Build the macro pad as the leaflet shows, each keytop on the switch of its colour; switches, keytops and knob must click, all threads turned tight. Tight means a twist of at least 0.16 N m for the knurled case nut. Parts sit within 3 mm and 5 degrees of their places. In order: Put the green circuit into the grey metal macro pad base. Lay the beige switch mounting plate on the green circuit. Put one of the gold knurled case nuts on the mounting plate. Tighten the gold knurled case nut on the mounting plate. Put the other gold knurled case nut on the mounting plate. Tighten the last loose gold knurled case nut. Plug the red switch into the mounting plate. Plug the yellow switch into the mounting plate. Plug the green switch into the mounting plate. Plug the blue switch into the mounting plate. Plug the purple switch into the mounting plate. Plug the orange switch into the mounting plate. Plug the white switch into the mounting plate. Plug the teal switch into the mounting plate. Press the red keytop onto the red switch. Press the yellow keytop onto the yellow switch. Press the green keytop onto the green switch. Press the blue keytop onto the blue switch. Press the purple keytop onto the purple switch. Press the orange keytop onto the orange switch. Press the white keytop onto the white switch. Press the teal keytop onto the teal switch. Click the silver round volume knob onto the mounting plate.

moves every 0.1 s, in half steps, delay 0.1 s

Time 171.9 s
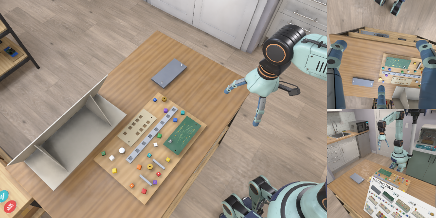C561 R571664352500600500415500448142t500418647i571541647m429541647e630587290

hold
R500496500
R500482500e500484500
R498466501e500466500
R498452504e500454500
R499444503500500500500e501454497
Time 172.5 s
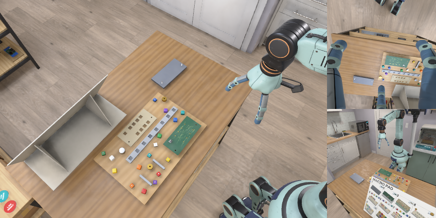C561 R571659352500600500415500448142t500418647i571541647m429541647e630584290

R500448500e501454497
R500454500e500454500
R498458501500500500500e500454500
R498458501e500452500
R500462500e500452500
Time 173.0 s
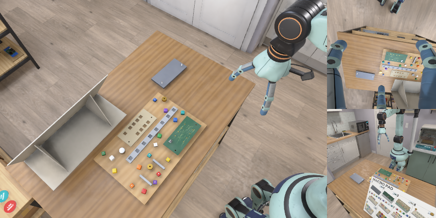C561 R571645352499600501415500448142t500418647i571541647m429541647e630572290

R500466500e497454499
R502478499e497456502
hold
R502502499
hold
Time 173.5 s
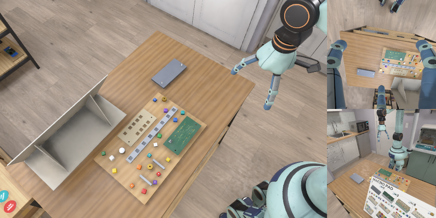C561 R570639353500600500415500448142t500418647i571541647m429541647e629560290

R503494493500500500500
hold
B501500501
B505501509
B512503524
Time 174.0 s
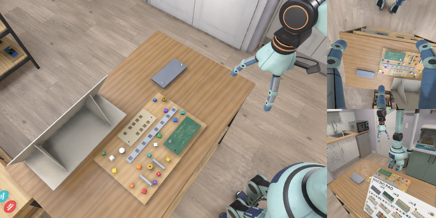C561 R570639352500600500415500447142t500418647i571541647m429541647e629561290

B521505541
B528506555
B533508564
B535509568
B533508565
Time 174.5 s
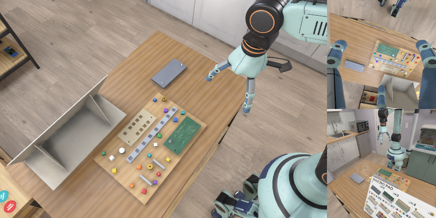C561 R550639350500600500426500433142t500418647i571541647m429541647e620561298

B529507560
B524506549
B517504534
R503498498 B509502517
hold
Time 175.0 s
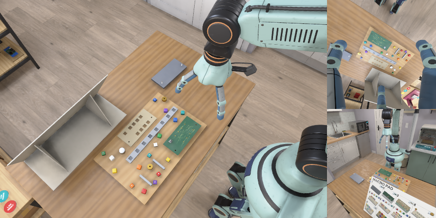C561 R529640343500600500440500420142t500418647i571541647m429541647e607561306

hold
hold
hold
hold
hold
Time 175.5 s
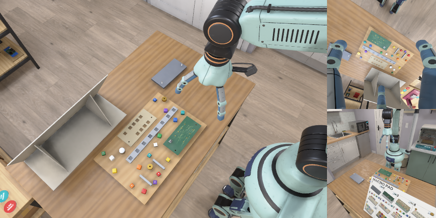C561 R530639343500600500440500420142t500418647i571541647m429541647e607561306

hold
R488502503501528502500t500502500i498499500m502499500
R471504506501554502500t500512500i490494500m510494500
R457504510499566503500i490494500m510494500
R445506513499572506500t500510500i491495500m509495500
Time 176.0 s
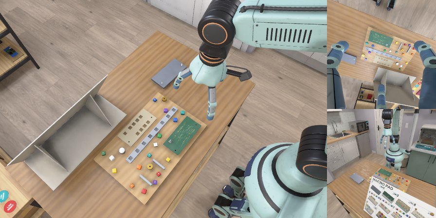C561 R526640344499600501421500439134t500425647i565537647m435537647e604561308

R432510516500576507500t500507499i497498499m503498499
R420512519500578507500t500506500i497498500m503498500
R412512522499580510500i497498500m503498500
R408512522497584511500t500499500i497498500m503498500
R408514522497588511500t500500499
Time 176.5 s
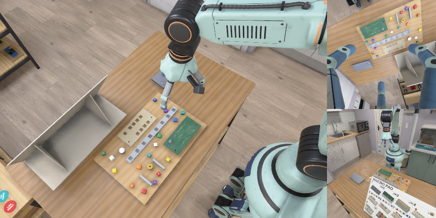C561 R505642349494600502401493508116t500436647i558533647m442533647e589564314

R408514522495588510500t500501501i495497501m505497501
R409514521493588511500t500513501i482490501m518490501
R408516522494588513500t500504501i494497501m506497501
R408516522492590514500t500498499i504503499m496503499
R408516522490590514500
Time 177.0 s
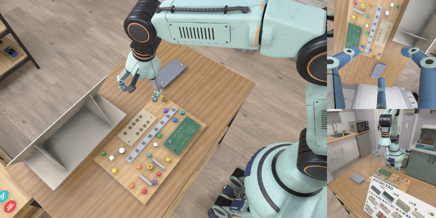C561 R480646355487599505439488579094t500442648i546527648m454527648e570571321

R408516522488588515500
R409518524488586515500
R409518524488586515500
R409518521488584515500
R416516520485580514500
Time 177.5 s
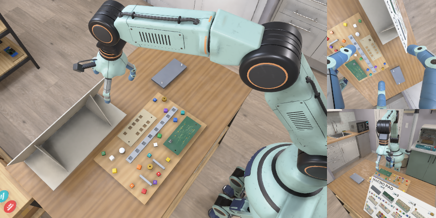C561 R455651361480598506518497598112t500436646i555532647m445532647e550585327

R423516520485578514500
R433514518485576514500
R449512513484572512500
R463508509485568510500
R474506507486560508500
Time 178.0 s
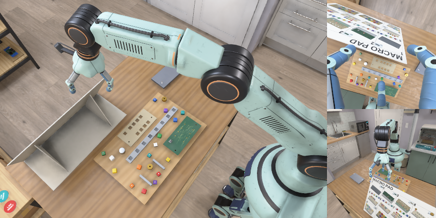C561 R437654366475597508577515562113t500436646i555532647m445532647e535603331

R485502502492536505500
R496500500497512502500
hold
hold
R521496496
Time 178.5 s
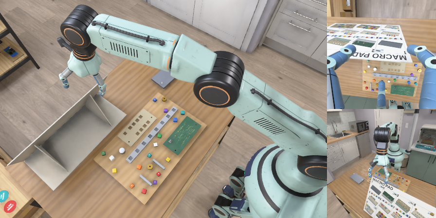C561 R435655366474596508588520543113t500436646i555532647m445532647e531609332

R547494492501496497500
R578490485503480493500
R597496482508462490500
R614502478510450489500
R624512477508444486500
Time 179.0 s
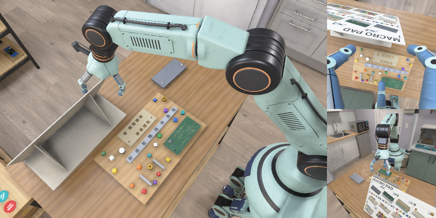C561 R452654363477597508579514560113t500436646i555532647m445532647e545590329

R627528477508442486500
R623542478508440486500
R617558479507436484500
R608572480507434484500
R597586482505434485500
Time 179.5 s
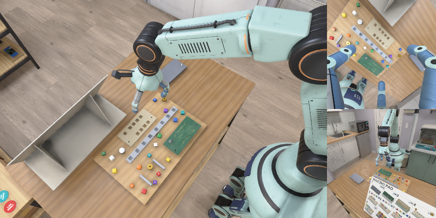C561 R486665357485599505534500594113t500436646i555532647m445532647e568572323

R587594484504434488500
R576606486504434488500
R565612488503434489500
R555618489501436487500
R549618491500436488500
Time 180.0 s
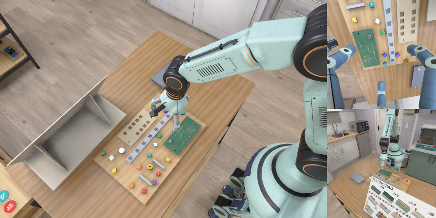C561 R507693353493600502473496596113t500436646i555532647m445532647e570572324

R536602494499440491500
R526586496500442493500
R517562497500446496500
R510538496499454498500
R506518499500472500500
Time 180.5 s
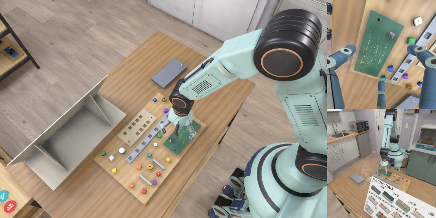C561 R514716351500600500427500568113t500436646i555532647m445532647e558581331

hold
R498500501
R498500501500500500500
R500500500
R500502500
R500510500
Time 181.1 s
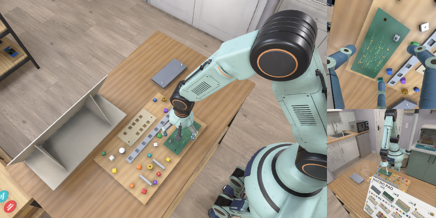C561 R515718351500600500421500562113t500436646i555532647m445532647e556582331

R499518498
R499522498
R500522500
R500520500
R500518500
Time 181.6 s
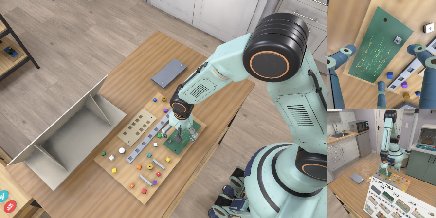C561 R515722351500600500421500562113t500436646i555532647m445532647e553585333

R500512500
hold
hold
hold
Rt500515500i490494500m510494500
hold
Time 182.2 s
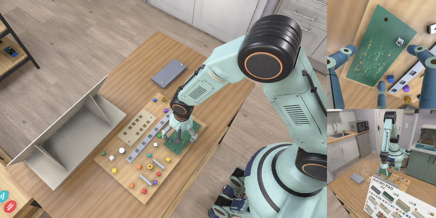C561 R515725351500600500421500562113t500436646i555532647m445532647e552586334

Ri490494500m510494500
Rt500494500i490494500m510494500
Ri490494500m510493500
Ri490494500m510494500
Rt500504500i497498500m503498500
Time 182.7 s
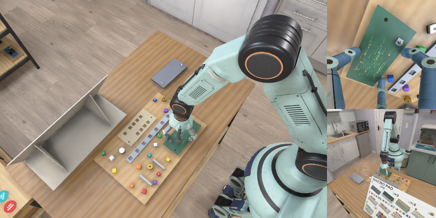C561 R515725351500600500421500562088t500442647i542525647m458525647e552586334

Rt500513500i493495499m507496499
Rt500514500i493495499m507496499
Ri492495499
hold
hold
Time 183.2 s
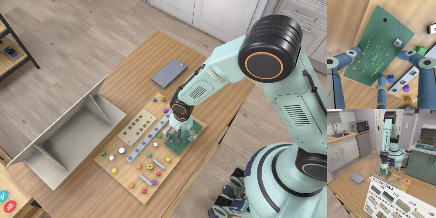C561 R515725351500600500421500562077t500445647i537524646m466521646e552586334

R500488500
R499472503
R501464521
R504464540
R506474567
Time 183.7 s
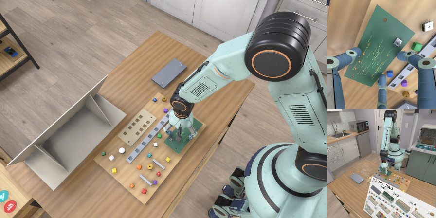C561 R515720353500600500421500562075t500446647i535524646m467522646e555583333

R506488586
R508496596
R508500596
R508500599502502499500
R508500596
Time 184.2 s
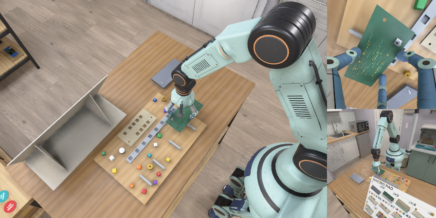C561 R517716375500600500421500562075t500446647i534524646m467522646e559585343

R508500596
R508500596
R509502593500502500500
R509500591
R507500578
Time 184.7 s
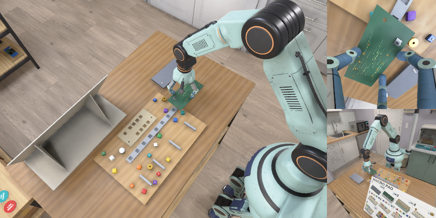C561 R519716401500600500422500563075t500446647i534524646m467522646e560593356

R505500565
R504500547
R503500536
R502500518
hold
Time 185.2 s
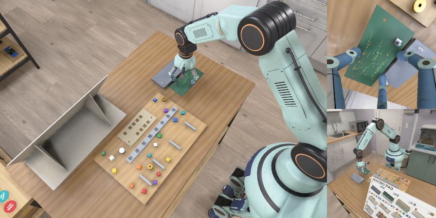C561 R520716418500600500422500563075t500446647i534524646m467522646e561600364

hold
hold
R477500519
R456502539500502500500
R449504546
R451504542500502500500
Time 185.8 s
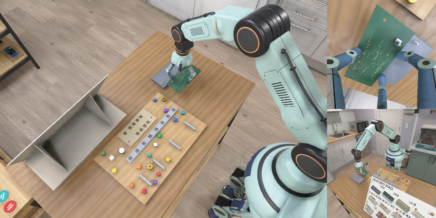C561 R516716422500600500423500564075t500446647i534524646m467522646e559605366

R455504537
R458504535
R464504532
R470504528500502500500
R476506522
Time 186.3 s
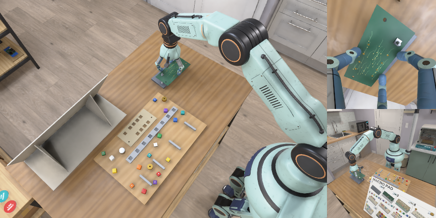C561 R504717433501600499423501564075t500446647i534524646m467522646e553619371

R482506516
R491508508
R497510502
R500512500
R500514500
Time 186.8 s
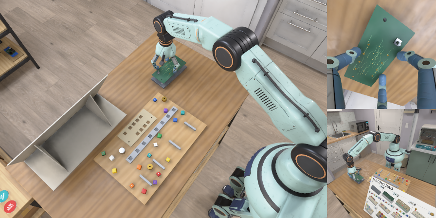C561 R500719436501600499424501565075t500446647i534524646m467522646e551628373

R500516500
R500516500
hold
hold
hold
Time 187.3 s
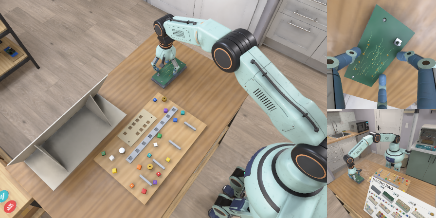C561 R500723436501600499424501565074t500446647i534523646m467522646e551629374

R500508500
R500516500
R500516500
R500510500
hold
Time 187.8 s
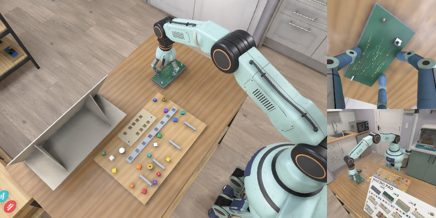C561 R500725436500600499424501565074t500446647i534523646m467522646e551631374

hold
R500506500i499495499m500497499
Rt500504500i505499500m494501500
Rt500499500i513504501m486505501
Rt500497500i515505501m484506501
Ri517506501m483507501
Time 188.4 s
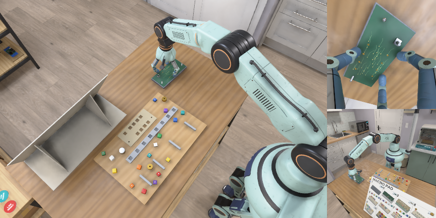C561 R500725436500600500424500565077t500446647i535524646m464522646e551631374

R500506500i513505500m487506500
Ri511505500m496502500
R500502500i502501500m501500500
R500498500t500499500i497499500
R500490500
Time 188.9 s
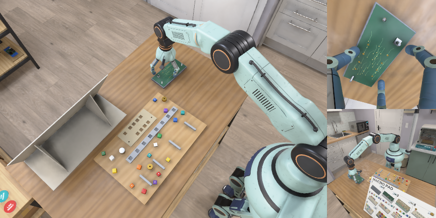C561 R500726436501600499424501565103t500443647i554530647m448529647e551631374

R500478500
R500466500
R500470500
R500486500
hold
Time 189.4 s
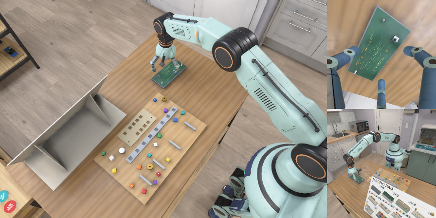C561 R500720436500600500424501565100t500443647i550529647m450529647e551628373

hold
hold
R499486494t500511500i490495500m510494500
R494476483
R479480452i490494500m510494500
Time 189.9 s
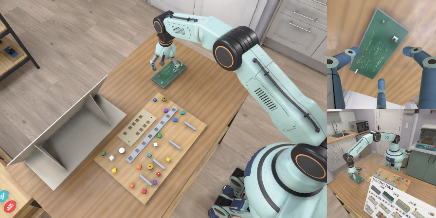C561 R500718435500600500424500565090t500448647i546527647m454526647e551626373

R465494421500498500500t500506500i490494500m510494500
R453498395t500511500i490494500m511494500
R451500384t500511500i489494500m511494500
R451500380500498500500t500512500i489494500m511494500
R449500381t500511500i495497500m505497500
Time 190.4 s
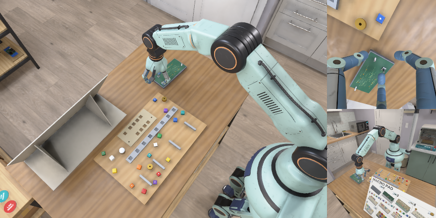C561 R489716411500600500423500564057t500463647i531518647m469518647e546614361

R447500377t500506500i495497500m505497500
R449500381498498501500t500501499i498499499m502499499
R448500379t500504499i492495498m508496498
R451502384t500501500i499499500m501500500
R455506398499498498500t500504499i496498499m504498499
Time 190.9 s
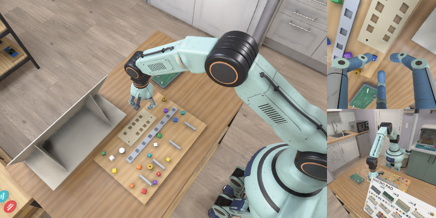C561 R475716378500600500422500563039t500471646i523513646m477513646e539606345

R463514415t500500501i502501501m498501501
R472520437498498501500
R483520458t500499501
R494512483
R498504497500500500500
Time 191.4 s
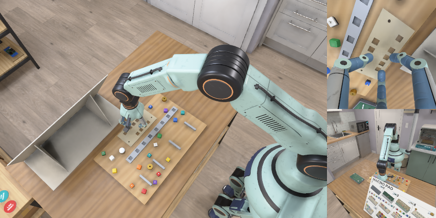C561 R468720360500600500421500562039t500472647i524514647m476514647e534607335

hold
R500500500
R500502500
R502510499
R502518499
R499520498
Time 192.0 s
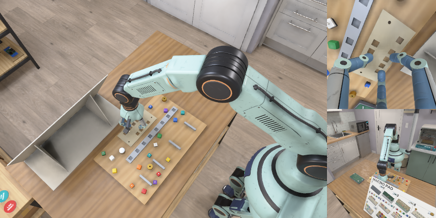C561 R468722360500600500421500562040t500472647i524514647m476514647e533608335

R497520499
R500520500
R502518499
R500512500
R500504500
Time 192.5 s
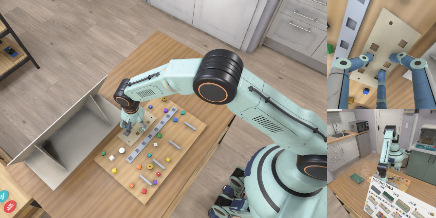C561 R468727360500600500421500562039t500472647i523514646m476514647e532611335

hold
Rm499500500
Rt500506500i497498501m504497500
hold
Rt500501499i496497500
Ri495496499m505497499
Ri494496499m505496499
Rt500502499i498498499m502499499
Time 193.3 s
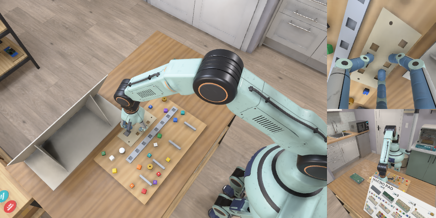C561 R468727360500600500421500562035t500473647i521512647m479513647e532611335

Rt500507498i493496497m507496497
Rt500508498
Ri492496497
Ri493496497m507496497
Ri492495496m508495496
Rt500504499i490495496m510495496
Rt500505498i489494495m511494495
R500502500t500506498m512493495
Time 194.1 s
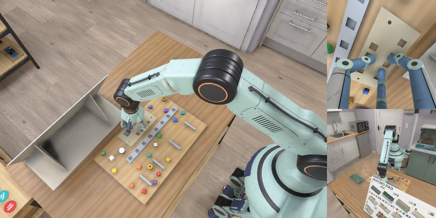C561 R468727360500600500421500562029t500478645i519511647m480511646e532611335

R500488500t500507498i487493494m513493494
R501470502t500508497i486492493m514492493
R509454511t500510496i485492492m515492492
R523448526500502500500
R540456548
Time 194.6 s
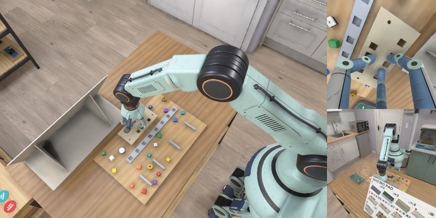C561 R469720361500600500421500562029t500477646i519510646m480510646e534608335

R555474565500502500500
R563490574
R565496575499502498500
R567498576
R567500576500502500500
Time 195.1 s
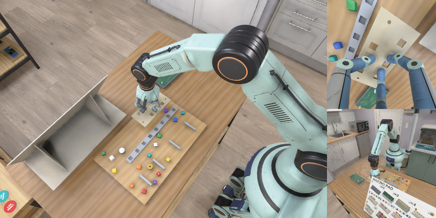C561 R485715379500600500423500563029t500477646i519510646m480510646e543600343

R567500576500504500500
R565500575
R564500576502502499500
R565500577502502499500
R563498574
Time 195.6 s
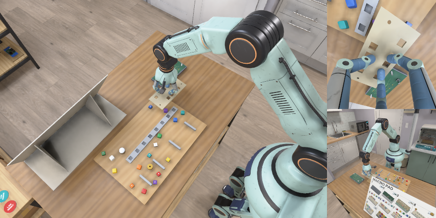C561 R502715400500600500424500565029t500477646i519510646m480510646e552599353

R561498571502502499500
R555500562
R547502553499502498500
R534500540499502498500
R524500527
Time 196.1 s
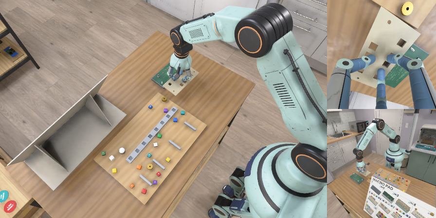C561 R517715417500600499425501566029t500477646i519510646m480510646e559600362

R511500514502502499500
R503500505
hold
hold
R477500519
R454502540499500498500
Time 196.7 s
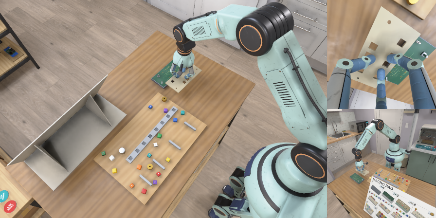C561 R519715420501600500426501567029t500477646i519510646m480510646e561601364

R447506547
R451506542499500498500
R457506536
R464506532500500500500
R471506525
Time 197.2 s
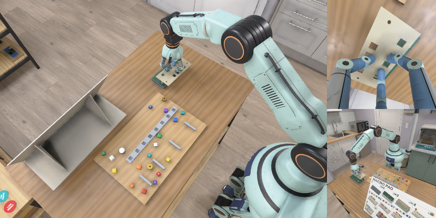C561 R507716431502600499426503567029t500477646i519510646m480510646e554616370

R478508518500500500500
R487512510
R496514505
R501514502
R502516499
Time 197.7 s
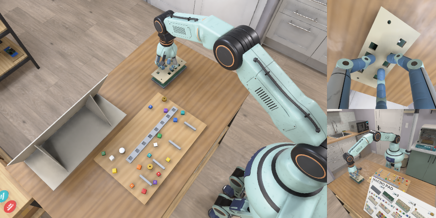C561 R502718435503600498426503567029t500477646i519510646m480510646e552626373

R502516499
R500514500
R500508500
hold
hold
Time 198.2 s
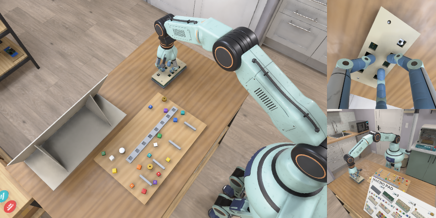C561 R502722435503600498426503567029t500477646i519510646m480510646e551627373

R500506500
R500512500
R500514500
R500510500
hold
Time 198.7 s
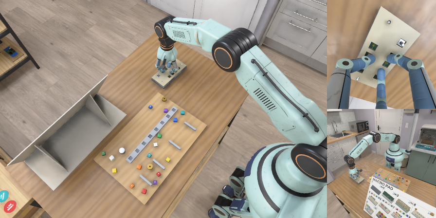C561 R502724435503600498426503567029t500477646i519510646m480510646e551628374

R500502500
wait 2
Rt500509496i487493493m513493493
Rt500503498i494498497m506498497
Rt500497500i502502499m498502499
Rt500495501i505504501m495504501
R500502500t500494501i506505501m495504501
hold
R500498500t500495501
R498488501t500498501
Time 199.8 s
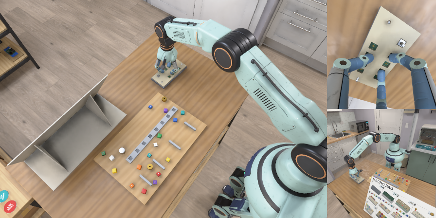C561 R502725435503600498426503567038t500472646i523513646m477513646e551629374

R498476501t500501500
R500468500
R500472500i500499500
R500484500i499499500
hold
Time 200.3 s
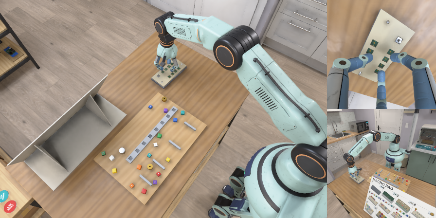C561 R502719435502600499426503567041t500472646i525515647m475514647e552626373

hold
hold
R500492488500492500500t500501500i498499500m502499500
R497484473500484500500t500505499i493496498m507496498
R493484440500472500500t500501500i498499500m502499500
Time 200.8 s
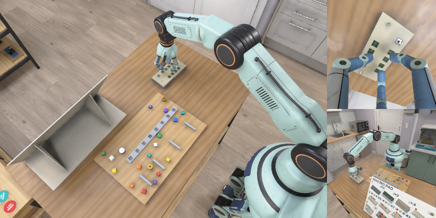C561 R502717433503600499423503564039t500472646i523513647m476514647e552624372

R489494410501460502500t500505498i493496497m507496497
R488498394501454502500t500502501i500500501m500500501
R489500389498452501500t500503500i496498499m504498499
R490508393498450501500t500506498i492495497m508495497
R490514405499450503500t500500501i502501501m499501501
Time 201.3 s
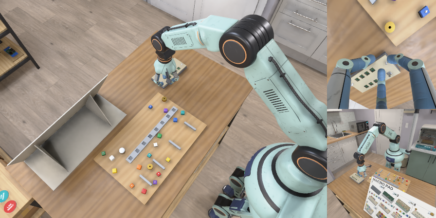C561 R499716408501600500405501530028t500477646i518510646m481511646e551607360

R493520429499454503500t500498501
R496520453498460501500
R498514478498476501500
hold
hold
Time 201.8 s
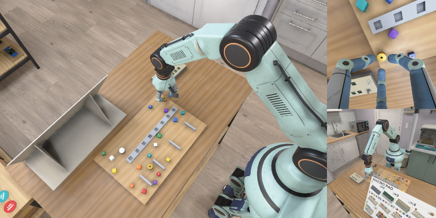C561 R498721394500600500400500497031t500476647i520511647m480512647e549601353

hold
R500510500
R501520497
R501524497
R500520500
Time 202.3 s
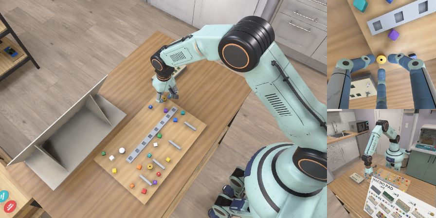C561 R498723394500600500400500497031t500476647i520512647m480512647e548602353

R500518500
R500516500
hold
hold
hold
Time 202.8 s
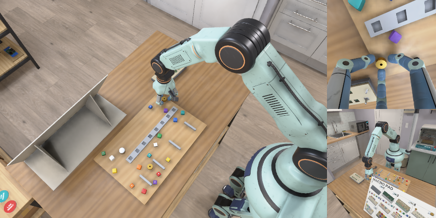C561 R498727394500600500400500497031t500476647i520512647m480512647e547605354

Rt500505500i496498500m504497500
hold
Rt500505500i495498500m505497500
Rt500505500i495497500m505497500
Rt500505500i495497500m505498500
Rt500503500i495497500m505497500
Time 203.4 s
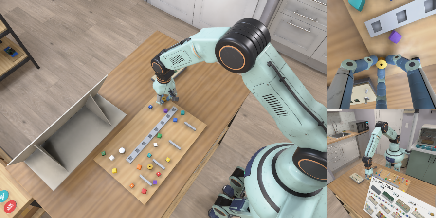C561 R498727394500600500400500497019t500482647i515509647m485508647e547605354

R500502500t500503498i495497497m505497497
R500502500t500509495i488493493m512493493
Rt500515492i482489488m518490488
Rt500516492i482489488m519489488
R500492500500496500500
R500476500500490500500m518490489
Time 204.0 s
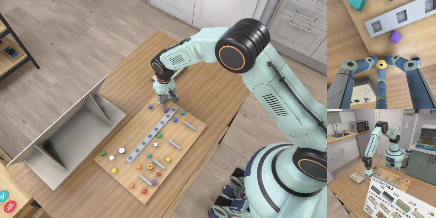C561 R498727394500600500400500497016t500484646i514508646m487507646e547605354

R503460508500476500500
R509448522500456500500
R519452542499442498500
R527462566500434500500
R534478580500430500500
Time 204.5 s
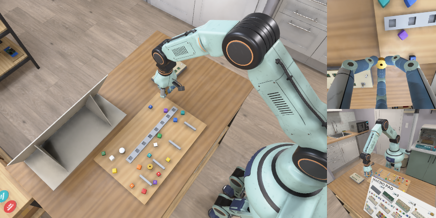C561 R500717398500600500406500467015t500484646i513508646m487507646e551600354

R537490585500426500500
R537498585500424500500
R537500585502424499500
R537500585502426499500
R537500585500426500500
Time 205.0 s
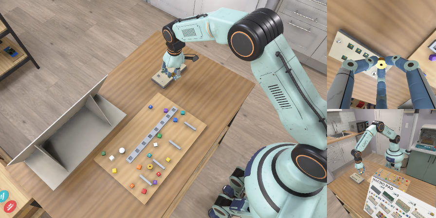C561 R510714421500600500448500415015t500484646i513508646m487507646e557605365

R534502578500428500500
R530502571501430502500
R523500556501434502500
R517500539503440501500
R510500524502456499500
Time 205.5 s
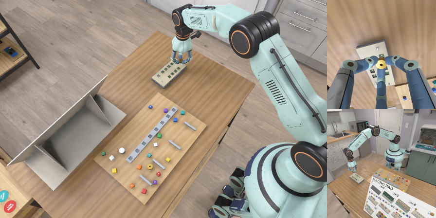C561 R518714441500600499512499401015t500484646i513508646m487507646e561616375

R505498511500480500500
hold
R500500500
Ri484489489m517489489
R499506498
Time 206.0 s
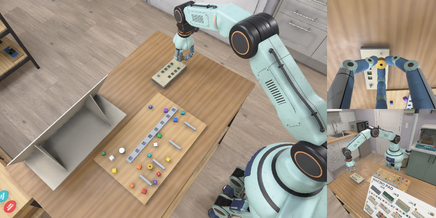C561 R520714444500600500531500405015t500484646i513508646m487507646e562618376

R499518498
R500526500
R500524500
R500520500
R500518500
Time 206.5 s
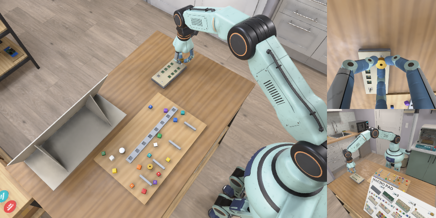C561 R520719444500600500531500405015t500484646i513508646m487507646e561620377

R500516500
R500514500
R500510500
hold
hold
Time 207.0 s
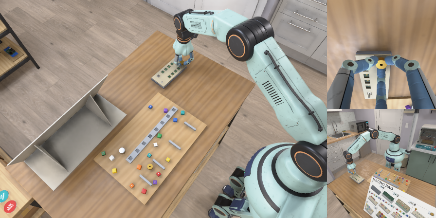C561 R520723444500600500531499405015t500484646i514508646m487507646e561622378

Ri484488490
hold
R500502500502526499500
R500506500502574499500
R498506501500606500500
R500504500500616500500
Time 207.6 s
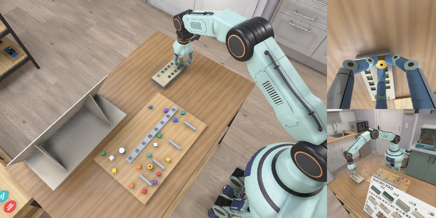C561 R520723444500600500506500400015t500484646i514507646m487507646e561622378

R500504500500618500500
R500504500500622500500
R500504500500620500500
R500504500500622500500i482490489m516490490
R500504500500618500500
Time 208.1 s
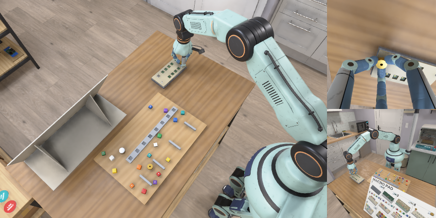C561 R520723444500600501413500451015t500484646i515507646m488507646e561622378

R499504498500618500500
R499504498500620500500
R499504498498618501500
R499504498498620501500
R499504498500620500500
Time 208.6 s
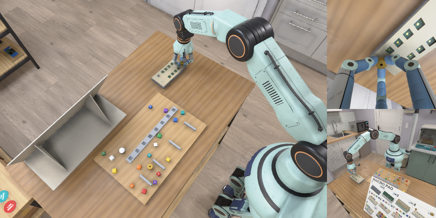C561 R520723444500600500417500556015t500484646i514507646m487507646e561623378

R497504499500622500500
R497502499500620500500
R497502499500620500500
R497504499500618500500
R497502499500620500500
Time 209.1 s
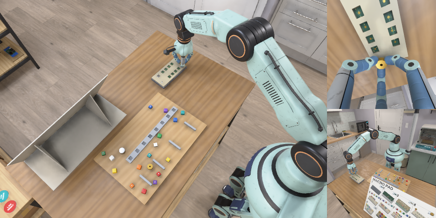C561 R520723444500600500514500599015t500484646i514507646m487507646e561623378

R497502499502620499500
R497504499502620499500
R497502499500618500500
R498502501500618500500
R498502501500620500500
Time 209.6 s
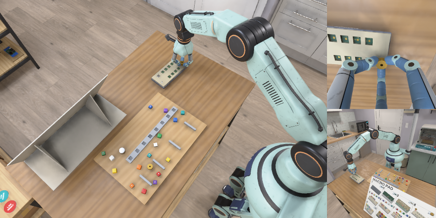C561 R520723444500600500595500530015t500485646i514508646m487507646e561622378

R498502501502620499500
R498502501502620499500
R498502501500594500500
R500502500500546500500
Ri482490490m516488490
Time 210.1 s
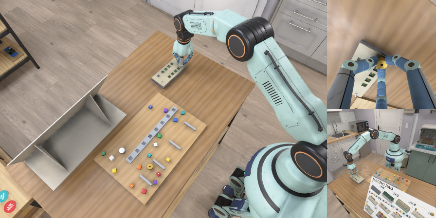C561 R520723444500600500574500433015t500485646i514508646m487507646e561622378

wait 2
Rt500508497i491494496m509494496
Rt500501500i500499500m500501500
Rt500498500i502501500m499502500
Rt500496500i504502500m497502500
Rt500496499m497502499
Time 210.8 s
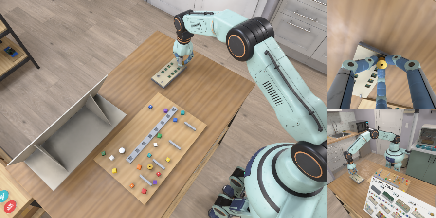C561 R520723444500600500570500429018t500483647i515509647m486508646e561622378

Rm497501500
Rt500498500m497501500
Ri501501500m498501501
R498500501500474500500t500498501
R498498501500426500500m499501500
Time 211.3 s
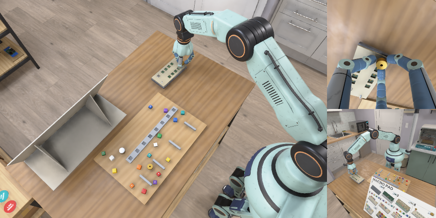C561 R520723444500600500572500431027t500479646i519511646m482510646e561622378

R500498500500392500500m499501500
R500498500500382500500
R500498500498380501500
R498496501498380501500
R501498502500380500500
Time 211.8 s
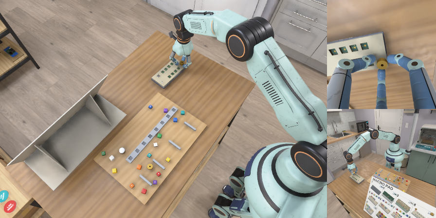C561 R520723444500600500597500524029t500478647i519511646m481511647e561622378

R500500500500380500500
R500500500500380500500
R500500500500380500500
R500500500498380501500
R500500500498382501500
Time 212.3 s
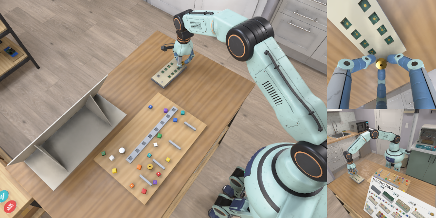C561 R520723444500600500521500598029t500478647i519511646m481511647e561622378

R500500500500380500500
R500500500500380500500
R500500500500380500500
R500500500500380500500
R500500500500382500500
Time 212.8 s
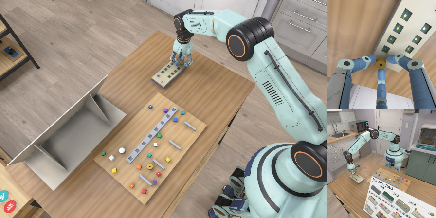C561 R520723444500600500421500561029t500478647i519511646m481511647e561622378

R500500500500380500500
R500500500500380500500
R500500500500380500500
R500500500500382500500
R500500500500380500500
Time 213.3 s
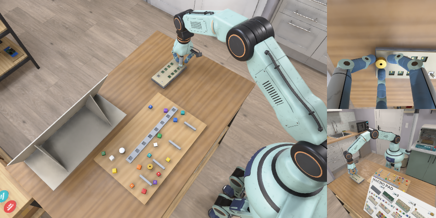C561 R520723444500600500410500456029t500478647i519511646m481511647e561622378

R500500500500380500500
R500500500500382500500
R500500500500380500500
R500500500500380500500
R500500500500408500500
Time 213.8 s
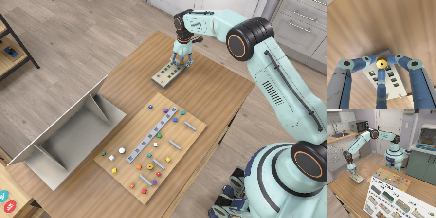C561 R520723444500600500501500400029t500478647i519511646m481511647e561622378

R500500500500454500500
R500500500500488500500
hold
hold
Rt500505500i496498500m504498500
hold
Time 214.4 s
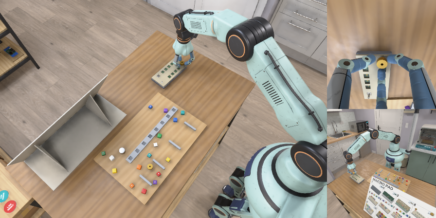C561 R520723444500600500532500405029t500478647i519511646m481511647e561622378

Rt500505500i496498500m504497500
Rt500505500i498499500m504497500
Rt500505500i500500499m504497500
Rt500501500m505498500
Rt500504498i495497498m504498498
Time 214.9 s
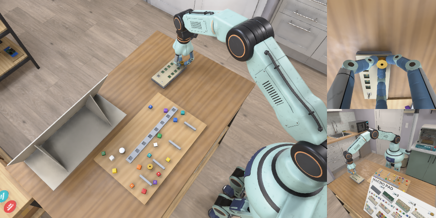C561 R520723444500600500532500405019t500484648i517510647m486508647e561622378

Rt500509495i488493494m510494493
Rt500512494i484491493m513492492
Ri486492493
R500500500500526500500
R500504500500570500500
R500506500500600500500
R500504500500608500500t500512495i486492493m513491493
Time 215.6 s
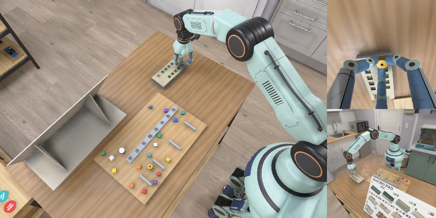C561 R520723444500600500508500400016t500485646i515509646m487508646e561622378

R499504498500610500500t500513494i484491492m515490491
R499504498500612500500t500515493i482490490m516489490
R499504498499612498500t500516492i481490490m517489489
R499504498499614498500i481491490
R499504498500612500500
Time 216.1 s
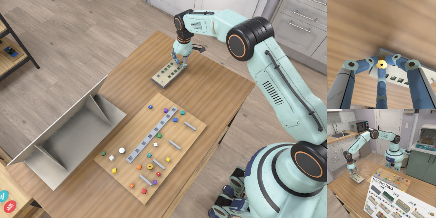C561 R520723444500600500419500441016t500485647i515508646m488508646e561622378

R499504498500612500500
R497504499500612500500
R497504499500612500500
R497504499500614500500
R497504499500612500500
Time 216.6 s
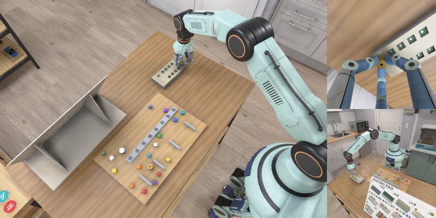C561 R520723444500600500409500540016t500485647i514508646m487507646e561622378

R497504499500612500500
R497504499500614500500
R497504499500610500500
R497504499500610500500
R497504499500610500500
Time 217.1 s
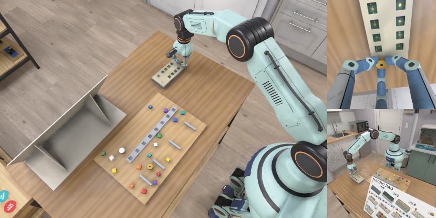C561 R520723444500600500490500599016t500485647i514508646m487507646e561623378

R497504499502612499500i483490491m517488489
R498504501502612499500
R498504501501612502500
R498504501501610502500
R498504501500610500500
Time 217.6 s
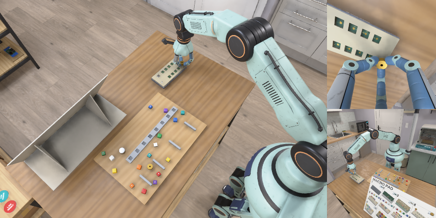C561 R520723444500600500581500559016t500485646i514509646m486507646e561622378

R498504501499610498500
R498504501500614500500
R498504501500612500500
R500502500500614500500
R500504500500586500500
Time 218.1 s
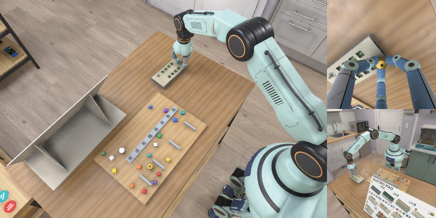C561 R520723444500600500592500460016t500485646i514509646m486507646e561622378

R499504498500542500500i483489490m519489488
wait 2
Rt500512494i487492493m514491492
Rt500504498i495497498m505497498
Rt500499500i501501500m499500500
Rt500497500i502502500m497502500
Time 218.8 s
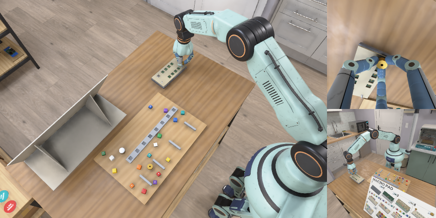C561 R520723444500600500569500428017t500484647i515509646m486508646e561622378

Rt500495500i504502500m496502500
R498502501t500493500i505503500m494503500
Rt500495500i504502500m496502500
Rt500498500i501500500
R502500499500492500500
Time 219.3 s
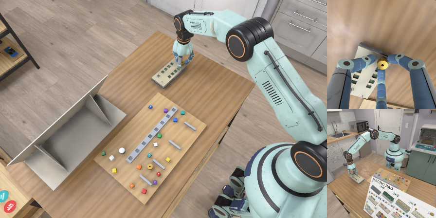C561 R520723444500600500569500428030t500477647i520512647m481511646e561623378

R502500499500454500500
R500498500500412500500
R500498500500392500500
R500498500500388500500
R500498500500390500500
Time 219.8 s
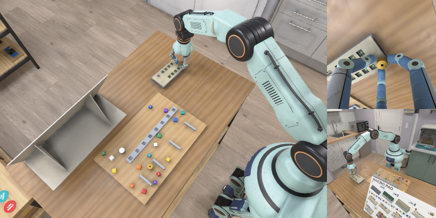C561 R520723444500600500599500485029t500478647i520511646m480511646e561622378

R500498500500388500500
R500498500500388500500
R500500500500388500500
R500500500500386500500
R500500500500388500500
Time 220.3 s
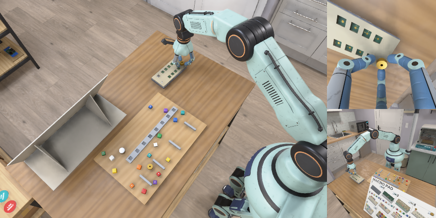C561 R520723444500600500563500578029t500478647i520511646m480511646e561622378

R500500500498390501500
R500500500498388501500
R500500500500390500500
R500500500500390500500
R500500500500390500500
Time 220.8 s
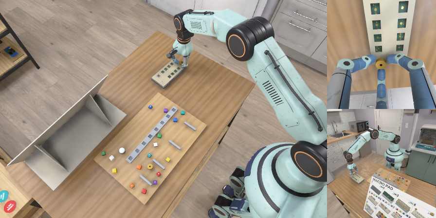C561 R520723444500600500464500593029t500478647i520511646m480511646e561622378

R500500500500390500500
R500500500500388500500
R500500500500388500500
R500500500500390500500
R500500500500388500500
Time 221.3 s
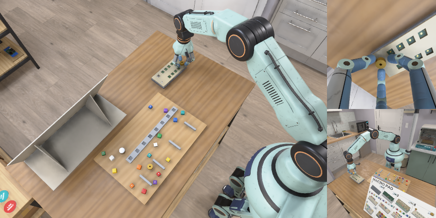C561 R520723444500600500401500516029t500478647i520511646m480511646e561622378

R500500500500390500500
R500502500500390500500
R500500500500388500500
R500500500500388500500
R500500500500390500500
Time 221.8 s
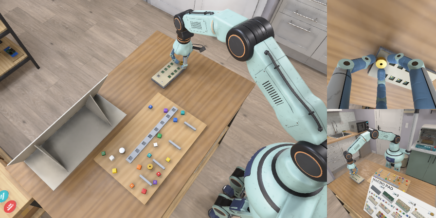C561 R520723444500600500435500424029t500478647i520511646m480511646e561622378

R500500500500386500500
R500500500500390500500
R500500500500398500500
R500500500500436500500
R500500500500476500500
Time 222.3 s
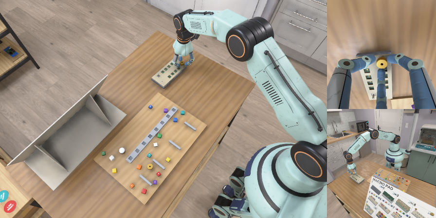C561 R520723444500600500528500404029t500478647i520511646m480511646e561622378

hold
hold
Rt500505500i496498500m504498500
hold
Rt500505500i496498500
Rt500505500i496498500m504498500
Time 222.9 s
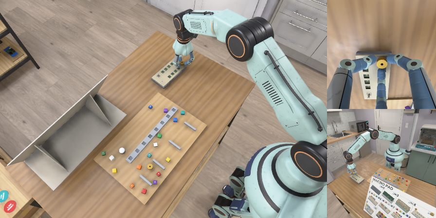C561 R520723444500600500532500405024t500481647i517510647m483510646e561622378

Rt500505500i496498500m504498500
Rt500501500i499500500
Rt500502499i498499499m501500500
Rt500507496i491495495m507496496
Rt500514493i484490491m514492492
Rt500517492i480488488m518489489
R500500500500508500500t500516492
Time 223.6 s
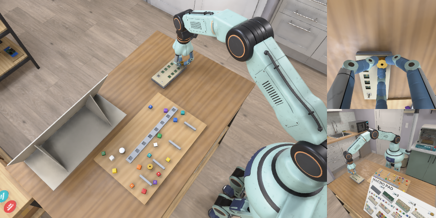C561 R520723444500600500532500405016t500485646i515509646m487507646e561622378

R500502500500546500500
R500506500500588500500m517491490
R500506500500608500500
R499504498500612500500
R499504498500614500500
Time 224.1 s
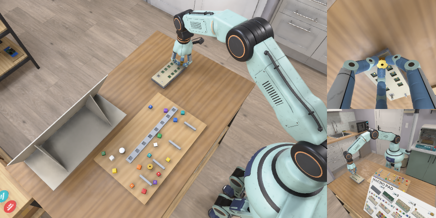C561 R520723444500600500468500405015t500485646i515508646m488507646e561623378

R499504498500610500500
R499504498500610500500
R499504498500610500500
R498504497500612500500
R498504497500610500500
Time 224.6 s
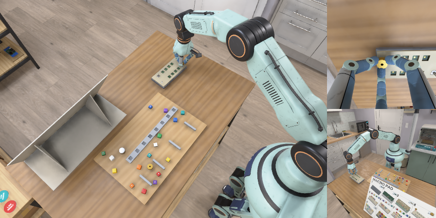C561 R520723444500600501402500479015t500485646i515508646m487507646e561622378

R496504498500612500500
R496504498498610501500
R496504498498612501500
R496504498500612500500
R494504499500612500500
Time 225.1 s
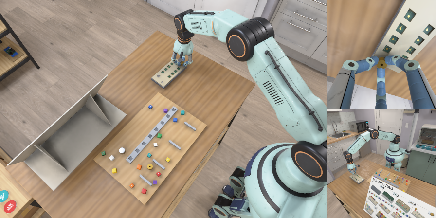C561 R520723444500600500433500574015t500485646i514508646m487506646e561622378

R496504500500610500500
R496504500500612500500i483488489m518493489
R496504500500612500500
R496504500500612500500
R496504500502612499500
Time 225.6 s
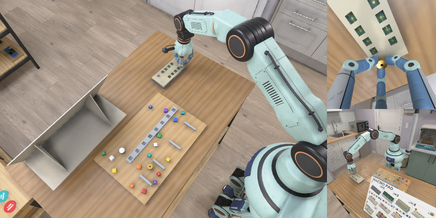C561 R520723444500600500530500595015t500485646i514508646m486507645e561623378

R497504502502612499500
R497504502500610500500
R497504502501610502500
R497504502502612499500
R498502501502614499500
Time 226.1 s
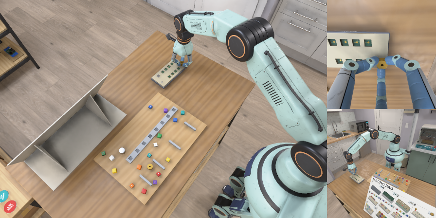C561 R520723444500600500597500523015t500486646i514509646m487507645e561622378

R499504503500614500500
R499504503500612500500
R501502502500604500500
R500502500500564500500
R500504500500524500500
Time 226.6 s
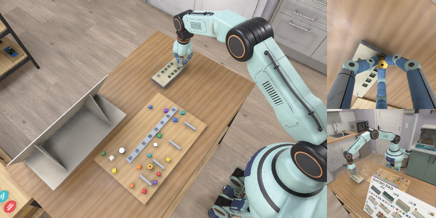C561 R520723444500600500573500432015t500486646i515508646m487508645e561623378

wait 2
Rt500511495i486490492m513494493
Rt500504498i495497498m505498498
Rt500499500i501500500m499500500
Rt500497500i502501500m497502500
Rt500495500i504502500m496502500
Rt500493500i504503500m494503501
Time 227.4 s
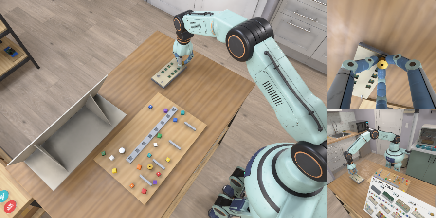C561 R520724444500600500570500428020t500483646i517509647m485509645e561623378

R500500500500500500500m496502501
Rt500495500i501501500
R500500500500492500500t500499500
R500498500500454500500
R500498500500412500500
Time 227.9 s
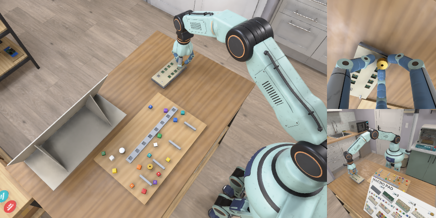C561 R520724444500600500574500433030t500477646i520512647m481511646e561623378

R500498500500392500500
R500498500500388500500
R500498500500390500500
R500498500500388500500
R500498500498390501500
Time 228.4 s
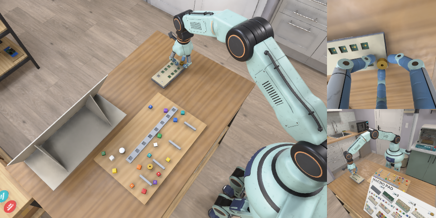C561 R520723444500600500597500526030t500477646i520512647m481511646e561622378

R500500500498388501500
R500502500500388500500
R500500500500390500500
R500500500500390500500
R501500502500388500500
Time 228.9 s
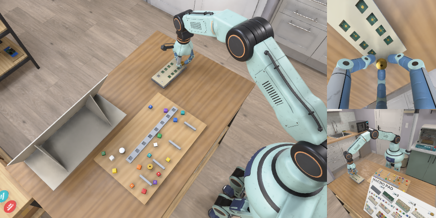C561 R520723444500600500526500597030t500477646i520512647m481511646e561622378

R500500500500388500500
R500500500500388500500
R500500500500388500500
R500500500500388500500
R500500500499390498500
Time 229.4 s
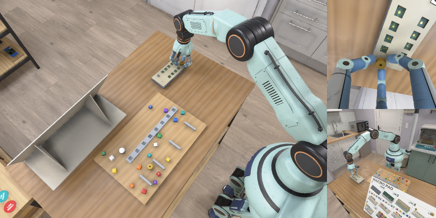C561 R520723444500600500430500571030t500477646i520512647m481511646e561622378

R500500500499388498500
R500500500498390501500
R500500500498388501500
R500500500500386500500
R500500500500390500500
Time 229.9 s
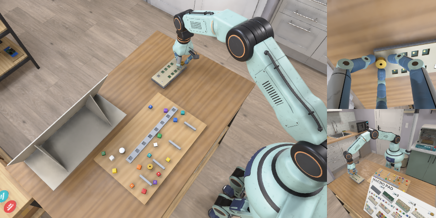C561 R520723444500600500403500476030t500477646i520512647m481511646e561623378

R500500500500388500500
R500500500500388500500
R500500500500390500500
R500500500500386500500
R500500500500390500500
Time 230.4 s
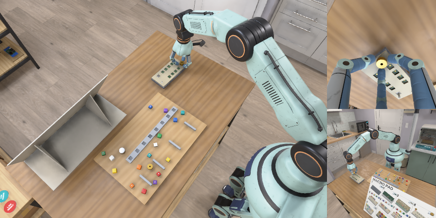C561 R520723444500600500473500404030t500477646i520512647m481511646e561623378

R500500500500398500500
R500500500500434500500
hold
hold
R500500500500500500500
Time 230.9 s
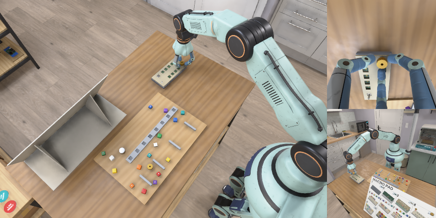C561 R520723444501600500532500405030t500477646i520512647m481511646e560622378

hold
Rt500504500i496497500m503498500
hold
Rt500504500i496497500m504498500
Rt500504500i495498500m504498500
Rt500504500i500500499m504498500
Rt500504500i500500499m504498500
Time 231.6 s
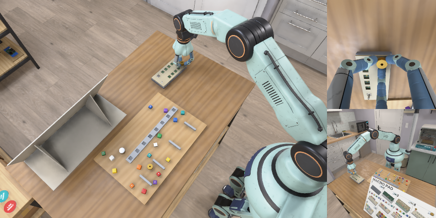C561 R520723444501600500532500405020t500482646i516509647m485509646e560622378

Rt500501500i497499499m501499500
Rt500505497i489494496m507495496
Rt500509495i484491492m513492492
Rt500510495
R498500501500508500500
R498502501500550500500i486491492m513493492
R500506500501594502500t500511495i485490492m514491492
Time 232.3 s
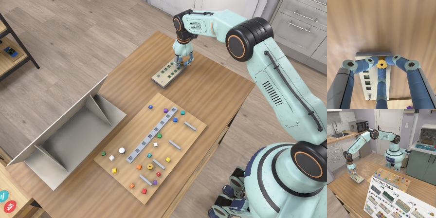C561 R520723444501600500525500403016t500485646i515509646m487508646e560623378

R500506500501616502500t500512494i483490490m515490491
R500504500500618500500t500514493i480490489m516489490
R500504500499620498500
R500504500500620500500
R499504498500622500500i481490489m515489490
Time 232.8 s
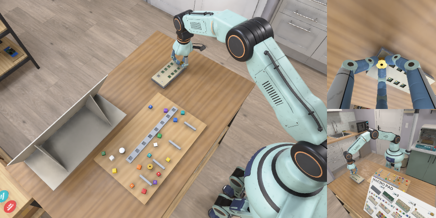C561 R520723444500600500427500431015t500484646i515508646m488508645e561623378

R499504498500622500500
R499504498500620500500
R499504498500622500500
R499504498500620500500
R499504498500618500500
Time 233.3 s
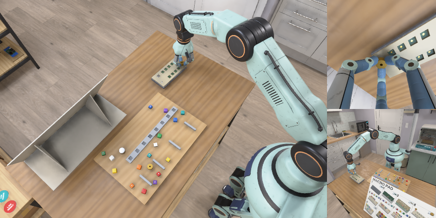C561 R520723444500600500406500535015t500484646i514508646m487508646e561623378

R497504499500622500500i483490490m516489490
R497504499500622500500
R497504499500622500500
R497504499501620502500
R497504499501620502500
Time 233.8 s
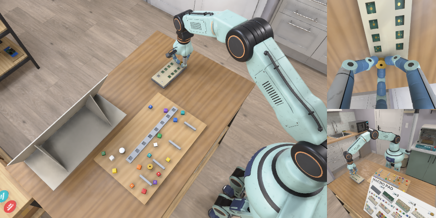C561 R520723444501600500492500600015t500484646i513508646m487507646e560623378

R497504499500620500500
R497504499500618500500
R497504499500622500500
R497504499500620500500
R497504499500622500500i485489491m517489489
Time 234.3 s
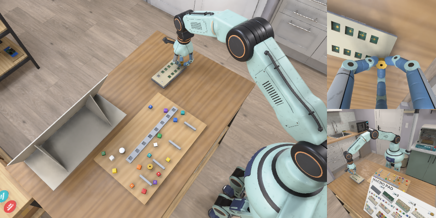C561 R520723444500600500586500551015t500484646i513508646m487508646e561623378

R497504499500622500500
R496504500500618500500
R496504500502618499500
R498502501502612499500
R498502501500570500500i483488490m516487489
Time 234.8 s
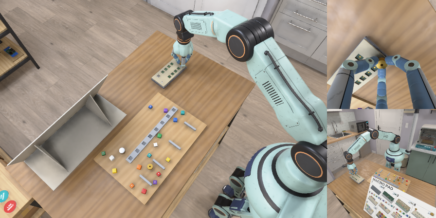C561 R520723444500600500584500446016t500485646i514508646m487508646e561623378

R498504501500526500500
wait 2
Rt500511495i487491493m512490493
Rt500504498i495497498m504497498
Rt500499500i501500500m499500500
Rt500497500i503501500m497501500
Rt500495500i504502500m496502500
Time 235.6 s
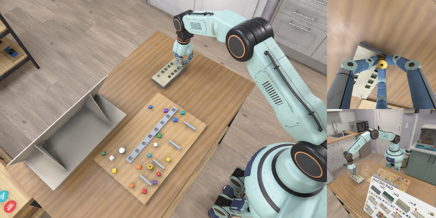C561 R520723444500600500571500429019t500484646i516509647m486509646e560622378

hold
Rt500498500
R500500500
R500500500500492500500
R500500500500452500500
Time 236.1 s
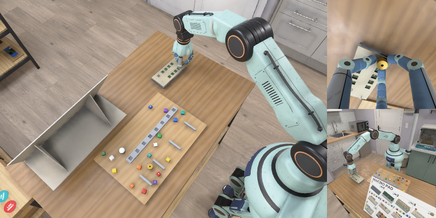C561 R520724444500600500571500430026t500480646i519511647m483511646e560623378

R500498500498406501500
R500498500498386501500
R500498500500380500500t500499500m499500500
R500498500500378500500
R500498500500378500500t500498501m498500501
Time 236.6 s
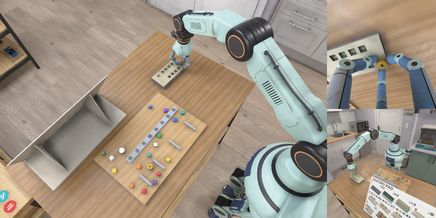C561 R520723444500600500599500514027t500479646i519511647m482511646e561623378

R500500500500382500500
R500500500500380500500
R500500500498380501500
R500500500498382501500
R500500500500380500500
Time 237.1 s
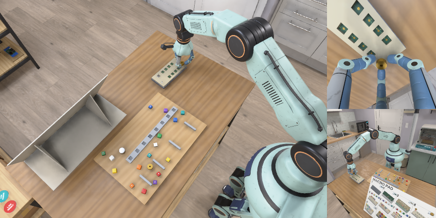C561 R520723444500600500531500595029t500478647i519511647m481511647e561622378

R500500500500380500500
R500500500500382500500
R500500500500382500500
R500500500500382500500
R500500500500382500500
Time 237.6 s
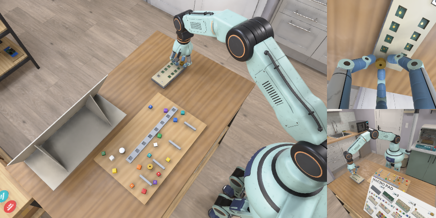C561 R520723444500600500428500569029t500478647i519511647m481511647e561622378

R500500500500380500500
R500500500500380500500
R500500500499382498500
R500500500499378498500
R500500500500380500500
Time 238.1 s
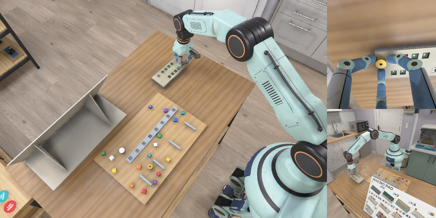C561 R520723444500600500406500465029t500478647i519511647m481511647e561623378

R500500500500382500500
R500500500500378500500
R500500500500380500500
R500500500500380500500
R500500500500388500500
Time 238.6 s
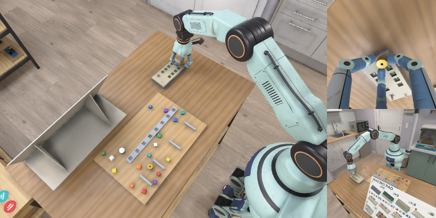C561 R520723444500600500490500400029t500478647i519511647m481511647e560623378

R500500500498430501500
hold
R500500500500496500500
hold
hold
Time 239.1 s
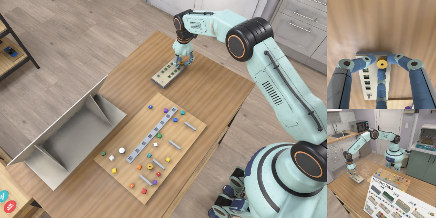C561 R520723444500600500532500405029t500478647i519511647m481511647e561623378

Rt500506500i495497500m505497500
hold
Rt500506500m505497500
Rt500506500i500500499m506497500
Rt500501499i500500499m505497499
Rt500502499i497498499m502499499
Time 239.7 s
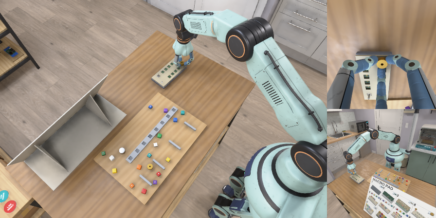C561 R520723444500600500532500405019t500483647i516510647m486508647e561623378

Rt500507496i489494495m508495495
Rt500512495i485491493m512493493
R500500500500508500500t500512494i484491492m514492492
R500502500500546500500t500512494
R500506500500586500500m514492492
R500506500500604500500t500513494i483491491m515492491
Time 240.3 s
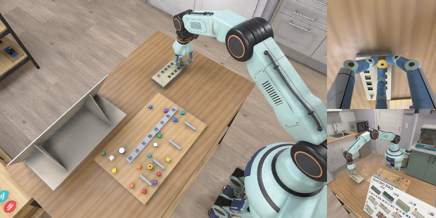C561 R520723444500600500519500402016t500485646i515509647m487507647e561623378

R501504497500608500500t500514494i481489490m517491490
R501504497500608500500t500515492i480488488m518490488
R499504498499610498500m518491489
R499504498499608498500t500516492i481489489m519492489
R499504498500610500500
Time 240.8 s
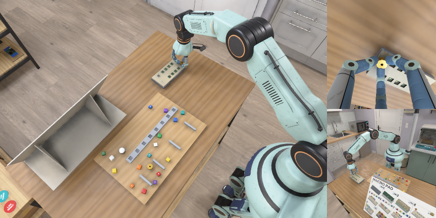C561 R520724444500600500428500431015t500485646i515509646m487505646e561623378

R498504497500608500500
R498504497500610500500
R496504498500606500500
R496504498500608500500
R496504498500610500500
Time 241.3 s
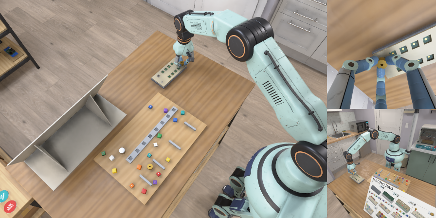C561 R520724444500600500403500524015t500485646i514509646m487505646e561623378

R496504498500610500500i482488489m519494489
R494504499500608500500
R494504499500608500500
R494504499501608502500
R496504500501600502500m519490489
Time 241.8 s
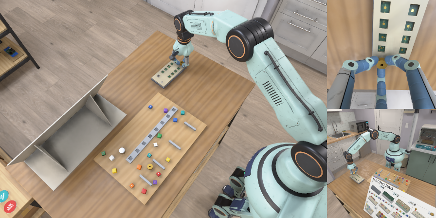C561 R520724444501600500470500595015t500485646i515507646m487508646e561623378

R496502500500562500500i481493490m518487488
R496502500500524500500
Ri480495490m517485488
hold
R497502502500506500500i479496490m517484488
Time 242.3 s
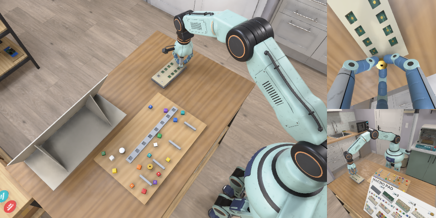C561 R520724444500600500518500598015t500485646i515505646m488510646e561623378

R497502502500542500500
R496502500500580500500
R497504499500598500500i480497490m517484488
R498504501500596500500
R498502501500560500500
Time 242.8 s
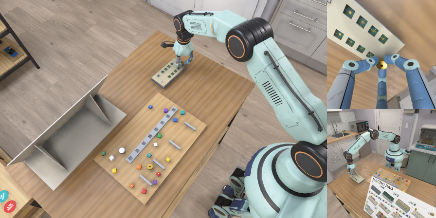C561 R520724444500600500563500578015t500486646i515505646m487510646e561623378

Ri479498490m516482488
hold
Ri478499490
R498502501500506500500
R498502501500538500500i478499490m515480488
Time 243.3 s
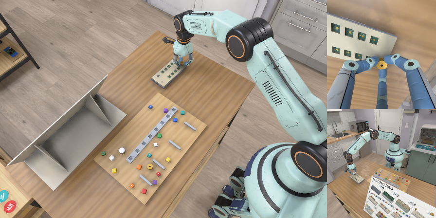C561 R520724444500600500581500559015t500486646i515506646m488510646e561623378

R498502501502570499500
R497504499502586499500
R497502499501582502500m514479487
R498502501501554502500
Ri481494490m513477487
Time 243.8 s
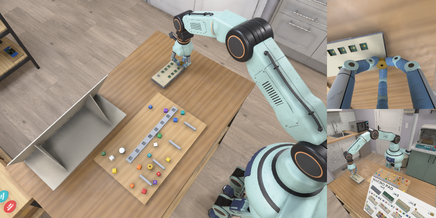C561 R520724444500600500600500506015t500485646i513510646m489511646e561623378

hold
R497502502500502500500
hold
Ri482494491m512476488
R498502501500496500500t500512494i486495493m512484490
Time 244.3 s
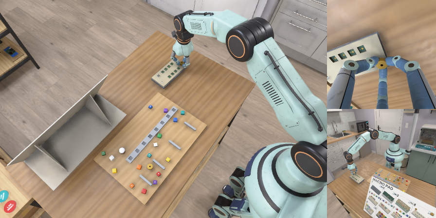C561 R520724444500600500600500497015t500485646i513510646m489511646e561623378

R498502501500478500500t500504498i495498498m504494498
R497502502500460500500t500499500i501501500m499501500
R497502502500470500500t500497500i503502500m497502500
R498504501500488500500t500495500i505502500m496502500
Rt500492500i507502500m493501500
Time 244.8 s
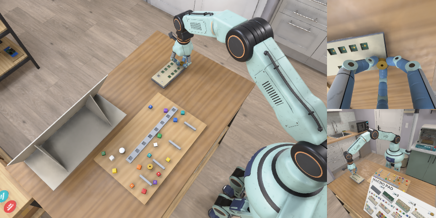C561 R520724444500600500599500516019t500484647i514512646m487512647e560623378

R500502500t500491500i505500500m492500500
Rt500492500m491500500
R499498498m493500500
R498482497500494500500i499499499m498499500
R496464490500486500500t500506499i493495497m508495498
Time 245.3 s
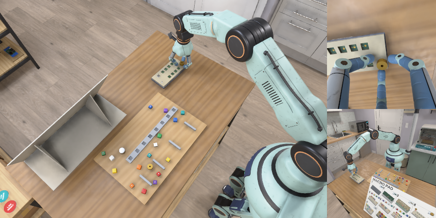C561 R520724444500600500598500518034t500474646i520512646m478512646e560623378

R489462460500468500500t500513496i486491493m517491493
R480470423500452500500t500501500i499499500m502500500
R473482397500442500500t500504499i496498499m505498498
R467492384500438500500t500494503i509505504m492505504
R465498376499436498500t500497502i507504503
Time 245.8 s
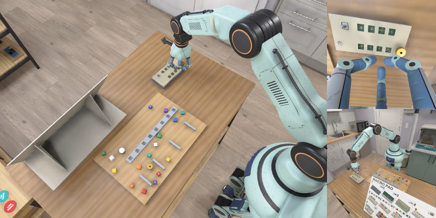C561 R516716429500600501587500549019t500479645i513508644m485508644e559609369

R468500376497434499500
R468500376497432499500
R466498377498428501500
R465498376498426501500
R467500375497428499500
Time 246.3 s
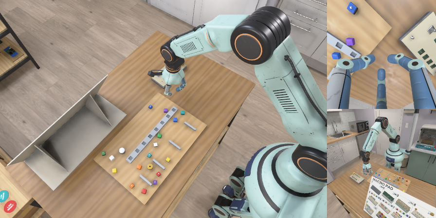C561 R507716396500600501540499592030t500477647i520511647m480511646e554595352

R467500375499426498500
R466500377500426500500
R467500379498428501500
R467500375497426499500
R467500375497428499500
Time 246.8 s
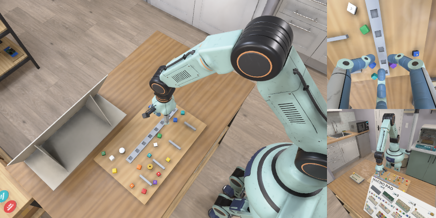C561 R498716362500600501473499596031t500477647i520511647m480511646e549589336

R467500379497430499500
R466502377497430499500
R467504384498434501500
R472510395498436501500
R478516415497440499500
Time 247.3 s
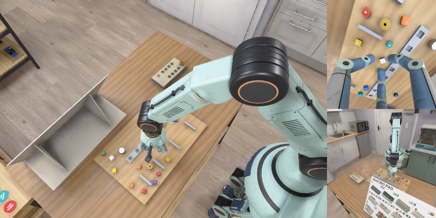C561 R489716329500600501419500558031t500477647i520511647m480511646e544588319

R483520442497442499500
R489520464498450501500
R495512484500470500500
R500502496500490500500
R500500500
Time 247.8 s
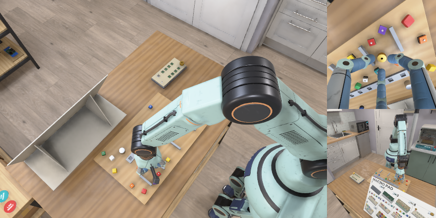C561 R485721314500600500401500515031t500477647i520511647m480511646e540592312

hold
hold
R498510501
R498520501
R498522501
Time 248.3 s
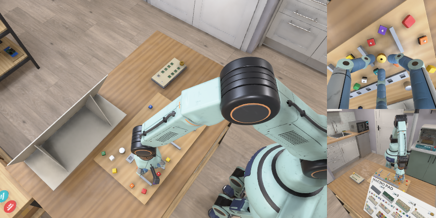C561 R485722314500600500401500515031t500477647i520512647m480511646e539592312

R498518501
R501518502
R503516501
R500510500
hold
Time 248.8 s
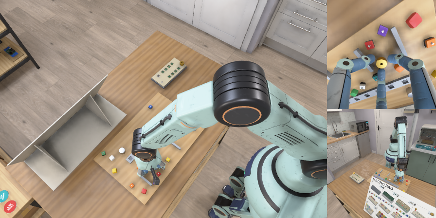C561 R485727315500600500401500515031t500477647i520511647m480511646e536595313

R500500500
hold
Rt500505500i496498500m504498500
hold
Rt500505500i496497500
Rt500505500i496497500m504498500
Rt500505500i496497500m504498500
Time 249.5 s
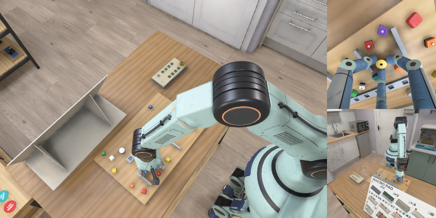C561 R484727315500600500401500515023t500481647i517510647m483510646e536595313

Rt500501500i499500500
Rt500502499i498499499m501500500
Rt500507496i491495495m507496496
Rt500513494i484491491m513492492
Ri486491492
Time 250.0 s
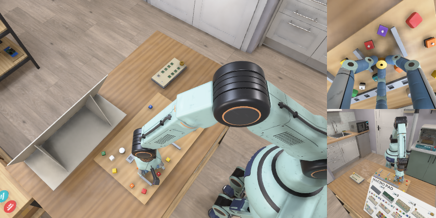C561 R484727315500600500401500515018t500483647i515509647m486509647e536595313

R500496500500498500500t500511495
R500480500500492500500
R500462504500484500500
R504448528500468500500
R505442558500452500500
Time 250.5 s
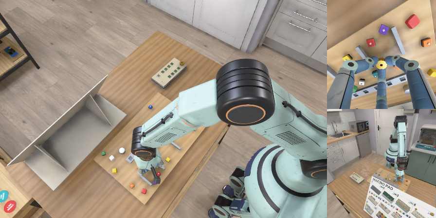C561 R484723315500600500400500509016t500484646i514508646m487508646e538593313

R508458589500442500500t500512494i487491492m512492493
R512480613500438500500t500513494i485490491m514491492
R514494624499436498500t500515493i483488490m516490491
R513498626500432500500t500515492i482488489m516489490
R515500625500430500500
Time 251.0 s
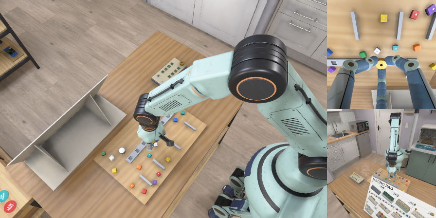C561 R487714340500600499410500457016t500484646i514508646m487508646e545589325

R515500625503428501500
R513502626503426501500
R512502625502426499500
R515500625502428499500
R514500624501430502500
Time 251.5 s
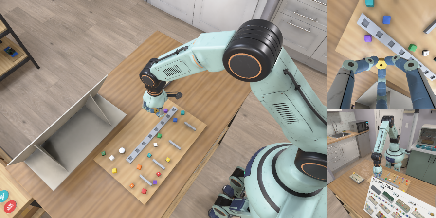C561 R491714374500600499456499410015t500484646i513508646m487508646e547595341

R514500624501432502500
R513502619503432501500
R511502604503434501500
R509500591503436501500
R507500564500444500500i483487489
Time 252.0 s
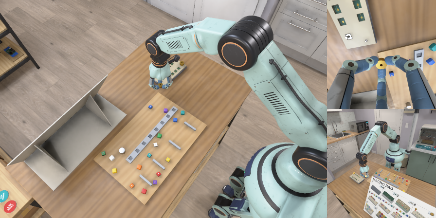C561 R494714406500600499519499402015t500484646i513508646m487508646e549606357

R504500545500450500500
R502500522503468501500
hold
Rt500513493i486489491m513490492
Rt500511495i489491493m510491494
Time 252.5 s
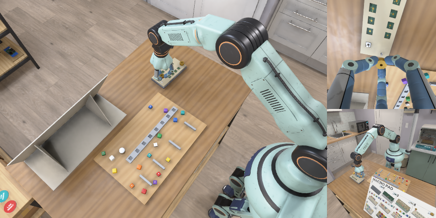C561 R495714416500600500552500415015t500484646i514508646m487508645e549611362

R498502501
R499512498
R498524497m510492494
R499526498
R500524500
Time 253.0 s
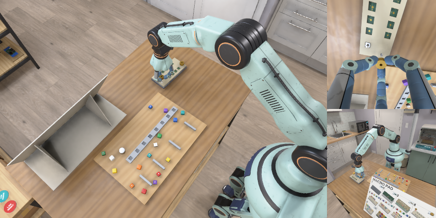C561 R495716416500600500552500414016t500484647i514507646m487507646e549612362

R500520500
R500516500
R500514500
R500514500
Rt500513494m511491494
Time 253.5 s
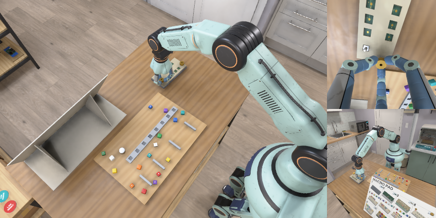C561 R495722416500600500552500414016t500484647i514507646m487507646e548615363

Rt500515493i487490493m513490492
R502508499t500516492i485489492m515489491
Rt500517491i485488490m516489490
Rt500517492i485488491
R500506500
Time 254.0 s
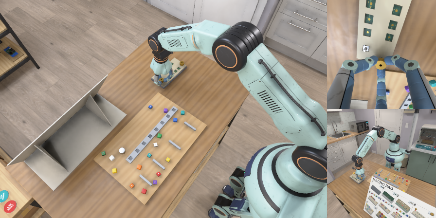C561 R495722416500600501552501414015t500484647i513507646m487507645e548615363

R500504500
hold
R499504498
hold
hold
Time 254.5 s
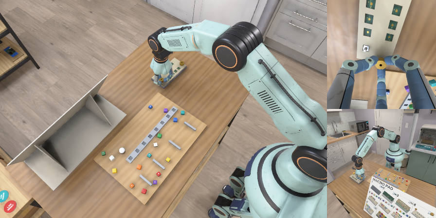C561 R495722416500600501552501414015t500484647i514507646m487507645e548615363

R502506499t500517491m514488490
hold
R502504499
R503504501
hold
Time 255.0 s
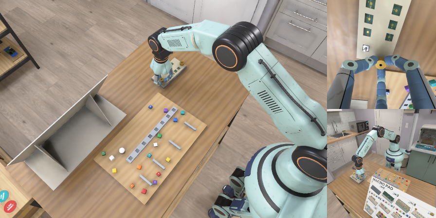C561 R495722416500600501552501414015t500483647i514507646m487507645e548615363

R501506502
hold
R498504501
R497504499
hold
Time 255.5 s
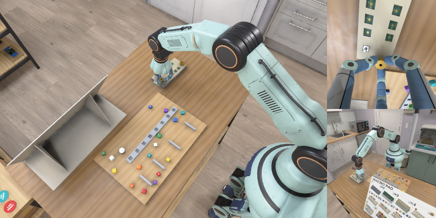C561 R495722416500600500552500414015t500484647i514507646m487507645e548615364

R499504498
R501504497
R502504496
Rm513488491
R504506500
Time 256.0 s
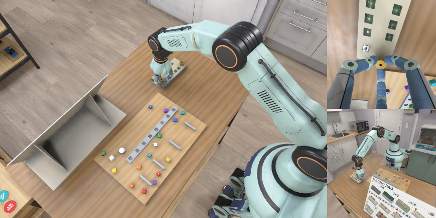C561 R495722416500600501552501414015t500483647i514507646m487507645e548615363

hold
R500506500
R498508501
R500508500
hold
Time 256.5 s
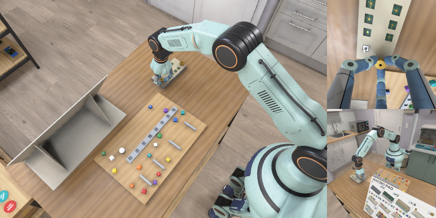C561 R495722416500600501552501414015t500483647i513507646m487506645e548615363

hold
R500496500t500518491i486488492m514489492
R500486500
R500476500t500516492i489489493m511491494
R500472500t500514493i491491494m508492495
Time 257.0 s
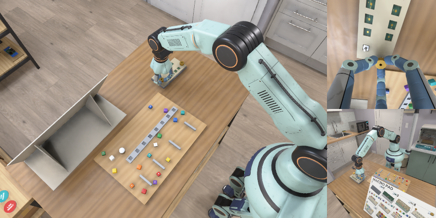C561 R495721416500600500552500414016t500483647i514507646m487507646e548614363

R500480500
Rt500515493
hold
hold
R500490500
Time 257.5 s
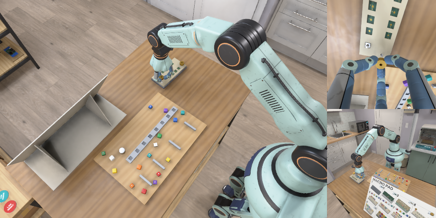C561 R495717416500600500552500414016t500483647i514507647m486507646e549612362

R501482502
R501486502
R501494502
hold
hold
R501512497
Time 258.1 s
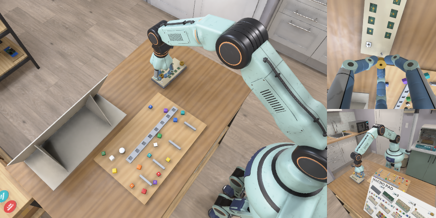C561 R495714417500600500552500414016t500483647i514507647m486507646e549611362

R500524496
R499528498
R500524500
R500520500
R500516500
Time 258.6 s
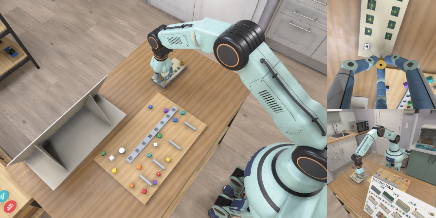C561 R495719416500600500552500414016t500483647i514507647m486507646e548613363

R500514500
R500512500
R502510499t500515492i490491493m509491494
Rt500517492i488490493m511490493
Rt500517491i486489492m513489492
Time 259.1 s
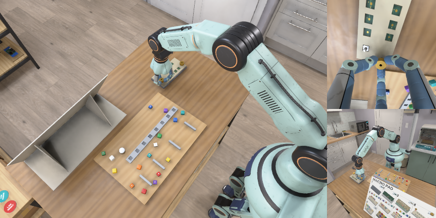C561 R495722416500600501552501414016t500483647i514507646m486507646e548615363

Rt500518491i486488492m514488491
R500506500
R499502498
R499500498
hold
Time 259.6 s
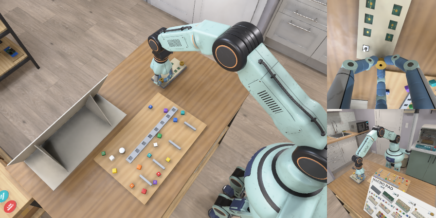C561 R495722416500600501552501414016t500484647i514507646m487507646e548615363

hold
R502506499t500514493i491491494m508492495
R502510499
R500510500t500515492i489490493m510491493
Rt500517491i487489492m512489492
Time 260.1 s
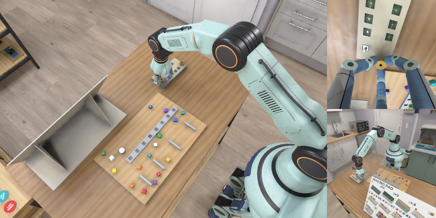C561 R495722416500600501552501414016t500484646i514507646m486507646e548615363

Rt500518491i486488491m514488491
hold
hold
R500506500
R500504500
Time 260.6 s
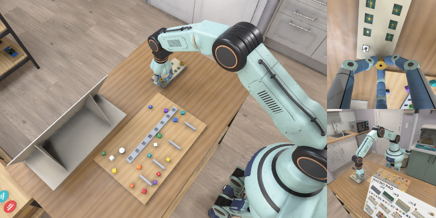C561 R495722416500600501552501414015t500484646i514507646m487507645e548615363

hold
R499504498
hold
R501504497
hold
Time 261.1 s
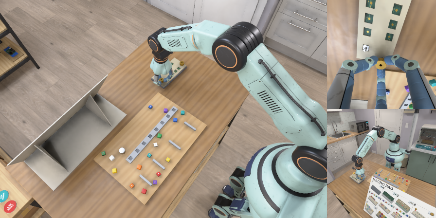C561 R495722416500600501552501414015t500484646i514507646m487507645e548615363

hold
R502504499
R503504501
hold
R501504502
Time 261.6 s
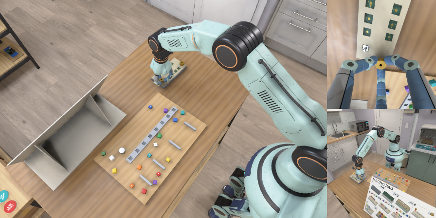C561 R495722416500600501552501414015t500484646i514507646m487507645e548615363

hold
R498504501
R497504499
R499504498
R500504496
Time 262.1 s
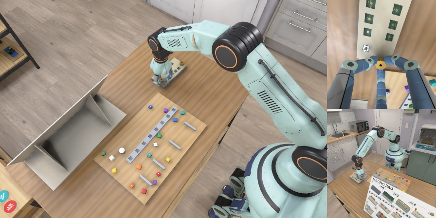C561 R495722416500600500552500414015t500484646i514507646m487507645e548615363

hold
R502504496
R503504498
R504504500
R504506502
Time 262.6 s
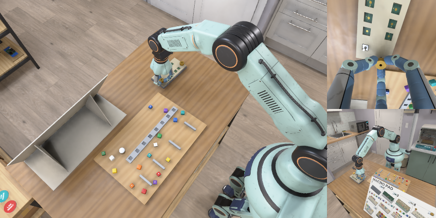C561 R495722416500600501552501414015t500483647i514507646m487507645e548614363

R501508502
R498510501
hold
hold
R500498500
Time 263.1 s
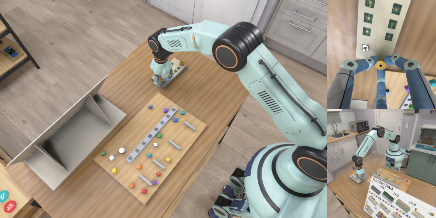C561 R495722416500600501552501414015t500484646i514507646m487507645e548615363

R500486500
R500476500
R500470500t500514493i492492496m507492496
R500480500
hold
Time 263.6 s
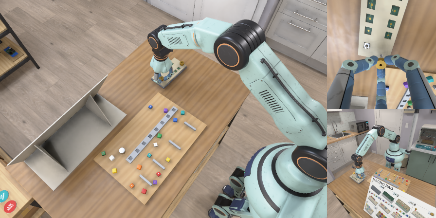C561 R495717416500600500552500414016t500484647i514507646m487507646e549612362

Rt500516492m508491495
hold
R501498502
R501490502
R500482504
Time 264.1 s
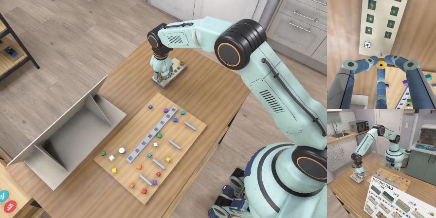C561 R495716416500600500552500414016t500484646i515507647m486507646e549612362

R500486504
hold
R500500500
Rt500514493i490491494m509491494
hold
R499512498
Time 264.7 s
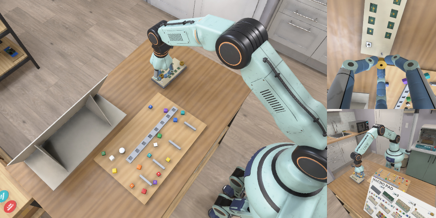C561 R495714417500600500552500414016t500484646i514507647m486507646e549611362

R500524496
R501528497
R500524500
R500520500
R500516500
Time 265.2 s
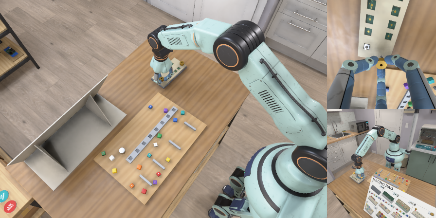C561 R495720416500600500552500414016t500484646i514507647m486507646e548613363

R500514500
R500514500
hold
Rt500515492i489490493m511490493
Rt500517492i487489492m513489492
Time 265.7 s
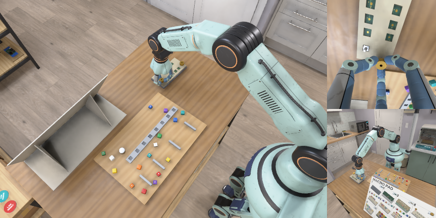C561 R495722416500600501552501414016t500484646i514507646m486507646e548615363

Rt500518490i485488490m515488490
Rt500517491i485488491
R500506500
R500504500i486488491
hold
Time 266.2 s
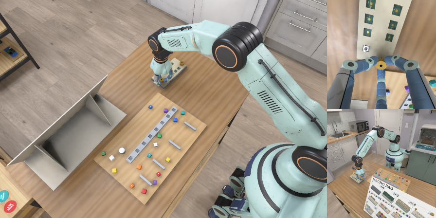C561 R495722416500600501552501414016t500484646i514507646m486507646e548615363

R499504498
hold
hold
R501504497
R502504499
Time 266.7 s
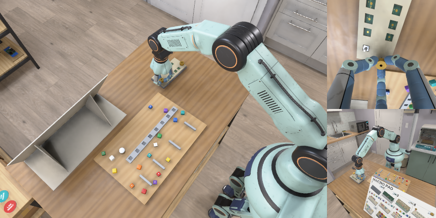C561 R495722416500600501552501414016t500484646i514507646m486507646e548615363

hold
R503504501
hold
R501504502
R499504503
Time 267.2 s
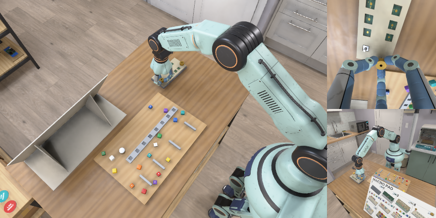C561 R495722416500600501552501414016t500484646i514507646m486507646e548615363

R498504501
R497504499
hold
R499504498
R500504496
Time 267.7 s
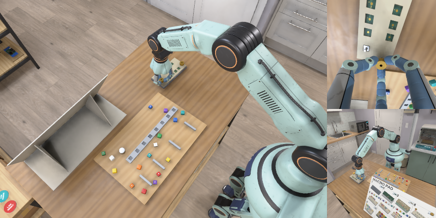C561 R495722416500600500552500414016t500484646i514507646m486507646e548615364

R502504496
R503504498
R504504500
R504504502
R503506501
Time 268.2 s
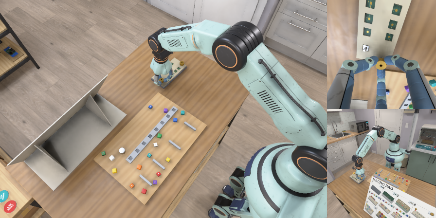C561 R495722416500600501552501414016t500484646i514507646m486507646e548615363

R500508500
hold
R500508500
hold
hold
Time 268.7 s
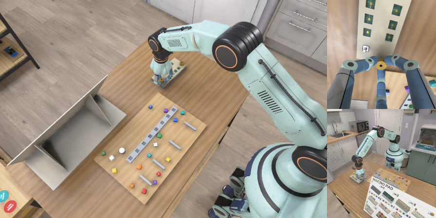C561 R495722416500600501552501414016t500484646i514507646m486507646e548615363

R500496500
R500484500
R500474500t500515492i488489493m512490493
R500472500t500513494i491491495m509492495
R500482500
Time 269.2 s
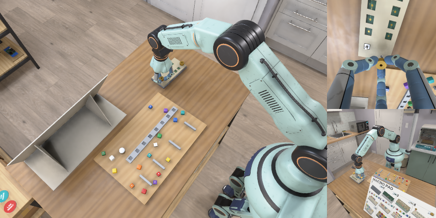C561 R495718416500600500552501414016t500484646i514507647m486507646e548613363

Rt500514493m510492494
Ri490491494
hold
R500498500
R500490500
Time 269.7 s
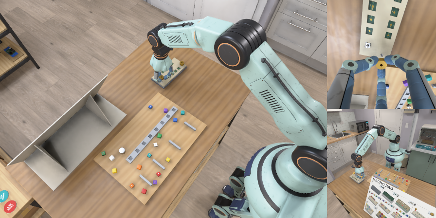C561 R495716416500600500552500414016t500484646i514507647m486508646e549612362

R501482502
R501486502
hold
hold
R500512500
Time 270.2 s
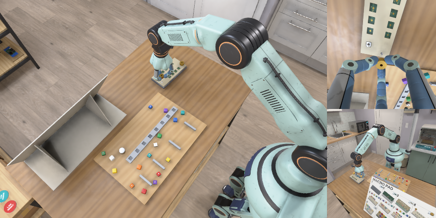C561 R495714416500600500552500414016t500484646i514507647m486508646e549611362

R499524498
R499528498
R499526498
R502520499
R502516499
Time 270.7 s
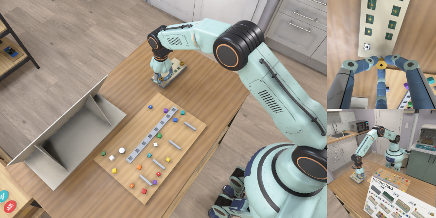C561 R495720416500600500552500414016t500484646i514507647m486508646e548614363

R500514500
R500514500
hold
R500508500i487490492m511489492
Rt500515492i485489491m513488491
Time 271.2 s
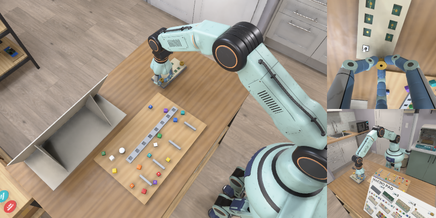C561 R495722416500600501552501414016t500484646i514507647m486508646e548615363

Rt500517491i484488490m515487490
hold
R500502500
R500498500
hold
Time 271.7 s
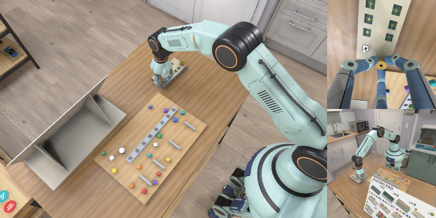C561 R495722416500600500552500414016t500484646i514507646m487507645e548615363

R499502498t500515493i487490492m512489493
R499506498t500512494i490492494m509491494
R500510500
Rt500514493i488490493m512490493
Rt500516492i486489492m514489492
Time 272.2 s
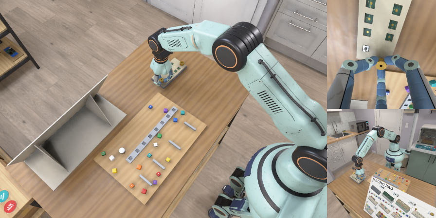C561 R495722416500600501552501414016t500484646i514508646m486507646e548615363

Rt500517491i484488490m515488490
hold
hold
R500506500i485489491
R498504501
hold
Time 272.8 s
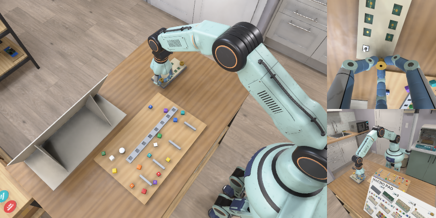C561 R495722416500600501552501414015t500484646i514508646m486507645e548615363

R499504498
hold
hold
R501504497
R502504499
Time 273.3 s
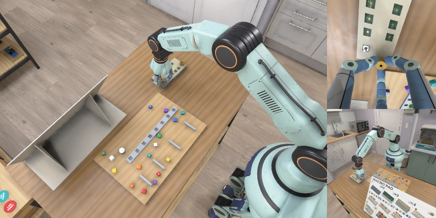C561 R495722416500600501552500414015t500484646i513508646m486507645e548615363

hold
R503504501
hold
R501504502
R499504503
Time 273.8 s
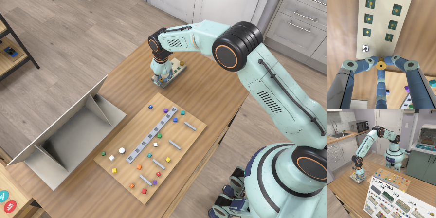C561 R495722416500600501552501414015t500484646i513508646m486507645e548615363

R498504501
R497504499
hold
R499504498i485487491m515489491
R500504496
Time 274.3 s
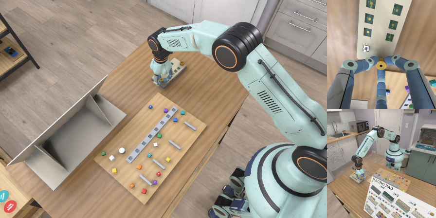C561 R495722416500600500552500414015t500484646i513508646m486507645e548615363

R502504496
R503504498
R504504500
R504506502
R501508502
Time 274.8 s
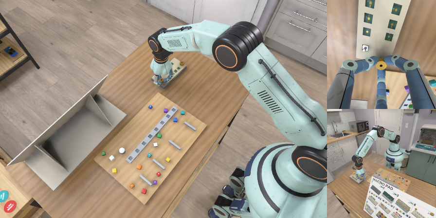C561 R495722416500600501552501414015t500484646i514507646m487508645e548615363

R498508501
hold
R500508500
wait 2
R500498500
R500486500
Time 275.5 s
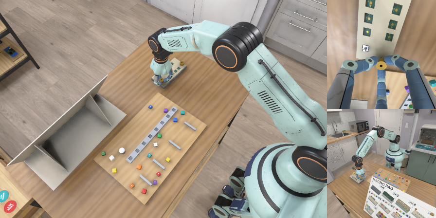C561 R495722416500600501552501414015t500484646i514507646m487508645e548615363

R500474500t500514493i486490492m512489493
R500470500t500512495i489492494m509491495
R500482500
Rt500513494m510491494
hold
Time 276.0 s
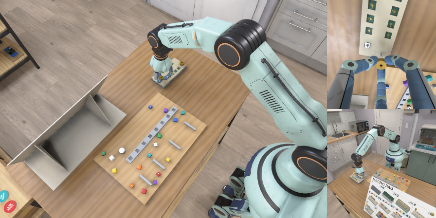C561 R495717416500600500552500414016t500484646i514508647m486507646e549612362

hold
R501488502
R502480503
R502484503
hold
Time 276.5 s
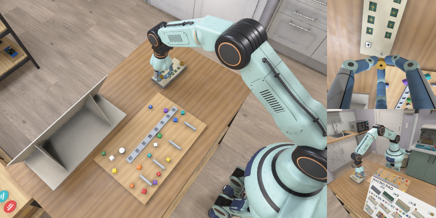C561 R495715416500600500552500414016t500484646i514508647m486507646e549611362

hold
hold
R499512498
R499524498
R500528500
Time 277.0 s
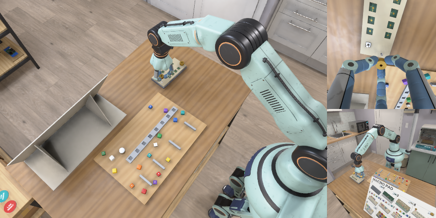C561 R495716416500600500552500414016t500484646i514508647m486507646e549611362

R500526500
R502520499
R500514500
R500508500
R500506500
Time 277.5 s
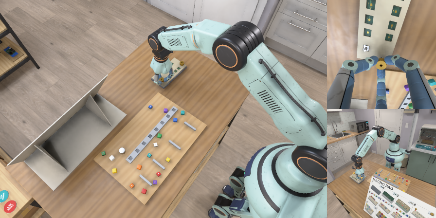C561 R495721416500600500552500414016t500484646i514508647m486507646e548614363

R500506500
R500506500
hold
Rt500514493i488490492m513491492
Rt500515492i486488491m515490491
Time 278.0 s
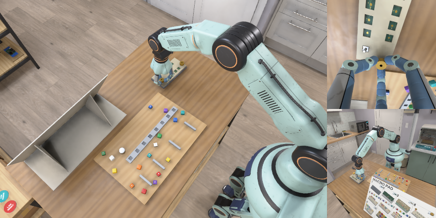C561 R495722416500600500552500414016t500484646i514508647m486507646e548615364

Rt500517492i484488490m516489490
Rt500517491
R500500500m515488490
R500496500
Rt500512494i489491494m510491494
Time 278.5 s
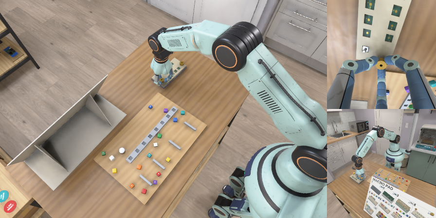C561 R495722416500600500552500414016t500484646i514507646m487508646e548615364

hold
R502502499
Ri489491493m510491494
R500502500
R500504500
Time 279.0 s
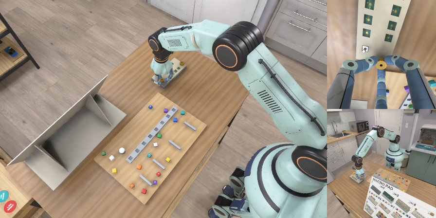C561 R495722416500600500552500414016t500484646i514507647m486508646e548615363

R500504500
R500504500
hold
hold
Rt500513494i488491493
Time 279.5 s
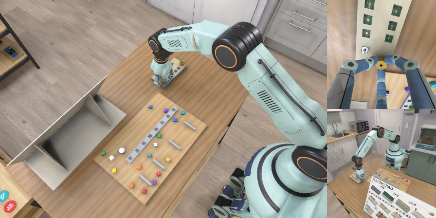C561 R495723416500600500552500414016t500484646i514507647m486508646e548615364

Ri489491493
R500500500500508500500
R500504500500550500500
R500510500500594500500
R500508500500616500500i488491493
R500506500500620500500t500514492i486490491m512489492
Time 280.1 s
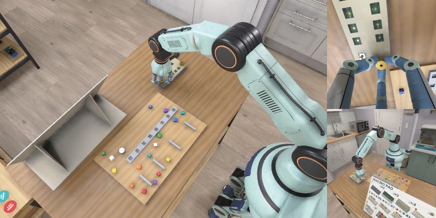C561 R495723416500600500508500400016t500484646i514507646m487508646e548616364

R498506501500620500500t500516492i484489490m514488491
R498504501500620500500i483488489m515487490
R500504500498620501500t500516492
R500504500498618501500i483489490m514487491
R500504500499622498500
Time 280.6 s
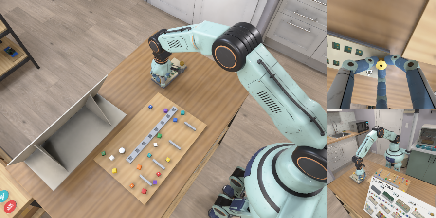C561 R495723416499600500414500449015t500484646i514507646m487508645e548616364

R500504500499622498500
R500504500500620500500
R500504500500618500500
R500504500500622500500
R500504500500618500500
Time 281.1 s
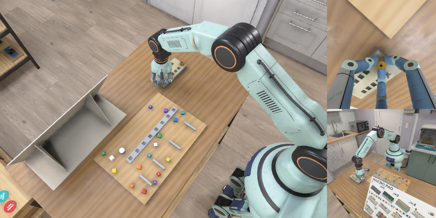C561 R495723417500600500417500556015t500484646i514507646m487508646e547616364

R500504500500620500500
R500504500500618500500
R500504500500620500500
R500504500500618500500
R500504500500620500500
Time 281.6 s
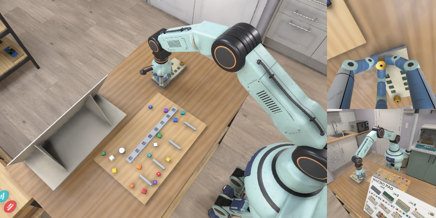C561 R496723417500600500514500599015t500484646i514507646m487508646e548616364

R500504500500618500500
R500504500500620500500
R500504500502622499500
R500504500502620499500
R499504498500620500500
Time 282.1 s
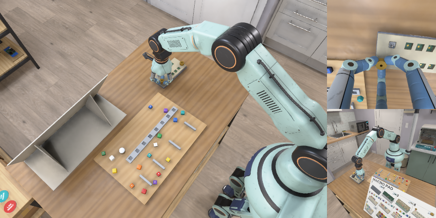C561 R496724416500600500595500531015t500484646i514507646m487508646e548616364

R499504498500620500500
R500504500500612500500
R500504500502570499500
R500504500500526500500
R500504500500504500500
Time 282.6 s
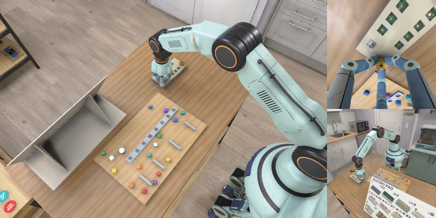C561 R496724416500600500585500447015t500484646i514507646m487508646e548616364

hold
Rt500512494i487491493m511490493
Rt500504498i496497498m504496498
Rt500499500i501500500m499500500
Rt500497500i503502500m497502500
Rt500495500i504502500m496502500
hold
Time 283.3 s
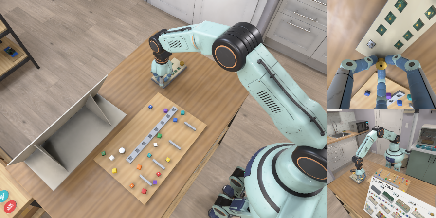C561 R496724416500600500585500447020t500482646i516509646m485509646e548616364

hold
Ri503502500
R500500500500492500500
R500500500500450500500t500499500
R498498501500404500500
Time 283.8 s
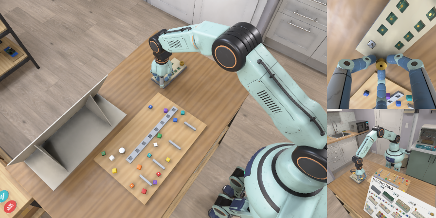C561 R496724416500600500588500453027t500479646i519511646m482510646e548616364

R498496501500386500500i499500500
R500496500500384500500i500500501
R500496500500382500500m499501500
R500496500500378500500
R500498500500380500500m498501501
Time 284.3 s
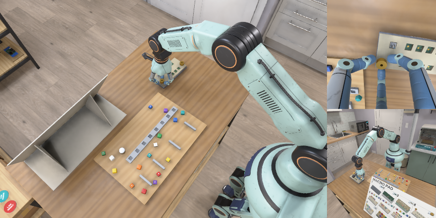C561 R495723416500600500584500555028t500478646i519511647m482510646e548616364

R500500500500380500500
R500500500500380500500
R500500500500380500500
R500500500500378500500
R500500500500378500500
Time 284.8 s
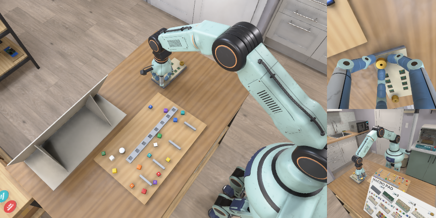C561 R495723416500600500487500599029t500478646i519511647m480511647e548615364

R500500500499378498500
R500500500499380498500
R500502500500380500500
R500500500500380500500
R500500500500380500500
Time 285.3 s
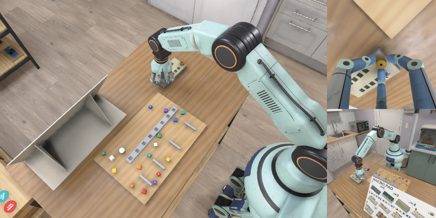C561 R495723416500600500405500531029t500478646i519511647m480511647e548616364

R500500500500380500500
R500500500500382500500
R500500500500378500500
R500500500500380500500
R500500500500382500500
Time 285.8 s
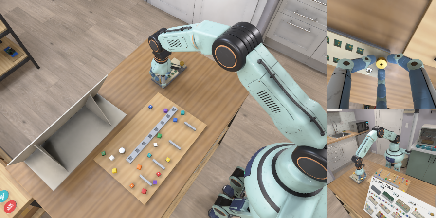C561 R495723416500600500431500428029t500478646i519511647m480511647e548615364

R500500500500382500500
R500500500500380500500
R500500500500382500500
R500500500500390500500
R500500500500430500500
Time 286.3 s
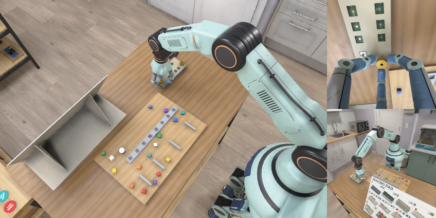C561 R495723416500600500534500406029t500478646i519511647m480511647e548616364

R500500500500474500500
hold
hold
Rt500504501i495497500m505497500
hold
Rt500504501i495497500m505497500
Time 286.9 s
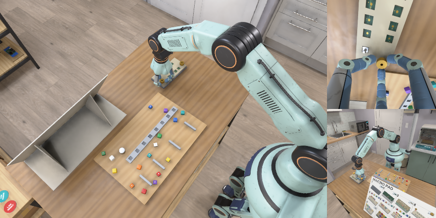C561 R495723416500600500553500415025t500480647i518510647m482510647e548616364

Rt500506500i494497500m505497500
Rt500506499i499499499m505497499
Rt500503498i495497497m504498498
Rt500508496i488493493m511494494
Rt500511494i484491491m515492491
R500500500500508500500m514492492
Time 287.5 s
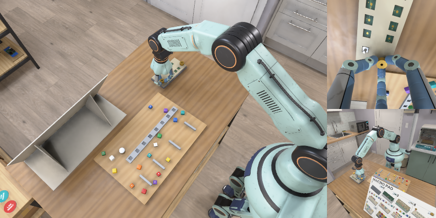C561 R495723416500600500553500415017t500483647i515508647m486508647e548616364

R500502500500546500500
R500504500500588500500
R500506500500608500500t500511495i484493492m514491492
R500504500500610500500t500512494i481493490m515489490
R500504500500612500500t500514493i479492489m517488489
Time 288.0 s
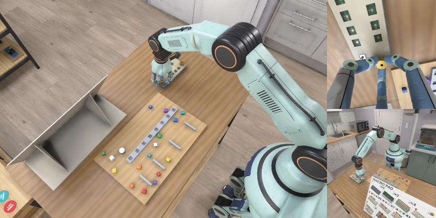C561 R495723417500600500501500400016t500484646i515506647m487509646e548616364

R499504498500612500500i479492488
R499504498500612500500
R500504500499610498500i479492488
R498504501499612498500
R498504501500610500500
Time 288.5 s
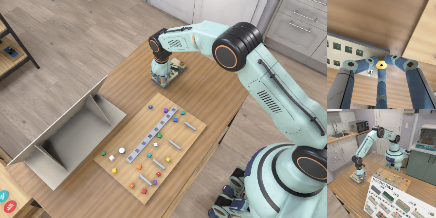C561 R496723416500600500414500449015t500484646i514506646m487508646e548616364

R500504500500610500500
R498504501500612500500
R498504501500612500500i479493489m518488489
R498502501500612500500
R500502500500612500500
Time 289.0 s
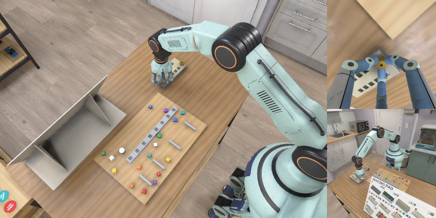C561 R495723416500600500412500548015t500484646i514506646m487508646e548616364

R500504500500610500500
R498504501500610500500
R498502501500612500500
R500502500500612500500
R500504500500612500500
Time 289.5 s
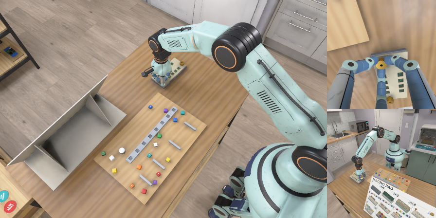C561 R495723416500600500497500600015t500484646i513507646m486508646e548616364

R500504500500610500500
R500502500500610500500
R500502500500610500500
R500502500500610500500i479494489m518488488
R500502500500614500500
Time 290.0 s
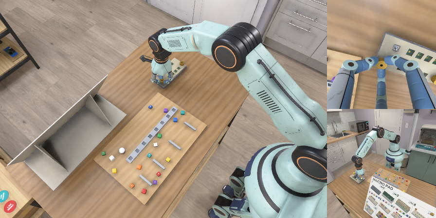C561 R495723416500600500584500554015t500485646i513507646m486508646e548616364

R500502500500612500500
R500502500500612500500
R499502498500604500500
R499502498499564498500
R499502498499524498500i481491489m520490488
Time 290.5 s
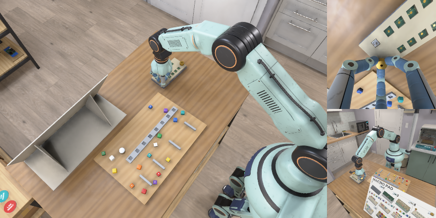C561 R495723417499600500590501456016t500485646i512509646m485507646e548616364

hold
Ri482489489m521492488
Rt500511495i486491493m516494492
Rt500504499i495497498m506498498
Rt500499500i501501500m499500500
Rt500497500i502502500m497501500
Rt500495500i504503500m495502500
R500502500t500494500i505502500m495504500
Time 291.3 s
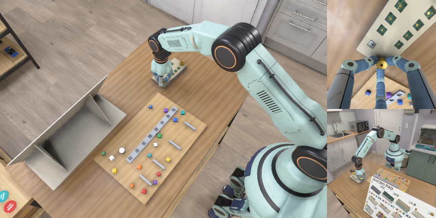C561 R495723416500600500584500446019t500483647i514511647m484506646e548616364

Rt500496500i505501500m497504500
Ri503499500m499503500
R500500500500492500500
R500498500501454502500
R500498500501412502500m500501500
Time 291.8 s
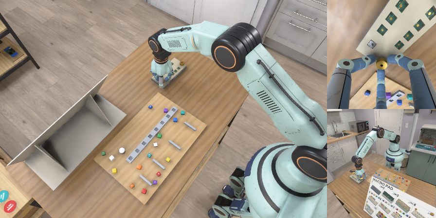C561 R495724416500600500586500448029t500477647i519512647m480510646e548616364

R500498500500394500500
R500500500500390500500
R500498500500388500500
R500498500500388500500
R500498500500388500500
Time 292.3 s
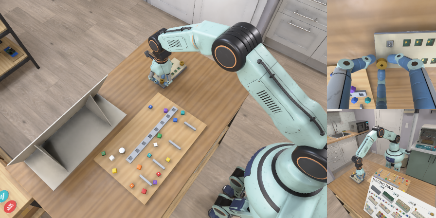C561 R495723416500600500592500538030t500477647i520511647m480511646e548616364

R500500500500386500500
R500500500500390500500
R500502500500388500500
R500500500500390500500
R500500500500388500500
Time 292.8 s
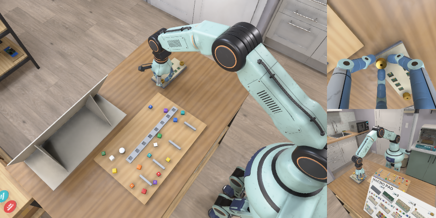C561 R495723416500600500514500599030t500477647i520511647m480511646e548616364

R500500500500390500500
R500500500500388500500
R500500500500388500500
R500500500499388498500
R502500499499390498500
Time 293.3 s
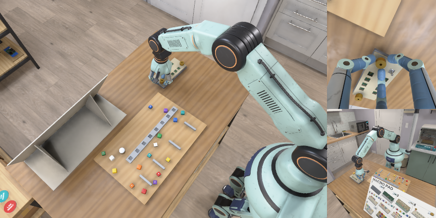C561 R495723416499600500421499561030t500477647i520511647m480511646e548615364

R500500500500388500500
R500500500501388502500
R500500500500390500500
R500500500500390500500
R500502500500386500500
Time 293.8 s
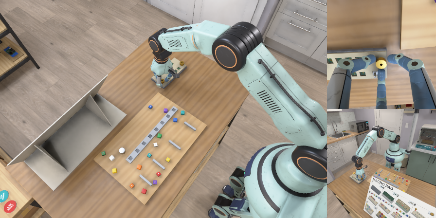C561 R495723416500600500407500464030t500477647i520511647m480511646e548615364

R500500500500386500500
R500500500500388500500
R500500500500390500500
R500500500500388500500
R500500500500390500500
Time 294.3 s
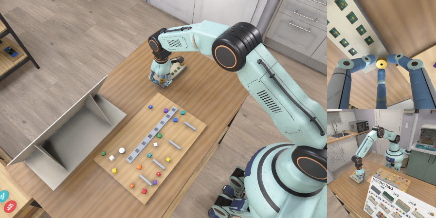C561 R495723416500600500486500401030t500477647i520511647m480511646e548616364

R500500500500396500500
R500500500500436500500
R500500500500478500500
hold
hold
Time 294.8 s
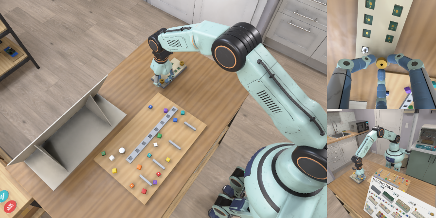C561 R495723416500600500553500415030t500477647i520511647m480511646e548616364

Rt500505500i495497500m504498500
hold
Rt500505500i495497500m504498500
Rt500505500i495497500m504498500
Rt500505500i499499499m504498500
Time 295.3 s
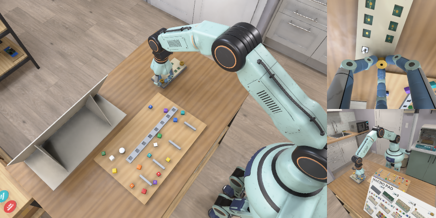C561 R495723416500600500553500415021t500482647i516509647m484509646e548616364

Rt500499500m504498500
Rt500503498i494496497m503498498
Rt500509496i487492494m509494495
R500500500501508502500t500513494i483490491m513492492
R498502501501546502500i484491492
R500506500500586500500t500511495i485491492
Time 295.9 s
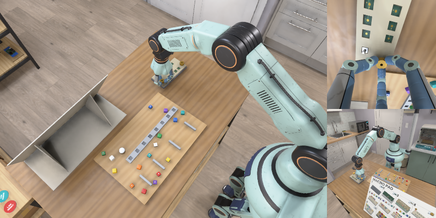C561 R495723416500600500546500411016t500485646i514508647m487509646e548616364

R500506500499606498500t500511495m512491493
R500504500499612498500t500513494i482489490m514490492
R500504500500612500500t500514493i481488489m515489490
R500504500500612500500t500515493i480488488m516488490
R500504500500614500500
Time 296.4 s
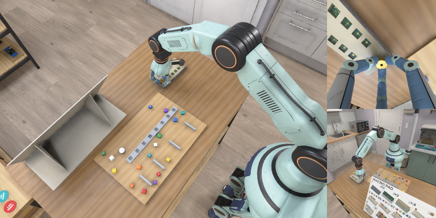C561 R495723416500600500452500412015t500485646i514508647m487509646e548616364

R500504500500614500500
R500504500500612500500
R500504500499612498500
R500504500499612498500
R500504500500612500500
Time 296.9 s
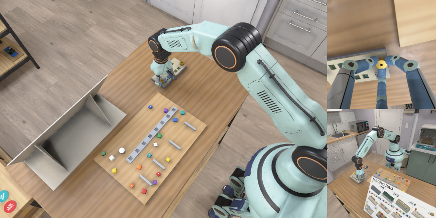C561 R495723416500600500400500498015t500484646i514508647m487508646e548616364

R500504500500612500500
R500504500500610500500
R500504500500612500500
R499504498500612500500
R499504498500612500500
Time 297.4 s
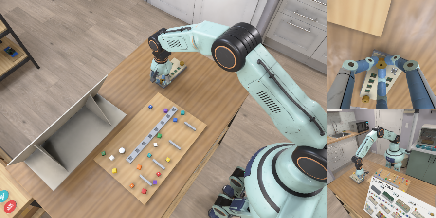C561 R495723417500600500447500585015t500484647i513508646m487508646e548616364

R500504500500612500500
R500504500500610500500t500515492i482488489m516488490
R499504498500612500500
R499504498500614500500
R499504498500610500500
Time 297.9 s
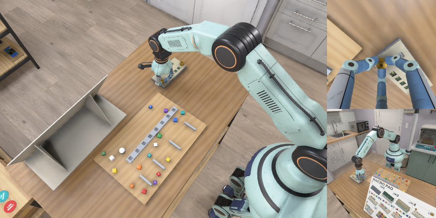C561 R496723416500600500547500588015t500485646i513508647m487508646e548616364

R500502500500612500500
R500502500500614500500
R497504499499612498500
R497504499499610498500
R498502501500612500500t500515492i482487489m515487489
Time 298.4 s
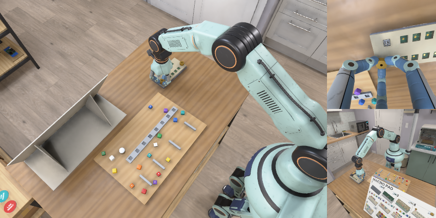C561 R496723416500600500600500504015t500485646i513508647m487508646e548616364

R500502500502604499500
R500502500500566500500
R498502501500524500500
hold
hold
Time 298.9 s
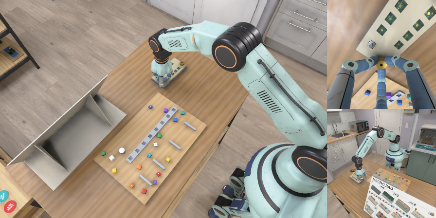C561 R496723416500600500584500446015t500485646i513508647m487508646e548616364

Rt500512494i486490492m512490493
Rt500504498i495496498m504496498
Rt500499500i501500500m499500500
Rt500497500i503502500m497501500
Rt500495500i504502500m496502500
Rt500494500i505503499m495502500
Rt500496500m495502500
Ri502501499m498501500
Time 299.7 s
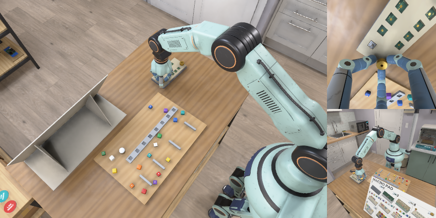C561 R495724417500600500585500447027t500478646i518511647m482511646e548616364

R500500500500492500500i501500500
R500500500500454500500
R500500500500412500500
R500498500500394500500
R500498500500388500500
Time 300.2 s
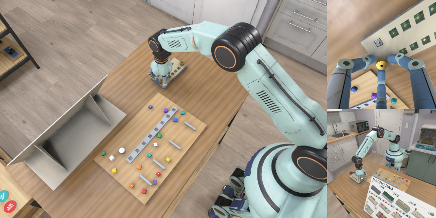C561 R495724417500600500599500487030t500478646i520512646m480511646e548616364

R500498500500388500500
R500498500500390500500
R500498500500388500500
R500500500500390500500
R500500500500390500500
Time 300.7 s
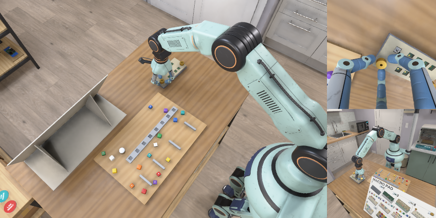C561 R495723417500600501560500580030t500478646i520512646m480511646e548616364

R500500500498390501500
R500500500498388501500
R500500500500388500500
R500500500500392500500
R500500500500390500500
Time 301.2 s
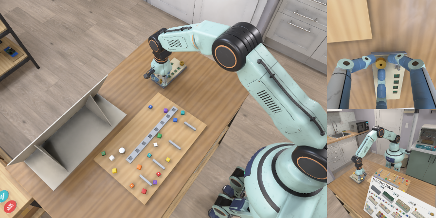C561 R495723417500600500462500593030t500478646i520511646m480511646e548616364

R500502500500388500500
R500500500500388500500
R500500500500390500500
R500500500500390500500
R500500500500390500500
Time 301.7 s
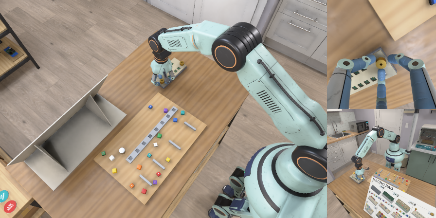C561 R495723417500600500401500514030t500478646i520511646m480511646e548616364

R500500500500388500500
R500500500500388500500
R500500500500388500500
R500500500501388502500
R500500500501388502500
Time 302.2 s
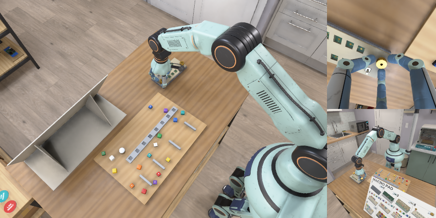C561 R495723417500600500437500422030t500478646i520511646m480511646e548616364

R500500500500388500500
R500500500500390500500
R500500500500390500500
R500500500500396500500
R500500500500434500500
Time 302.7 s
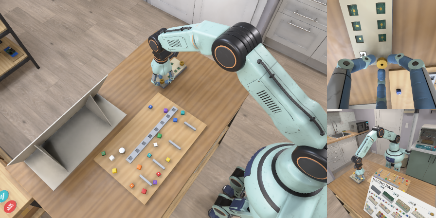C561 R495723417500600500536500407030t500478646i520511646m480511646e548616364

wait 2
R500500500500500500500
hold
Rt500504500i496498500m503498500
hold
Rt500504500i496498500m503498500
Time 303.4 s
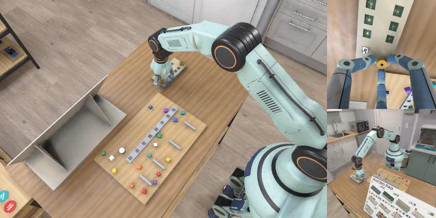C561 R495723417500600500553500415027t500479646i519511646m482511646e548616364

Rt500504500i496498500m504498500
Rt500504500i496498500
Rt500504500i496497500m504498500
Rt500501500i499499500m500500501
Rt500506497i492495496m507496496
Rt500511494i485491491m514492492
Rt500515492i481489488m519489488
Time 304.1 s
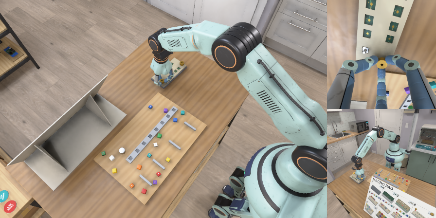C561 R495723417500600500553500415018t500483647i515509647m485509647e548616364

R499500498500508500500t500512494i484491491m515492492
R499502498500546500500t500509496i487493493m512493494
R500506500500588500500
R500506500500606500500t500511495i484493492m513492493
R499504498500610500500t500512494i482492490m514490491
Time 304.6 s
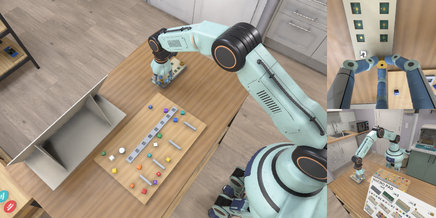C561 R495723417500600500522500402016t500485646i515507646m487508646e548616364

R499504498500614500500t500514493i480491489m516489490
R499504498500612500500i480492489
R499504498499612498500
R499504498499612498500
R497504499500614500500
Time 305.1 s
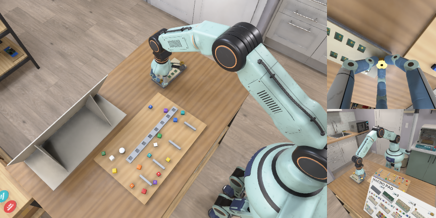C561 R496723417500600500427500431015t500485646i514507646m487508646e548616364

R497504499500612500500
R497504499500610500500
R497504499500610500500
R498504501500612500500
R498504501500612500500
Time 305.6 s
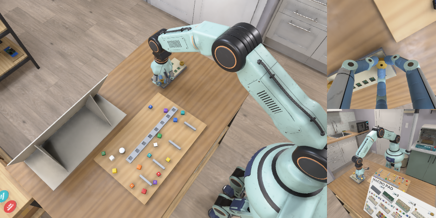C561 R496723416500600500404500528015t500484646i514507646m487508646e548616364

R498504501500614500500
R498504501500610500500i481494490m516489490
R498504501500612500500
R498504501500612500500
R498504501500612500500
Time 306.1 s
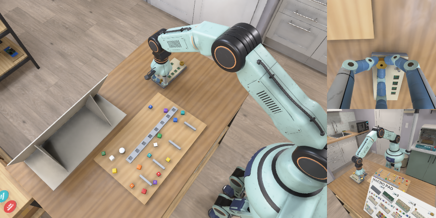C561 R495723416500600500476500597015t500485646i513507646m486507646e547616364

R500504500500612500500
R500504500500612500500
R501504502500612500500
R501504502502612499500
R500504500502612499500i483491490m518491490
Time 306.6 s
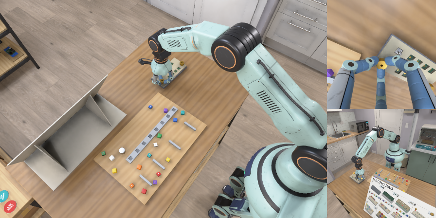C561 R495723416500600500572500569016t500485646i513509646m485506646e548616364

R500502500500612500500
R500502500500612500500
R500504500500612500500
R500504500500604500500i483490490m518491490
R502502499500566500500
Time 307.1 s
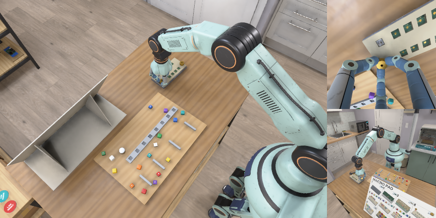C561 R495724417500600500596500473015t500485646i513509646m486507646e548616364

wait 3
Rt500507497i491495496m510496496
Rt500501500i499500500m501500500
Rt500498500i502501500m498501500
Rt500496500i503502500m496502500
Rt500496499i503502499
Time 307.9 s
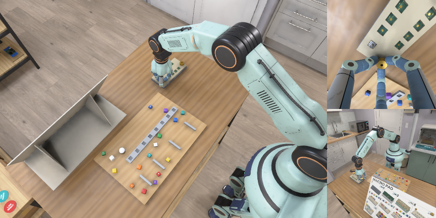C561 R495723417499600500585501447018t500483647i515509647m485508646e548616364

hold
Ri502501500
Rt500499500
R498500501500474500500t500499501i502500501m499501500
R498500501500426500500
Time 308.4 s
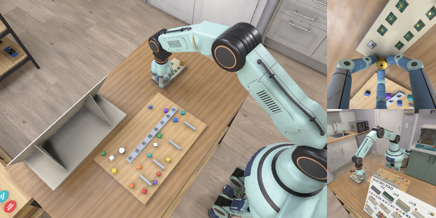C561 R495724416500600500586500449026t500479646i518511646m482509646e548616364

R500498500500394500500t500499500m499501500
R502498499500384500500t500499500
R500498500500380500500m500501500
R500498500500382500500
R500498500500380500500
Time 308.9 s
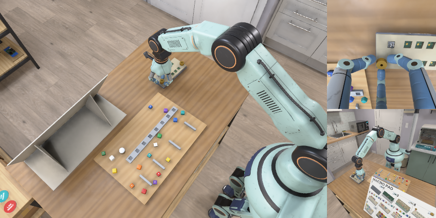C561 R495723416500600500589500545028t500478646i519511647m481511646e548616364

R500500500500378500500
R500500500500380500500
R500500500500380500500
R500500500500380500500
R500502500500380500500
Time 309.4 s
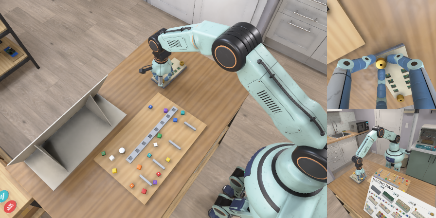C561 R495723417500600501499499600028t500478646i519511647m481511646e548616364

R500500500500378500500
R500500500499382498500
R500500500499380498500
R500502500500380500500
R500500500500382500500
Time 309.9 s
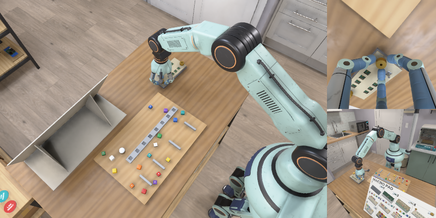C561 R495723416500600500409500542028t500478646i519511647m481511646e548616364

R500500500500380500500
R500500500500378500500
R500500500500378500500
R500500500500382500500
R500500500500380500500
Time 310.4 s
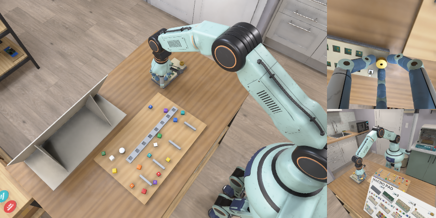C561 R495723417500600500423500437028t500478646i519511647m481511646e548616364

R500500500500380500500
R500500500500380500500
R500500500500382500500
R500500500500378500500
R500500500500406500500
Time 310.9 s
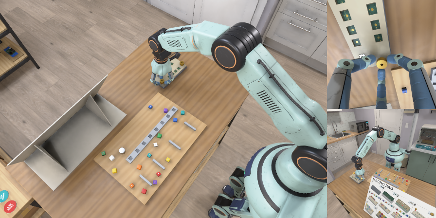C561 R495723416500600500523500403028t500478646i519511647m481511646e548616364

R500500500500454500500
hold
hold
Rt500504500i495498500m504498500
hold
Rt500504500i495497500
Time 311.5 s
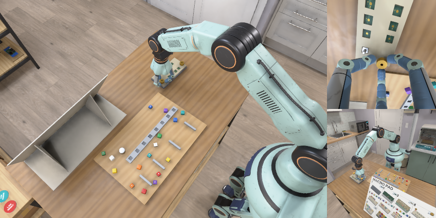C561 R495723416500600500552500415027t500478646i518511647m481511646e548616364

Rt500504500i495497500m504498500
Rt500504500i500499499m504498500
Rt500504500i500500499m499500500
Rt500503499i494496497m504497498
R500500500t500507496i486492493m511494494
R500500500500506500500t500509494i483490491m514492492
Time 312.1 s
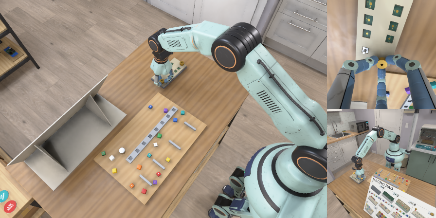C561 R495723417500600500552500415019t500484647i516509647m485509647e548616364

R500502500500544500500i485491492
R500504500500586500500
R500504500500606500500t500510496i484491492m513492493
R500504500500606500500t500511495i482491490m514491492
R500504500500608500500t500513494i481490489m516490491
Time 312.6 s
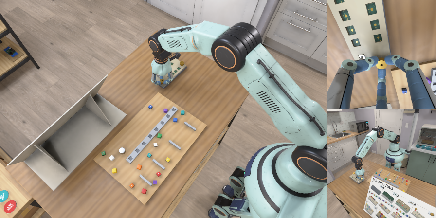C561 R495724416500600500502500400016t500484645i514508646m487508646e548616364

R500504500500608500500t500514493i480490488m517490490
R500504500500608500500
R500504500499608498500
R500504500499608498500
R500502500500606500500
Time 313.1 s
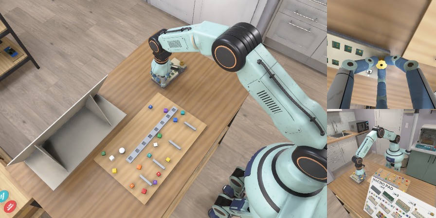C561 R495724416500600500416500446016t500484646i513508646m487508645e548616364

R500502500500610500500
R500504500500608500500
R500504500500608500500
R500502500500606500500
R500502500500610500500
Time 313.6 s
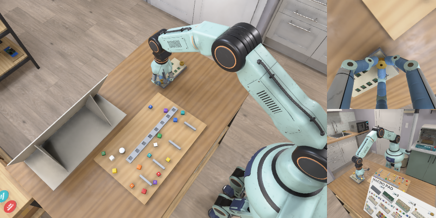C561 R495724417500600500409500542016t500484646i513508646m487508645e548616364

R500502500500608500500
R499502498500610500500
R499502498500600500500
R497502499500564500500i481490489m516489490
hold
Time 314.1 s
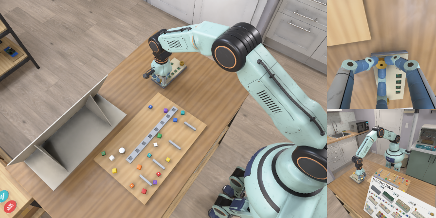C561 R496724416500600500486500599016t500484646i514507646m487509646e548616364

hold
R498502501500500500500
R498502501500508500500
R497502499500542500500i480491489m515488490
R497502499500580500500
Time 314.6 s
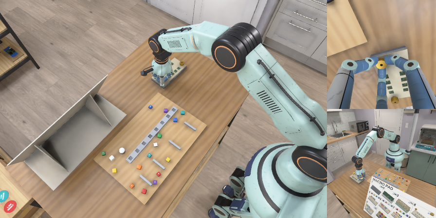C561 R496724417500600500499500600016t500484646i514507646m487509645e548616364

R497502499500598500500
R498502501500594500500
R498502501500562500500i479493489m515487490
hold
Ri478496490
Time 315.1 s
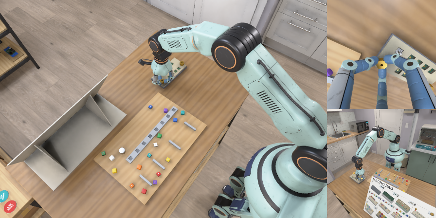C561 R495724416500600500565500576016t500484646i515505646m488510645e548616364

Ri479497490m514484490
R500502500500508500500
R500502500500542500500
R500502500500580500500
R500502500500600500500i478500490m513482489
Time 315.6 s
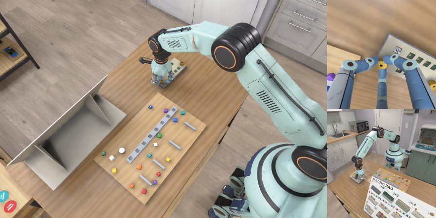C561 R495724417500600500576500566015t500485646i514504646m487510646e548616364

R502502499500596500500
R502502499500562500500i477504490m511478489
hold
R501502497500504500500t501514493i476506490m509476489
hold
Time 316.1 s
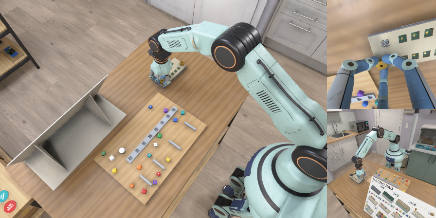C561 R495724417500600500600500508015t500485645i514501646m489512645e548616364

R501502497500504500500
R501502497500524500500
R501502497499542498500
R501502497499532498500
hold
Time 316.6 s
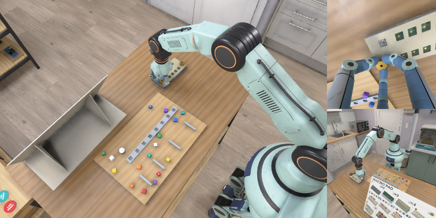C561 R495724417500600500600500492015t500485645i514501646m489512645e548616364

hold
R501502497500478500500t501510495i482501493m510484492
R501502497500458500500t500504498i494500498m503494498
R501502497500468500500t500499500i501500500m499501500
R499502498500488500500t500497500i503501500m498502500
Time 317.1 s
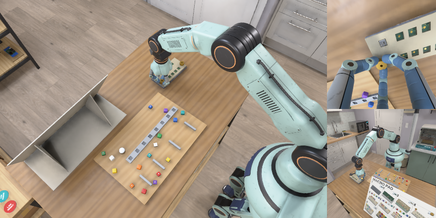C561 R495724417500600500600500502015t500485645i514502646m488512646e547616364

Rt500495500i504503500m496503500
Rt500493500i506508500m493501500
Rt500495501i507509501m493500501
R500496500t500503501i498506501m499495501
R501480497500496500500t500505499i491499498m505494498
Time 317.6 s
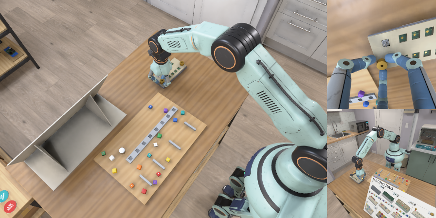C561 R495724416500600500600500507028t500478646i520507646m483514646e547616364

R501464490500490500500t500511495i482493493m513490493
R499462456500476500500t500514493i479488489m518489490
R497470419500464500500t500499501i502501501m498501501
R498482391500458500500t500500501i501501501m500500501
R497492374498454501500t500493504i507505505m493505505
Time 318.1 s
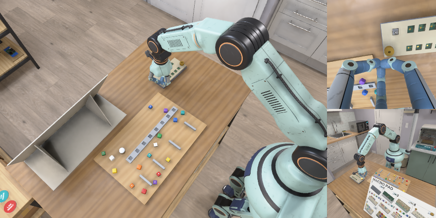C561 R495717407500600501597500523001t500490642i506502641m493503641e549607358

R499498373497454499500t500501500i497499500m503499500
R498500372499452498500t500498501i502501502m498501502
R497500370499448498500t500506498i494496497m507496497
R497500370499448498500t500497502i506503503m495503503
R498500372497450499500t500497502
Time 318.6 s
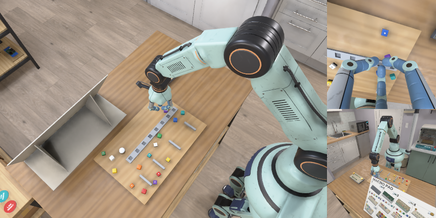C561 R494716373500600501577500564008t500486645i509505644m490506644e548593341

R498498372498448501500
R497500370498448501500
R497500370497448499500
R496500373499450498500
R497500374499452498500
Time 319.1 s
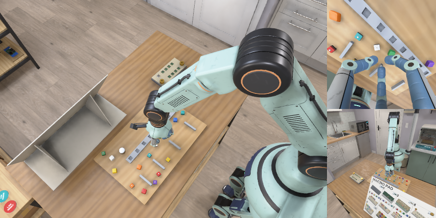C561 R494716338500600501538500592018t500483647i514508647m485509647e547586324

R498506388497452499500
R498510407497454499500
R497512436498460501500
R499514456498464501500
R499510479497478499500
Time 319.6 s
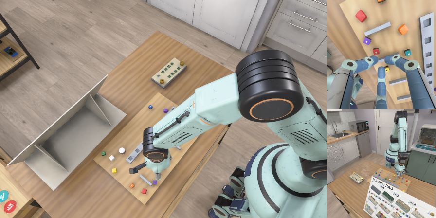C561 R493718310500600501496499600018t500483647i514508647m485509647e545586310

hold
hold
R500500500500500500500
hold
hold
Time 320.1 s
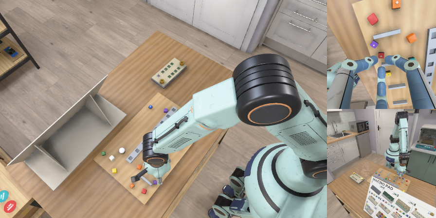C561 R493719308500600500486500599018t500483647i514508647m485509647e544587309

R500510500
R499520498
R497522499
R497520499
R500518500
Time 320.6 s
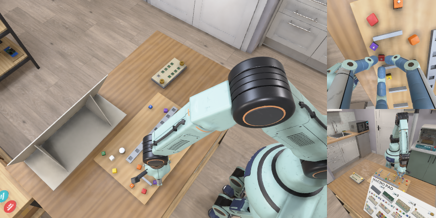C561 R493722307500600500486500599018t500483647i514508647m485509647e542589309

R502516499
hold
R500504500
hold
hold
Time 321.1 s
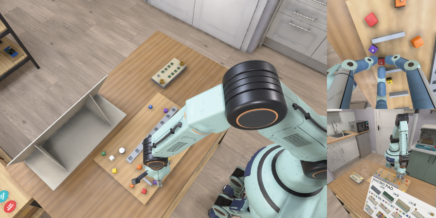C561 R493725307500600500486500599018t500483647i514508647m485509647e540590309

Rt500505500i495498500m505497500
hold
Rt500505500i495497500
Rt500505500i495497500
Rt500503498i495497497m506497497
Rt500505497i493496495m508495495
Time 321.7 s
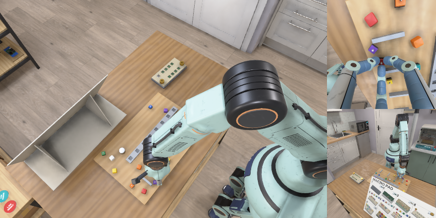C561 R493725307500600500486500599010t500488647i511506648m488507647e540590309

Rt500506497i491495495m510494496
Rt500506498i492495496m508495496
Rt500507497i491495495m509495495
R500502500t500508496i490494494m510494494
Ri489494493m511493493
R500498500t500509495i488493492m512493492
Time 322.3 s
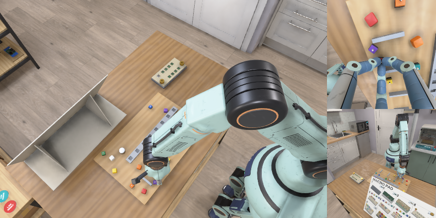C561 R493725307500600500486500599004t500490646i508505646m492505646e540590309

R501480502500494500500t500510495i486492492m514492492
R502462511500488500500
R511454540500478500500
R521458574500466500500
R530472604500460500500t500510495i488493492m512493492
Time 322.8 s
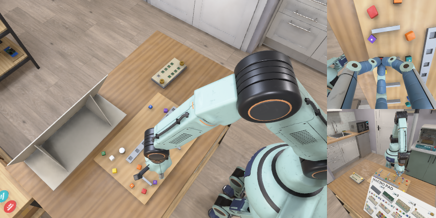C561 R494717313500600500473500596004t500490646i508504647m492504647e545586311

R536488621500458500500i486493491m514492491
R536498626500456500500
R536500626502454499500t500511494
R536500626502452499500
R537502628502450499500
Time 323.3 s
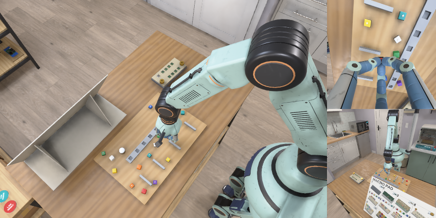C561 R504715346500600499437500578004t500490646i508504647m492504647e552583326

R537502630502450499500
R534500627502450499500
R537500628502450499500
R537502630503448501500
R536502629503450501500
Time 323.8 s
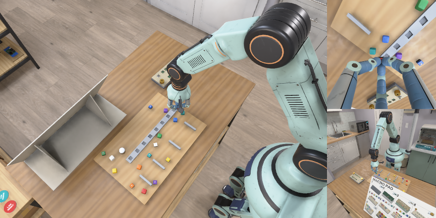C561 R514715380500600499409500541004t500490646i508504647m492504647e558586343

R536502629502450499500
R536502629502452499500
R536502626502454499500
R532502612503456501500
R526504595501456502500
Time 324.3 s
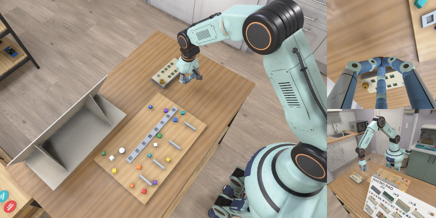C561 R524715414500600499400500497004t500490646i508504647m492504647e562595360

R519504568502460499500
R512502546502464499500
R507500522503478501500
R501502506t500509496i488494493m512494493
Rt500507496i491495494m510495494
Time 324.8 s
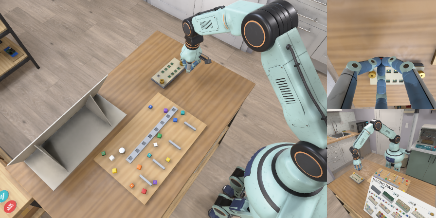C561 R528715428500600500405500468004t500490646i508504647m492504647e565602369

hold
R497500502
R479502515
R461504532
R457506536500498500500
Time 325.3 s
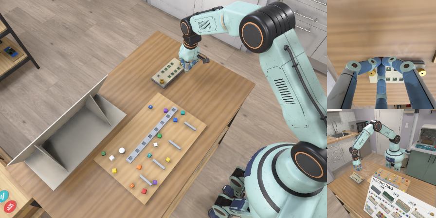C561 R524715430500600500405500468004t500490646i508504646m492505647e564604369

R461508532
R468510525
R477512519
R487514510
R497514502
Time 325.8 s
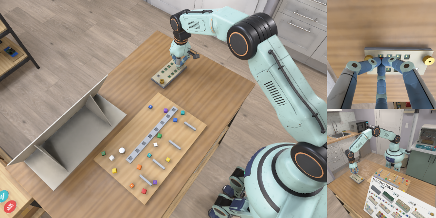C561 R516718438500600500405500468004t500490646i508504646m492505647e559615374

R498514501
R500514500
R500514500
R500514500
hold
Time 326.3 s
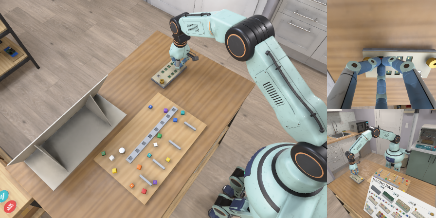C561 R516721438500600500405500468004t500489646i508504646m492504646e559618374

Rt500509496i489495494m511495494
Ri488494493m511494493
Rt500511495i487493492m513493492
R500504500i486493491m513493491
R500506500t500511494
R500512500
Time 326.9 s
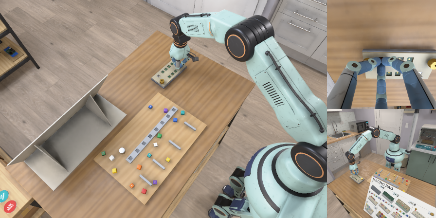C561 R516722438500600500405500468004t500490646i509504646m492504646e558618375

R500520500
R500526500
R498526501
R498524501
R497508499
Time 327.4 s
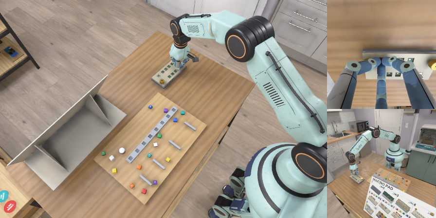C561 R516723438500600501405500468004t500490646i509504646m492504646e558619375

R498496501
R498492501
hold
hold
R500496500t500509495i488494492m512494493
R499496498t500502498i496498497m504498497
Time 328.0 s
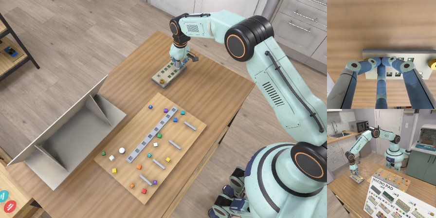C561 R516723438500600500405500468004t500490646i509504646m492504646e558619375

R498480497t500495500i504503500m495503500
R499462487t500492501i507505501m492505501
R496466455t500492501i509506502
R492482423499498498500
R489492399
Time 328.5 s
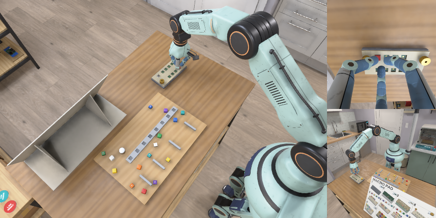C561 R515717433499600501405500467017t500483647i514508647m486508646e559612371

R488498383
R488500378498498501500
R488500378498496501500
R486500379
R485498377499498498500
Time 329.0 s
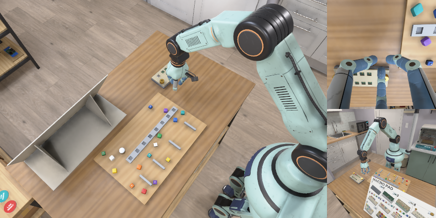C561 R512716403499600501406499465022t500482646i516509647m484509647e557596356

R485498377
R488500378497498499500
R488500378497496499500
R486500379
R485500377
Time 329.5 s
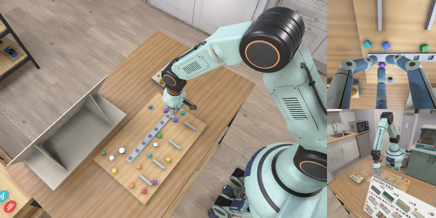C561 R508716370500600501407500463022t500482646i516510647m484509647e555587339

R485500377498498501500
R486500379498496501500
R486502384
R488506397497498499500
R491510414
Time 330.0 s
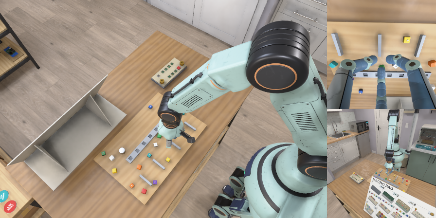C561 R504716337500600501408500461022t500482646i517510647m484509647e552582323

R492512439
R496512463500498500500
R498508482
hold
hold
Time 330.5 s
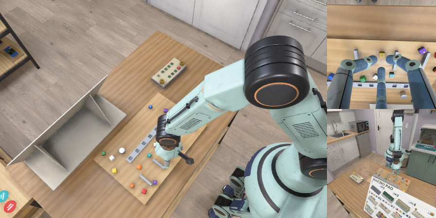C561 R503719322500600501408500460022t500482646i517510647m484509647e549583316

hold
R498510501498502501500
R497520499498506501500
R497524499
R500522500
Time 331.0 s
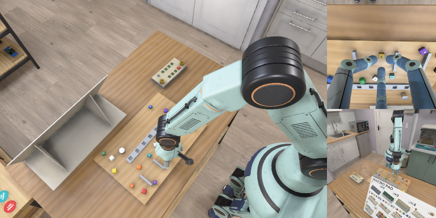C561 R502721322499600500407499462022t500482646i517510647m484509647e548584317

R500518500
R500514500
R500508500
hold
hold
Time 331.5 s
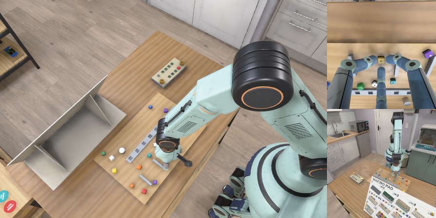C561 R502725322499600500407499463022t500482646i517510647m484509647e545587317

Rt500504501i495497500m505497500
R500502500
Rt500505500i495497500m505497500
Rt500506499i494497499m505497499
Rt500506499i495497499m505497499
Rt500501500i499499500m505497500
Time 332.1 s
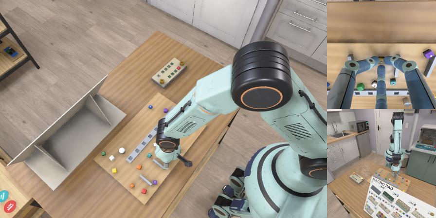C561 R502725322499600500407499463011t500487647i512507647m489506647e545587317

Rt500501500i499499499m501500500
Rt500505498i493496496m506497497
Rt500508496i489493494m509495494
Rt500508496i488493494m510494494
Rt500508496i487492493m510494494
Rt500509495i486492492m511494493
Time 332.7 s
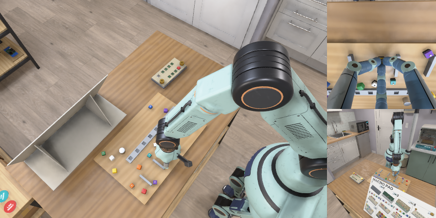C561 R502725322499600500407499463004t500490646i509506647m493504646e545587317

Rt500510495i485491491m513493492
hold
hold
R501482502
R503464508
R508454535
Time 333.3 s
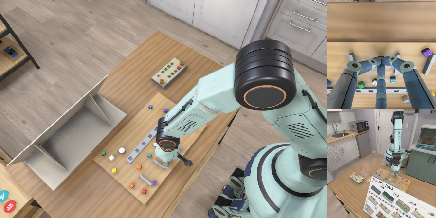C561 R502722322499600500407499463004t500490646i509505647m493504646e546586317

R514458567
R520472596499502498500
R524488614
R526496621502502499500
R526500625
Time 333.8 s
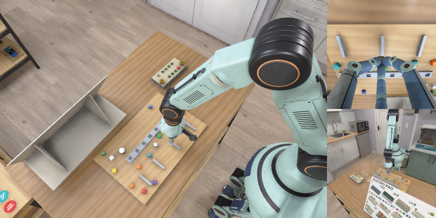C561 R507715345500600499407499463004t500490646i509505647m493504646e554582326

R525500623502502499500
R525502623502504499500
R524502622
R527502622
R526500625503502501500
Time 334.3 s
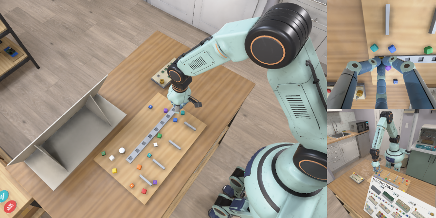C561 R514715378500600499406500465004t500490646i509505647m493504646e558586342

R525500623
R524500622502502499500
R524502617
R523502606502502499500
R519502587
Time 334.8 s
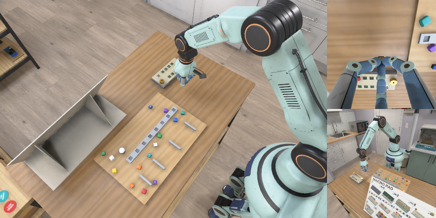C561 R521715411500600499406500467004t500490646i509505647m493504646e561595359

R512502561501502502500
R508504542
R504502521
hold
hold
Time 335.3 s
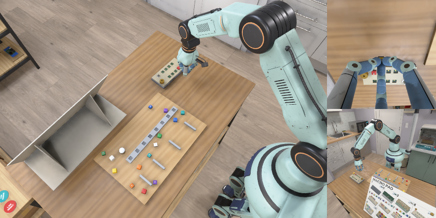C561 R524715424500600499405499468004t500490646i509505647m493504646e563602367

R499500498502500499500
hold
hold
R478502518
R458504535
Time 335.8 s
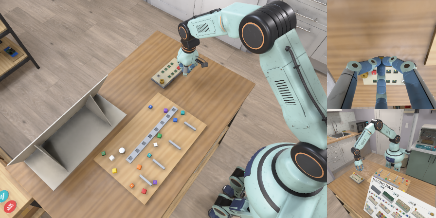C561 R523715424500600500405500468004t500490646i509505647m493504646e563601366

R453510539
R462510533
R469510526
R477510519
R487514510
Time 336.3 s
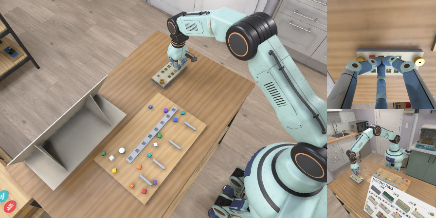C561 R513717433500600500405500468004t500490646i509505647m493504646e558613371

R497516502
R500514500
R500514500
R500514500
R500512500
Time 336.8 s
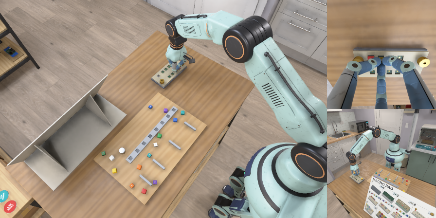C561 R512721434500600500405500468004t500490646i509505647m493504646e556617372

R500508500
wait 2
R500508500
R500512500
R500520500
R500528500
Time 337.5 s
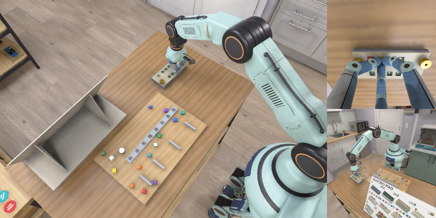C561 R512722434500600500405500468004t500490646i509505647m493504646e556618373

R500528500
R500524500
R500510500
R500498500
R500494500
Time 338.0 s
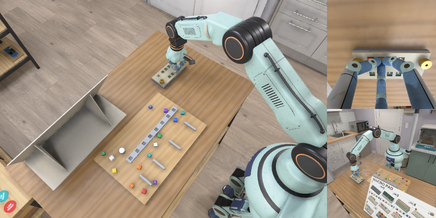C561 R512723434500600500405500468004t500490646i509505647m493504646e556618373

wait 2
R500498500t500509495i487493492m511494493
R499496498t500502497i495497495m503499496
R497480495500498500500t500494500i503502499m495504500
R490462485500494500500t500492500i507504499m492506500
R473466453500488500500m491506502
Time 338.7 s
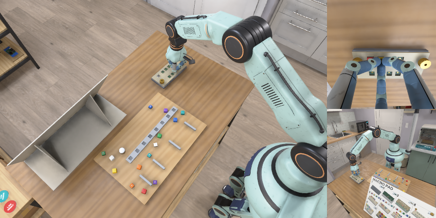C561 R512721434500600500405500468002t500490645i508504645m493504644e556617372

R455482420500482500500i506504501
R438492397500476500500
R433498389500476500500
R431500385499474498500
R428500385497474499500
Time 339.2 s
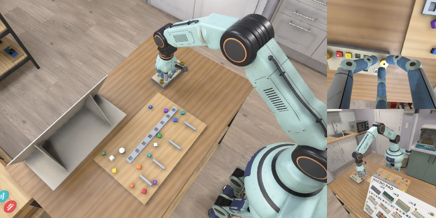C561 R499716412500600501412500452021t500482646i516509646m484509646e551607360

R426500388498474501500
R425500391498472501500
R425500391498470501500
R423502392500472500500
R421502392500472500500
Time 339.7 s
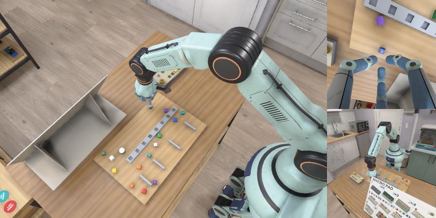C561 R479716381500600500428500431021t500482646i516510646m484509646e540605345

R420500394498472501500
R417500394498472501500
R417500396498472501500
R414500396498472501500
R416502399498474501500
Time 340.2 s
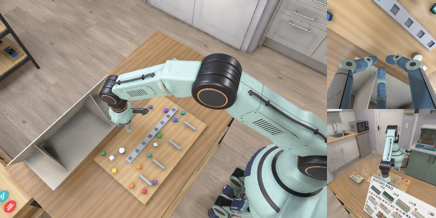C561 R457716352500600500449500414021t500482646i516510646m484509646e529612330

R423506411500474500500
R436510427501476502500
R453514447499478503500
R470514467498480501500
R486510485498488501500
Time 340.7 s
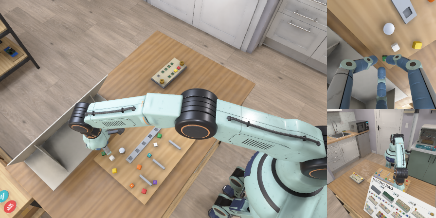C561 R438718330500600500470501405021t500482646i516510646m484509646e519629319

hold
R500500500
hold
R500502500
R500510500500498500500
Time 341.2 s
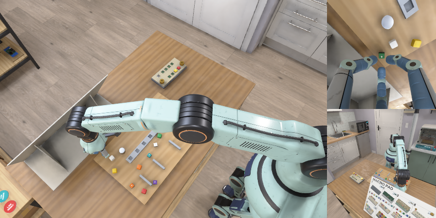C561 R436719328500600500475500403021t500482646i516510646m484509646e518632318

R500518500500496500500
R497522499500496500500
R498520501
R500518500
R500516500
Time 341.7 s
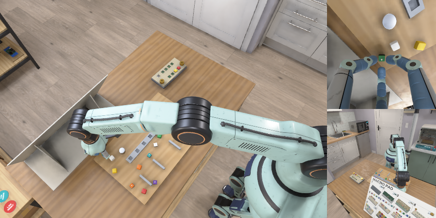C561 R436723328500600500478500402021t500482646i516510646m484509646e518635318

hold
R500502500
hold
hold
Rt500504500i497498500m504497500
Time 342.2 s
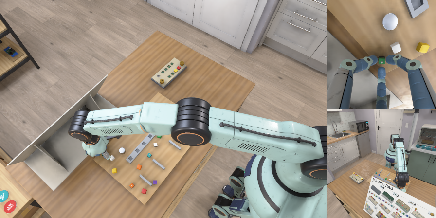C561 R436725328500600500478500403021t500482646i516510646m484509646e518636318

hold
Rt500504500i496498500
Rt500504500i496498500m504498500
Rt500504500i496498500m504498500
Rt500504500i496497500m504498500
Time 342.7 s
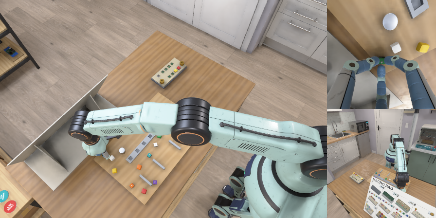C561 R436725328500600500478500403011t500487646i512508647m489506647e518636318

Rt500499500i501500500m505497500
Rt500502499i498498498m502499498
Rt500505497i493495495m507496495
hold
Rt500505498i493496497
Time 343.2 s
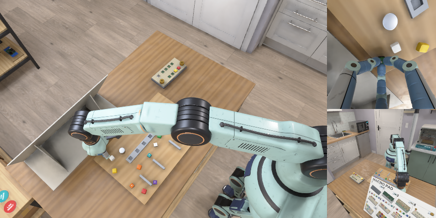C561 R436725328500600500478500403005t500490646i511506646m493504645e518636318

Rt500505498i492495496m506497497
Rt500506497i491494495m507496496
Rt500507496i490494494m508495495
Rt500508496i489493493m509495494
R500498500
R501480502500498500500i488493493m510495494
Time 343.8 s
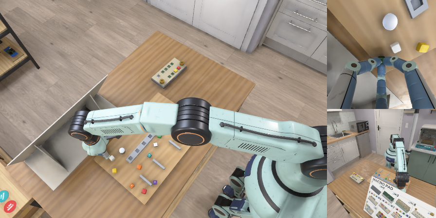C561 R436725328500600500478500403004t500490646i510506646m493504645e518636318

R507460507500496500500
R529454531500494500500
R550458558500490500500
R568472583500488500500t500509495i487492492m511494493
R580488598500486500500
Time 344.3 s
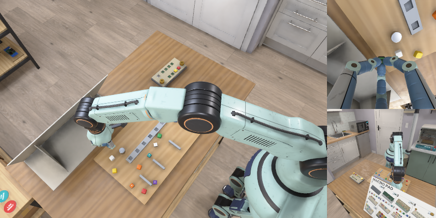C561 R443715337499600500484500401004t500490646i510507646m493504645e522623321

R582498605499486498500
R577498605501486497500
R576500610502486499500
R573500610500484500500
R572500611500484500500
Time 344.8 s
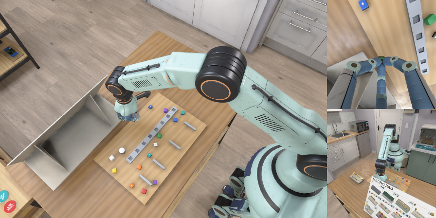C561 R465715366499600500497500400004t500490646i510507646m493504645e533609336

R570498612502484499500
R569500610501486497500
R567500611502486499500
R565502612502484499500
R568502616500484500500
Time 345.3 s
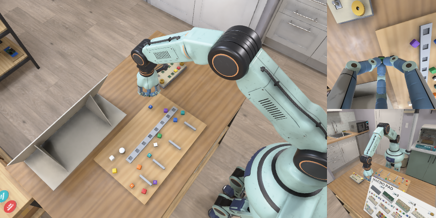C561 R484715397500600500512500401004t500490646i510507646m493504645e542607351

R564500613500486500500
R563500612502486499500
R555502600502486499500
R546502585502488499500
R534502561502488499500
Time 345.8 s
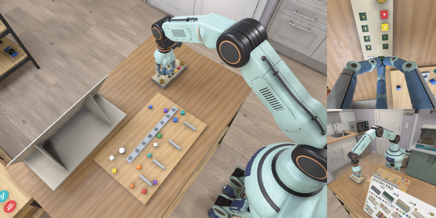C561 R500715426500600499526499403004t500490646i510507646m493504645e551614366

R522502538501490502500
R510502520501494502500
hold
hold
hold
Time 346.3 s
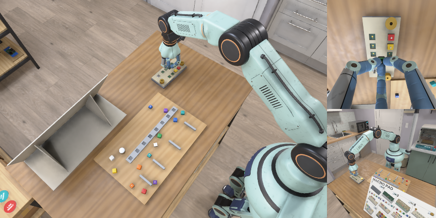C561 R504716433500600500531500405004t500490646i510507646m493504645e554619371

R509502492
R520506483500502500500
R521510480500504500500
R514512484
R506516491
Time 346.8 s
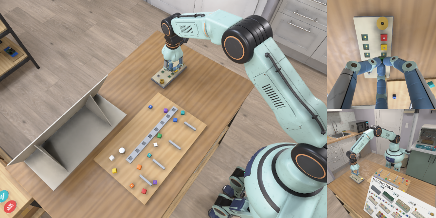C561 R507717430499600500530500405004t500490646i510507646m493504645e555615370

R502516499
R500516500
R500514500
R502514499
R500514500
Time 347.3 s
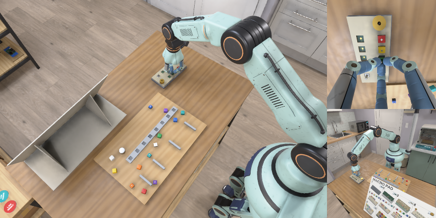C561 R508721429500600500530500405004t500490646i510507646m493504645e555616370

R500508500
hold
hold
R500506500
R500512500
R500520500
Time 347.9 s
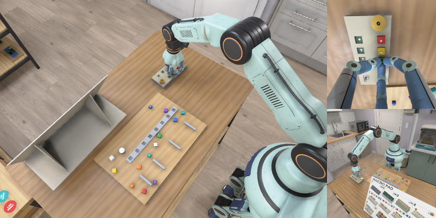C561 R508723429500600500530500405004t500490645i510507646m493504645e554617371

R500526500
R500528500
R500524500
R500510500
R500496500
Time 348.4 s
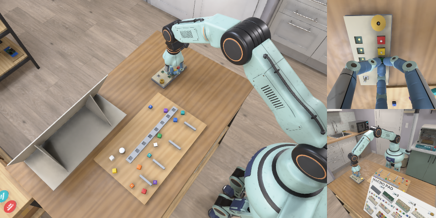C561 R508723429499600501530501405005t500490645i511507646m493504645e554617371

R500494500
R500494500
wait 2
R500496500t500507496i488493493m509495494
Rt500501499i495497497m502499498
R497478495t500494501i503501500m494504501
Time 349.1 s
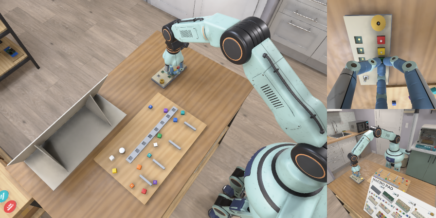C561 R508723429500600500530500405004t500490645i510507646m493504645e555617371

R492460486t500492501i506503500m491505501
R477466455500498500500t500492501
R458482425499496498500t500496501m494503501
R446492406499494498500
R446498402
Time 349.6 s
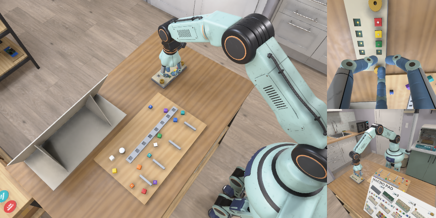C561 R503716420500600500531500405020t500482646i516509646m485509646e553610365

R445500400500496500500
R445502400500494500500
R447504404500494500500
R453508414498496501500
R463512433498496501500
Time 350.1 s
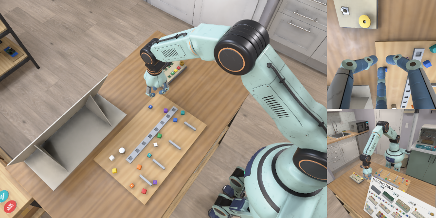C561 R488716394500600501536501407021t500482647i516510646m484509646e545604351

R476514458500496500500
R489510479
hold
R500500500
hold
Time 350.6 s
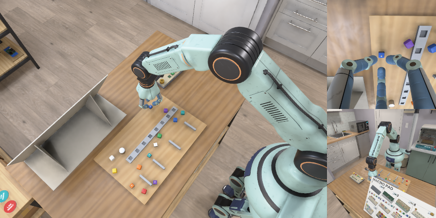C561 R482719383500600501538501407021t500482647i516510646m484509646e541604346

R500502500
R500510500
R501518502497502499500
R499522503
R499520503500502500500
R500518500
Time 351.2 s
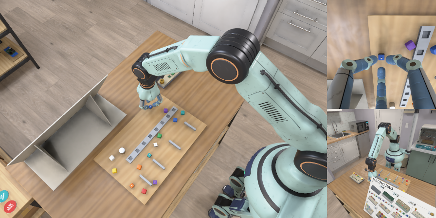C561 R482722383500600499537499407021t500482647i516510646m484509646e540607347

R502516499
R500510500
hold
hold
hold
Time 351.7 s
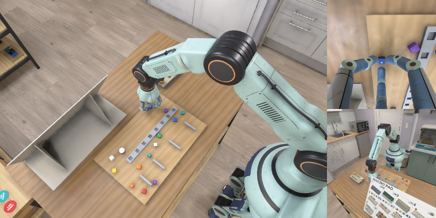C561 R482725383500600500537500407021t500482647i516510646m484509646e540609348

Rt500506499i497498500m504498500
Rt500506499
Rt500505500i497498500
Rt500504500i496498500m504498500
Rt500504500i496498500m504498500
Rt500504500i496498500m504498500
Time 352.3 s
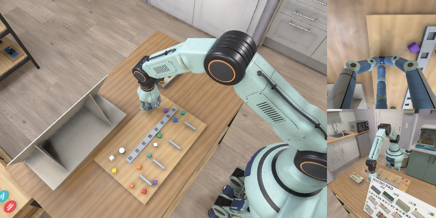C561 R482725383500600500537500407011t500489646i513507646m488507647e540609348

Rt500504500i496497500m504497500
Rt500504500i496497500m504497500
Rt500504500i498498500m504497500
Rt500501499
Rt500505497i493496496m506497496
Rt500509495i488493493m511494493
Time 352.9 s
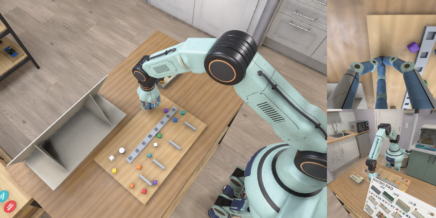C561 R482725383500600500537500407003t500492647i510506648m492504648e540608348

Rt500512493i485491490m514492490
hold
hold
hold
R501484502
R504464510
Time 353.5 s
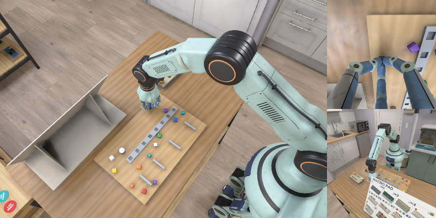C561 R482725383500600500537500407003t500492647i510506647m492504647e540608348

R513454536500502500500
R527458566
R533474588500502500500
R539490601500504500500
R541498604
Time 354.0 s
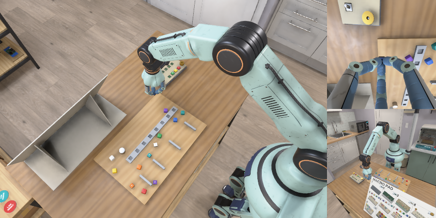C561 R488715399500600500535500406003t500492647i510506647m492504647e545605352

R540500602500502500500
R540502598502504499500
R536502588
R526502568501502502500
R518504548501502502500
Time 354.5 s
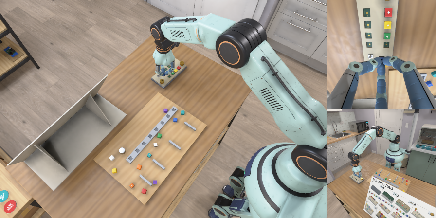C561 R499715425500600500533499405003t500492647i510506647m492504647e550614366

R509502522
hold
hold
hold
R509504492
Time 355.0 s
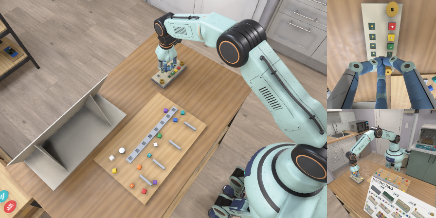C561 R500715429500600500532500405003t500492647i510506647m492504647e552617369

R517508482
R519510481
R515512486
R508514495
R503516498
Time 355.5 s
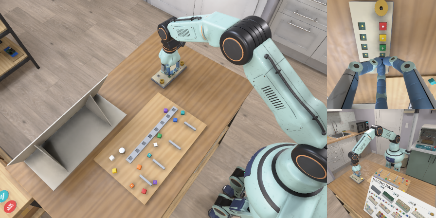C561 R504718425500600500532500405003t500492647i510506647m492504647e553613368

R500516500
R500514500
R500514500
R500514500
hold
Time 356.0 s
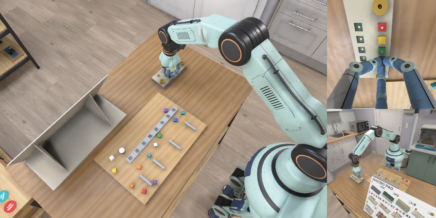C561 R504722425500600500532500405003t500492647i510506647m492504647e553615368

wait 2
R500508500
R500512500
R500520500
R500526500
R500528500
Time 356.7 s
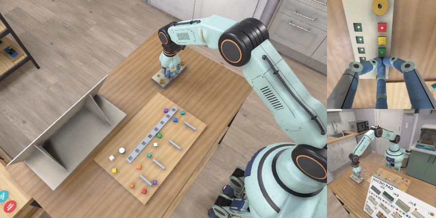C561 R504722425499600500532501405004t500492646i510506647m492504647e552616369

R500524500
R500510500
R500496500
R500494500
hold
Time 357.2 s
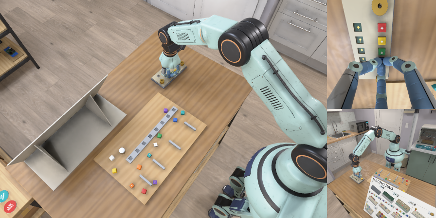C561 R504722425500600500532500405004t500492646i510506647m492504647e553616368

hold
R500496500t500510495i487492492m512493492
R499496498t500502498i494496496m504498496
R499478494500498500500t500493500i503501499m495503499
R497460483500496500500t500490500i506503499m492505500
R495466447500490500500t500490501i508504501m491505502
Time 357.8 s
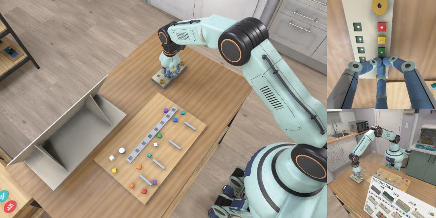C561 R504721425500600500532500405002t500491646i509505646m493504645e553614368

R492484411499486498500
R487492385499484498500i502501501
R484498373499482498500
R485500370500480500500
R485500366500480500500
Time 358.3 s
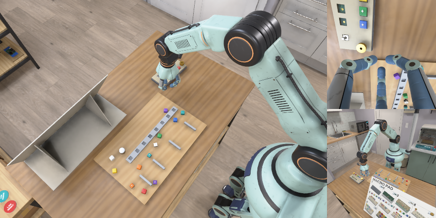C561 R501716401500600500544500410021t500481647i516509647m485509647e552600355

R485498370497480499500
R484500369497480499500
R485500370497480499500
R486500372499478498500
R484500369500478500500
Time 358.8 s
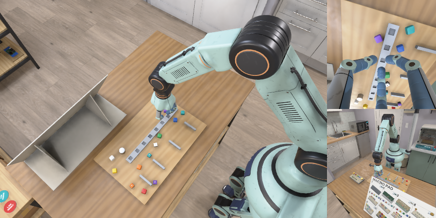C561 R497716366500600500560500420021t500481647i516509647m484509647e549590337

R486500367498478501500
R485500370497480499500
R483500371497480499500
R485500370497480499500
R486502372498480501500
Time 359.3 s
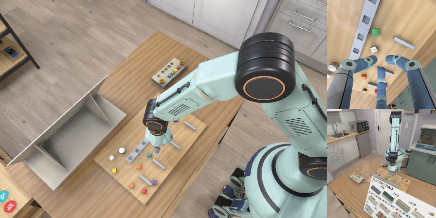C561 R493716330500600501575500434021t500481647i516509647m484509647e547586320

R486504386498482501500
R488510406497482499500
R491512433497482499500
R494512457498486501500
R496508479500492500500
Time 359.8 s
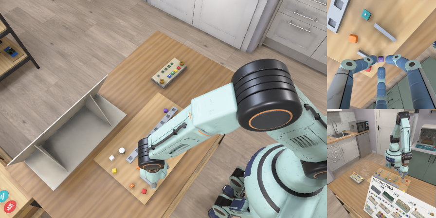C561 R490718302500600500586500448021t500481647i516509647m484509647e544587306

hold
hold
R501500502
hold
hold
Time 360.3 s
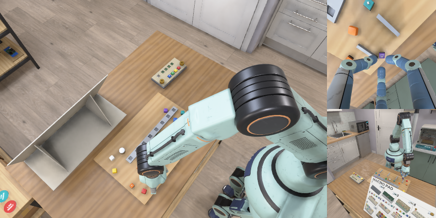C561 R490719299500600500587500451021t500481647i516509647m484509647e543588305

R500510500
R500520500
R500524500
R500520500
R500518500
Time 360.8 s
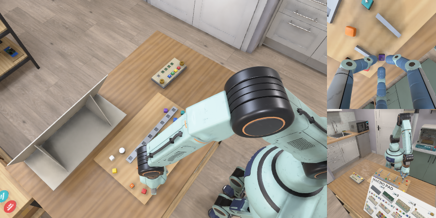C561 R490722299500600500587500451021t500481647i516509647m484509647e541590305

R500516500
hold
hold
hold
Rt500505500i495497500m505497500
hold
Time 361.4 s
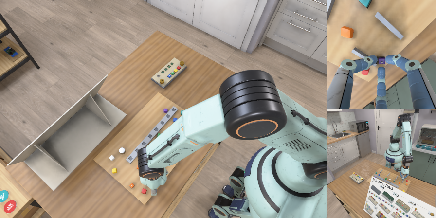C561 R490725299500600500587500451021t500481647i516509647m484509647e539592304

Rt500505500i495497500
Rt500505500i495497500m505497500
Rt500505500i495497500m505497500
Rt500505500i495497500m505497500
Rt500506499i494497499m506497499
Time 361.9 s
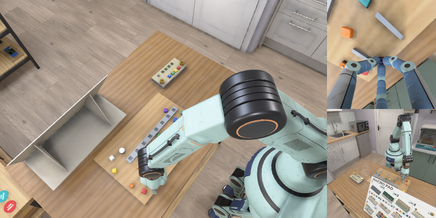C561 R490725299500600500587500451006t500489647i510505647m491505647e539592304

Rt500502500i497499499m503498499
Rt500505497i492496495m507496496
R500504500t500509495i487493492m512493492
Rt500512493i484491489m515491489
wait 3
R500484500500506500500
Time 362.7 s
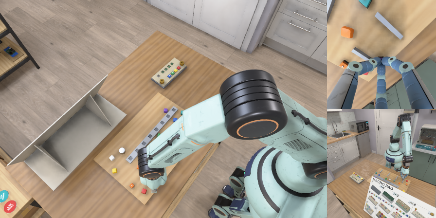C561 R490725299500600500587500451003t500490647i508505648m492504647e539591304

R501464509500514500500
R506454536498526501500
R512458568500536500500
R514472598500544500500
R515488615500546500500
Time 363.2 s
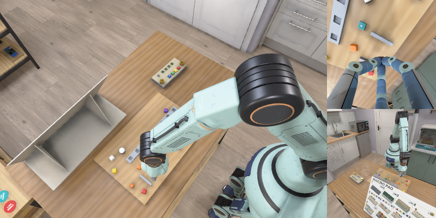C561 R491715310499600500574500433003t500490647i508505648m492504647e545586309

R518498623500548500500
R520500627502550499500
R520500622502550499500
R520500622502552499500
R518500623502554499500
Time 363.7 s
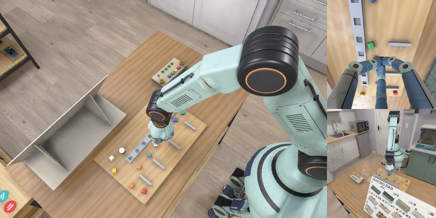C561 R497715343500600499536500407003t500490647i508505648m492504647e549585325

R519502625502554499500
R519502625502556499500
R519500625502556499500
R521500624502556499500
R520500622502554499500
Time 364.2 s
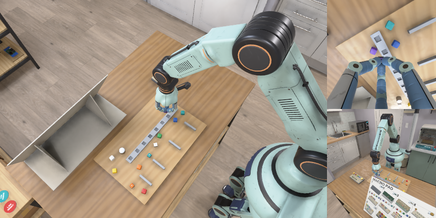C561 R502715377500600499485499401003t500490647i508505648m492504647e552590341

R520502622503554501500
R519502625503554501500
R519500625500554500500
R519500625500552500500
R519502620502550499500
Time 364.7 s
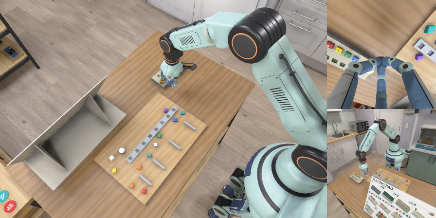C561 R507715411500600499438499421003t500490647i508505648m492504647e555600358

R518502616503548501500
R515502604503548501500
R513502589503546501500
R509504563502542499500
R505504539500538500500
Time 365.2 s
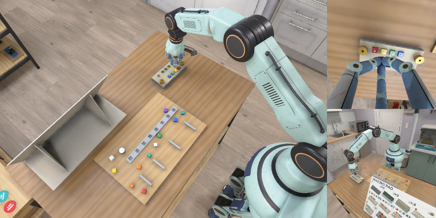C561 R511715438500600500410500455003t500490647i508505648m492504647e557617373

R503502520501524502500
hold
hold
hold
R488504507502500499500
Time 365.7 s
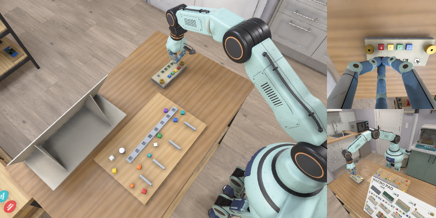C561 R512715442499600500405499469003t500490647i508505648m492504647e558621375

R479506515502502499500
R479512515
R484514512500502500500
R493516507
R498516504
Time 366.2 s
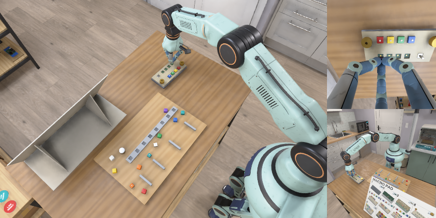C561 R507718445500600500405500470003t500490647i508505648m492504647e555629377

R500514500
R500514500
R500514500
R500514500
hold
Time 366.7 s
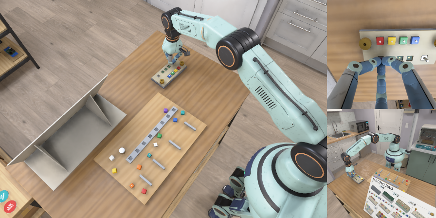C561 R508721445500600500405500470003t500490647i509504648m492504647e555632378

R500506500
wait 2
R500508500
R500512500
R500520500
R500526500
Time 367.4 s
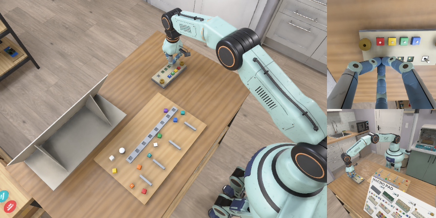C561 R508722445500600501405500470003t500490647i509504648m492504647e555632378

R500528500
R500524500
R500510500
R500496500
R500494500
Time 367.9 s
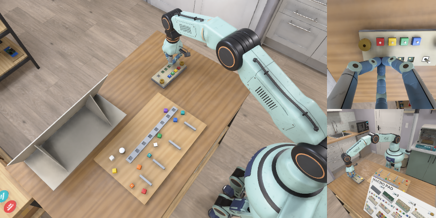C561 R508722445500600501405500470003t500490647i509504647m492504647e555632378

hold
hold
R500498500t500510494i486492491m513493491
R499496498t500503497i494497495m505498496
R499480494t500494499i504503498m495503499
R496462482t500492500i507505499m492505500
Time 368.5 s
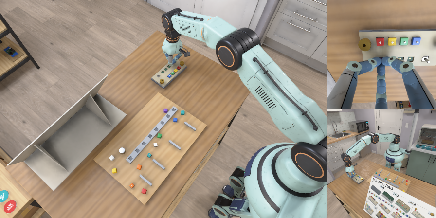C561 R508722445500600500405500470003t500490646i508504646m492504646e555632378

R487466449t500491501i509506501
R478484415
R469494390
R467498375
R467498375
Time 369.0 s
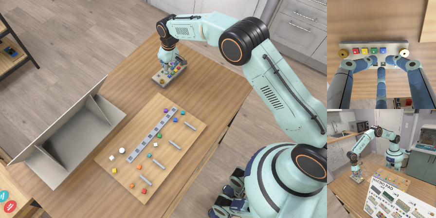C561 R502716425500600501405500470021t500481646i516509646m484509647e553615368

R466498373497502499500
R466500373
R466500373
R468500376
R467500375
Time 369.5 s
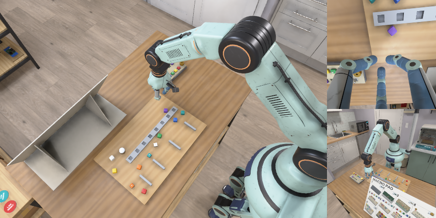C561 R493716390500600501404500471021t500481646i516509646m484509647e548601351

R466500373
R466498373
R467498375500502500500
R466500373
R466500373
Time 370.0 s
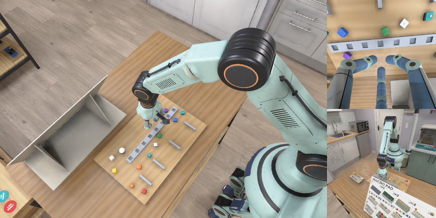C561 R484716356500600501404500472021t500481646i516509646m484509647e543595334

R467500375
R465500376
R464500374
R467500375497502499500
R468502376
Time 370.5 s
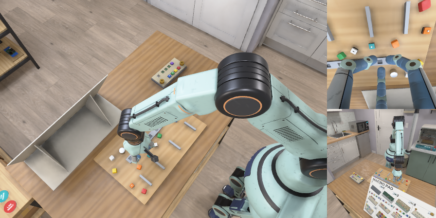C561 R474716322500600501404500472021t500481646i516509646m484509647e538594317

R470506391
R477510413498500501500
R484514437
R488512458
R494508480
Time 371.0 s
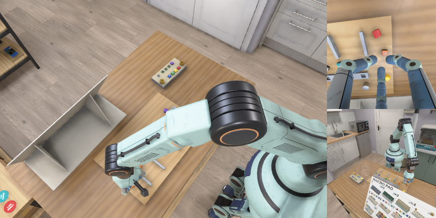C561 R468718298500600500404500473021t500481646i516509646m484509647e533599304

hold
hold
hold
hold
R500510500
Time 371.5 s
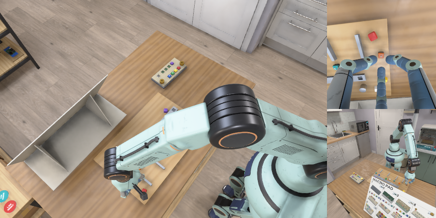C561 R468719296500600500404500473021t500481646i516509646m484509647e533600303

R501520502
R499522503
R500520500
R500518500
R500516500
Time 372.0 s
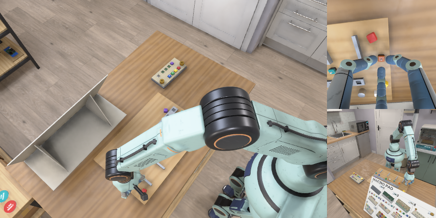C561 R468723296500600500404500473021t500481646i516509646m484509647e531602303

hold
R500504500
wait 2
Rt500505500i496498500m505498500
hold
Rt500505500m505497500
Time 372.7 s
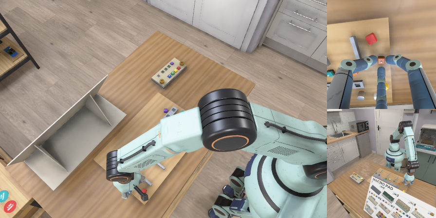C561 R467725296500600500404500473020t500482646i516509646m484509647e530603303

Rt500505500i496498500m505497499
Rt500505500i496498500m505497499
Rt500505500i496498500m505497500
Rt500505500i496497500
Rt500505500i495497500m504497500
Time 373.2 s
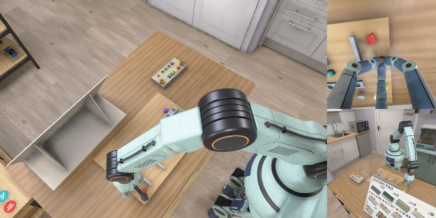C561 R467725296500600500404500473006t500490647i511507647m492505647e530603303

Rt500501500i498498499m502499499
Rt500505496i493495495m507496495
Rt500509494i488493492m512493492
Rt500511493i485491490m514492490
Rm514492491
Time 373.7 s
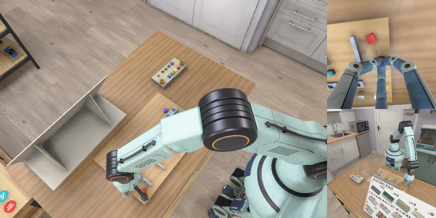C561 R467725296500600500404500473004t500491647i510506647m493504647e530603303

hold
hold
R501482502
R504462510
R512454538500498500500
R520460570
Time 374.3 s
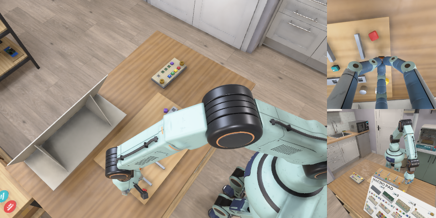C561 R468720298500600500404500473004t500491647i510506647m493504647e532600303

R527474596
R532488612
R535496620
R536500621
R536500621502498499500
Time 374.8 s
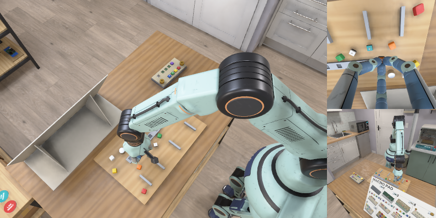C561 R476715327500600499404500472004t500491647i510506647m493504647e538594317

R533500621
R535500624
R534500623
R534500623
R536500621500498500500
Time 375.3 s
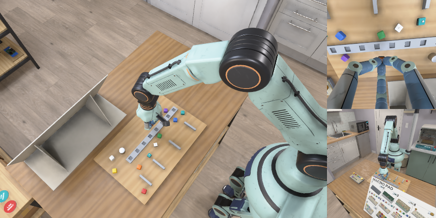C561 R486715360500600499404500471004t500491647i510506647m493504647e544594333

R535500620
R536502621
R537502623
R536500621503498501500
R533500621
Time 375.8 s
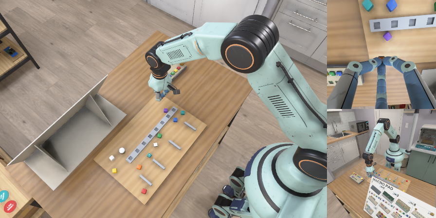C561 R495715393500600499405500470004t500491647i510506647m493504647e549599350

R534500623
R535502620
R535502617
R529502602502498499500
R522502585
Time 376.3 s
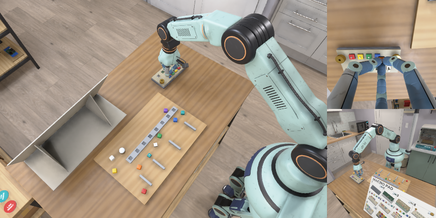C561 R505715425500600499405500469004t500491647i510506647m493504647e553610366

R518502562
R512502542
R506502520
hold
hold
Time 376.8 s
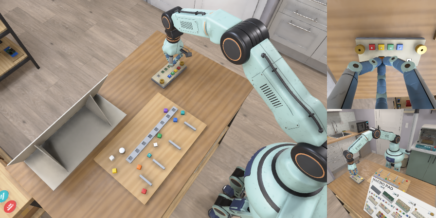C561 R508715438500600500405500469004t500491647i510506647m493504647e556620373

hold
R489504509
R478508518
R479512520500498500500
R485514514
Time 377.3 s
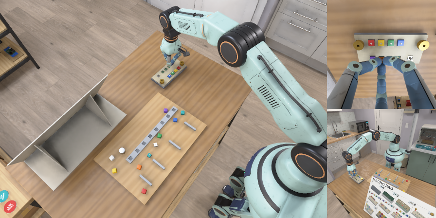C561 R505716440500600500405500468004t500491647i510506647m493504647e554624374

R493516507
R497514502
R500514500
R500514500
R500516500
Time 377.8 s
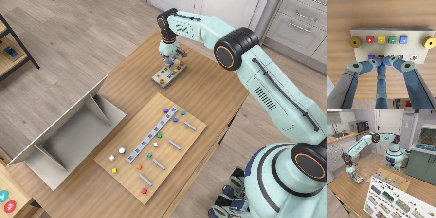C561 R504720441500600500405500468004t500491647i510506647m493504647e553630376

R500512500
R500508500
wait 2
R500506500
R500512500
R500520500
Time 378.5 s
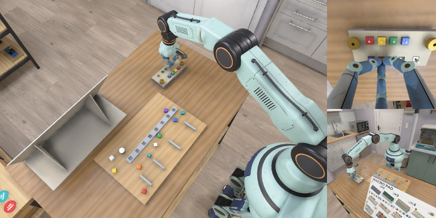C561 R504722441500600500405500468004t500491647i510506647m493504647e553631376

R500526500
R500528500
R500524500
R500512500
R500496500
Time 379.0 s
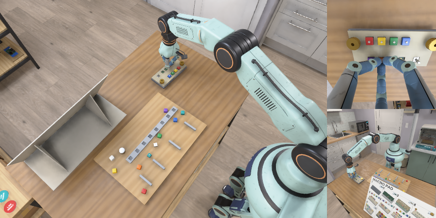C561 R504723441500600501405500468004t500491646i510506647m493504646e553632376

R500494500
hold
hold
R500498500t500510495i487493492m512493492
R500496500t500502497i494497495m504498496
R500480496500498500500t500494500i503502499m494504500
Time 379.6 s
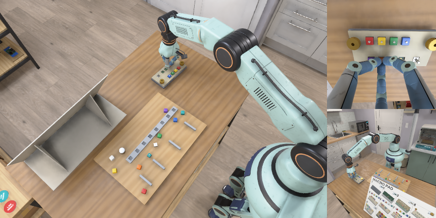C561 R504722441500600500405500468004t500491646i510506647m493504647e553631376

R497462488500494500500t500491500i506503500m491506500
R494466457500488500500
R489482422500480500500i505503501
R485490394500476500500
R484496380499474498500
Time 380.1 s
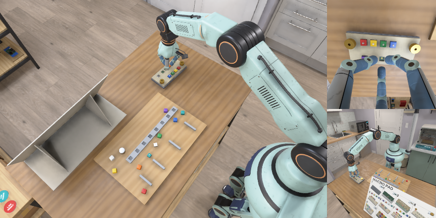C561 R502716433500600500409500459020t500482646i515508647m485509646e553619371

R484498376499472498500
R483500374497470499500
R482500377498470501500
R483500379500470500500
R485500377499470498500
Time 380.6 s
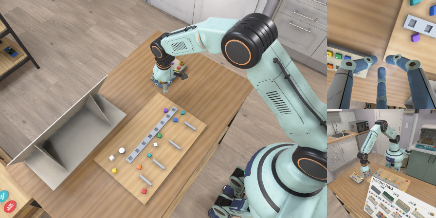C561 R498716399499600501423500437021t500482646i516509646m484509646e550601354

R482500377497470499500
R483500379497470499500
R484500380499472498500
R483500379500472500500
R482500381498472501500
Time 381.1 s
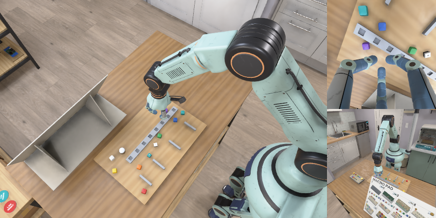C561 R493716366500600501443501418021t500482646i516509646m484509646e547592338

R486504395497472499500
R488510413497474499500
R491512437497476499500
R495512461498478501500
R497508480500486500500
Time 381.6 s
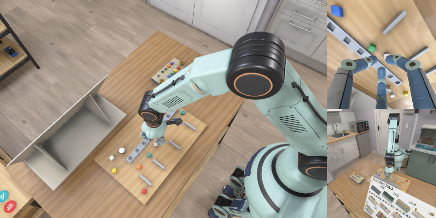C561 R490718340500600500465500406021t500482646i516509646m484509646e544590325

hold
hold
hold
R498510501498502501500
R498520501
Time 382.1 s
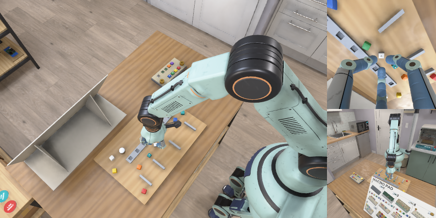C561 R489719338500600500471500404021t500482646i516509646m484509646e544590324

R498524501500502500500
R498520501
R500518500
R502516499
hold
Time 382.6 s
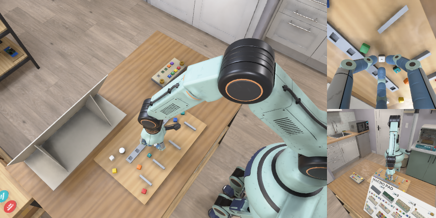C561 R489724338500600500470500405021t500482646i516509646m484509646e541593325

R500502500
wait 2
Rt500505500i496498500m504497500
hold
Ri496498500
Rt500505500i496497500m504497500
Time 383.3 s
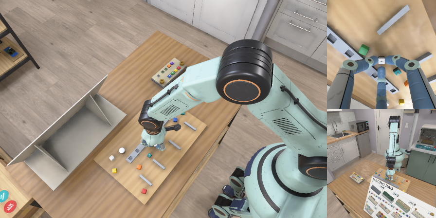C561 R489725338500600500470500405016t500485646i514508647m486508647e540594325

Rt500504500i496497500m504498500
Rt500504500i496497500m504498500
Rt500505500i495497500m505498500
Ri495497500m505498500
Rt500499500i499499499m505497500
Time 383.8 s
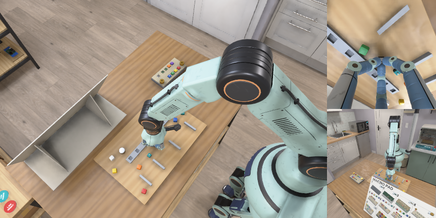C561 R489725338500600500470500405004t500491647i509505647m491505647e540594325

Rt500503498i495497497m504498498
Rt500507496i490494493m509495494
Rt500512494i484492490m513493490
Ri484491490
hold
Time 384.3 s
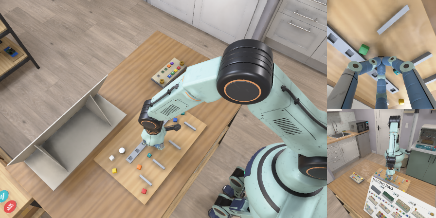C561 R489725338500600500470500405003t500490647i509505648m493504647e541594325

hold
R499482503500498500500m514492491
R499462510500494500500
R507454541500490500500
R512460575500486500500
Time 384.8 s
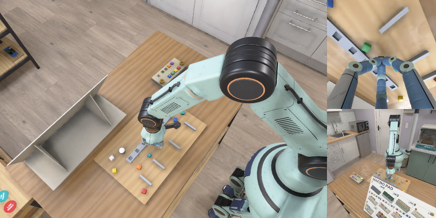C561 R489721339500600500472500404003t500490647i509505648m493504647e543591325

R517474607500482500500
R519490625500480500500
R519498629500480500500
R520500631502478499500
R522502630502478499500
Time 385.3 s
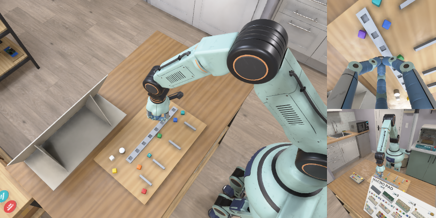C561 R494715367500600499488499401003t500490647i509505648m493504647e548591338

R522502633502478499500
R522500633500478500500
R519500629501478502500
R518502628503478501500
R519502625503480501500
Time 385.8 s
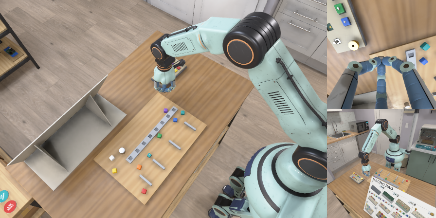C561 R499715403500600499509499400003t500490647i509505648m493504647e551602356

R519502613503480501500
R514502595502480499500
R511504571502482499500
R508504547501484502500
R503502524501490502500
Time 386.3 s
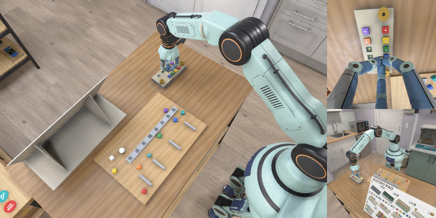C561 R504715430501600499527499404003t500490647i509505648m493504647e553617370

hold
hold
hold
R491502508
R482506516
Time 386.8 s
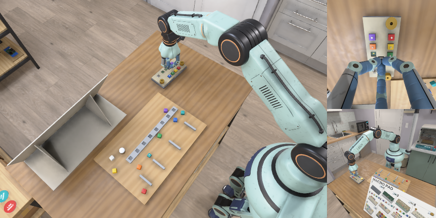C561 R504715433500600500532500405003t500490647i509505648m493504647e554619371

R482512516
R484514512
R493516507
R497514502
R500514500
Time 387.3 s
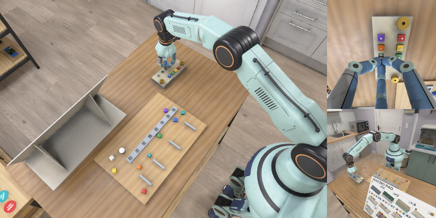C561 R500718437500600500531500405003t500490647i509505648m493504647e551627373

R500514500
R500514500
R500512500
R500508500
R500508500
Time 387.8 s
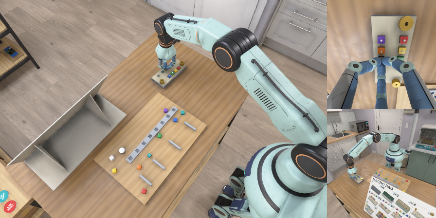C561 R500721437500600500531500405003t500491647i509505648m493504647e551629374

hold
hold
R500508500
R500512500
R500520500
R500526500
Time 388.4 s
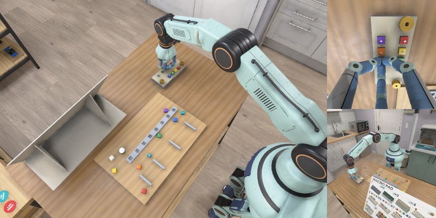C561 R500722437500600500531500405003t500491647i509505648m493504647e551629374

R500528500
R500524500
R500510500
R500496500
R500494500
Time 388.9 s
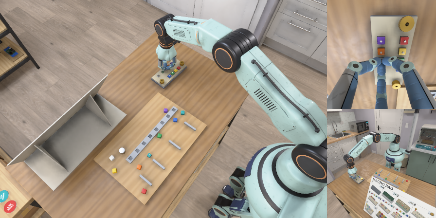C561 R500722437500600500531500405003t500491647i509505648m493504647e551629374

R500494500
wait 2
R500496500t500510494i486492491m512493492
R499496498t500502497i494497495m504498496
R499480494t500494499i503502498m495503499
R497462483t500491500i507504499m491505500
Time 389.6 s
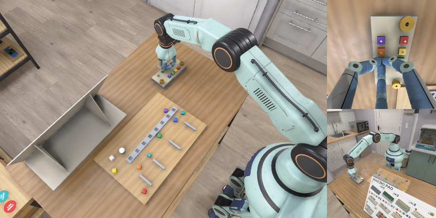C561 R500722437500600500531500405004t500490647i509505647m493504647e551629374

R492466449500498500500
R488484413
R484494387499496498500
R480498373499496498500
R479498372500496500500
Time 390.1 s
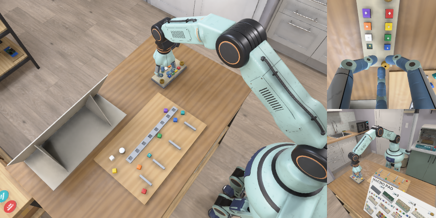C561 R498716420500600500533500406021t500482647i516509646m484509647e550613364

R480498369500496500500
R482500372497496499500
R481500371497496499500
R479500372
R478498370500496500500
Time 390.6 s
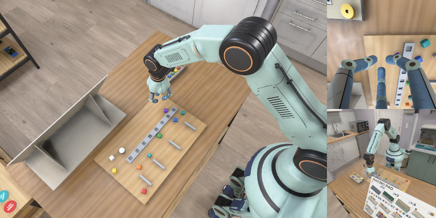C561 R492716385500600500537500407022t500481647i516509646m484509647e547598347

R479500372
R482500372497496499500
R482500372497496499500
R481500375497496499500
R482504388498496501500
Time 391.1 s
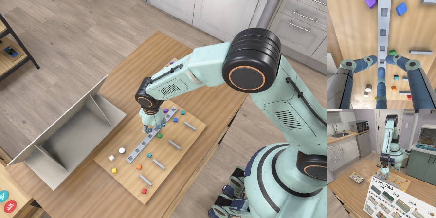C561 R487716350500600501540501408022t500481647i516509646m484509647e544592329

R484510406500496500500
R489512434
R492514458497498499500
R497508480
R499502494
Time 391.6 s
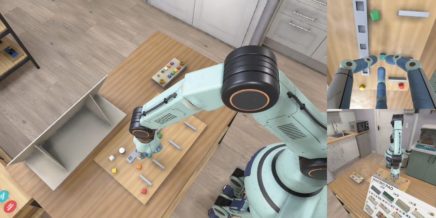C561 R483718327500600501542500409022t500481647i516509646m484509647e541592319

hold
hold
R503512501
R503522501500502500500
R502524499
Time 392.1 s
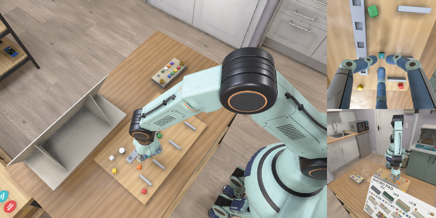C561 R483720326500600500542500409022t500481647i516509646m484509647e540592318

R500520500
R500518500
R500516500
hold
hold
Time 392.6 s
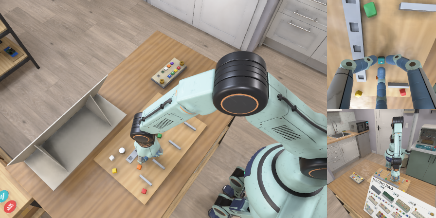C561 R483725326500600500542500409022t500481647i516509646m484509647e537595319

R500500500
hold
Rt500505500i496498500m505497500
hold
Rt500505500i496498500m505497500
Rt500505500i496497500m505497500
Rt500505500i496497500m505497500
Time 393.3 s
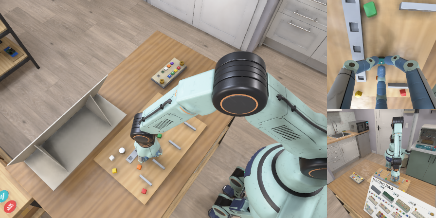C561 R483725326500600500542500409013t500486647i513507647m488507647e537596319

Rt500505500i496497500m505497500
Rt500506499i495497499m501499499
Rt500506500i494497499
Rt500503500i494497499
Rt500503498i495497497m504498498
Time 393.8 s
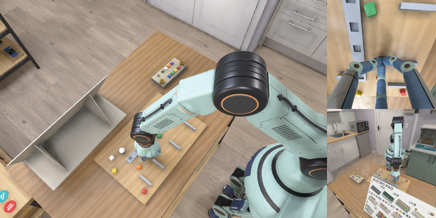C561 R483725326500600500542500409004t500492647i510506648m492505647e537595319

Rt500506495i490494493m510495495
Rt500510493i486491490m514492492
Rt500512493i485491490m515491491
hold
hold
R499484503t500511494
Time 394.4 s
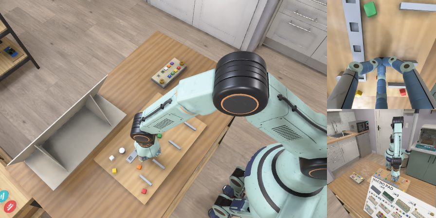C561 R483725326500600500542500409000t500492646i508505647m495503645e537595319

R501464509
R505456535500502500500
R511458566500504500500
R516472598
R519486618500502500500
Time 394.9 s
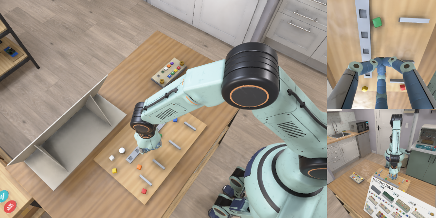C561 R484717334500600500541500409000t500492646i508505647m494503645e542591322

R521498621500504500500
R522500626
R521500624502504499500
R520500627502504499500
R519502625
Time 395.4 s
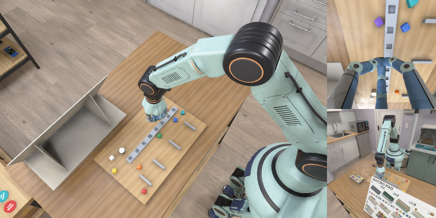C561 R490715366500600499538499407000t500492646i508506647m494503645e546593338

R521502624503504501500
R522502623
R522500626500504500500
R520500622500504500500
R519502618
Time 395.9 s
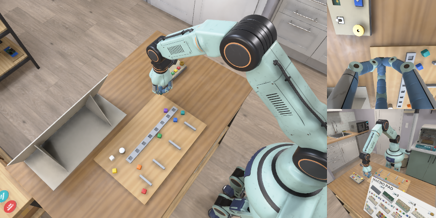C561 R496715400500600499535499406000t500492646i508506647m494503645e549603355

R517502607503502501500
R516502589503504501500
R511502564
R507504541
R501502521
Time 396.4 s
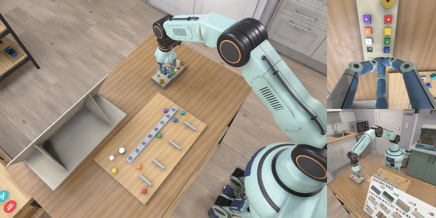C561 R500715426500600499532500405000t500492646i508505647m494503645e552616368

R500500507500502500500
hold
hold
R492504510
R483508518502498499500
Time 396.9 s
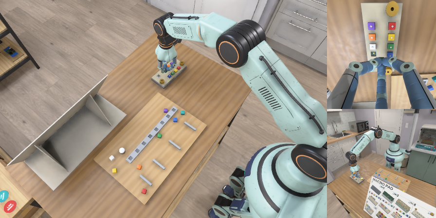C561 R500715429500600500531500405000t500492646i508506647m494503645e552618369

R481512519
R487514513
R495514508
R498514504
R498514501
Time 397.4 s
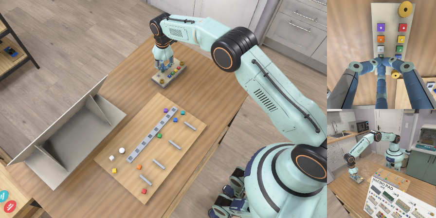C561 R497718433501600500532500405000t500492646i508506647m494503645e550626371

R500516500
R500514500
R500512500
R500508500
hold
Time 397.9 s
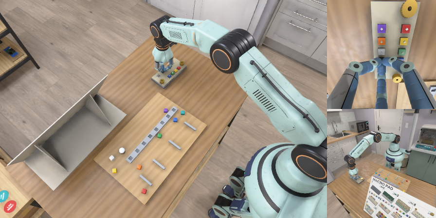C561 R497722433500600500532500405000t500492646i508505647m495503645e549628372

hold
R500508500
R500512500
R500520500
R500526500
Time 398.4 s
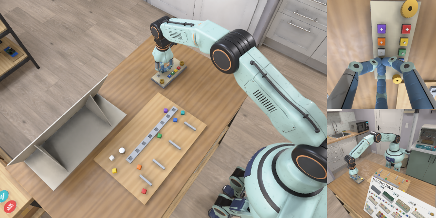C561 R497722433500600501532500405000t500492646i508505647m495503645e549628372

R500528500
R500522500
R500508500
R500496500
R500492500498500501500
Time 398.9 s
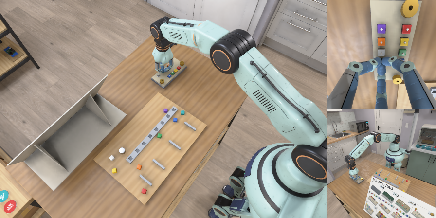C561 R497722433500600500532500405000t500492646i509505647m495503645e549628372

Rt500510495i488493492m510494494
Rt500511494i486492491m511494493
Rt500512494m512493493
Rt500511494
R502502499t500504497i493496495m506496496
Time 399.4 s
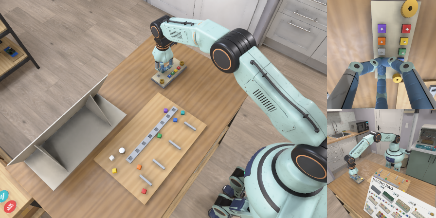C561 R497721433500600500532500405000t500493646i507504646m495503645e549628372

Rt500494499i503502499m495502499
R499484494t500487500i510506501m487507501
R497466480500498500500t500488501i511507502
R494468445500494500500m490506502
R489484410500492500500i504503501
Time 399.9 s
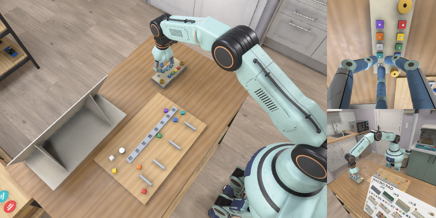C561 R496717430499600500533500406021t500481646i516509646m485509646e550624370

R485494385500492500500
R484498373499492498500
R483498367499492498500
R484498364499492498500
R484500369499490498500
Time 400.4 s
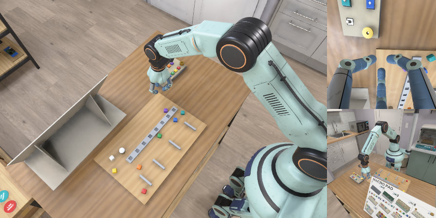C561 R492716397500600501540501408026t500479647i518510647m482510647e548604354

R485500366498490501500
R485500370498490501500
R484500369497490499500
R484500369499490498500
R483500367499490498500
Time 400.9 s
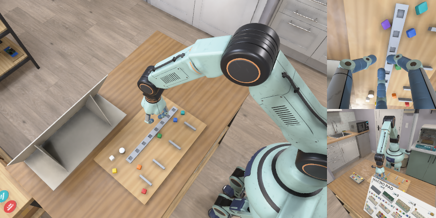C561 R488716361500600501549501413026t500479647i518510647m482510647e545594337

R483500367497490499500
R483500367498490501500
R484500369498490501500
R485500366497490499500
R484500369499490498500
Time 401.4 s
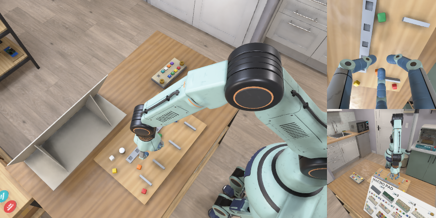C561 R484716325500600501557501418026t500479647i518510647m482510647e542590319

R484502373500492500500
R486510386498492501500
R488518406497492499500
R491522433497492499500
R495520461498492501500
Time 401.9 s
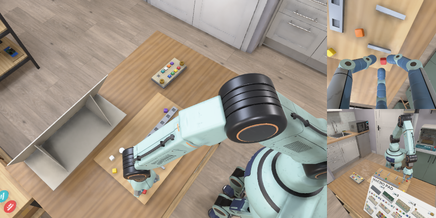C561 R480718295500600501563500423026t500479647i518511647m482510647e539592303

R498512482
hold
hold
hold
R500510500500496500500
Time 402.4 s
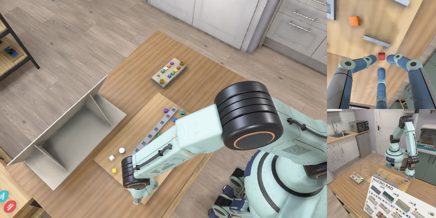C561 R480721291500600500565500424026t500479647i518511647m482510647e537594300

R500520500500494500500
R500524500
R498520501500498500500
R500518500
R500514500
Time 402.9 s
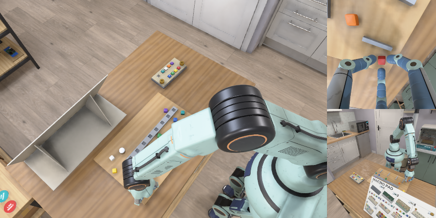C561 R480726291500600500568500427026t500479647i518511647m482510647e535597300

R500508500
hold
hold
Rt500506500i495497500m504498500
hold
Rt500506500i495497500m504498500
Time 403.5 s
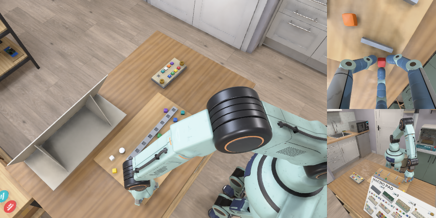C561 R480727291500600500568500427022t500482647i516510647m483510647e534598300

Rt500501499i499499499m504497500
Rt500500499m504497500
Rt500502499i498498499m501500500
Rt500508497i491494496m506497496
Rt500512495i485491493m511494493
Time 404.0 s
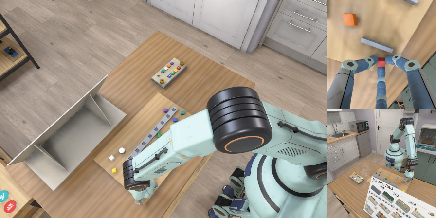C561 R480727291500600500568500427018t500483647i515509647m487508647e534598300

R500498500t500512495i485491492m512493493
R500480500500506500500m511494494
R501462506500512500500
R511452533500522500500i487490492
R523454563500530500500
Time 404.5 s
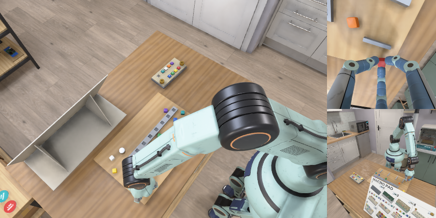C561 R480722293500600500563500422014t500486647i513509647m488507646e536595300

R532468593500536500500
R539486612500540500500t500511495i486489492m511494494
R542496620499542498500t500510495i487490492
R544500619501544497500t500512494i485489491m512494493
R544500619502546499500t500510495i487490492m510495494
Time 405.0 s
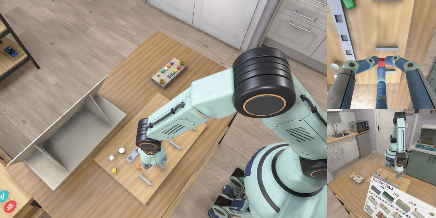C561 R490716320500600499531499405014t500485647i513509647m488507646e544587314

R540500617502544499500t500511495i486489492m511494494
R541500618502544499500t500513494i485488490m512493493
R542500620502546499500t500514493i483487489m514492492
R542500620502548499500i482487488m515492491
R542500620502550499500
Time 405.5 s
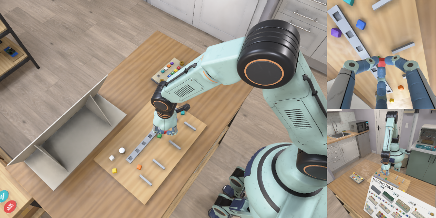C561 R501716352500600499489499401013t500486647i513509647m488507645e550586330

R542500620502548499500t500515493m514492492
R541500618502548499500
R541502618502548499500
R541500618503546501500
R543500617502546499500
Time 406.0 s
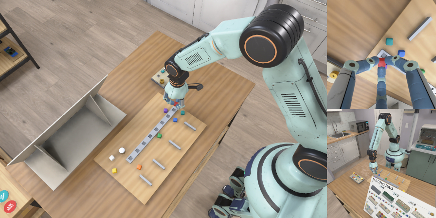C561 R512716385500600499446499416013t500486647i513509647m489507645e556589346

R542500620502546499500t500512494i485487491m511494494
R542502620502544499500t500514493i483486489m513493493
R539502615502542499500t500514492i482486488m514492492
R535500598502540499500
R529500581503538501500t500513493i484487489m512493493
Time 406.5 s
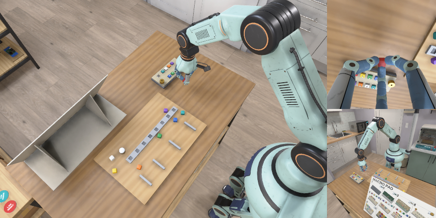C561 R523716416500600499417500444013t500486647i513508647m489507645e562597362

R521500560503538501500t500512494i485488490m510494494
R514500541500534500500t501510495i487489492m508495496
R507500519500520500500
hold
Rm509495495
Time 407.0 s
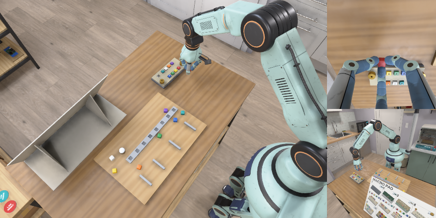C561 R528716428500600499405500469014t500485646i513508647m488507646e565603369

hold
R495500503
R479502520
R463504535500498500500
R458506538500496500500
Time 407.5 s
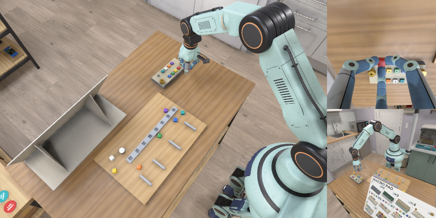C561 R525716431500600500405500468014t500485646i513508647m488507646e564604369

R460506534
R469506526
R478508518
R487510510
R496512505
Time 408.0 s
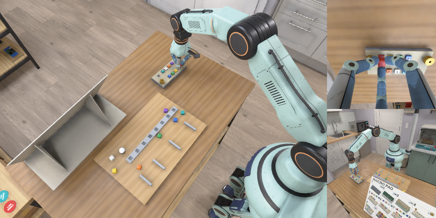C561 R516718438500600500406500467014t500485646i513508647m488507646e559616374

R500514500
R502514499
R500514500t501511495i487488491m508495496
R500510500500498500500
R500506500
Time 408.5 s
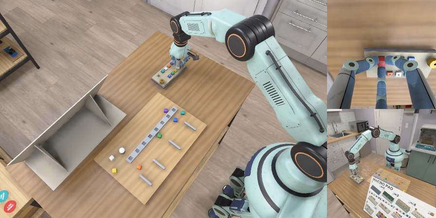C561 R516721438500600500406500467014t500485647i514508647m488507646e559618375

Rt501512494i486488491m509495495
Rt501513494i485487490m511494494
Rt501515493i483486489m513493493
R500504500t501518491i480484486m517490490
R500508500t501520489i476482482m520488487
R500512500t501521488i476481481m520488486
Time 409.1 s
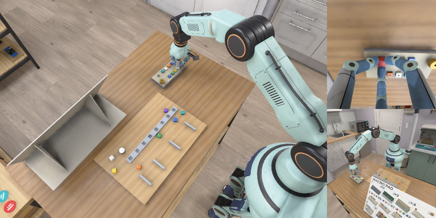C561 R516722438500600500406500466013t500486646i513508647m489506645e559618375

R500518500t501521488
R500524500t501520488m519489487
hold
R499520498t500520489i474485482m521488485
R499506498
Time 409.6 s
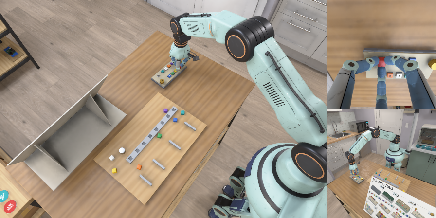C561 R516722438500600500406500466012t500486646i513508646m490506644e559619375

R500494500
R500492500
Rt500518491i478486485m518490488
Rt500519489i476485483m520489486
Rt500520489i476484483m521488485
Rt500516492i481487488m516491489
R499498498t500505498i493495497m506497497
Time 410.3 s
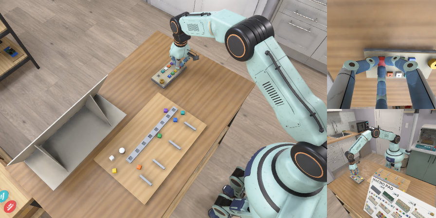C561 R516722438500600500406500466011t500486646i512509646m490506645e559619375

R499500498t500499500i501501500m499501500
Rt500497500i503502500m497502500
R501498497t500496500i504503500m496502500
R497482492
R491466482500498500500t500498499
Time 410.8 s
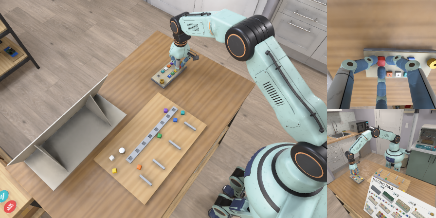C561 R516721438500600500406500466020t500481647i515511647m486508645e559618375

R474472450500496500500m499501500
R458486418500494500500t500499500i501499500m498501501
R444494396500492500500m498502501
R440498384500492500500i501499500m497502501
R436500379499490498500t500499500
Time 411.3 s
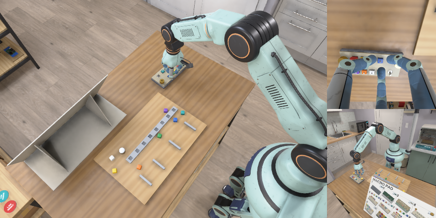C561 R506716419500600500408500461024t500480647i517511647m484509646e555608365

R438500381499490498500
R438500381498490501500
R439498380498490501500
R439500380497490499500
R439500383500490500500
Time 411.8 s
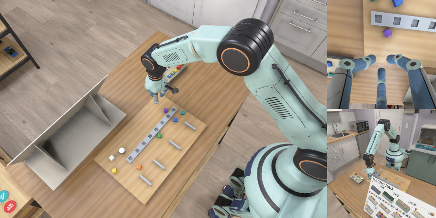C561 R489716386500600501412500453026t500479647i518511647m482511646e546601349

R436500382500490500500
R438500381498490501500
R438502381498490501500
R436502379498490501500
R438500381498490501500
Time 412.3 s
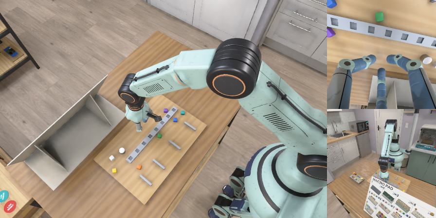C561 R472716354500600501417500445026t500479647i518511647m482511646e538600333

R440500384498490501500
R438500381500490500500
R440502384500490500500
R446510399498492501500
R456518414498492501500
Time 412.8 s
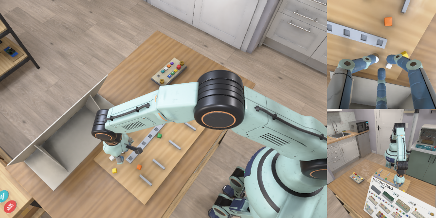C561 R455716322500600501422501437026t500479647i518511647m482511646e529606316

R469522439498492501500
R481520465498492501500
R492512484
R498504497
hold
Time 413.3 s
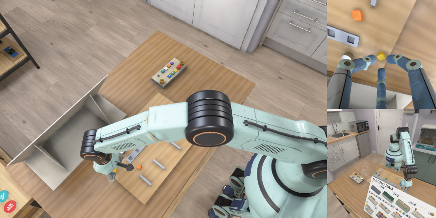C561 R449720310500600500426500433026t500479647i518511647m482511646e524614309

hold
R500500500
R500502500
R500510500500502500500
R499518503500504500500
R499522503
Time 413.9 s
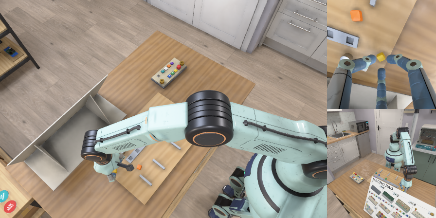C561 R449722310500600500425500434026t500479647i518511647m482511646e524615309

R500520500
R500518500
R500516500
hold
R500502500
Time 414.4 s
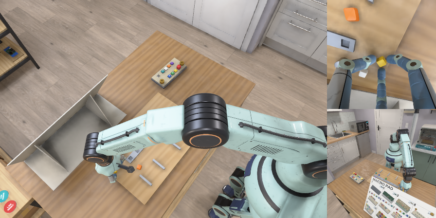C561 R449727311500600500425500434026t500479647i518511647m482511646e522618309

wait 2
Rt500505500i495497500m504498500
hold
Rt500505500i495497499m504498500
Rt500505500i495496499m504497500
Rt500503499i496497498m503498499
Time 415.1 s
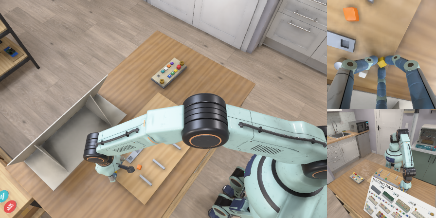C561 R449727311500600500425500434019t500483647i514509647m485509647e522618309

Rt500507496i490494495m509495495
Rt500511494i485491491m514491491
Rt500512493i484491490m516490490
R501488502500502500500t500512494
R502468503500504500500
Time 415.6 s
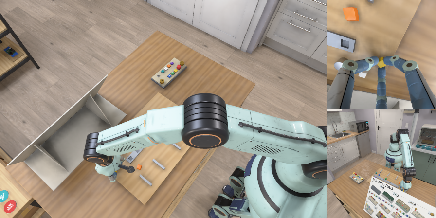C561 R449727311500600500425500434014t500485646i512507646m487508646e522618309

R509454522500508500500
R524452553500514500500
R539460584500518500500
R550478606499520498500
R555494619499520498500
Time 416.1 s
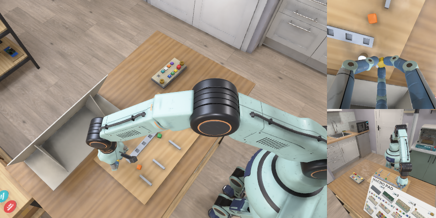C561 R454717321499600500419499442014t500485646i511507646m487508646e528608315

R556500623502522499500
R555500619502522499500
R556500620502522499500t500513494i485492491m516490490
R556498620500524500500
R555500622500524500500m516489490
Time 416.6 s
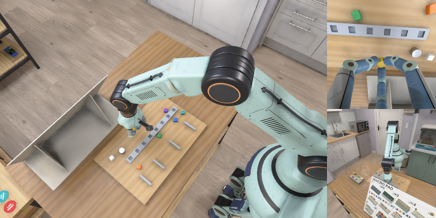C561 R469716353500600500409500459014t500485646i511507646m487508646e535602331

R557502622502524499500
R557500622502524499500
R555500619502524499500
R555500619502524499500
R555500619500524500500
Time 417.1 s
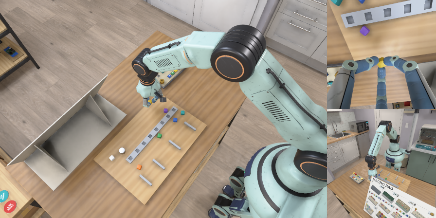C561 R484716387500600500402500481014t500485646i511507646m486508646e543603348

R555500622500522500500
R555502619502522499500
R554500617502522499500
R550500610502522499500
R543500596502520499500
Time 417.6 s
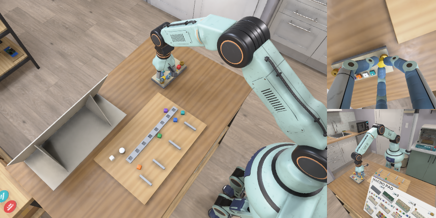C561 R499716419500600499400500503014t500485646i511507646m486508646e551611364

R536500577503518501500
R527500554501518502500
R514500529500514500500
R506502513
hold
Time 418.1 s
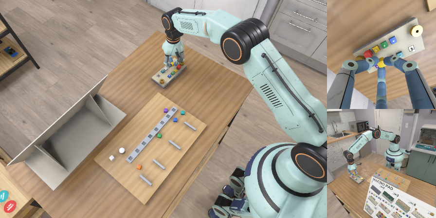C561 R508716437500600499402500520014t500485646i511507646m486508646e556620373

R499500498
hold
hold
R510502489500494500500
R519506481500490500500t500513493i486491492
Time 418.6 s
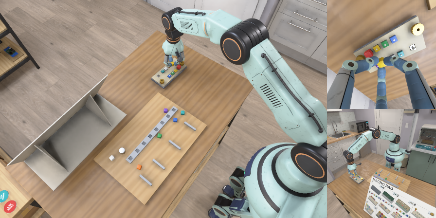C561 R508716438500600500402500520014t500485646i511507646m486508646e556620373

R521508480500490500500
R517510485500492500500
R507510493
R502512499
R500516500
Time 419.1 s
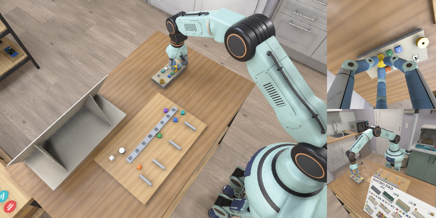C561 R512718434500600500401500513014t500485646i511507646m487508646e557615372

R500514500
R499512498
R499510498m515488489
R500506500
Ri488493493m515488490
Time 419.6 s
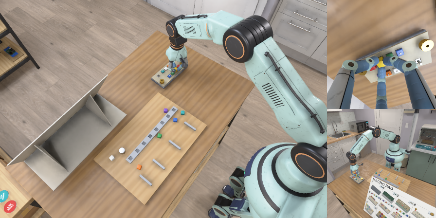C561 R512722434500600500401500513012t500485646i510506646m487508646e557617372

hold
hold
R500506500t499517490i482490488m520485485
R500512500t499519489i481489487m521484484
R500518500t499519489
R500524500t499518490m522484484
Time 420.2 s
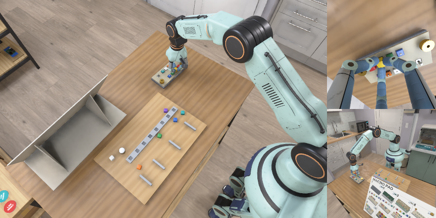C561 R512722434500600500401500513012t500486645i510506645m487508645e556617373

hold
Ri479488485m523487485
R500506500
R500494500
R500492500
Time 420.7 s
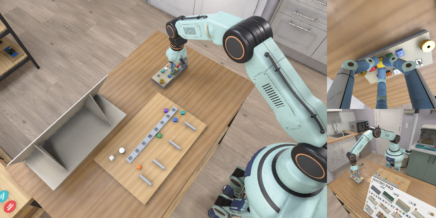C561 R512722433500600500401500513011t500486645i509505645m487508645e556617373

hold
hold
R498498501t500509496i489493493m512492493
R498500501t500499500i500499500m500499500
R500500500t500498500i502501500m498501500
R500498500t500497499i503502499m497502500
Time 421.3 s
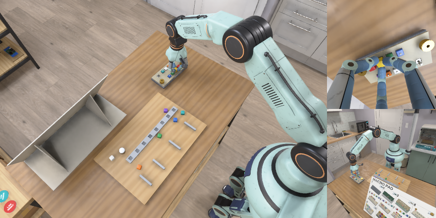C561 R512722434500600500401500513013t500484646i510505645m487508645e556617373

R501482497500506500500i502502499
R499466487500516500500i501501500
R492470458500536500500t500500501i504503501
R487484426500556500500t500499501i504503501m498500500
R481494401500568500500t500498501i504503501m498500501
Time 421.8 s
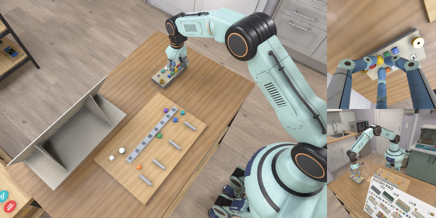C561 R511717430500600500404500526019t500481645i513508645m484510645e557611369

R479498388499572498500i503502501
R477498380499578498500
R477498380500580500500
R478500382498582501500
R480500381498584501500
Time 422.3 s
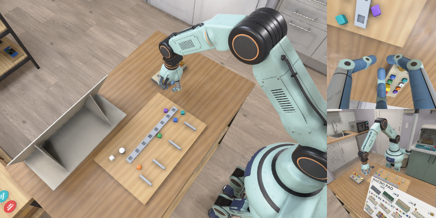C561 R505716400500600501442499582025t500480646i517511646m482510646e554597354

R478500382497584499500
R477500384497584499500
R478500382500584500500
R479502383500582500500
R482510400498578501500
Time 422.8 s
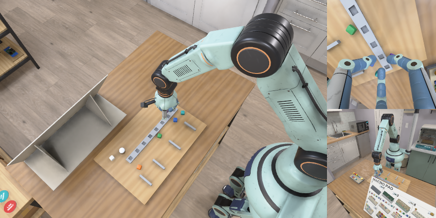C561 R500716367500600501517499599025t500480646i518511646m482510646e550590338

R484518418498576501500
R489520445498570501500
R493518467498560501500
R498512485497536499500
R499504494500514500500
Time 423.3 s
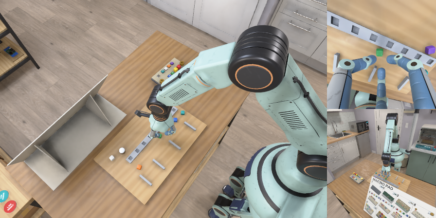C561 R496720348500600500574500567025t500480646i518511646m482510646e546589330

R500500500500502500500
hold
hold
R500510500
R500520500
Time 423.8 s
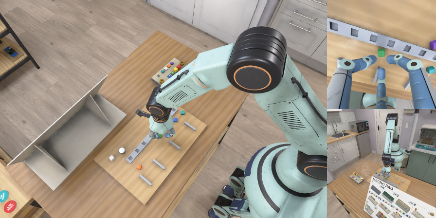C561 R496721347500600500578500562025t500480646i518511646m482510646e546590330

R500522500
R500520500
R500518500
R500516500
R500510500
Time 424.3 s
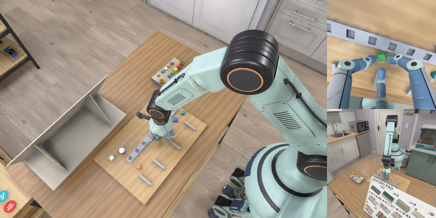C561 R496726347500600500578500562025t500480646i518511646m482510646e543593331

hold
hold
R502500499t500504500i497498500m504498500
hold
Ri496498500m504498500
Rt500504500i496498500m503498500
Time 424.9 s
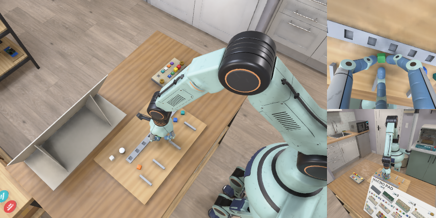C561 R496727347500600500578500562021t500482646i516510646m484509647e543594331

Rt500502499i497498498m503498498
Rt500505497i493495496m507496496
Rt500507496i491493494m509495494
Rm507496496
Rt500507497i493492496m505497498
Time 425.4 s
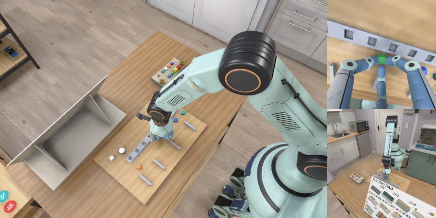C561 R496727347500600500578500562011t500484645i512509645m492505643e543594331

Ri495492496
Rm501499500
Ri495491496
R507498503
R516498507
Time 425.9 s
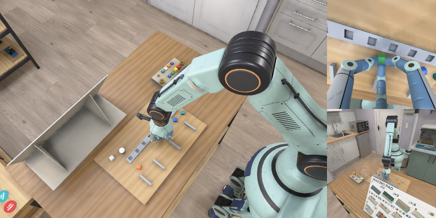C561 R496727347500600500578500562008t500485645i512509645m495503642e543594331

R525498510
R528498511i496491497m501499499
R522500510
R513502506
hold
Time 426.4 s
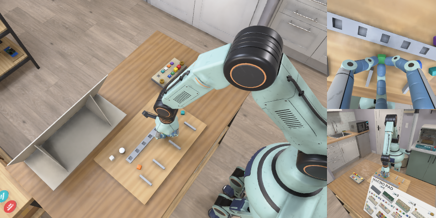C561 R502727350500600500578500563009t500484645i513509646m495502642e545591332

hold
hold
Rt500504499i497495498
Rt500499500i499500500
Rt500498500i502501500m498501500
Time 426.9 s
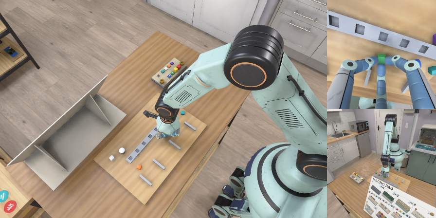C561 R502727350500600500578500563009t500484646i513509646m495502641e545591333

Rt500496500i504502500m496503501
Rt500496500i504502500m495503501
hold
Ri503501500m493504502
Rt500499500m492505503
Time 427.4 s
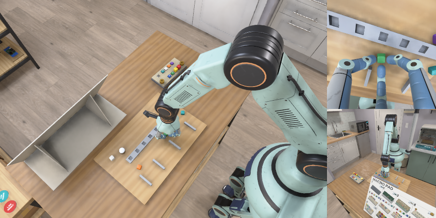C561 R502727350500600500578500563019t500479646i517511646m491505642e545591333

R495500503i502500500m492505503
R487500506m494504503
R484502505
Rt500499500
Rm499501501
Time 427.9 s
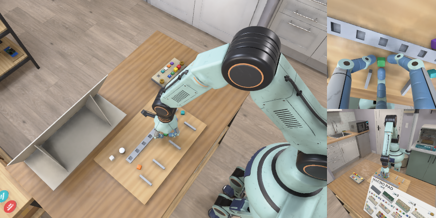C561 R500727351500600500578500562028t500478646i519511646m482511646e545592333

hold
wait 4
Rt500504501i497498501m505497500
hold
R500498500t500504500i496498500
Rt500506500i495497500m505497500
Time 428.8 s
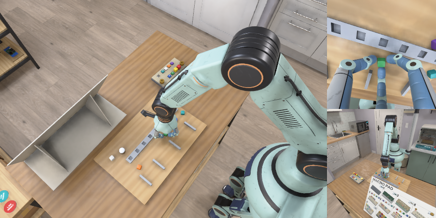C561 R500727351500600500578500562022t500481647i517510647m485509647e544593333

Rt500506500i495497500m505497500
Ri495497500m505497500
Rt500503498i495497497m505497497
R500502500t500508495i489493493m511493493
Rt500513492i483490488m517490488
Rt500514493i482490489m517490489
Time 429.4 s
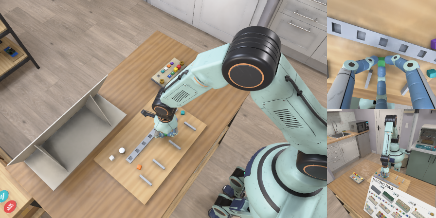C561 R500727351500600500578500563015t500484647i514508647m488507647e545592333

R500496500500496500500t500514493i483490490
R500488500500488500500i484490490m516491490
R500478500500472500500t500511494i487491492m513493492
R500470504500450500500t500509496i489492494m511494494
R503468512500436500500
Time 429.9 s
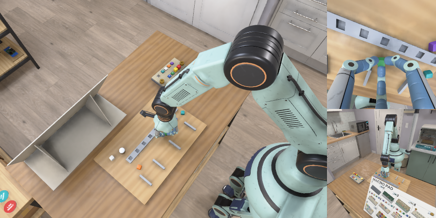C561 R500724351500600500571500571013t500485646i513508646m489506646e546591332

R505468527500430500500t500511495i487491493m512493493
R508472540500426500500t500513494i485490491m514492492
R510478550500422500500t500514493i483489489m516491490
R512486556500420500500
R513494558499418498500
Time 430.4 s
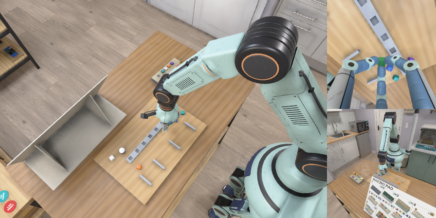C561 R502717359500600500512500599013t500485646i513508646m489506646e551587334

R514498560499416498500m515491491
R514500560500414500500
R513500558501412502500
R513500558500408500500
R513500558500408500500
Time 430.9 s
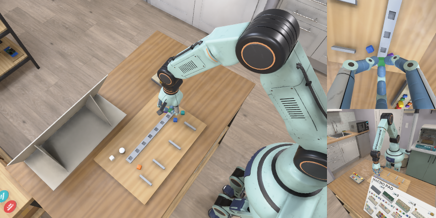C561 R505716375500600500438500578013t500485646i513507646m489506646e553589342

R511500559500410500500
R514500560502410499500
R514502560503408501500
R513500558501410502500
R513500558500410500500i484488490m515492491
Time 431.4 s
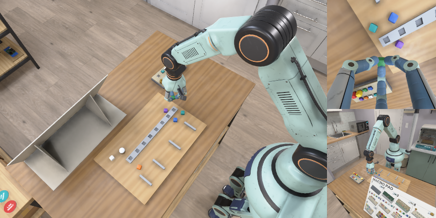C561 R509716391500600500400500504013t500485646i513507646m489506646e555593350

R514500560500410500500
R514500560500412500500
R513502558500412500500
R512500556503416501500
R512500554503420501500
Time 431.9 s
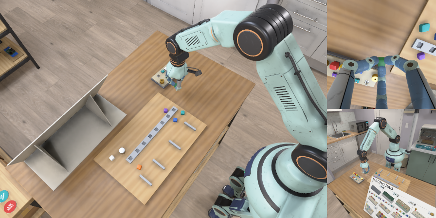C561 R512716407500600499430499429013t500485646i513507646m490506646e557598358

R511500552500418500500
R510502546500422500500
R509500537500424500500
R507500526501428502500
R504500518501434502500
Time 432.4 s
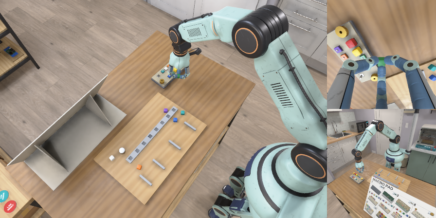C561 R515716420500600499496499400013t500485646i513507646m490506646e559603365

R501500513503450501500i484488489m514491491
R501500506502476499500
hold
hold
R479504515
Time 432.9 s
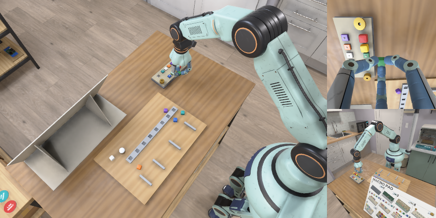C561 R516716423500600500532500405013t500485646i513507646m489506646e559604366

R462506531
R462510531
R472512522
R486514511
R496514505
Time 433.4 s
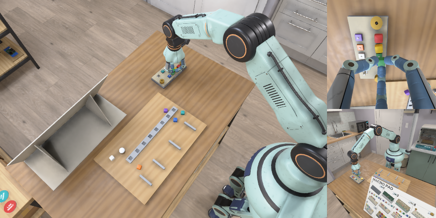C561 R509717429501600500531500405013t500485646i513507646m489506646e555613369

R499514503t501514492m513491492
R500514500
R500514500
R502510499
R500506500
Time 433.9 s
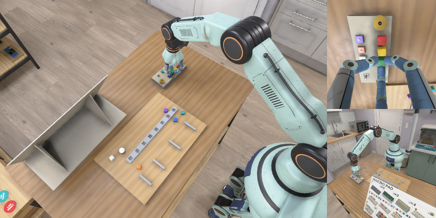C561 R508721429500600500531500405013t500485646i513507646m489506646e554616370

R500504500
hold
hold
R500502500t501519490i479485485m519488488
R500502500500502500500t501520489i477484483m520488486
R500506500t501520489
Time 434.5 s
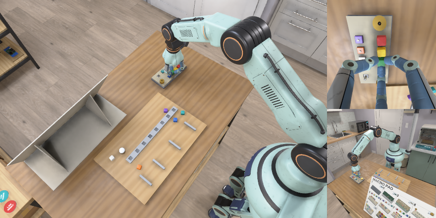C561 R508721429500600500531500405012t500485646i513507646m490506646e554616370

R500512500t501520489
R500518500
R500524500
R500524500
R500520500t500519490i476487484m522487484
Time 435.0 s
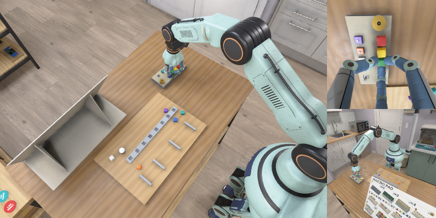C561 R508722429500600501531501405012t500485646i513507646m490506645e554616370

R500506500
R500494500
R500494500498500501500
R500494500
hold
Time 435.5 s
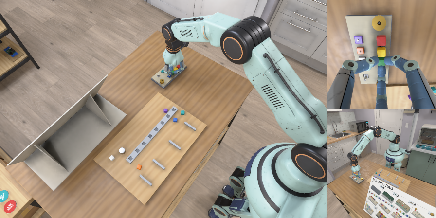C561 R508722429500600500531500405011t500485646i513508646m490506645e555616370

hold
R500498500t500510495i487492493m512493493
R500500500t500499500i500499500m500499500
Rt500498500i502501500m498501500
R500498500t500496500i503502500m497502500
R500484500500506500500
R501472494500516500500
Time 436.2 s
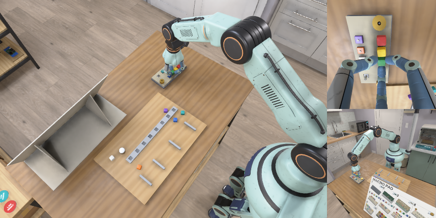C561 R508721429500600500531500405017t500483646i515509646m488507646e555616370

R502474473499538498500t500499500i501500500m496502500
R503484448499558498500t500499500i502500500m496502500
R502490428500572500500m496502500
R503494418500578500500t500499500i501501500
R504498412499582498500t500499501m498501501
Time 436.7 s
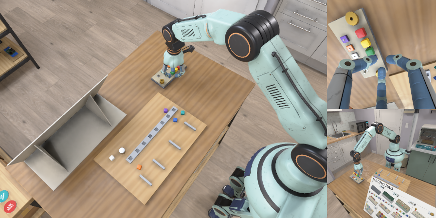C561 R508716420500600500490500400023t500480646i517510646m484510646e556606364

R504500412499586498500
R504500415500588500500
R504500415498588501500i501500500
R503498414498588501500
R503500414497588499500
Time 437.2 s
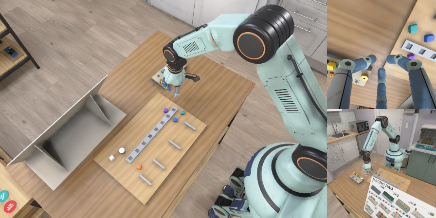C561 R510716396500600501421500438026t500479647i518511646m482511647e556594352

R504502415499588498500
R503506418499586498500
R502512428498582501500
R502518440498580501500
R502518458500574500500
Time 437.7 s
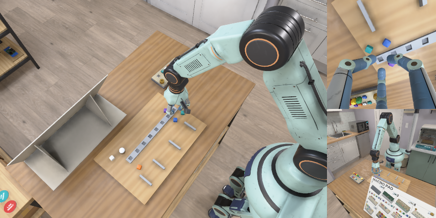C561 R510717374500600501401500514026t500479647i518510646m482511647e555588342

R502516473500564500500
R500510486498540501500
hold
hold
R499510503499496498500
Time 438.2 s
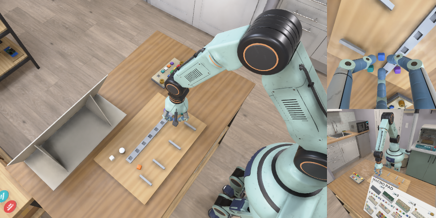C561 R511721367500600500417499556026t500479647i518510646m482511647e554588340

R499520503499492498500
R501524502500494500500
R500520500
R500518500
R500516500
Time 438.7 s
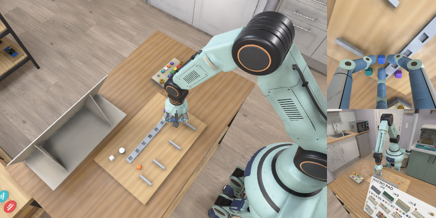C561 R511725367500600500415500553026t500479647i518510646m482511647e551590342

R500510500
hold
hold
Rt500506500i496498500m505497500
hold
Rt500506500i496498500m505497500
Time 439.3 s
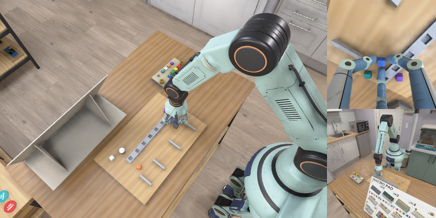C561 R511727367500600500415500553025t500480647i518510646m482511647e550592342

Rt500506500i496498500m505497500
Rt500501500i501500500m505497500
Rt500504498i496497498m504497498
Rt500509495i489493494m510494493
Rt500512494i485491492m512493492
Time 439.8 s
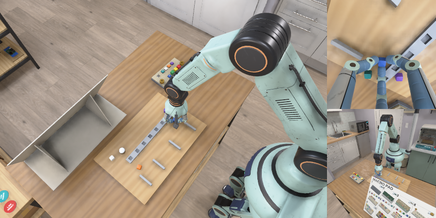C561 R511727367500600500415500553017t500485648i516510647m488508648e550592342

R500498500500498500500
R500488500500492500500t500510495i487492493m510494494
R501476502500482500500
R501466509500460500500
R499460522500440500500
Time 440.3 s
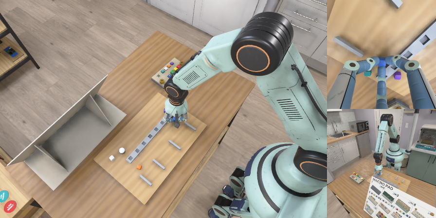C561 R511724367500600500412500547013t500486647i514509646m489507646e552590341

R500464542500430500500t500511495i487491493m511494494
R501472563500422500500t500512494i485490491m513493493
R502484572500420500500t500513493i483488490m514492491
R502492574500418500500t500514493i483488489m515491491
R502498579500414500500
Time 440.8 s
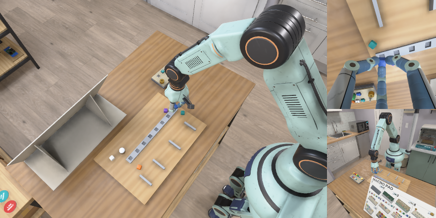C561 R511716380500600500401500484013t500487646i514509646m490507646e556589345

R502500579500410500500m514491491
R502502579502410499500
R501500577503412501500
R503500576501414502500
R502500572500416500500
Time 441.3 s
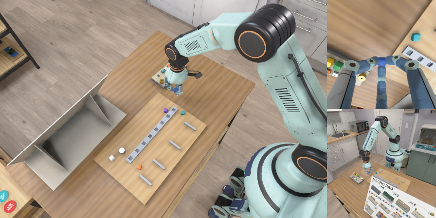C561 R511716401500600500444500417013t500487646i514509646m490507646e557596355

R501502563502420499500
R501502551501424502500
R501500539501426502500
R501500528501438502500
R500500514500462500500
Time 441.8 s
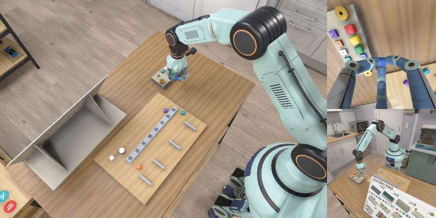C561 R512716417500600499515499401013t500487646i514509646m490507646e557603363

hold
R500500500503498501500t501512494i485489491m511493494
Rt501510495i488490492m508495495
Rt501510495
R497500502t501510495
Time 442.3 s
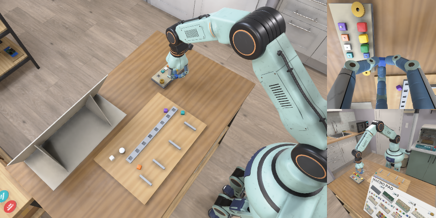C561 R512716419500600500532500405013t500487646i514509646m490507646e557604364

R480502517500496500500t501510495i488490493
R462506531500492500500
R462510531500492500500
R473512524500494500500
R487512513500496500500t501510495i487490492m508495496
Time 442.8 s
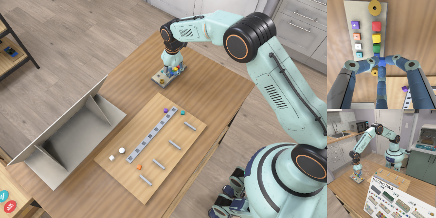C561 R506717424500600500536500407013t500486647i515508646m489507646e554611366

R496512505t501510495
R498512501t501510495
R500514500t501510495
R500514500
R500512500
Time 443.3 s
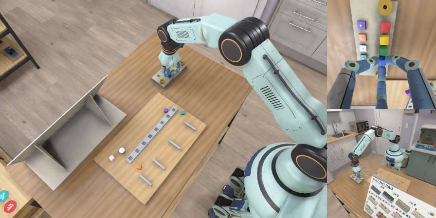C561 R504720426500600500538500407013t500486647i515508646m489507646e553615368

hold
R500502500t501511494i486490491m509494495
Rt501512494i484489491m510493494
Rt501514493i483488489m512492493
Rt501516491i480485486m516490489
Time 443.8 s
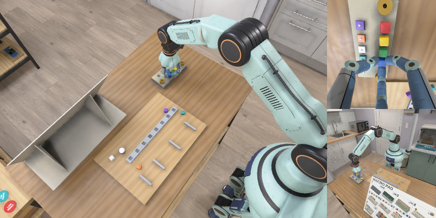C561 R504721425500600500538500407013t500486646i514509646m489507646e552616368

R500500500500502500500t501519489i477483483m520488486
R501500502500506500500t501520489i476483483
R501506502t501517490i479485485m516490489
R500512500t501514492i482487488m512492493
R500518500t501516491i480485486m514490491
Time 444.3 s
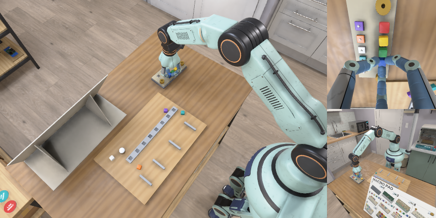C561 R504722425500600500535500406012t500487646i514508646m490507645e552616368

R500522500t501518490i478484484m516489489
R500522500t501520489i476483482m519488487
R501518502i476486484m521487484
R501506502m521487485
R501494502
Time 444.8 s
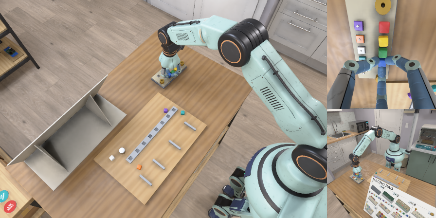C561 R504722425500600501535501406012t500487646i514509645m491506645e552616368

R501492502
hold
hold
R500496500t500510495i488492493m511493493
R500500500t500499500i500499500m501500500
Rt500498500i502501500m498501500
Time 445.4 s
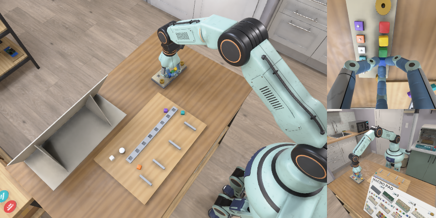C561 R504722425500600500535500406012t500487646i514509646m490507645e552616368

R501496502t500496500i503502500m497502500
R501484502500504500500t500491500i507503500m492504500
R500472496500514500500t500491500i508503500m490504500
R496474472500534500500i504501501m492503501
R492482446500552500500
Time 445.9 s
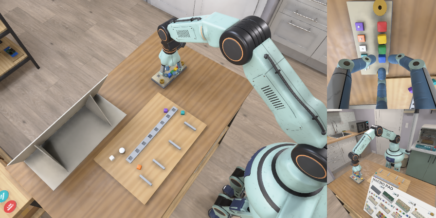C561 R504718425500600500527500404030t500477646i521513646m482511646e553613367

R489492426499564498500
R488496413499572498500i499499500
R487498411500576500500
R488498413500576500500
R489502415498576501500
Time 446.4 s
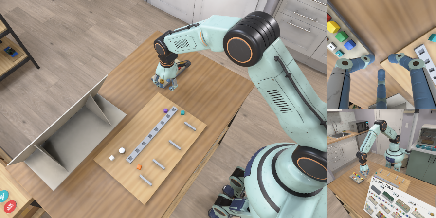C561 R501716403500600501464501407033t500476646i521512647m479512646e552602357

R488506416498576501500
R488512425497574499500
R491516437499572498500
R494518457500566500500
R495516473498558501500
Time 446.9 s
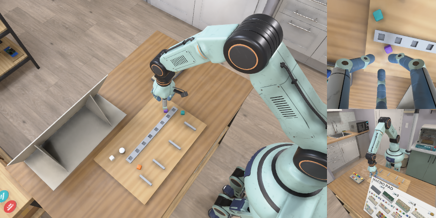C561 R498719384500600501413501450033t500476646i521512647m479512646e549596347

R499510487498536501500
R501504497
hold
hold
R500510500
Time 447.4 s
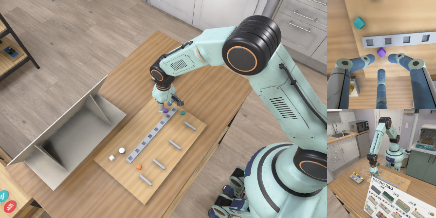C561 R498720381500600500404500470033t500476646i521512647m479512646e548597346

R500520500
R500524500
R500522500
R500518500
R500514500
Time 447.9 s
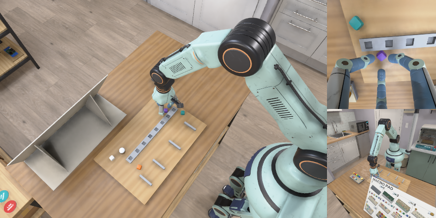C561 R498725381500600500405500470033t500476646i521512647m479512646e547599347

R500510500
hold
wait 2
Rt500504500i496497500m504498500
hold
Ri496498500m504498500
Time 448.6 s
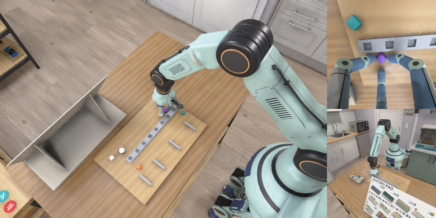C561 R498727381500600500405500470032t500476646i520512647m479512646e546600348

Rt500499500i499500500
Rt500503499i495497498m503498498
Rt500506497i492494495m507496496
Rt500509496i489493494m509495495
Ri492493496
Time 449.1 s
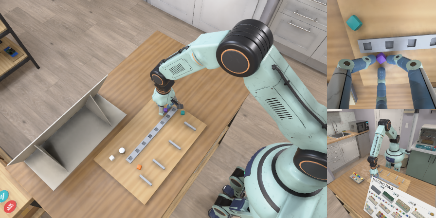C561 R498727381500600500405500470022t500479646i516510646m485508645e546600348

Rt500505498i494496497
Rt500505499
Ri497495498
Ri497494498m501499500
Rt500506498m502499500
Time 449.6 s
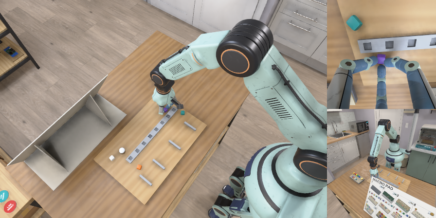C561 R498727381500600500405500470011t500483645i510509644m492505641e546600348

R498500501i496493498
R496498505
R495498510t500506498i496492497m501499500
R491498515
R491500515
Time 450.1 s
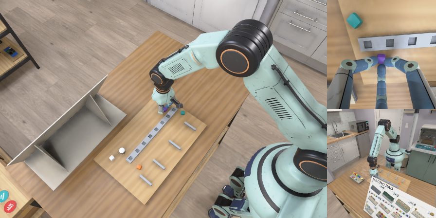C561 R497727382500600500405500470009t500484645i510509644m494504641e546601348

R494502509t500507497i495491497m501499500
R496502505
Rt500506498i497492498m500500501
Rt500505498i499492498m498501501
Rt500503499i501494499m496503502
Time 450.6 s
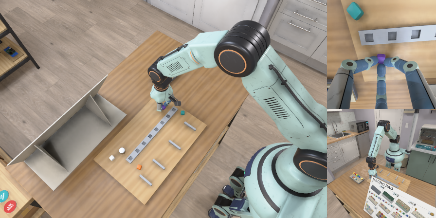C561 R496727384500600500405500470008t500484646i510508645m495503642e545602349

Rt500502499i502495499m495503502
Rt500501500i500498500m499501501
Rt500501500i499500500m503498499
Rt500498500i500501500m501499499
Rt500496500i502502500m498501499
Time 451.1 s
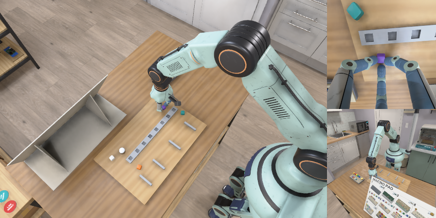C561 R496727384500600500405500470012t500483646i511509646m492505643e545602349

R500502500t500495500i504502500
hold
Rt500499500i504502500m494503502
Ri504501501m493504503
R504500495i504500501m493505503
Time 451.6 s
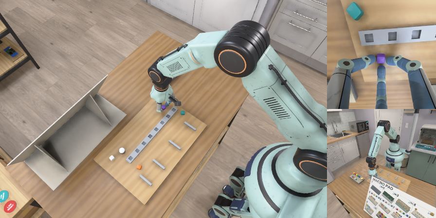C561 R496727384500600500405500470020t500478646i515511646m489506643e545603349

R511500488m494504502
R513500487
Rt500499500i501500500m498501501
hold
Ri501500500m499500501
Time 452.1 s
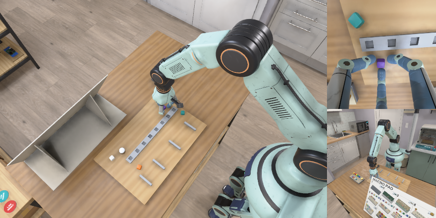C561 R498727382499600500405500470028t500478646i519511647m481511646e546601349

hold
Rt500502499i497498499m502499499
R498500504499502498500t500505498i493496497m507496497
R497500507499504498500t500501500i498499499m503499499
R498500504500502500500t500503499i496498498m505497498
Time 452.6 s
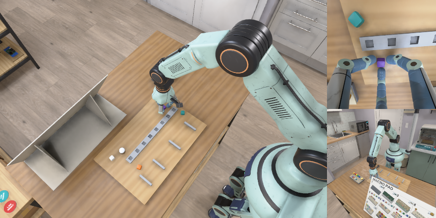C561 R497727383500600500404500471022t500480645i515509645m484509645e546601349

Rt500497502i503502502m497502502
Rt500501500i498499500m501499500
Rt500499501i503502502m496502502
Rt500504500i498498501m502499501
Ri498499501
Rt500504500i496498500m504498500
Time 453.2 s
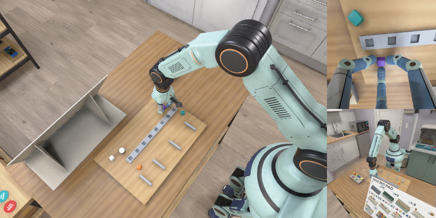C561 R497727383500600500404500471023t500480646i516509646m483510646e546602349

Ri498499500m504497500
Rt500499500i500500499m504497500
Ri501500500m504498500
Rt500503499i496497498m503498498
Rt500509497i489493495m509495495
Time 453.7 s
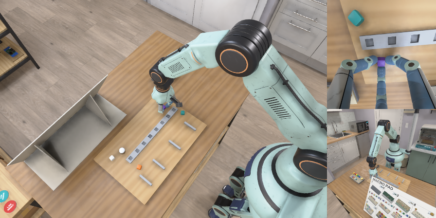C561 R497727383500600500404500471017t500482647i515509647m488507647e546601349

Rm508495494
Rt500509496i488493494m510495494
R501490502t500509496i488492494m510494494
R501470502t500510495i488492493
R506454520
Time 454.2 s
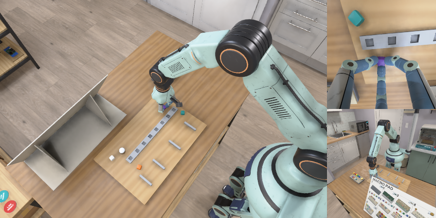C561 R497726383500600500404500471012t500484646i512508646m490505645e546601349

R513452551i488491493m510495494
R519462580t500510495i487491492m511495494
R524480598500498500500t500511495
R525494605
R527498608i486490491m512494493
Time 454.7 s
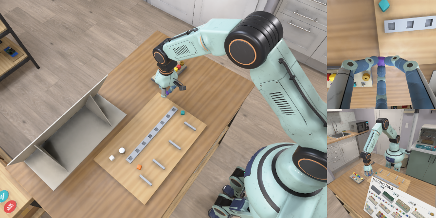C561 R501716399500600500404500471012t500484646i512508646m491505645e552599354

R528500610502498499500t500513494i484489490m514493492
R527502608
R525502605
R524500598500498500500m513493492
R520500582
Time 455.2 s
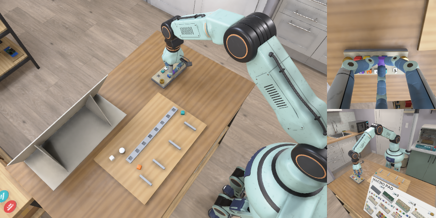C561 R508716428500600499405500470011t500485646i512508646m491505645e555612369

R514502557
R508502535503500501500
R502500515t500513493i484488489
hold
hold
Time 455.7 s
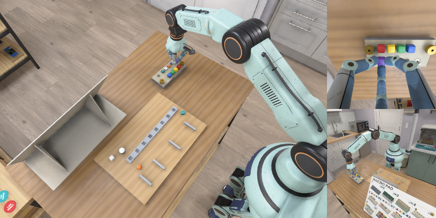C561 R512716442500600500405500469011t500485646i512508646m491505645e557622376

R489502509500494500500
R478506518500490500500
R478512518500492500500
R483512515500494500500
R491512508
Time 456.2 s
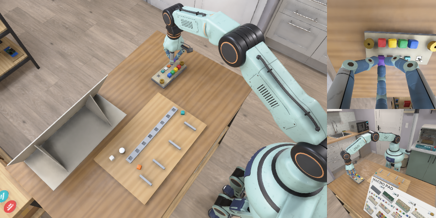C561 R508717445500600500407500464011t500485646i512508646m491505645e556628377

R498512504501498502500
R500512500
R500512500
R500514500
R500512500
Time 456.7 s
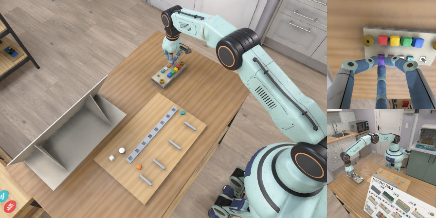C561 R507720446500600500407500462011t500485646i512508646m491505645e555632378

Ri484487489m512493493
hold
hold
R500502500500502500500t500518490i479484484m518490488
Rt500519490i477483483m519490487
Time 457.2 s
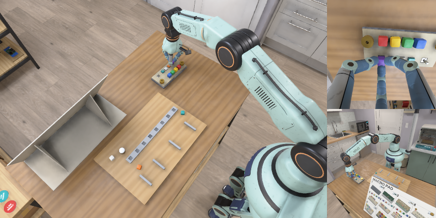C561 R507721446500600500407500462011t500485646i512508646m491505645e555633378

R500506500
R500512500t500519489i477483482
R500518500
R502524499
hold
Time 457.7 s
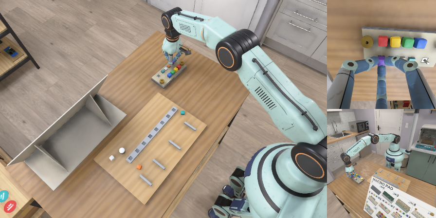C561 R507722446500600500407500463010t500485645i512508646m492505645e555634378

Rt500518491i477485484m520488485
R500506500
R500494500
R500492500
hold
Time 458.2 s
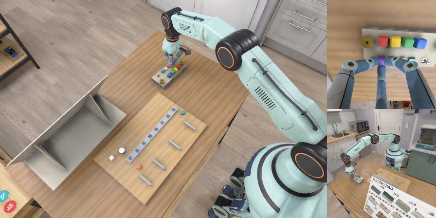C561 R507722446500600500407500463010t500485646i511509646m492505645e555633378

hold
R500498500t500509495i488492493m511494493
R500500500t500500499i499500500m501500500
Rt500498500i502501500m498501500
R502498499t500496500i503502500m497502500
R500482493500502500500i503502499m497502499
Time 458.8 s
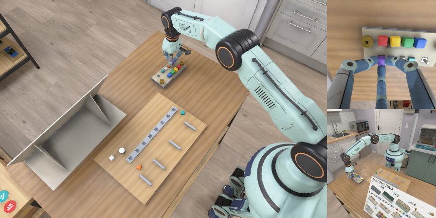C561 R507722446500600500407500463014t500483646i512510647m490506646e555633378

R497466483
R486470452i502501500m496502500
R477484418499502498500i503500500m495502501
R472494390499504498500t500499501i503500501m496502502
R471498381m497502502
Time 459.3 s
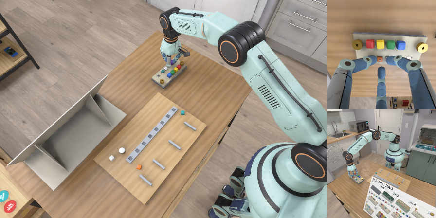C561 R505716436500600500407500464021t500480646i516511646m486508645e554621372

R470498377500502500500i501500501
R468498376500504500500m499501500
R467500375
R467500375497504499500
R469500378497504499500
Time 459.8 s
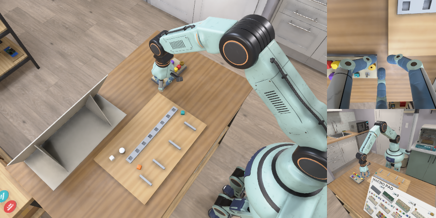C561 R496716403500600501406500467026t500479647i518511647m483510646e549603355

R469500378497504499500
R468500374
R468498376500504500500
R468500376
R469500378498504501500
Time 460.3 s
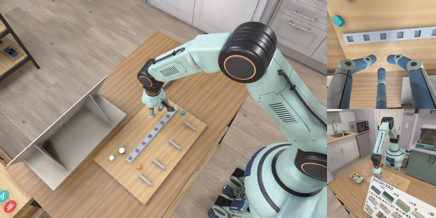C561 R488716369500600501404500471026t500479647i518511647m482510646e545595339

R467500375
R468500376497502499500
R469500378497504499500
R470504384
R474510398500502500500
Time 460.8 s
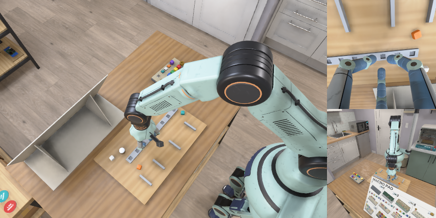C561 R479716335500600500403500474026t500479647i518511647m482510646e540593322

R477516413500504500500
R483520440
R491520463498502501500
R497512483
hold
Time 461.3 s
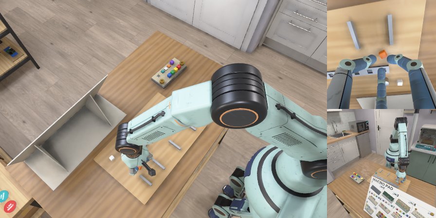C561 R474720315500600501403500477026t500479647i518511647m482510646e535597312

hold
hold
R501510502
R501520502
R499522503
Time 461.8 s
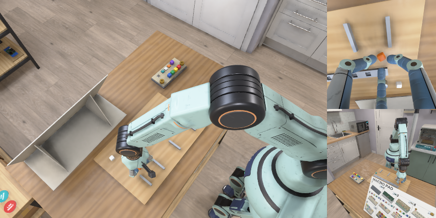C561 R474722314500600500403500477026t500479647i518511647m482510646e535597312

R498520501
R500518500
R502516499
R500508500
hold
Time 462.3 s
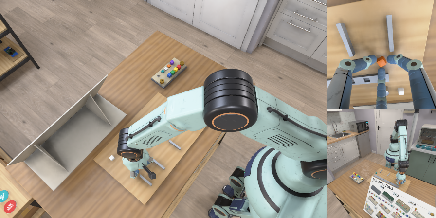C561 R474727315500600500403500477026t500479647i518511647m482510646e532601312

R500500500
hold
Rt500506500i496497500m504498500
hold
Rt500506500i495497500m504498500
Ri495497500m501499500
Rt500502499i498499499
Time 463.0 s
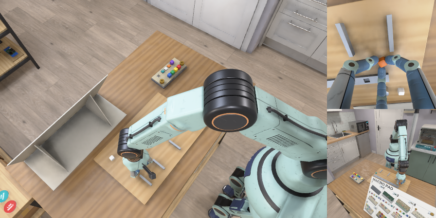C561 R474727315500600500403500477018t500484647i514509647m485509647e532601312

Rt500507497i492495496m508495496
Rt500511494i488492492m513492492
Rm514492493
R500498500i489494493
R499478503m512492494
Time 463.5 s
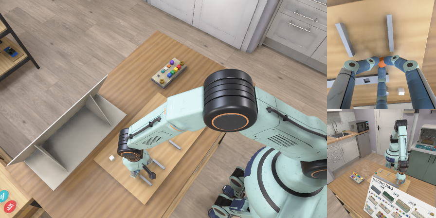C561 R474727315500600500403500477014t500486646i512507646m486509646e532601312

R502458511500502500500i489495494
R511452540500506500500m512491493
R522456573499508498500
R529470607499510498500
R534488623500512500500
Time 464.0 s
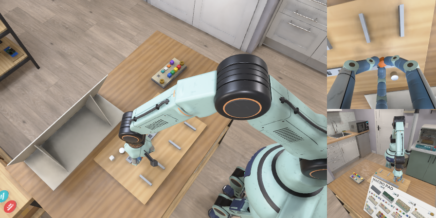C561 R477716326500600500402500481014t500486646i512507646m486509646e538594316

R537498630500512500500
R537500630502512499500t500511495i488494494m514490492
R537500630502512499500t500512494i486493492m516489490
R536500629502512499500t500511495i488494494m514490492
R536500633502512499500t500509496i490495495m512491493
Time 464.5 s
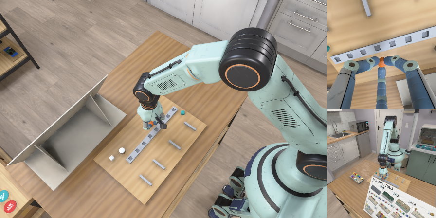C561 R487716361500600499400500492014t500486646i512507646m486509646e544594333

R537502628502512499500t500510495i489494494m513490492
R537502628501512502500t500509496i490495495m512491493
R534500627501512502500t500511495i488494494m514490492
R537500630502514499500t500509496i490495495m512491493
R536502629502512499500t500510495i489495494m513491492
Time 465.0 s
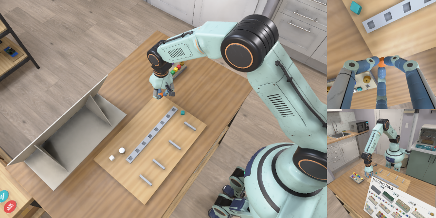C561 R496716396500600499400500504014t500486646i512507646m486509646e549600351

R536502629502512499500
R536500629503512501500t500512494i487494493m515490491
R532500615503512501500t500513493i486493492m516489490
R526500595502510499500t500514493i485492491m517488489
R519502568502510499500
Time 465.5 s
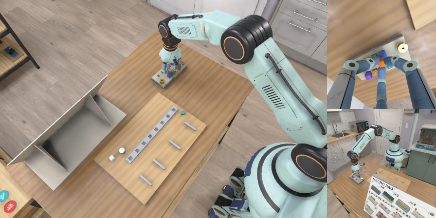C561 R506716429500600499401500515014t500486646i512507646m486508646e554613368

R512502546501508502500i486492492
R507500522501506502500t499511495i488494494m515489491
Rt499509496i491495496m512491493
R500500500502500499500
Rt499510495i491495495
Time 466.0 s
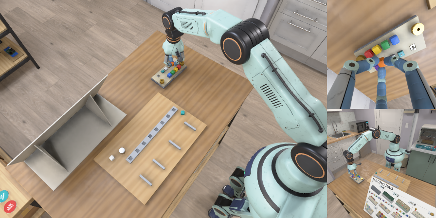C561 R508716438500600500402500520014t500486646i512507646m486508646e556620373

hold
R498500501
R489502509500496500500
R482506516500494500500
R482510516500494500500
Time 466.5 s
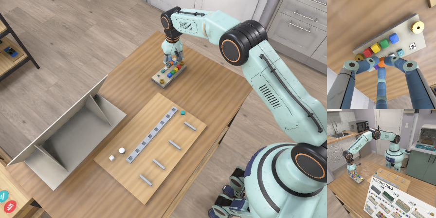C561 R507716439500600500402500518014t500486646i512507646m486508646e555622374

R486512511500494500500
R493512507
R498512504
R500512500
R500514500t499510495m513490492
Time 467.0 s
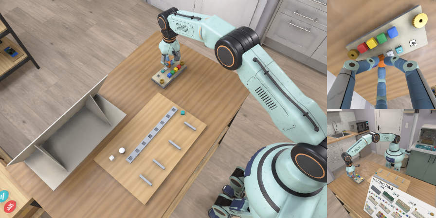C561 R504719441500600500401500515014t500486646i512507646m486508646e553629376

R500512500
R500510500
R500506500
hold
Rt499511495i490495495m514489491
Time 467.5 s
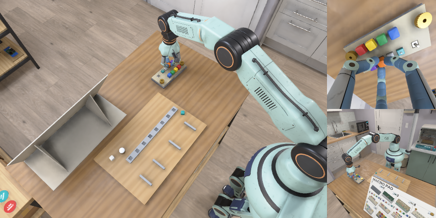C561 R504721441500600500401500515014t500486646i512507646m486508646e553630376

Rt499513494i488494494m516488490
Rt499516491i483491489m520486486
R500502500500506500500t499519489i480489486m523484483
R500502500500512500500t499520489i479489486m524484482
R500506500t499519489i480489487
R500512500t499519489
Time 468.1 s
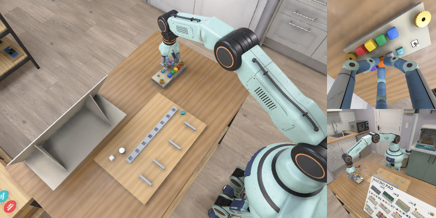C561 R504721441500600500402500520012t500486646i510507645m486508646e553630376

R500518500t499519489
R500524500t499519489
R500524500t499519489i481489488m523484483
R500520500i479487485m523486485
R498506501
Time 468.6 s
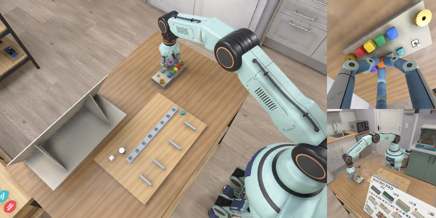C561 R504722441500600501402500521012t500486646i510507645m486508645e553631376

R498494501
R498494501
R500494500
hold
hold
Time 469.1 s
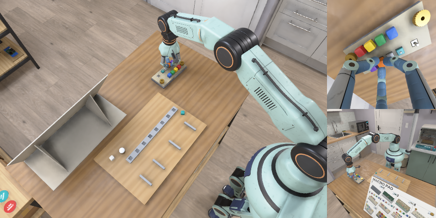C561 R504722441500600500402500521012t500487646i510506645m487508646e553630376

R500498500t500510495i489493493m513492493
R500500500t500501500i499500500m501500500
Rt500498500i502501500m498501500
R500498500t500496500i503502500m497502500
R498482497t500497499m497501499
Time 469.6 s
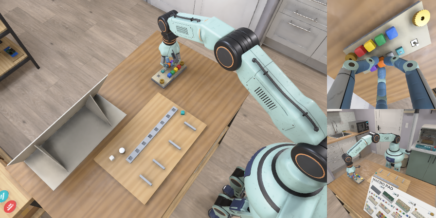C561 R504721441500600500402500521016t500485647i512507646m485509646e553630376

R494468487500498500500
R482472457500494500500t500498500i503501500m499500500
R470486425500490500500t500498501i503502501
R458494399500488500500i503502501
R454498389500488500500i503501501m499500501
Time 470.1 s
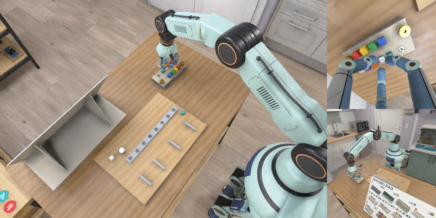C561 R500716432500600501401500516022t500481646i515509645m482510646e552621370

R452498386497488499500t500499500
R450498383497488499500
R449500384500488500500
R448500386500486500500
R448500386497486499500
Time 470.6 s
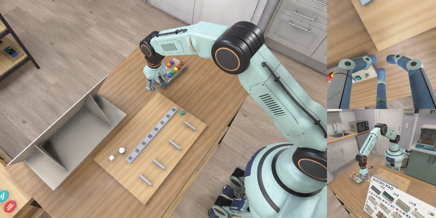C561 R487716402500600501400500505026t500479647i518510646m481510647e545608355

R447500385497486499500
R447500389498486501500
R447500389498484501500
R444500391500486500500
R441500391500486500500
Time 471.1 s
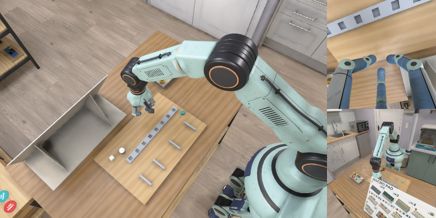C561 R473716371500600500400500491026t500479647i518510646m481510647e537605340

R440500389498486501500
R441500391498486501500
R439502394498486501500
R436506398500488500500
R443510413500488500500
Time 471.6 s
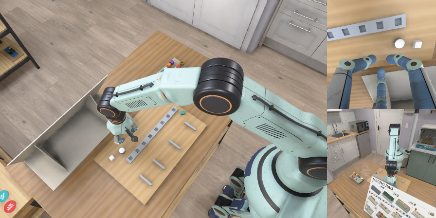C561 R457716341500600500402500478026t500479647i518510646m481510647e529609325

R454516430498488501500
R468520452498488501500
R479520471498490501500
R490512487
R496504498500498500500
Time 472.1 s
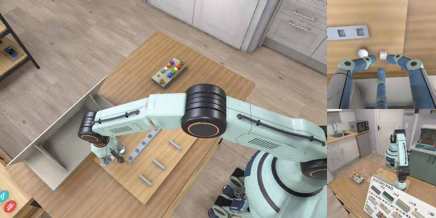C561 R446720324500600500405500468026t500479647i518510646m481510647e522619316

hold
hold
R500510500500506500500
R501520502500512500500
R501522502
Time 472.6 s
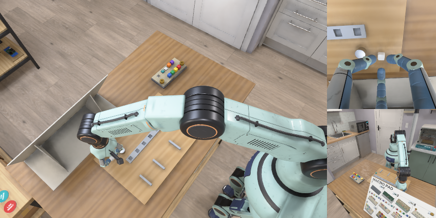C561 R445721324500600500405500469026t500479647i518510646m481510647e522620316

R500518500
R500516500
R500516500
R500510500
hold
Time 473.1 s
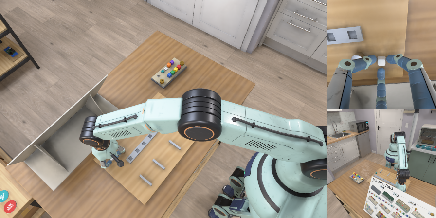C561 R445726324500600500404500472026t500479647i518510646m481510647e521623316

hold
Rt500505500i496498500m505498500
hold
Rt500505500i496498500m505498500
Rt500501500i499500500m505497500
Rm505497500
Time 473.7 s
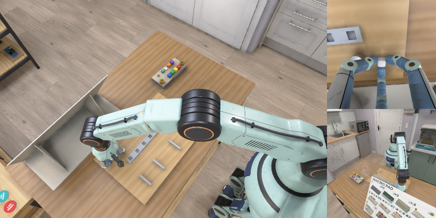C561 R445727324500600500404500472019t500483647i515509647m486508647e521623316

Rt500499500m505497500
Rt500505498i495496497m504498497
Rt500511496i488492494m509495494
R500498500t500514493i484490491m513492490
R501480502500496500500t500512494i485491492
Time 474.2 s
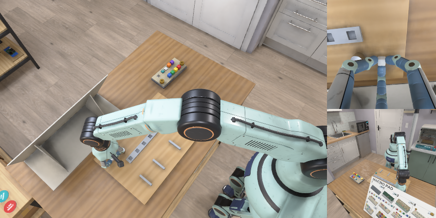C561 R445727324500600500404500472014t500484647i514509646m490506646e521623316

R507460507500490500500m512493493
R525452532500480500500m511494494
R544454560500470500500i486490492
R560470585500464500500
R569486603500460500500t500513494i484489491m513492492
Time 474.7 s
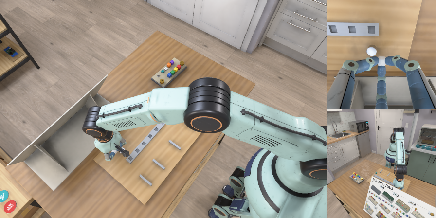C561 R450718330500600500409500459012t500485646i513509646m491505645e526614319

R572496611499458498500i484489490
R571498614499456498500
R568500616500456500500t500513493m513493492
R565500615502456499500
R562500615502454499500
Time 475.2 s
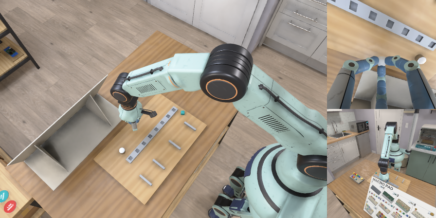C561 R469716360499600499432499427011t500485646i513509646m491505645e536604335

R559500617502454499500
R560500618502454499500
R558500615500454500500
R558500619500454500500i484488489
R555502619502454499500
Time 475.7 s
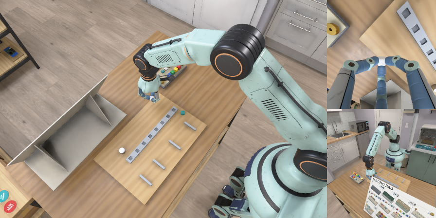C561 R485716392500600499469499405011t500486646i513509646m491505645e544605350

R554500617502456499500
R554500617500458500500
R548500607501458502500
R540502591503460501500
R528500563503464501500i485487490m513494493
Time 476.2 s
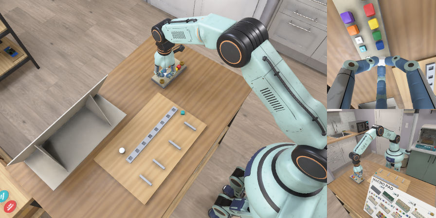C561 R500716423500600499509499400011t500486646i512509646m491505645e551614366

R518500541502468499500
R507500519502480499500
R501502506
hold
hold
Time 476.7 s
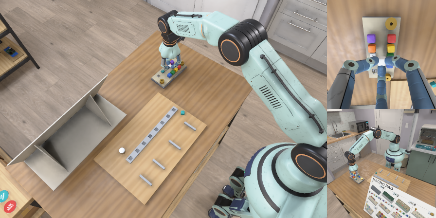C561 R504716433500600500532500405011t500485646i513508646m491505645e554619371

R491502513
R483504522500498500500
R485510521
R489512516500498500500
R494514509
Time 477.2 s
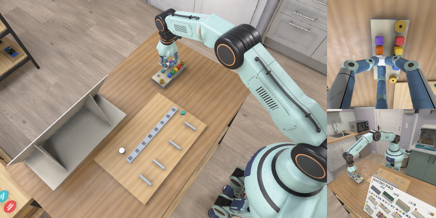C561 R501717437500600500533500405011t500485646i513508646m492505645e552625373

R498514504
R500512500
R500514500
R500518500
R500520500
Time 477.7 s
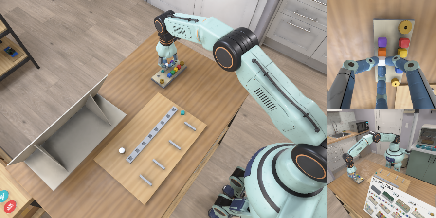C561 R501719438500600501533500406011t500486646i512509646m491506646e552628374

hold
R503518501498500501500
hold
hold
R503504501i486485490m513494492
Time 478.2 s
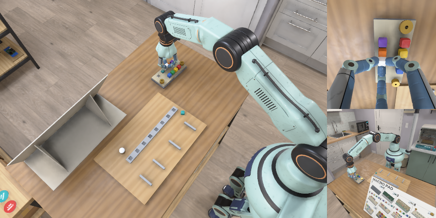C561 R501720438500600501533501406011t500486645i512510645m491506646e552628374

R503490501
R501478502
R500470500
R499480498t499510496i490489493m506498497
R500494500
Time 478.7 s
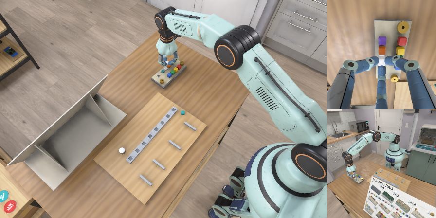C561 R501715438500600500533500406011t500485646i513508646m492505645e552626373

hold
Rt499510495i489490493
R499502498
R494508494
R491516489
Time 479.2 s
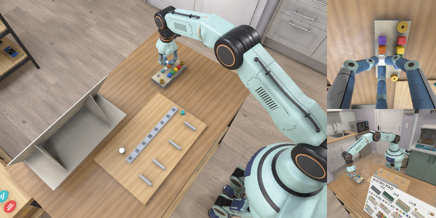C561 R501715438500600500533500406012t500485646i514508646m492506645e552626373

R492518491
R498514497
R500514500
R501514502
R500512500
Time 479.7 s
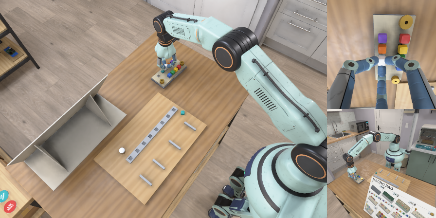C561 R499719436500600500533500406012t500485646i514508646m492506645e551627373

R500508500
R500508500
R500510500
Rt499511495i488490493m506496497
hold
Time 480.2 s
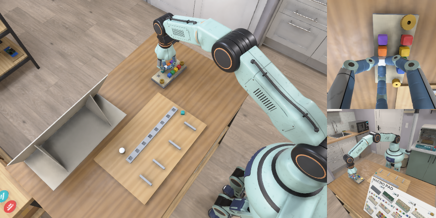C561 R499722437500600500533500406012t500485646i514509646m491506645e551629373

hold
hold
hold
Rt499514493i484487490m510494494
R500500500500502500500t499514492i483486489m511493493
R500506500
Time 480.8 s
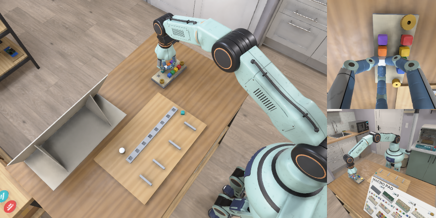C561 R499722437500600500533500406011t500486646i513509646m491506646e551629373

R500512500500502500500t499515492
R500518500i482485488m512493493
R500524500t499517490i480484485m514492491
Rt499519489i478483483m516491489
R500518500t500518490i477485484m521487484
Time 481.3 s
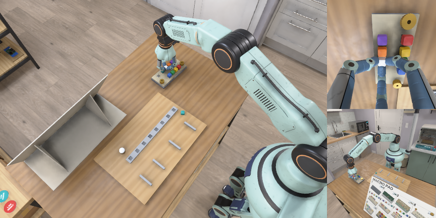C561 R499722436499600501532501405011t500486645i513509645m492505645e551629374

R500506500
R501494502m520488485
R501492502
hold
hold
R500496500t500509495i488492493m511494493
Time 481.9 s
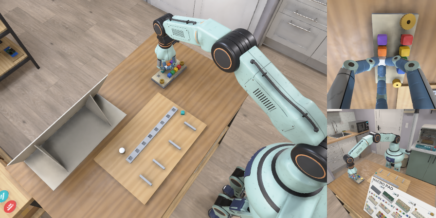C561 R499722436500600500532500405010t500486645i512509645m492505645e551629373

R500500500t500500499i499500500m501500500
Rt500498500i502501500m498501500
R500496500t500496500i503502500m497502500
R502480496500502500500
R507466484500508500500
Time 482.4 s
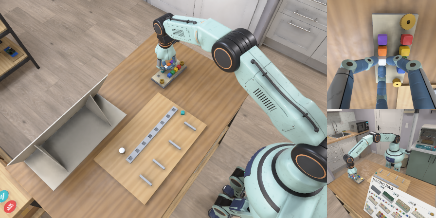C561 R499721436500600500532500405016t500483645i515511646m490507645e551629373

R516470450500520500500t500498500i501499500m495502500
R526484418499530498500t500498501i501499501m494503501
R532492400499536498500t500498501i502499501
R535496393500540500500m496502501
R535498393500540500500
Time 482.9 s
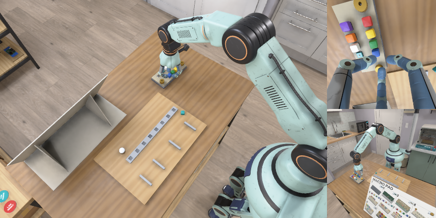C561 R505716418500600501508501400024t500480646i517511647m484510646e554609365

R537500392499542498500t500499500
R535500393497542499500
R533502394497542499500
R534508399497542499500
R531514410499540498500
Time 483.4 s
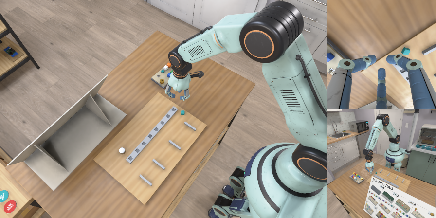C561 R515716389499600501468501405026t500479646i517510647m482511646e558591350

R521520435499536498500
R513522457497532499500
R506514480497520499500
R501504494
hold
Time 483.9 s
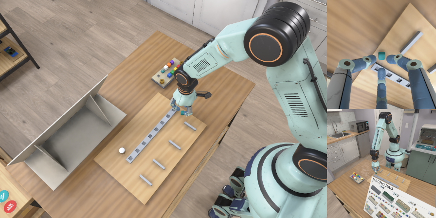C561 R519720376500600500445500417026t500479646i518510647m482511646e558587345

hold
R500510500500496500500
R498520501500494500500
R498524501
R500522500
R500518500
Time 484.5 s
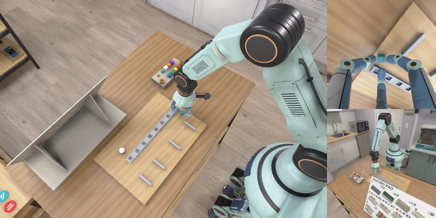C561 R519724376500600500447500415026t500479646i518510647m482511646e556589346

R500514500
R500508500
hold
hold
Rt500504500i496497500m503498500
hold
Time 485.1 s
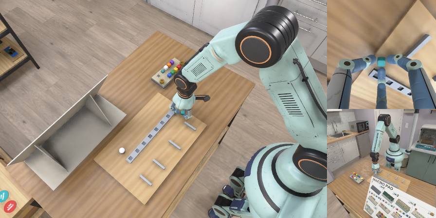C561 R519727376500600500447500415026t500479646i518510647m482511646e555591347

Rt500504501i495497500
Rt500504500i495497499m503498500
Rt500499500i499500500m503498501
Rm503498500
Rm504497500
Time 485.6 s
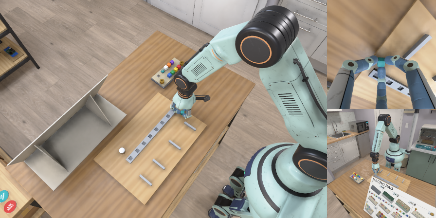C561 R519727376500600500447500415017t500483647i513509647m486508646e555591347

Rt500505499i495496498m504498498
R501502502t500510496i489493494m508495495
Rt500511496i488492493m509495494
R500498500500498500500t500510495i487492492m511494493
R498482501500496500500m510494494
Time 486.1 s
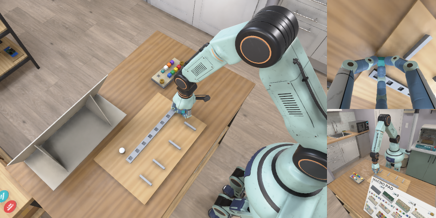C561 R519727376500600500447500415013t500484646i512508646m489506645e555591347

R497464507500492500500
R490452530500480500500t500510496i488491493
R480454555500470500500
R472470579500466500500t500510495i487491492m510494494
R467486594500462500500t500511495m511494494
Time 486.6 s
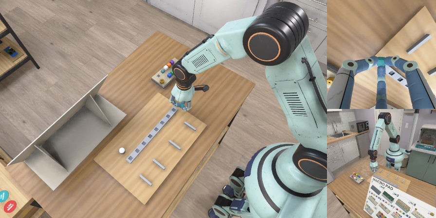C561 R517718382500600500460500408012t500484646i512508646m490506645e558588347

R464496600500460500500t500512494i486490491m512494493
R465500599500460500500t500513494i484489490m513493492
R465502599500460500500t500514493m514492491
R465502599501460502500
R467502591503460501500
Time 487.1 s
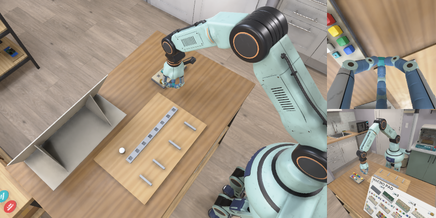C561 R508716409500600499496499400012t500485646i511508646m490506645e555601359

R469500583503462501500
R477500561501466502500
R484500543501470502500
R493500523501482502500
hold
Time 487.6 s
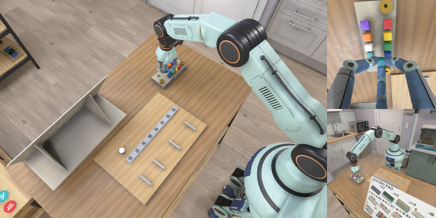C561 R501716428500600499529499404012t500485646i511508646m490506645e552617369

Ri484488489m513493492
hold
R498502501
R488504507502496499500
R481506514502492499500
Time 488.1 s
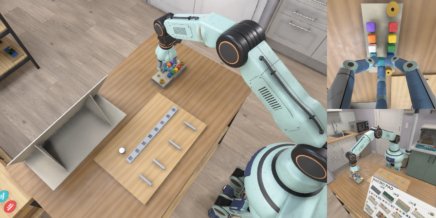C561 R500716429500600500531500405012t500485646i511508646m490506645e552618369

R481508514500490500500
R486512511
R493512507
R498512504501498502500
R500512500
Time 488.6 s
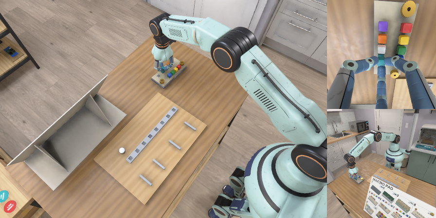C561 R496718432500600500537500407012t500485646i511508646m490506645e549626371

R502514499500500500500
R500512500
R498510501
R500506500m513494493
hold
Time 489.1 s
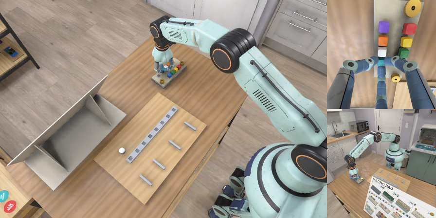C561 R496721432500600500537500407012t500485646i511508646m490506645e549627371

hold
R500502500t500516491i482486487m515492491
R500502500500502500500t500519489i478484484m519489488
R500506500t500520489i477483483m520489487
R500512500
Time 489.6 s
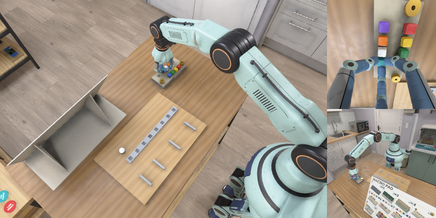C561 R496721432500600500537500407011t500485646i511508646m490506645e549627371

R500518500
R500524500
R500524500
R500520500t500518490i477484483m520487485
R501508502
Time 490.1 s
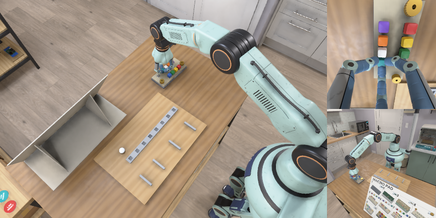C561 R496722432499600501537501407011t500486645i511509646m491506644e549628371

R501494502
R500494500
hold
hold
R501498502t500510496i488492493m511494494
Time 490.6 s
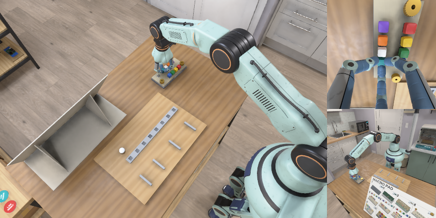C561 R496722432500600500537500407010t500485646i511509646m491506644e549627371

R501500502t500501500i499500500m501500500
Rt500498500i502501500m498501500
R500498500t500496499i503502499m497501499
R499482494t500493499i507503499m493504499
R495466484t500492500i509502500m491505500
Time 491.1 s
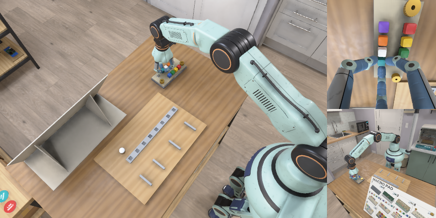C561 R496721432500600500536500407017t500482646i513511646m488507645e549627371

R482472452t500496501i506501501m493504502
R467488421
R457496397
R453498383
R452498381m499500500
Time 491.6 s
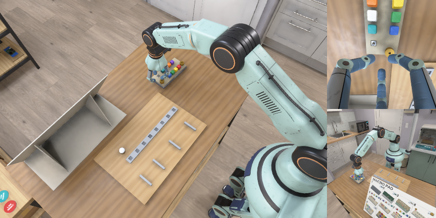C561 R489716414500600501536501407031t500477646i520512647m480512647e546616363

R452498381
R452500381
R452500381
R451500380
R452500381
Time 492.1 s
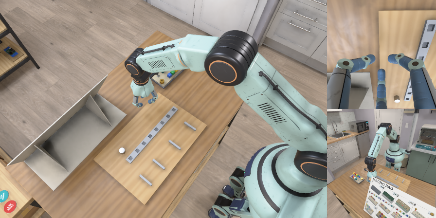C561 R475716381500600501536501407031t500477646i520512647m480512647e540607346

R452500381
R452500381
R453502383
R455502387
R459506396
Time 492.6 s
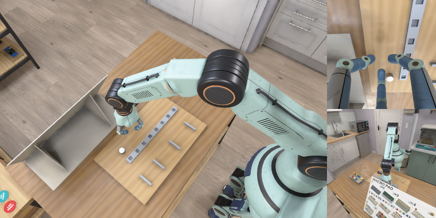C561 R463716349500600501536501407031t500477646i520512647m479512647e533606330

R465512413
R476516439
R484516463
R491510482
hold
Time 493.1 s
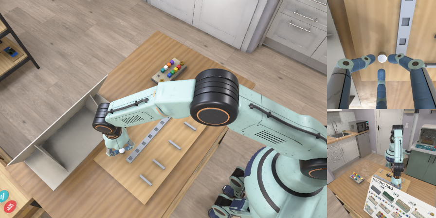C561 R455719331500600500536500407031t500477646i520512647m479512647e528610320

hold
R501500502
hold
hold
R500510500
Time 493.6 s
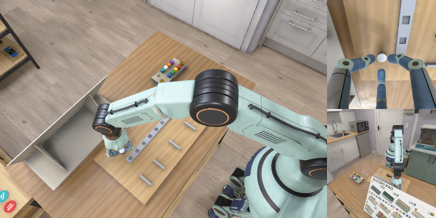C561 R455719331500600500536500407031t500477646i520512647m479512647e527610320

R501520497
R501522497
R500520500
R500518500
R500516500
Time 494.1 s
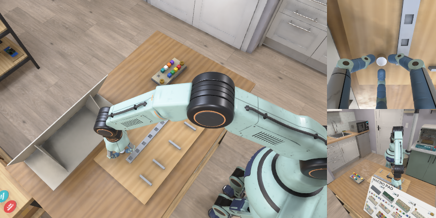C561 R455724331500600500536500407031t500477646i520512647m479512647e526613320

R500508500500498500500
hold
R500500500
hold
Rt500505500i496497500m504498500
hold
Ri496497500m504498500
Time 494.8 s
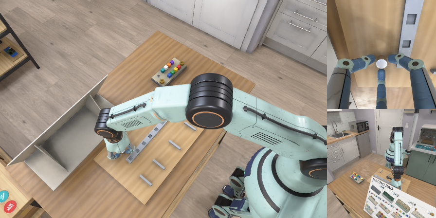C561 R455726331500600500537500407030t500478646i520512647m480512647e526614320

Rt500505500i495497500m504497500
Rt500500501i499500500m504497500
Rt500499500m502499500
Rt500506497i492495496m507496496
Rt500511494i486491492m512493493
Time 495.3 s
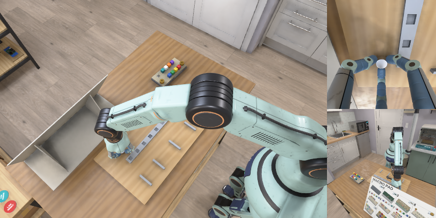C561 R455726331500600500537500407022t500481647i517510647m484509647e526614320

R500498500t500512495i485491492m513493493
R500480500
R501460506
R509442525500502500500
R519440549
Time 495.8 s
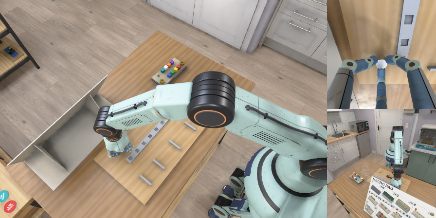C561 R455721331500600500537500407019t500483646i515509646m485508646e527611320

R529452581
R538474606499502498500
R544492616
R546498620500502500500
R545500618
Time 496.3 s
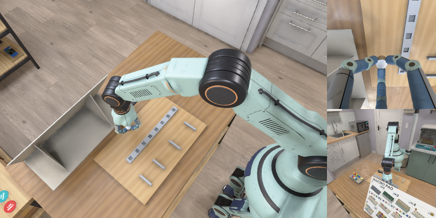C561 R464712354500600499536499407019t500483646i515509646m485508646e534604331

R544500619502502499500
R544500619i487491493
R544500619502502499500t500511495i486490492m513493493
R544500619t500510495i487491493m512494493
R544500616500502500500t500511495i486491492m513493493
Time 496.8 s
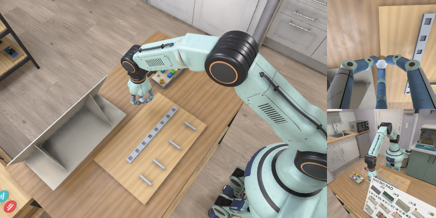C561 R476711386500600500534500406019t500483646i516509646m485508646e540607347

R544502616500502500500t500510495i486492493m512494494
R542500613
R537500602503502501500t500511495i485491492m513493493
R531500584t500510496i486491493m512493494
R522502562
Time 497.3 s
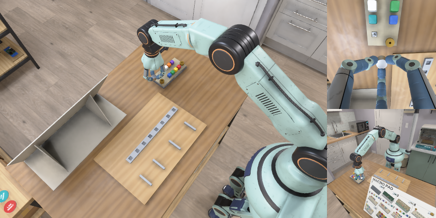C561 R487711416500600499533499405019t500483646i516509646m485509646e546616362

R515502540500502500500
R507500519t500510495
hold
hold
R500512500
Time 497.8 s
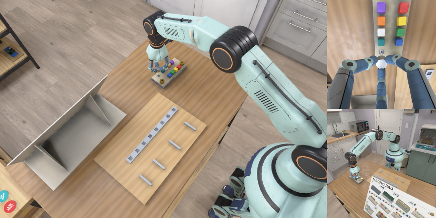C561 R491712426500600499532499405019t500483646i515508647m485508646e548621367

R500524500
R500528500
R499524498
R499520498
R500516500
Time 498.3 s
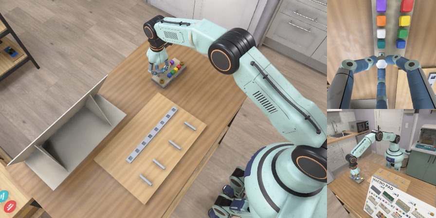C561 R491717426500600500532500405019t500483646i515508647m485508646e547624368

R500514500
R500512500
hold
hold
hold
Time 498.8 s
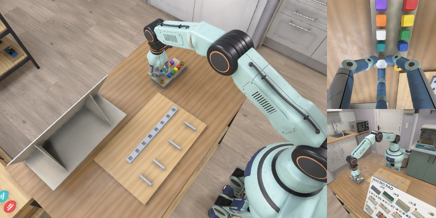C561 R491720426500600500532500405019t500483646i516508647m485508646e546626368

R500506500t500517491i479487486m520489488
R500512500t500525485i469482476m529484478
R500516500m529483478
R500516500i469482476
R500518500
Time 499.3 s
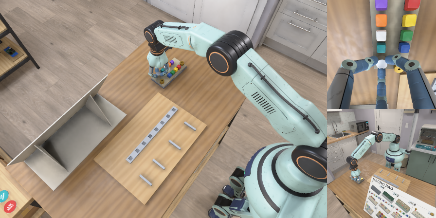C561 R491722426500600500532500405017t500484646i515508646m486508645e546627368

R500526500t500527483i466480472m532481474
R499526498t500530480i463478467m535480469
R499524498t500533477i460477462m538478464
hold
Rm537479466
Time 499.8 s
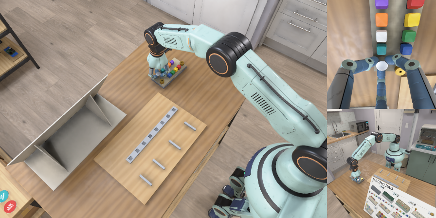C561 R491724426500600500532500405015t500485645i515508645m487507644e546628369

Ri460478463
hold
R502514499
R502506499
R502496499
R502494499500500500500
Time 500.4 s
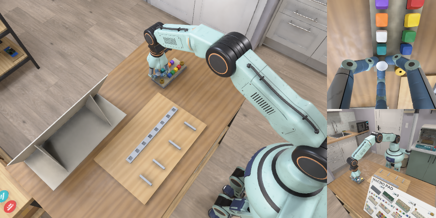C561 R491724426500600500532500405015t500485645i515508645m487507644e546628369

hold
hold
R500498500t500521488i473484481m526486482
R500500500t500504498i495497498m505497498
Rt500498500i501501500m499501500
Rt500496500i503502500m497502500
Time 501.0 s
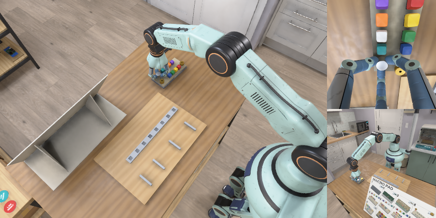C561 R491724426500600500532500405017t500484645i516508646m486507645e546628368

Rt500492500i507504500m493504500
Rt500484501i513508500m486509501
Rt500487501i511507500
R502498499t500492501i510506501m492506502
R503482501i508504501m497502501
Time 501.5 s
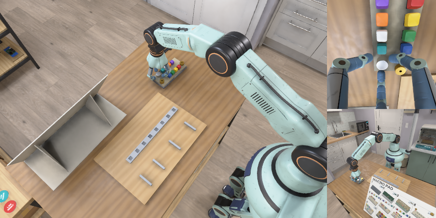C561 R490724426500600500532500405043t500469646i524514646m475514646e546628368

R501462502i507503501
R500440500i503501500
R501426497i499499500
R506412494i497498500
R511410488
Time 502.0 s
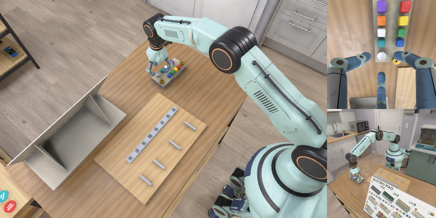C561 R491712426500600500532500405052t500467647i531518646m472516647e548621367

R525428475
R534454464
R534478464
R527494471
R514500484
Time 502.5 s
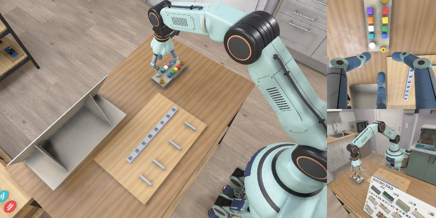C561 R498696419500600501532501405050t500467647i529516646m471516647e554603360

R504500495
hold
hold
hold
hold
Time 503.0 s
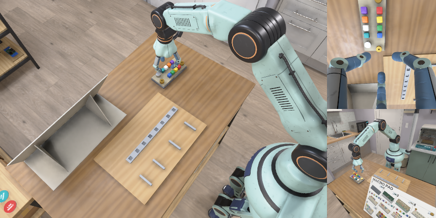C561 R499696417500600500532500405050t500467647i529516646m471516647e555601359

hold
hold
hold
hold
hold
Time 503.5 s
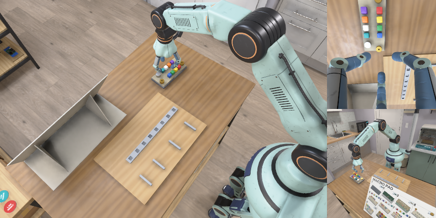C561 R499696417500600500532500405050t500467647i529516646m471516647e555601359

done
